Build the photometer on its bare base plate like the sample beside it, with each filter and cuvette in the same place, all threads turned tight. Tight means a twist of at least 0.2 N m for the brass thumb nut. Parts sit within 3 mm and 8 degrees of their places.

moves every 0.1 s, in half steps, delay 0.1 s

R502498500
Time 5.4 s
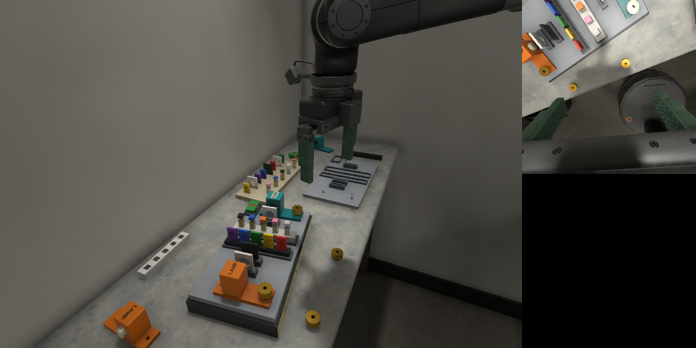C527 R526555359500600500574500567110e611469334

B504501500
B515503500
B529506500
B542509500
B552511500
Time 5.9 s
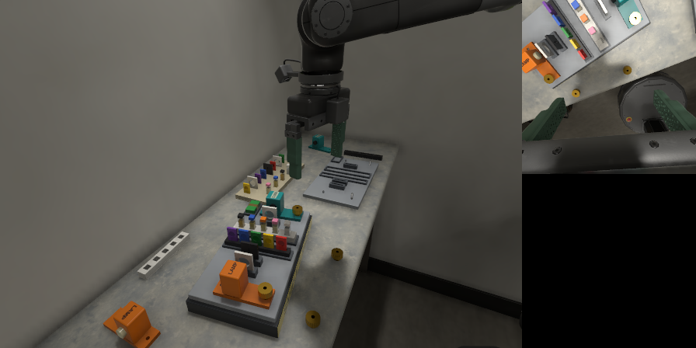C527 R520554363500600500574500567110e606469338

B558512500
R502500502 B560512500
B557512499
B550510499
B540508500
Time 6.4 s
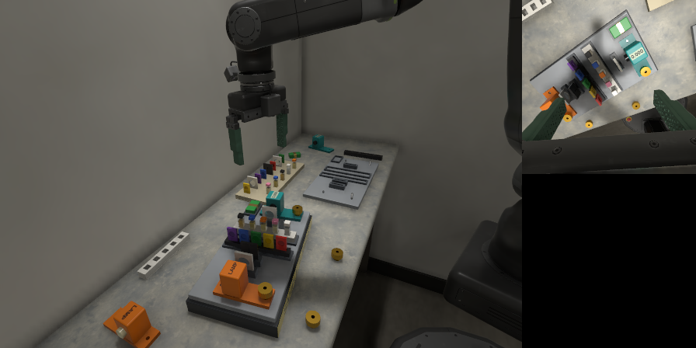C527 R492555384501600500574500567110e577469359

B527506500
B512503500
hold
hold
hold
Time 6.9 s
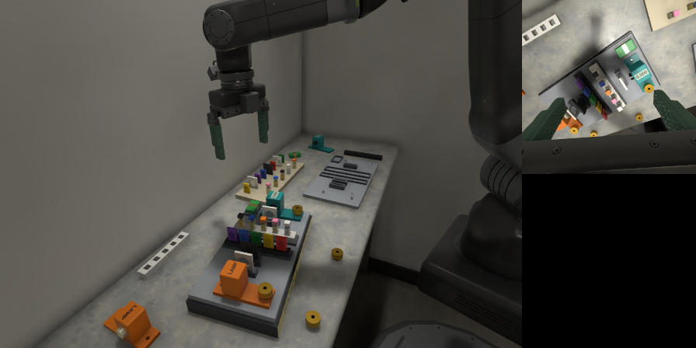C527 R487555387500600500574500567110e572469363

hold
hold
hold
hold
R511502508
R522506519500498500460
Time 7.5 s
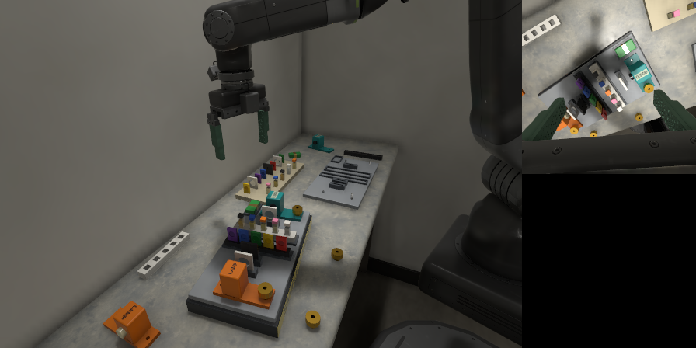C527 R486555388500600500574500567110e572469363

R539510536500496500460
R554514550500496500460
R566516564500496500500
R575520571500494500460
R579524573500494500468
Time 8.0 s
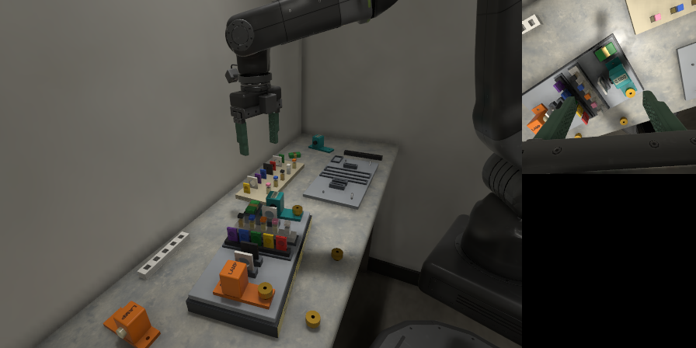C527 R499559400501600500572500570070e579466368

R581526574502496500500
R578528575502496500500
R578530575500494500500
R578532575500494500500
R579534573
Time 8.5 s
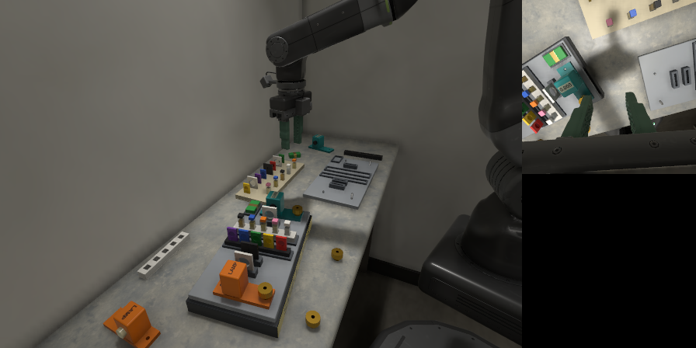C527 R519567420500600499568501573041e587464374

R579534573502496500500
R578536575502494498500
R578536575500494498500
R577536573500496500500
R577538573502496500500
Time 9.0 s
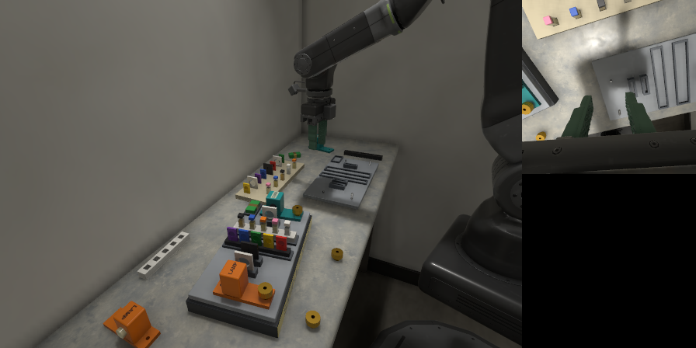C527 R538576439500600499565500576041e589465381

R579538573502496500500
R579536573500496498500
R579536573500494498500
R576536575502494500500
R576536575502496500500
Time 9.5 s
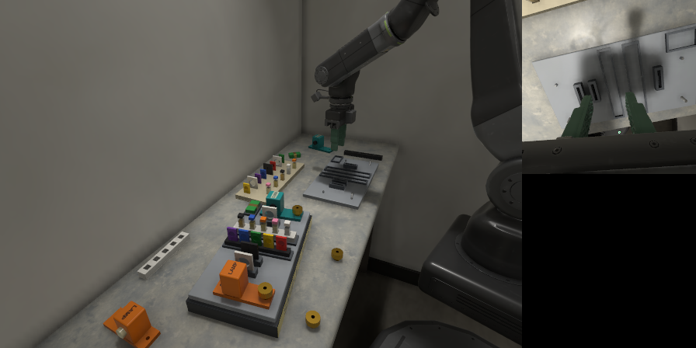C527 R559586459500600499561501579041e590469395

R577534573502496498500
R577534573502496498500
R577532573502496500500
R577530573500494500500
R577528573500494500500
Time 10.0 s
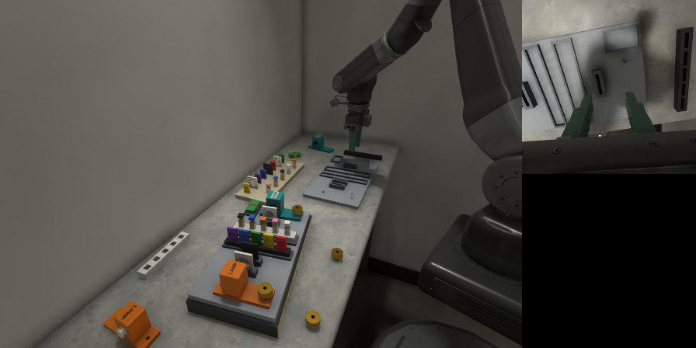C527 R579596479500600500558500581041e594475411

R577526571
R570522564502496498500
R559520555502494498500
R541518538
R525514522500498500500
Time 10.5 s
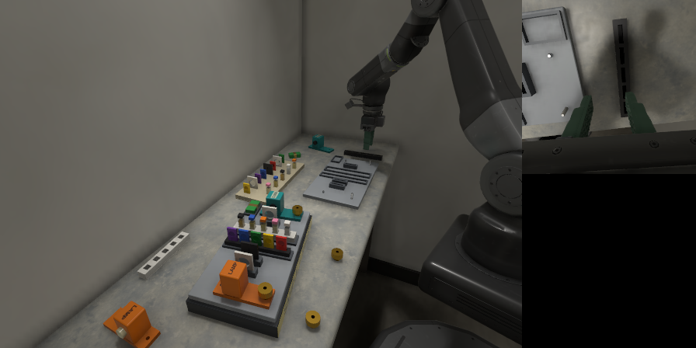C527 R598603497500600500554500584041e601484427

R511508508
R504504501
hold
hold
R498498498
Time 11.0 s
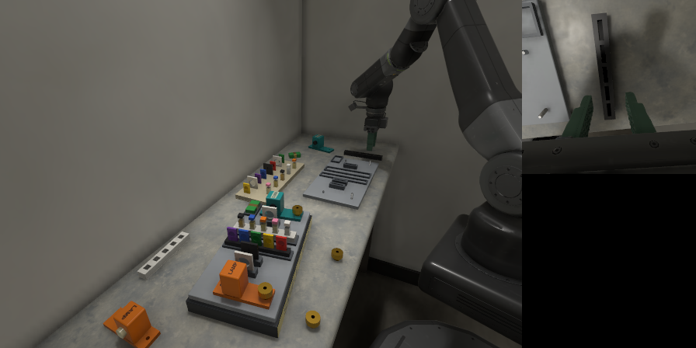C527 R601605501500600500553500585041e602487430

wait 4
R501496496
hold
hold
hold
R492502501
R483506506
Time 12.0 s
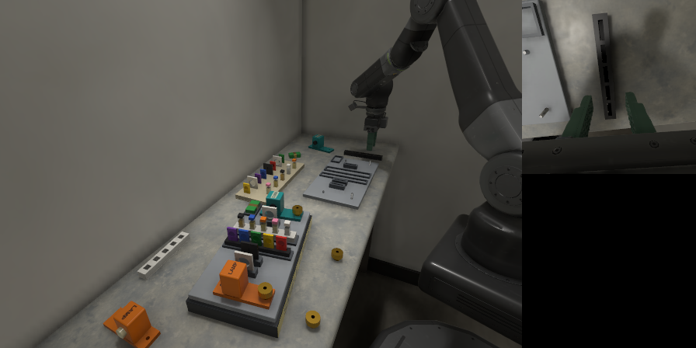C527 R601605501500600500553500585041e602487430

R477512509
R476516511
R481520509
R487522506
R494520501
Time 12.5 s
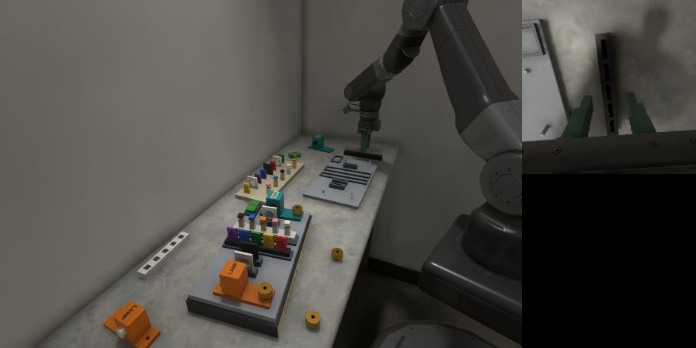C527 R596610503500600499553500585041e599491433

R498518498
R500514498
R500508498
hold
hold
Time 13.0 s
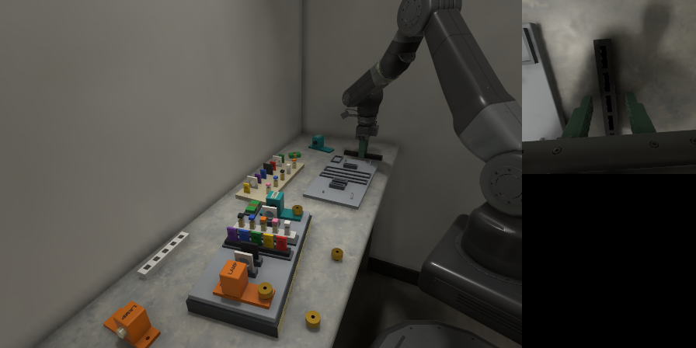C527 R595614504500600500553500585041e598493435

R498498498502498500460
hold
R500498498500500500500
hold
hold
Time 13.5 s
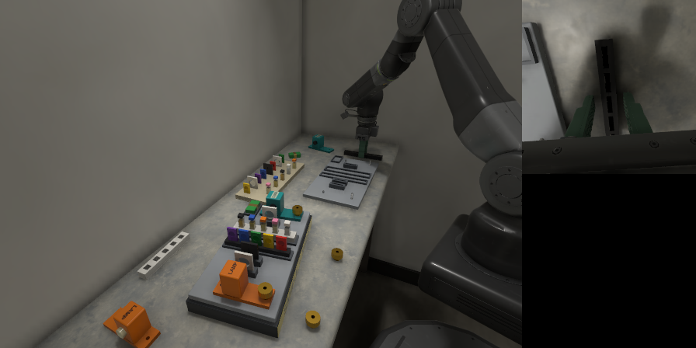C527 R595614504500600500552500585025e598493435

hold
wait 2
R500486498
R499474496
R493466489
R487466478
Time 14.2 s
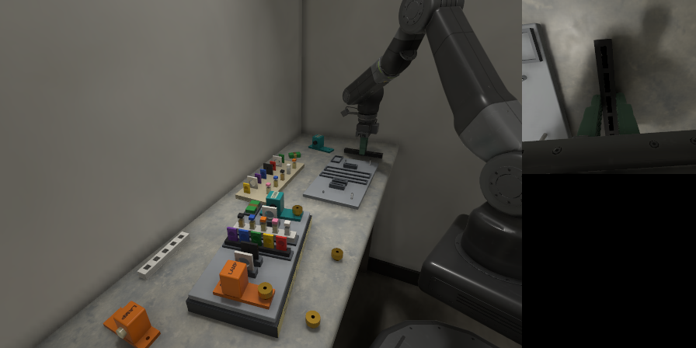C527 R595610503500600500553500585017e598491433

R477468462
R465468447
R455472433
R450478424500498500500
R448486420
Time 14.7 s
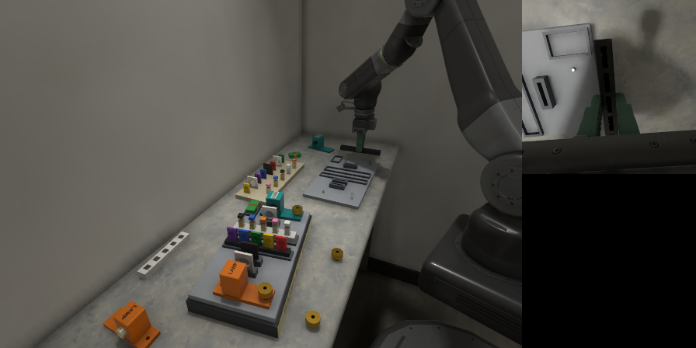C527 R586603491500600500553500585017e596483424

R448490420
R448496420
R448500420
R448504420
R450506422
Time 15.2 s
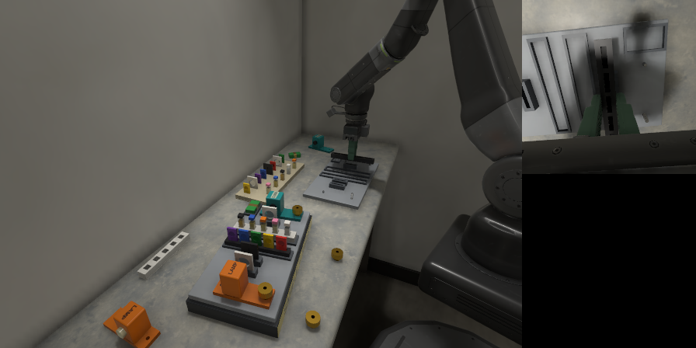C527 R571602468500600500552500585017e589475408

R455508429500498500500
R462510438
R472512456
R483512473
R494510487
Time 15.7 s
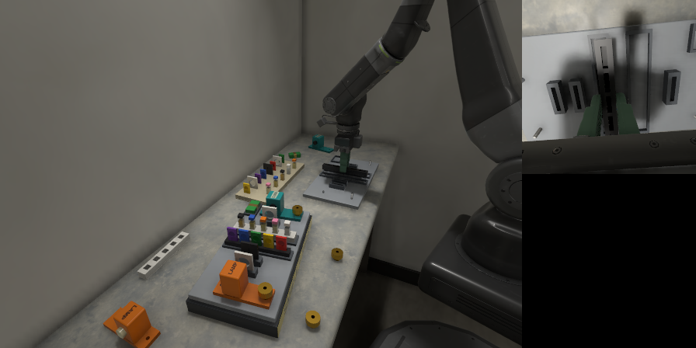C527 R562605454501600501551499586017e585473402

R499508496
R500506498
hold
R502500498
hold
hold
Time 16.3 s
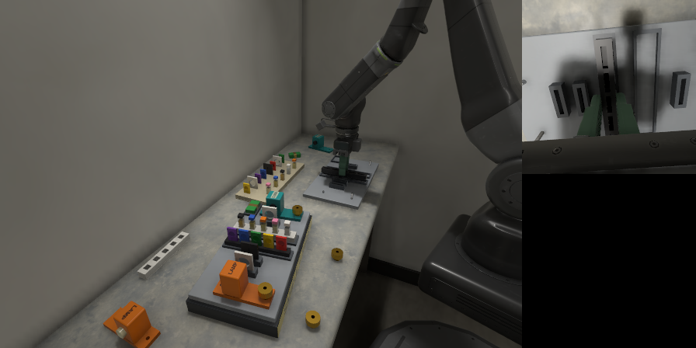C527 R562607453500600500551500586017e583474402

hold
hold
R502500500
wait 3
R501502496495498503500
R501508494493498505500
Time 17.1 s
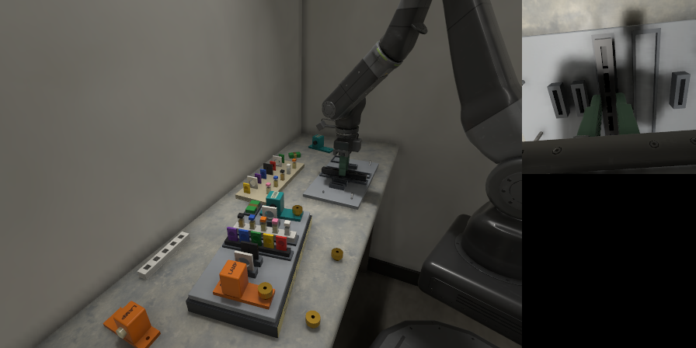C527 R562607453500600499551501586017e583474403

R503508496
R502506498
R502502502
R501502504
R499502504
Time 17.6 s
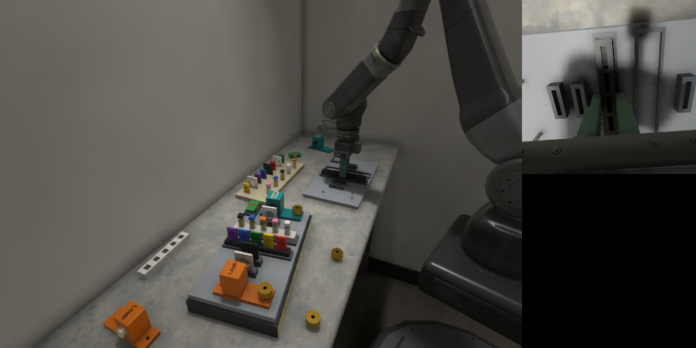C527 R562609454498600497551504586017e583475405

R497502504
R498502502504500501500
R500504500506500499500
R500504498
R501504496502500498500
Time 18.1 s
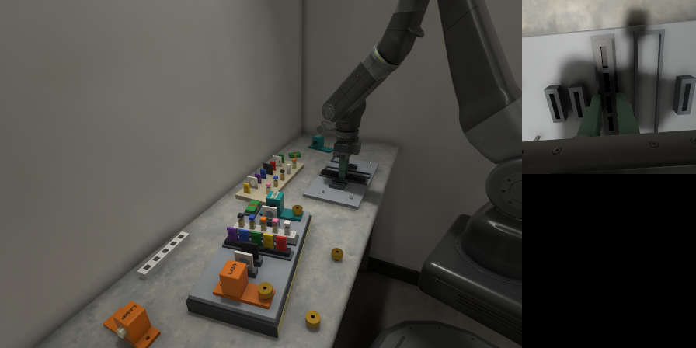C527 R562610454499600499551501586017e582476404

hold
hold
hold
R502500498500500500514
hold
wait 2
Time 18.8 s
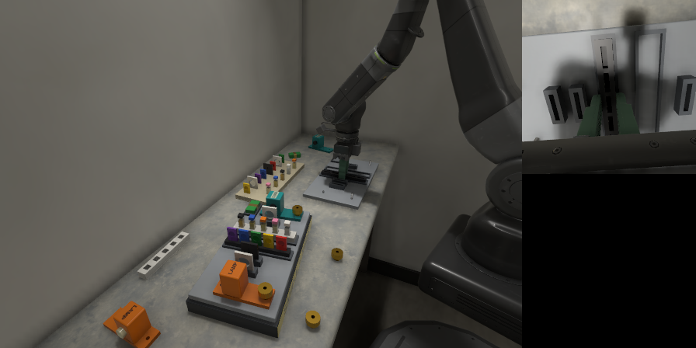C527 R562610454499600500551500586017e582476404

hold
hold
hold
hold
R500490498
R500482498
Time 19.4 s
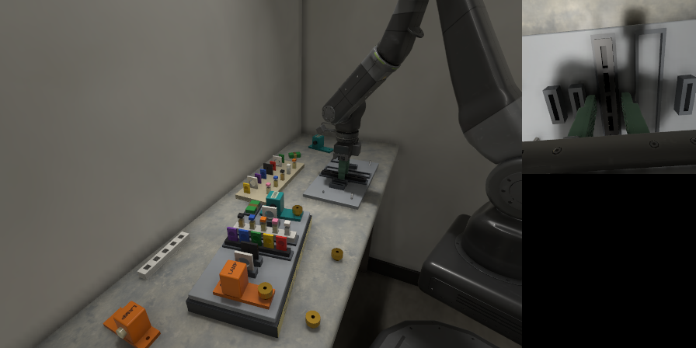C527 R562610454500600500551500586031e582476404

R500474500
R500472498
R493472493500504500500
R482472485500512500507
R461474472498518502500
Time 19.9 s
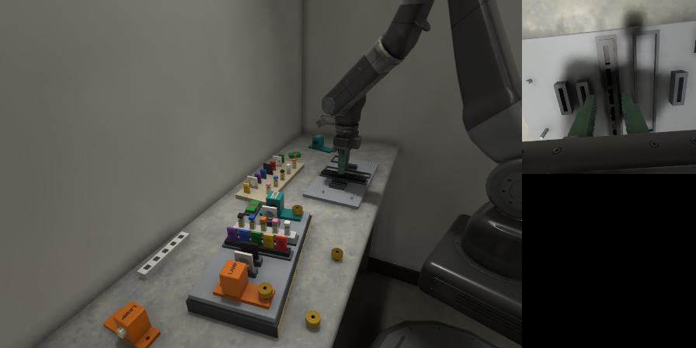C527 R560603452500600500554500584031e585472399

R443478460495524503500
R426480449495526503500
R417480442497528504500
R415480440497526504500
R415482442497526504500
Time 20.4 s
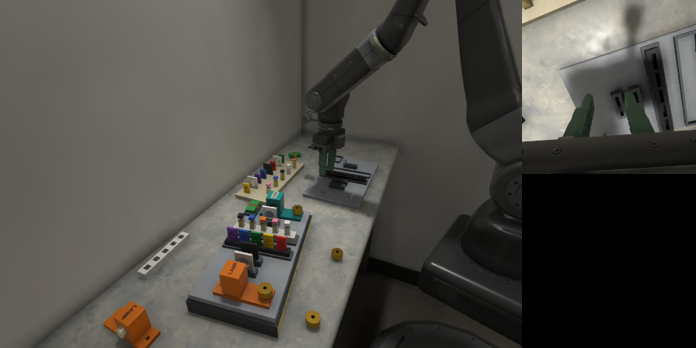C527 R541598439497600498572504569038e580471390

R415484442495526503500
R415488440495528503500
R415488442497528506500
R413488442497526506500
R413488444497526506500
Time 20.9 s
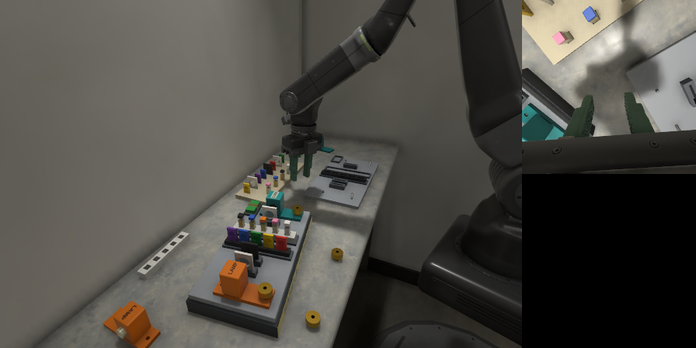C527 R520595425493600496586508551038e574471384

R415492444497526504500
R417494442497526504500
R415496442499528506500
R415496444499528506500
R415498444497526506500
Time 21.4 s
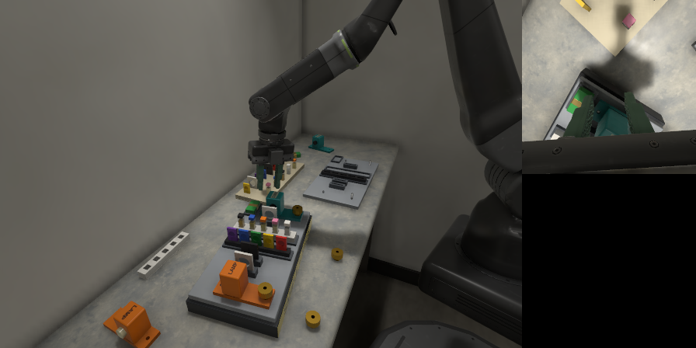C527 R494593408489599498596512525038e563476375

R415500444497526506500
R417504444499526506500
R417506444499526506500
R415506444499528506500
R415510444499528506500
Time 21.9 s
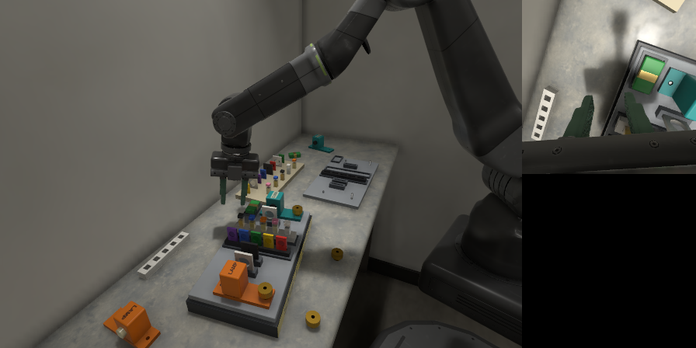C527 R471595393484599500599516501038e551483367

R417512442501526506500
R417514444501526504500
R417516444499526504500
R417518446499526506500
R419518446501526506500
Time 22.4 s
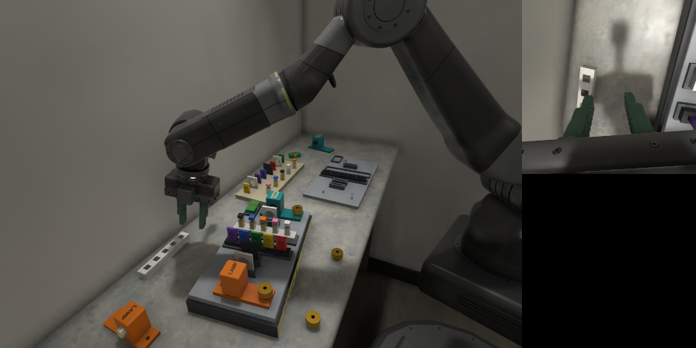C527 R450599380482598504596518479038e540493361

R426518451501528506500
R437518457501526506500
R455514472501520504500
R472512482502514502500
R489508492500508502500
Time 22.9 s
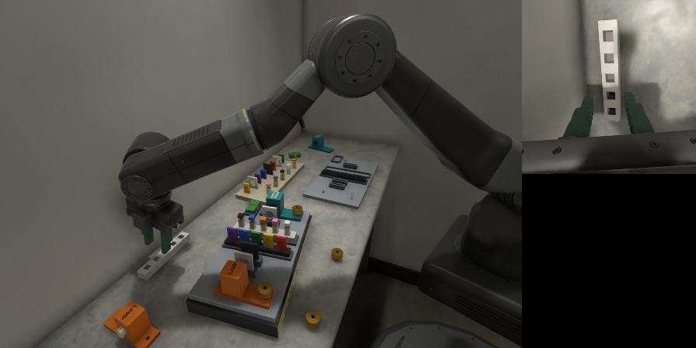C527 R433604369480597510588522459038e529507353

R498504498500504502500
hold
hold
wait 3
R504496501
hold
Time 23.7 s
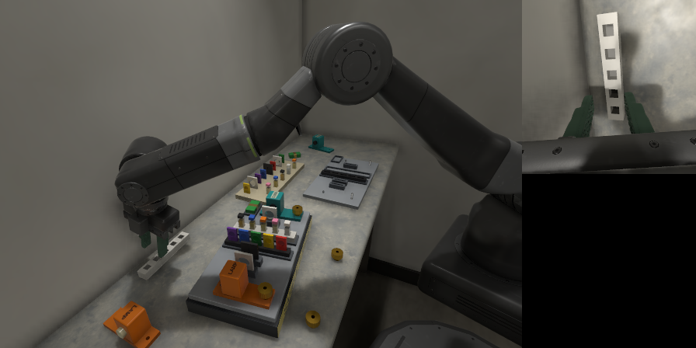C527 R432605368479597510587523456038e528509352

hold
hold
R507502509
R512506516
R513512522
R513516522
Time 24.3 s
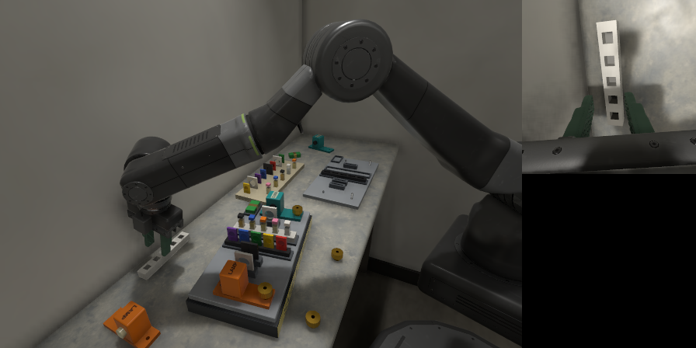C527 R434606371479597510587523456038e528509353

R511520520
R511522512
R505520505
R504518503
R502514500
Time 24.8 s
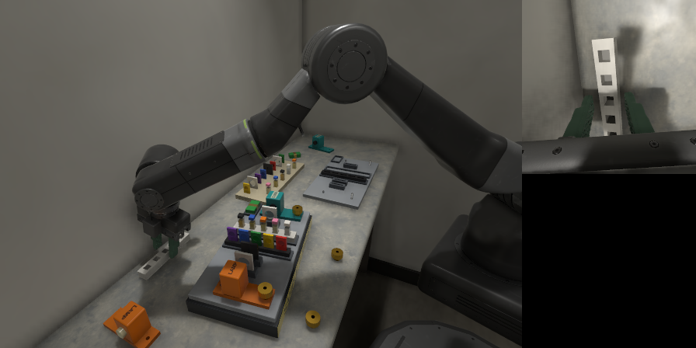C527 R435612374479597510587523456038e527510355

R502510500
hold
hold
R502496500500500500462
hold
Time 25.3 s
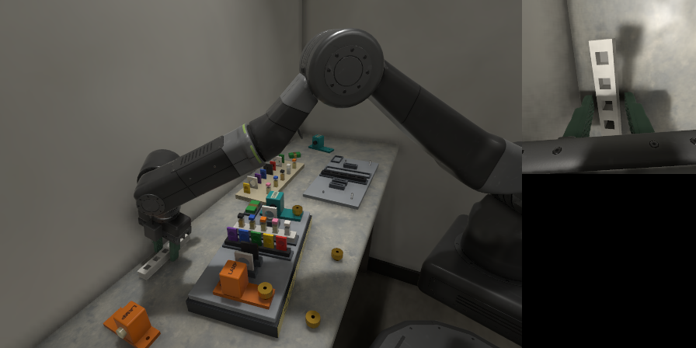C527 R435614374479597510587523456038e527511355

hold
hold
hold
hold
R504494499
R504486499
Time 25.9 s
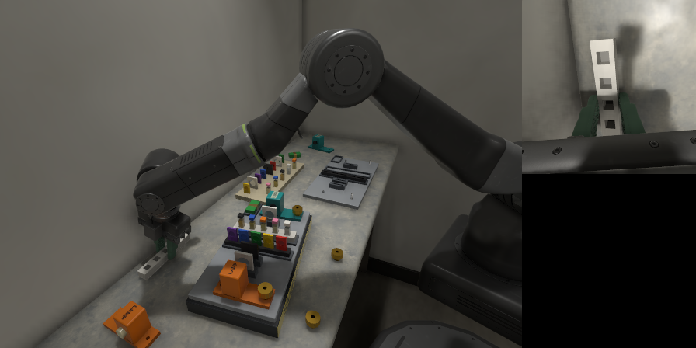C527 R435614374480597510587523456025e527511355

R502476500
R502468502500498500500
R511462506500494500500
R523456511500490500500
R539452524498484498500
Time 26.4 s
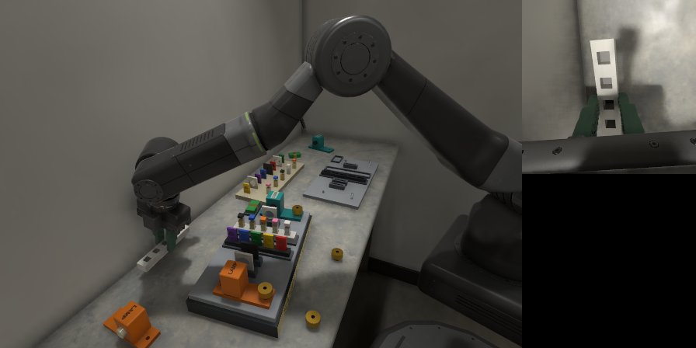C527 R437605375479597510589523460024e531505356

R554452536499478496500
R570452546499474496500
R580452549499474496500
R583452554499476496500
R585454554501476496500
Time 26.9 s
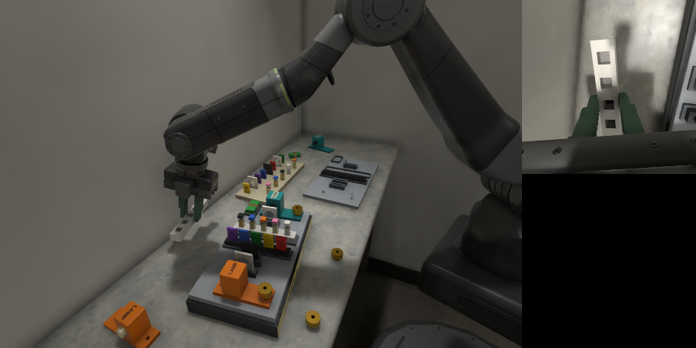C527 R455593387481598504596519480024e544489364

R585458554501474496500
R585462554501474496500
R585470556499476494500
R587476556499476494500
R585482556501476496500
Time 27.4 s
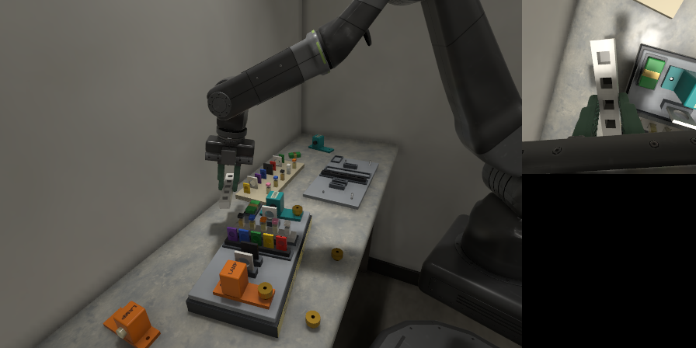C527 R475585401484599500599516501024e556479370

R585486556501474496500
R587492554501474496500
R587496556501476496500
R587500556503476494500
R585504556503474494500
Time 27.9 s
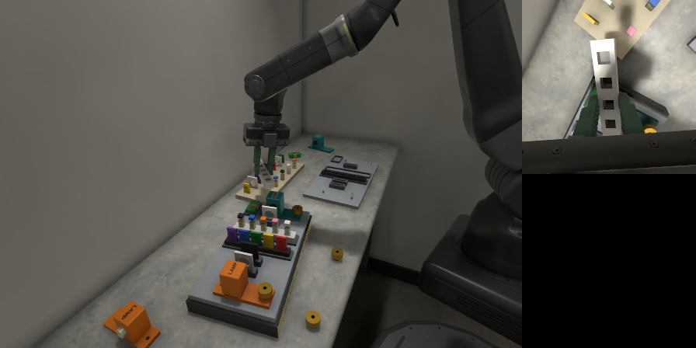C527 R500583418488599497596512526024e571472377

R585508554503474496500
R585512554503476496500
R585516556503476496500
R585518556503474496500
R585522556503474496500
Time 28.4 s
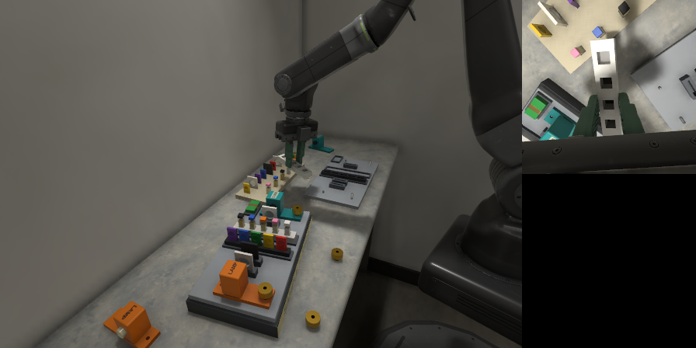C527 R520587431492600496588509546024e577470383

R587524556503476494500
R585526556503476494500
R585526556503474496500
R585528556503474496500
R585528554505476497500
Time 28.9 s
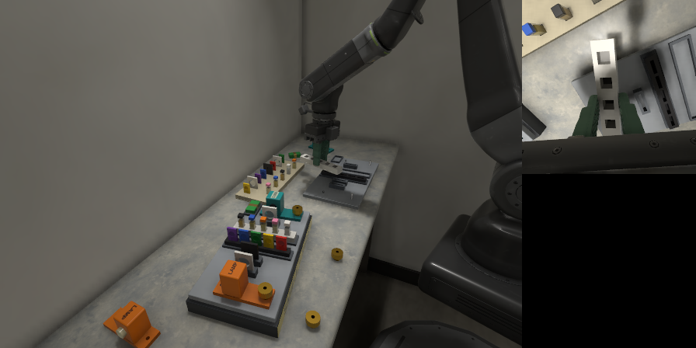C527 R543594447496600496575506566024e582471392

R583528554505476497500
R581526554505474497500
R574526549505474497500
R563524541505476497500
R545522528502482498500
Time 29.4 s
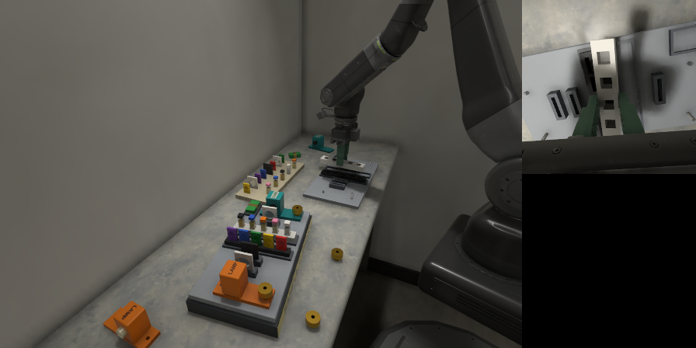C527 R563601461499600499558502581024e586473403

R528520518502486498500
R513518508
R504514501
R500508498
R500504498
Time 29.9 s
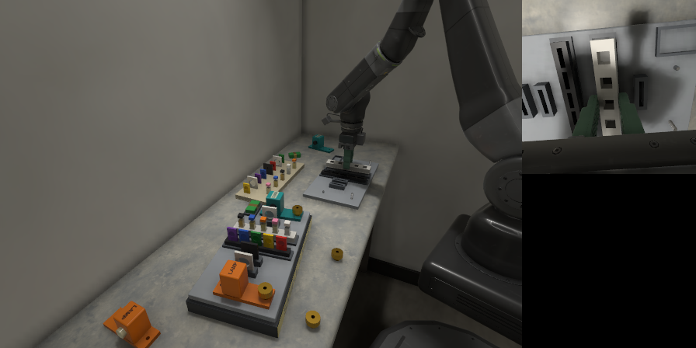C527 R569607464500600500551500586024e587476408

hold
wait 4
R498500498
hold
hold
R500498498
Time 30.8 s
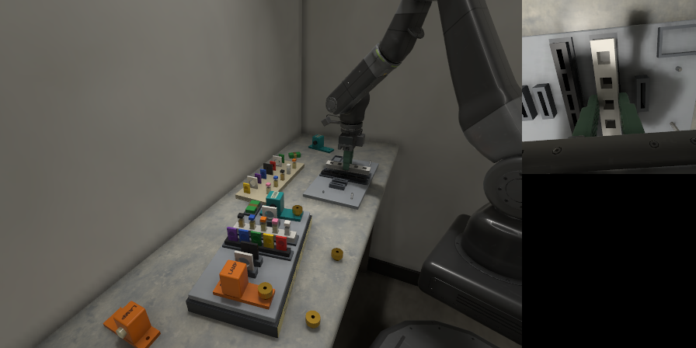C527 R568607464500600500551500586024e586477409

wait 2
R501500496491500505500
R501500496484500512500
R500500498480498515500
R500498498482498514500
R501502496489500509500
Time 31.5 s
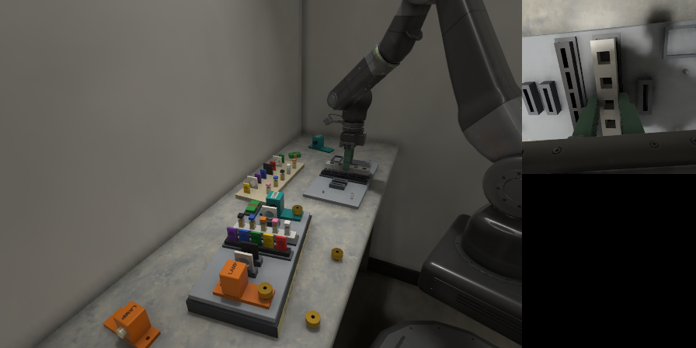C527 R568607464492599489550514586024e588478412

R503504496
R500506498
R500504500
R500504502500500500500
R500502502
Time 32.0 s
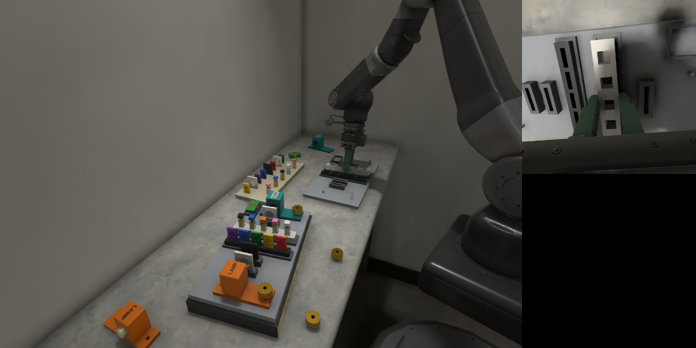C527 R568609464490598485550518585024e589479415

R499504504
R499504504
R500504502502500498500
R498504498506500497500
R499504496
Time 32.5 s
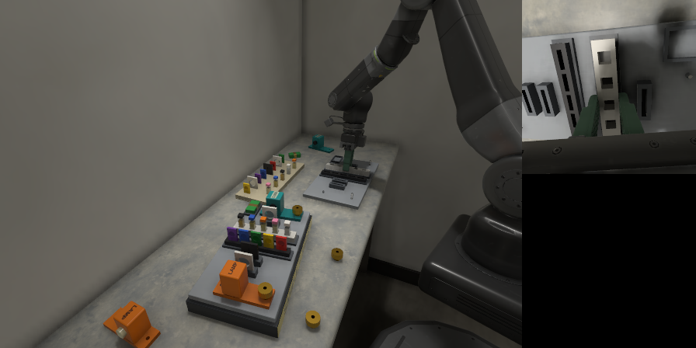C527 R568610465490598486550517585023e588480416

R499502496
R501502496502500500500
hold
hold
R501504496500500502510
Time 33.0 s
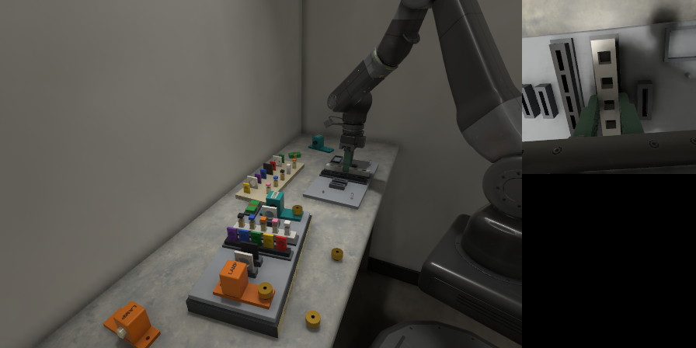C527 R568610465492599489550514585023e588479414

R501504496500500502509
hold
hold
hold
hold
hold
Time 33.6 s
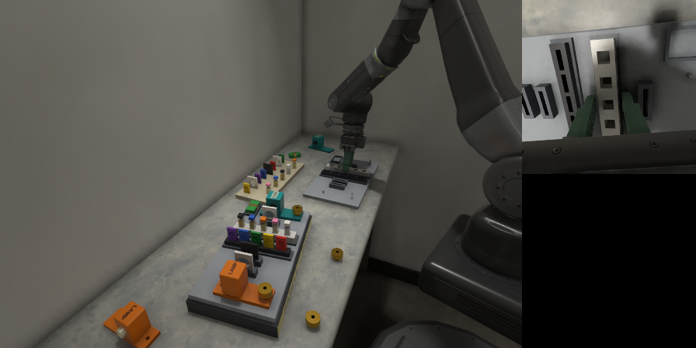C527 R568610464491599489550514585032e588480415

hold
R500492498
R500480498
R500470498
R500466498
R493472505500494498500
R486478516502488498516
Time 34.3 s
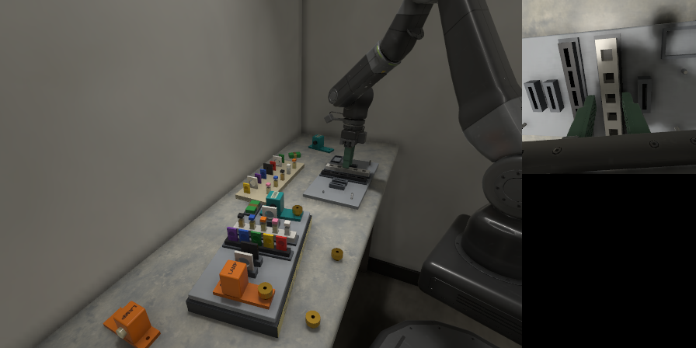C527 R568604465491599488550515586032e589477411

R471486534504482499500
R461490549505476497500
R449496562505472497500
R440500570504472499500
R439504574506472499500
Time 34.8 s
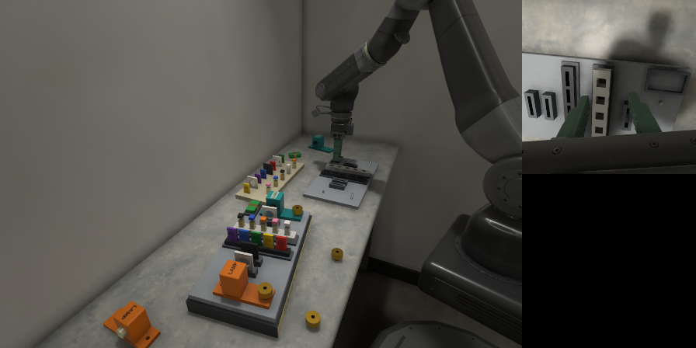C527 R558602477496599490531511594048e582484417

R437506574506472499500
R437506574506474499500
R437508574506474499500
R439510574506472499500
R440510572508472499500
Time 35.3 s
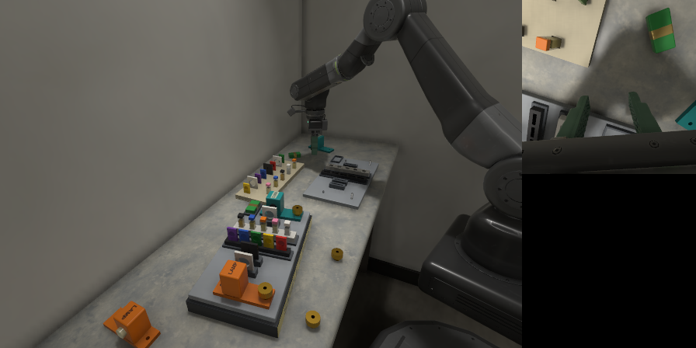C527 R541604497499600494507506600048e571500428

R444510567508474501500
R452508556506474501500
R466508540506478501500
R479506523504484501500
R492504511
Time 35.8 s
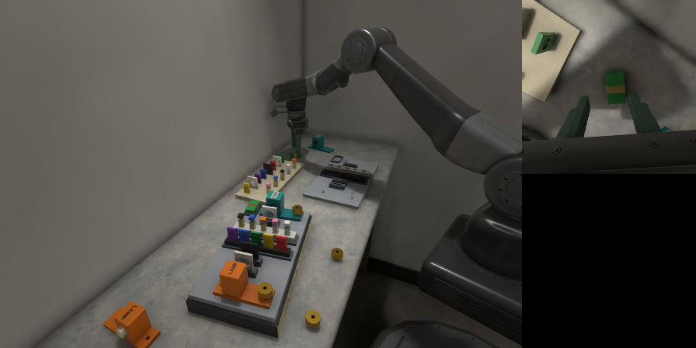C527 R529606512500600499485501599048e565512434

hold
R500500500
hold
hold
hold
R503506496502504500500
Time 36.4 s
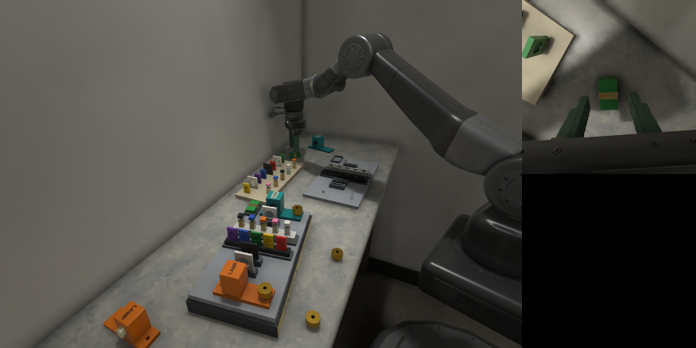C527 R527607513500600499482501598048e564515435

R503514496502508500500
R501520496500508500500
R500522498
R500520498
R502516498
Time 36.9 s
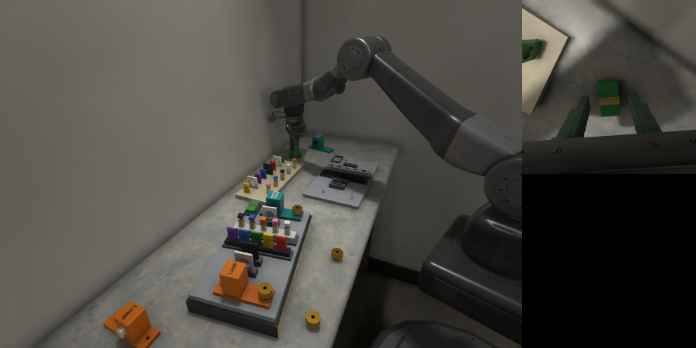C527 R528612513500600500487500599048e564516436

R502508498
hold
R500498498
R500498498500500500460
R500498498500500500460
R500498498500500500460
R500498498500500500460
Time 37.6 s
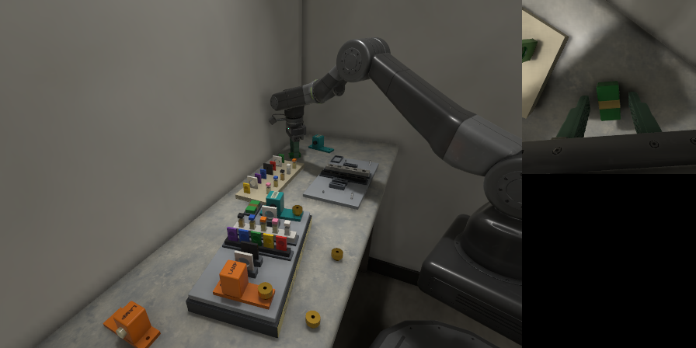C527 R528614513500600500487500599034e563517436

R500498498500500500475
hold
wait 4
R502486498
R502474498
R507472495502494500500
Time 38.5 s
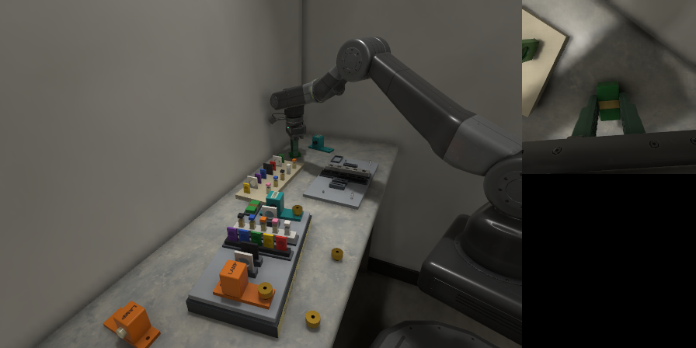C527 R528611513500600500487500599025e564516436

R516476490500486500500
R528478484500476500500
R541482477500468500500
R550484471500466500500
R557486467500466500500
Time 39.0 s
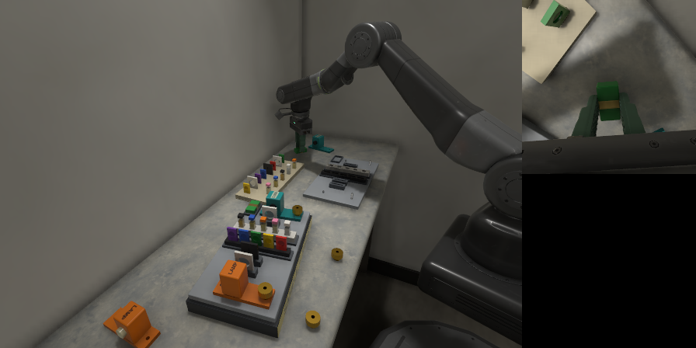C527 R536606509500600500465500594025e569506432

R559488466500464500500
R561492466500464500500
R561494466500466500500
R561494464500466500500
R561494464500466500500
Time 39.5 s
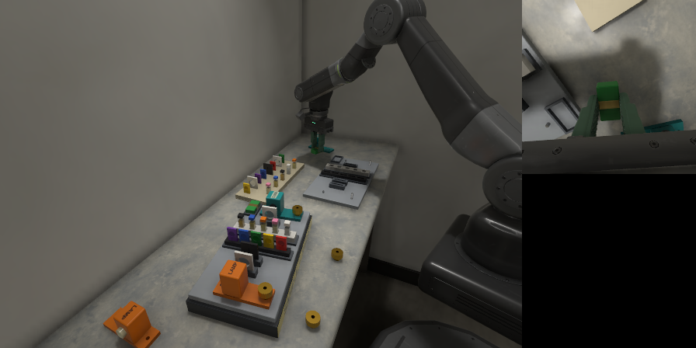C527 R552605500500600500437500577025e578494427

R559496466500466498500
R553500469500466498500
R546502474500466500500
R533502480500472500500
R520502487500480500500
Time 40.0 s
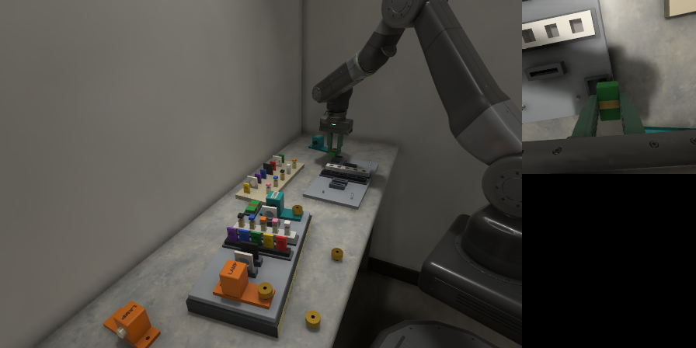C527 R565605493500600500417500556025e584488424

R509504493
R505506497500496500500
R500506498
R500502500
R500500500
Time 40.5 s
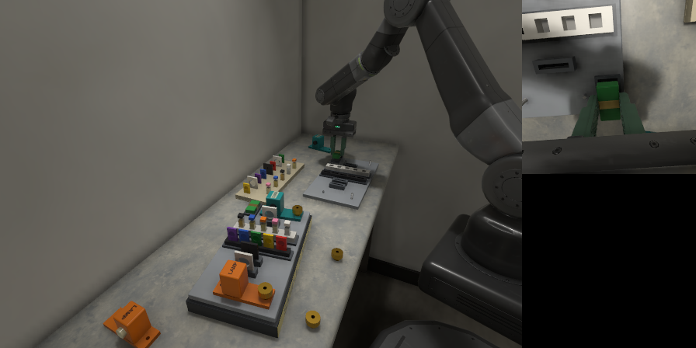C527 R566607492500600500414500550025e585487424

hold
hold
R501502496496502497500
R501506494493502495500
R501508494
R501506496
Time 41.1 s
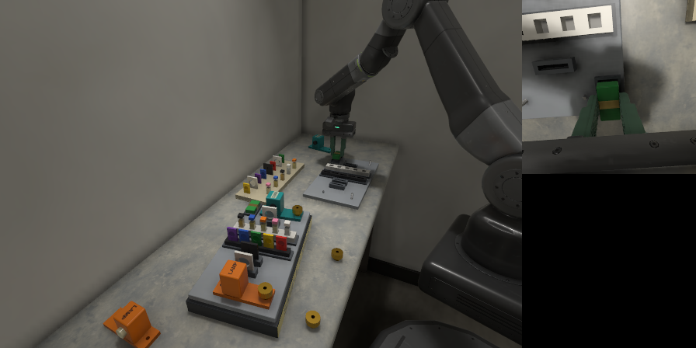C527 R567608492502600497414503551025e584489425

R500502500
R500500502
R499500504
R499500504
R500500500502500502500
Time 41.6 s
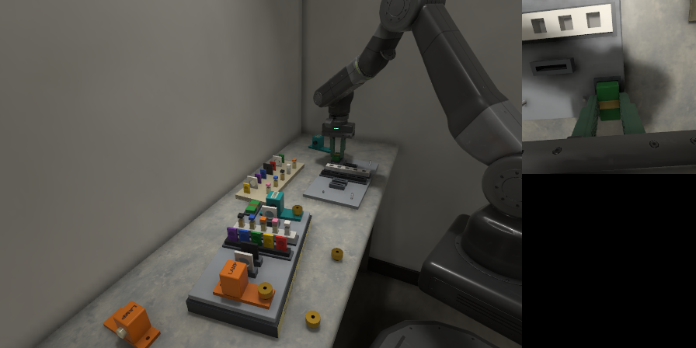C527 R566609492502600496414504551025e584490426

R500502498506500503500
R500504498506500503500
R501504496504500503500
hold
R501500496
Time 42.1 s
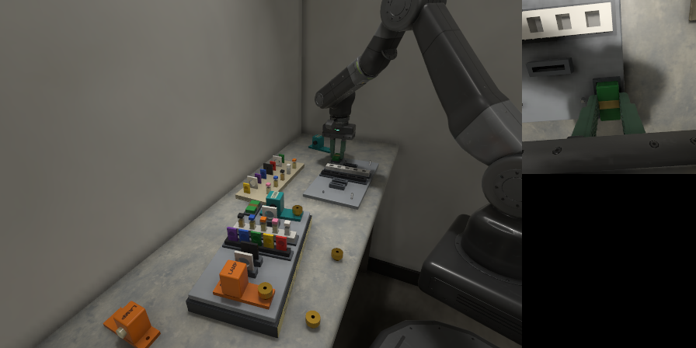C527 R566610492500600499414500551025e584489425

hold
hold
R500498498500500500514
hold
hold
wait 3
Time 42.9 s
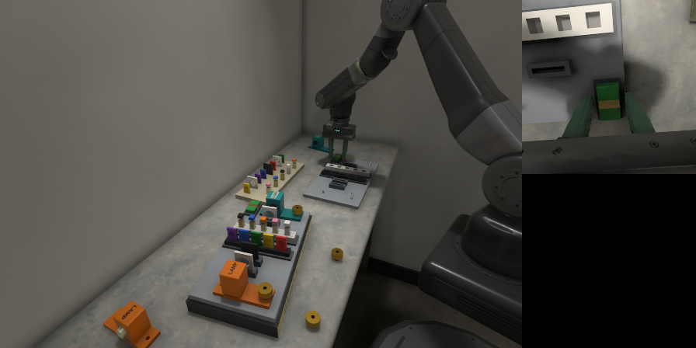C527 R566610492500600499414500551039e584489425

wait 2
R500492498
R500482498
R500474498
R498472498
R493472491500496500500
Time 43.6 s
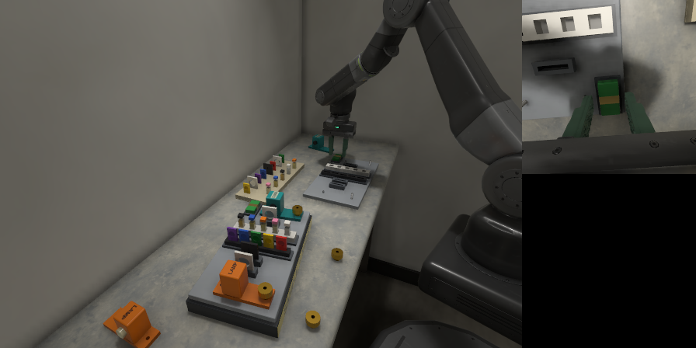C527 R566606492500600499414500551039e585488424

R487472480500490500521
R471474462500484500500
R457474444502480500500
R445476428500478500500
R438478421500478500500
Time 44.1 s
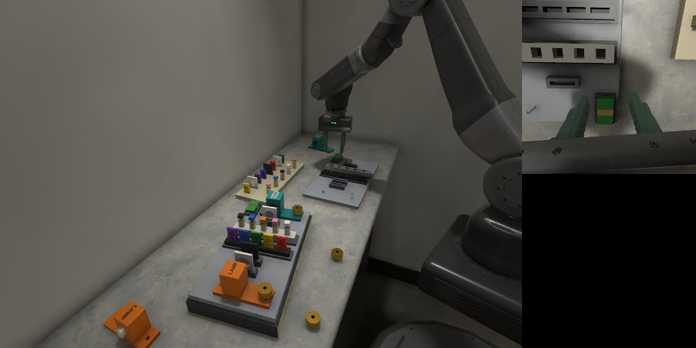C527 R559600483500600500408500540059e584483417

R437480417500480500500
R437480417500480500500
R437480419500478500500
R435482418500478500500
R437482417498478502500
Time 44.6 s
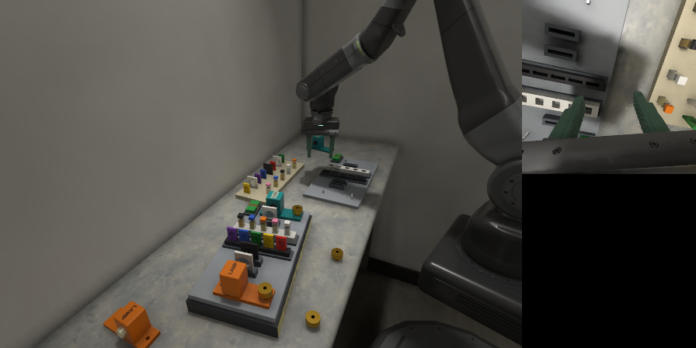C527 R542595461500600500402500521060e579476402

R437482417498478502500
R437482419500480500500
R437484419500480500500
R437486417500478500500
R439488417498478502500
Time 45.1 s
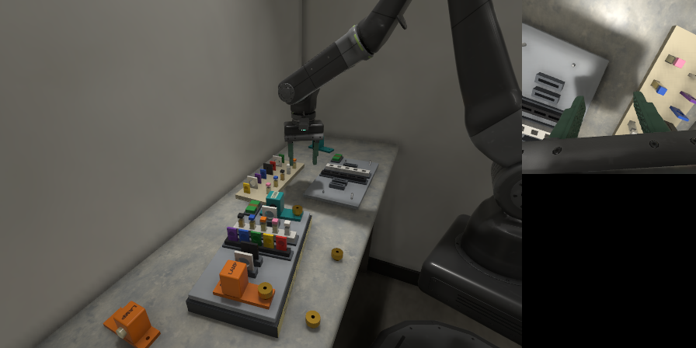C527 R523590437500600500400500499060e574472386

R439488419498478502500
R436488421500480500500
R437490419500480500500
R437492417500478500500
R439492419498478502500
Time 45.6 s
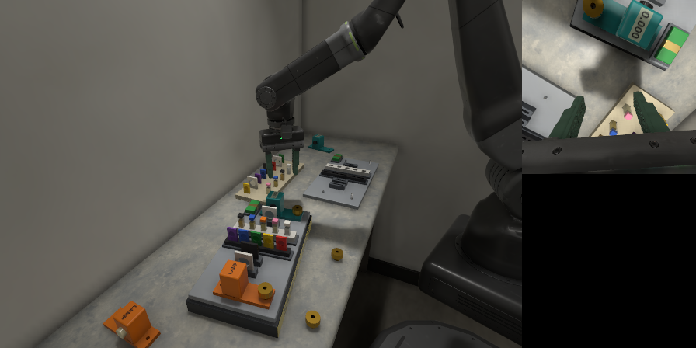C527 R508588417501600500402501481060e570472378

R439492419498478502500
R439494419500478502500
R439496419500480500500
R439498419500480500500
R437498419500478502500
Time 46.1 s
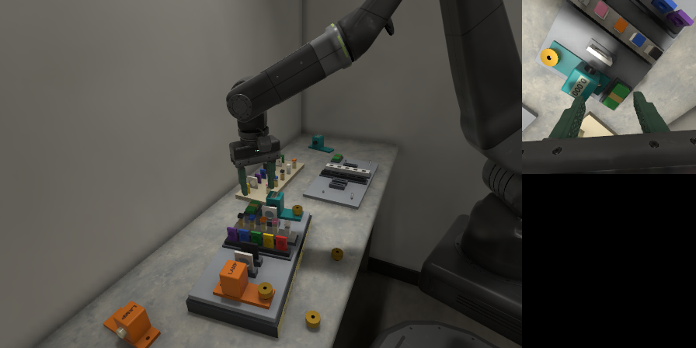C527 R490587395501600500407501462060e562475368

R437500419498478502500
R439502419498478500500
R439504419500478500500
R439504419500480502500
R439506419500480502500
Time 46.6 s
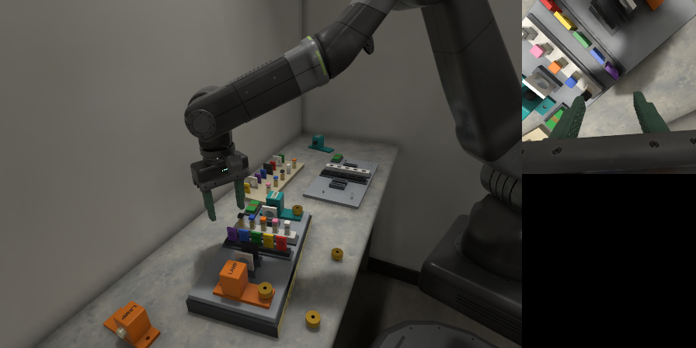C527 R471588371501600500418501443060e551483357

R439508419500478502500
R439510419500478502500
R438512421498480500500
R438514421498478500500
R439514419500478502500
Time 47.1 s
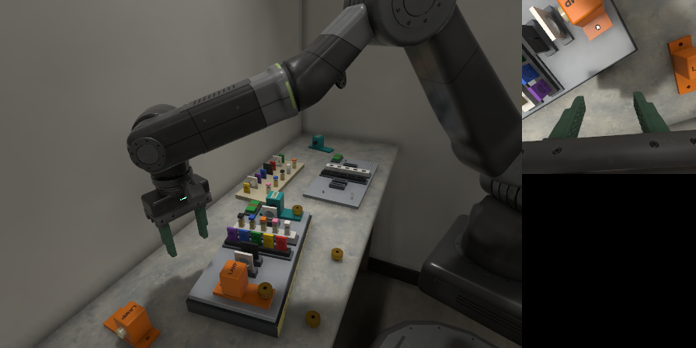C527 R456591352501600500429501429060e542492348

R439514419500478502500
R440514421500480500500
R445514428500480500500
R454512437500480502500
R468510457498482502500
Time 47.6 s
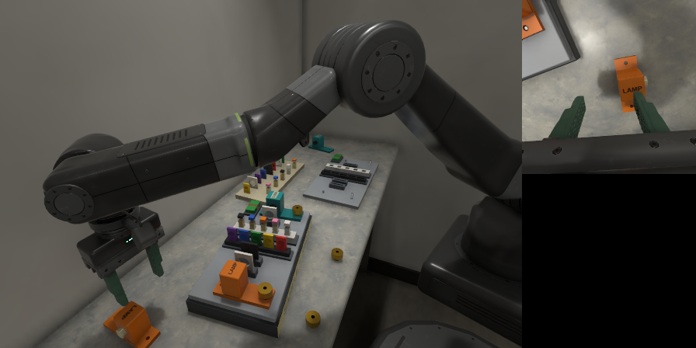C527 R440595331501600501445501417060e530510337

R481508473498488502500
R491506489500494502500
hold
hold
hold
hold
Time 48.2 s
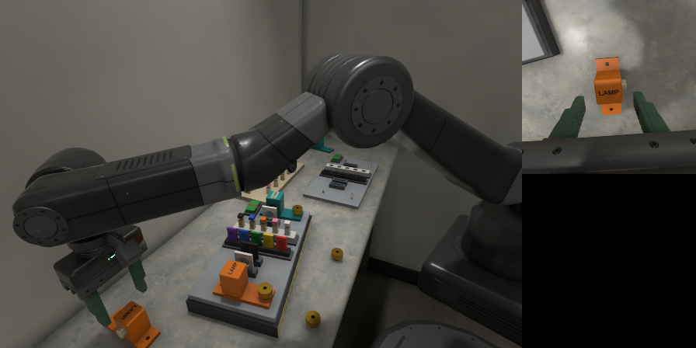C527 R436597326500600500451500413060e527518333

hold
R504498501
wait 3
R506506499
R506516499
R506526497
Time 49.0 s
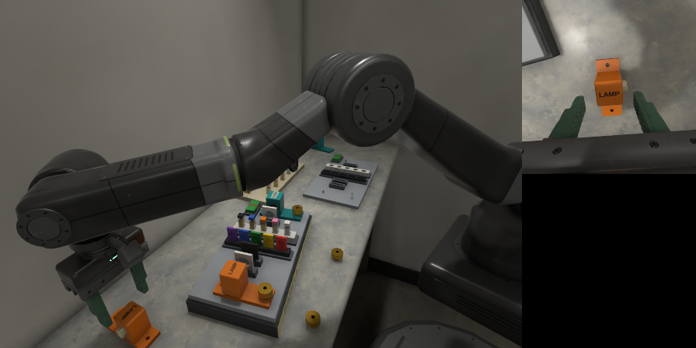C527 R436598326500600500451500413060e527517333

R504530499
R504526499
R504518501
R502510500
R502502500
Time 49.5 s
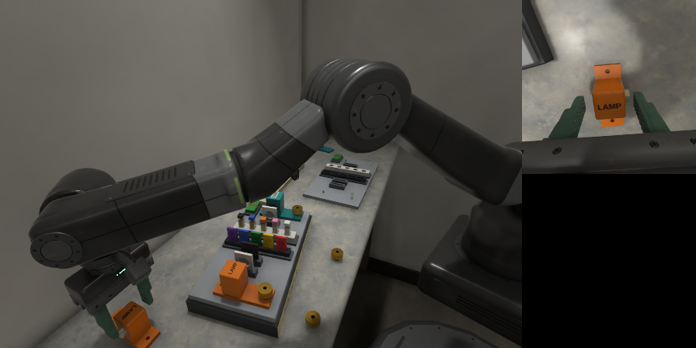C527 R437605326500600500451500413060e526519333

hold
R504498501500500500460
R502498500500500500460
R502498500500500500460
hold
R504498501500500500460
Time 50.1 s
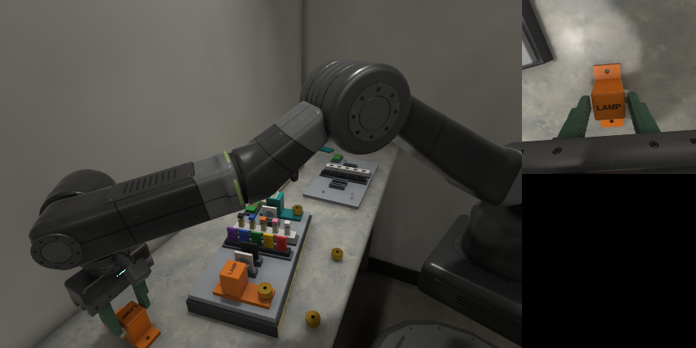C527 R437605326500600500451500413038e526520333

R502498500500500500490
R502498500500500500490
R502498500500500500490
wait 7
R502486498
R504472501
R507460505500508500500
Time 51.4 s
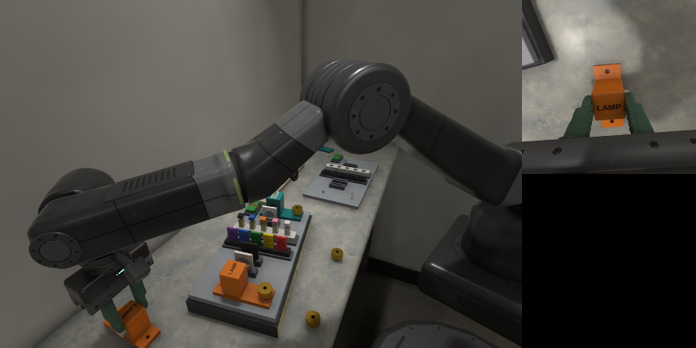C527 R437603326500600500451500413037e526519333

R514454512500518500500
R525450522500526500500
R536446529500534500500
R543446538500538500500
R549448543500538500500
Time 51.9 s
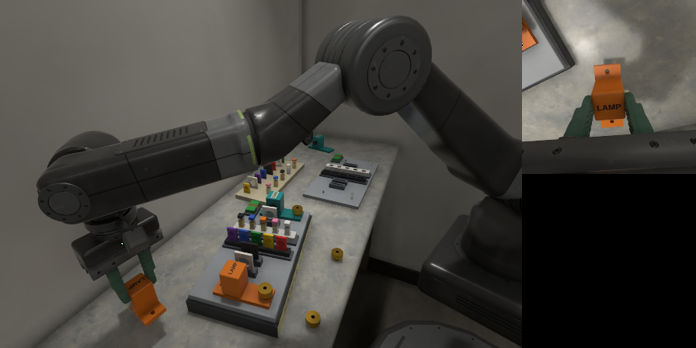C527 R444590332500600500431500428037e533505337

R552454546500538500500
R552458546500540500500
R552462548500540500500
R552466546500538500500
R550472545500538500500
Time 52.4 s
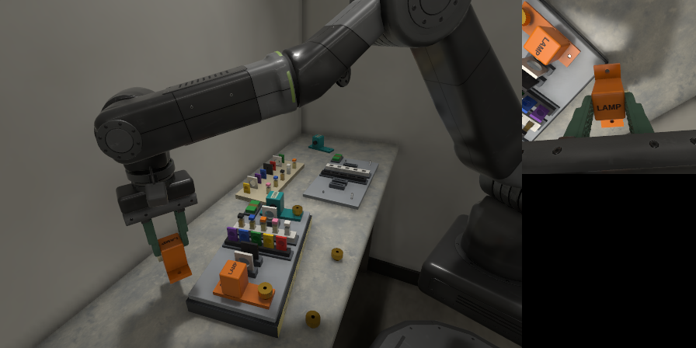C527 R457580344500600500410500457037e545490344

R550474545500538498500
R552478546500538498500
R552480546500538500500
R552482546500538500500
R550484545500538500500
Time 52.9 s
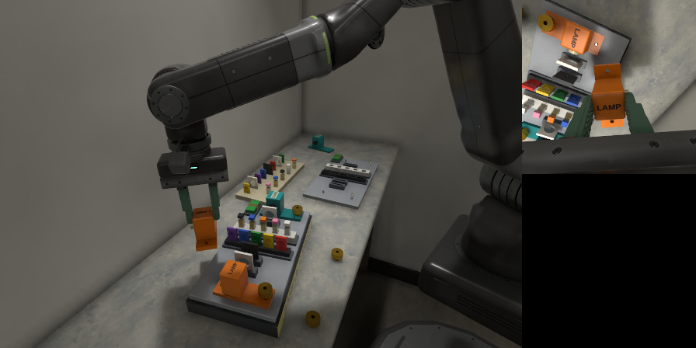C527 R470574357500600499400500492037e556479351

R550486545502538500500
R552488546502538498500
R552490546500538498500
R550492545500538500500
R552492546500538500500
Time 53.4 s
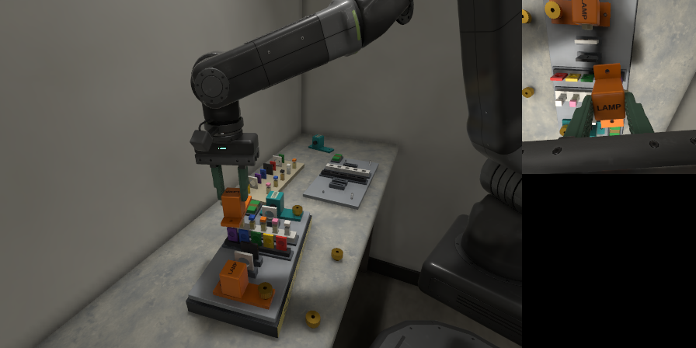C527 R482572368500600500403500524037e564474355

R552494546500538500500
R550496545500540500500
R550498545500540500500
R552498546500538500500
R552500546500538500500
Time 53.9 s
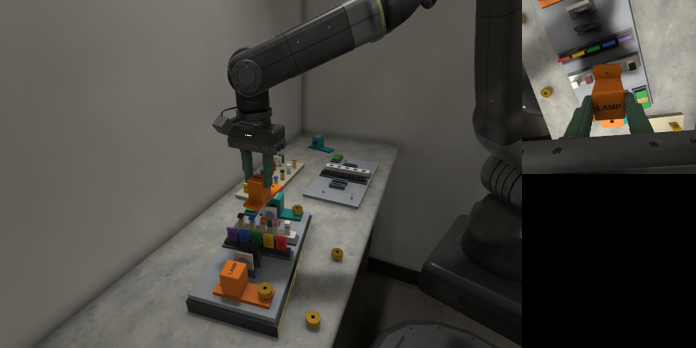C527 R496572381500600500420500560037e575468361

R552500546500538500500
R552502546500538500500
R552504546500538498500
R550506545502538498500
R550508547502538500500
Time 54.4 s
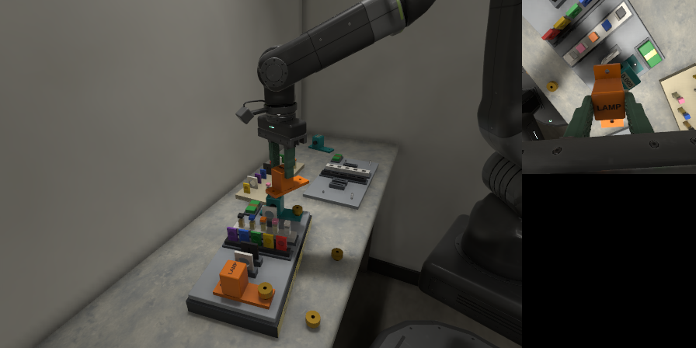C527 R508573392500600500443500582037e581465364

R552510546500538500500
R552512546500538500500
R550516545500538500500
R550518545500538500500
R550520545500540500500
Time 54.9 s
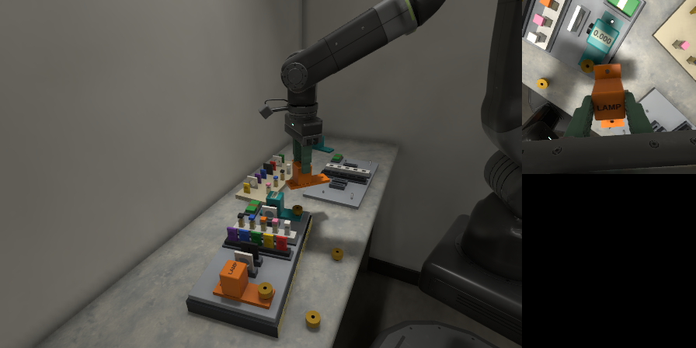C527 R523577406500600500479500598037e587463369

R552522546500538500500
R550524545502538500500
R550526545502538498500
R550526545500538498500
R550526545500538500500
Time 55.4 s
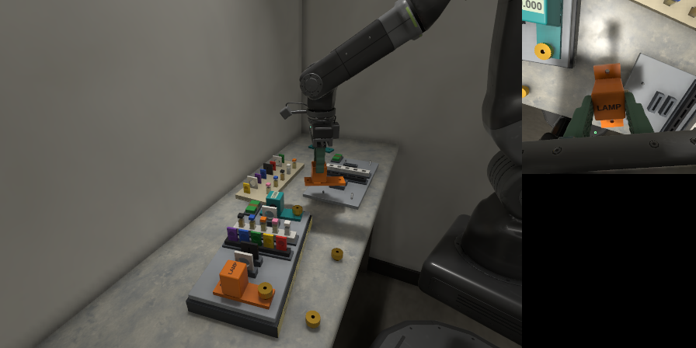C527 R536584418500600500514500599037e589464374

R551526543500540500500
R547526539500540500500
R540524534500536500500
R527522524502530500500
R516520514502522500500
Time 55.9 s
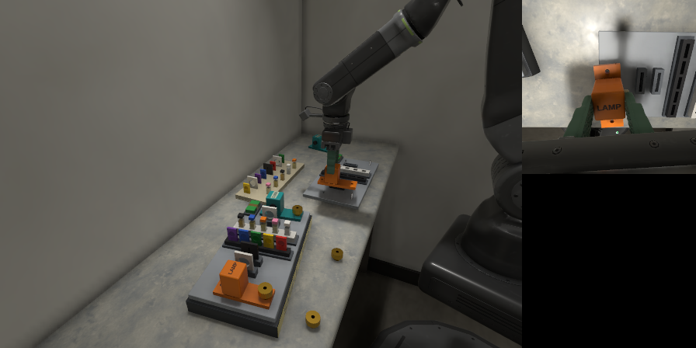C527 R547591428500600500547500588037e588465380

R509516505500512498500
R504514503
R500508500500500500500
R500504498
hold
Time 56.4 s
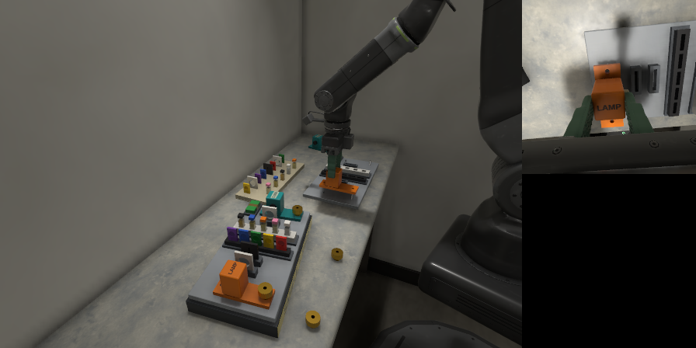C527 R548594429500600500551500586037e586466382

R502500498
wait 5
R500500498
hold
hold
hold
R500504502
R499510504502500502500
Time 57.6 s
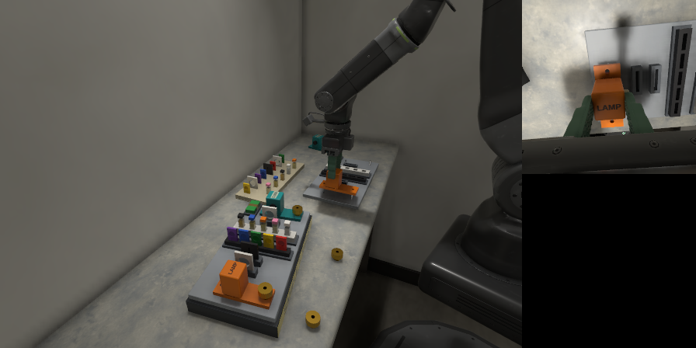C527 R548595429500600500551500586037e586466382

R500512502
R502510500
R500510500
R500510500
R500510498
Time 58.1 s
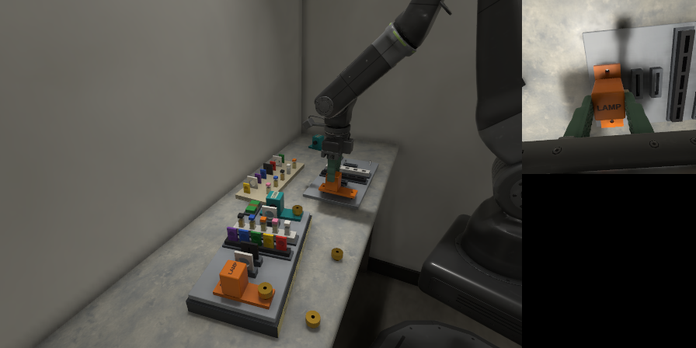C527 R547598429499600501551500586037e584467384

R500510500
R502508500
R502508500
R500508500
R500506500
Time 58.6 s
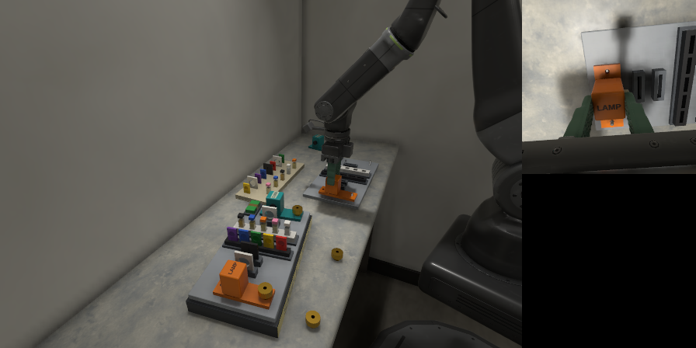C527 R547601429499600500551500586037e582468385

hold
hold
R500502498500500500514
hold
hold
hold
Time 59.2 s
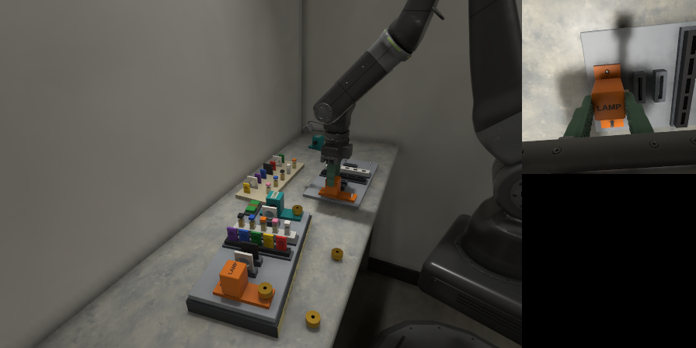C527 R547601429500600500551500586047e581469385

hold
hold
R502500500
hold
hold
hold
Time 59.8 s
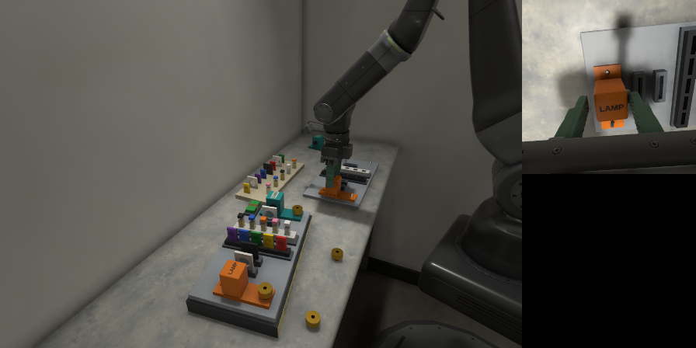C527 R547602429500600500551500586051e581469385

R502490498
R502478498
R500466500
R500464498
R497468490500494502500
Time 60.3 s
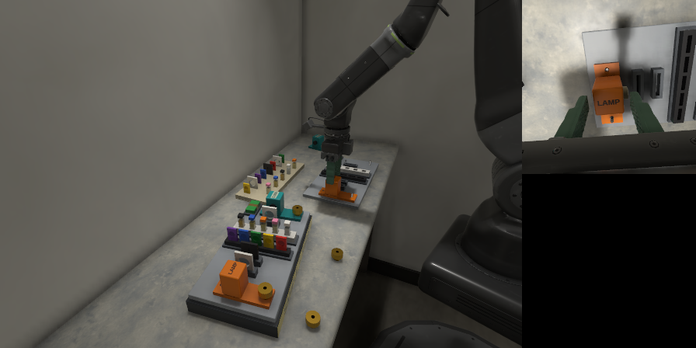C527 R547597429500600500551500586051e585466383

R495474477500488500497
R488482456500482500500
R481488435500478500500
R475494418500476500500
R472498407500476500500
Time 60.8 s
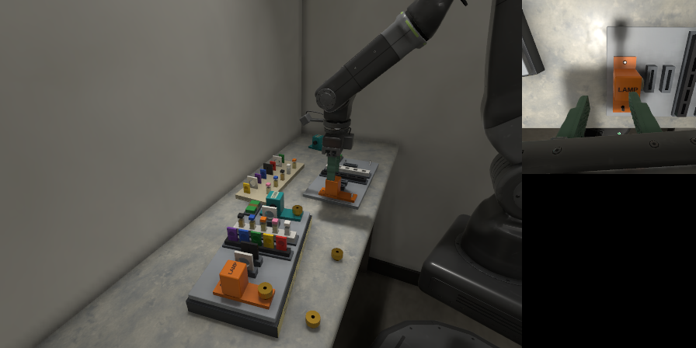C527 R545592421500600500540500592048e589464376

R469504405500476500500
R469506405498476500500
R469510405498476502500
R471512403498474502500
R471514403500474500500
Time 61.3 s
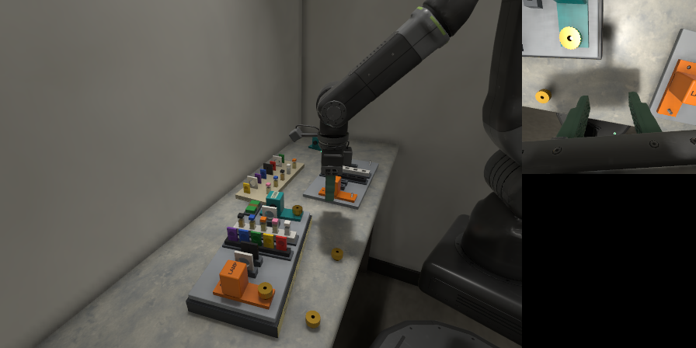C527 R536593396500600501519500598048e588463366

R469516405500476500500
R469516405498476500500
R471516405498474502500
R471518405498474502500
R469520405498476500500
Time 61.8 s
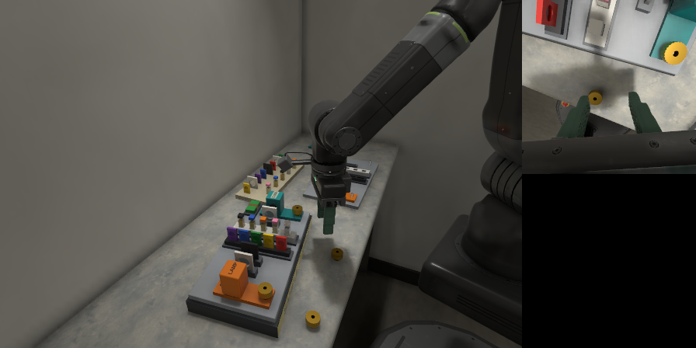C527 R529597370500600501495499600048e583464356

R467520405498476500500
R469518405498476500500
R471518405500476500500
R470518407500474500500
R473516416498474502500
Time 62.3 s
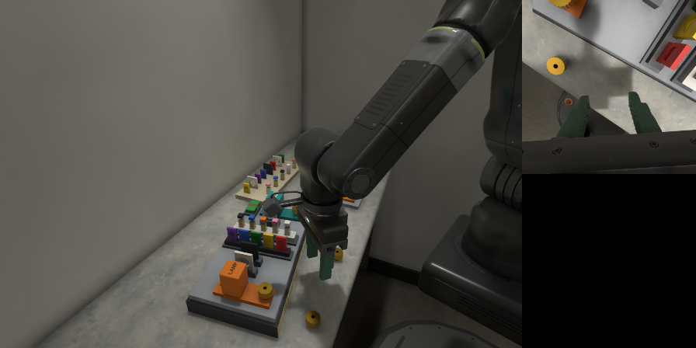C527 R519603342500600501471499596048e573470341

R478512428498476502500
R485510449498482500500
R490510468498486500500
R496506487
R500502498
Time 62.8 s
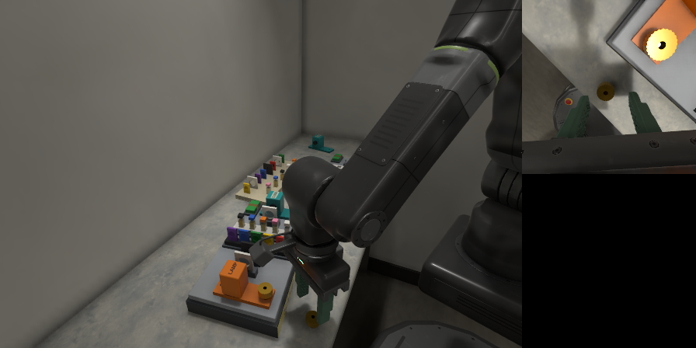C527 R515606327500600500454500589048e570473335

hold
R500500502500500500500
hold
hold
hold
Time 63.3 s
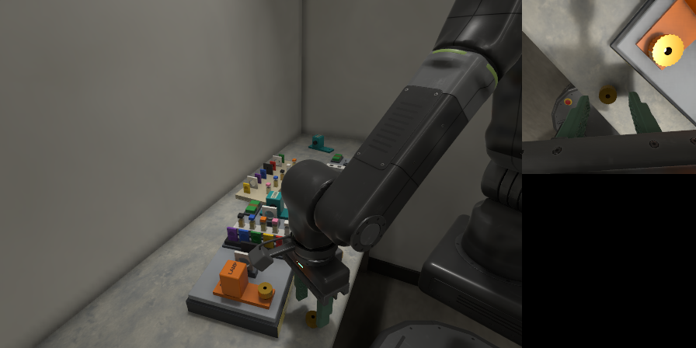C527 R514606327500600500454500589048e569473335

hold
hold
R502498502
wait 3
R504510501
R504518499
R504526499
R502530500
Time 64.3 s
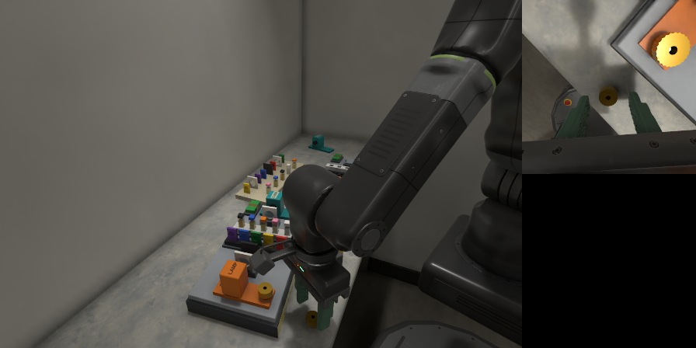C527 R515609327500600500454500589048e568474334

R502526500
R502518500
R502510500
hold
hold
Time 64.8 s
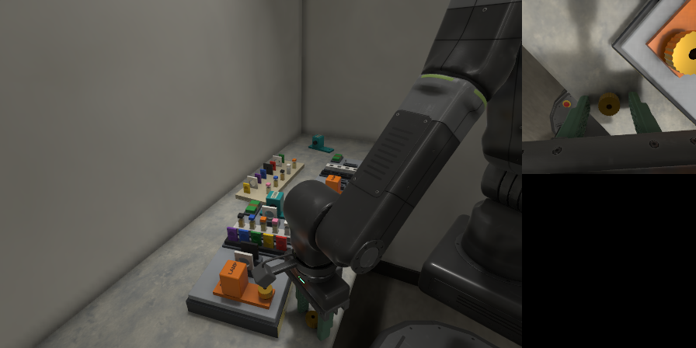C527 R515614327500600500454500589048e564477332

R502498502500500500460
R502498502500500500460
R502498502500500500460
hold
R500500500500500502463
hold
R500500500500500500500
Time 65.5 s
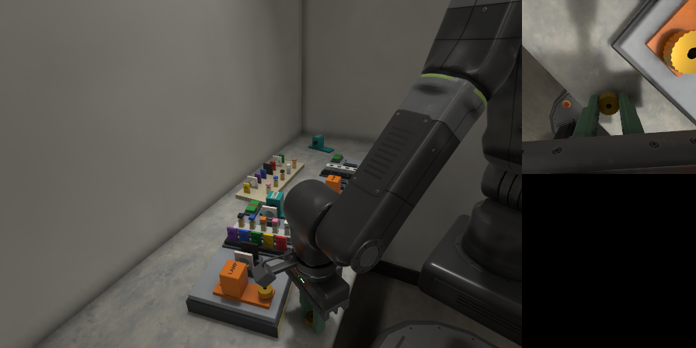C527 R515614327500600500454500589024e564477332

hold
hold
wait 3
R502488502
R504476503500498500500
R507472511500492500500
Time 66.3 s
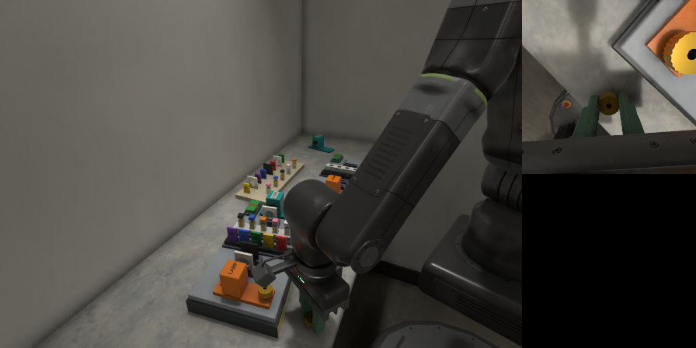C527 R515613327500600500454500589024e566476333

R511474522500486500500
R519476541500478500500
R530480559500472500500
R538482576500468500500
R541484586500466500500
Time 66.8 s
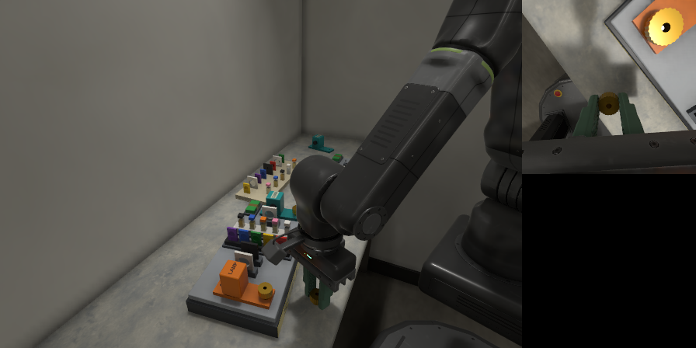C527 R519607335500600500441500581024e571472338

R542486591500466500500
R544488589502468500500
R544488589502468500500
R544490589502468500500
R542492591502468500500
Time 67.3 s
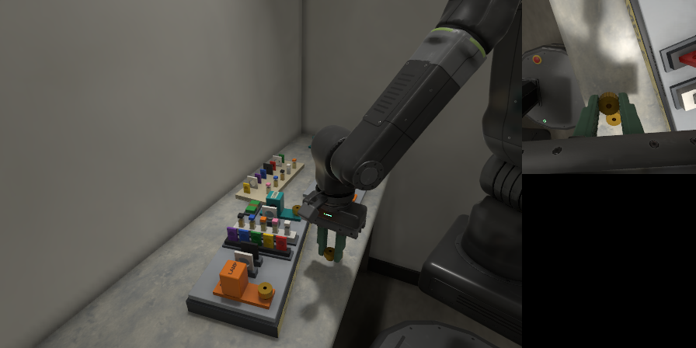C527 R530604358500600500419500559024e579466351

R542492591502466500500
R544494591500466498500
R544494589500468498500
R544496589502468500500
R544496591502466500500
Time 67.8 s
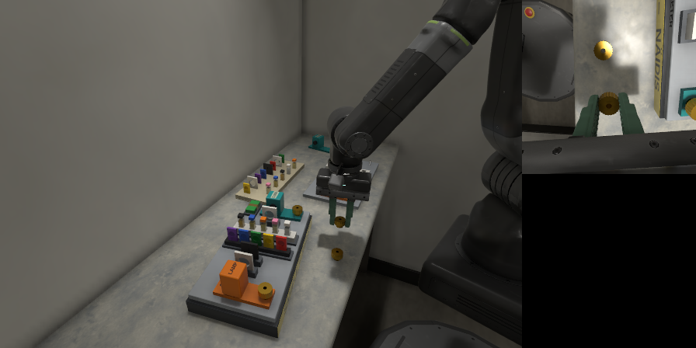C527 R542602384500600499404500529024e585464364

R542498591502466500500
R542498591502468500500
R542500591502468498500
R542500589502466498500
R537502580502466500500
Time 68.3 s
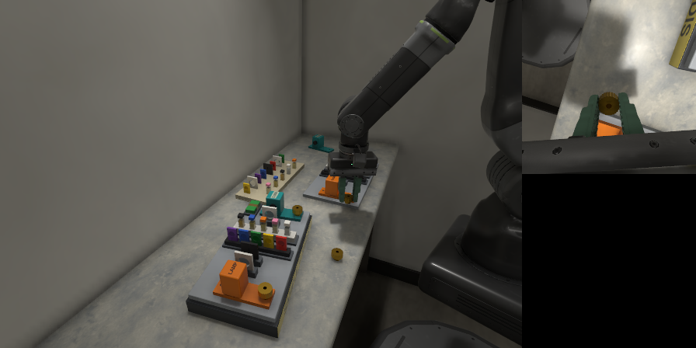C527 R552601406500600500400500502024e587464373

R533502569500468500500
R523502550500474500500
R514504530502482498500
R506506513502490498500
R501506504
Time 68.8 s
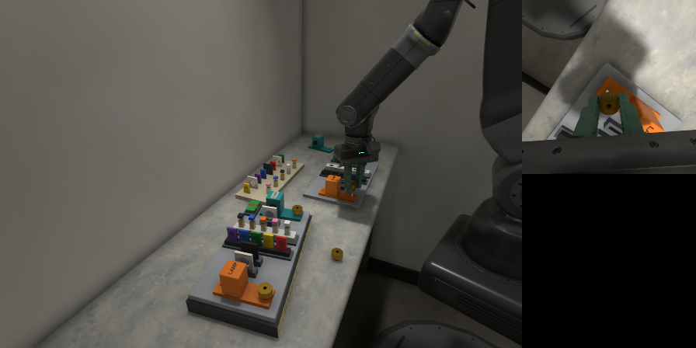C527 R560603422500600500403500476024e587466382

R500506500
hold
hold
R502500498
hold
hold
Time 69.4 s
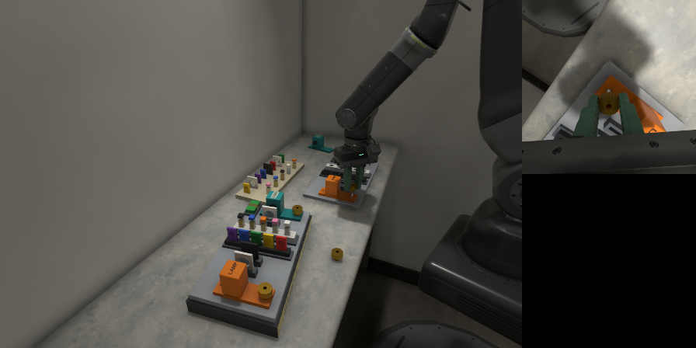C527 R560604422500600500403500475024e587466383

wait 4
R500500498
hold
hold
hold
R502504498
R502508498500498500500
R502510498
R502508498
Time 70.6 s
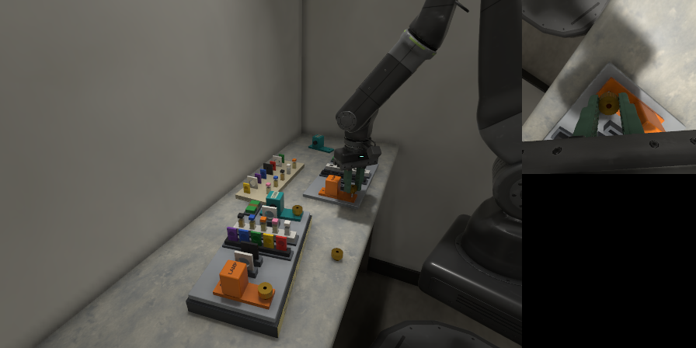C527 R560606422501600500403501475024e585467383

R502508498
R500508500
R500506500
R500504500
hold
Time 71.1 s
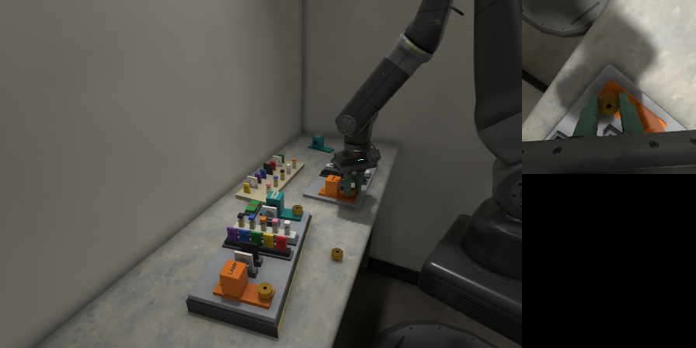C527 R560608422501600500403501475024e584468385

hold
R502500500500546500500
R502500500500592500500
R500500500500610500500
R500500500500612500500
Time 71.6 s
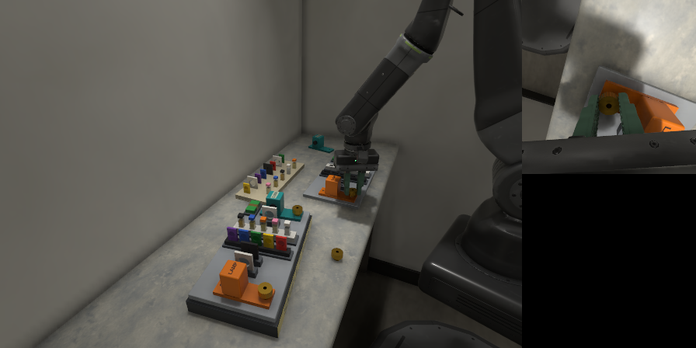C527 R560608422501600500401501517024e584468385

R500500500500612500500
R500500500500612500500
R500500500500612500500
R500500500502612500500
R500500500502612500500
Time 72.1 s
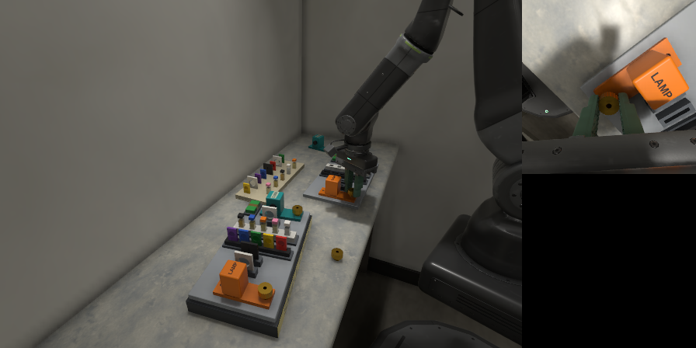C527 R560608422500600500474500596024e584468385

R500500500500612500500
R500500500500612500500
R500500500500612500500
R500500500500612500500
R500500500500612500500
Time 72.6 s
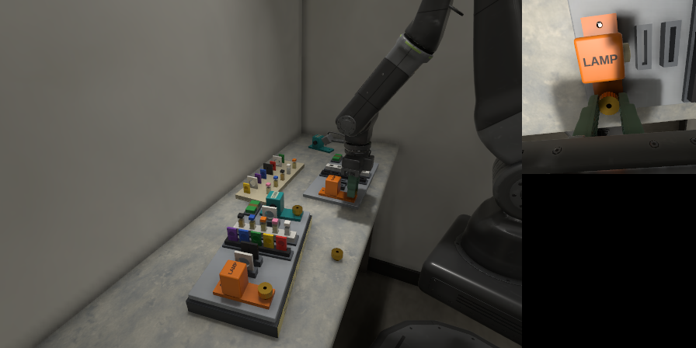C527 R560608422500600500569500572024e584468385

R500500500500612500500
R500500500502614500500
R500500502502614500500
R502500500500612500500
R502500500500612500500
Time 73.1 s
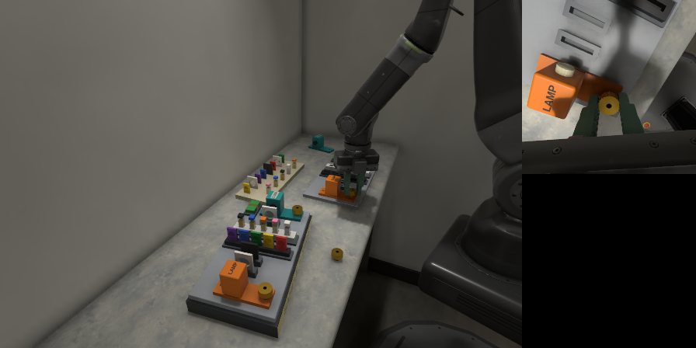C527 R560608422500600500597500477024e584468385

R502500500500612500500
R502500500500612500500
R502500500500612500500
R502500500500612500500
R502500500500612500500
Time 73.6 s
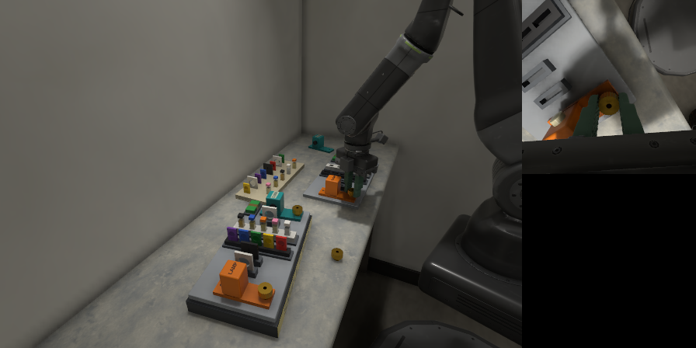C527 R560608422500600500530500405024e584468385

R502500500500612500500
R502500500500604498512
R502500500500566498500
R502500500500526500500
hold
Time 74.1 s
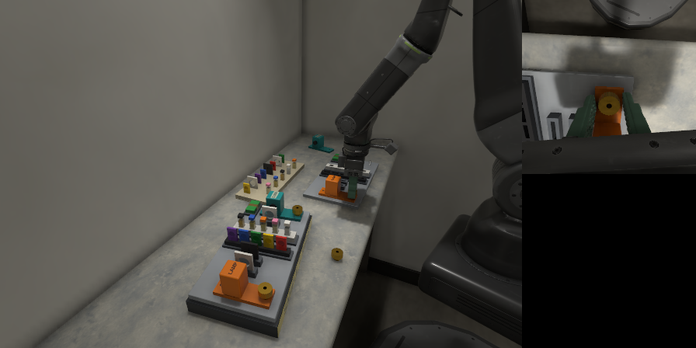C527 R560608422500600500461500408036e583468385

R500498498500492500500
R500498498500454500500
R500500500500414500500
R502500500500394500500
R502500500500392500500
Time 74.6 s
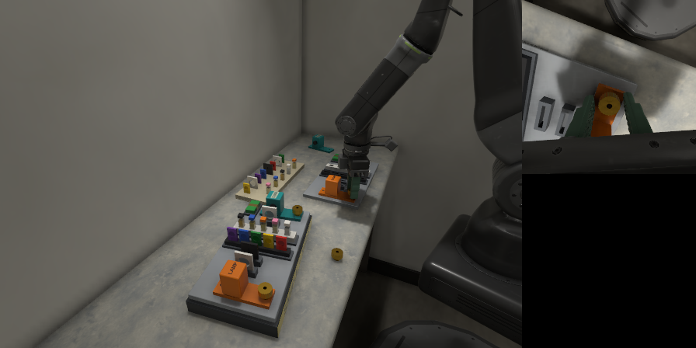C527 R560608422501600500501500400036e583468385

R502498498500392500500
R500498498500390500500
R500498500500390500500
R500500500498390500500
R502500500498390500500
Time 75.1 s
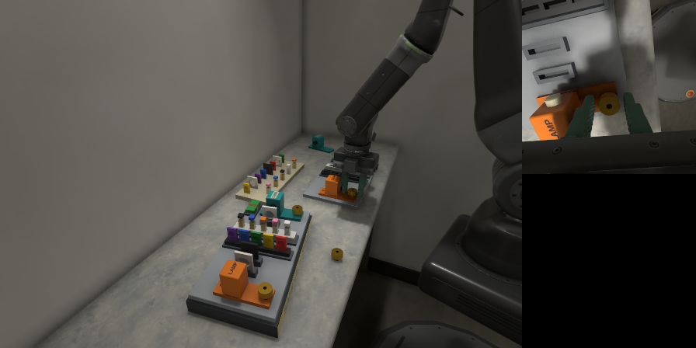C527 R560608422501600500590499457036e583468385

R502500500500392502500
R500498498500392502500
R500498498500390500500
R500500500500390500500
R502500500500392500500
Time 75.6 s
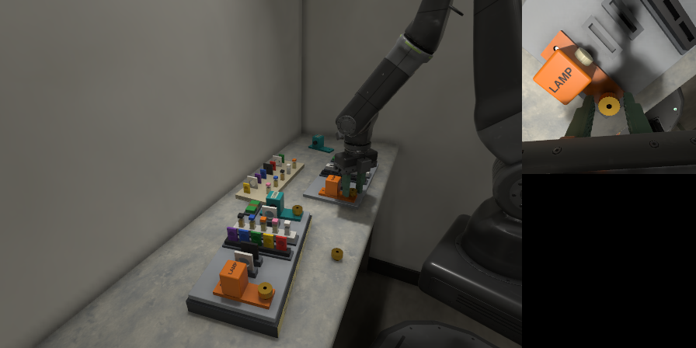C527 R560608422500600500590500544036e584468385

R502500500500392500500
R502498498500390500500
R500498498500390500500
R500500498500390500500
R500500500500390500500
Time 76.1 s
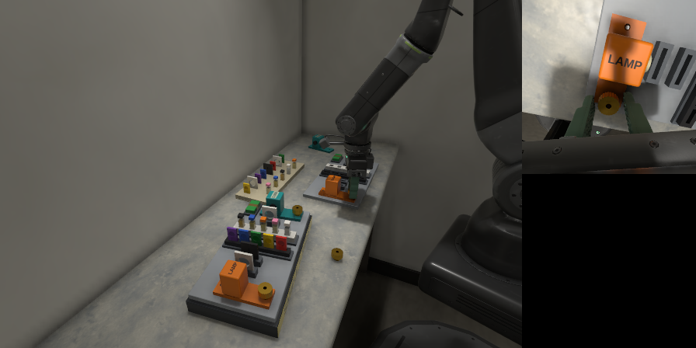C527 R560608422500600500500500600036e583468385

R502500500500392500500
R502498500500392500500
R502498498500390500500
R500498498500390502500
R500500500500392502500
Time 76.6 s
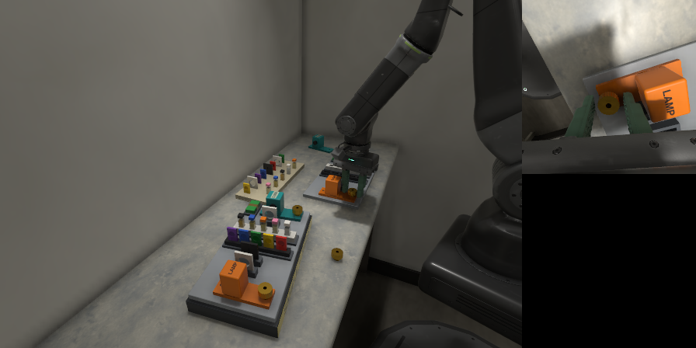C527 R560608422501600500421501562036e583468385

R500500500500392500500
R502500500500390500500
R502500498500390500500
R502498498500398500500
R500498498500436500500
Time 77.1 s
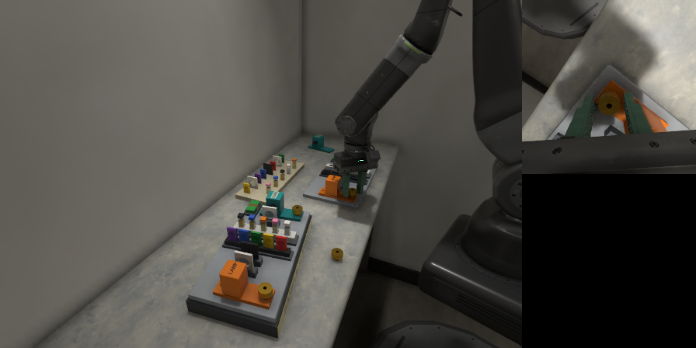C527 R560608422501600500409500459036e583468385

R500500500500476500500
hold
R502498500500500502465
hold
hold
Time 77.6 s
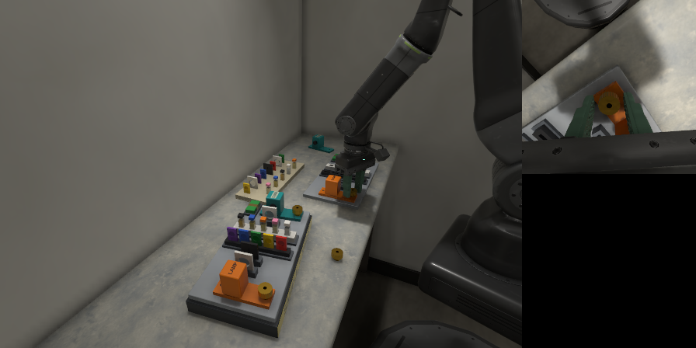C527 R560608422500600499414500450036e583468385

hold
hold
hold
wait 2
R500500500500544498500
R500500500500590498500
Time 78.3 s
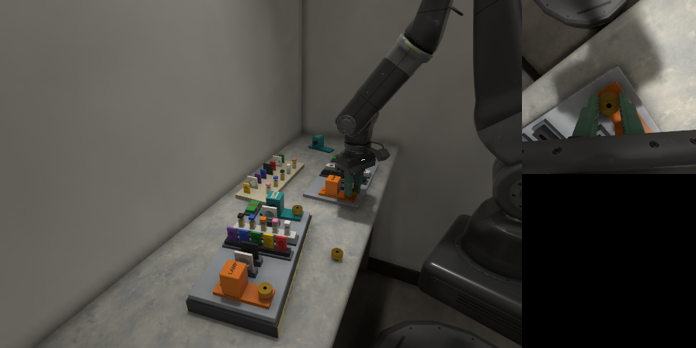C527 R560608422500600499408500460024e583468385

R500500500500608500500
R500500500502610500500
R500500500502610500500
R500500500500610500500
R500500500500610500500
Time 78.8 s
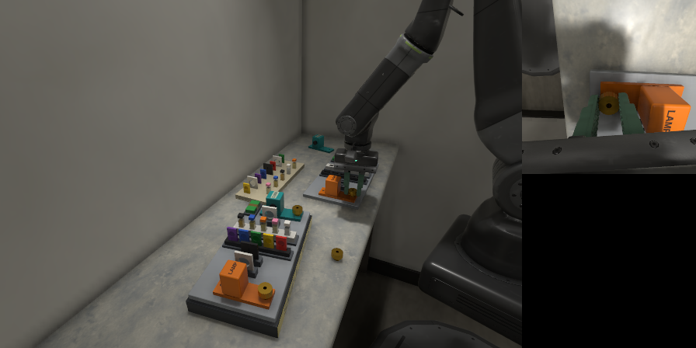C527 R560608422500600500412500548024e584468385

R500500500500608500500
R500500500500608500500
R500500500500610500500
R500500500500610500500
R500500500500610500500
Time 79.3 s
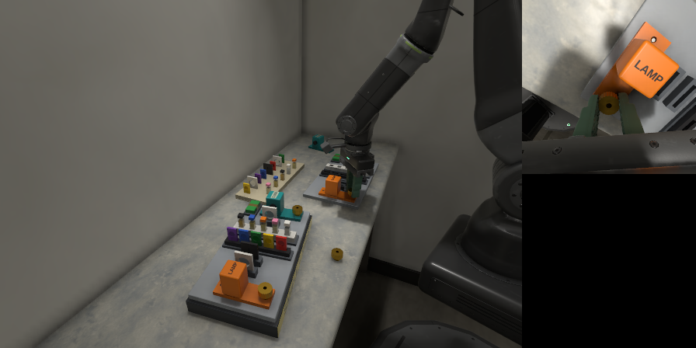C527 R560608422500600500493500600024e584468385

R500500500500610500500
R500500500500610500500
R500500500500608500500
R500500500500608500500
R500500500500610500500
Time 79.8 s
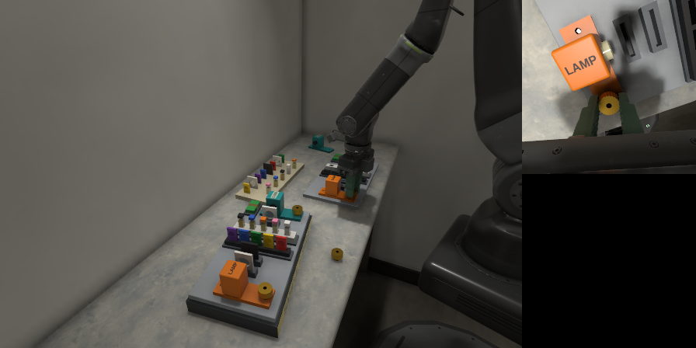C527 R560608422500600500586500551024e584468385

R500500502500610500500
R500500502500610500500
R500500502500610500500
R500498502500608500500
R502498500500608500500
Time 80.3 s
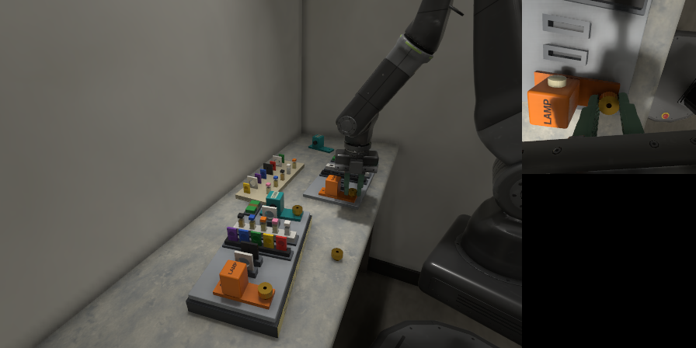C527 R560608422500600500589500454024e583468385

R502498500500610500500
R502498500500610500500
R502498500500610500500
R502498500500610500500
R502498500500610500500
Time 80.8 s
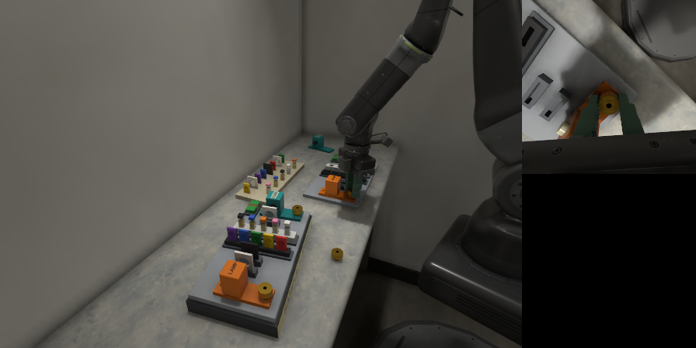C527 R560608422500600500509500400024e583468385

R502498500500602500512
R502498500500564500500
R502498500500524500500
hold
R500500498500492500500
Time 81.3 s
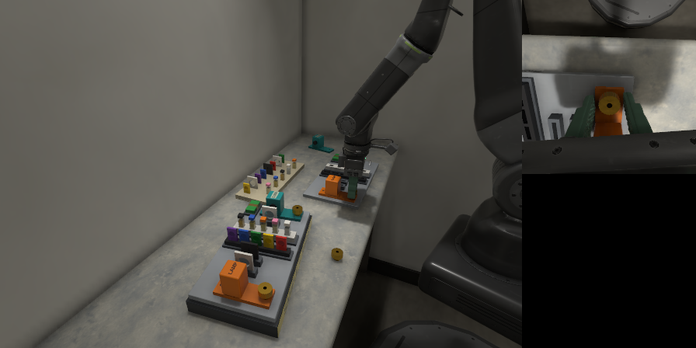C527 R560608422500600500460500408036e583468385

R500500498500454500500
R502500500500414500500
R502498500500396500500
R500498498500392500500
R500500498500390500500
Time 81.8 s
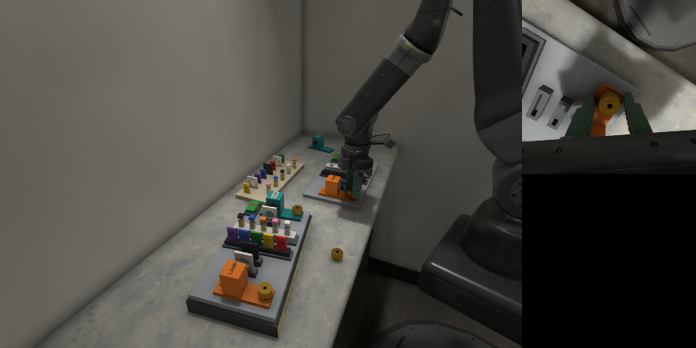C527 R560608422500600500531500405036e584468385

R502500500500390500500
R502500500500390500500
R500498500500390500500
R500498498498392500500
R500500498498392500500
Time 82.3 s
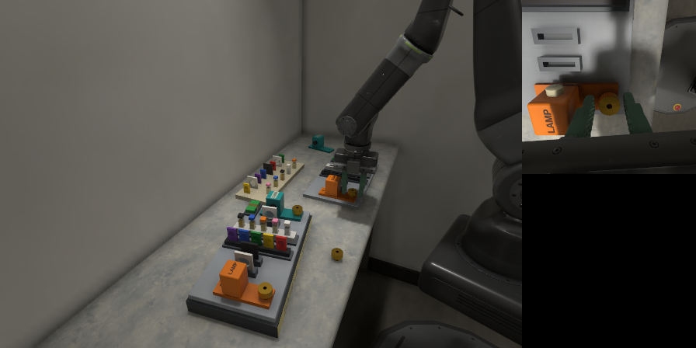C527 R560608422500600500594500466036e583468385

R502500500500390500500
R502500500500390500500
R502498498500392500500
R500498500500392500500
R500498500500390500500
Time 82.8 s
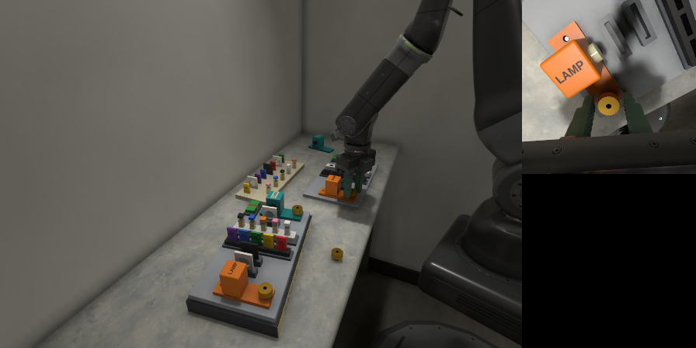C527 R560608422501600500573500569036e583468385

R500500500500390500500
R502500498500390500500
R502500498500390500500
R500498498500392500500
R500498500500392500500
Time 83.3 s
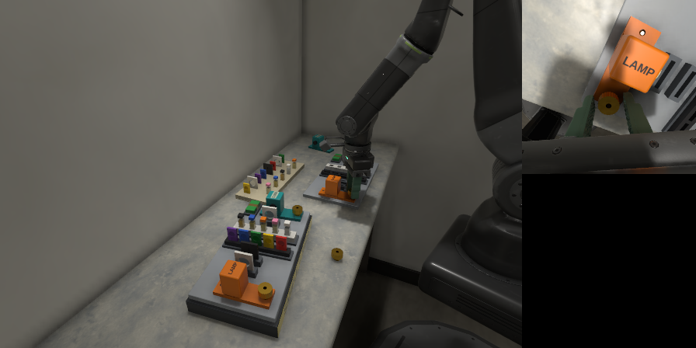C527 R560608422500600500481500598036e583468385

R500500500500390500500
R502500500500390500500
R502500498500392500500
R502498498500392500500
R500498500500390500500
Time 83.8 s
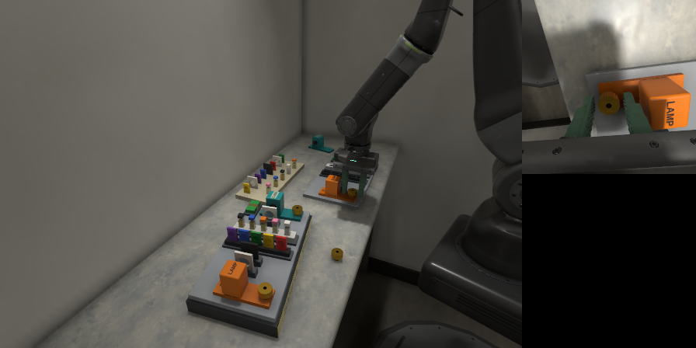C527 R560608422500600500407500536036e583468385

R500498500498390500500
R500500500498390500500
R502500500500398502500
R502500498500436502500
R502498498500476500500
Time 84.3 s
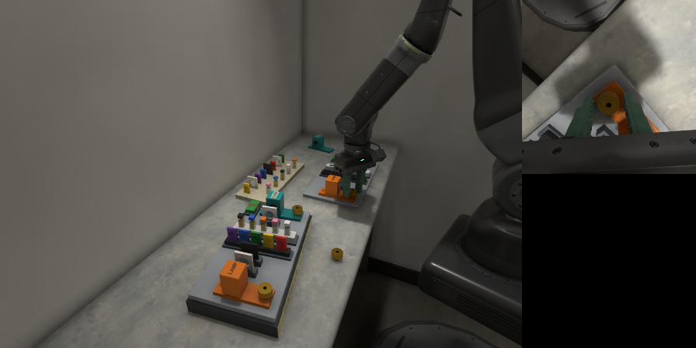C527 R560608422500600499411500454036e583468385

hold
R500500500500500500465
hold
hold
hold
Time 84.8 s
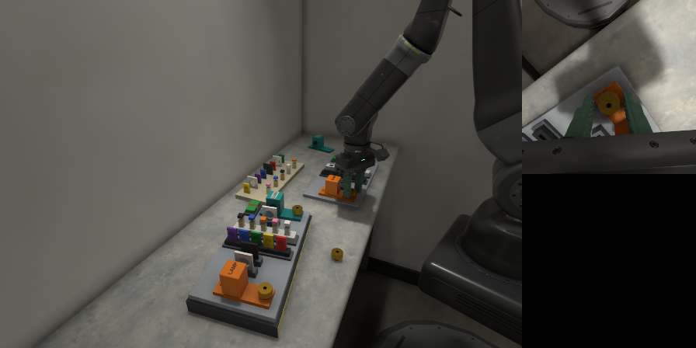C527 R560608422500600499414500450031e583468385

hold
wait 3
R502498498500546500500
R502498498502590500500
R502498498502608500500
R500498498500608500500
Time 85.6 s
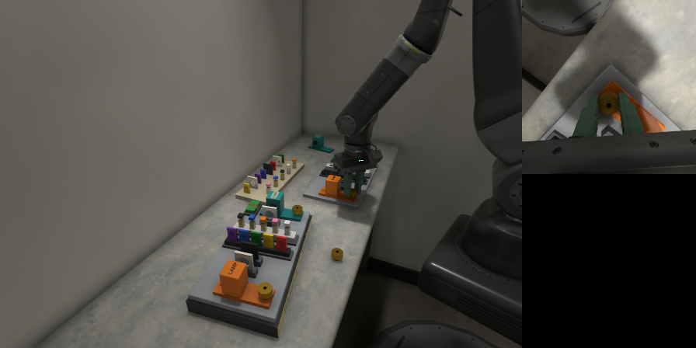C527 R560608422500600500401500489024e583468385

R500498498500610500500
R500498498500610500500
R500498500500608500500
R500498500500608500500
R500498500500610500500
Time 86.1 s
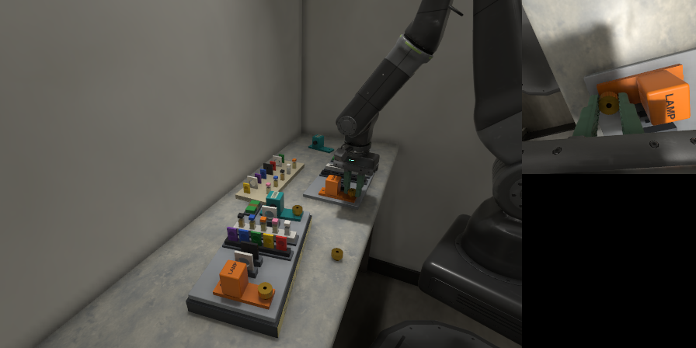C527 R560608422500600500437500578024e583468385

R500498500500610500500
R500498500500610500500
R500498500500610500500
R500498500500610500500
R500498500500608500500
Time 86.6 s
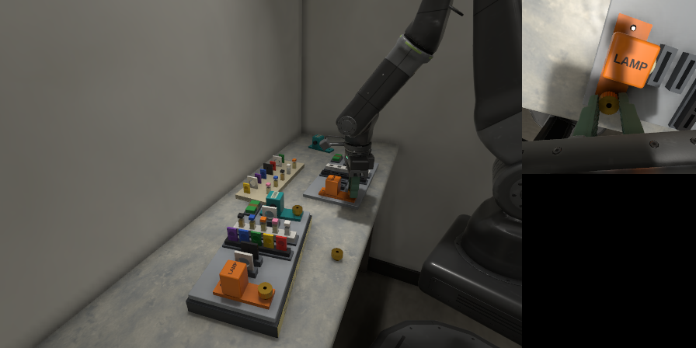C527 R560608422500600500533500594024e583468385

R500498500500608500500
R500498502500610500500
R500498502500610500500
R500498502500610500500
R500498502500610500500
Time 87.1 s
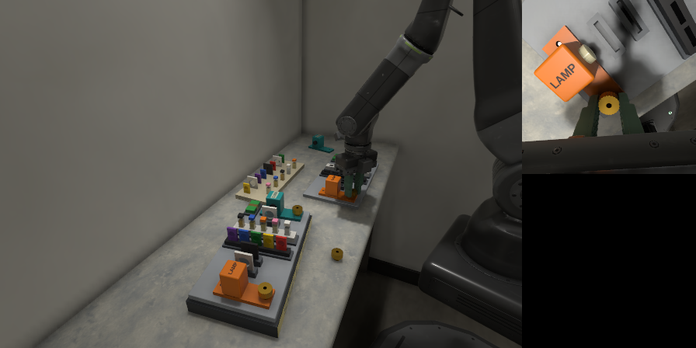C527 R560608422500600500597500523024e583468385

R500498502500608500500
R500498502500608500500
R502498502500610500500
R502498502500610500500
R502498502500610500500
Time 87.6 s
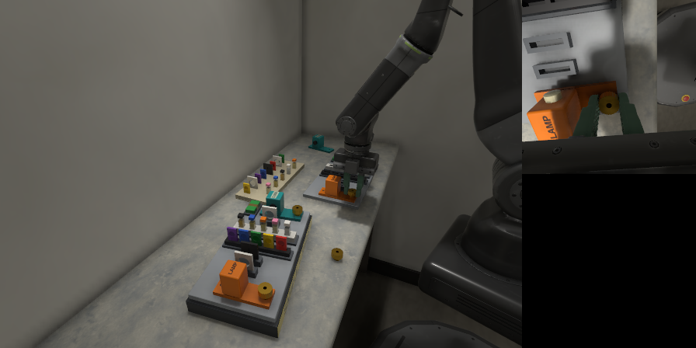C527 R560608422500600500578500437024e583468385

R502498500500610498500
R502498500500608498500
R502496500500608500500
R502496500500602500512
R502496500500566500500
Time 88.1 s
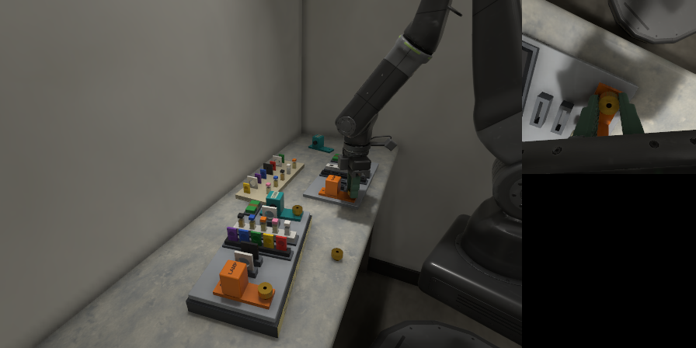C527 R560608422500600500489500401024e583468385

hold
R502496500500504500500
R502500498500492500500
R500500498500454500500
R500500498500414500500
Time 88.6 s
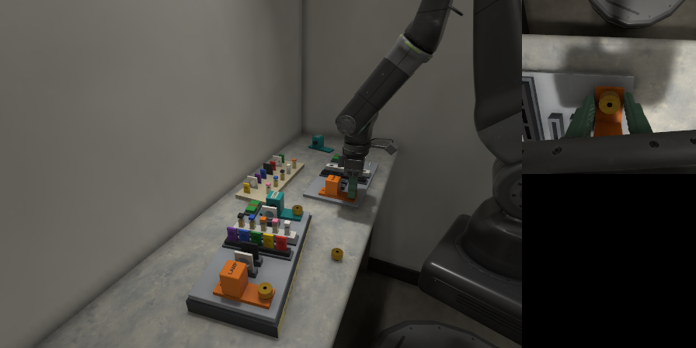C527 R560608422500600500462500407036e584468385

R502500500500396500500
R502500500500392500500
R500498500500390500500
R500498498500390500500
R502500498500390500500
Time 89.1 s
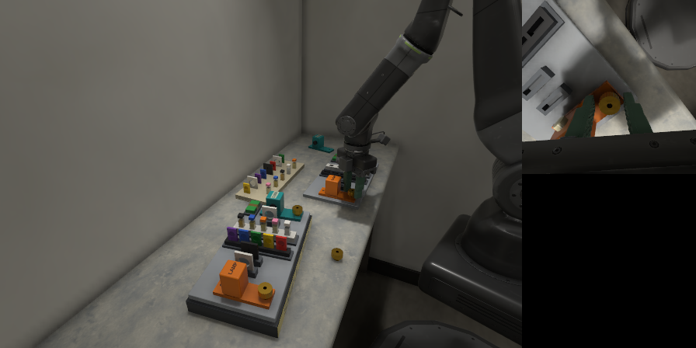C527 R560608422501600500558500419036e583468385

R502500500500392500500
R500498500500392500500
R500498500498390500500
R502500498498390500500
R502500500500392500500
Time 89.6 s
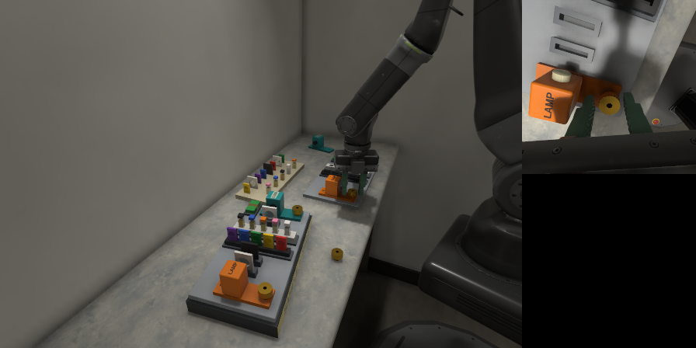C527 R560608422501600500600499506036e583468385

R500500498500392500500
R500498498500390500500
R500498500500390500500
R502498500500390500500
R502500500500390500500
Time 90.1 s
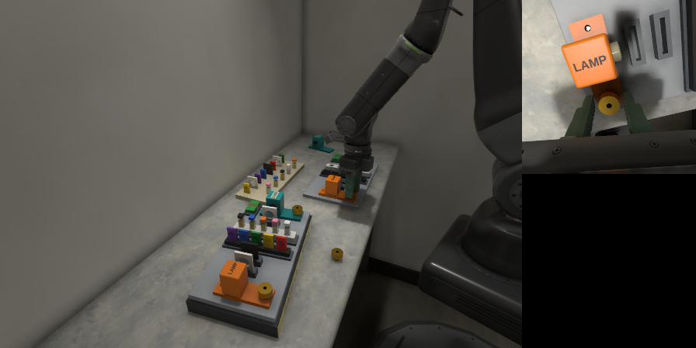C527 R560608422501600500557500582036e583468385

R502500498500392500500
R500500498500392500500
R500498500500390500500
R500498500500390500500
R502500500500392500500
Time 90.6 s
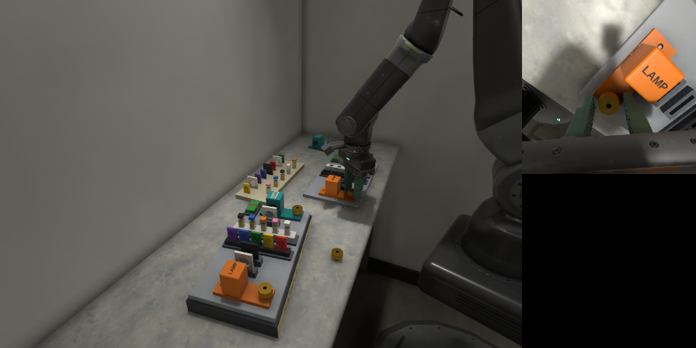C527 R560608422500600500452500588036e583468385

R502500498500392500500
R502500498498390500500
R500498500498390500500
R500498500500390502500
R502500498500390502500
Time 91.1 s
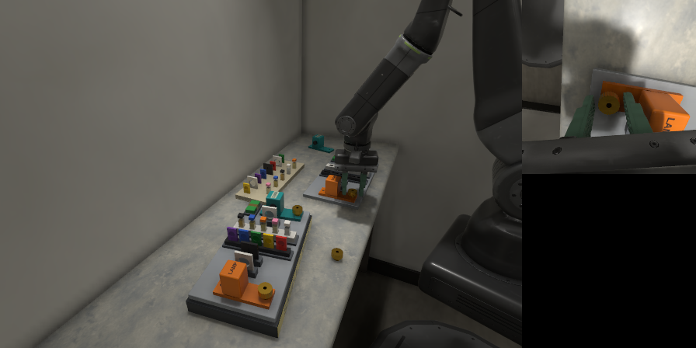C527 R560608422501600499400501507036e583468385

R502500498500398500500
R500500500500436500500
R500498500
hold
R502498500500500500465
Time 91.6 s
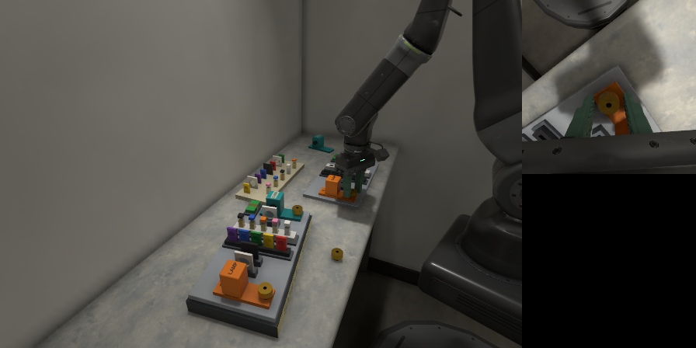C527 R560608422500600499413500450036e583468385

hold
R500500498
R500500498
hold
hold
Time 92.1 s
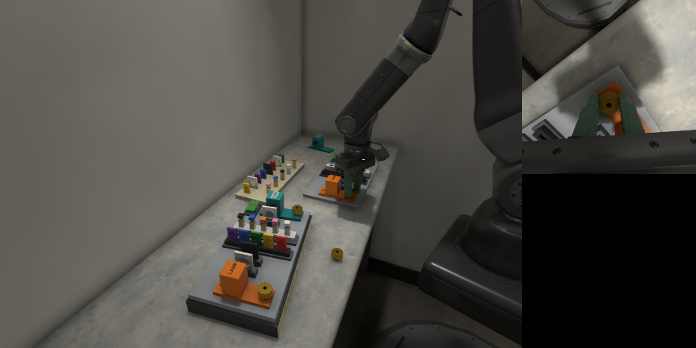C527 R560608422500600499413500450024e583468385

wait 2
R502500500500544500500
R502500500502590500500
R502500500502608500500
R500500500500608500500
R500498500500610500500
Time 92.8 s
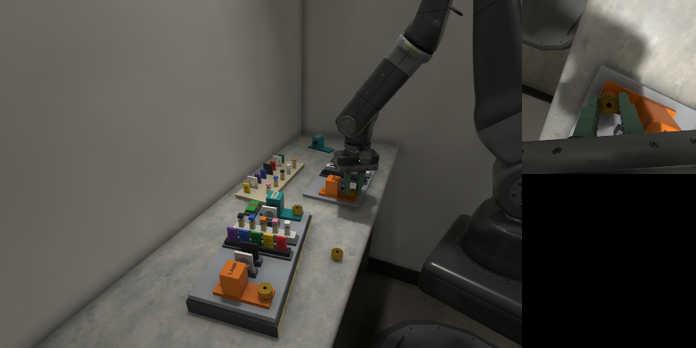C527 R560608422500600500402500519024e583468385

R500498500500610500500
R500498500500610500500
R500498500500608500500
R500498500500608500500
R500498500500610500500
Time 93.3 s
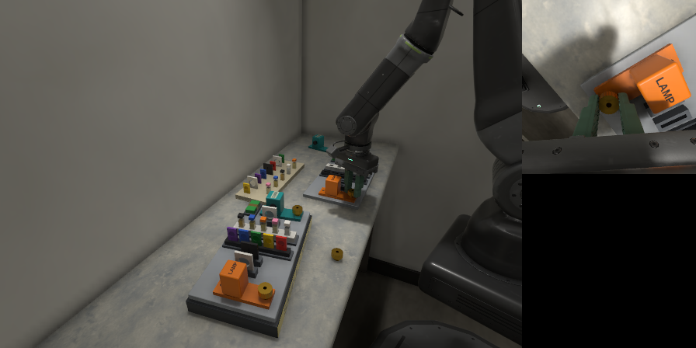C527 R560608422500600500464500593024e584468385

R500498500500610500500
R500498500500610498500
R500498500500610498500
R500498500500608500500
R500498500500608500500
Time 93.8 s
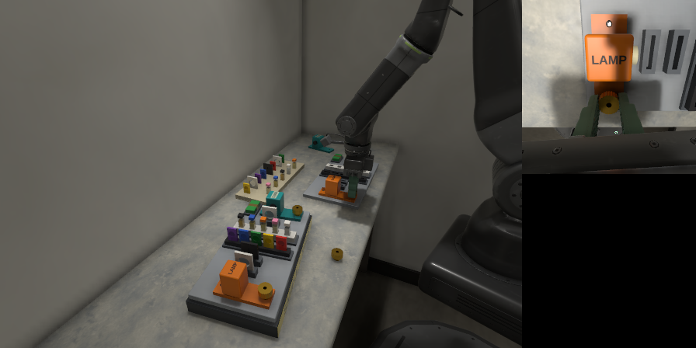C527 R560608422501600500551500586024e583468385

R500498502500610500500
R500498502500610500500
R500498502502610500500
R500498502502610500500
R500498502500610500500
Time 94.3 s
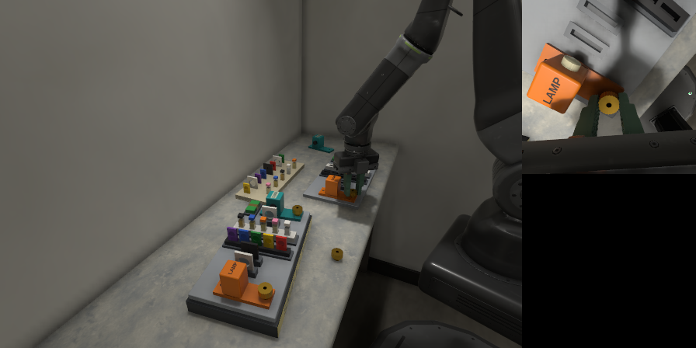C527 R560608422500600500600500503024e583468385

R500498502500608500500
R502498502500608500500
R502498502500610498500
R502498500500610498500
R502498500500610498500
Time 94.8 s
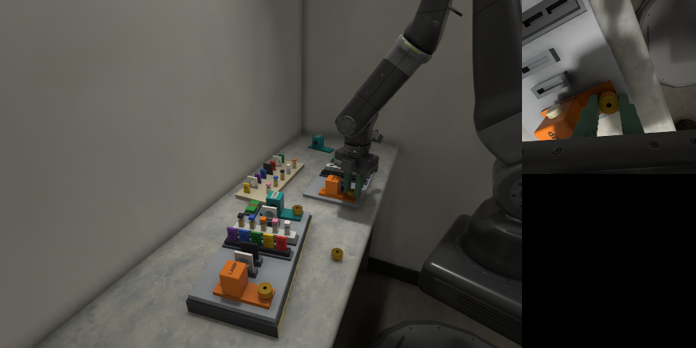C527 R560608422500600499556499417024e583468385

R502498500502610500500
R502498500502608500500
R502498500500602500512
R502498500500564500500
R502498500500524498500
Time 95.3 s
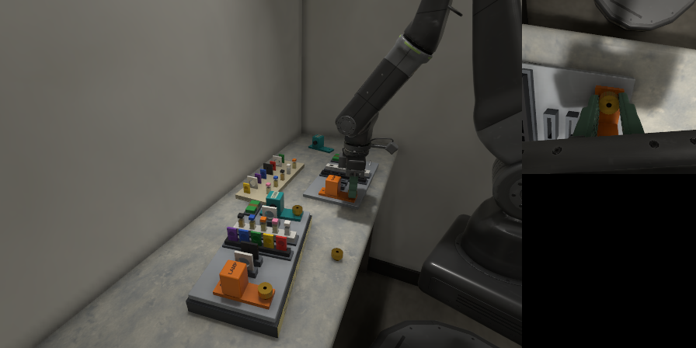C527 R560608422500600499462499407024e583468385

hold
hold
hold
R500498498500492500500
R500498498500456502500
R502500500500416502500
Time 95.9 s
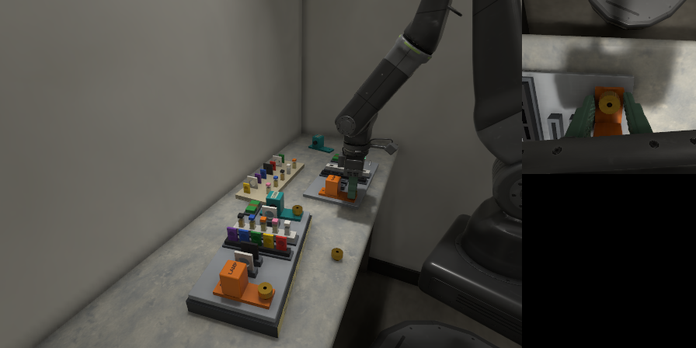C527 R560608422501600499466500406036e583468385

R502500500500394500500
R500500500500390500500
R500498498500390500500
R502498498500392500500
R502500498500392500500
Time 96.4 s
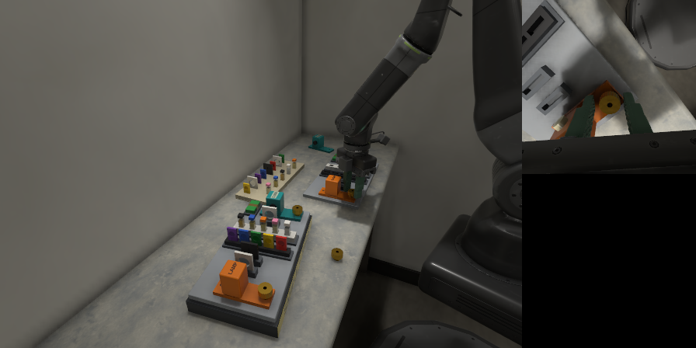C527 R560608422501600500558499419036e583468385

R500500500500390500500
R500500500500390500500
R500498500500390500500
R502498500500392500500
R502498498498392500500
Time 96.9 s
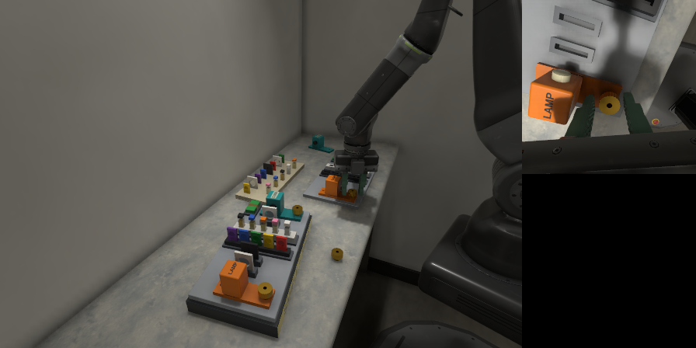C527 R560608422501600500600499495036e583468385

R502500498498390500500
R500500500500390500500
R500500500500390502500
R500498498500392500500
R502498500500392500500
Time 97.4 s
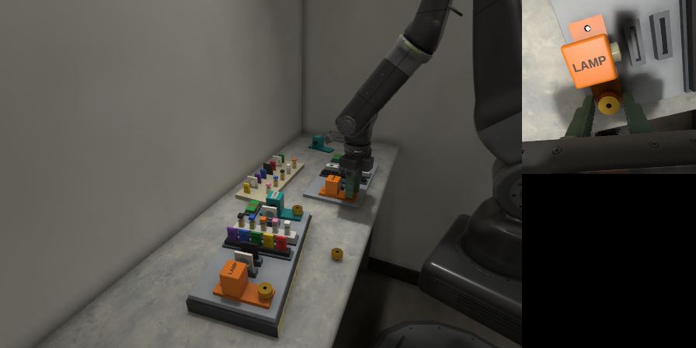C527 R560608422500600500557500582036e583468385

R502500500500390500500
R502500500500390500500
R500500498500390500500
R500498498500392500500
R500498500500392500500
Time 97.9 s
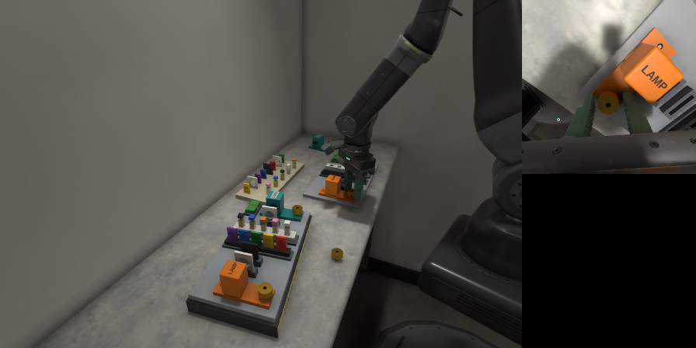C527 R560608422500600500452500588036e583468385

R502498500500390500500
R502500498500390500500
R502500498500392502500
R500500500500392502500
R500498500500390500500
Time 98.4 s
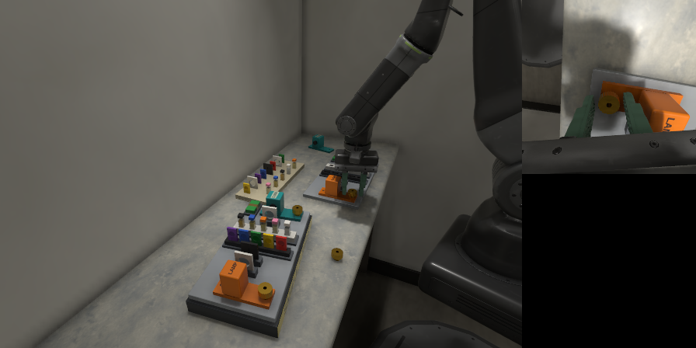C527 R560608422500600500401500517036e583468385

R500498500500398500500
R502500498500436500500
R502500498500476500500
hold
R500498500500500500465
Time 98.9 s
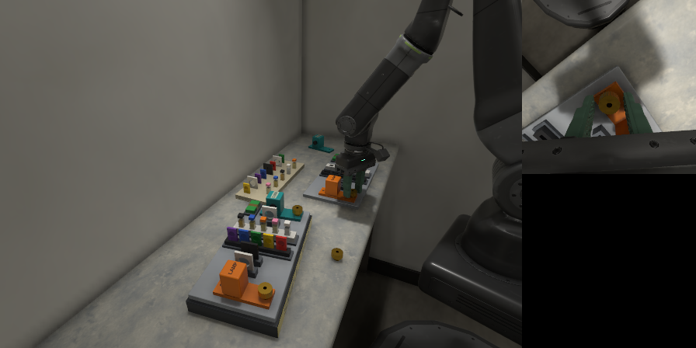C527 R560608422500600500413500450036e583468385

hold
hold
hold
hold
hold
hold
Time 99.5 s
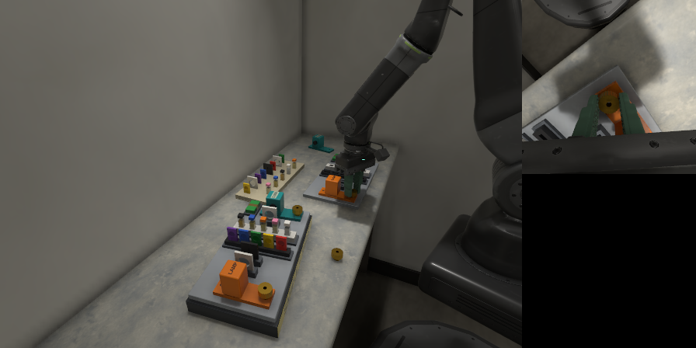C527 R560608422500600500413500450024e583468385

hold
R502500500500544500500
R502500500500588500500
R502500500500606500500
R500500500500606500500
R500500500500606500500
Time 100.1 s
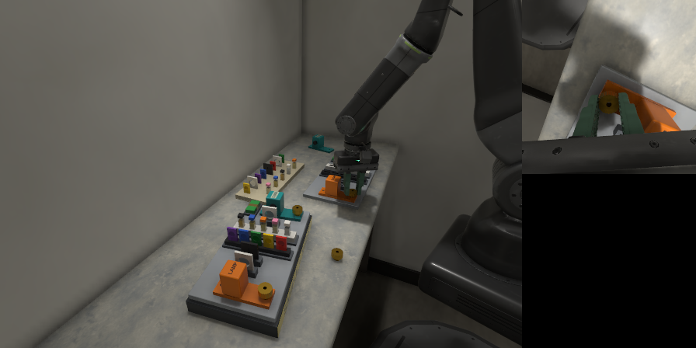C527 R560608422500600499400500508024e583468385

R500500500500606500500
R500500500500606500500
R500500500500606500500
R500500500500608498500
R500500500500608498500
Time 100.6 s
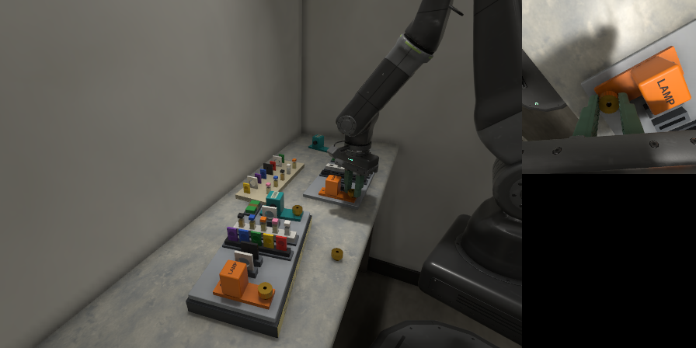C527 R560608422500600500460500592024e584468385

R500500500500606500500
R500500500500606500500
R500500500500608500500
R500498500500608500500
R500498500500606500500
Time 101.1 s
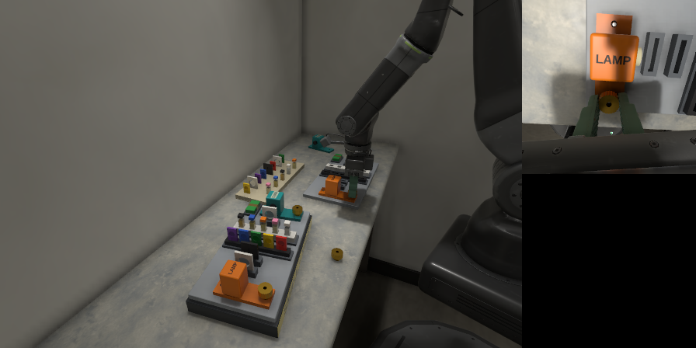C527 R560608422500600499546500589024e583468385

R500498502500606500500
R500498502500606498500
R500498502500608498500
R500498502502608500500
R500498502502600500500
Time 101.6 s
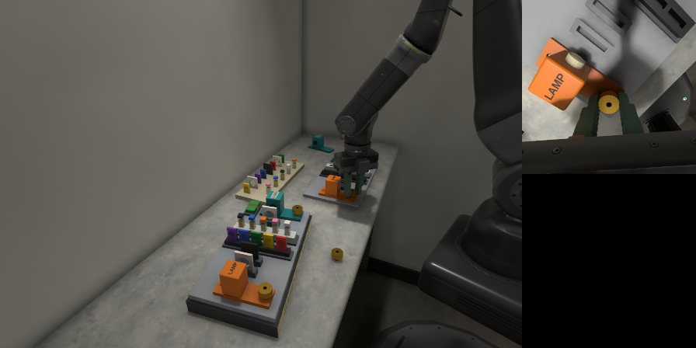C527 R560608422500600499599500511024e583468385

R500498502502564500500
R500498500500526500500
hold
R500500498
R500500498500508500500
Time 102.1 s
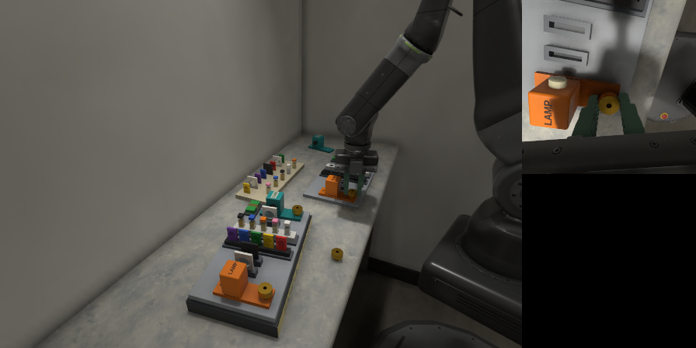C527 R560608422500600500596500473025e583468385

R500500498500544500500
R500500498500576500500
R500498500500560500500
hold
hold
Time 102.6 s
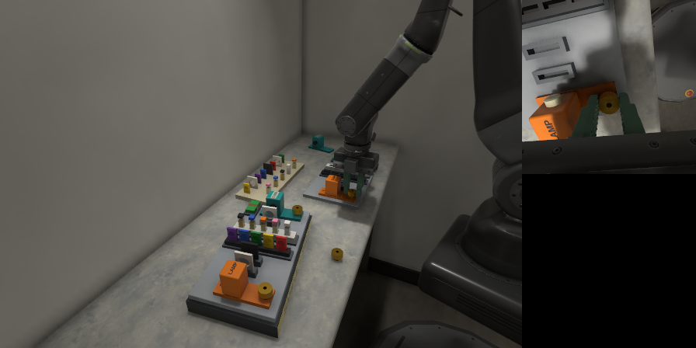C527 R560608422501600499579499439025e583468385

hold
R500498500500500500515
hold
hold
hold
R502500498
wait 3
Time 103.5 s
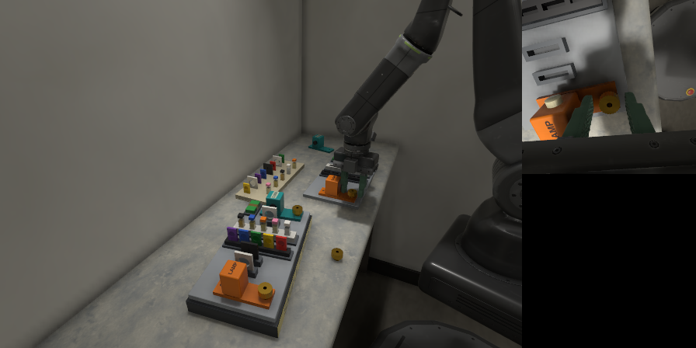C527 R560608422501600499579499438039e583468385

R500488500
R500476500
R502464498
R502456498
R502452498
R500454502500498500500
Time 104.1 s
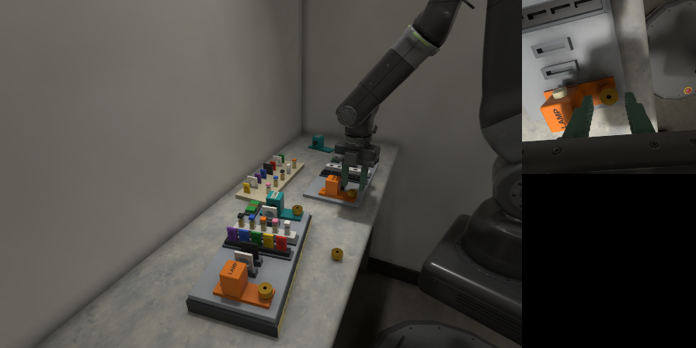C527 R560600422501600499579499438039e591464379

R501460510500492500500
R501466524500484500521
R500474546500476500500
R497480568500468500500
R496486588500464500500
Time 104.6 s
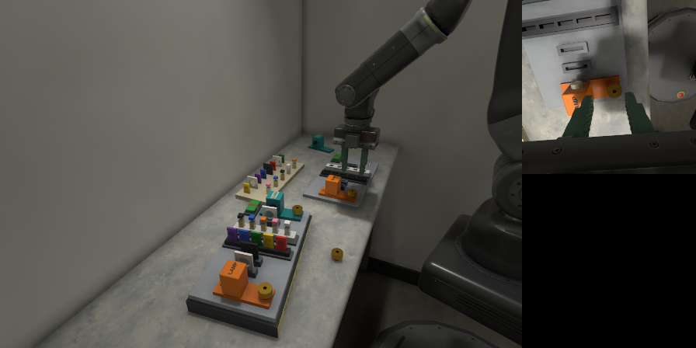C527 R560591429500600500587500450044e595463380

R496490598502464500500
R498494603502464500500
R498496603500464500500
R496500604500464500500
R496502604502464500500
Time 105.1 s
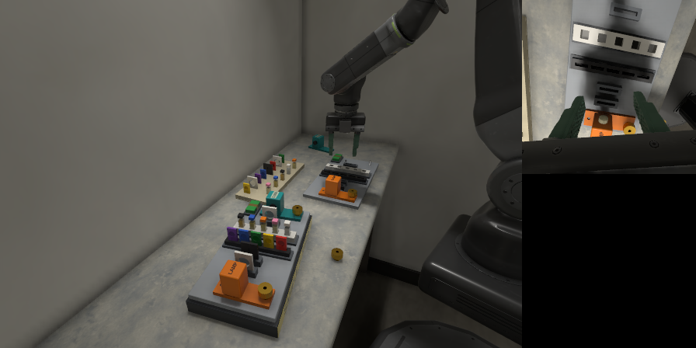C527 R559589456500600499598500481060e589469396

R498504603502464500500
R498506601502464500500
R496508602502464500500
R496510602502464500500
R498510603500464500500
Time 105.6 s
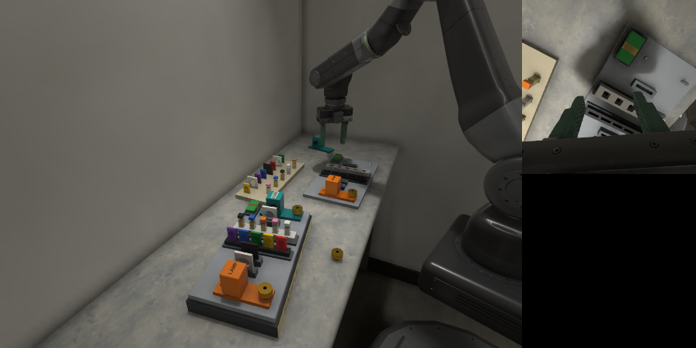C527 R558590481500600500599500512060e585478411

R496510600500464500500
R496510602502464500500
R496510602502464500500
R496510600502464500500
R496510598502466500500
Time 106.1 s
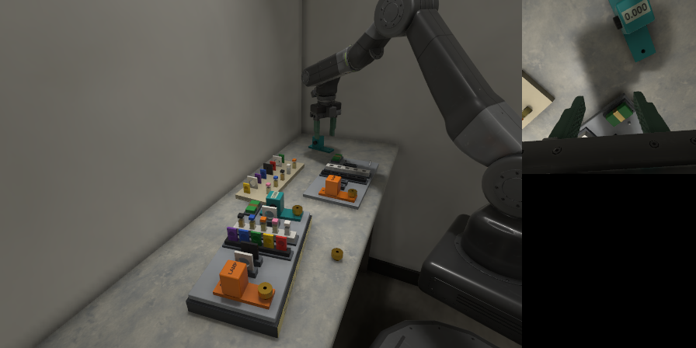C527 R556594512500600499588500547060e581499433

R498510591502466500500
R497508578502466500500
R499506554502472500500
R498504532502478500500
R498502514
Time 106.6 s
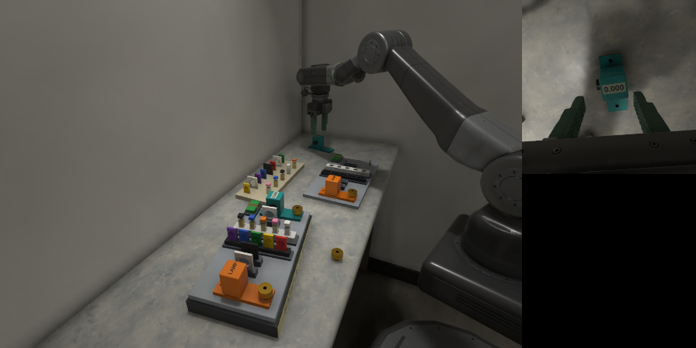C527 R556596531500600500573500569060e579515444

hold
R500498498500500500500
R500498498
hold
hold
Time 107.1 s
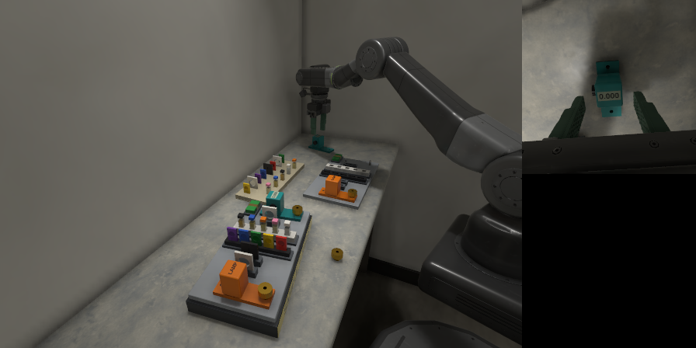C527 R555597533500600500569500573060e579518446

hold
hold
R499496496
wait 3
R501506496
R503516496
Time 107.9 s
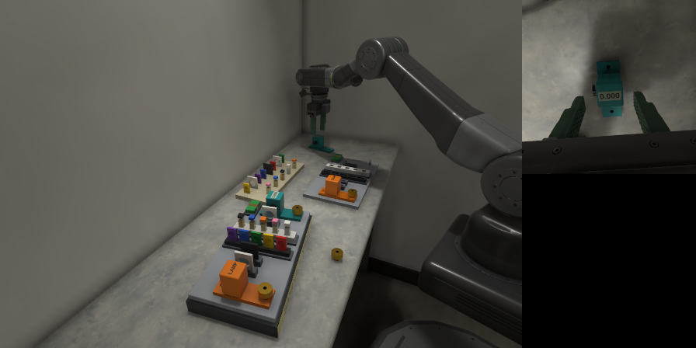C527 R555597533500600500569500573060e579518446

R503526496500502500500
R503530496
R500526498
R500518498
R500508498
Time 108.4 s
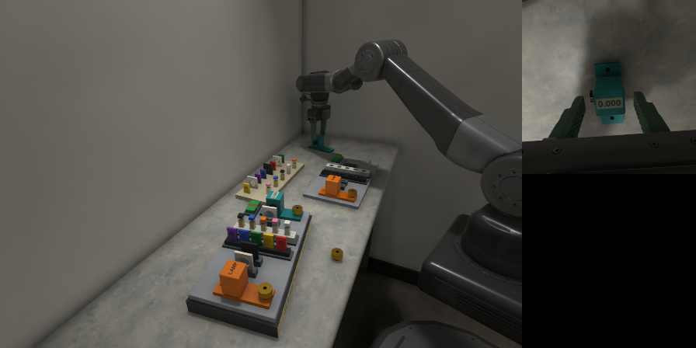C527 R556604533500600500569500572060e578520447

hold
R500498498
R500498498502500500460
R500498498500500500460
R501498496500500500460
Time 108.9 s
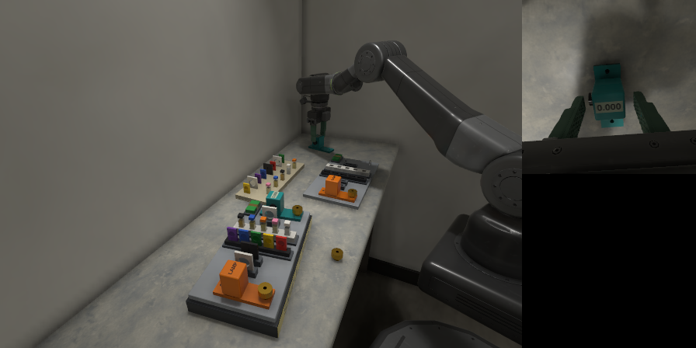C527 R556605533500600500569500572060e578520447

R501500496500500500460
R500498498500500500490
R498498498500500500490
R500498498502500500490
hold
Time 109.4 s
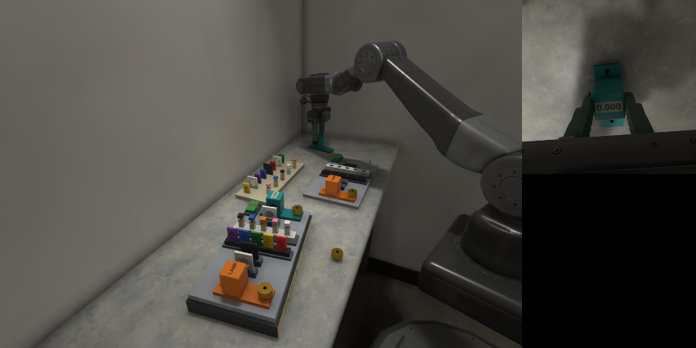C527 R556605533500600500569500572037e578520447

R500498498500500500500
hold
hold
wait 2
R500486498
R501474496
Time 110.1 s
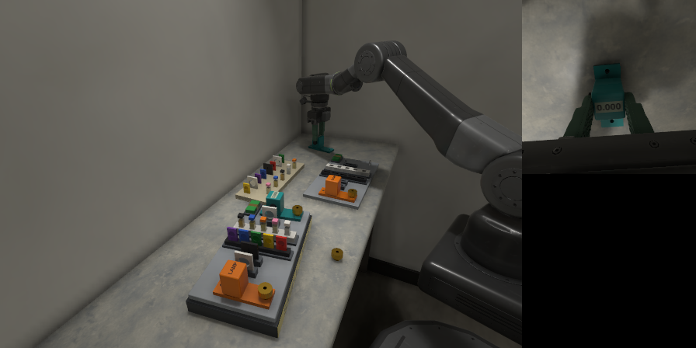C527 R556604533500600500569500572037e578520447

R504468488500498500500
R511470475500496500500
R522470455500492500500
R531470438500490500500
R539472421500490500500
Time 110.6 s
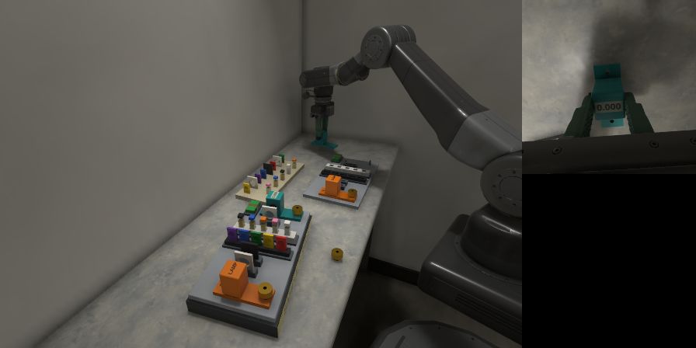C527 R560597525500600500566500575037e582506440

R545478411500490500500
R547482406500490500500
R545486405500490500500
R545488407498488500500
R545492409498488498500
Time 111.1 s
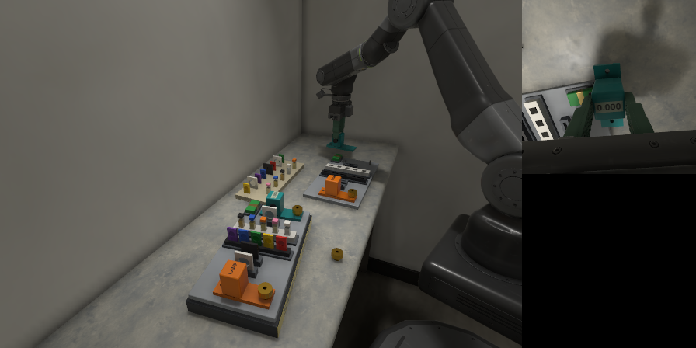C527 R571593503499600501559500581037e588488427

R542496417498490498500
R536500428500490500500
R525502449500492500500
R515502468500494500500
R506504485
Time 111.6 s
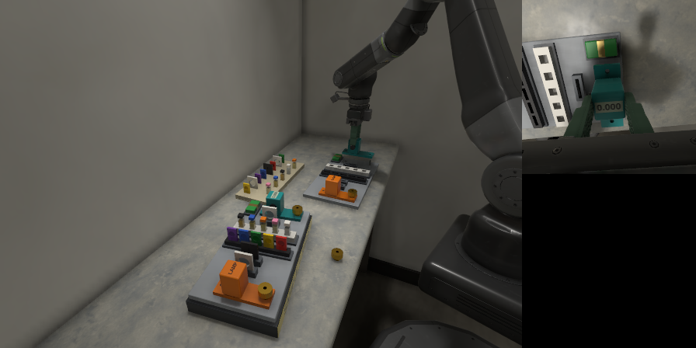C527 R580593485500600500551500586037e595477414

R503506494
hold
R500502498
hold
R500500498
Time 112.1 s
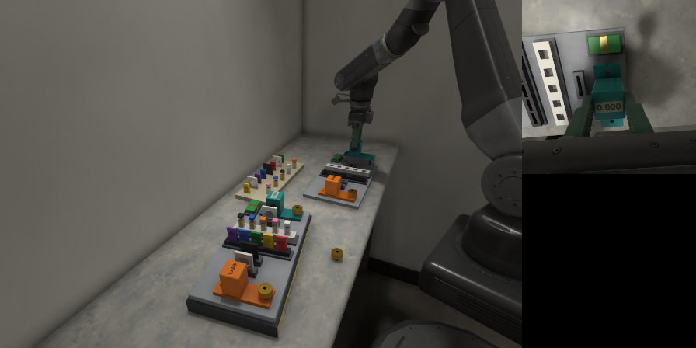C527 R581595484500600500551500586037e595477414

hold
hold
R498504498
R496508497
R496510497
R498508498
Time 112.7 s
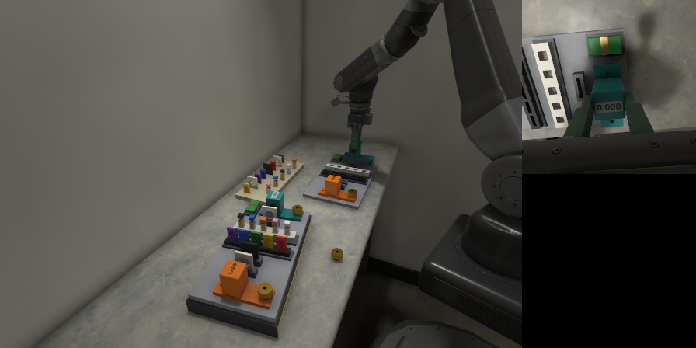C527 R580596484500600500551500586037e594477415

R500510498
R502512498
R502510498
R500508498
R500506498
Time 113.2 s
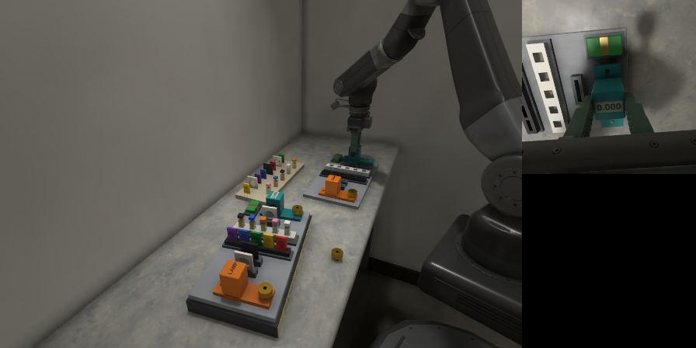C527 R580599484500600500551500586037e593479416

R500506498
R500506498
R500506498
hold
R500500498
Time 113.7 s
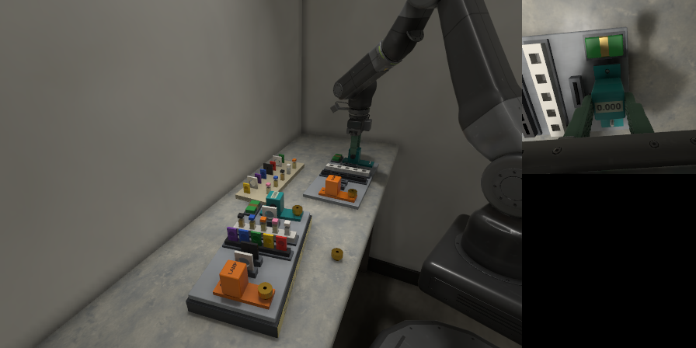C527 R580601484500600500551500586037e593479417

hold
R500500498500500502500
hold
hold
R500500498500500500514
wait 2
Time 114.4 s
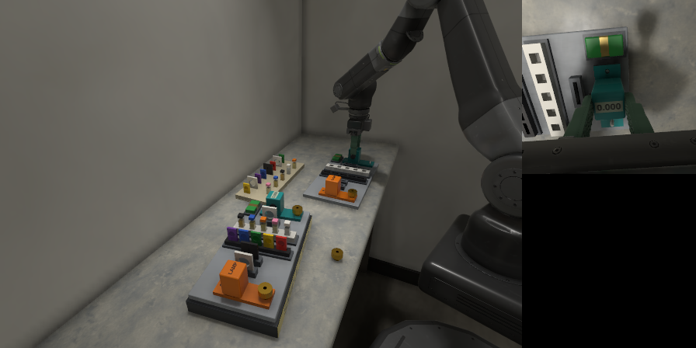C527 R580601484500600500551500586037e593480418

hold
hold
hold
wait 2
R498488498
R498476498
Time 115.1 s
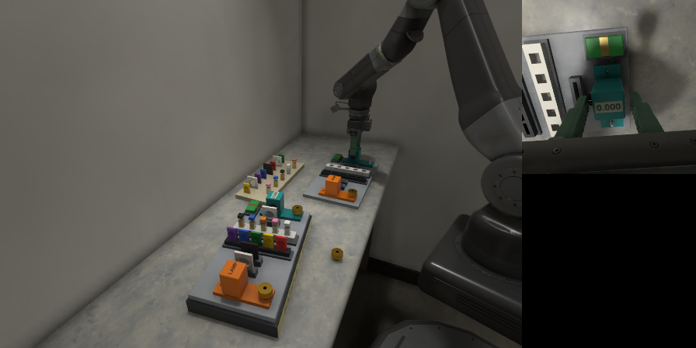C527 R580601484500600499551501586051e593479417

R500466498
R501464496
R498468488
R491474475500498500497
R482482453500496500500
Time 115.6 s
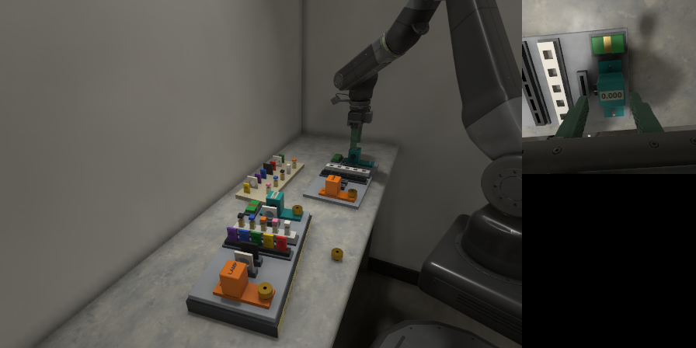C527 R580593483500600500551501586051e595476413

R473488432500496500500
R468492413500494500500
R463496402500494500500
R462500398500494500500
R462502398
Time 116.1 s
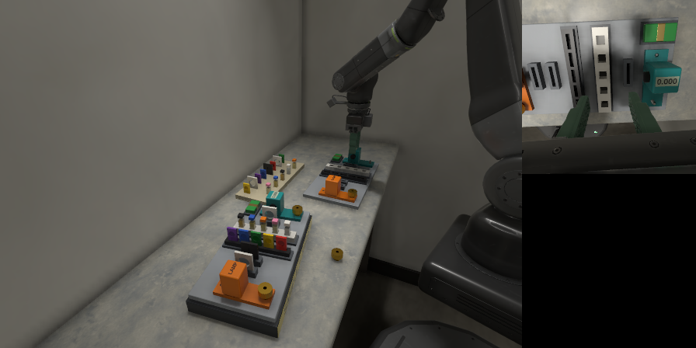C527 R570591459500600500546500589048e594468397

R462506398500496500500
R462510398500494500500
R463512400498494502500
R463512400498496502500
R461514400500496500500
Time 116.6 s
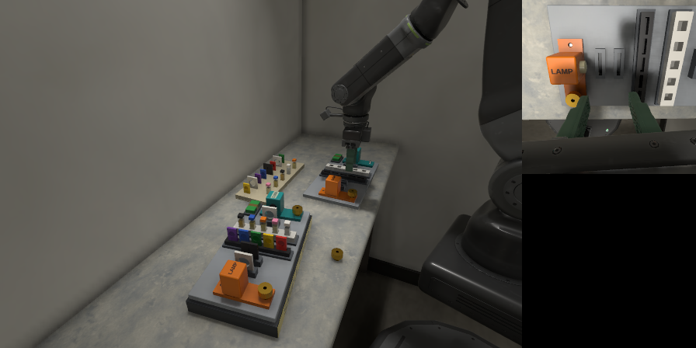C527 R560594433500600500542500591048e592464383

R462514398500494500500
R462516398498494502500
R461516400498494502500
R461518400
R461518400500496500500
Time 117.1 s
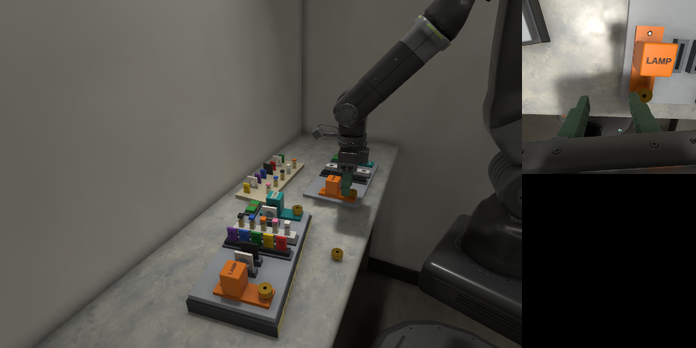C527 R551598408500600500538500592048e590463373

R461518400500494500500
R461516400498494502500
R461516400498496502500
R461514400498496500500
R464514408498494500500
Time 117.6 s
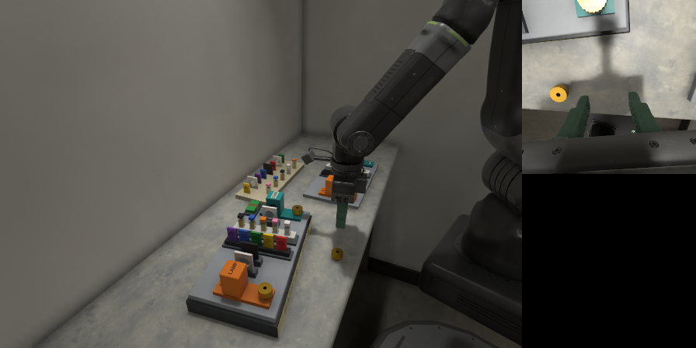C527 R540603379501600501534499594048e583465360

R468512423498494502500
R477510446
R486508468500498500500
R494506485500498500500
R499504496
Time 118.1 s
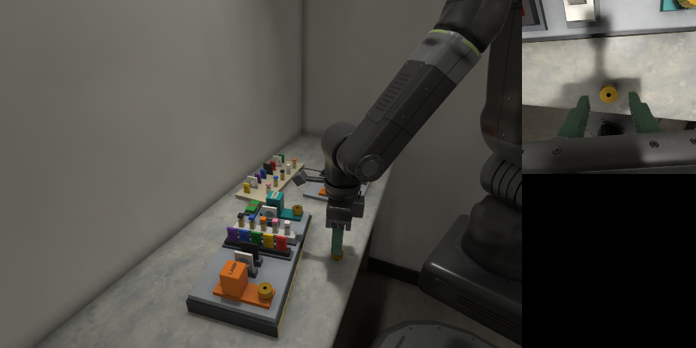C527 R535606366500600501531499595048e579466354

hold
hold
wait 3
R501500504
hold
R504500503
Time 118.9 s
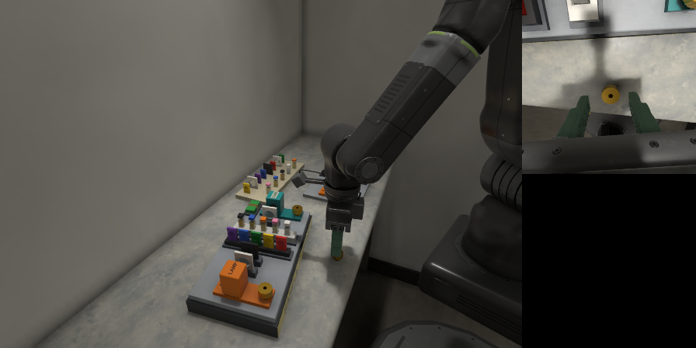C527 R535606366500600500530500595048e578466354

hold
hold
R502508500
R502518500
R504526501
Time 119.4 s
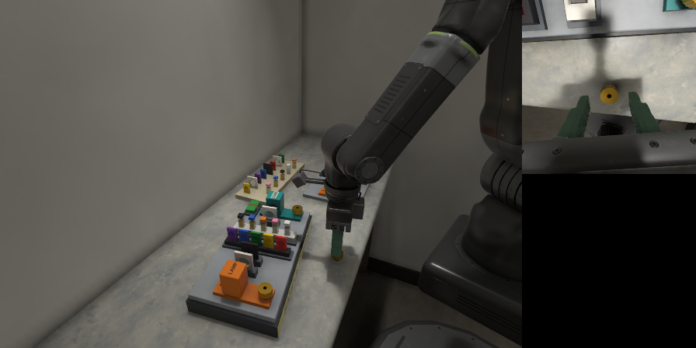C527 R535608366500600500530500595048e576467354

R504528503
R502526502
R500520500
hold
hold
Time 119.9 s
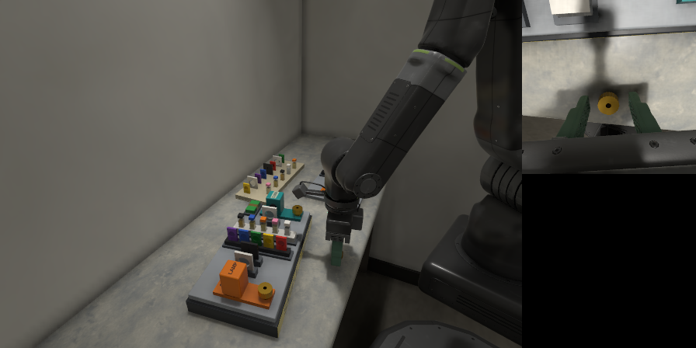C527 R535614366500600500530499595048e570470353

hold
R502500500500500500460
R502500500500500500460
R502500502500500500460
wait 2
R500498500500500500468
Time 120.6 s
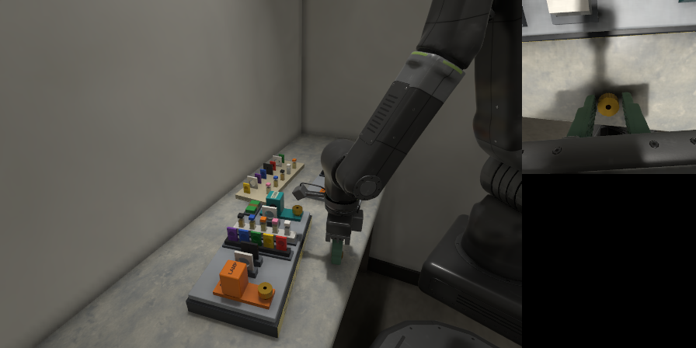C527 R535614366500600500530499595024e569471353

hold
hold
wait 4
R502488500
R504476503
R507470509500492502500
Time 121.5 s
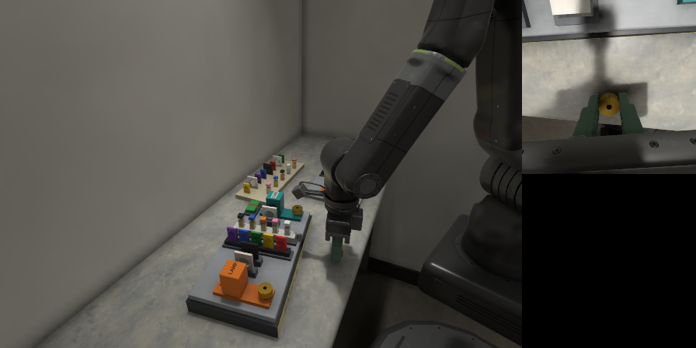C527 R535612366500600501530499595024e572469353

R513472522500484500500
R524474544500476500500
R534476563500468500500
R543478581500464500500
R548480589500464500500
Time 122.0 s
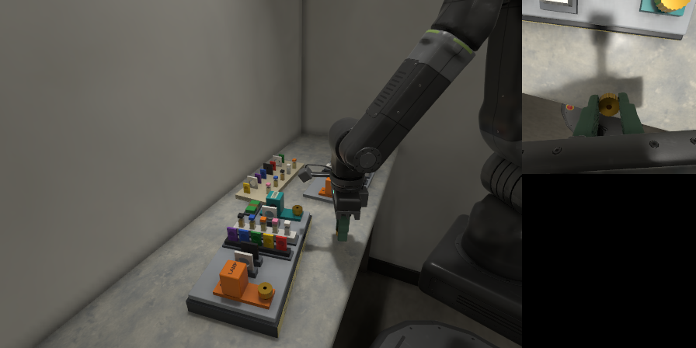C527 R542605379500600500507500600024e582465361

R552480594500464500500
R551482596502464498500
R551484596502464498500
R549486596502464500500
R549488596502464500500
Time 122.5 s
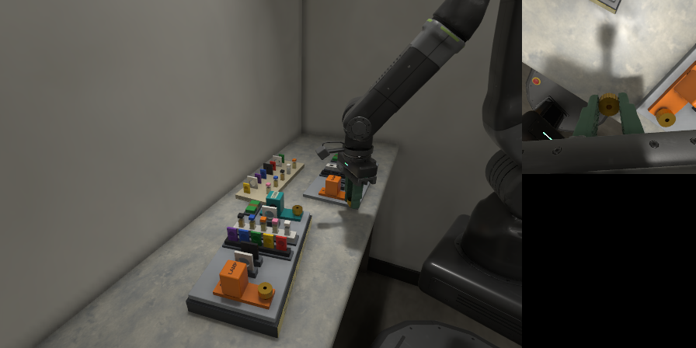C527 R554601402500600499477501597024e589463370

R550492594502464498500
R550494594502464498500
R549496596502464498500
R551498596502464498500
R549500596502464500500
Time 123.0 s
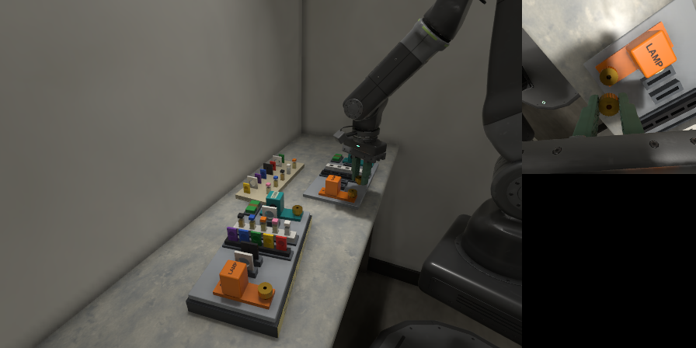C527 R567599427500600500446500584024e593464381

R550500594500464500500
R550502594500464498500
R549504596502464498500
R549504596502464500500
R550504594502464500500
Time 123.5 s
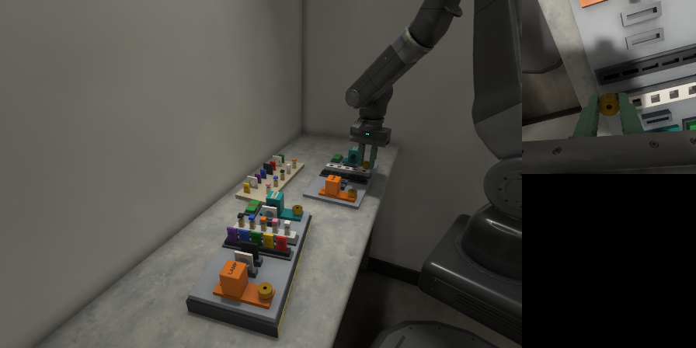C527 R580600452500600500422500562024e595468396

R548506591502462498500
R543506583502462498500
R539506572500466500500
R527506550500472500500
R516506530502480500500
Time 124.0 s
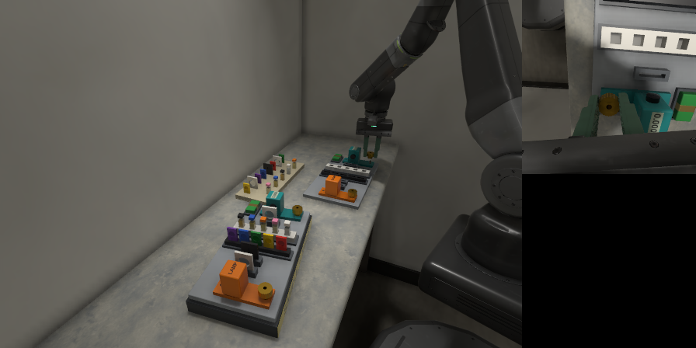C527 R591602474500600499406500534024e598474411

R507506511502488500500
R502506500
R500506498
hold
R500500498
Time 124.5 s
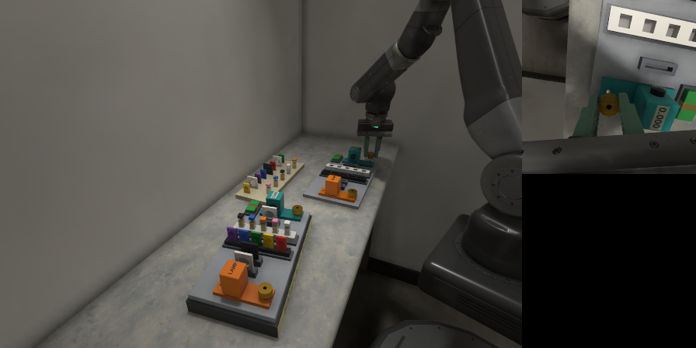C527 R593604477500600500404500526024e599477415

hold
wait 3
R499498494
hold
hold
hold
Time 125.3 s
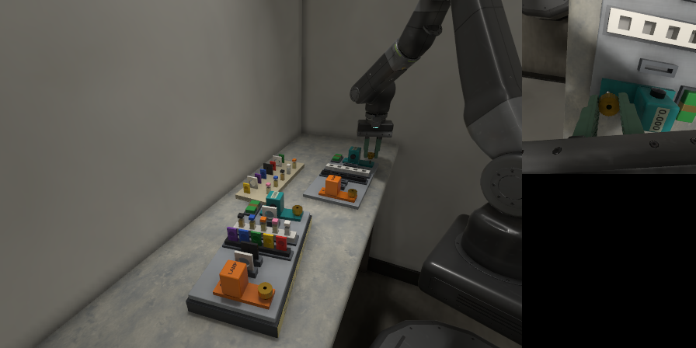C527 R592604477500600500404500527024e599476415

R500504498
R502508498498500500500
R502510498
R500506498
R500506498
R500506498
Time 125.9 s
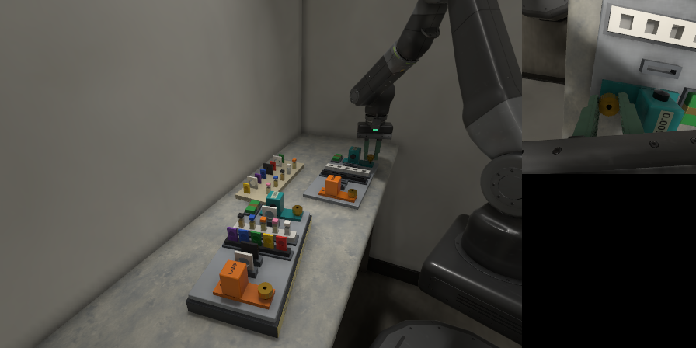C527 R593606477500600499404500527024e598478417

R500508498
R500506498
hold
R500500498
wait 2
R500500498500544500500
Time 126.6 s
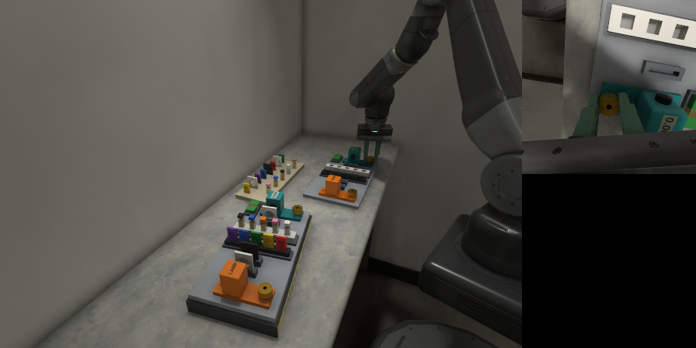C527 R593608477500600499404500527024e598478418

R500500498500586500500
R500500498500604498500
R500500498500606498500
R500500498500606498500
R500500498500604500500
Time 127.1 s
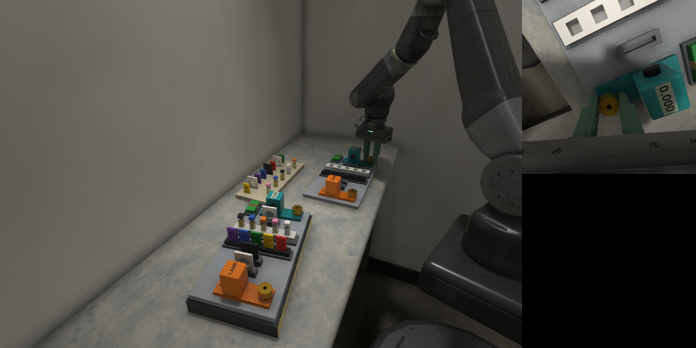C527 R592608477500600499443500582024e598478417

R500500498500604500500
R501500496498606498500
R501500496498606500500
R501500496500606500500
R501500496500606500500
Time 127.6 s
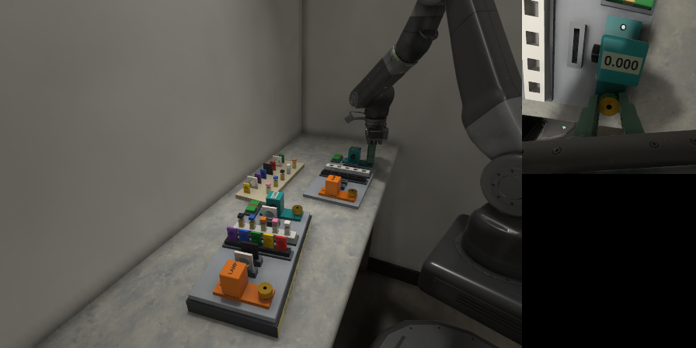C527 R592608477500600500544500590024e598478417

R501500496498604500500
R501500496498604500500
R501500496498606500500
R501500496500606500500
R501500496500606500500
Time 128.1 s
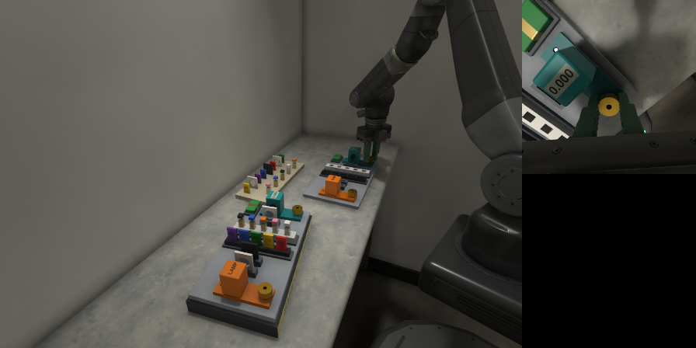C527 R593608477500600500597500524024e598478418

R501500496498604500500
R501498496498604500500
R501498496498606500500
R499498496500606500500
R499498496500606500500
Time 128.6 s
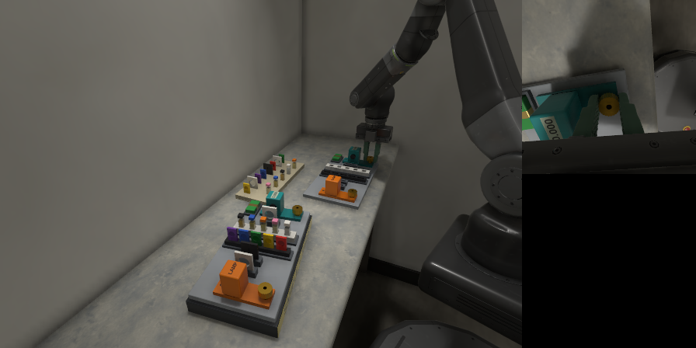C527 R593608477500600499575500434024e598478418

R499498496498606500500
R499498496498604500500
R499498496500604500500
R499498496500606500500
R499498496498606500500
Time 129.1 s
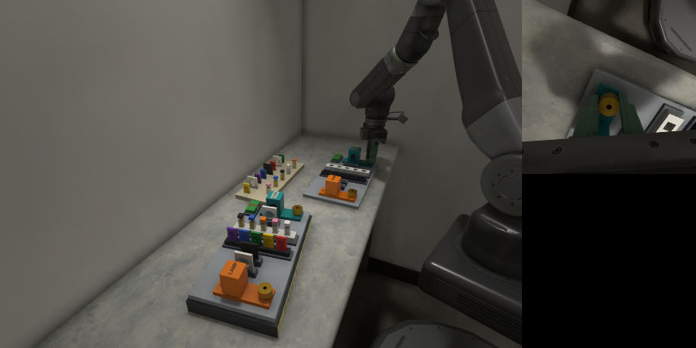C527 R593608477500600500478500402024e598478417

R498498498498606500500
R498498498498598500512
R498498498500562500500
hold
hold
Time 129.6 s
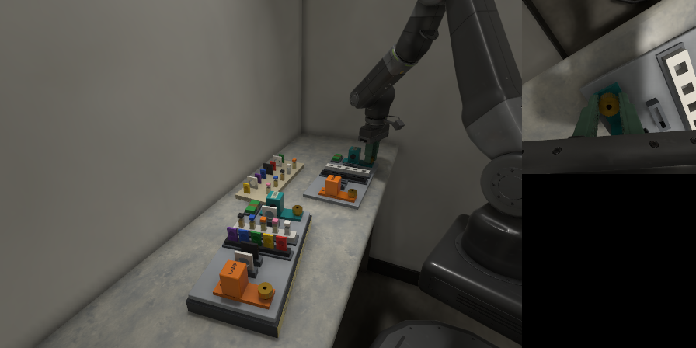C527 R593608477500600500417500444036e598478417

R500498498500492500500
R502500498500454500500
R500498498500412500500
R500498498500392500500
R500498498500388500500
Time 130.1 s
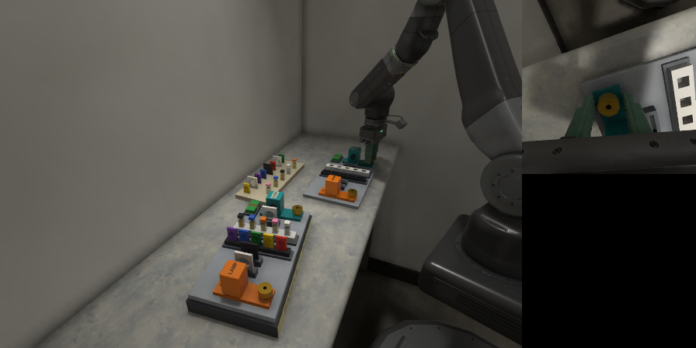C527 R592608477500600499447499415036e598478418

R500498498500388502500
R500498498500388502500
R500498498500386500500
R500498498502386500500
R500500498500388500500
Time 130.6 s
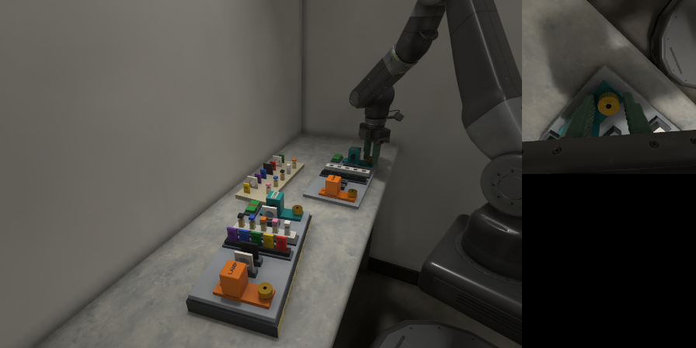C527 R593608477500600499537499407036e598478418

R502498498500388500500
R500498498500386502500
R500498498500386502500
R500498498500388500500
R500498498502388500500
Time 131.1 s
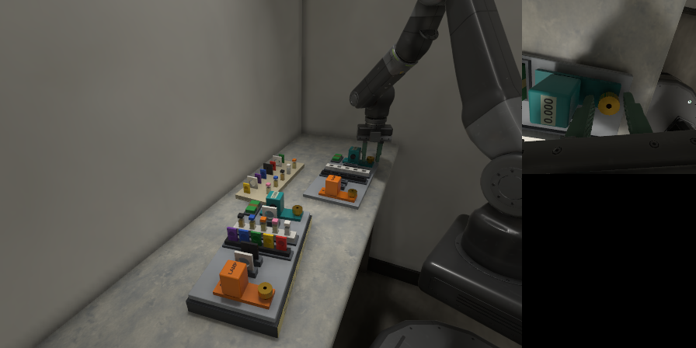C527 R593608477500600499600500496036e598478418

R501498496502388500500
R501500496500388500500
R500500498500386500500
R500498500500386500500
R500498498500388500500
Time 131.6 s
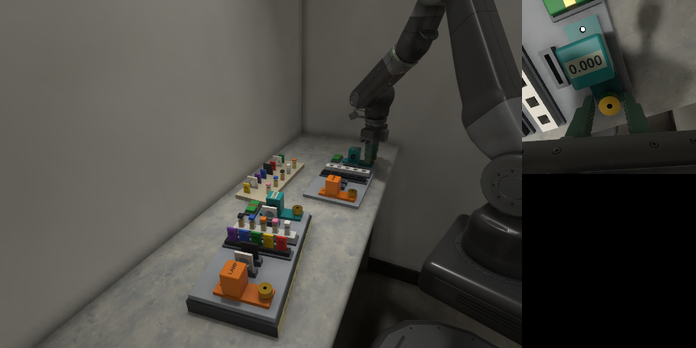C527 R593608477500600499563501578036e598478418

R500498498500388500500
R500498498500388502500
R500498498500388502500
R500498498502386500500
R500498498502386500500
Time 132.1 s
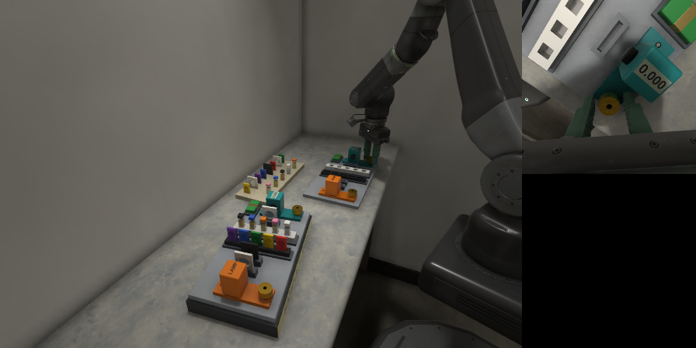C527 R593608477500600499465501594036e598478418

R500498498500388500500
R500498498500388500500
R500498498500386502500
R501498496500394502500
R500500498502434500500
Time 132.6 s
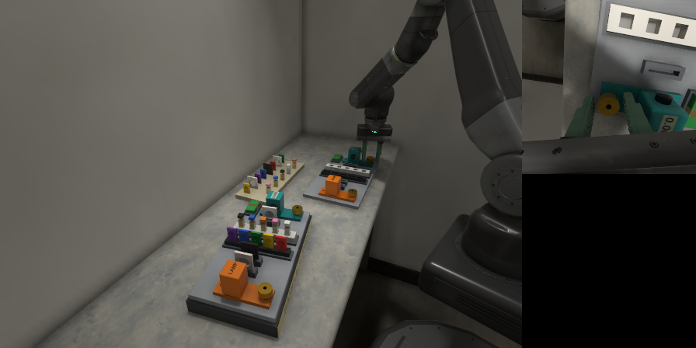C527 R593608477500600499400500507036e598478418

R500498498502476500500
R500498498500496500500
R500498498500500500465
hold
hold
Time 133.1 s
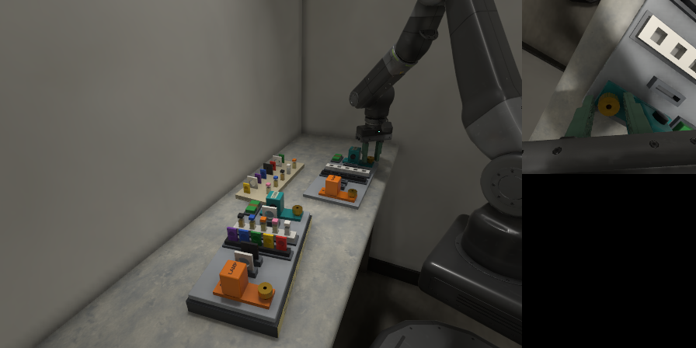C527 R593608477500600499401500487036e598478418

hold
hold
hold
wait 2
R500498498500546500500
R500498498500592500500
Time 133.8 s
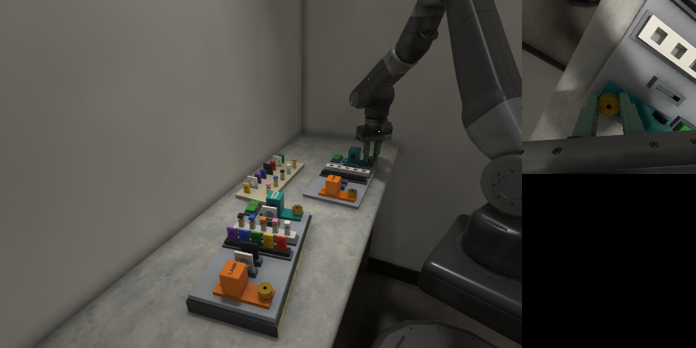C527 R593608477500600499400500491025e598478418

R500498498500612500500
R500498498500612500500
R500498498500614500500
R500498498500614500500
R500498498498612500500
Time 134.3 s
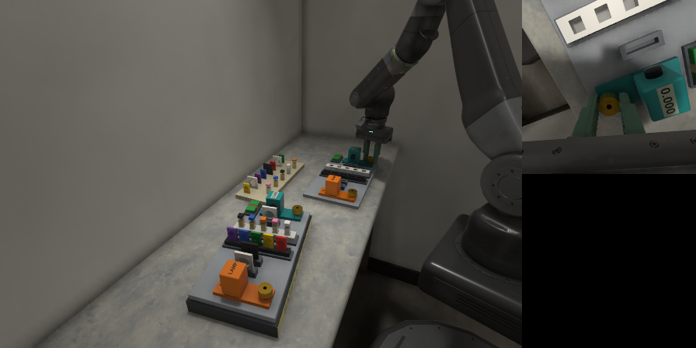C527 R593608477499600500449500586025e598478418

R501498496498612500500
R501498496500614498500
R501498496500614498500
R501498496498612500500
R501498496498612500500
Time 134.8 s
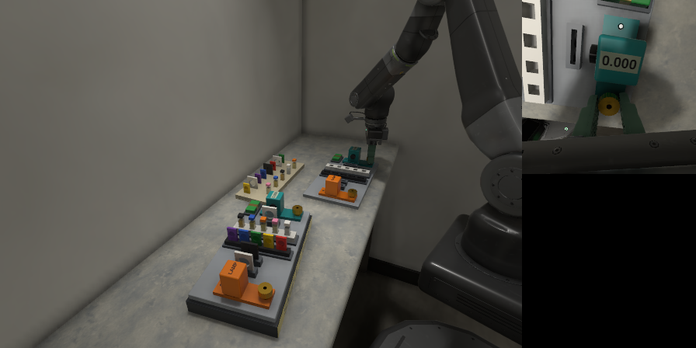C527 R593608477500600500548500588025e598478418

R501498496500614500500
R501498496500614500500
R501498496498612500500
R501498496498612500500
R501498496500614500500
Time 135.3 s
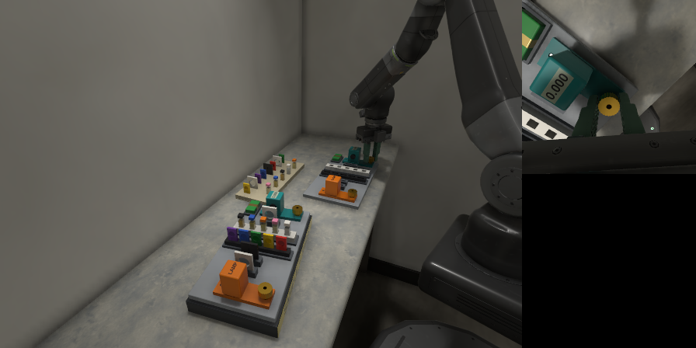C527 R593608477500600499600500503025e598478418

R501498496500614500500
R501498496498612500500
R501498496498612500500
R501498496500614500500
R501498496500614498500
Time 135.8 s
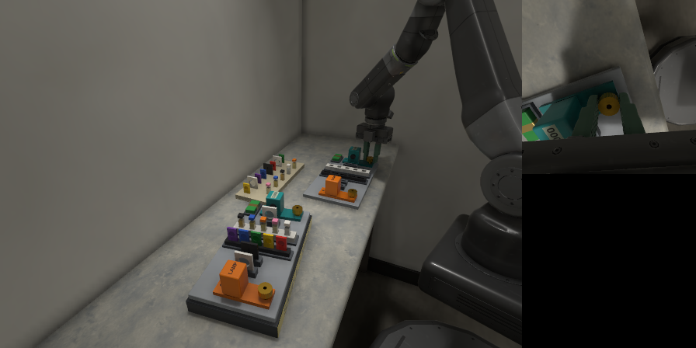C527 R593608477500600500553500415025e598478418

R501498496498612498500
R499498496500612500500
R499498496500614500500
R501498496500614500500
R501498496500612500500
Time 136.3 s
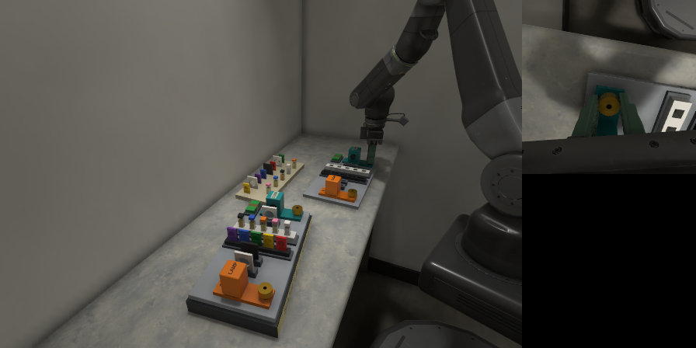C527 R593608477500600500454500411025e598478418

R501498496498604500510
R501498496498568500500
hold
hold
R498498500500492500500
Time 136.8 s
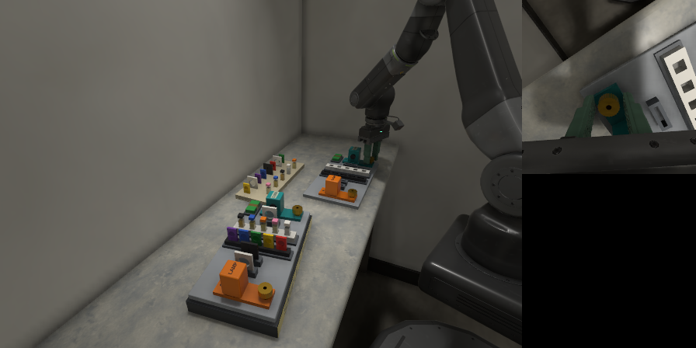C527 R593608476500600499417499445035e598478418

R498498500500454500500
R500498498502412500500
R502498498502392500500
R500498498500388500500
R500498498500386500500
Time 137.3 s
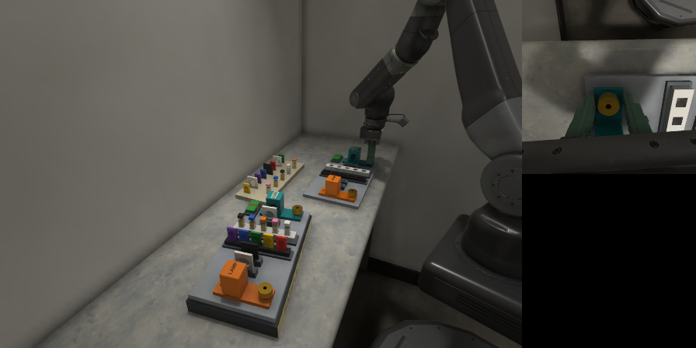C527 R593608477500600499476499403035e598478418

R500498498500386502500
R500498498500388502500
R500498498500388500500
R500498498500388500500
R500498498500386500500
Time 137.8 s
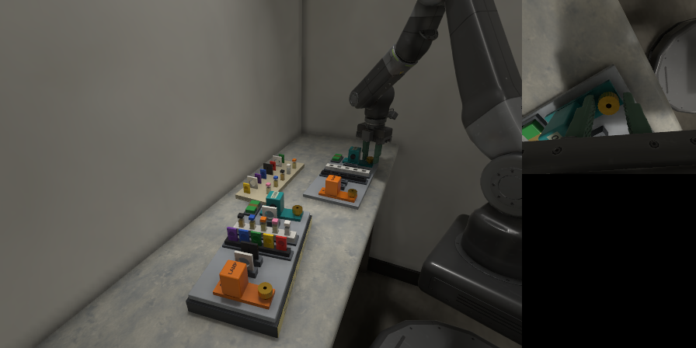C527 R593608477500600499571499430035e598478418

R500500498500386502500
R500500498500388502500
R500498498502388500500
R500498498502388500500
R501498496500386500500
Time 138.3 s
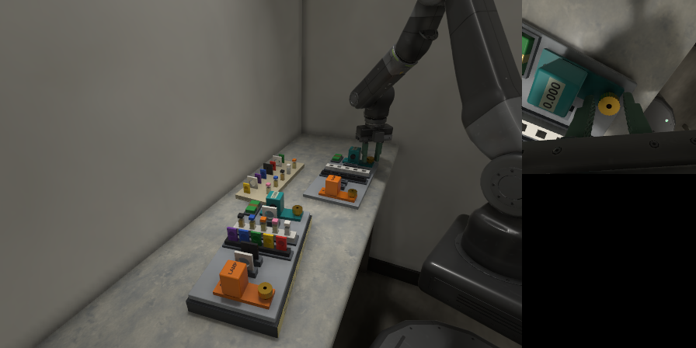C527 R593608477500600500599500516035e598478418

R500498498500386500500
R500498498500388500500
R500498498500388500500
R500498498500388500500
R500498498500388502500
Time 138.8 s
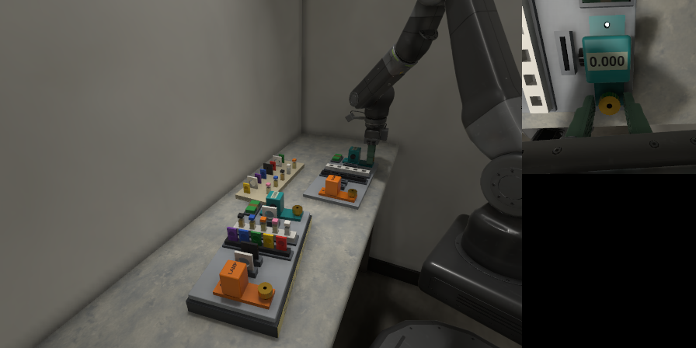C527 R593608477500600499526501596035e598478418

R500498498500386502500
R500498498502386500500
R500498498502388500500
R500498498500388500500
R500498498500388500500
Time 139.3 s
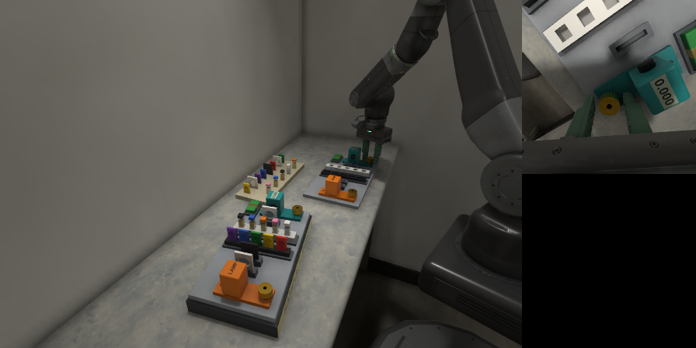C527 R593608477500600499438500579035e598478417

R500500498500386502500
R500498498500386502500
R500498498502396500500
R500498498502434500500
R501498496500474500500
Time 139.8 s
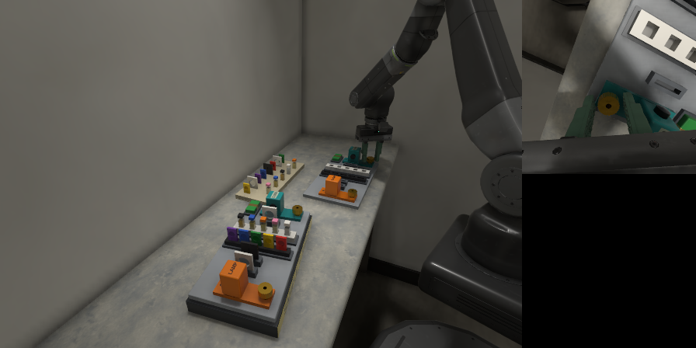C527 R592608477500600500401500489035e598478418

hold
R500498498500500500465
hold
hold
hold
hold
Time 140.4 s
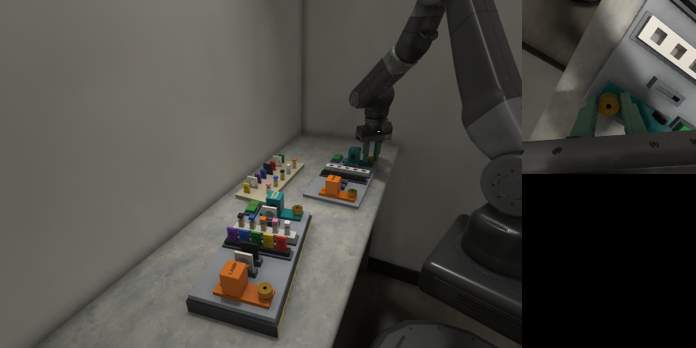C527 R593608477500600499401500487025e598478418

hold
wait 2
R500498498500548500500
R500498498500594500500
R500498498500612500500
R500498498500612500500
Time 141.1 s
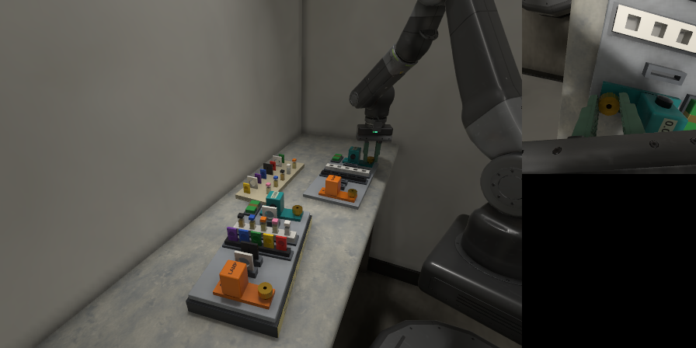C527 R593608477500600499405500530025e598478418

R500498498500612498500
R500498498500612498500
R500498498500612500500
R500498498500614500500
R501498496500614500500
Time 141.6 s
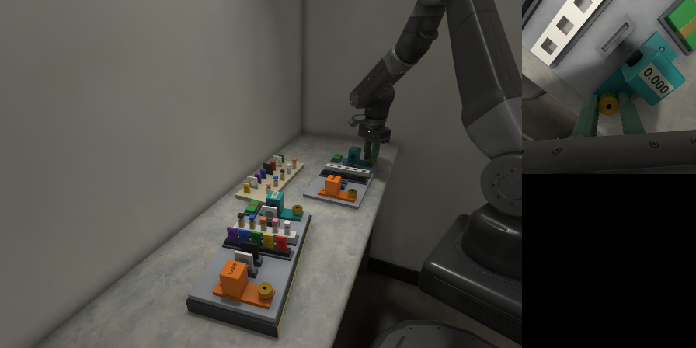C527 R592608477500600500488500599025e598478418

R501498496500612500500
R501498496498612500500
R501498496498612500500
R501498496498614500500
R501498496498614500500
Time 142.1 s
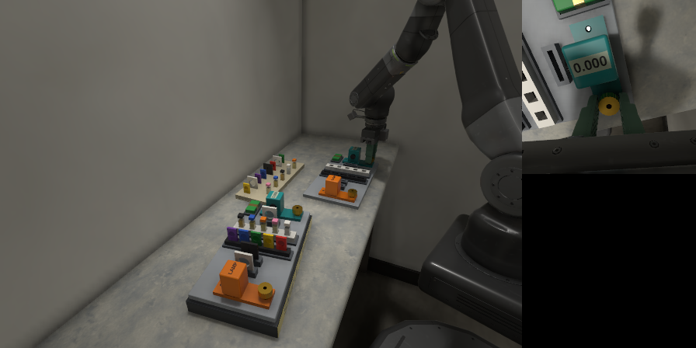C527 R592608477500600500572500569025e598478418

R501498496498612500500
R501498496500612500500
R501498496500614498500
R501498496498614500500
R501498496498612500500
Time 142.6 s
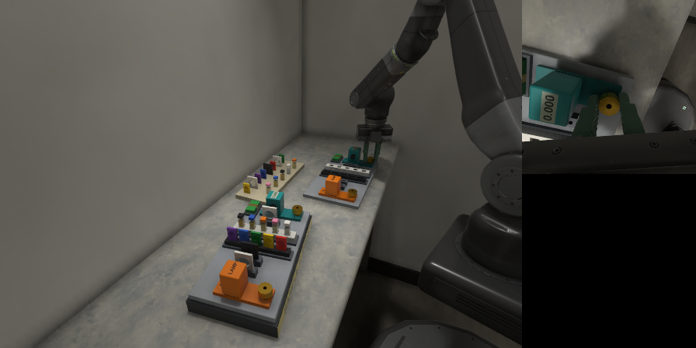C527 R593608477500600500596500472025e598478418

R501498496500612500500
R501498496500614498500
R499498496500614500500
R499498496500612500500
R499498496500612500500
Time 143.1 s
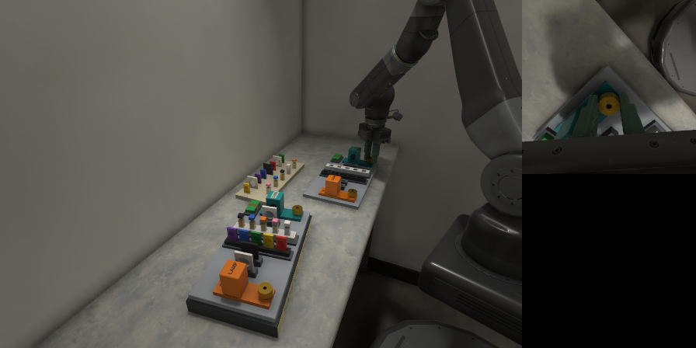C527 R593608477500600500515500401025e598478418

R499498496498614500500
R499498496498614500500
R498498498500612500500
R498498498500604500510
R500498498500568500500
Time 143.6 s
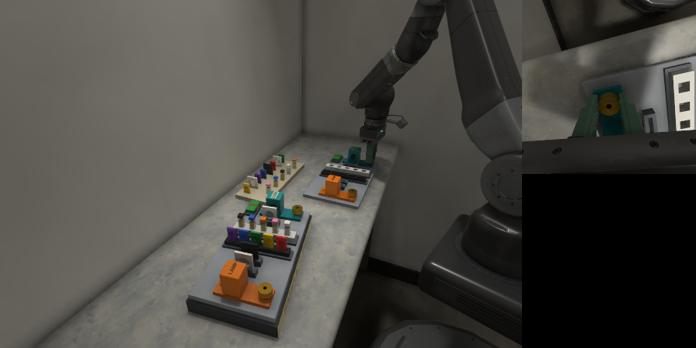C527 R593608477500600499430499429025e598478418

hold
hold
R500498498500492500500
R500498498500454500500
R500498498500412500500
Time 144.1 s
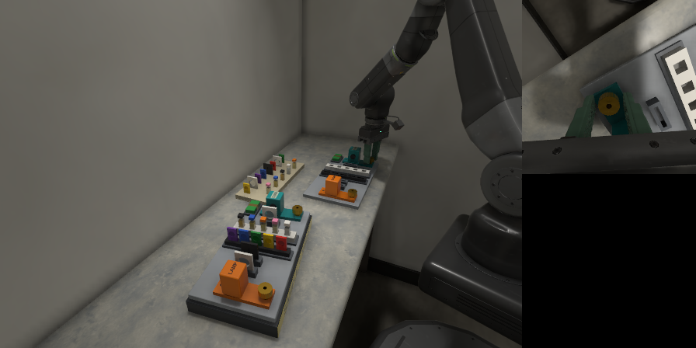C527 R593608477500600499420499440035e598478418

R500498498502392500500
R500498498502388502500
R500498498500386502500
R500498498500386500500
R500498498500388500500
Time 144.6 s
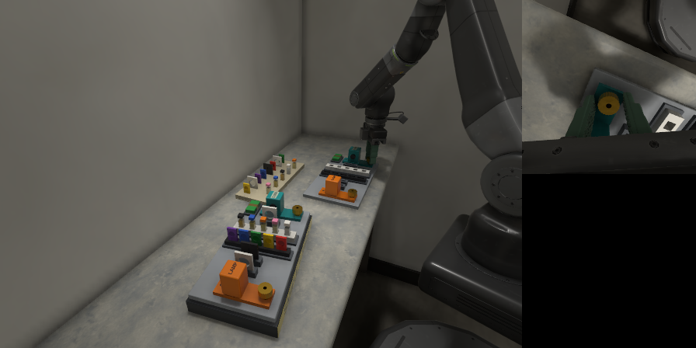C527 R593608477500600499518499402035e598478418

R501498496500388500500
R500498498500388500500
R500498498500388500500
R500498498500386502500
R500500498500386502500
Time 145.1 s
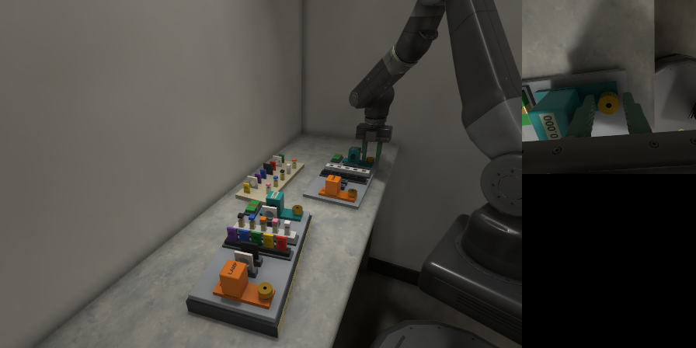C527 R593608477500600499594500465035e598478418

R500498498502388500500
R500498498502388500500
R500498498500388500500
R500500498500388500500
R500498498500386500500
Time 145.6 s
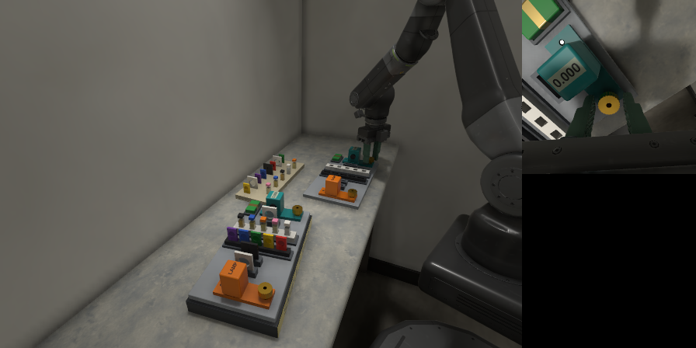C527 R593608477500600499578500563035e598478418

R501498496500386500500
R500498498500388500500
R500498498500388502500
R500498498500388502500
R500498498502386500500
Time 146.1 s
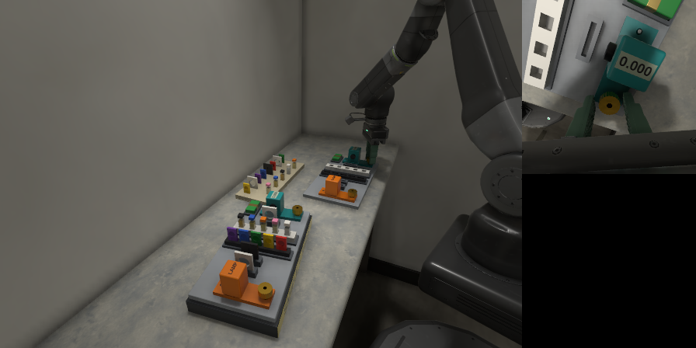C527 R593608477500600499486501599035e598478418

R500498498502386500500
R500498498500388500500
R500498498500388500500
R500500498500386502500
R500498498500388502500
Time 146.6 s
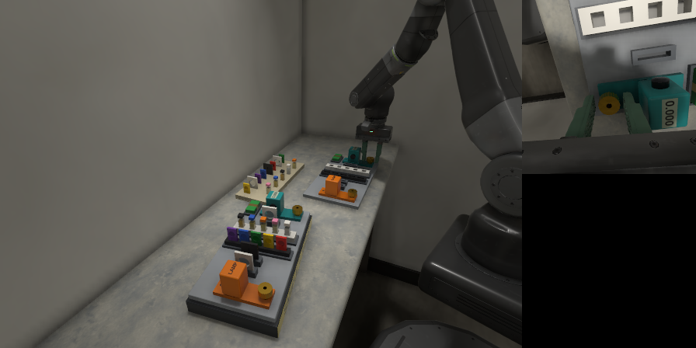C527 R593608477500600499407500537035e598478418

R500498498502396500500
R500498498502432500500
hold
hold
R500498498500500500465
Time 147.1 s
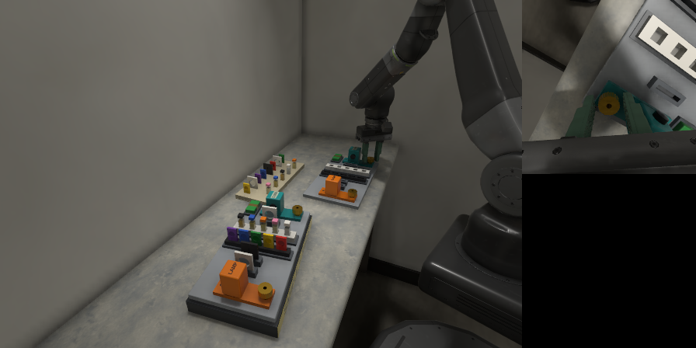C527 R593608477500600499401500487035e598478418

hold
hold
hold
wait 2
R500498498500546500500
R500498498500594500500
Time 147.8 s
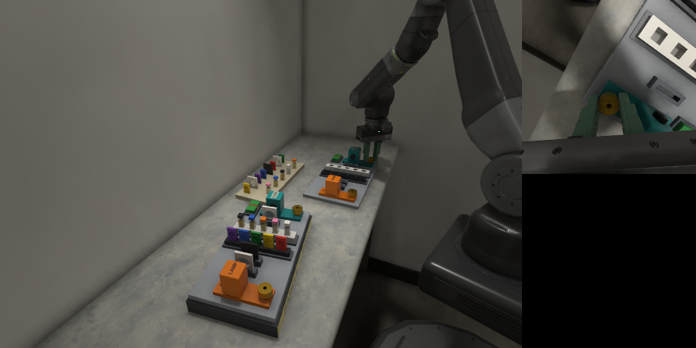C527 R593608477500600499400500491024e598478418

R500498498500612500500
R500498498500612500500
R500498498500612500500
R500498498500612500500
R501498496500614498500
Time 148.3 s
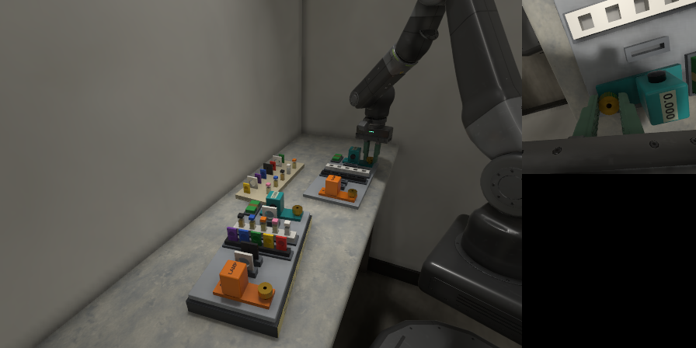C527 R593608477499600500432500573024e598478418

R501498496498614498500
R501498496498612500500
R501498496498612500500
R501498496498614500500
R501498496498614500500
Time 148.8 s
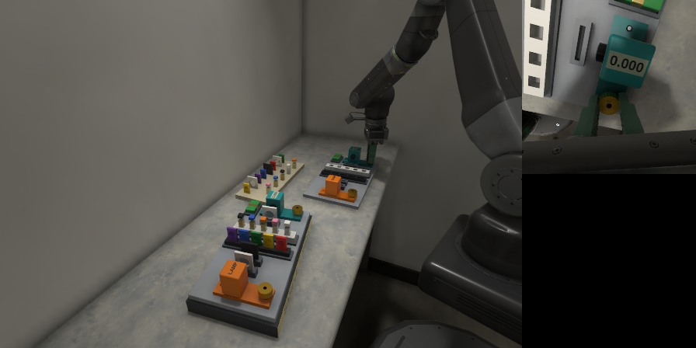C527 R593608477500600500539500592024e598478417

R501498496498612500500
R501498496498612500500
R501498496498614500500
R501498496498614500500
R501498496498612500500
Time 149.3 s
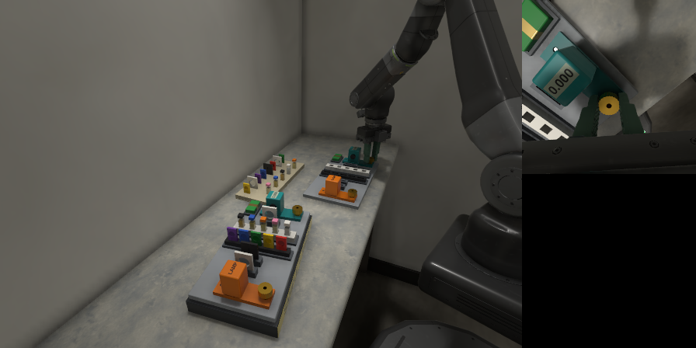C527 R593608477500600500599500513024e598478418

R501498496498612500500
R501498496500614500500
R501498496500614500500
R501498496498612500500
R501498496498612500500
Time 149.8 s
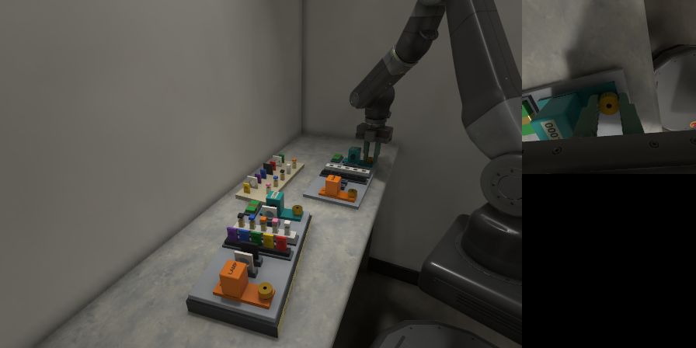C527 R593608477500600500562500421024e598478418

R501498496498614500500
R501498496498614498500
R501498496498612498500
R501498496500612500500
R501498496500614500500
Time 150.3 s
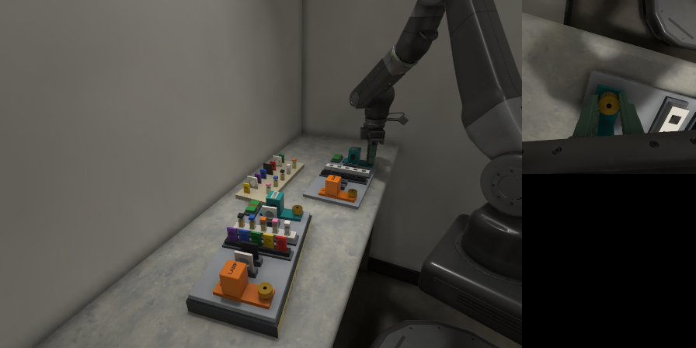C527 R593608477500600499464499407024e598478418

R501498496500606500512
R500496498498566500500
R500496498498524500500
R500496498500504500500
hold
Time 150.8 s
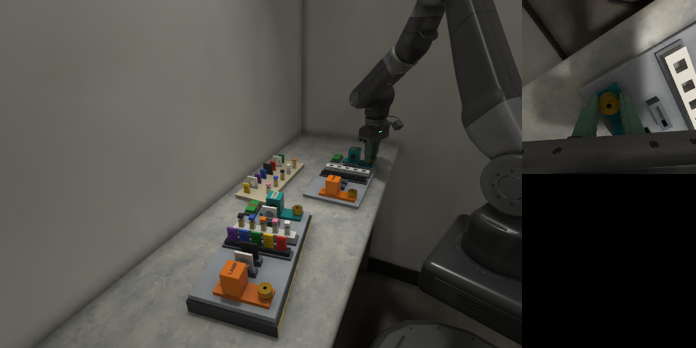C527 R593608477500600499417499445035e598478418

R498500498
R498500498500492500500
R500498498500454500500
R500498498500412500500
R500498498500392500500
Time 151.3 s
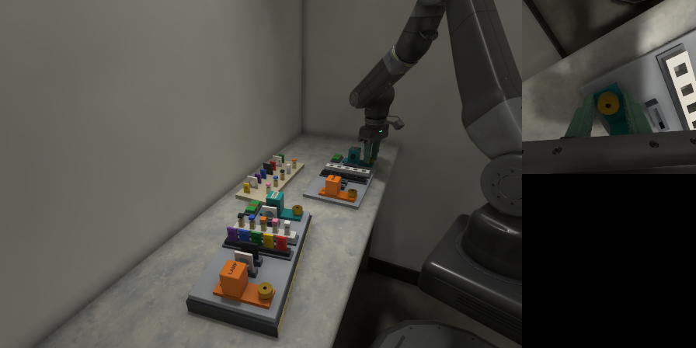C527 R593608477500600499425499434036e598478418

R500498498500388500500
R500498498502388502500
R500498498500388502500
R502498498500386500500
R500500498500386500500
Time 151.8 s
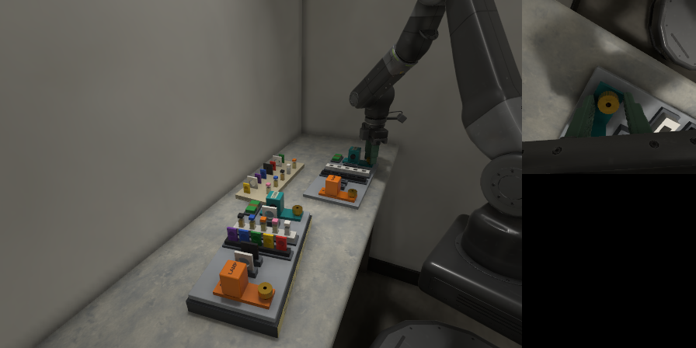C527 R593608477500600499517499401036e598478418

R501500496500388502500
R500498498500388502500
R500498498502388500500
R500498498502386500500
R500498498500386500500
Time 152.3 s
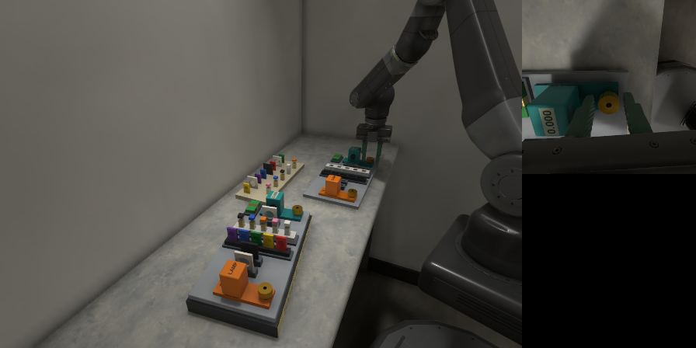C527 R593608477500600499594500465036e598478418

R500498498500388500500
R500498498500388500500
R500498498500388500500
R500498498500386500500
R500498498500386502500
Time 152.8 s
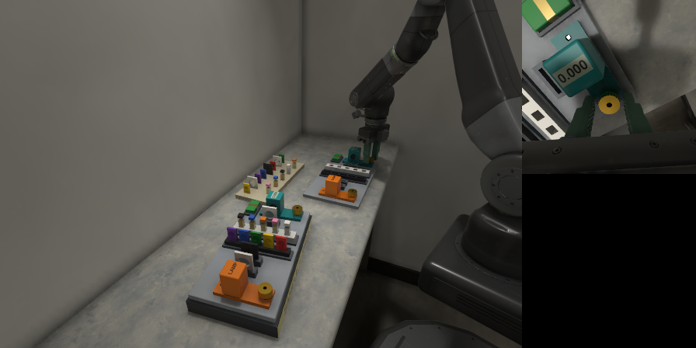C527 R593608477500600499571500570036e598478418

R500498498500388502500
R500498498502388500500
R500498498502388500500
R500498498500388500500
R500500498500386500500
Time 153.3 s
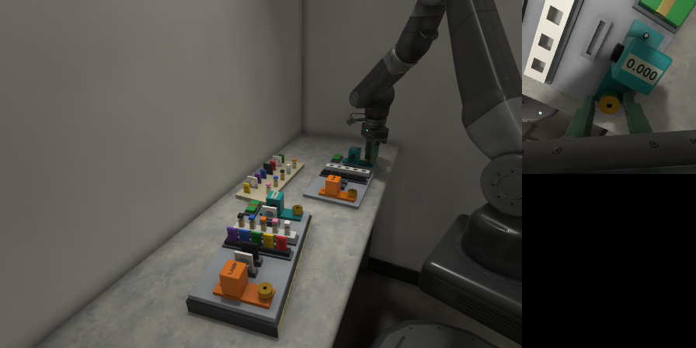C527 R592608477500600499485500599036e598478417

R500500498500386500500
R501498496500388502500
R500498498502388502500
R500498498502388500500
R500498498500394500500
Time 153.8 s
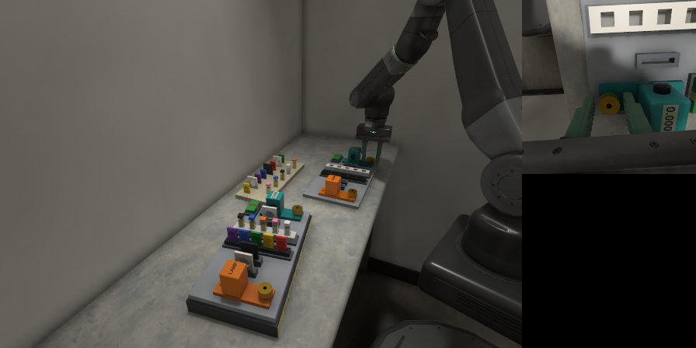C527 R593608477500600499404500528036e598478418

R500498498500432500500
hold
hold
R500498498500500500465
hold
hold
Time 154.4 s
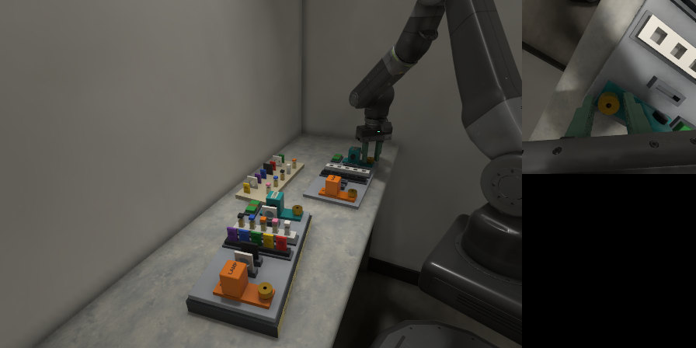C527 R593608477500600499401500487036e598478418

hold
hold
hold
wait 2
R500498498500546500500
R500498498500594500500
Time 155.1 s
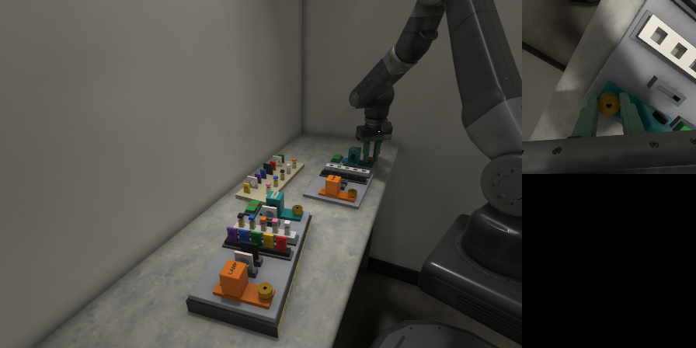C527 R593608477500600499400500500025e598478418

R500498498500612500500
R501498496500612500500
R501498496500612500500
R501498496500614500500
R501498496500614498500
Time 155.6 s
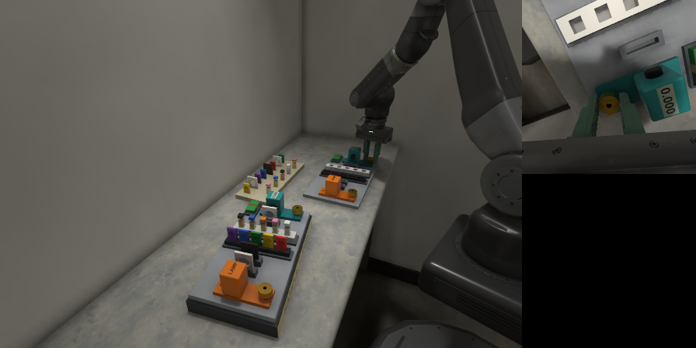C527 R593608477499600499440500580025e598478418

R501498496500614498500
R501498496500612500500
R501498496498612500500
R501498496498614500500
R501498496498614500500
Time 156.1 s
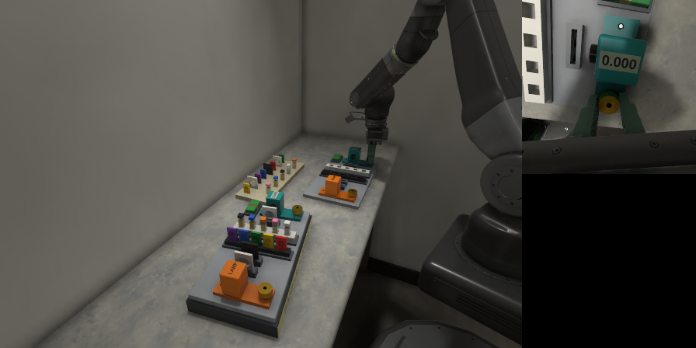C527 R593608477500600500549500587025e598478418

R501498496500614500500
R501498496500614500500
R498498498500612500500
R500498498498606500500
R500498498500570500500
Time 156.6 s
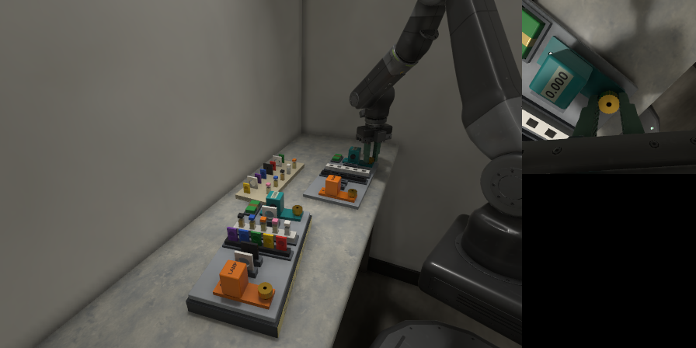C527 R593608477500600499600500505026e598478418

hold
hold
hold
R500498498500544500500
R500498498500582500500
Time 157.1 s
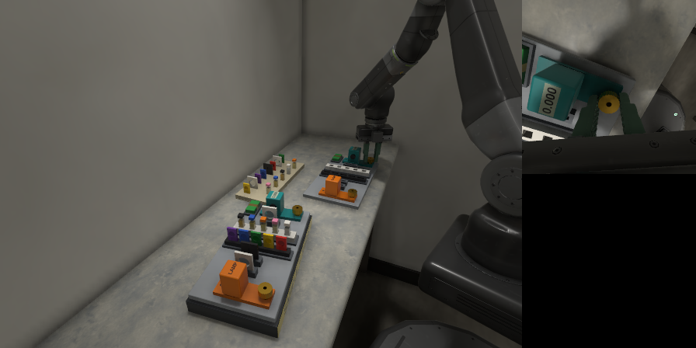C527 R593608477500600500598500482026e598478417

R500498498500562500500
R500498498500524500500
hold
hold
R502498498500498500515
hold
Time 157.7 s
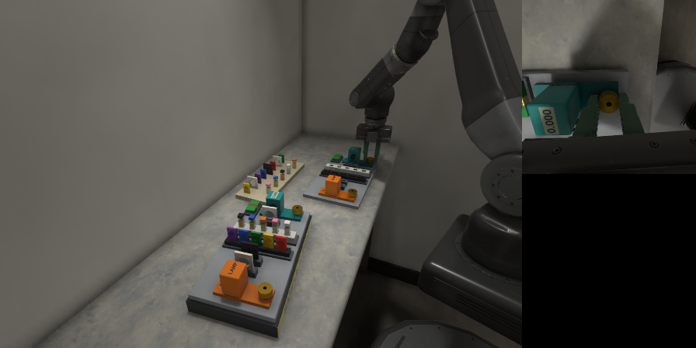C527 R592608477500600499589500455024e598478417

hold
hold
hold
hold
R498488498
R498474498
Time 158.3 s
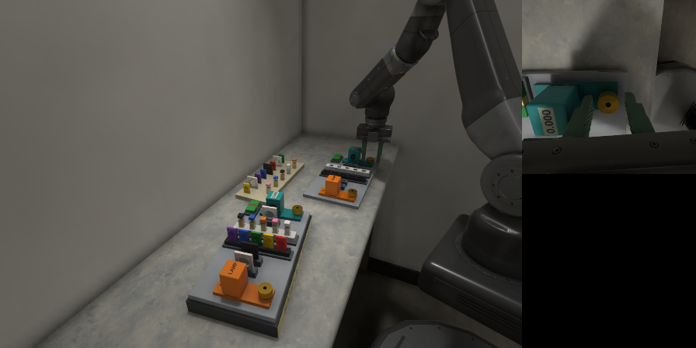C527 R593608477500600499590500456039e598478418

R500462498
R500456498
R500452498
R498452498
R491458495500492500500
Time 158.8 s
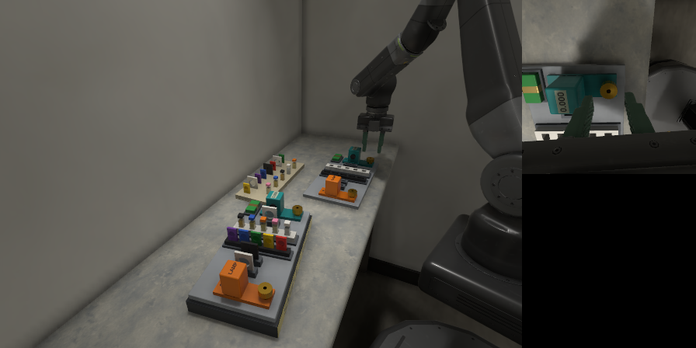C527 R593597477500600499590500456039e600474412

R477464491500484500481
R456472486500474500500
R434478479500468500500
R415484474500464500500
R403488470500462500500
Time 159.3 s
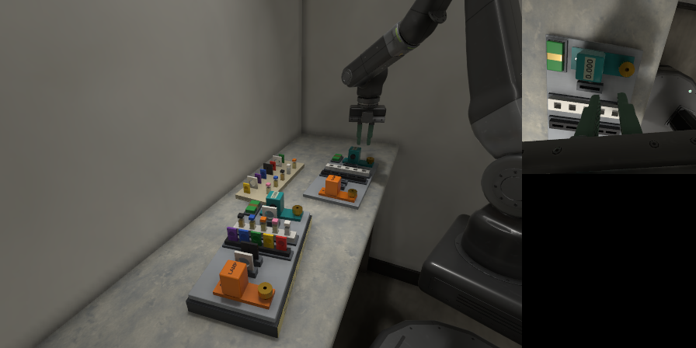C527 R579589473500600499598500479020e596471404

R401494470500462500500
R401498470500464500500
R401500470500464502500
R399502470500464502500
R401504468500464502500
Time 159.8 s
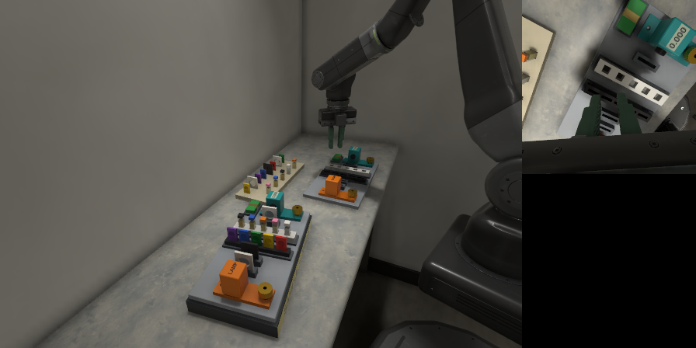C527 R552589465501600499599499513020e585473400

R401506470500464500500
R401506470500462500500
R401510470500462502500
R401510470500464502500
R401510470500464502500
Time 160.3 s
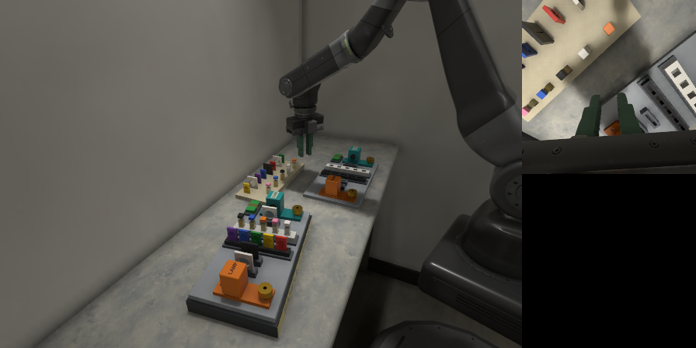C527 R528591458501600500590500543020e574477399

R401510470500464502500
R403510470500464502500
R403510470502464500500
R403510472502462500500
R411510474500462502500
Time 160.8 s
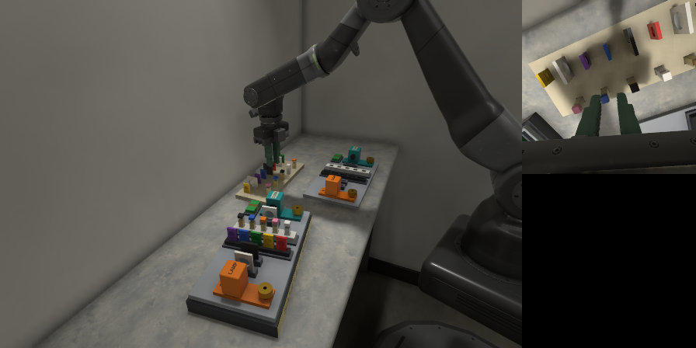C527 R498594449501600500568499573020e556487396

R426510478500466502500
R448508485500472502500
R469504490500478502500
R488502496
R498500500
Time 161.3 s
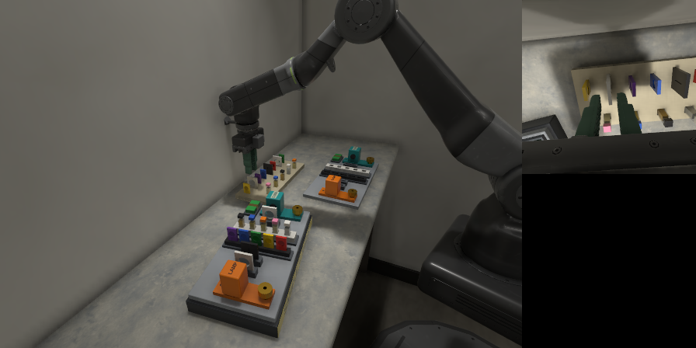C527 R485597445500600500550500587020e549493395

R502500500500500500500
hold
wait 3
R504498503
hold
R504498501
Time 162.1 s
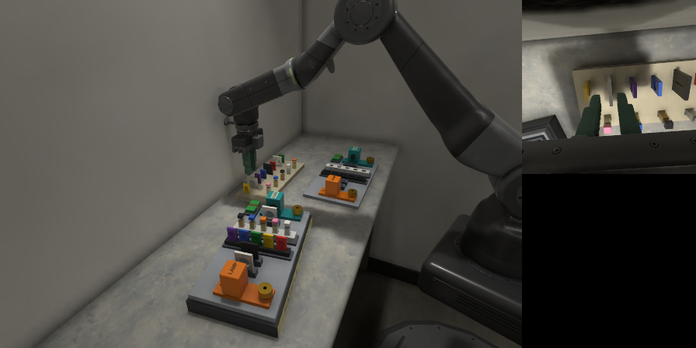C527 R485597446500600500550500587020e549493395

hold
hold
R502508500
R502520500
R504530499
R504532499
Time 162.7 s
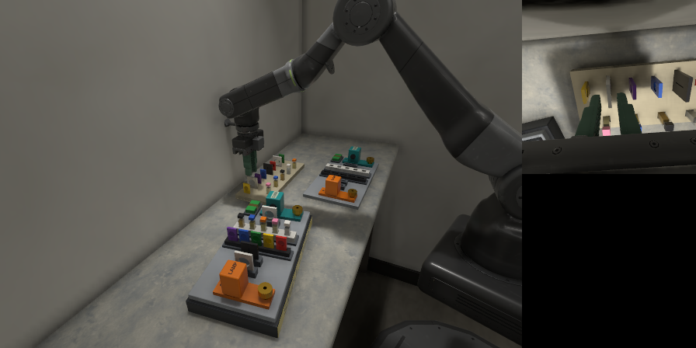C527 R486599446500600500550500587020e548494395

R502528500
R502520500
R502510500
hold
hold
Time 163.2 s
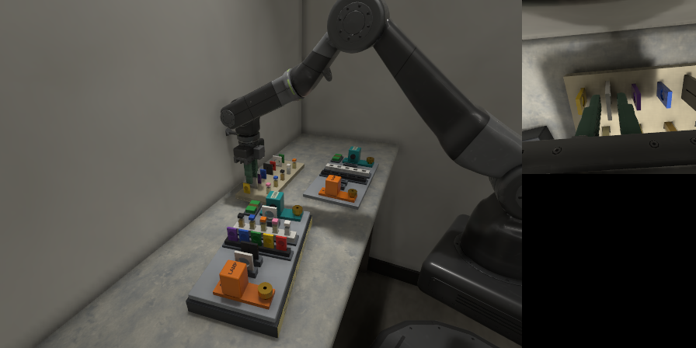C527 R486606446500600500550500587020e546497396

R502498498500500500480
hold
hold
hold
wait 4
R502490500
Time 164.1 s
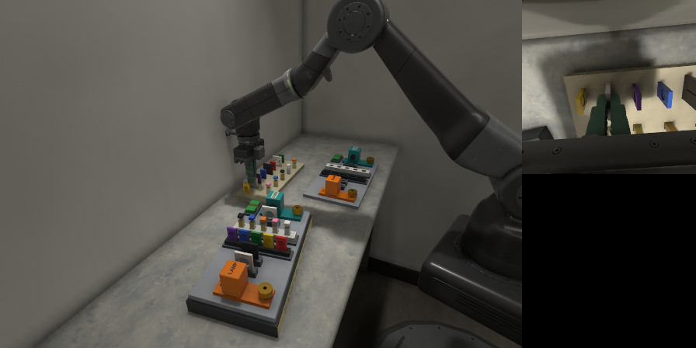C527 R486606446500600500550500587004e546497396

R502480500
R502470500
R504466499
R512460498
R527456498
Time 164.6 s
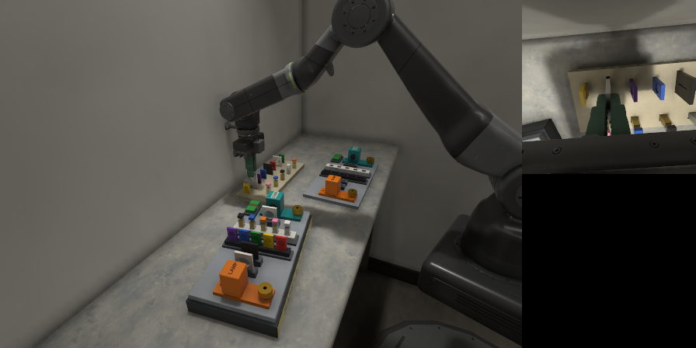C527 R487598446500600500550500587004e549493395

R549456495
R572458494
R592460491
R602466490
R607472488
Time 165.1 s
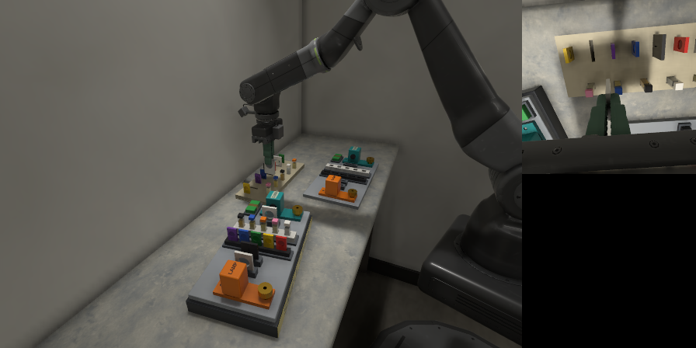C527 R506588444500600500550500587004e564479391

R609478489
R609484489500502500500
R607490488
R607498488
R604506490
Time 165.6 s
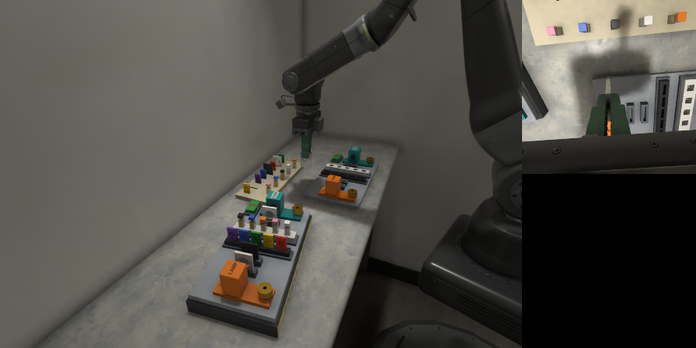C527 R535585441499600500551500586004e582469386

R596518489
R582526489
R559532494
R537536497
R516536498
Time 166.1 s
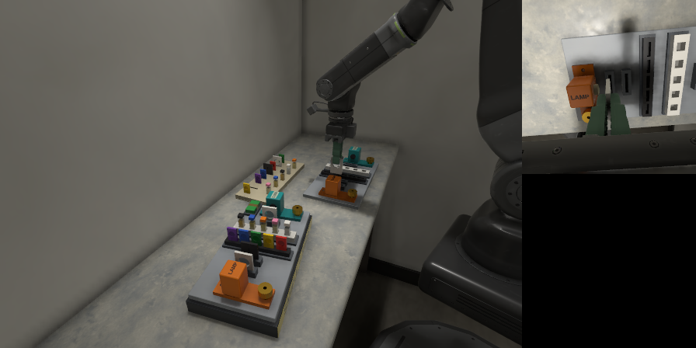C527 R553592439500600500551500586004e589466386

R504532499
R500522498
R500514498
hold
R502502498
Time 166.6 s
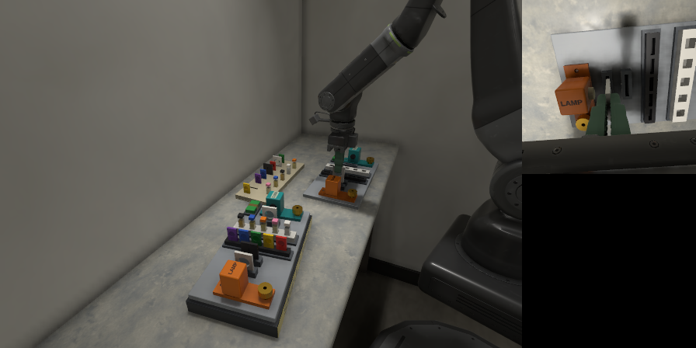C527 R554598439500600500551500586004e586468389

hold
hold
R500498500
hold
R500502498498500500500
R498506498492500501500
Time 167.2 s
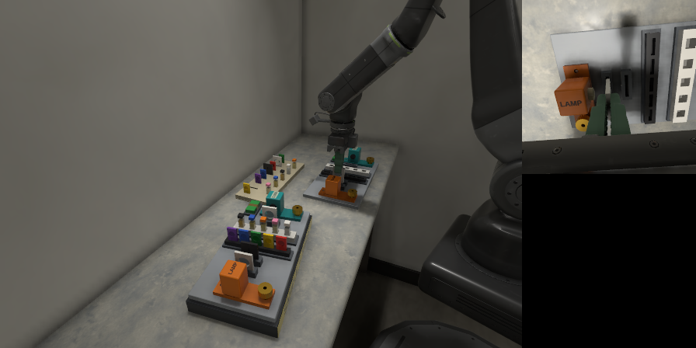C527 R554598439500600500551500586004e586468389

R498508498492500501500
R500508500496500501500
hold
R502502502
R499500504
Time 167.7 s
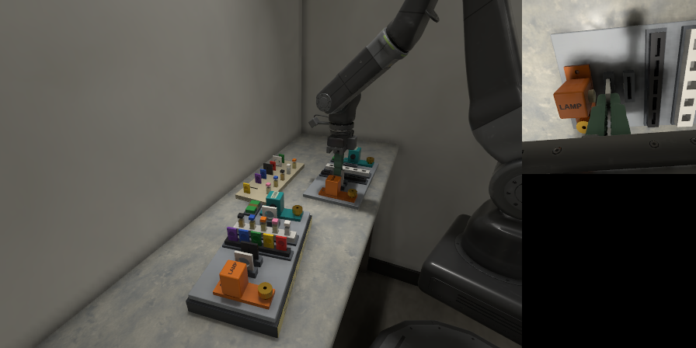C527 R553600439499600496551504586004e584470392

R499500506
R499502504502500500500
R498506500506500501500
R498510498508500499500
R499510496508500499500
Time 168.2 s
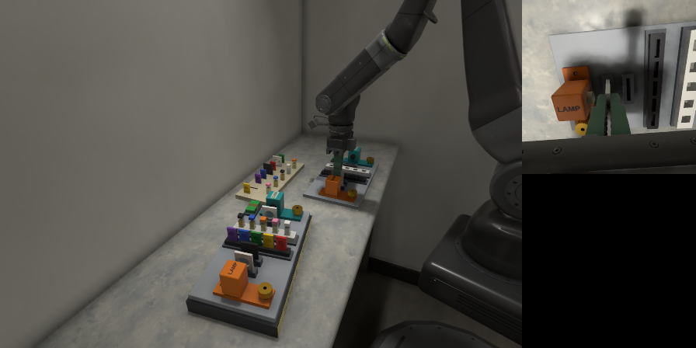C527 R553601440500600497551503586004e584470392

R501510496
R500508498
R502506500
hold
hold
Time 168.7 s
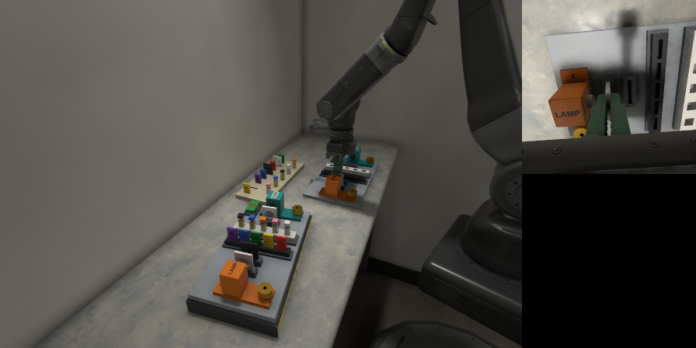C527 R553603439500600499551500586004e582470392

hold
R500500498502500500511
hold
hold
hold
hold
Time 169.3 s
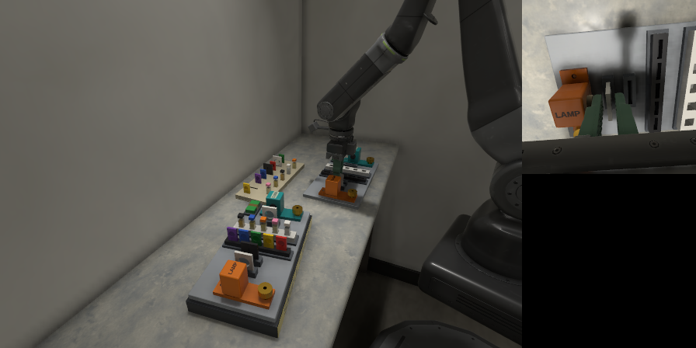C527 R553603439500600500551500586015e582470392

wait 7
R500488498
R500476498
R500466498
R500464500
R493468505
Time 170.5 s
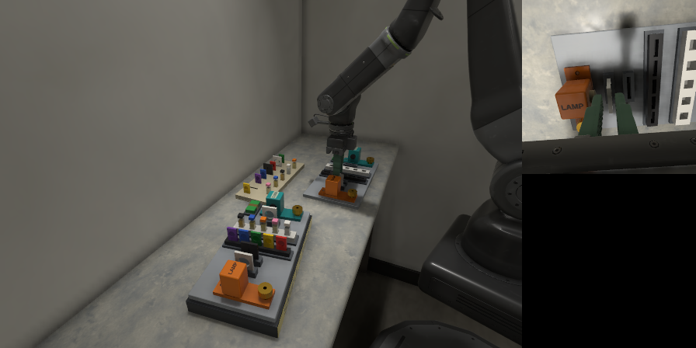C527 R553597439500600500551500586015e586468389

R483474510500500500505
R463482521
R445488531
R428494539
R419498543
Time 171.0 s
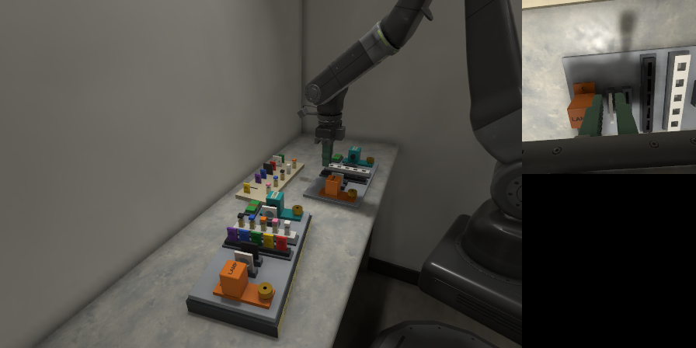C527 R541593446500600500551500586020e581471391

R417500545
R419502545
R419504545
R417508547
R417508547
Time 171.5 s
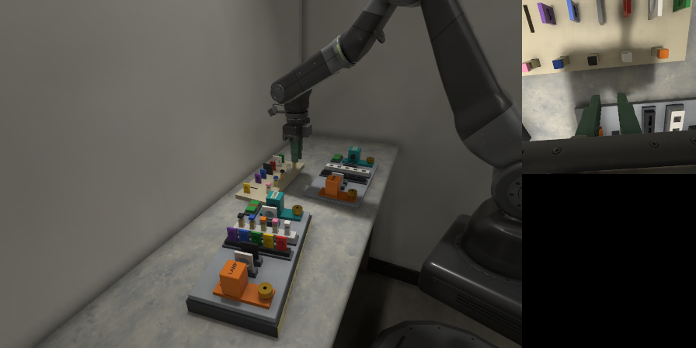C527 R521594457500600500551500586020e570479398

R419510545500498500500
R428508540
R437508534
R456506524
R474506515
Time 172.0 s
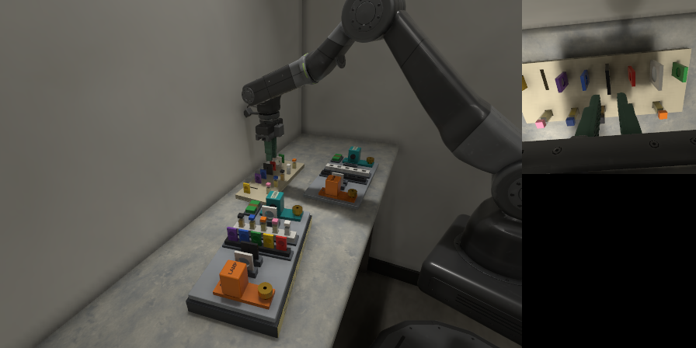C527 R501597468501600500550500587020e555495407

R489504507
R498502502
hold
hold
hold
R502508498
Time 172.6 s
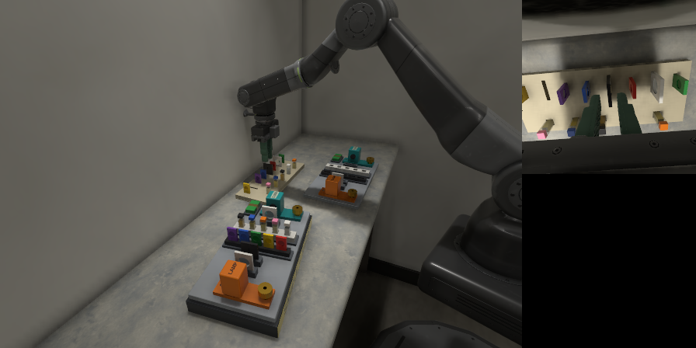C527 R499598469501600500550500587020e554496408

R504518499
R504526501
R502528500
R502526498
R502520498
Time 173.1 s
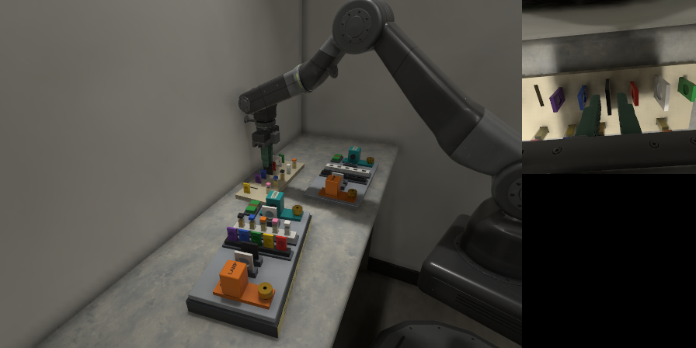C527 R499604469501600500550500587020e552499409

hold
hold
hold
R502500498500500502480
hold
R502498500500500500500
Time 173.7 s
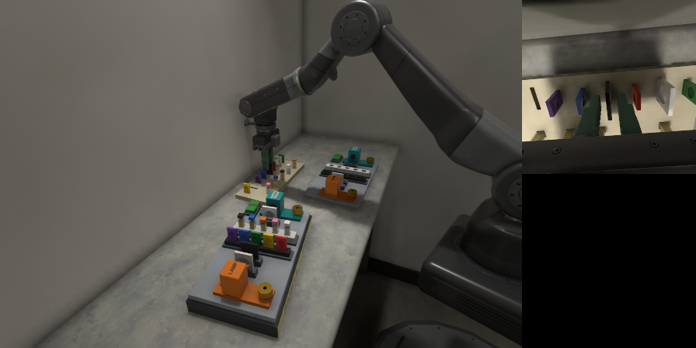C527 R499606469500600500550500587020e552499409

hold
R500498498
hold
hold
hold
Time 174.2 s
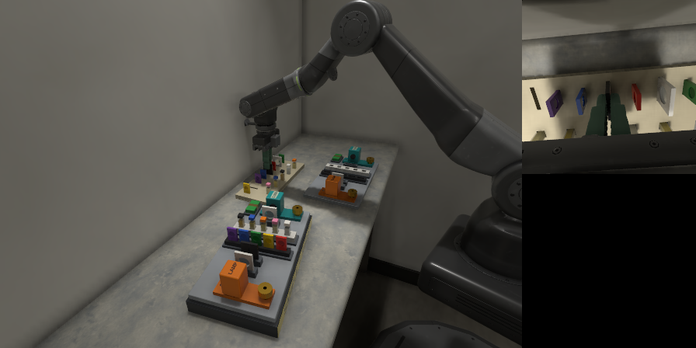C527 R499606469500600500550500587004e552499409

R502490500
R502480500
R502470500
R502466498
R511468495
R522474489
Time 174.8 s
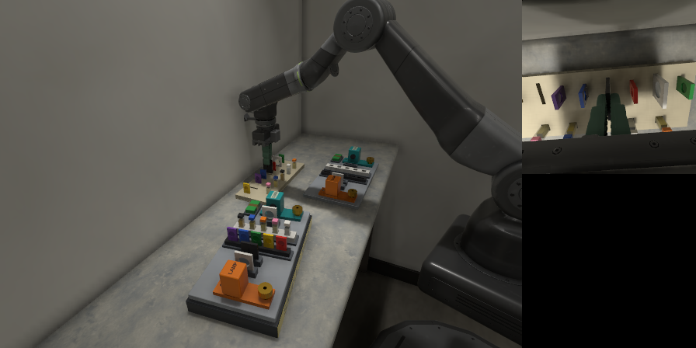C527 R499600469500600500550500587004e554497408

R543480482
R562482474
R579486469
R586490465
R590494462
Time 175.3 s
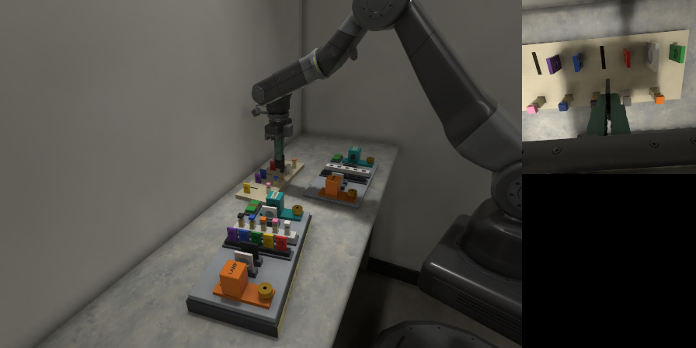C527 R512595464500600500550500587004e562487404

R592496462
R592496462
R590498462500502500500
R590500462
R590502462
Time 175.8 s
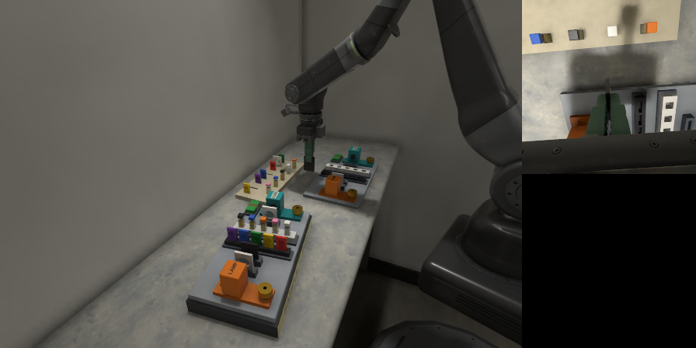C527 R536595454499600500550500586004e576475397

R582504465
R569504471
R549506481
R532506486
R515508492
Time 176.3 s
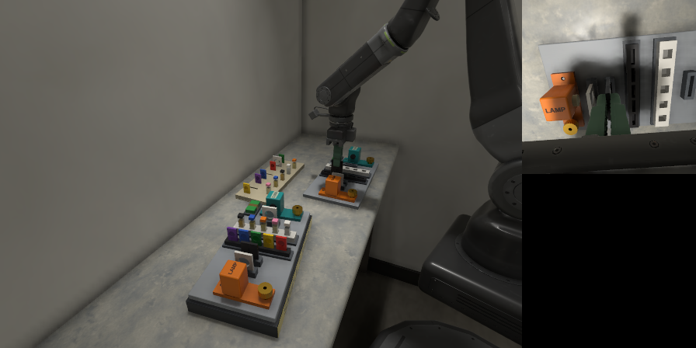C527 R555596446499600500551500586004e587469392

R505506497
R500506500
R500504500
hold
hold
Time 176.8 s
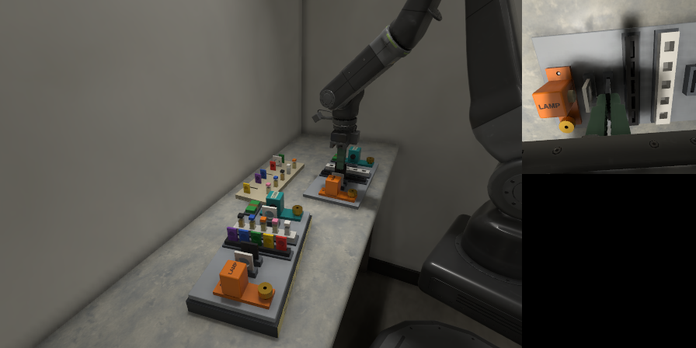C527 R557598446500600500551500586004e586469393

hold
R503504496496500499500
R505508497492500501500
R504508499492500501500
R502506498
R500504500
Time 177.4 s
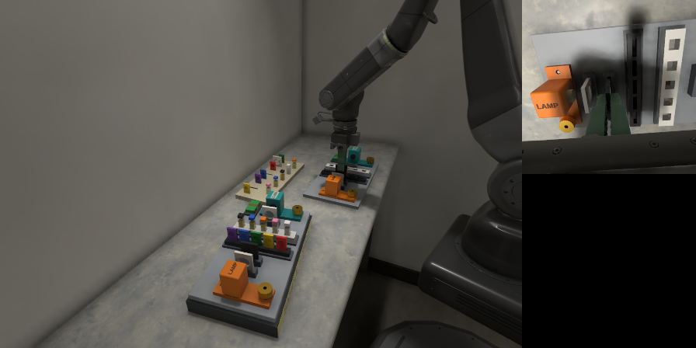C527 R558600445499600495551504586004e586470395

R501502504
R499502506
hold
R500504500504500501500
R501506496508500499500
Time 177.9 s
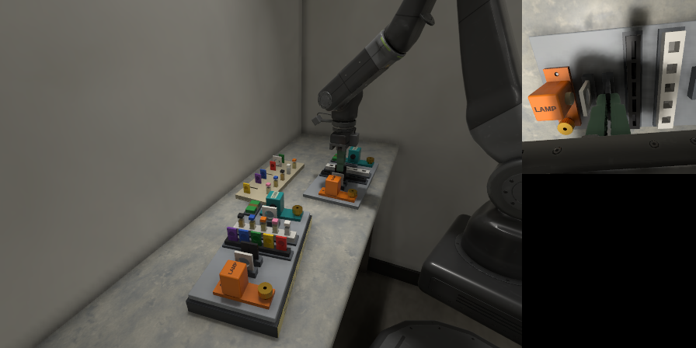C527 R557601446499600496551504586004e585471396

R501510496508500499500
R501510494506500499500
R503508496
R502506498
hold
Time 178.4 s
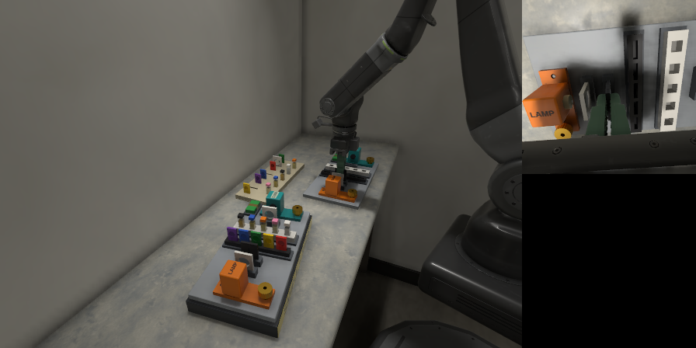C527 R557603445500600500551500586004e584471395

R500500498
hold
hold
R502500498500500500514
hold
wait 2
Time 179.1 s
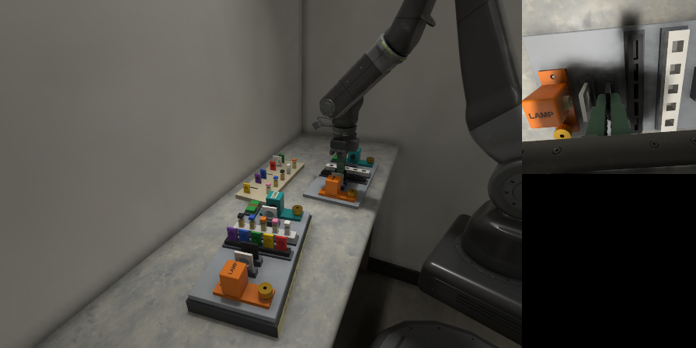C527 R557603445500600500551500586005e584471395

hold
R500498500
hold
hold
hold
R502488498
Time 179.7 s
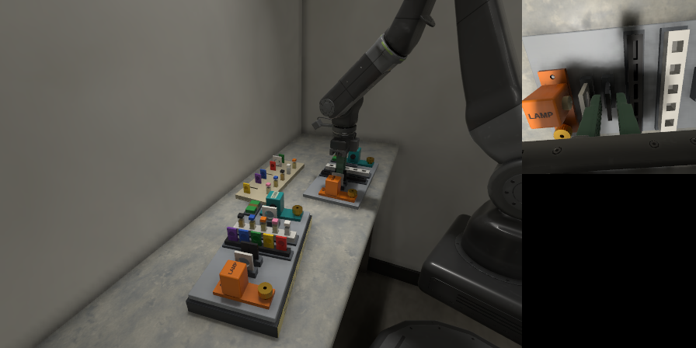C527 R557603445500600500551500586018e584471395

R502476498
R500466498
R498464500
R493468505
R484476512500500500503
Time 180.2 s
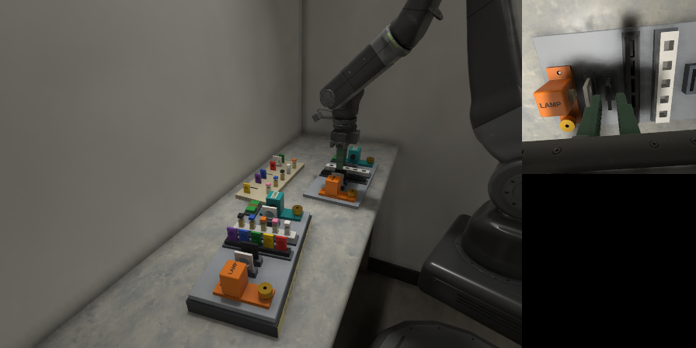C527 R557596446500600500551500586018e587468392

R466482528
R450488540
R436494552
R430496557
R425500560
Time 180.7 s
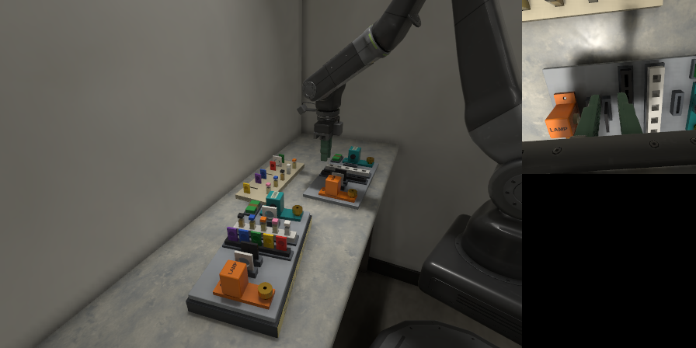C527 R545593456500600500551500586021e582472396

R423502560
R425506560
R425506560
R425508560
R427508559500498502500
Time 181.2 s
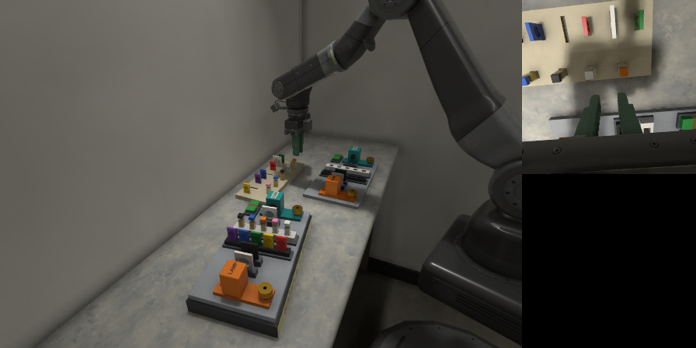C527 R524594472501600500551500586021e569484407

R434508553
R443508547
R459508533
R477506519502500500500
R491502509
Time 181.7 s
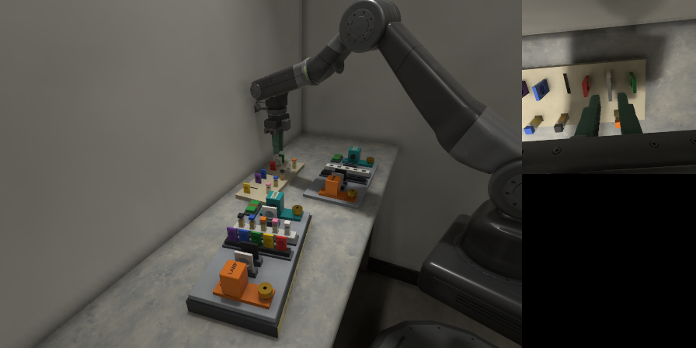C527 R509597484500600499550500587021e559498416

R498502502
hold
hold
hold
R500508498
R502518498
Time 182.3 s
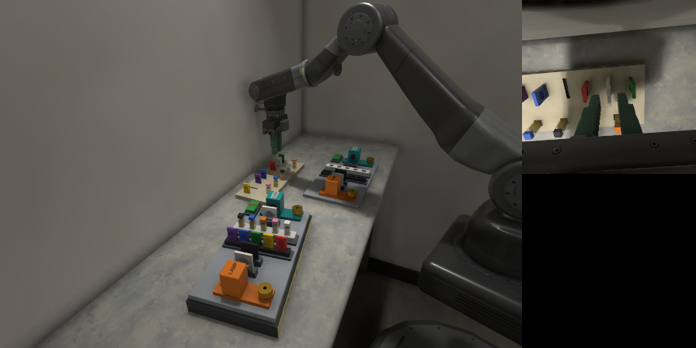C527 R508598485500600500550500587021e558500416

R502526498
R502528498
R502526498
R500520498
R500510498
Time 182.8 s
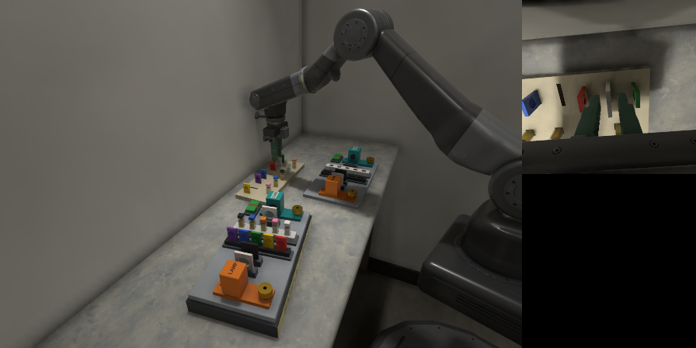C527 R508605485500600500550500587021e556503418

hold
hold
R502498500500500500479
hold
hold
hold
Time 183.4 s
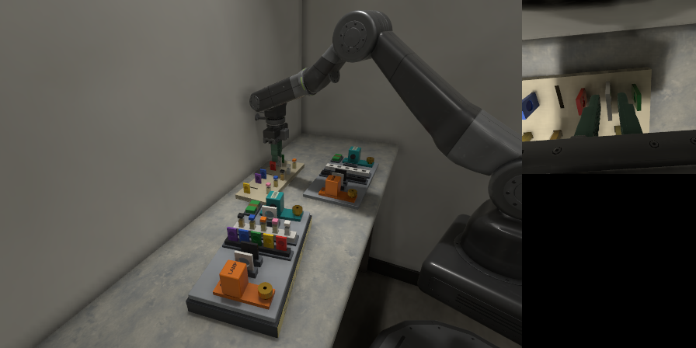C527 R508606485500600500550500587018e556503418

hold
hold
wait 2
R500484498
R500470498
R502456498
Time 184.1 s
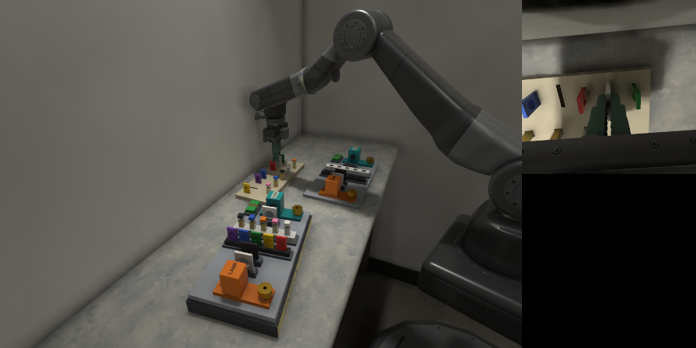C527 R508603485500600500550500587004e556502417

R504450499
R512444498
R525446495
R548456490
R570468488
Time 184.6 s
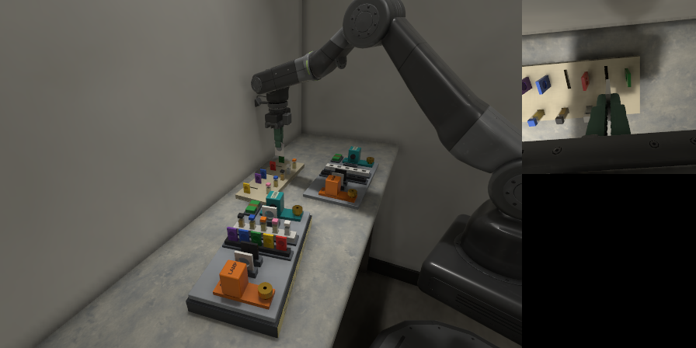C527 R513590484500600500550500587004e562494414

R589478484
R597488483
R603496482
R603502482
R603508482
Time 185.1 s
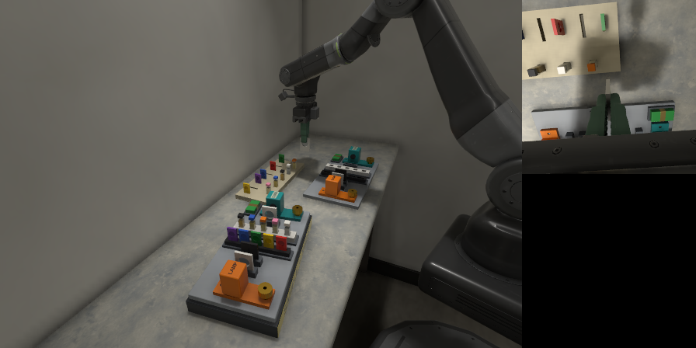C527 R536587480500600500550500587004e574483410

R601512482500502500500
R604516480
R601518482
R591520482
R579520485
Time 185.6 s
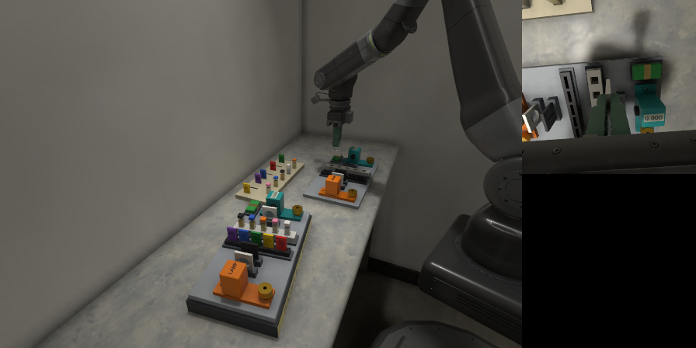C527 R565592475500600500551500586004e589475407

R556518490
R535518495
R515516496
R505514497
R500510498
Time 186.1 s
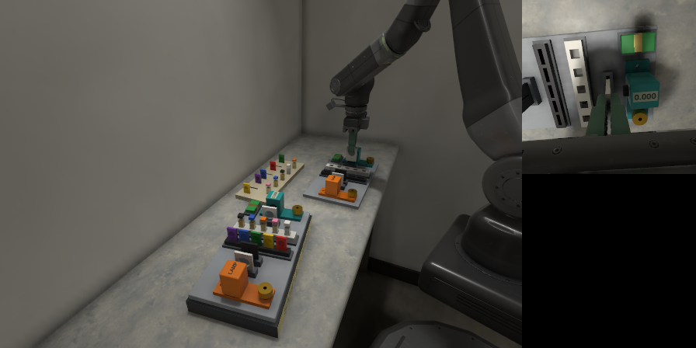C527 R574597474500600500551500586004e592475409

R500506498
hold
hold
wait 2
R500502498496500501500
R500506498492500501500
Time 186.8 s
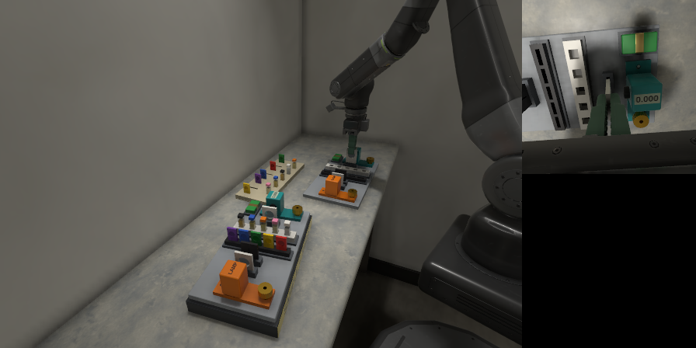C527 R574598474500600499551501586004e591475410

R500508498492500501500
R502506498
R502504500
R502500502
R499500504
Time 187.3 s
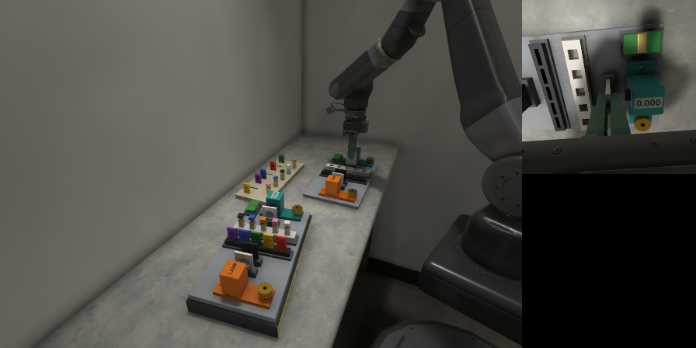C527 R574600474499600495551505586004e591477412

R497500504
R498504500504500499500
R498508498508500499500
R499512496508500499500
R501514496506500501500
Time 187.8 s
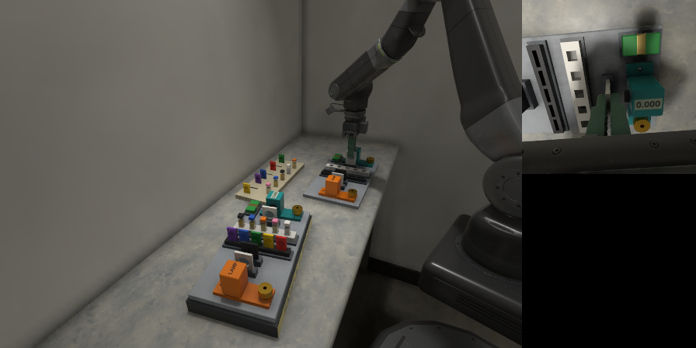C527 R574601474500600498551502586004e591477412

R501510496504500501500
R501506496
hold
hold
hold
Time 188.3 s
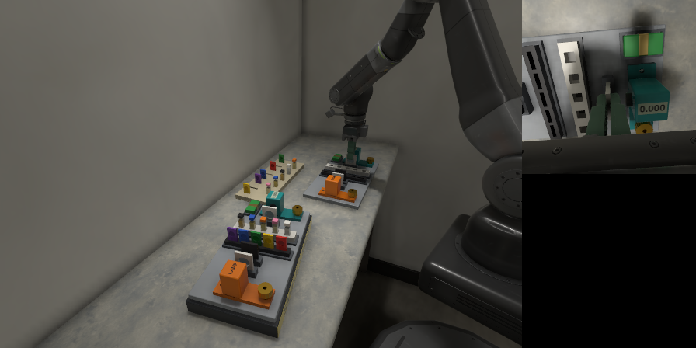C527 R574603474500600500551500586004e590477412

hold
hold
hold
hold
hold
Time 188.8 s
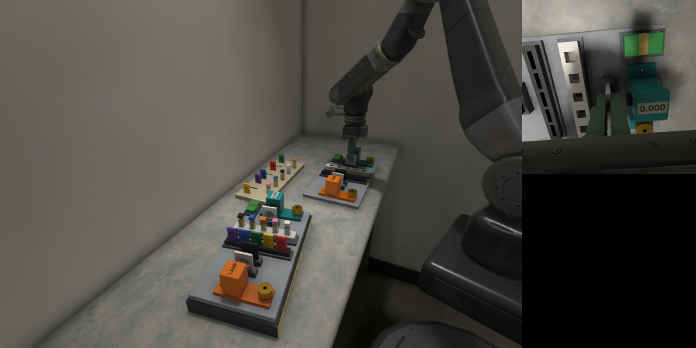C527 R574603474500600500551500586004e590477412

hold
hold
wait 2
R500500498500500500514
hold
hold
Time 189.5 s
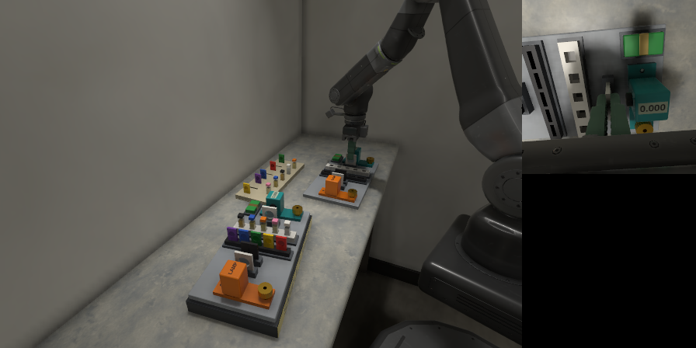C527 R574603474500600500551500586004e590477412

hold
hold
hold
hold
hold
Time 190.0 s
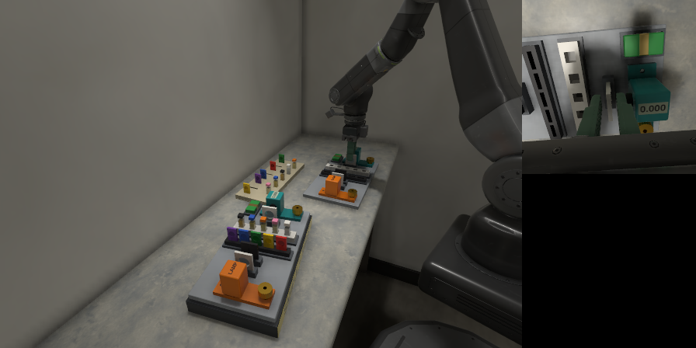C527 R574603474500600500551500586018e590477412

hold
hold
hold
R500486498
R500476498
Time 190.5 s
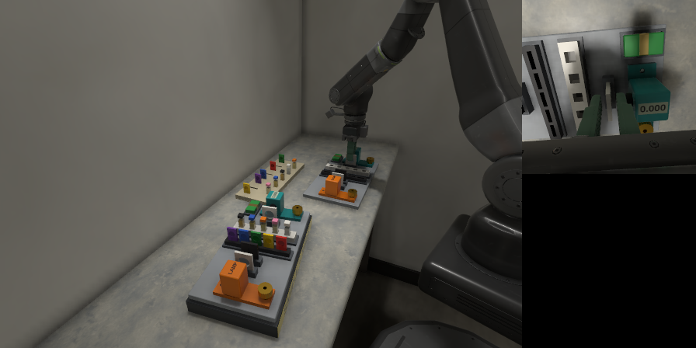C527 R574603474500600500551500586018e590477412

R500466500
R500464500
R490468497
R479474491500500500503
R456482486
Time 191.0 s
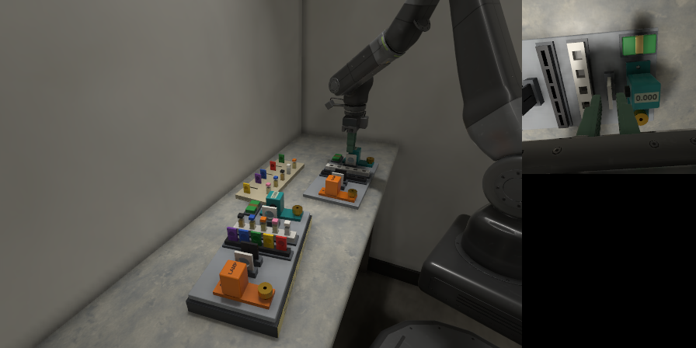C527 R571594473500600500551500586018e591474407

R436486483
R418490479
R409494475
R403498474
R403502474
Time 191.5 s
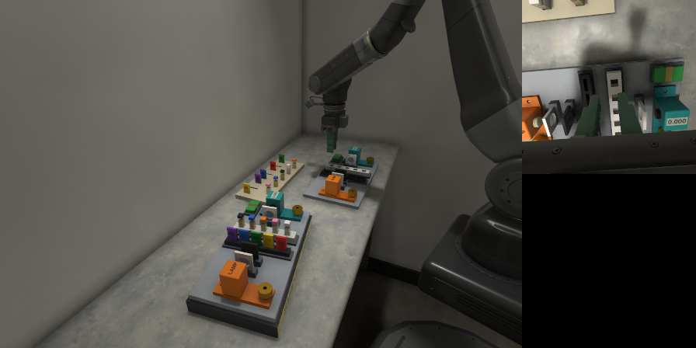C527 R552592469500600500551500586021e585475404

R405504475
R405506475
R405506475
R405508475
R405508475
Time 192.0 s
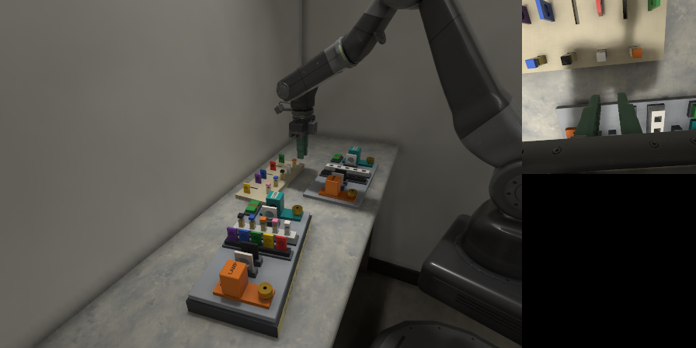C527 R524594462501600500551500586021e569481402

R403510474
R404510477500498502500
R406510477
R414508478
R426508480
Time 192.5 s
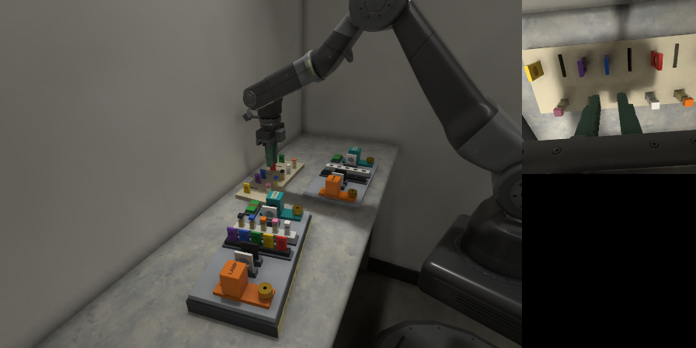C527 R498597455500600500550500587021e555490400

R449508487
R471506492
R488502496
hold
R502500500
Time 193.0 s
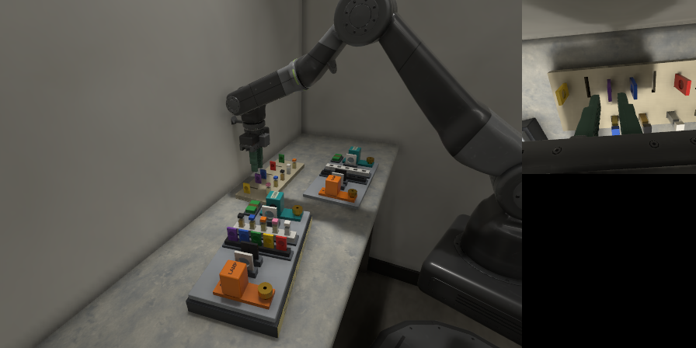C527 R490599453500600500550500587021e550494399

hold
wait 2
R502508500
R502518500
R502526500
R502528500
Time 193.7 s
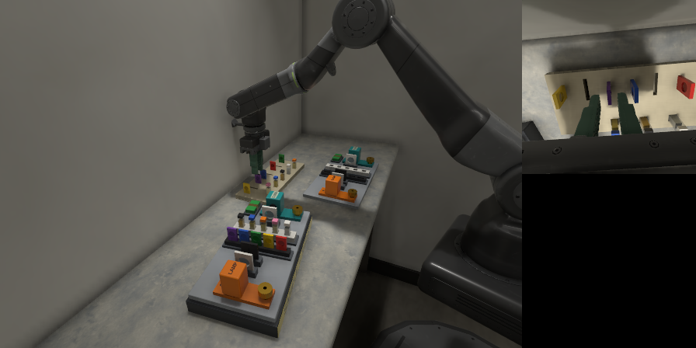C527 R490602453500600500550500587021e550495400

R502526500
R502520500
R502510500
hold
hold
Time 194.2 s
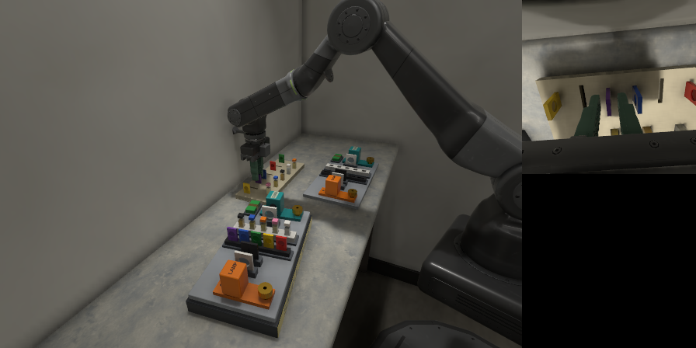C527 R490607454500600500550500587021e548498401

R502498498500500500479
hold
hold
hold
hold
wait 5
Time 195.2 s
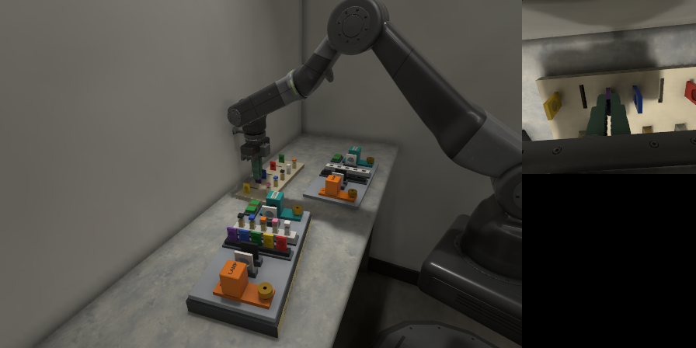C527 R490607454500600500550500587004e548498401

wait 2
R502490500
R502478500
R502468500
R502462498
R510460499
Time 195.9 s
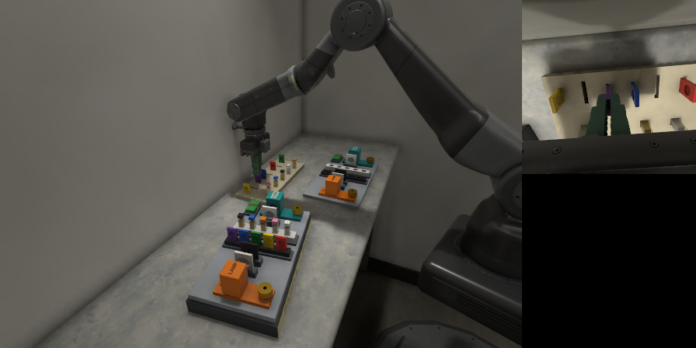C527 R490603454500600500550500587004e549496400

R524456501
R544458506
R564462507
R580472509
R589480510
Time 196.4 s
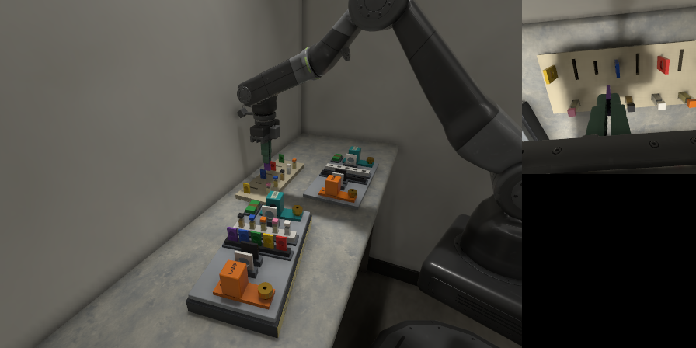C527 R501592455500600500550500587004e557488399

R596490509
R596496509
R594502509500502498500
R593506511
R593510511
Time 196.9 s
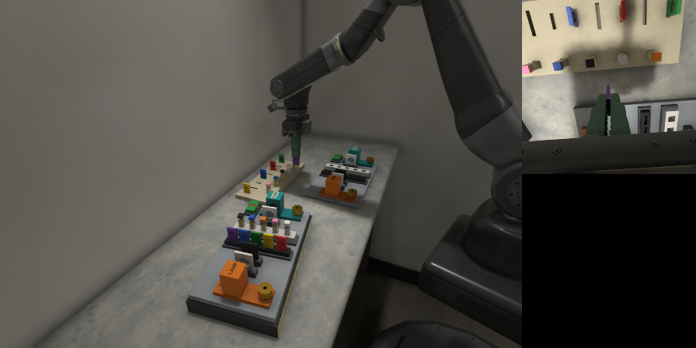C527 R528591458500600500551500586004e573477399

R593514511
R584516508
R572516506
R552516505
R532516502
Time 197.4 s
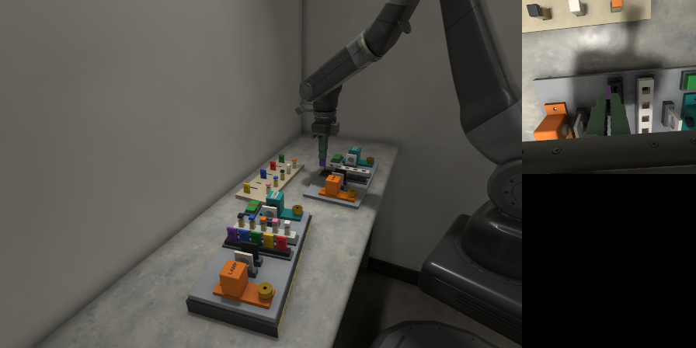C527 R547595460500600500551500586004e580475400

R514514500
R504512499
R502508498
R500504498
hold
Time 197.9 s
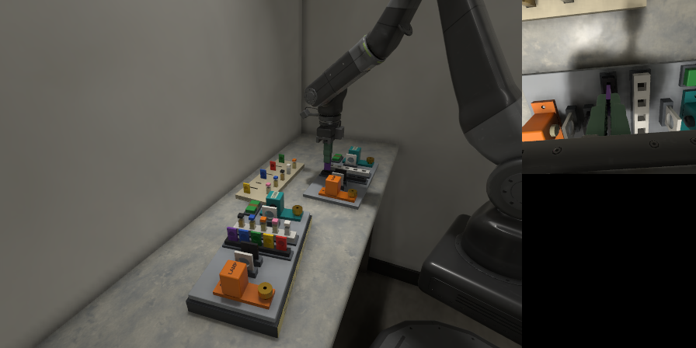C527 R550599461500600500551500586004e581475402

R500500500
hold
hold
R500502498496500501500
R501508496490500501500
R502510498
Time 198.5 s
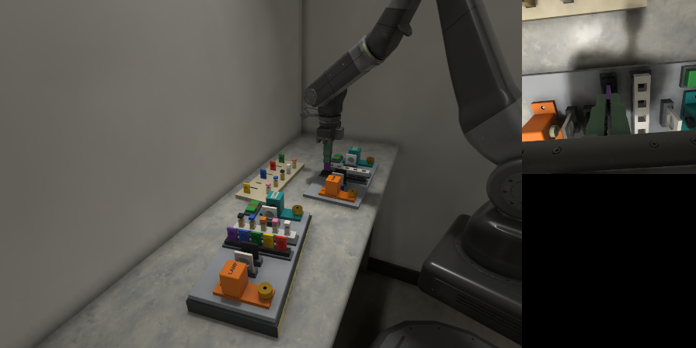C527 R550599461500600499551501586004e580476403

R502506498
R502502500
R501502504
R501502506
R499502504
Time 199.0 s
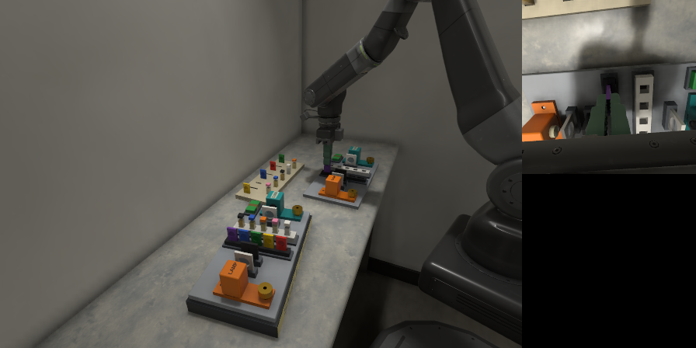C527 R550601461500600495551504586004e580477405

R500504498504500501500
R501506496508500501500
R501508494508500501500
R501508494506500501500
R501508496
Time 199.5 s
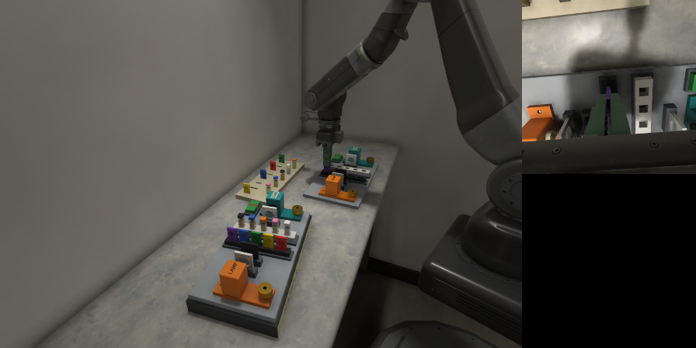C527 R550603461500600499551501586004e579477404

R500506498
hold
hold
R502500498500500500514
hold
hold
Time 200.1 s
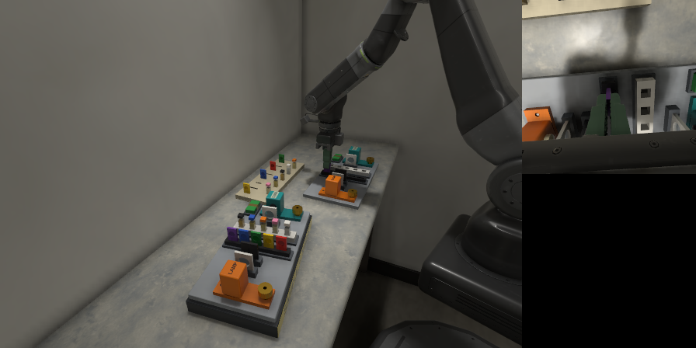C527 R550604461500600500551500586004e579477404

hold
hold
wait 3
R500486498
R500474498
R500466498
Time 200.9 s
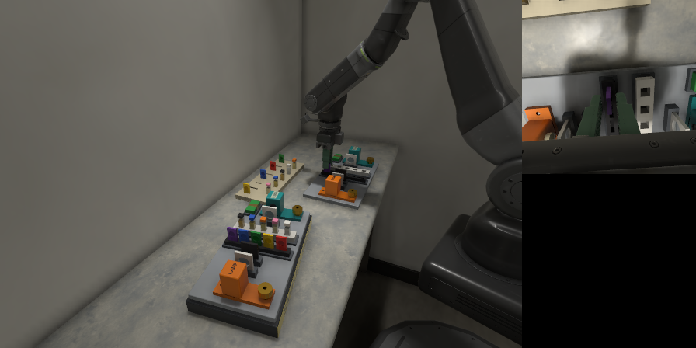C527 R550602461500600500551500586018e580476403

R500466500
R490470499
R476476499500500500503
R454484500
R433490501
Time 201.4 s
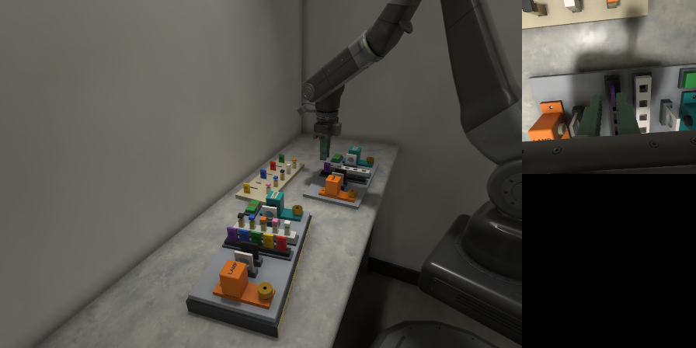C527 R544595461500600500551500586018e580475401

R415496500
R403500499
R397502498
R397504500
R399508500
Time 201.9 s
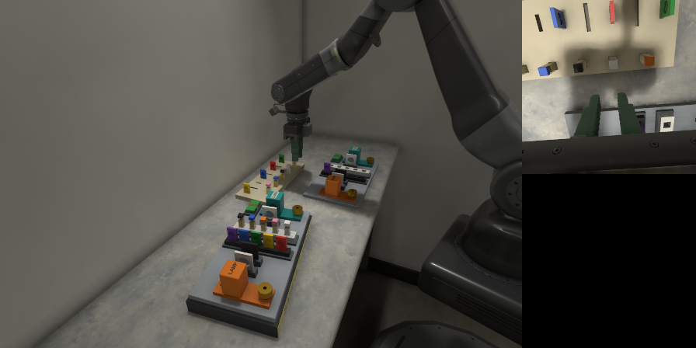C527 R519595461500600500551500586021e566483402

R401510500
R409510500
R423510500500498502500
R447508501
R468506500
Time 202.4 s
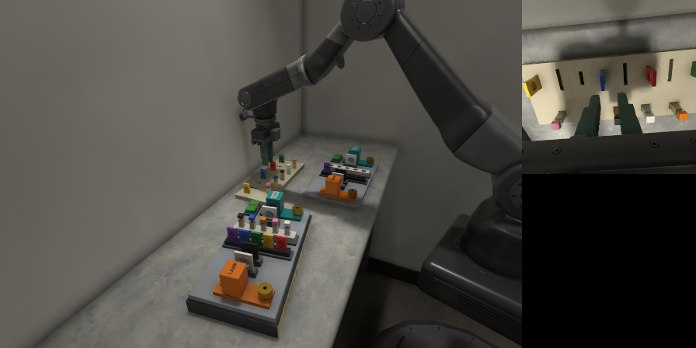C527 R497598461500600500550500587021e553494403

R486504500
R496504499
hold
hold
hold
R504506499
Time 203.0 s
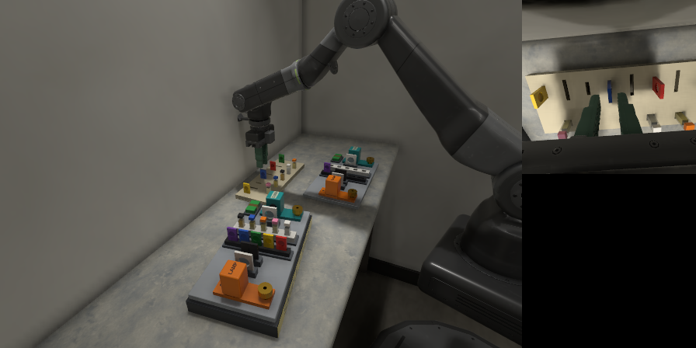C527 R494599461500600500550500587021e552495404

R504518499
R504526501
R502530500
R502526500
R502520498
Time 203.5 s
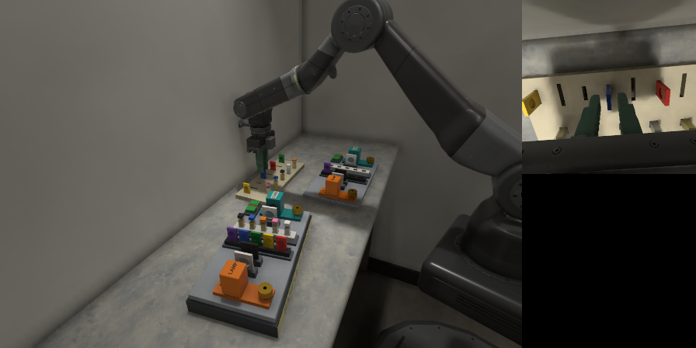C527 R495605461500600500550500587021e551497405

hold
hold
hold
R502498500500500500479
hold
hold
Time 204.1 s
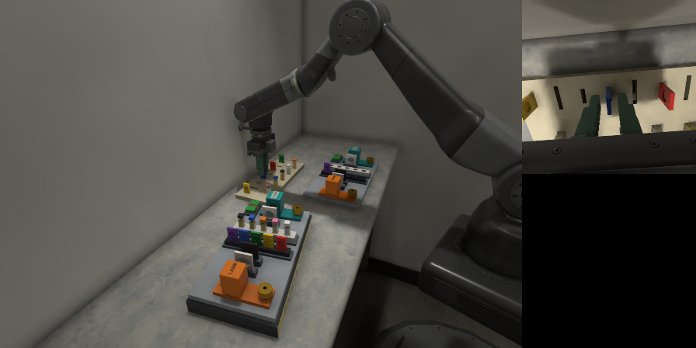C527 R495607461500600500550500587020e550499405

hold
hold
hold
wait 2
R502490498
R502482498
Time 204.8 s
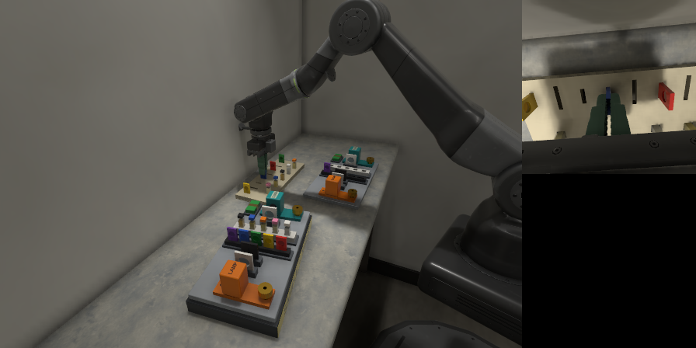C527 R495607461500600500550500587004e550499405

R500470500
R502464500
R512458498
R525458497
R545456496
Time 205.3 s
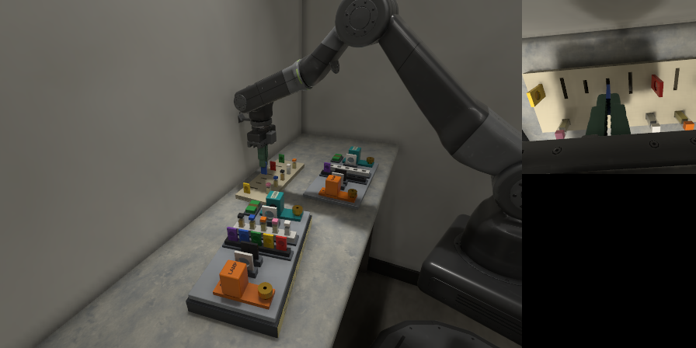C527 R497597461500600500550500587004e554493403

R565458495
R584462493
R592466493
R596472493500502498500
R598478493
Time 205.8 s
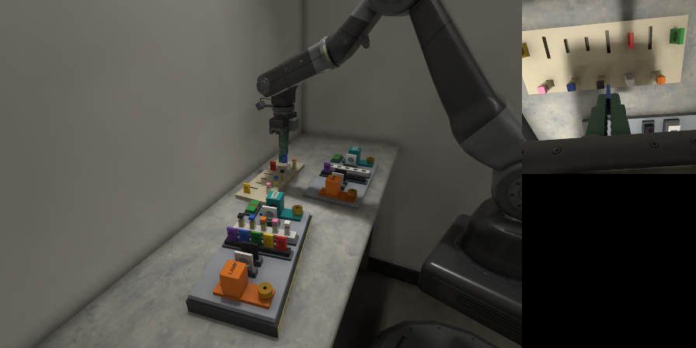C527 R518588460500600500550500586004e569480399

R598484493
R596488493
R596492493
R594496493
R586502492
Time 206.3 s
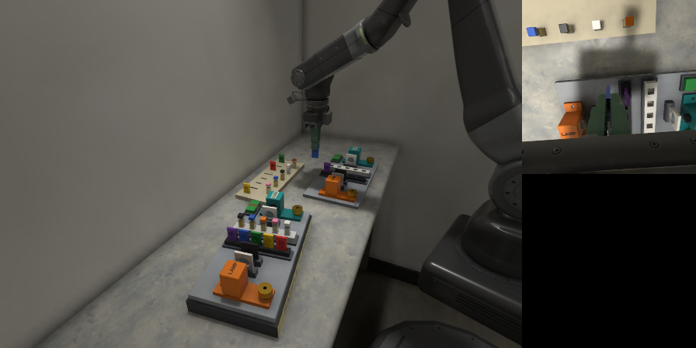C527 R541585458500600500551500586004e581473396

R574508492
R553516495
R533520496
R514530498
R504534499
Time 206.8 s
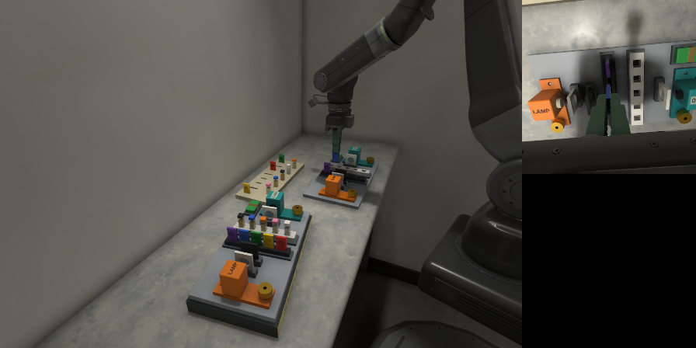C527 R556590457500600500551500586004e588470396

R502536498
R500534498
R500526498
R500516498
R502508498
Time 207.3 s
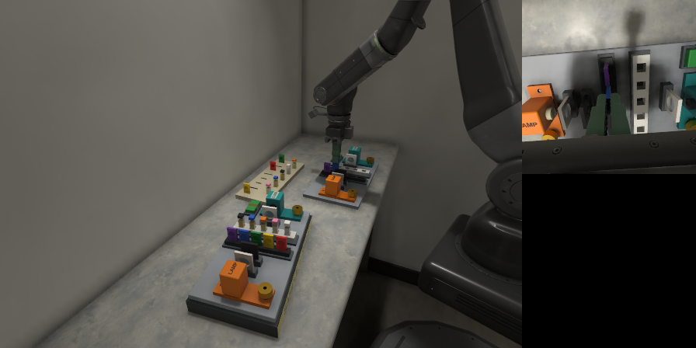C527 R556598457500600500551500586004e584473400

hold
hold
hold
R500502500496500501500
R498506498490500501500
R500508498
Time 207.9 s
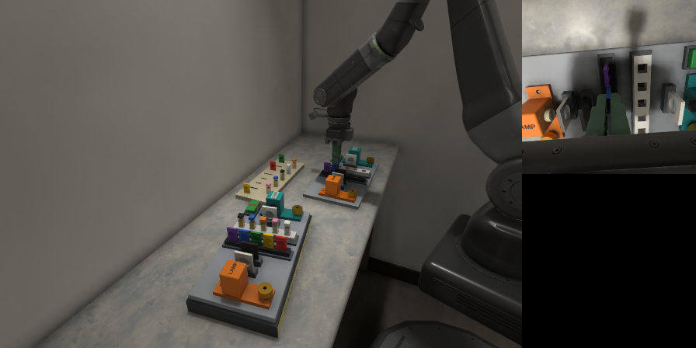C527 R556600457500600496551503586004e584474402

R500506500
R502502502
R501500504
R499500504
R498500502
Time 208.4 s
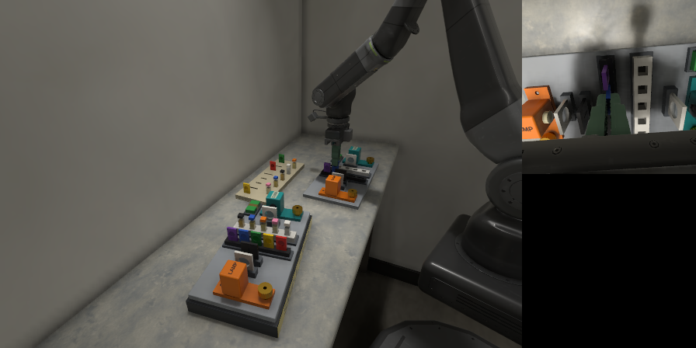C527 R556601458500600495551504586004e583475403

R500504500504500501500
R500508498508500501500
R501512496508500501500
R499512496506500499500
R501506496
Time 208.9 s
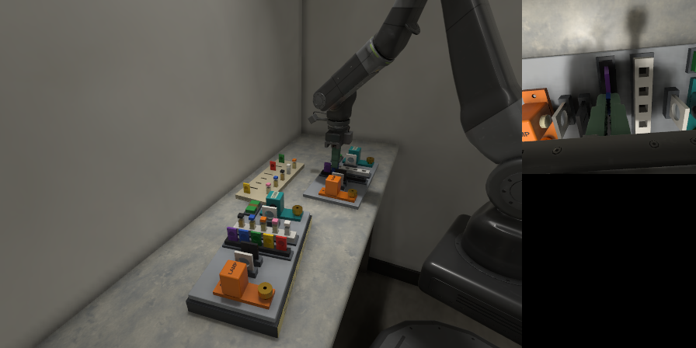C527 R556603458500600499551501586004e583475402

R501506496
hold
hold
hold
hold
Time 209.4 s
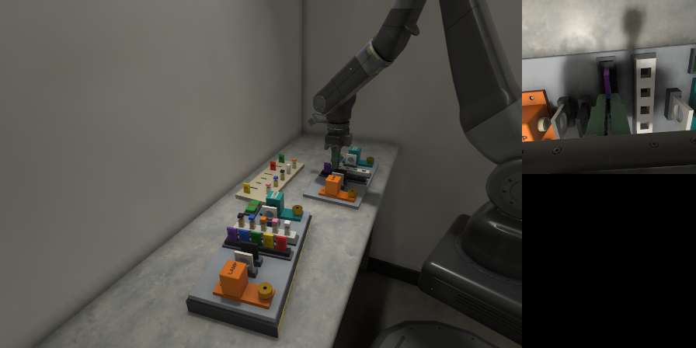C527 R556604457500600500551500586004e582475402

R500498500500500500514
hold
hold
R502500498
hold
hold
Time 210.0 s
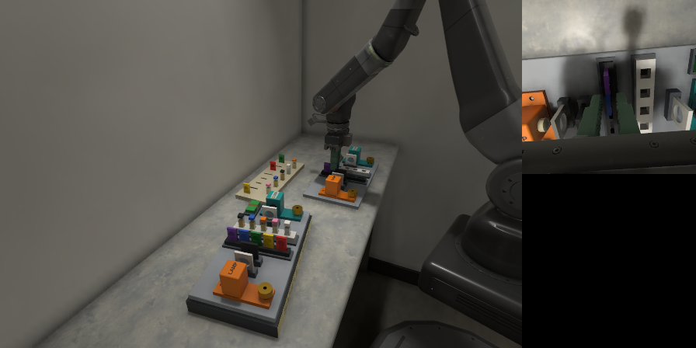C527 R556604457500600500551500586018e582475403

hold
R500486498
R500476498
R500468498
R500466500
R493470505
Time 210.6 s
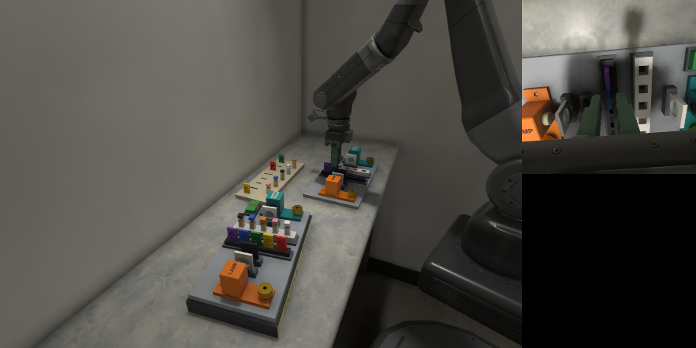C527 R556599457500600500551500586018e584473400

R482478514500500500503
R464486529
R448490543
R434496555
R425500560500500502503
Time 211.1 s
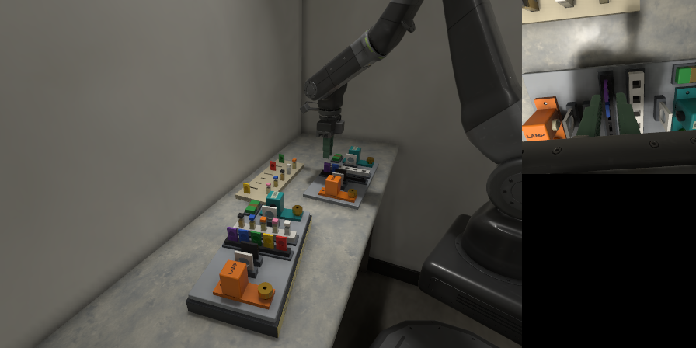C527 R548594463501600500551500586018e581475402

R421504564
R421504564
R421506564502498500500
R423508564
R429510559
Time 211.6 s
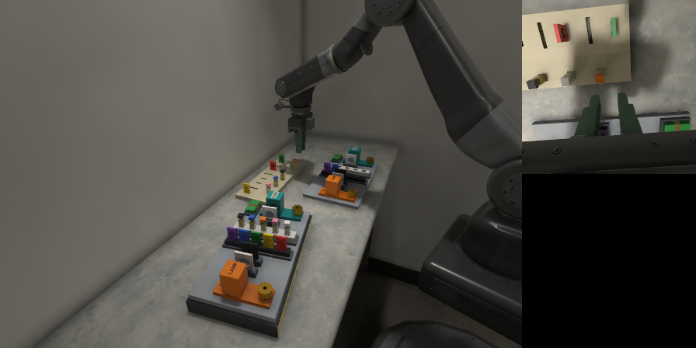C527 R527595481500600500550500587021e569488413

R441510548
R459508533
R475506521
R489504509
hold
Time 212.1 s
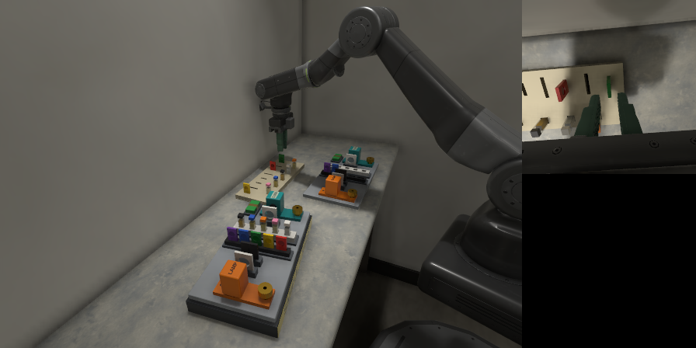C527 R513598492500600500550500587021e560502421

R500500498
hold
hold
R502508500
R502518500
R502528500
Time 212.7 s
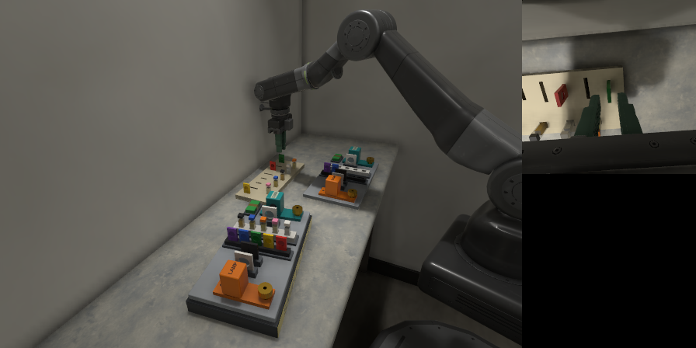C527 R513601493500600500550500587021e559504422

R500530498
R502528498
R502520498
R500510500
hold
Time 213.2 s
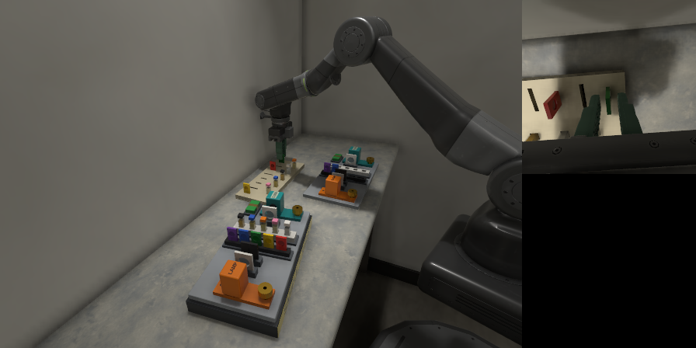C527 R513607493500600500550500587021e558506423

R500498498
R502498498500500500479
hold
hold
hold
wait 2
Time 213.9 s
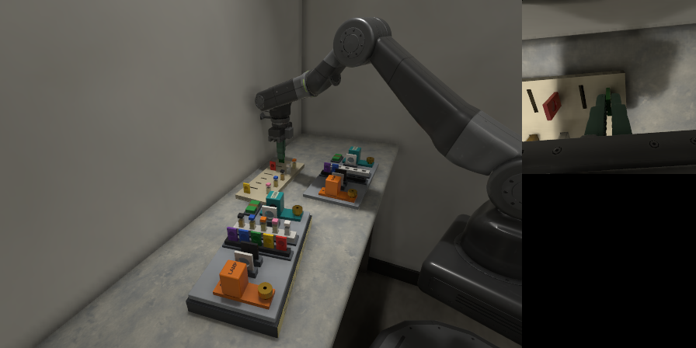C527 R513607493500600500550500587004e558506423

hold
hold
R500490498
R500480498
R500470498
R502466498
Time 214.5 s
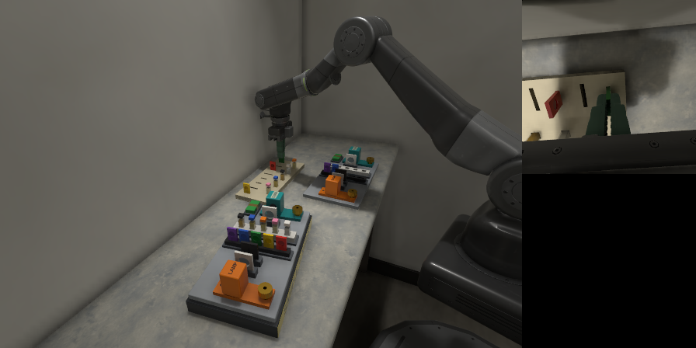C527 R513606493500600500550500587004e558505423

R509460493
R520458485
R536456471
R552458459
R566460449
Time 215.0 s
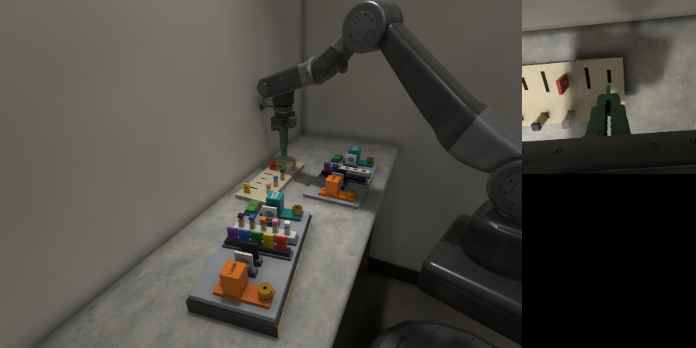C527 R518594488500600500550500587004e565494416

R575466442
R577472438
R577478438
R577484438
R577488438500502500500
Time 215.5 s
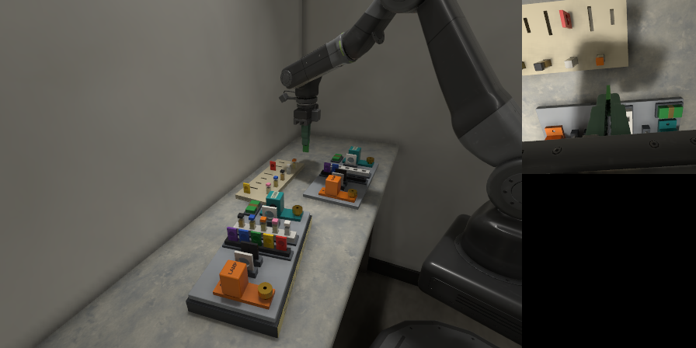C527 R538587473500600500550500587004e579477404

R577492438
R575496438
R570504445
R559508452
R541514465
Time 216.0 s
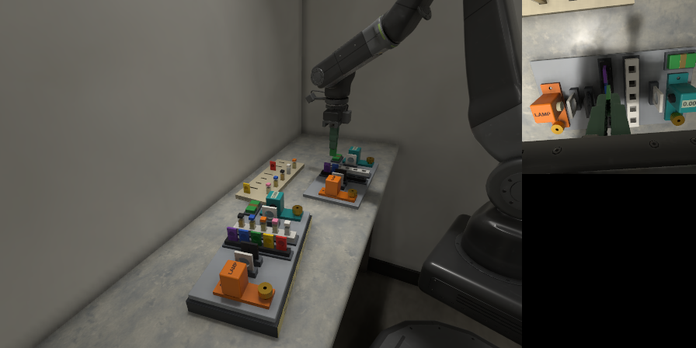C527 R556586459499600501551500586004e589469395

R525520479
R514530490
R505536497
R500536500
R500534498
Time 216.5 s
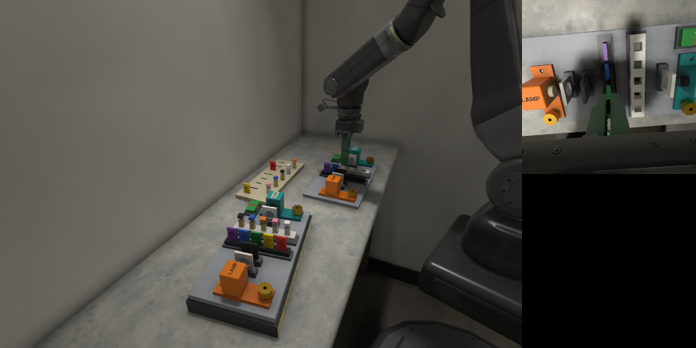C527 R562593454500600500551500586004e590469395

R502526498
R500516498
R500506498
hold
hold
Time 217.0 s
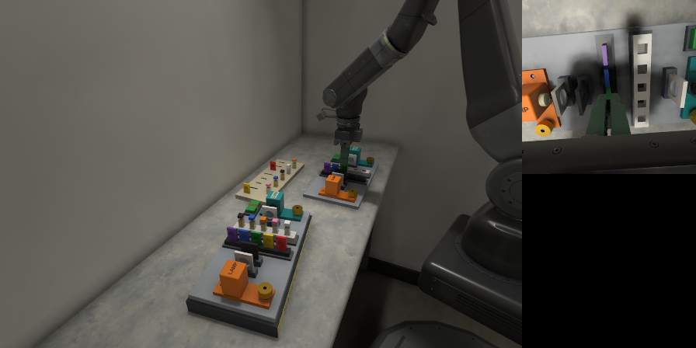C527 R562599454500600500551500586004e587471398

R502504500494500499500
R500508500490500501500
R500508500492500501500
R502506498
R502504500
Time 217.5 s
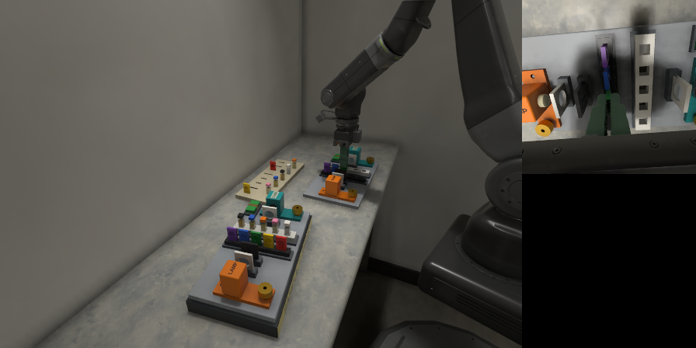C527 R562601454500600495551504586004e586472400

R501502504
R499500504
R499500504
R500502500504500499500
R500506498508500499500
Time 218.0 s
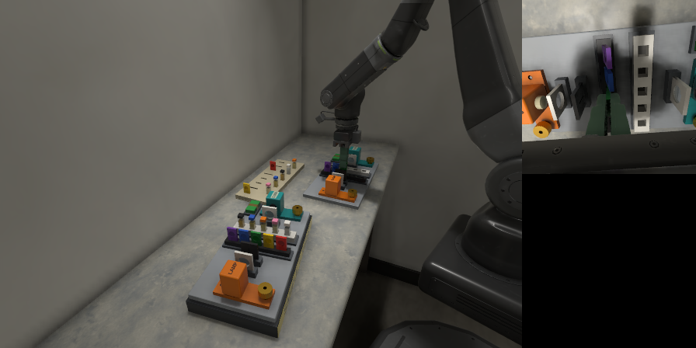C527 R562602455500600495551504586004e586473402

R499508496508500501500
R501508496506500501500
R501508496504500501500
R502506498
R502504498
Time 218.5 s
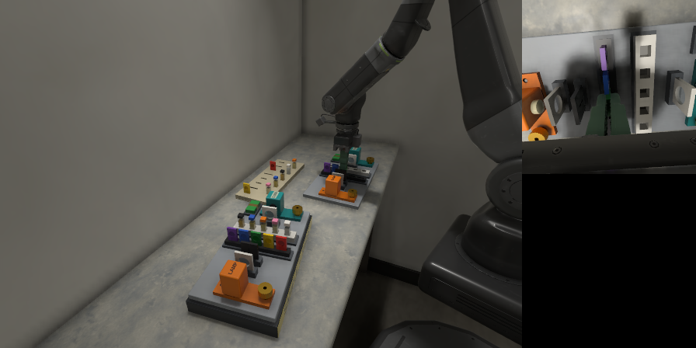C527 R562604454500600500551500586004e585473401

hold
hold
hold
R500500498500500500514
hold
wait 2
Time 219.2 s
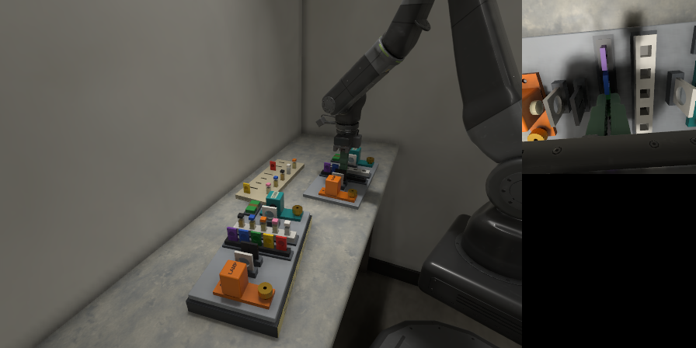C527 R562604454500600500551500586018e585473401

hold
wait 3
R502486500
R502474500
R500466498
R498464498
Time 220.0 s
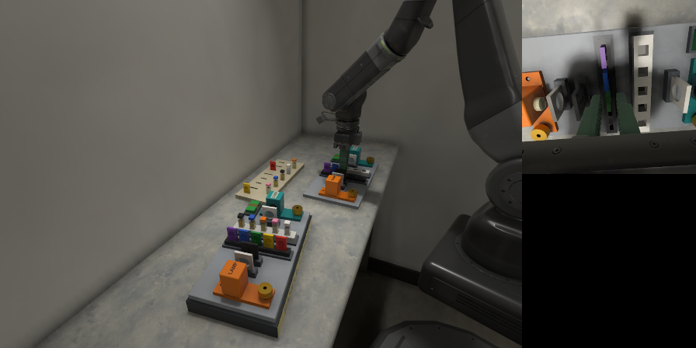C527 R562600454500600500551500586018e587471399

R490466497
R481472493500500500503
R459480490
R437484487
R420490483
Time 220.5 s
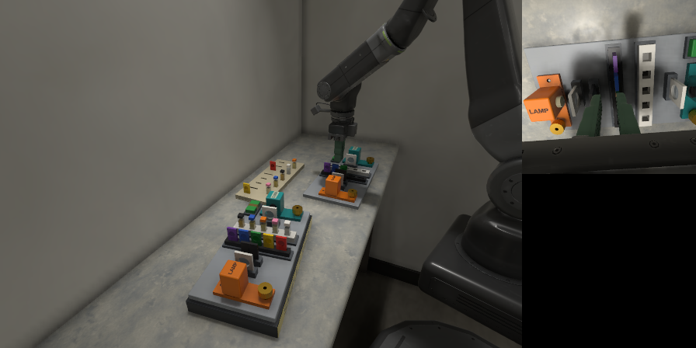C527 R553593452500600500551500586018e586470394

R412494482500500500503
R408498479
R408500479
R408502479
R408504481
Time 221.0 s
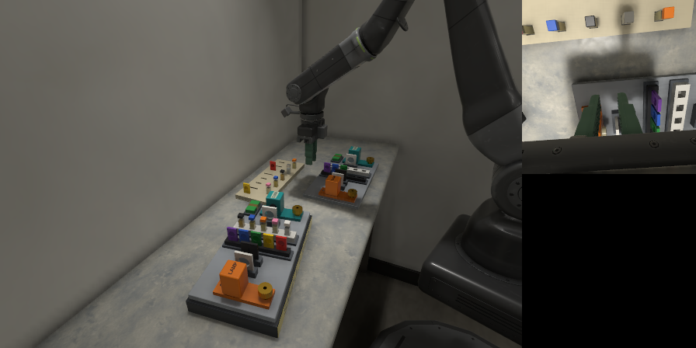C527 R531593448501600500551500586021e576473393

R408506481
R406508481
R408508481500498502500
R408510481
R408510479
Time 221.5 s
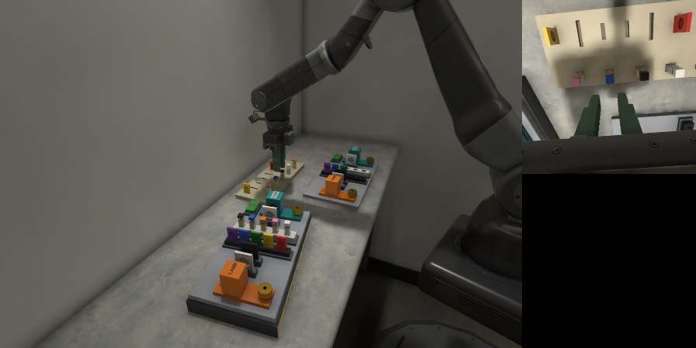C527 R503595443500600500550500587021e560483392

R410510479
R418508483
R429508486
R451506489
R473504494
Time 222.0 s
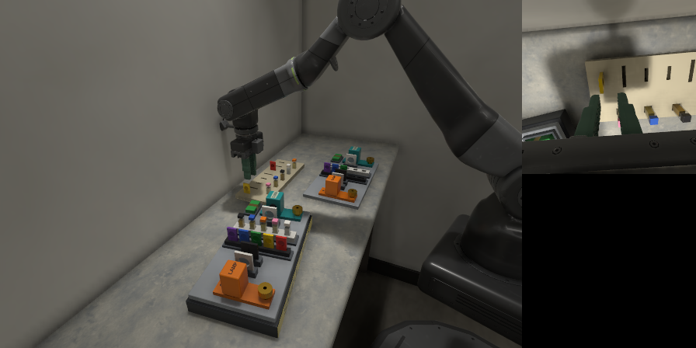C527 R483598438501600500550500587021e548493391

R488502498
R498502500
hold
hold
hold
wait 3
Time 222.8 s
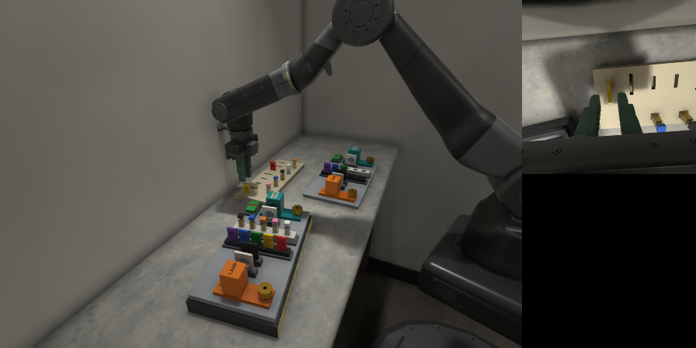C527 R481599438500600500550500587021e547494391

R504498501
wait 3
R502508498
R502518498
R502526500
R502528500
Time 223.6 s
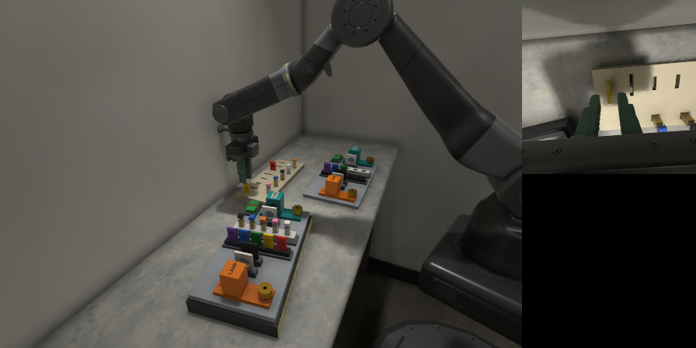C527 R481602438500600500550500587021e546495392

R502526500
R500520498
R502510498
hold
hold
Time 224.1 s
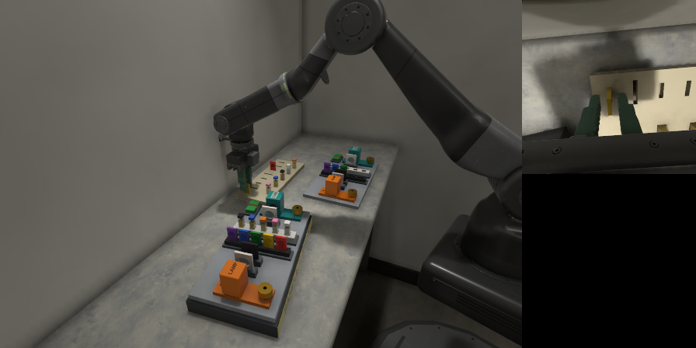C527 R481607438500600500550500587021e544497392

R502498500500500500479
hold
hold
hold
hold
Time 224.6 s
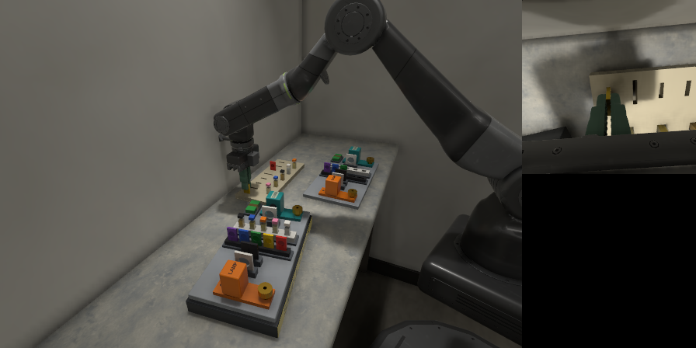C527 R481607438500600500550500587004e544497392

hold
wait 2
R502490500
R502480500
R502470500
R504466501
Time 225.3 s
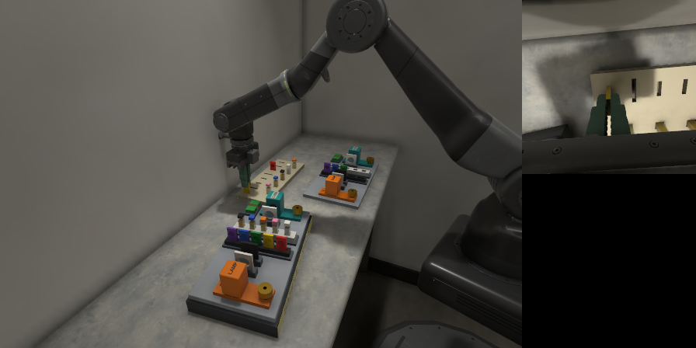C527 R481605438500600500550500587004e545496392

R512460502
R526456504
R550456505
R570458508
R587460512
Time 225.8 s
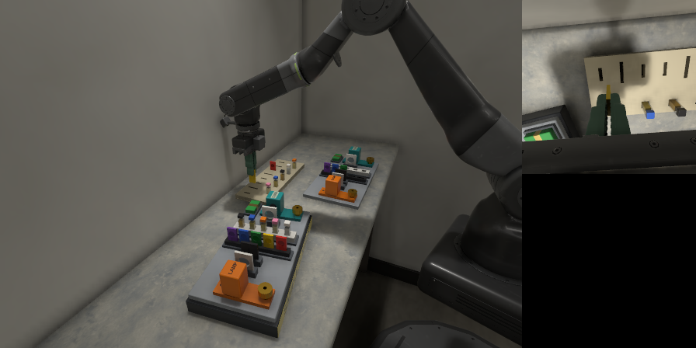C527 R491593439500600500550500587004e554487390

R599466514
R603470514
R603474514
R603480514
R603484512
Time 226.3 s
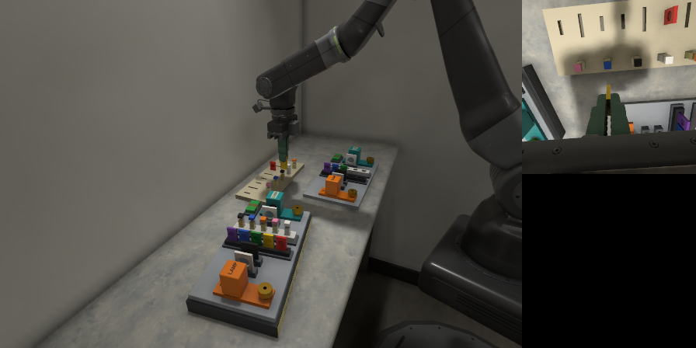C527 R517586443500600500550500587004e571475389

R603486512
R603488514
R603494514
R603498512
R601502512
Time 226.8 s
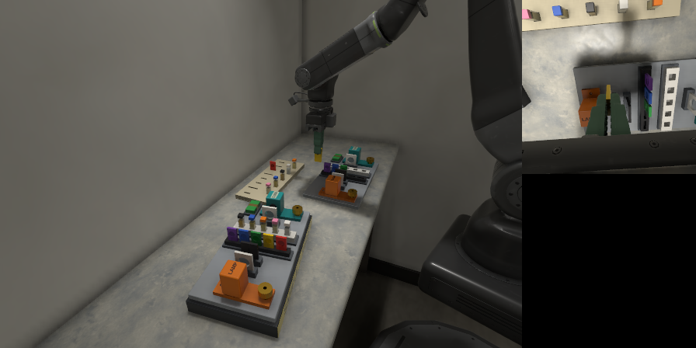C527 R544584447500600500550500587004e587468388

R601504512
R591510511
R580514509500502498500
R555520508
R534524505
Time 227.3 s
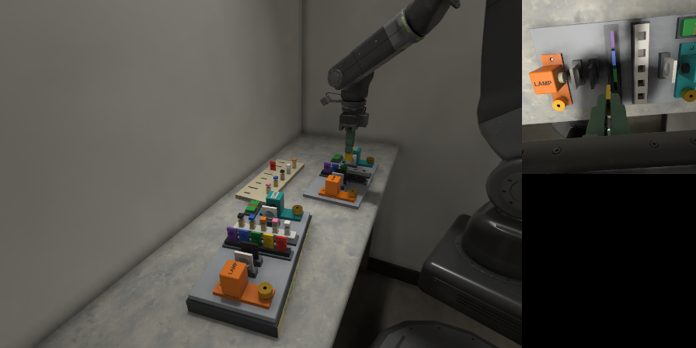C527 R566587450500600500551500586004e595465389

R516532500502500500500
R504536499
R500536498
R500534500
R500524500
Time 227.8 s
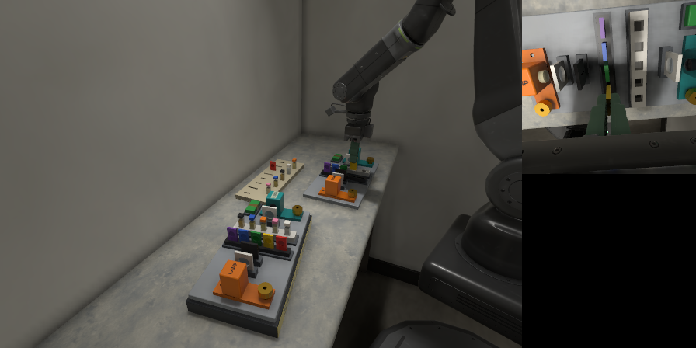C527 R568596450500600500551500586004e593467393

R500516498
R500508498
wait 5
R500498498
hold
hold
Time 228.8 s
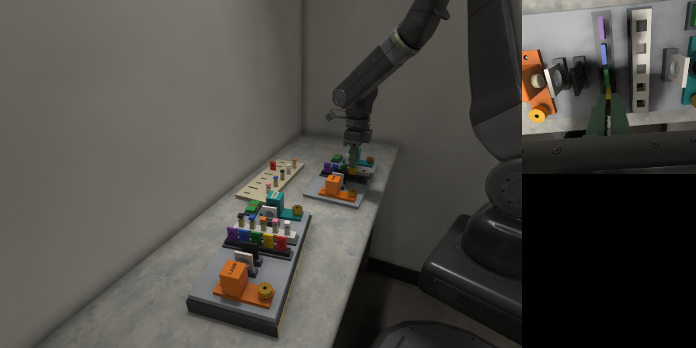C527 R568599450500600500551500586004e591469396

R500504498494500501500
R499508496490500501500
R500510498492500501500
R502506498496500499500
R502502500
R501502504
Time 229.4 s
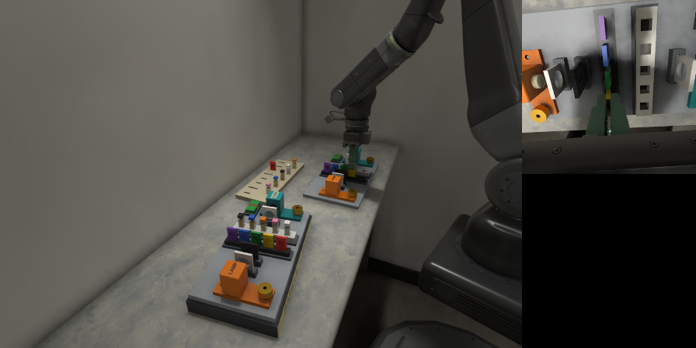C527 R568601450500600495551505586004e589470398

R499504506
R499504504502500500500
R498504500504500501500
R498506498508500501500
R499508496508500501500
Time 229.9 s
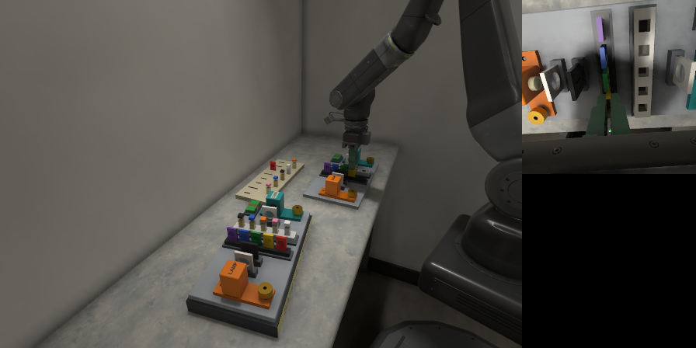C527 R568602451500600495551504586004e589471399

R501508496508500501500
R501508496
R501506496
hold
hold
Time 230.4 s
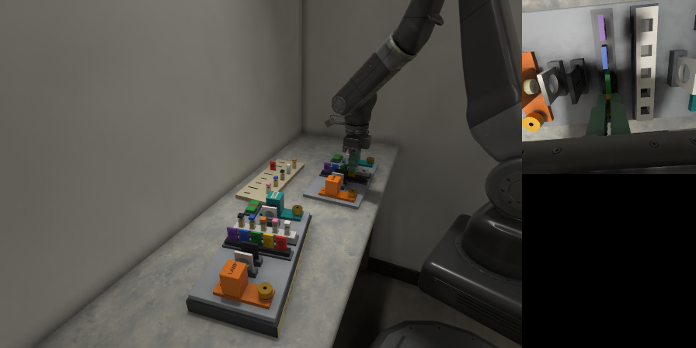C527 R568604450500600500551500586004e588471399

hold
hold
hold
R500500500500500500514
hold
hold
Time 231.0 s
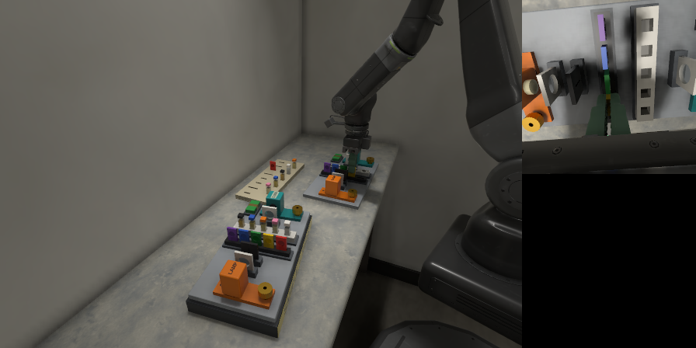C527 R568604450500600500551500586004e588471399

hold
hold
hold
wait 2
R502488498
R502476498
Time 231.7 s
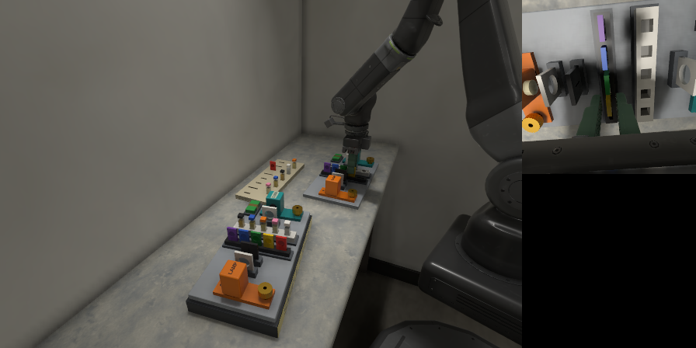C527 R568604450500600500551500586018e588471399

R500466498
R498462498
R492466501
R481474507500500500503
R461482517
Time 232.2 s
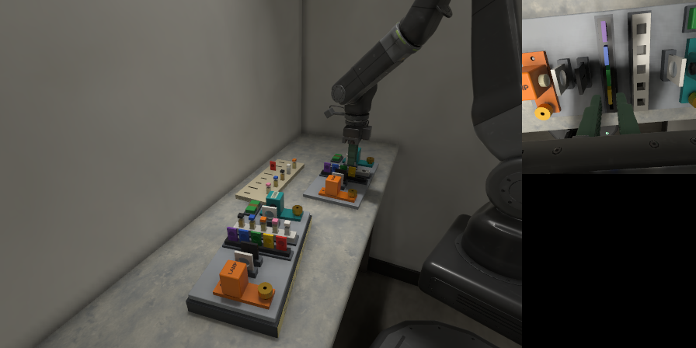C527 R566595451500600500551500586018e591468394

R444488523
R429492529
R419496533
R416500535
R416502535
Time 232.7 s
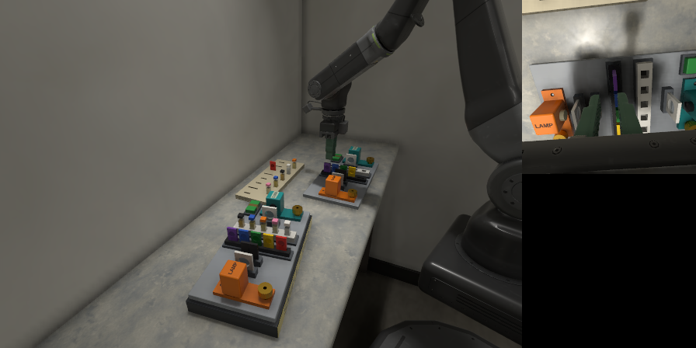C527 R547593459500600500551500586021e582473399

R416504535
R414506535
R414508535
R416508535500498500500
R416508535
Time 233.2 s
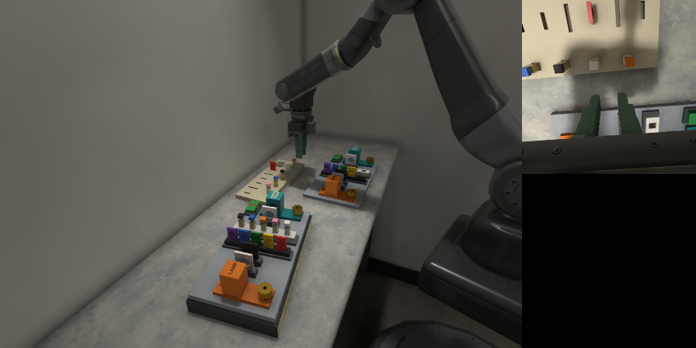C527 R526595468500600500551500586021e571482405

R417510533
R425510530
R438508526
R455506518
R472506510
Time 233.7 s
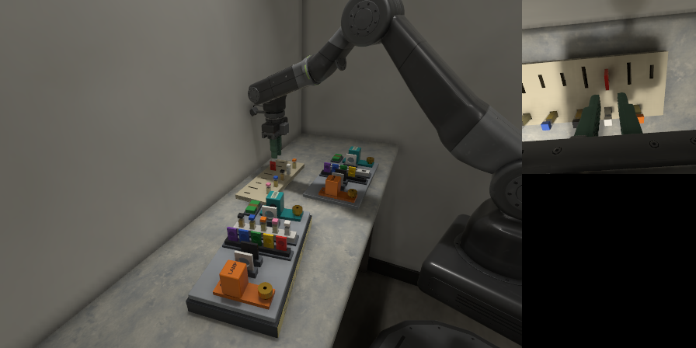C527 R505598476501600500550500587021e557497412

R489504505
R498502502
hold
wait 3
R502508500
R504518501
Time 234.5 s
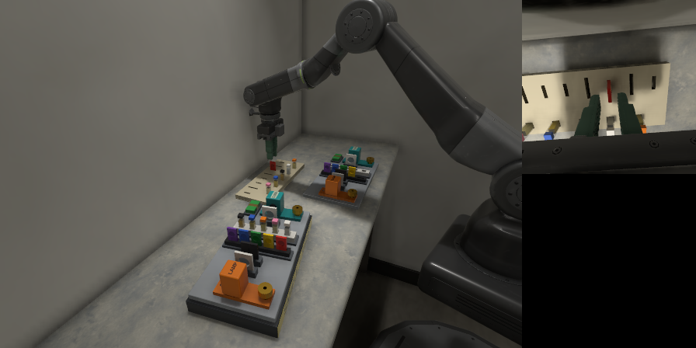C527 R504599477500600500550500587021e555498412

R504526499
R502528498
R502526498
R502520498
R502510498
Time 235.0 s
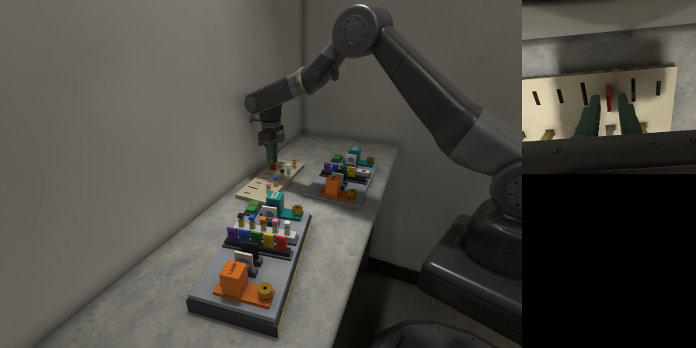C527 R504606477500600500550500587021e554501414

hold
hold
R502498500500500500479
hold
hold
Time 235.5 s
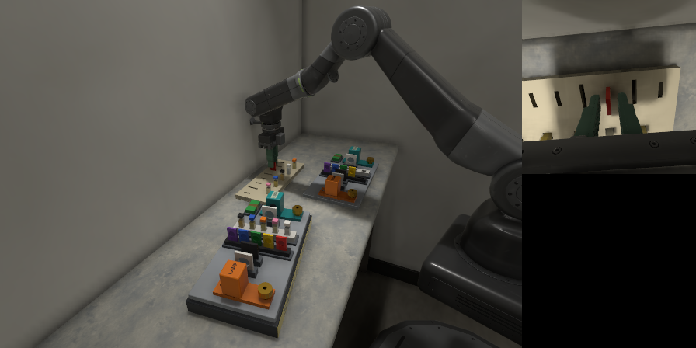C527 R504607477500600500550500587009e554502414

hold
hold
hold
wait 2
R500490498
R500480498
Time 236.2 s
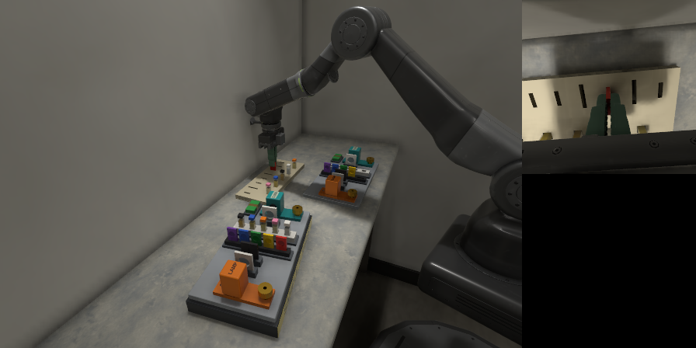C527 R504607477500600500550500587004e554501414

R502470498
R504464499
R511458495
R521458491
R545456480
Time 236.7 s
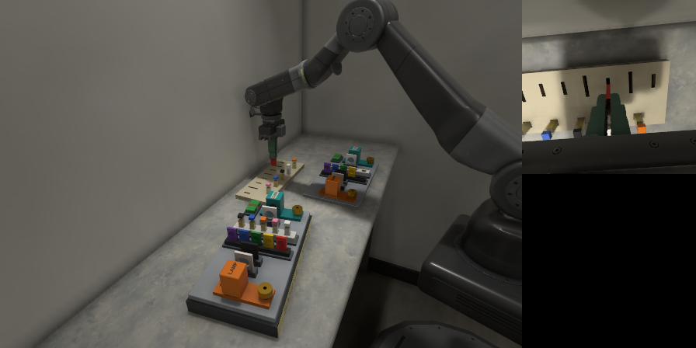C527 R506597476500600500550500587004e557496411

R565458471
R580460465
R588466460
R595472459
R597476459
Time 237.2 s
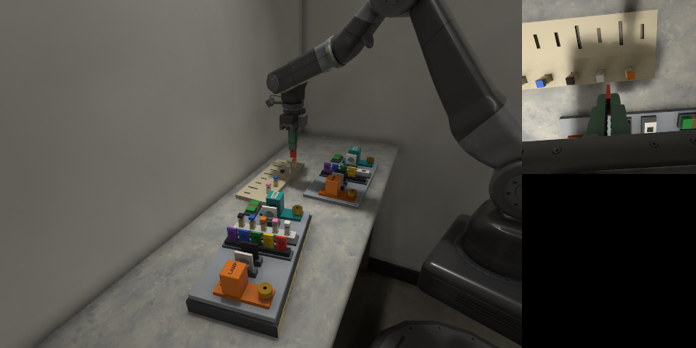C527 R527588467500600500550500587004e572480403

R595480459
R595484459500502500500
R595490457
R595494457
R593498458
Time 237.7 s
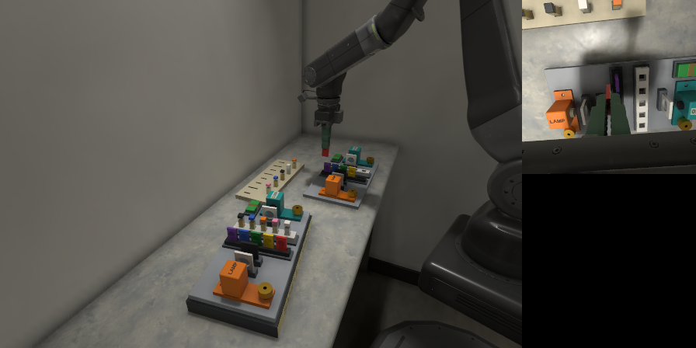C527 R552585456499600500551500586004e588468393

R592502460
R584506461
R573510466
R552518477
R532524486
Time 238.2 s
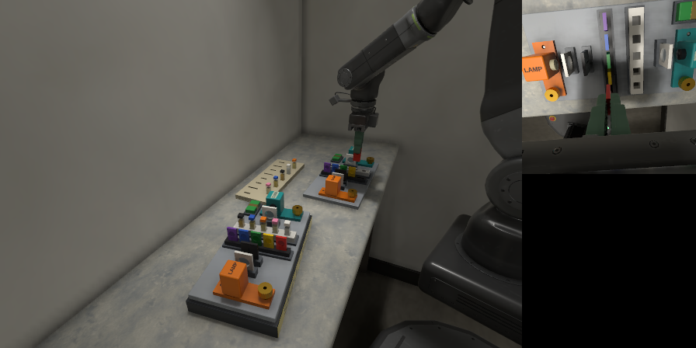C527 R572587448500600500551500586004e598464387

R515530494
R505534497
R500538498
R498534500
R500526500
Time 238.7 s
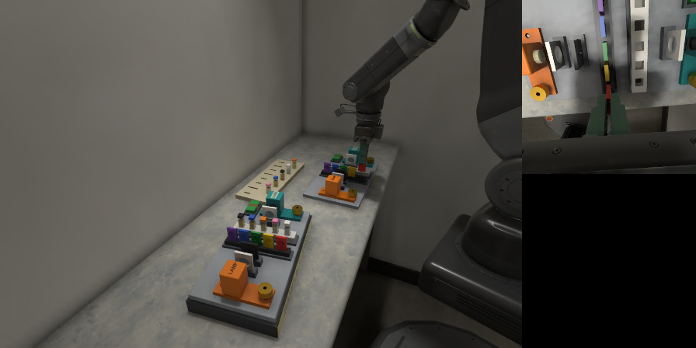C527 R574596447500600500551500586004e595466392

R500516498
R500508498
hold
hold
hold
R502504498494500501500
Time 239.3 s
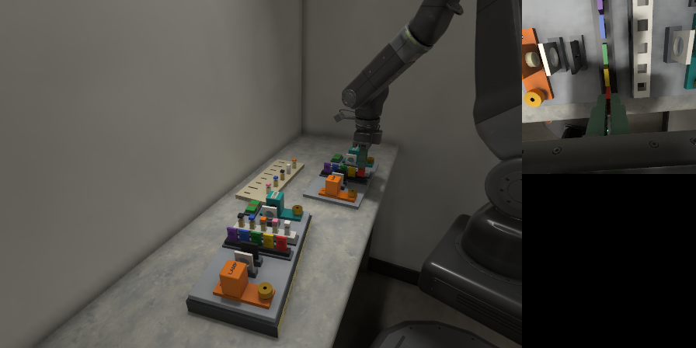C527 R574599447500600500551500586004e594467393

R500508498490500501500
R500508500492500501500
R500506500
R502504500
R502502502
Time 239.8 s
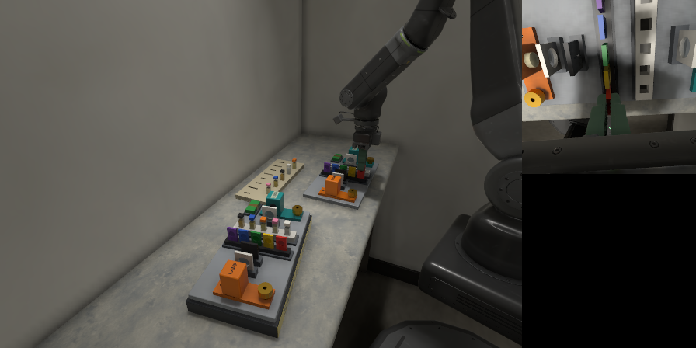C527 R574601447499600495551505586004e593468396

R501502504
R499500504
R500504500504500499500
R501506496508500499500
R501508494508500501500
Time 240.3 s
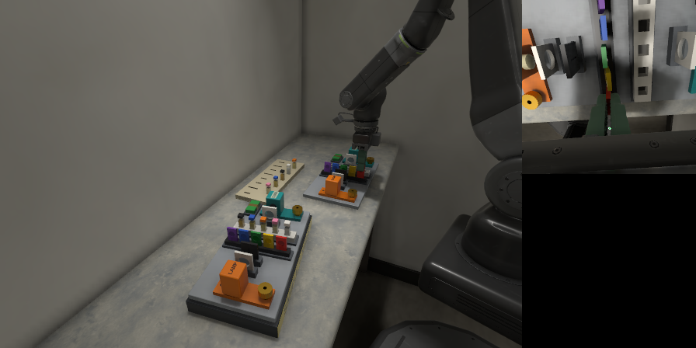C527 R574602447500600497551502586004e592469397

R501508494506500501500
R501508496
R500506498
hold
hold
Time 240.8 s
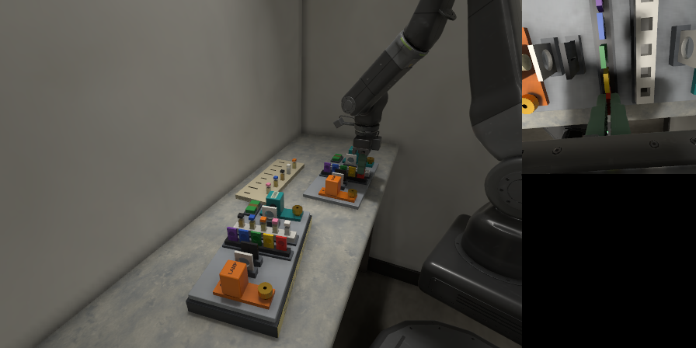C527 R574604447500600500551500586004e591469397

hold
hold
hold
hold
hold
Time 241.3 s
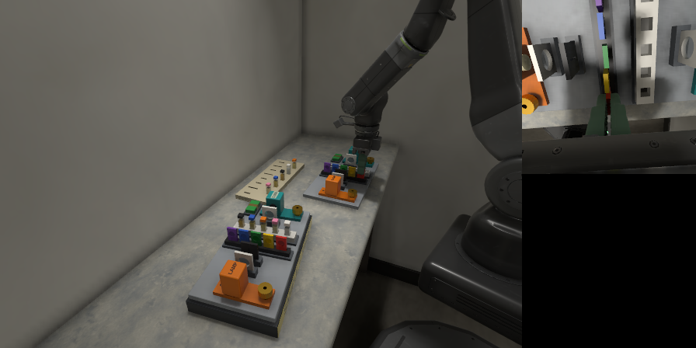C527 R574604447500600500551500586004e592469397

hold
hold
hold
R500500498500500500514
hold
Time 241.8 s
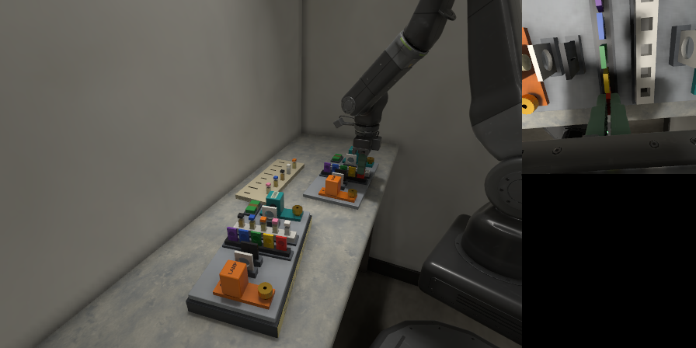C527 R574604447500600500551500586004e591469397

hold
hold
hold
hold
hold
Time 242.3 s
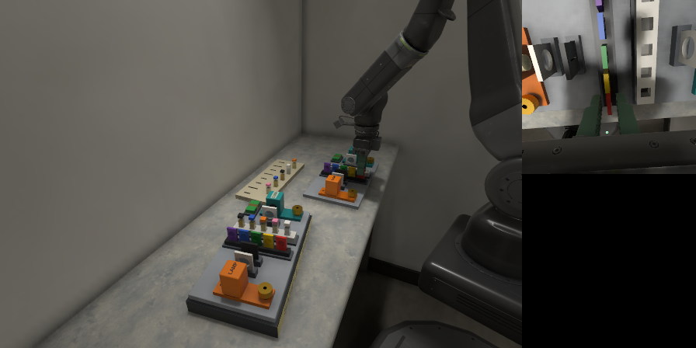C527 R574604446500600500551500586018e591469397

hold
hold
hold
hold
hold
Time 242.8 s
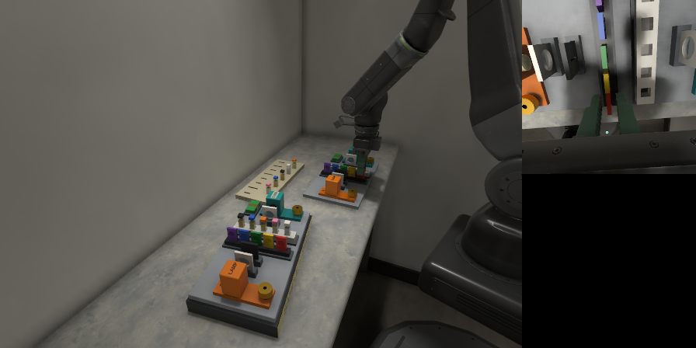C527 R574604446500600500551500586018e591469397

hold
hold
hold
hold
R502488500
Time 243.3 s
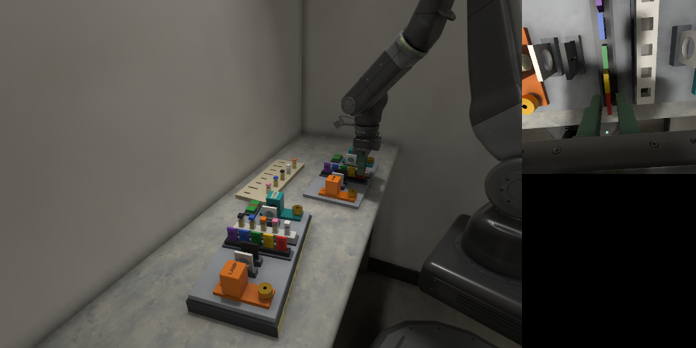C527 R574604446500600500551500586018e591469397

R502476500
R500466498
R498464498
R490470501
R477476503500500500510
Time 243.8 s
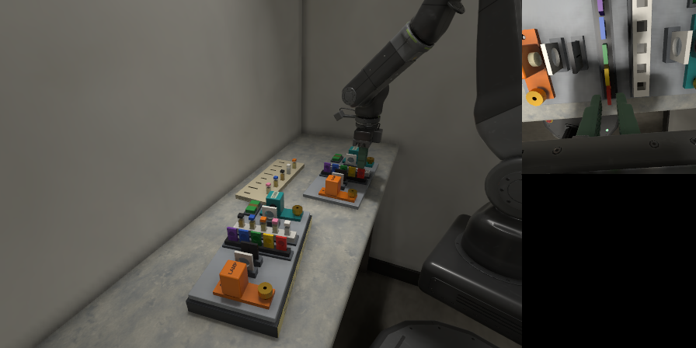C527 R573596447499600500551500586018e595466392

R457484506
R436488509
R417494513
R407496515
R403500515
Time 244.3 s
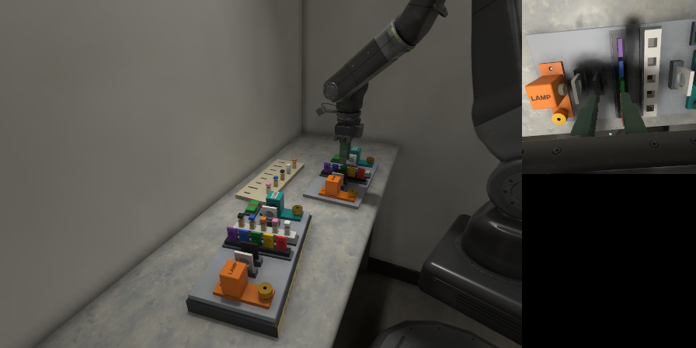C527 R555594450500600500551500586028e587469393

R403504515
R403506517
R403506517
R403508515500498500500
R405508513
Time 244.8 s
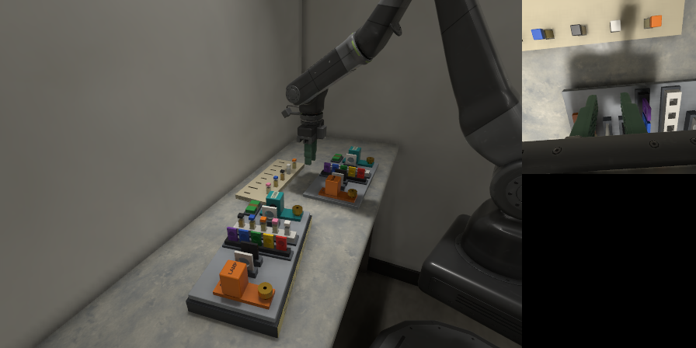C527 R529595454500600500550500586028e572478398

R415508515
R428508512
R448508509502500502500
R467506504
R488504502
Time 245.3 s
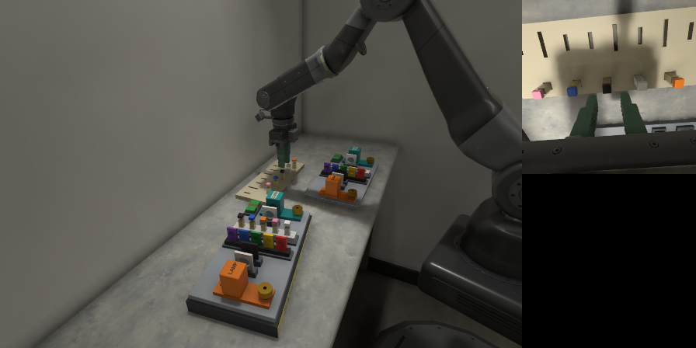C527 R512598457500600500550500587028e562485400

hold
R502500500
hold
hold
R502508498
R502518498
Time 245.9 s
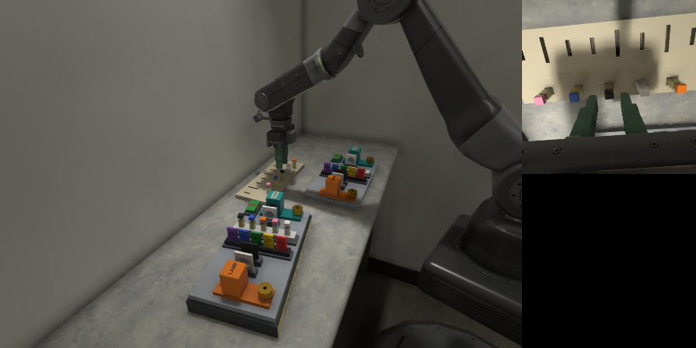C527 R511599457500600500550500587028e561486401

R502528498
R502530500
R502526500
R502520498
hold
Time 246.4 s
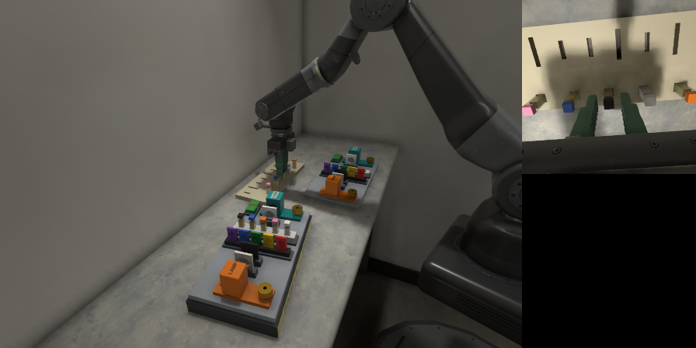C527 R511606457500600500550500587028e559489402

hold
hold
R502500500500500500481
hold
hold
hold
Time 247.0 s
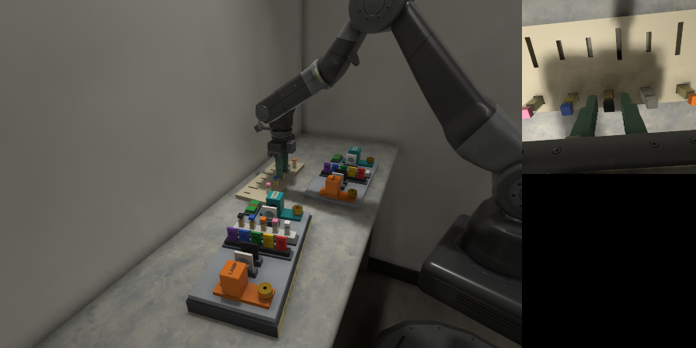C527 R511607457500600500550500587028e558489403

hold
hold
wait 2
R500488498
R500478498
R502470500
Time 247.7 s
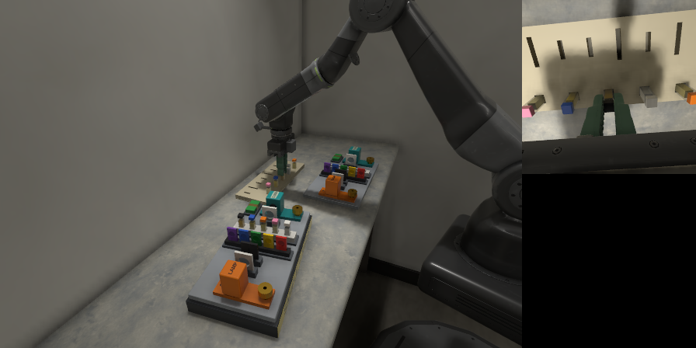C527 R511605457500600500550500587012e559488402

R504468501
R510470501
R520474505
R539480511
R558482518
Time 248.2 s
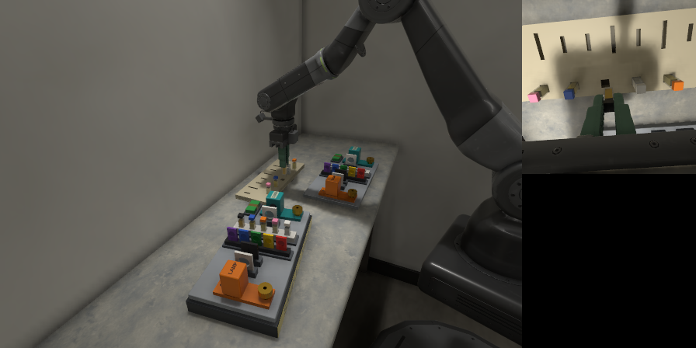C527 R515598458500600500550500587012e564484401

R574486522
R583490526
R585494526
R585494526
R585496526
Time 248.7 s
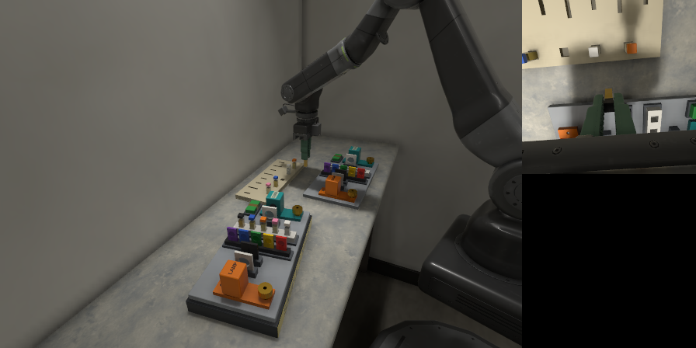C527 R534596465500600500550500587012e573480403

R583498526500502500500
R576502523
R566502519
R547504513
R527504506
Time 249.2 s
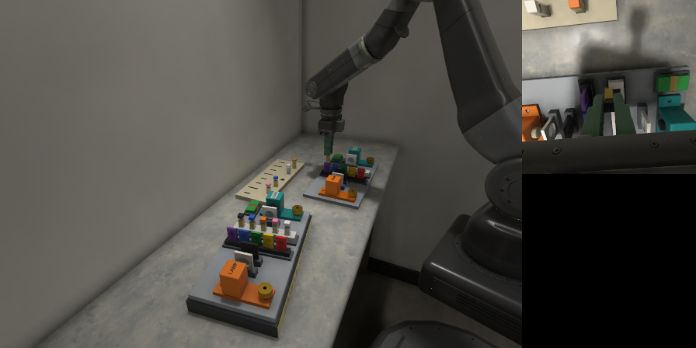C527 R555596471499600500551501586012e583477407

R514506502
R504506501
R500506498
hold
hold
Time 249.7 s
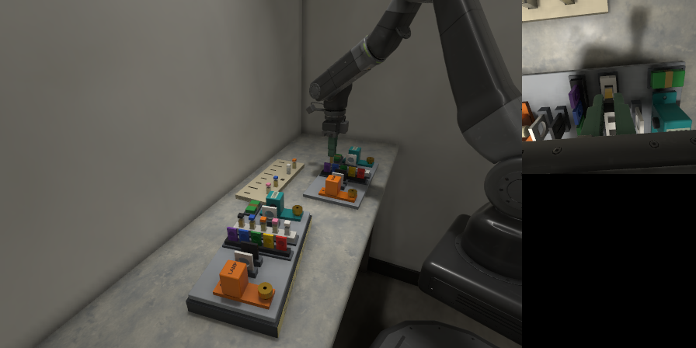C527 R556598472500600500551500586012e583477408

R500500498
hold
hold
R500504498494500497500
R500508498490500497500
R500508500
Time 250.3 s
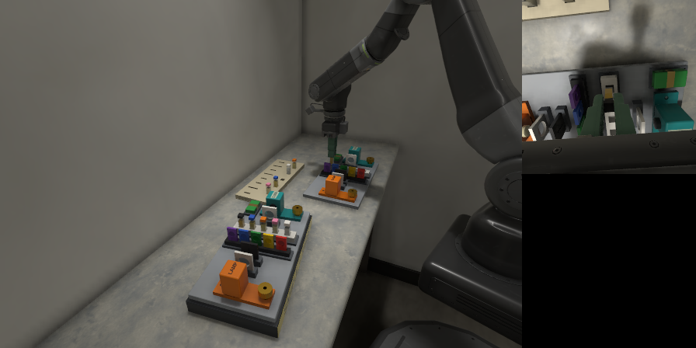C527 R556599472501600496551503586012e582479410

R502504500498500500500
R502502500
R501502504
R499500504
R499500504
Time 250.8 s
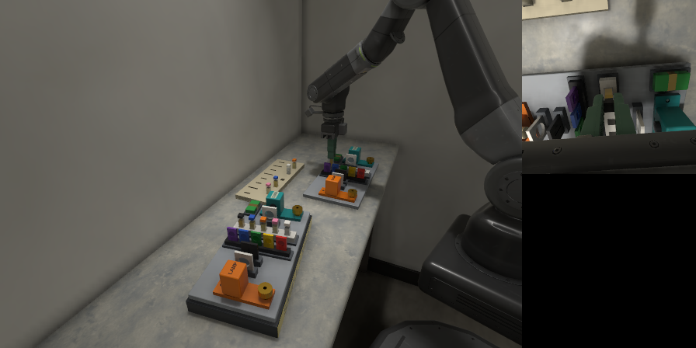C527 R556600472501600495551503586012e582480411

R500504500504500501500
R500508498508500503500
R501510494508500503500
R501510494506500501500
R501508496
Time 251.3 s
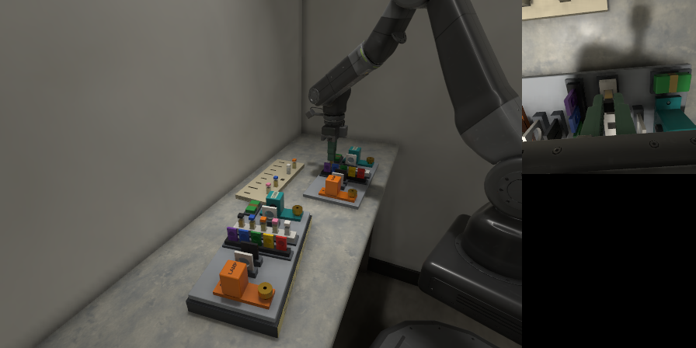C527 R556602472500600499551501586012e582479411

R501508496
hold
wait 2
R502498498500500500513
hold
hold
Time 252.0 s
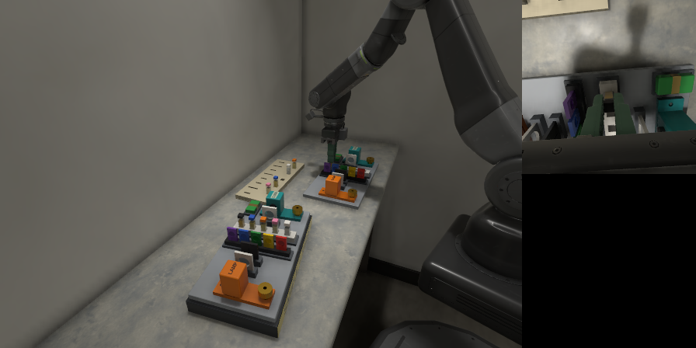C527 R556604472500600500551500586012e581480411

hold
R500500500
hold
hold
R500498498
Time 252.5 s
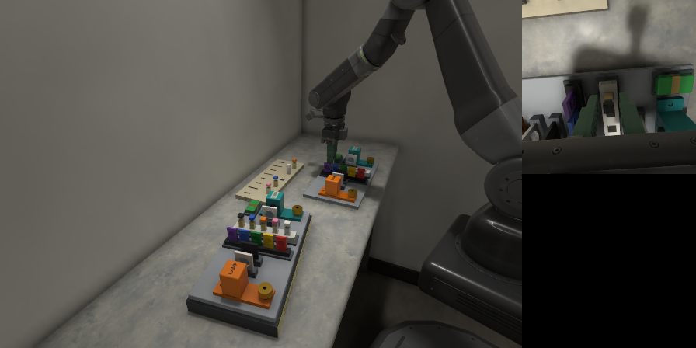C527 R556604472500600500551500586025e581480411

hold
R500492498
R500482498
R500470498
R502464498
R497464495
R485472492
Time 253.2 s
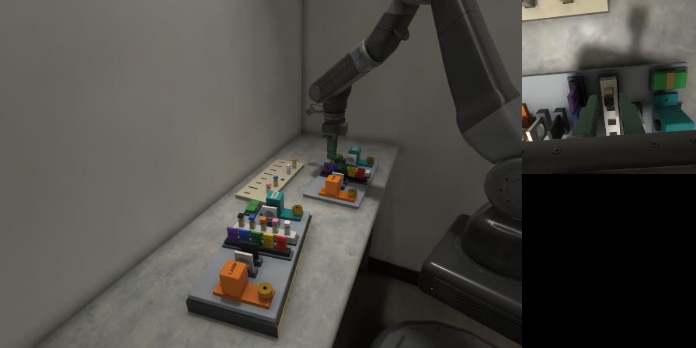C527 R556597472500600500551500586025e583477407

R466480483500500500503
R447488473
R429492462
R413498456
R406502453
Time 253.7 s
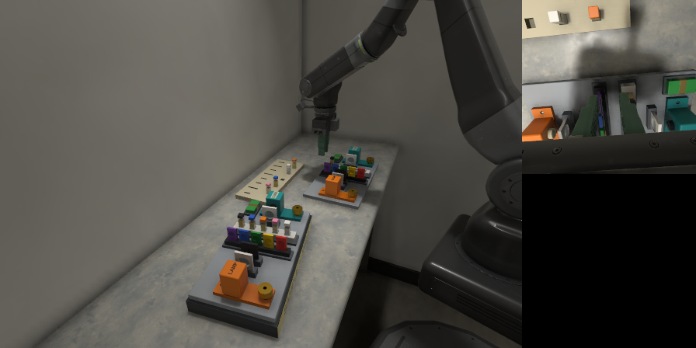C527 R543594465500600500551500586028e577477402

R406504451500498502500
R406506451
R406508453
R411510455
R421510459
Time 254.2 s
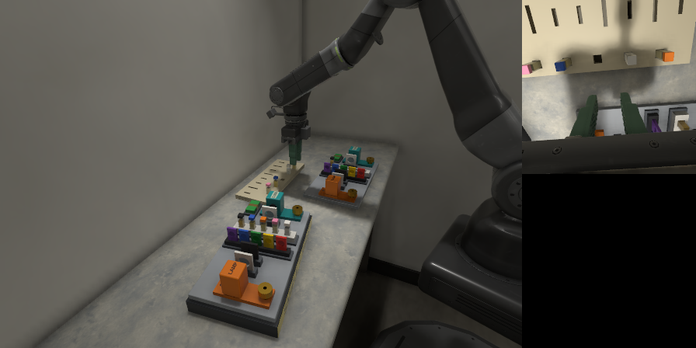C527 R520595454500600500550500587028e567480398

R438510467
R459508478
R479506489
hold
hold
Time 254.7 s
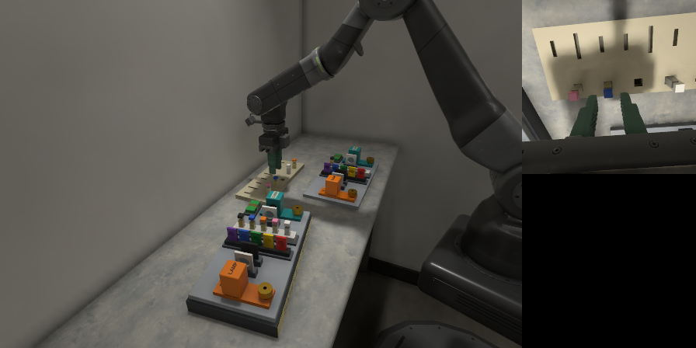C527 R505598446500600500550500587028e559485395

R502500500
hold
hold
hold
R504508499
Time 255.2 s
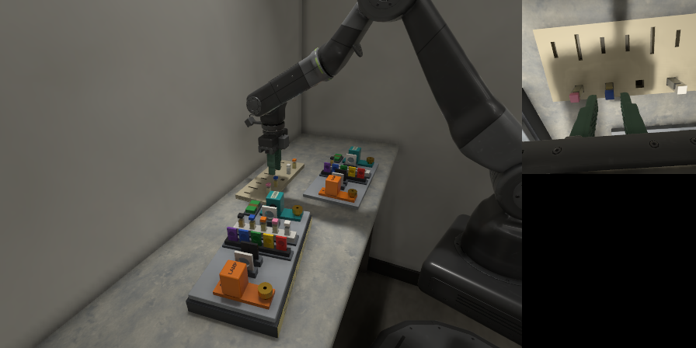C527 R505598446500600500550500587028e559485395

R504518499
R504526501
R502528500
R502526498
R502520498
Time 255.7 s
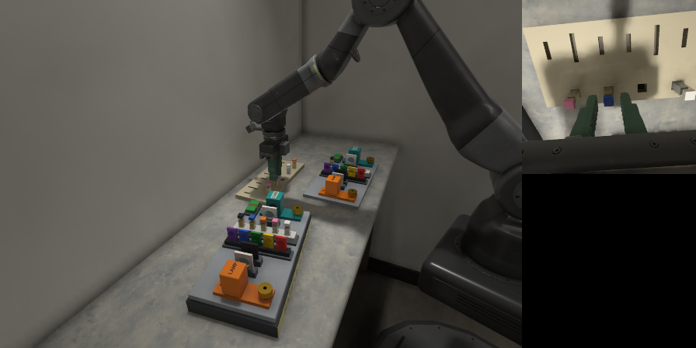C527 R505605446500600500550500587028e557487396

R502510498
R502502500
hold
R502498500500500500481
hold
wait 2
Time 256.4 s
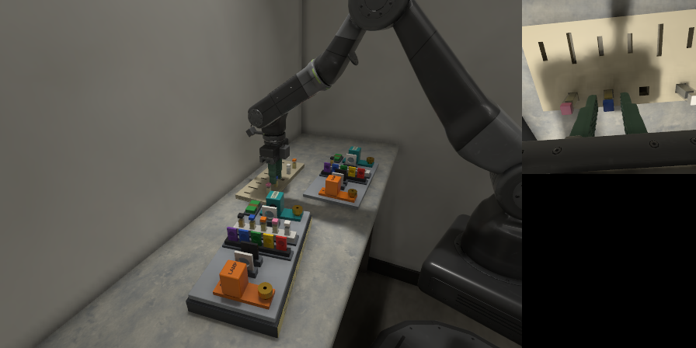C527 R505607446500600500550500587028e556488397

hold
hold
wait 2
R502490498
R502480498
R500470500
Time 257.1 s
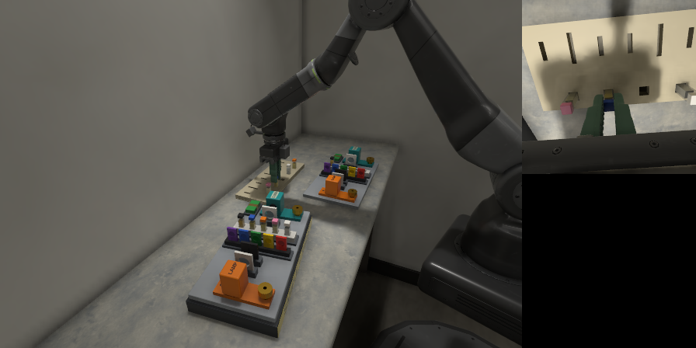C527 R505605446500600500550500587012e557487396

R502466500
R512464504
R523464507
R542464514
R562466521
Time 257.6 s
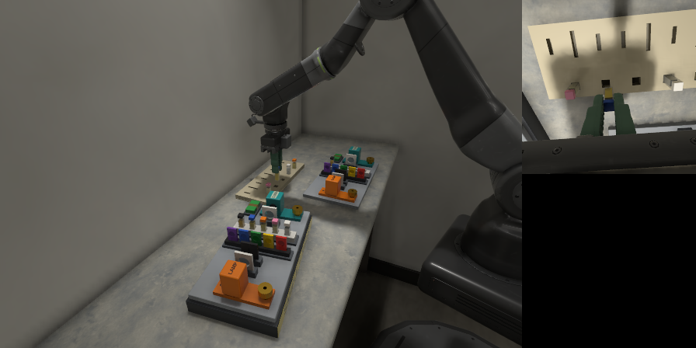C527 R508597447500600500550500587012e563482395

R577466529
R586470532
R590474533
R592478533
R590480533
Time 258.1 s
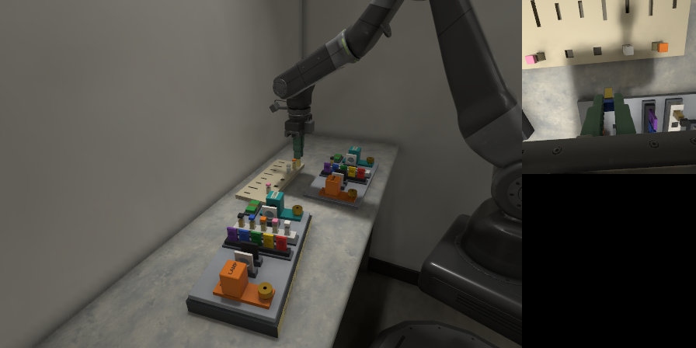C527 R529589456499600500550500587012e576475396

R591484531
R591492531
R588498532
R581506529500502498500
R569512526
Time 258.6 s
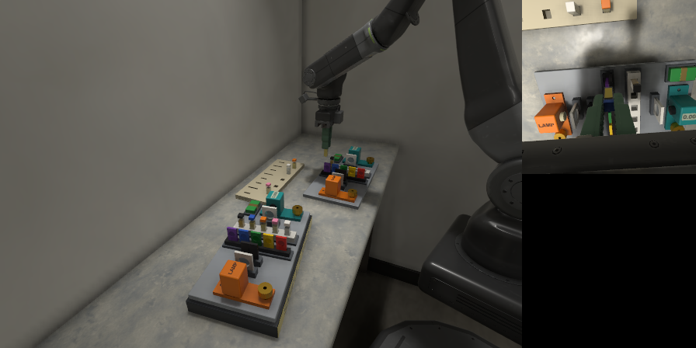C527 R551587464499600500550501587012e586472399

R550522517
R531530508
R514536502
R504534499
R500526498
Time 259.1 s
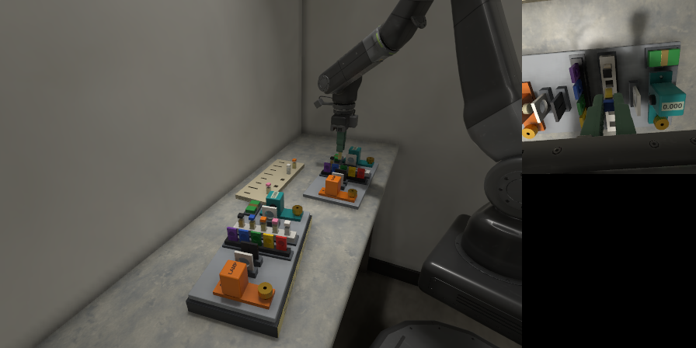C527 R563594468500600500551500586012e587474405

R500518498
hold
hold
R500498500
hold
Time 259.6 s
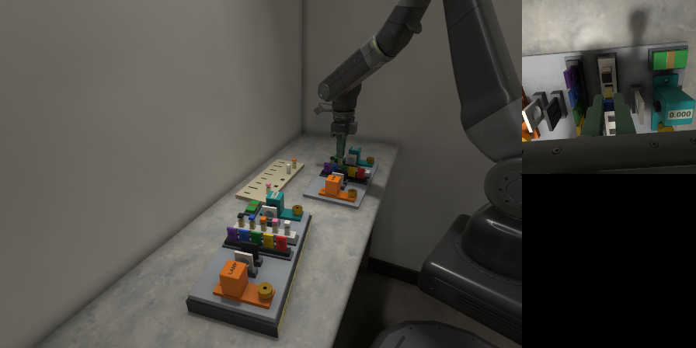C527 R562598468500600500551500586012e587475406

hold
R500504498496500499500
R500508498490500499500
R502508498
R502506498
R502502500
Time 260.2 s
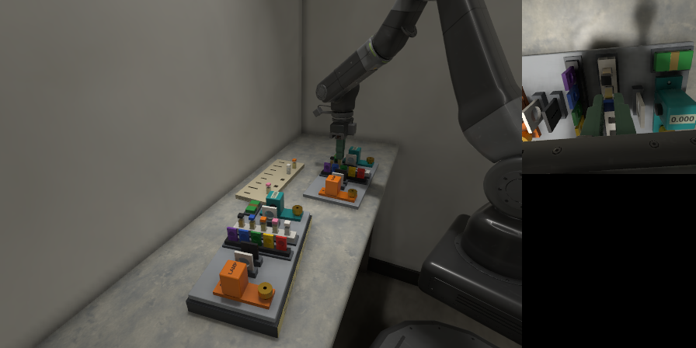C527 R563600468501600495551504586012e586477408

R500502502
R499500504
R497500504
R500502500504500503500
R501508496506500503500
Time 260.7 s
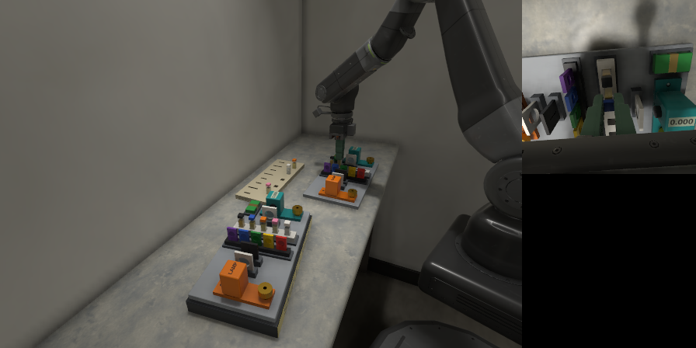C527 R562600469501600495551504586012e585477409

R503510494508500501500
R503510494506500501500
R501508496
R500508498
hold
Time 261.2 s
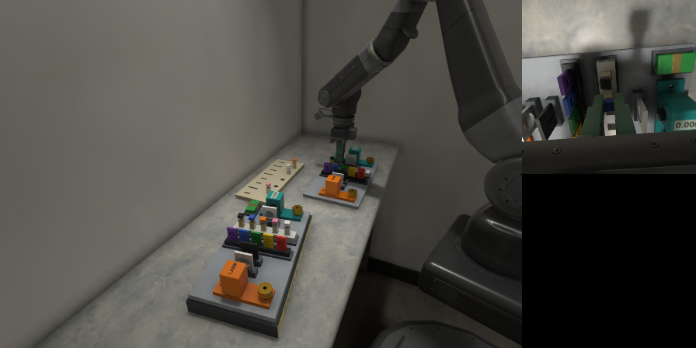C527 R562603468499600500551501586012e585477408

hold
R500500498502500500513
hold
R500500498500500500500
hold
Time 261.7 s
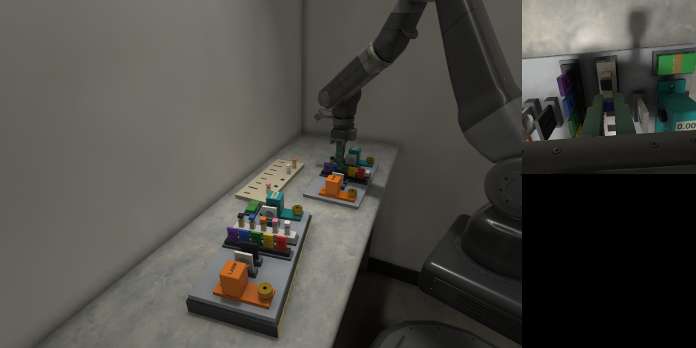C527 R562603468499600500551500586012e585477409

hold
R502498498
hold
hold
hold
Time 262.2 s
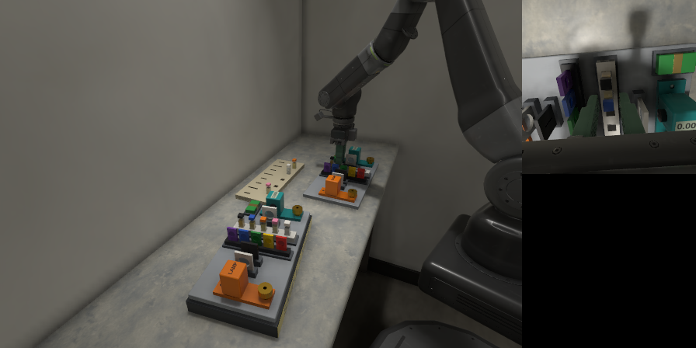C527 R563603468499600500551500586025e585477409

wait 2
R500488498
R500476498
R500466498
R498466500
R492470501
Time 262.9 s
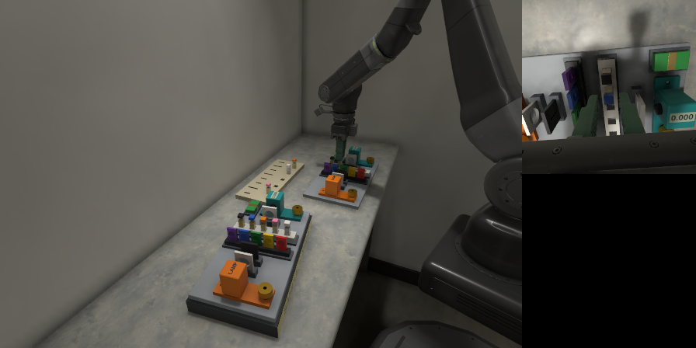C527 R562597468499600500551500586025e587475406

R479478505500500500503
R460486511
R441494516
R425498520
R414502522500498500500
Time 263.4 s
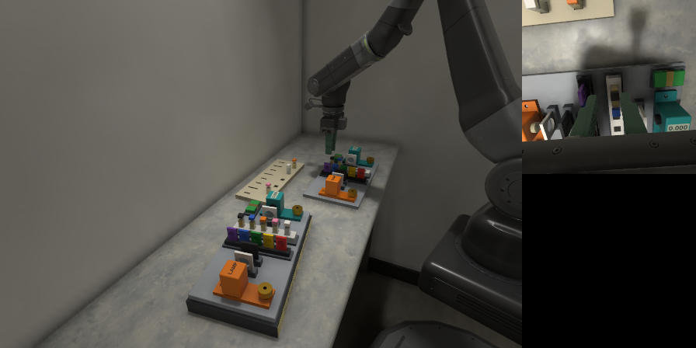C527 R550594472500600500551500586028e581477407

R410506524
R412508522
R421508519
R431510517
R452510514
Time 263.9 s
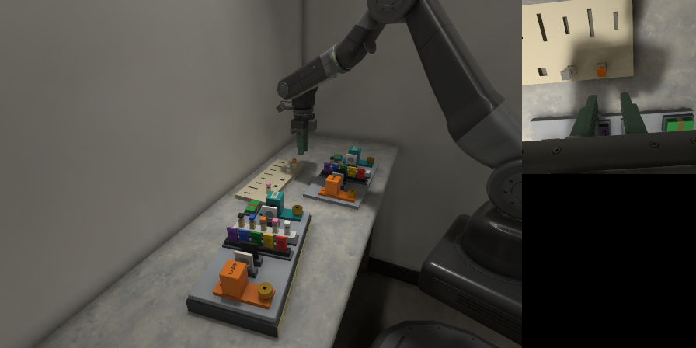C527 R528597478500600500550500587028e569487412

R471508508
R488504502
hold
R502500500
hold
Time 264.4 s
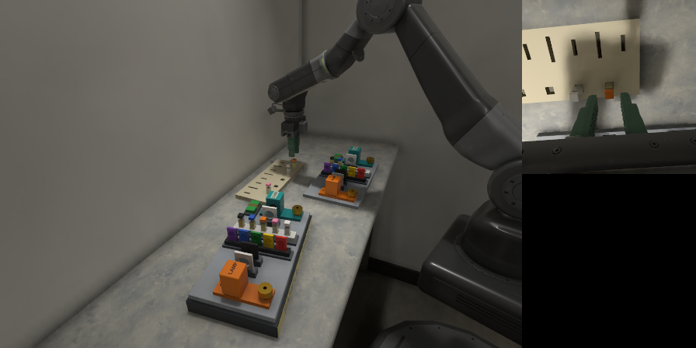C527 R524598479500600500550500587028e566490413

hold
hold
R500508498
R501518496
R501528496
R502530498
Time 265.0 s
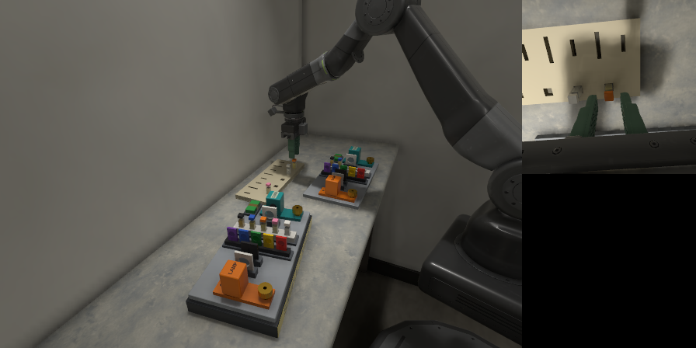C527 R523601479500600500550500587028e565491414

R502526500
R502520500
hold
R500502498
hold
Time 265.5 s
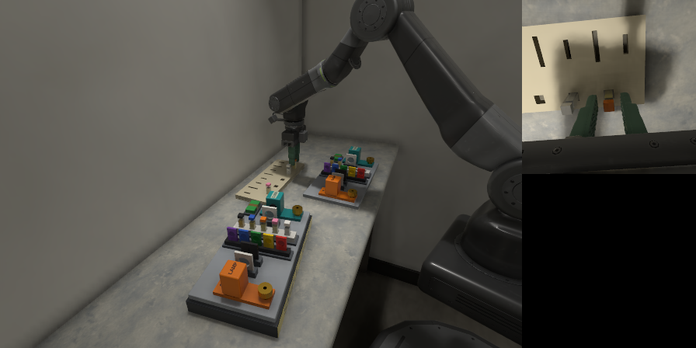C527 R524607479500600500550500587028e564493415

R500498498500500500481
hold
hold
hold
hold
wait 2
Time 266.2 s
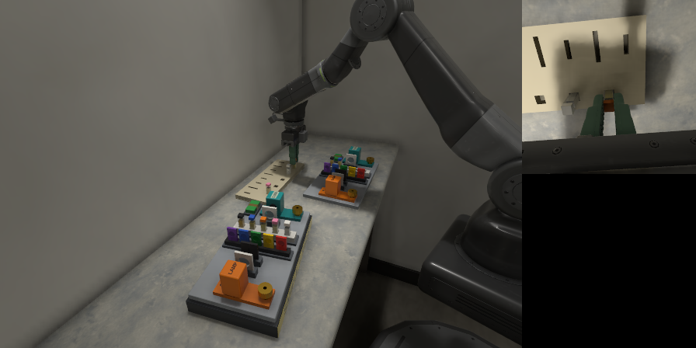C527 R523607479500600500550500587012e564493415

hold
R502490498
R502480498
R502470500
R502464500
R509462495
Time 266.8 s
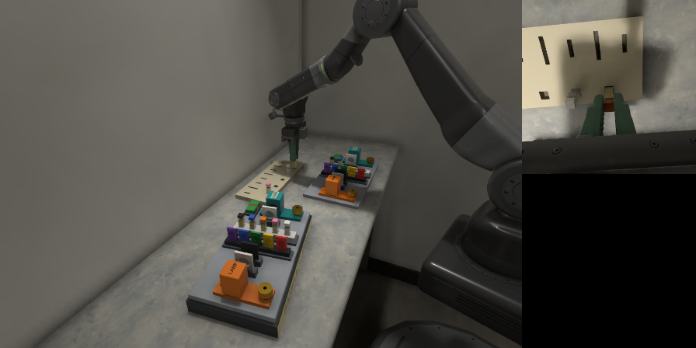C527 R524602479500600500550500587012e565492414

R519462491
R540462487
R557464482
R572468476
R580470473
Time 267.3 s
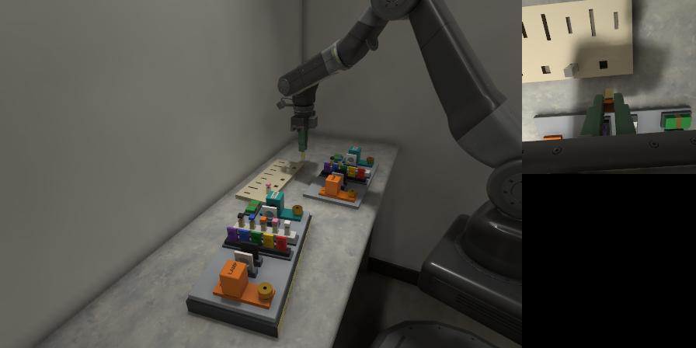C527 R535592475500600500550500587012e574482408

R584474473
R585478471
R585484471
R583490471
R574500474
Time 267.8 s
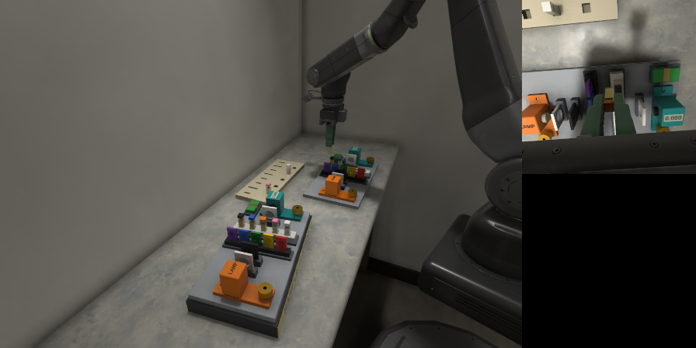C527 R558587468499600500550500587012e588472401

R564510478500502498500
R546520486
R530530490
R513534494
R505534497
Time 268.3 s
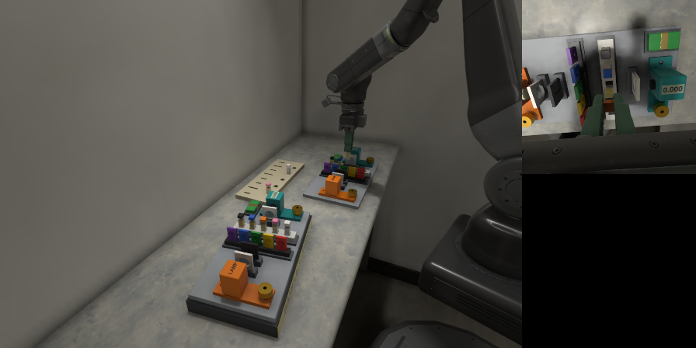C527 R568593465500600500551500586012e591471401

R500528498
R500520500
hold
hold
hold
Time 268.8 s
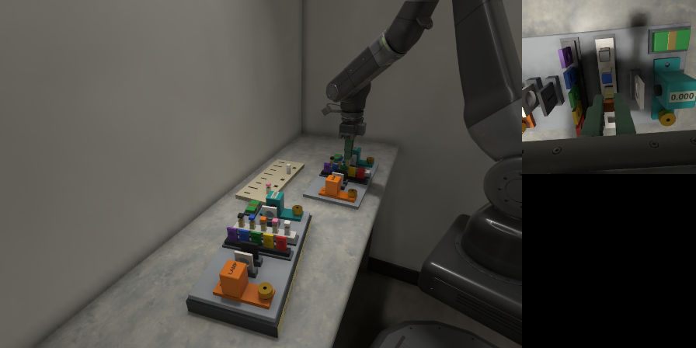C527 R568598465500600500551500586012e590473404

R501504496494500499500
R501508496490500499500
R502508498
R502506498498500500500
R502504500
R499502504
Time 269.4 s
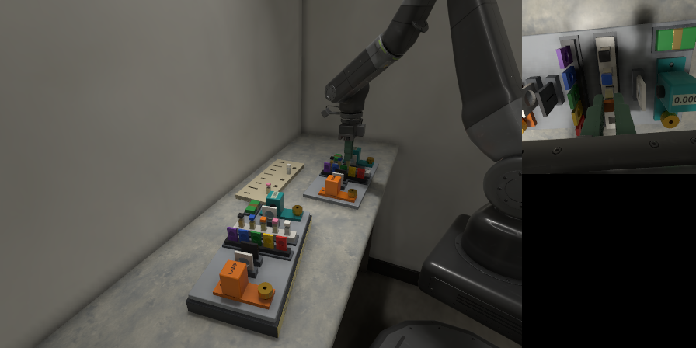C527 R569600464501600495551504586012e589474406

R499502504
R500500502
R500502500504500501500
R501506496506500503500
R501510494508500503500
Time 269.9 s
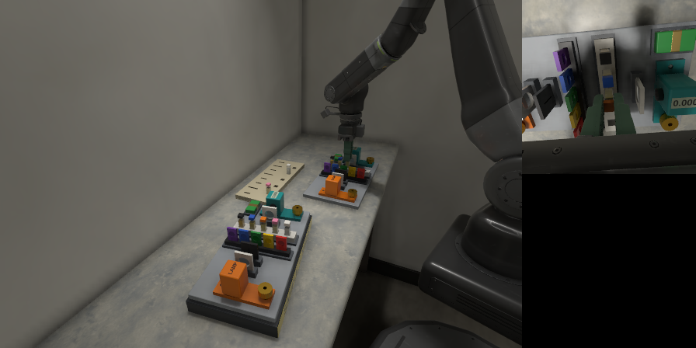C527 R568601465501600496551503586012e588475407

R503512494506500501500
R501510496504500501500
R501506496
hold
R502500498
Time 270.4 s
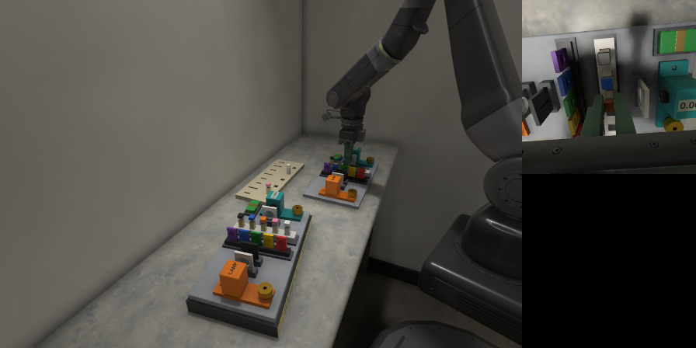C527 R568603464499600500551500586012e588475407

hold
hold
R500500500500500500513
hold
hold
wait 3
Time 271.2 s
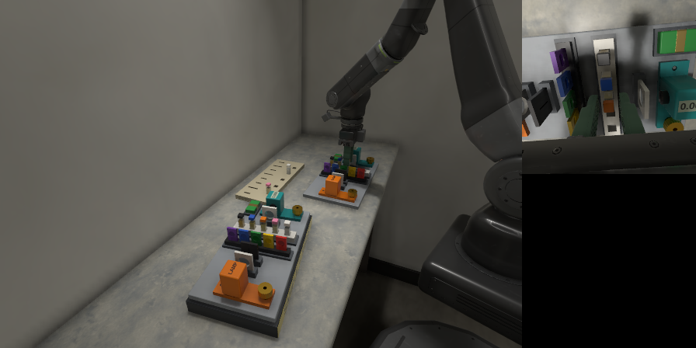C527 R568604465499600500551501586025e588475407

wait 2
R502486498
R502474498
R501466496
R499466496
R491468495
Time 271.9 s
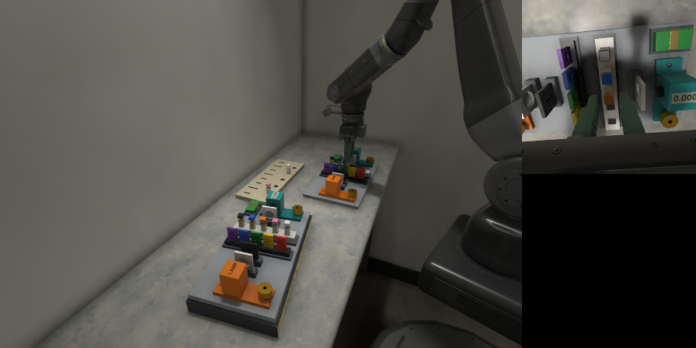C527 R568598464499600500551500586025e589473404

R479474491500500500503
R458482480
R439486473
R422492465
R412496462
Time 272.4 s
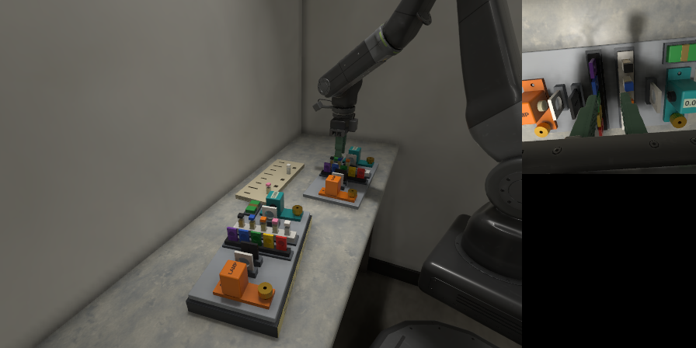C527 R558593460499600500551500586028e588471399

R407500459500498500500
R406500461
R409504459
R408506461
R408508461
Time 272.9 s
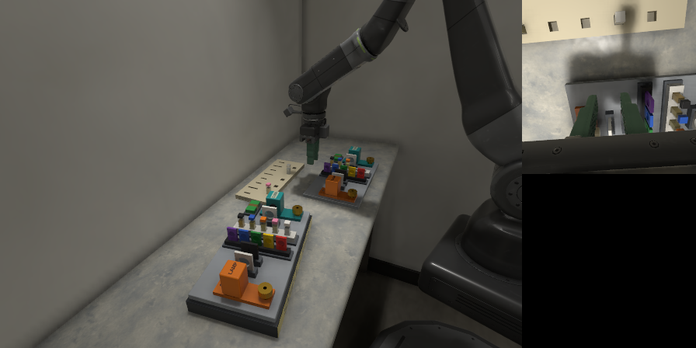C527 R530594449500600500550500587028e574475394

R409508459
R409508459
R410508461
R418510466
R429508470
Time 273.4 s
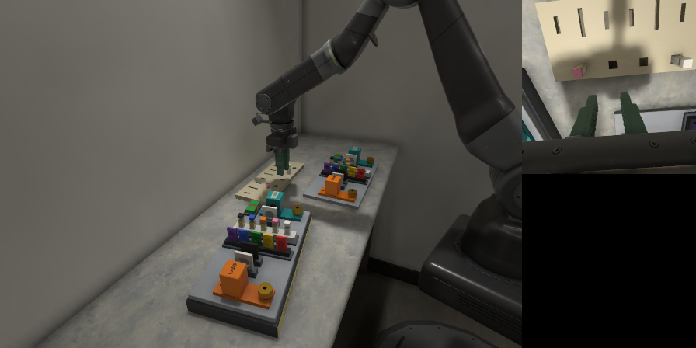C527 R506596439500600500550500587028e561481390

R451506477
R472506486
R489504494
hold
hold
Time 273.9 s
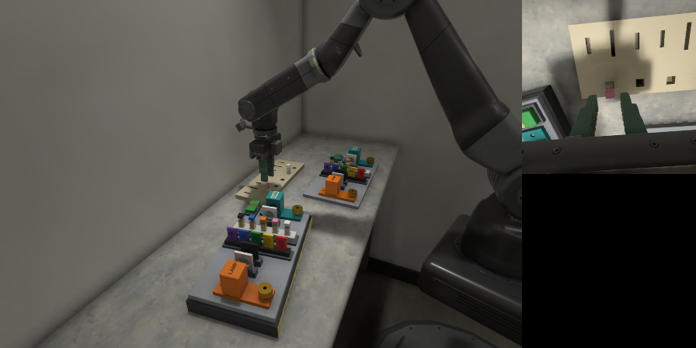C527 R498598435500600500550500587028e557484389

hold
R502500500
hold
R502500500
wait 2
R504508501
R504518503
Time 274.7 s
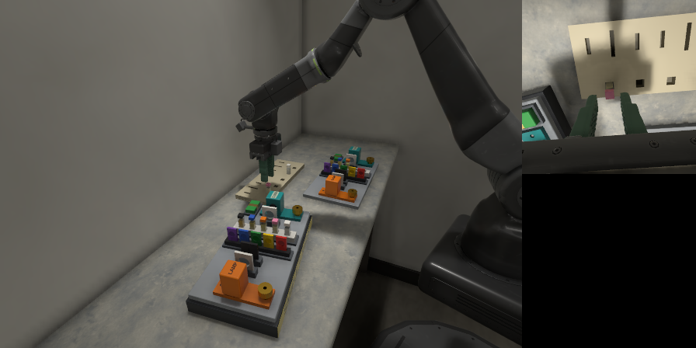C527 R499599435500600500550500587028e557484389

R504528503
R502530500
R502526498
R502518498
R502510500
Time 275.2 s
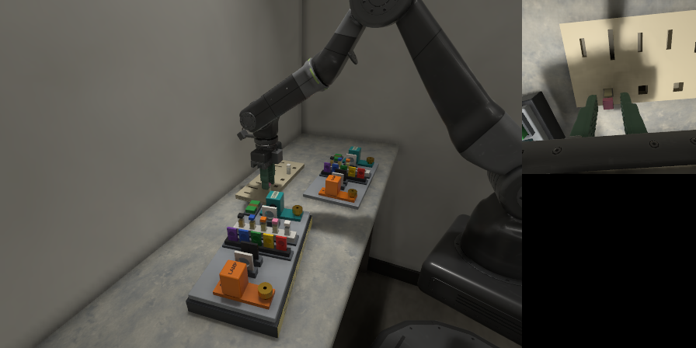C527 R499606436500600500550500587028e554487391

hold
hold
R502498498500498500481
hold
R500498500500500500500
hold
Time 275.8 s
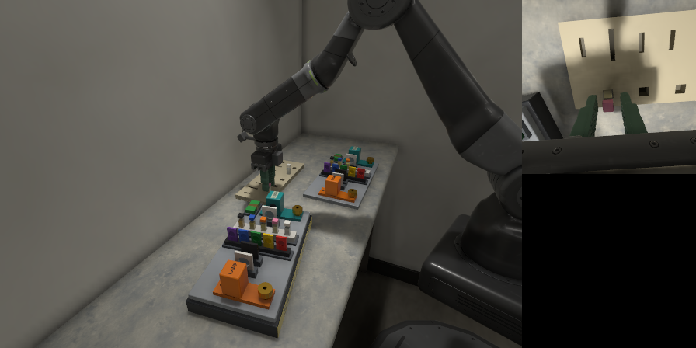C527 R499607436500600500549500587027e553488391

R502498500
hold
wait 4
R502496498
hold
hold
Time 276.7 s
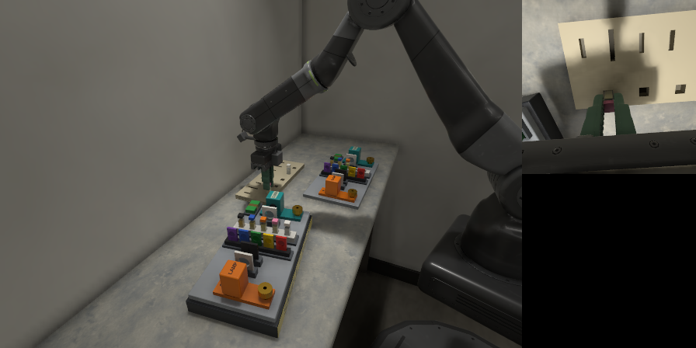C527 R499607436500600500550500587012e553487391

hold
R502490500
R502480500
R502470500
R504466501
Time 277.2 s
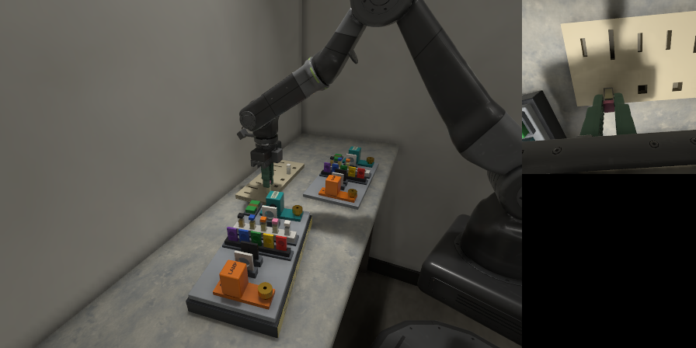C527 R499604436500600500550500587013e554487390

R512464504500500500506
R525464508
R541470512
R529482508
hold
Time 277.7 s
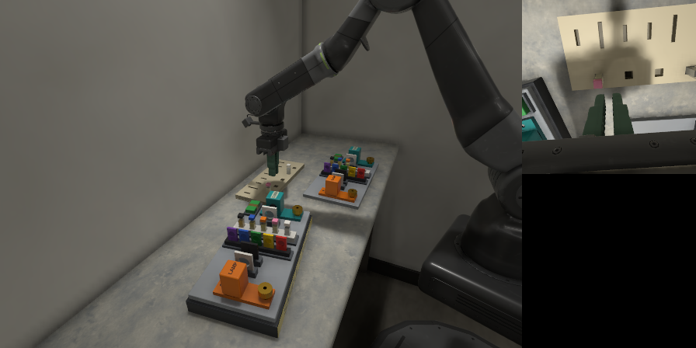C527 R505595438500600500550500587009e561481389

hold
R491502495
R479506491500500500519
R473510488
R475510490
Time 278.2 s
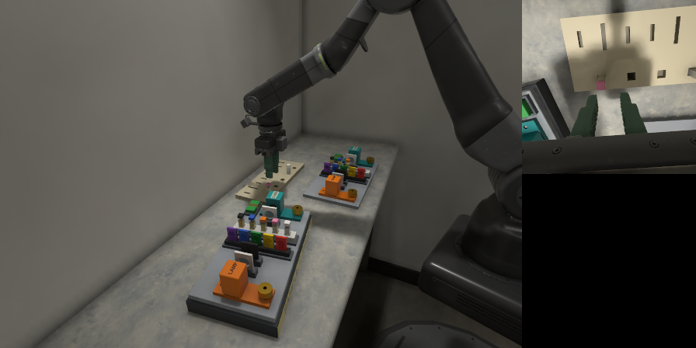C527 R501597436500600500550500587028e558483389

R485508494
R496506497
R502502498
hold
hold
hold
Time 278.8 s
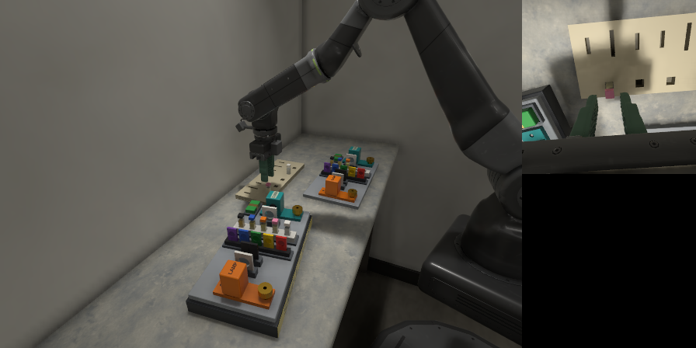C527 R499598435500600500550500587028e557484389

R502508500
R502518500
R502528500
R502530500
R502526500
R502518500
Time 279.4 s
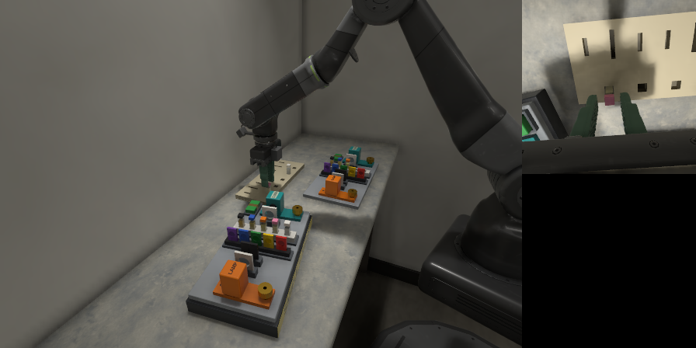C527 R499604435500600500550500587028e554486390

R504510499
hold
hold
R500496500500500500481
hold
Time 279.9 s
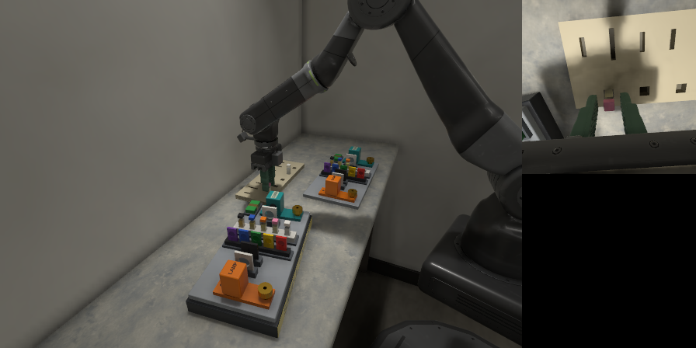C527 R499607435500600500550500587028e553487391

hold
hold
hold
hold
hold
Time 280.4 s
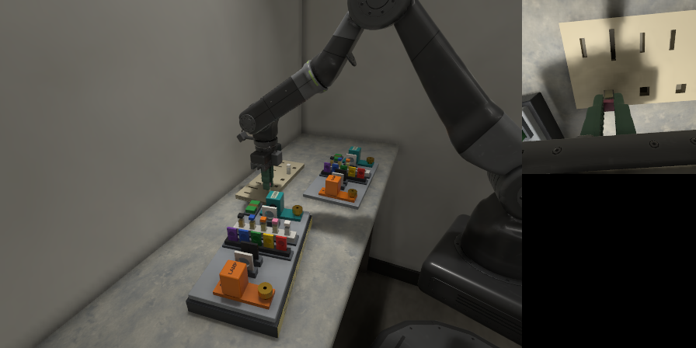C527 R499607435500600500550500587012e553488391

hold
R502490500
R502480500
R502470500
R504466501
R512466502
R525466506
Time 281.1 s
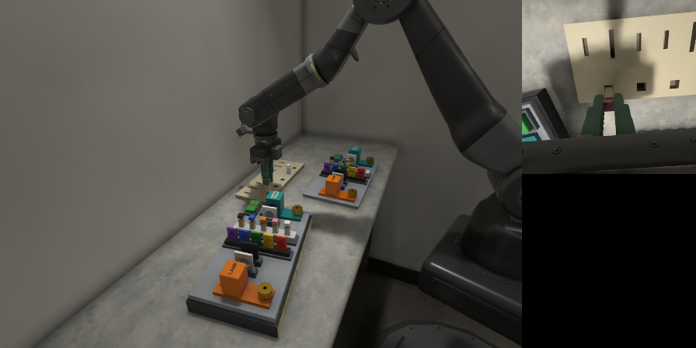C527 R499600436500600500550500587012e557484390

R548466515
R569466524
R589468528500502500500
R599470532
R603474532
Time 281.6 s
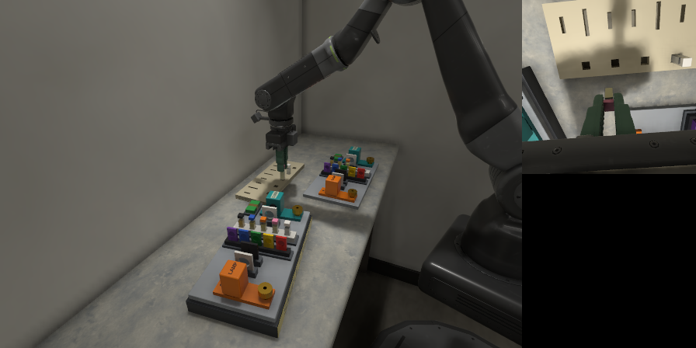C527 R515592441500600500550500586012e570476390

R603478532
R603480532
R602482534
R602486534
R603490532
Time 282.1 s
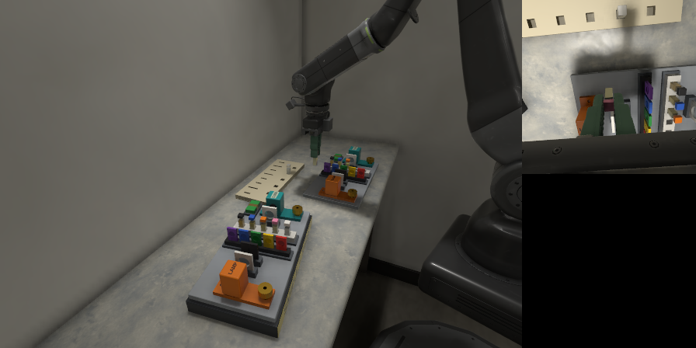C527 R540587449500600500550501586012e582470391

R603496532
R601502532
R591510529
R578516523
R554524516
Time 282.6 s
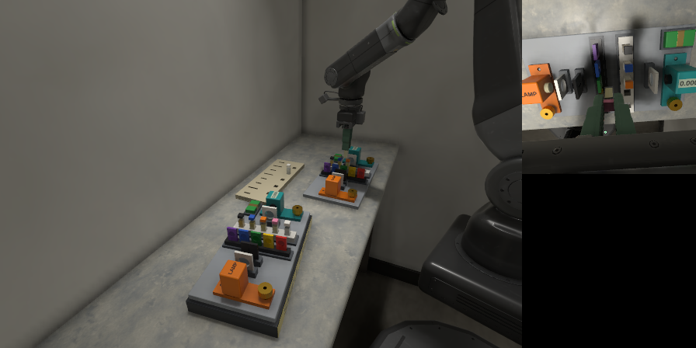C527 R568587459500600500550501586012e595468395

R535532509
R516536504
R504534501
R500526498
R500518498
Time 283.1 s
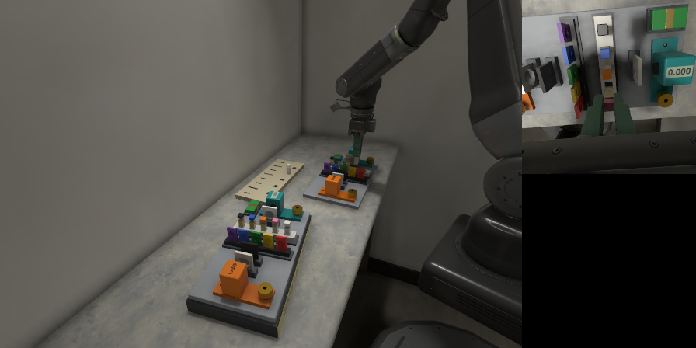C527 R574596461500600500550500586012e593470401

R500508498
hold
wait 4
R498498498
hold
hold
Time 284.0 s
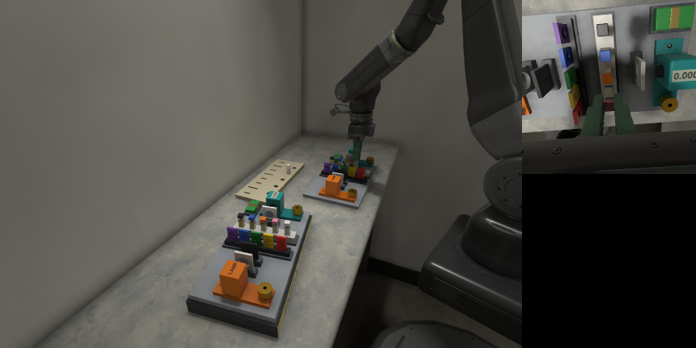C527 R574598461500600500550500586012e593471402

hold
R505504497496502499500
R505510497492502499500
R505510497492500499500
R502506498
R502502500
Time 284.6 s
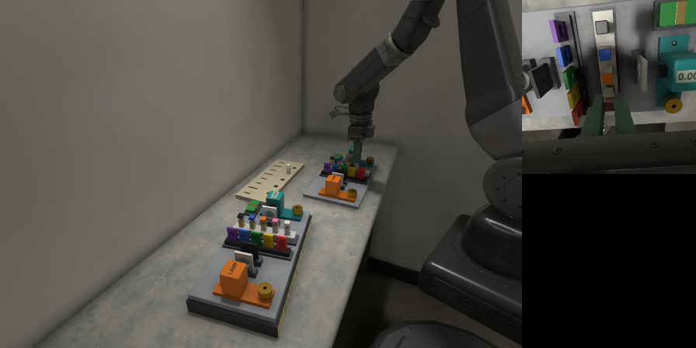C527 R575600461501600495551504586012e592472404

R501502504
R499504504
R497504504
R498504500504500501500
R501506496508500503500
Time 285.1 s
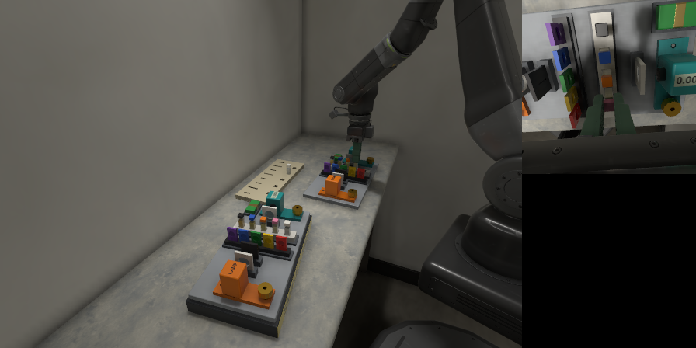C527 R574600462501600495551504586012e591473405

R503510494508500503500
R503510494506500501500
R503510496
R501506496
R500504498
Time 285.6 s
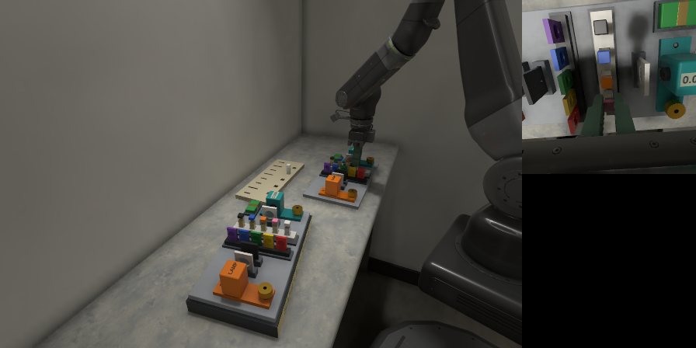C527 R575603461499600500551500586012e591473404

hold
hold
hold
R500500498500500500513
hold
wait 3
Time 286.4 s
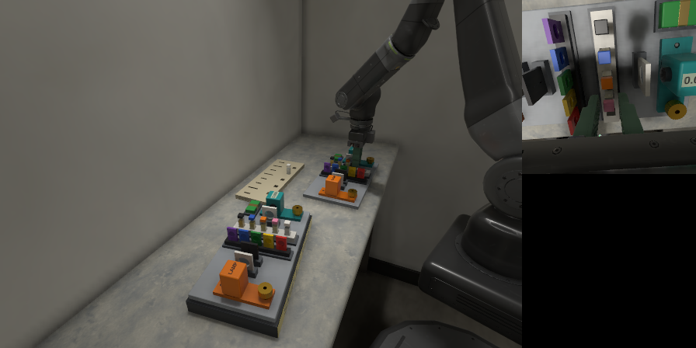C527 R575603461500600500551500586025e591473405

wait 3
R502488498
R502476498
R500466498
R498464500
R492468501
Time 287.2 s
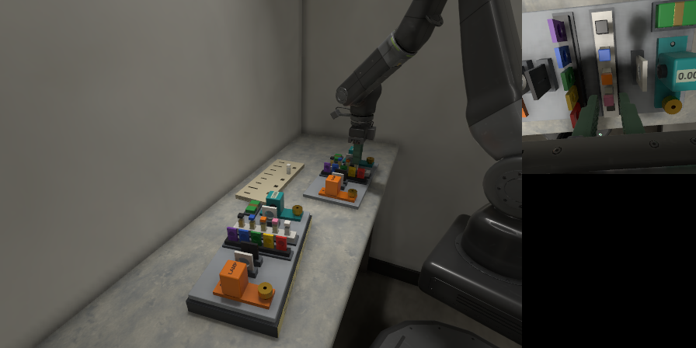C527 R575598461499600500551500586025e593470401

R480476501500500500503
R459484502
R441488506
R426494508
R416498509
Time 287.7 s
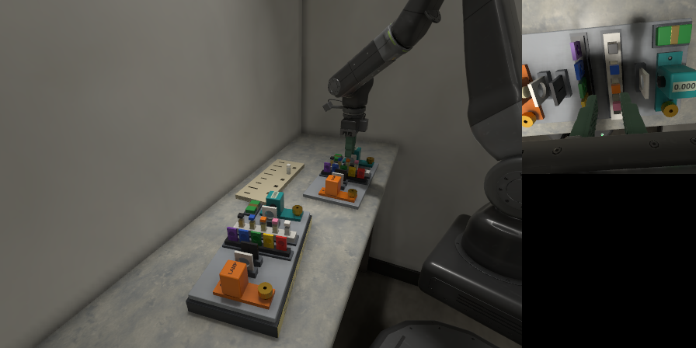C527 R564593462500600500551500586028e589471400

R412502508
R412504510
R412506510
R412508510
R412508508500498500500
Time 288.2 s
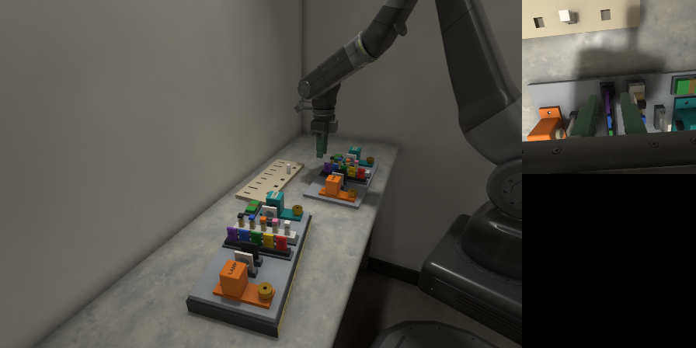C527 R541595465500600500551500586028e576478404

R414508508
R422508509
R432508509
R453508506
R471508502
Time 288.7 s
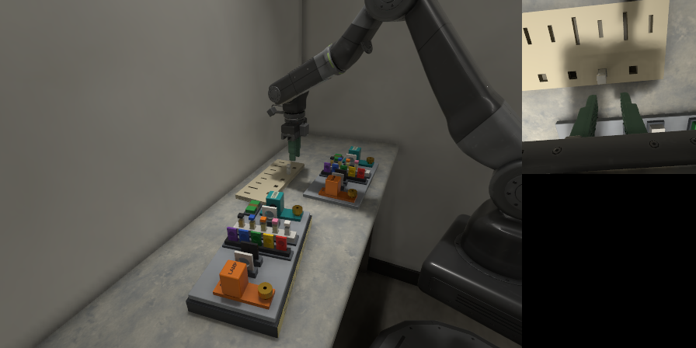C527 R520597468500600500550500587028e565487406

R488504500
hold
hold
hold
R502500498
R502506500
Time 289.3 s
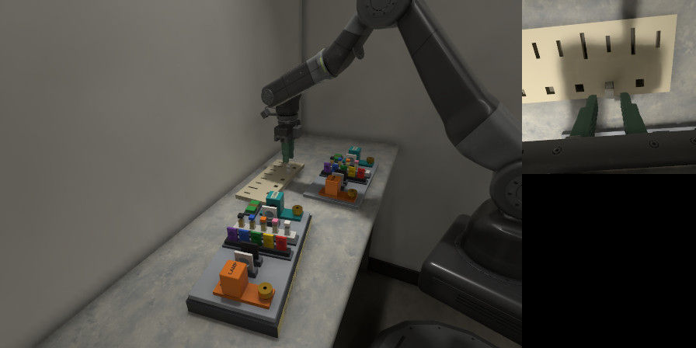C527 R517598468500600500550500587028e564487407

R502514500
R502522500
R502528498
R502530498
R502524498
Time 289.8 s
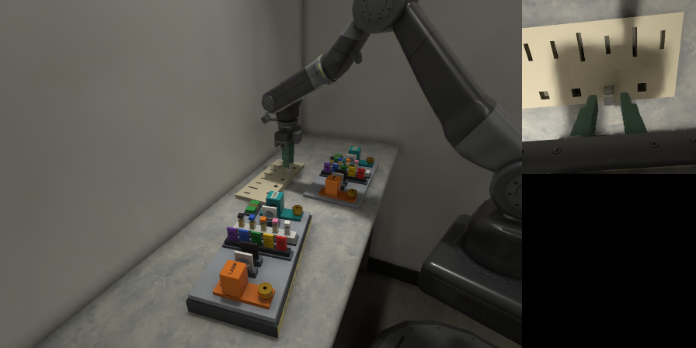C527 R517605468500600500550500587028e562490409

R500514500
hold
hold
R502498498500500500481
hold
hold
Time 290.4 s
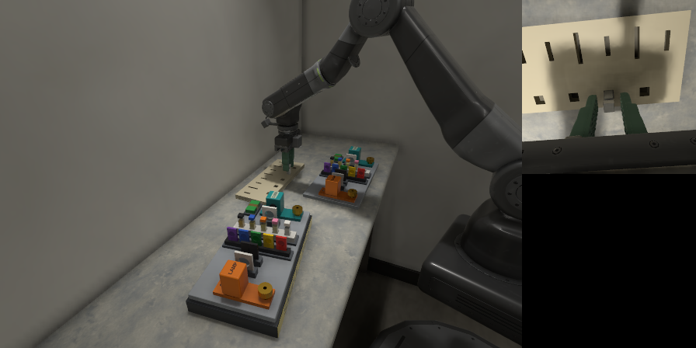C527 R517607468500600500550500587028e561491409

hold
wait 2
R500498500500500500497
R500498500500500500497
R502500498500500500497
R502500498502500500505
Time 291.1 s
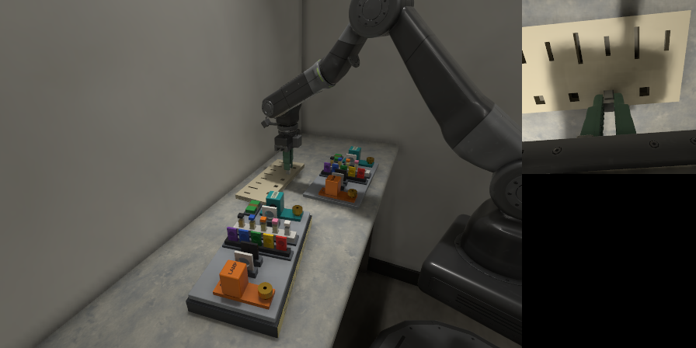C527 R517607468500600500550500587012e561491409

hold
R502498498500500500500
hold
hold
R500498500
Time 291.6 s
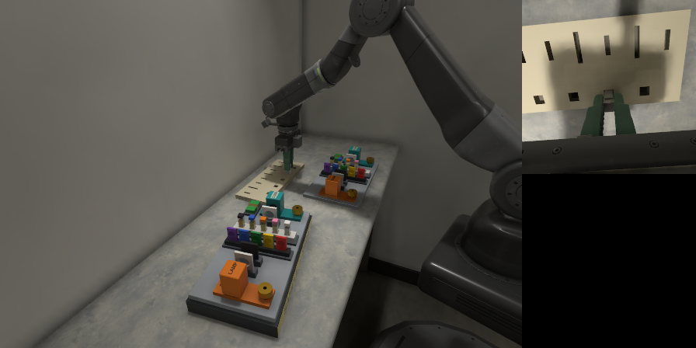C527 R518607468500600500550500587012e561491409

hold
hold
R502490498
R502482498
R500472498
R502466500
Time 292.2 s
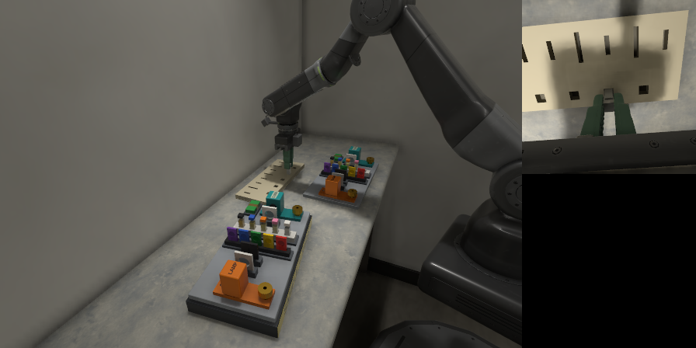C527 R518604468500600500550500587012e562490408

R510460497
R525460495
R546460490
R568460487
R585462485
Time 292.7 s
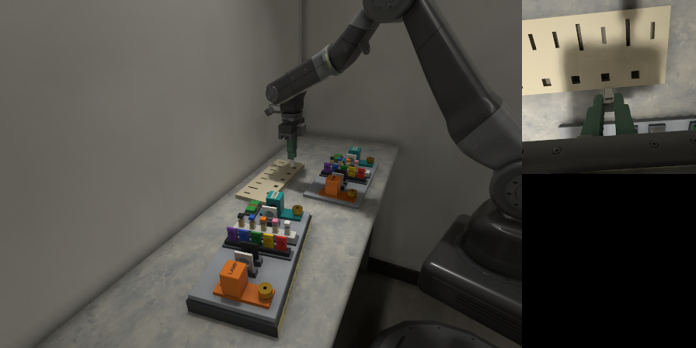C527 R524594467500600500550500587012e570481404

R595466483
R599472481
R599478481
R599484481
R599488483
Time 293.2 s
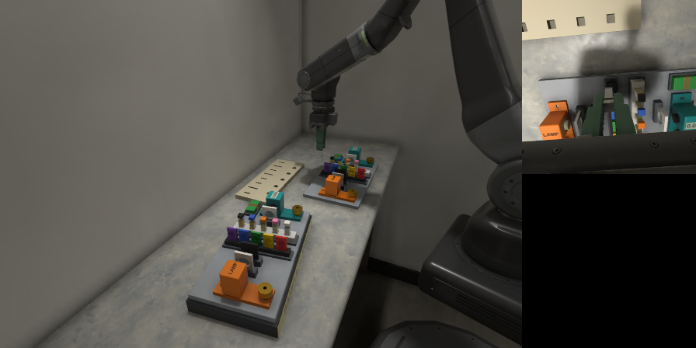C527 R550587463500600500550500587012e587471397

R599496481500502500500
R597502483
R589510484
R577516484
R554526487
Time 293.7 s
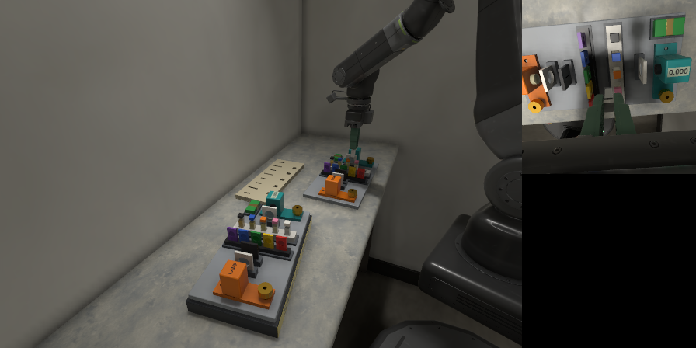C527 R572587459499600500551500586012e596467394

R533532492
R515536496
R504534499
R500526498
R500518498
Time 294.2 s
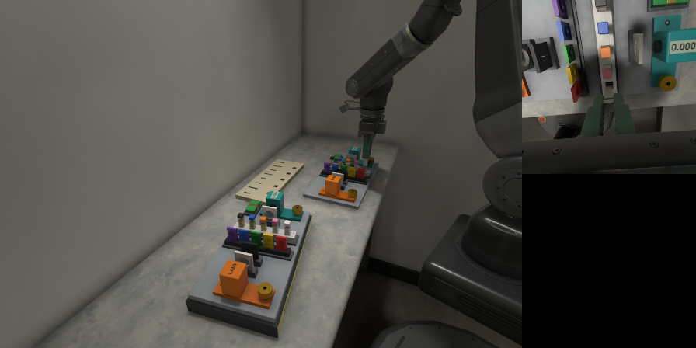C527 R581596457500600500551500586012e597468398

R500508500
hold
hold
hold
R500504498494500499500
R500508498490500499500
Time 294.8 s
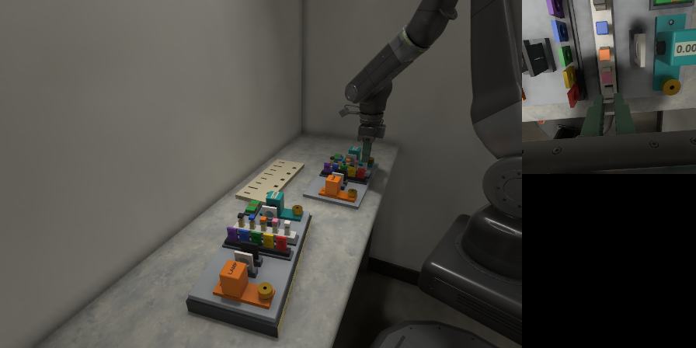C527 R581598457500600500551500586012e596469400

R500508498492500499500
R500504498
R500502500
R499502504
R499502506
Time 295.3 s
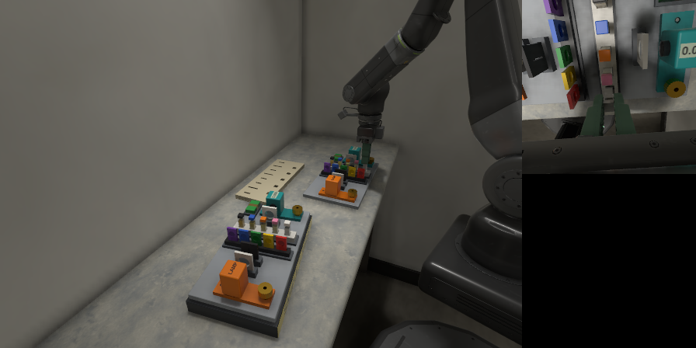C527 R581600457500600495551504586012e595471403

R499502504
R500504498504500501500
R501508496508500501500
R501510494508500501500
R501510494506500501500
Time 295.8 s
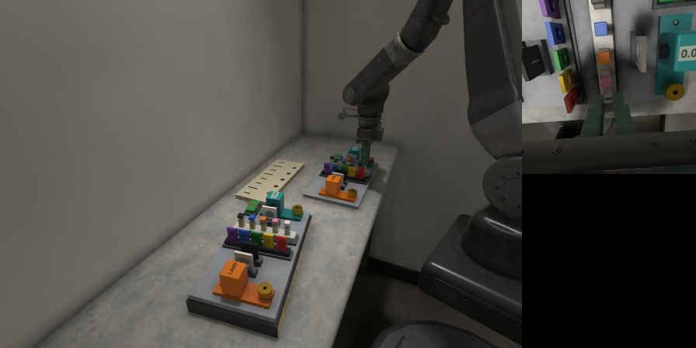C527 R580602458500600498551502586012e594471402

R503510496
R502508498
hold
hold
R500500498500500500513
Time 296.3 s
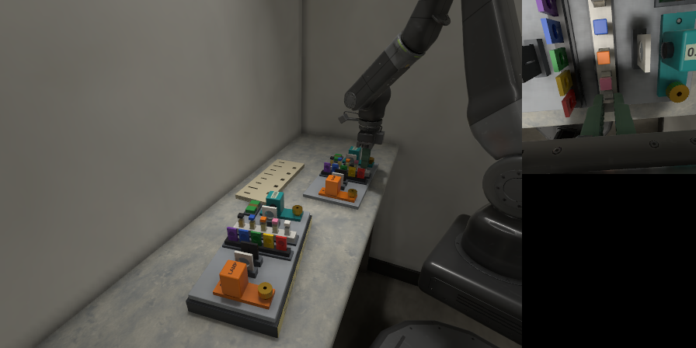C527 R581603457500600500551500586012e594471403

hold
hold
hold
hold
hold
R500480498
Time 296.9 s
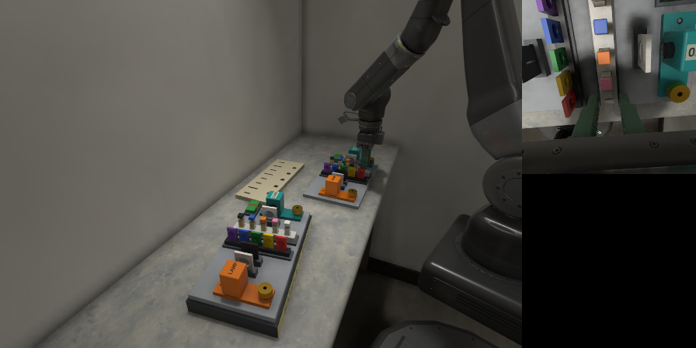C527 R581604457500600500551500586025e594471403

R500462498
R500442498
R501428496500500500540
R506414487500500500540
R510408473500500500540
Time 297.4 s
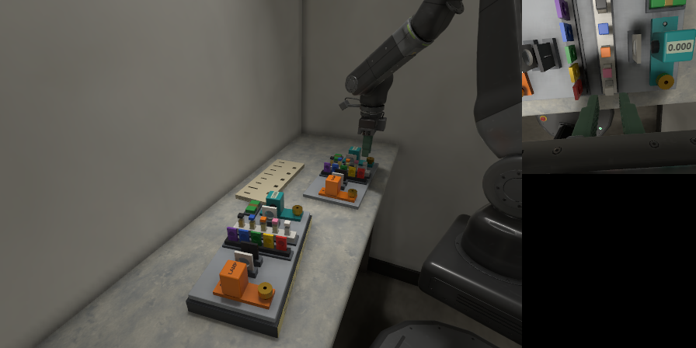C527 R581590457500600500551500586025e598467396

R511406467500500500540
R511410467500500500540
R511418467500500500540
R511430467500500500538
R511450467
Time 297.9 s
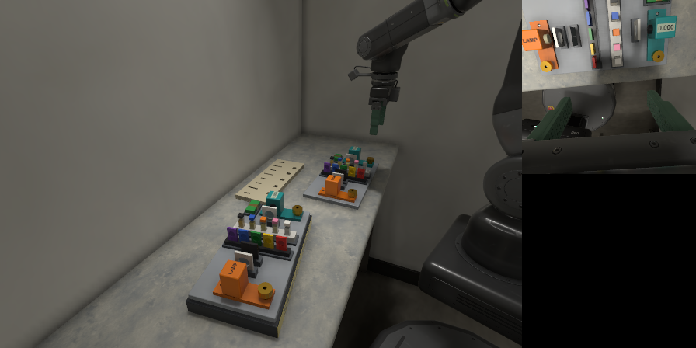C527 R584567449499600500551500586105e609460376

R510468469
R507484481
hold
hold
hold
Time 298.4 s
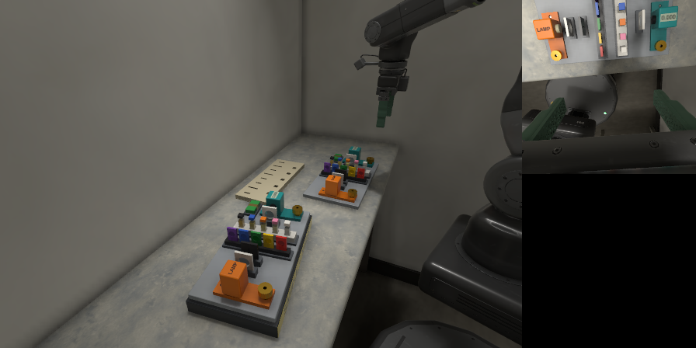C527 R585561444499600500551500586110e614458368

hold
hold
R500500500
hold
R500500500
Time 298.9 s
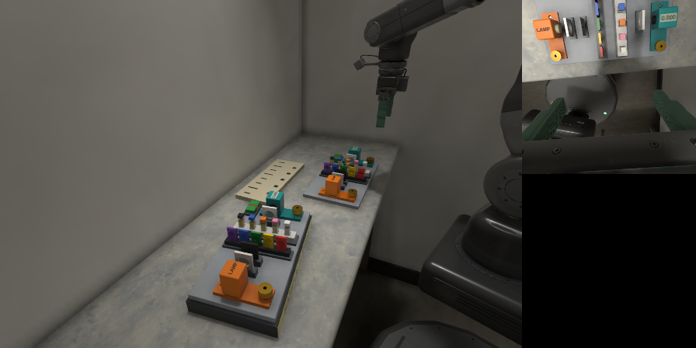C527 R585561444499600500551500586110e614458368

hold
hold
hold
hold
hold
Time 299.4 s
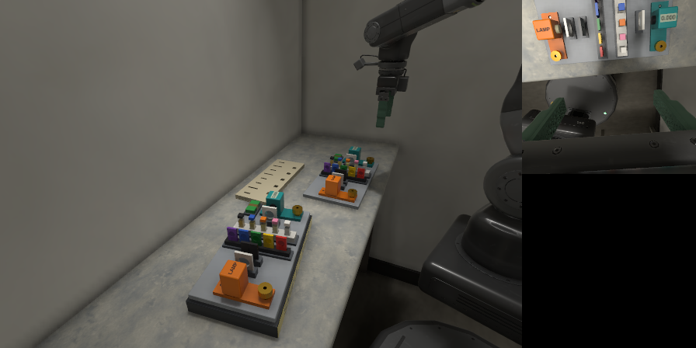C527 R585561444499600500551500586110e614458368

done
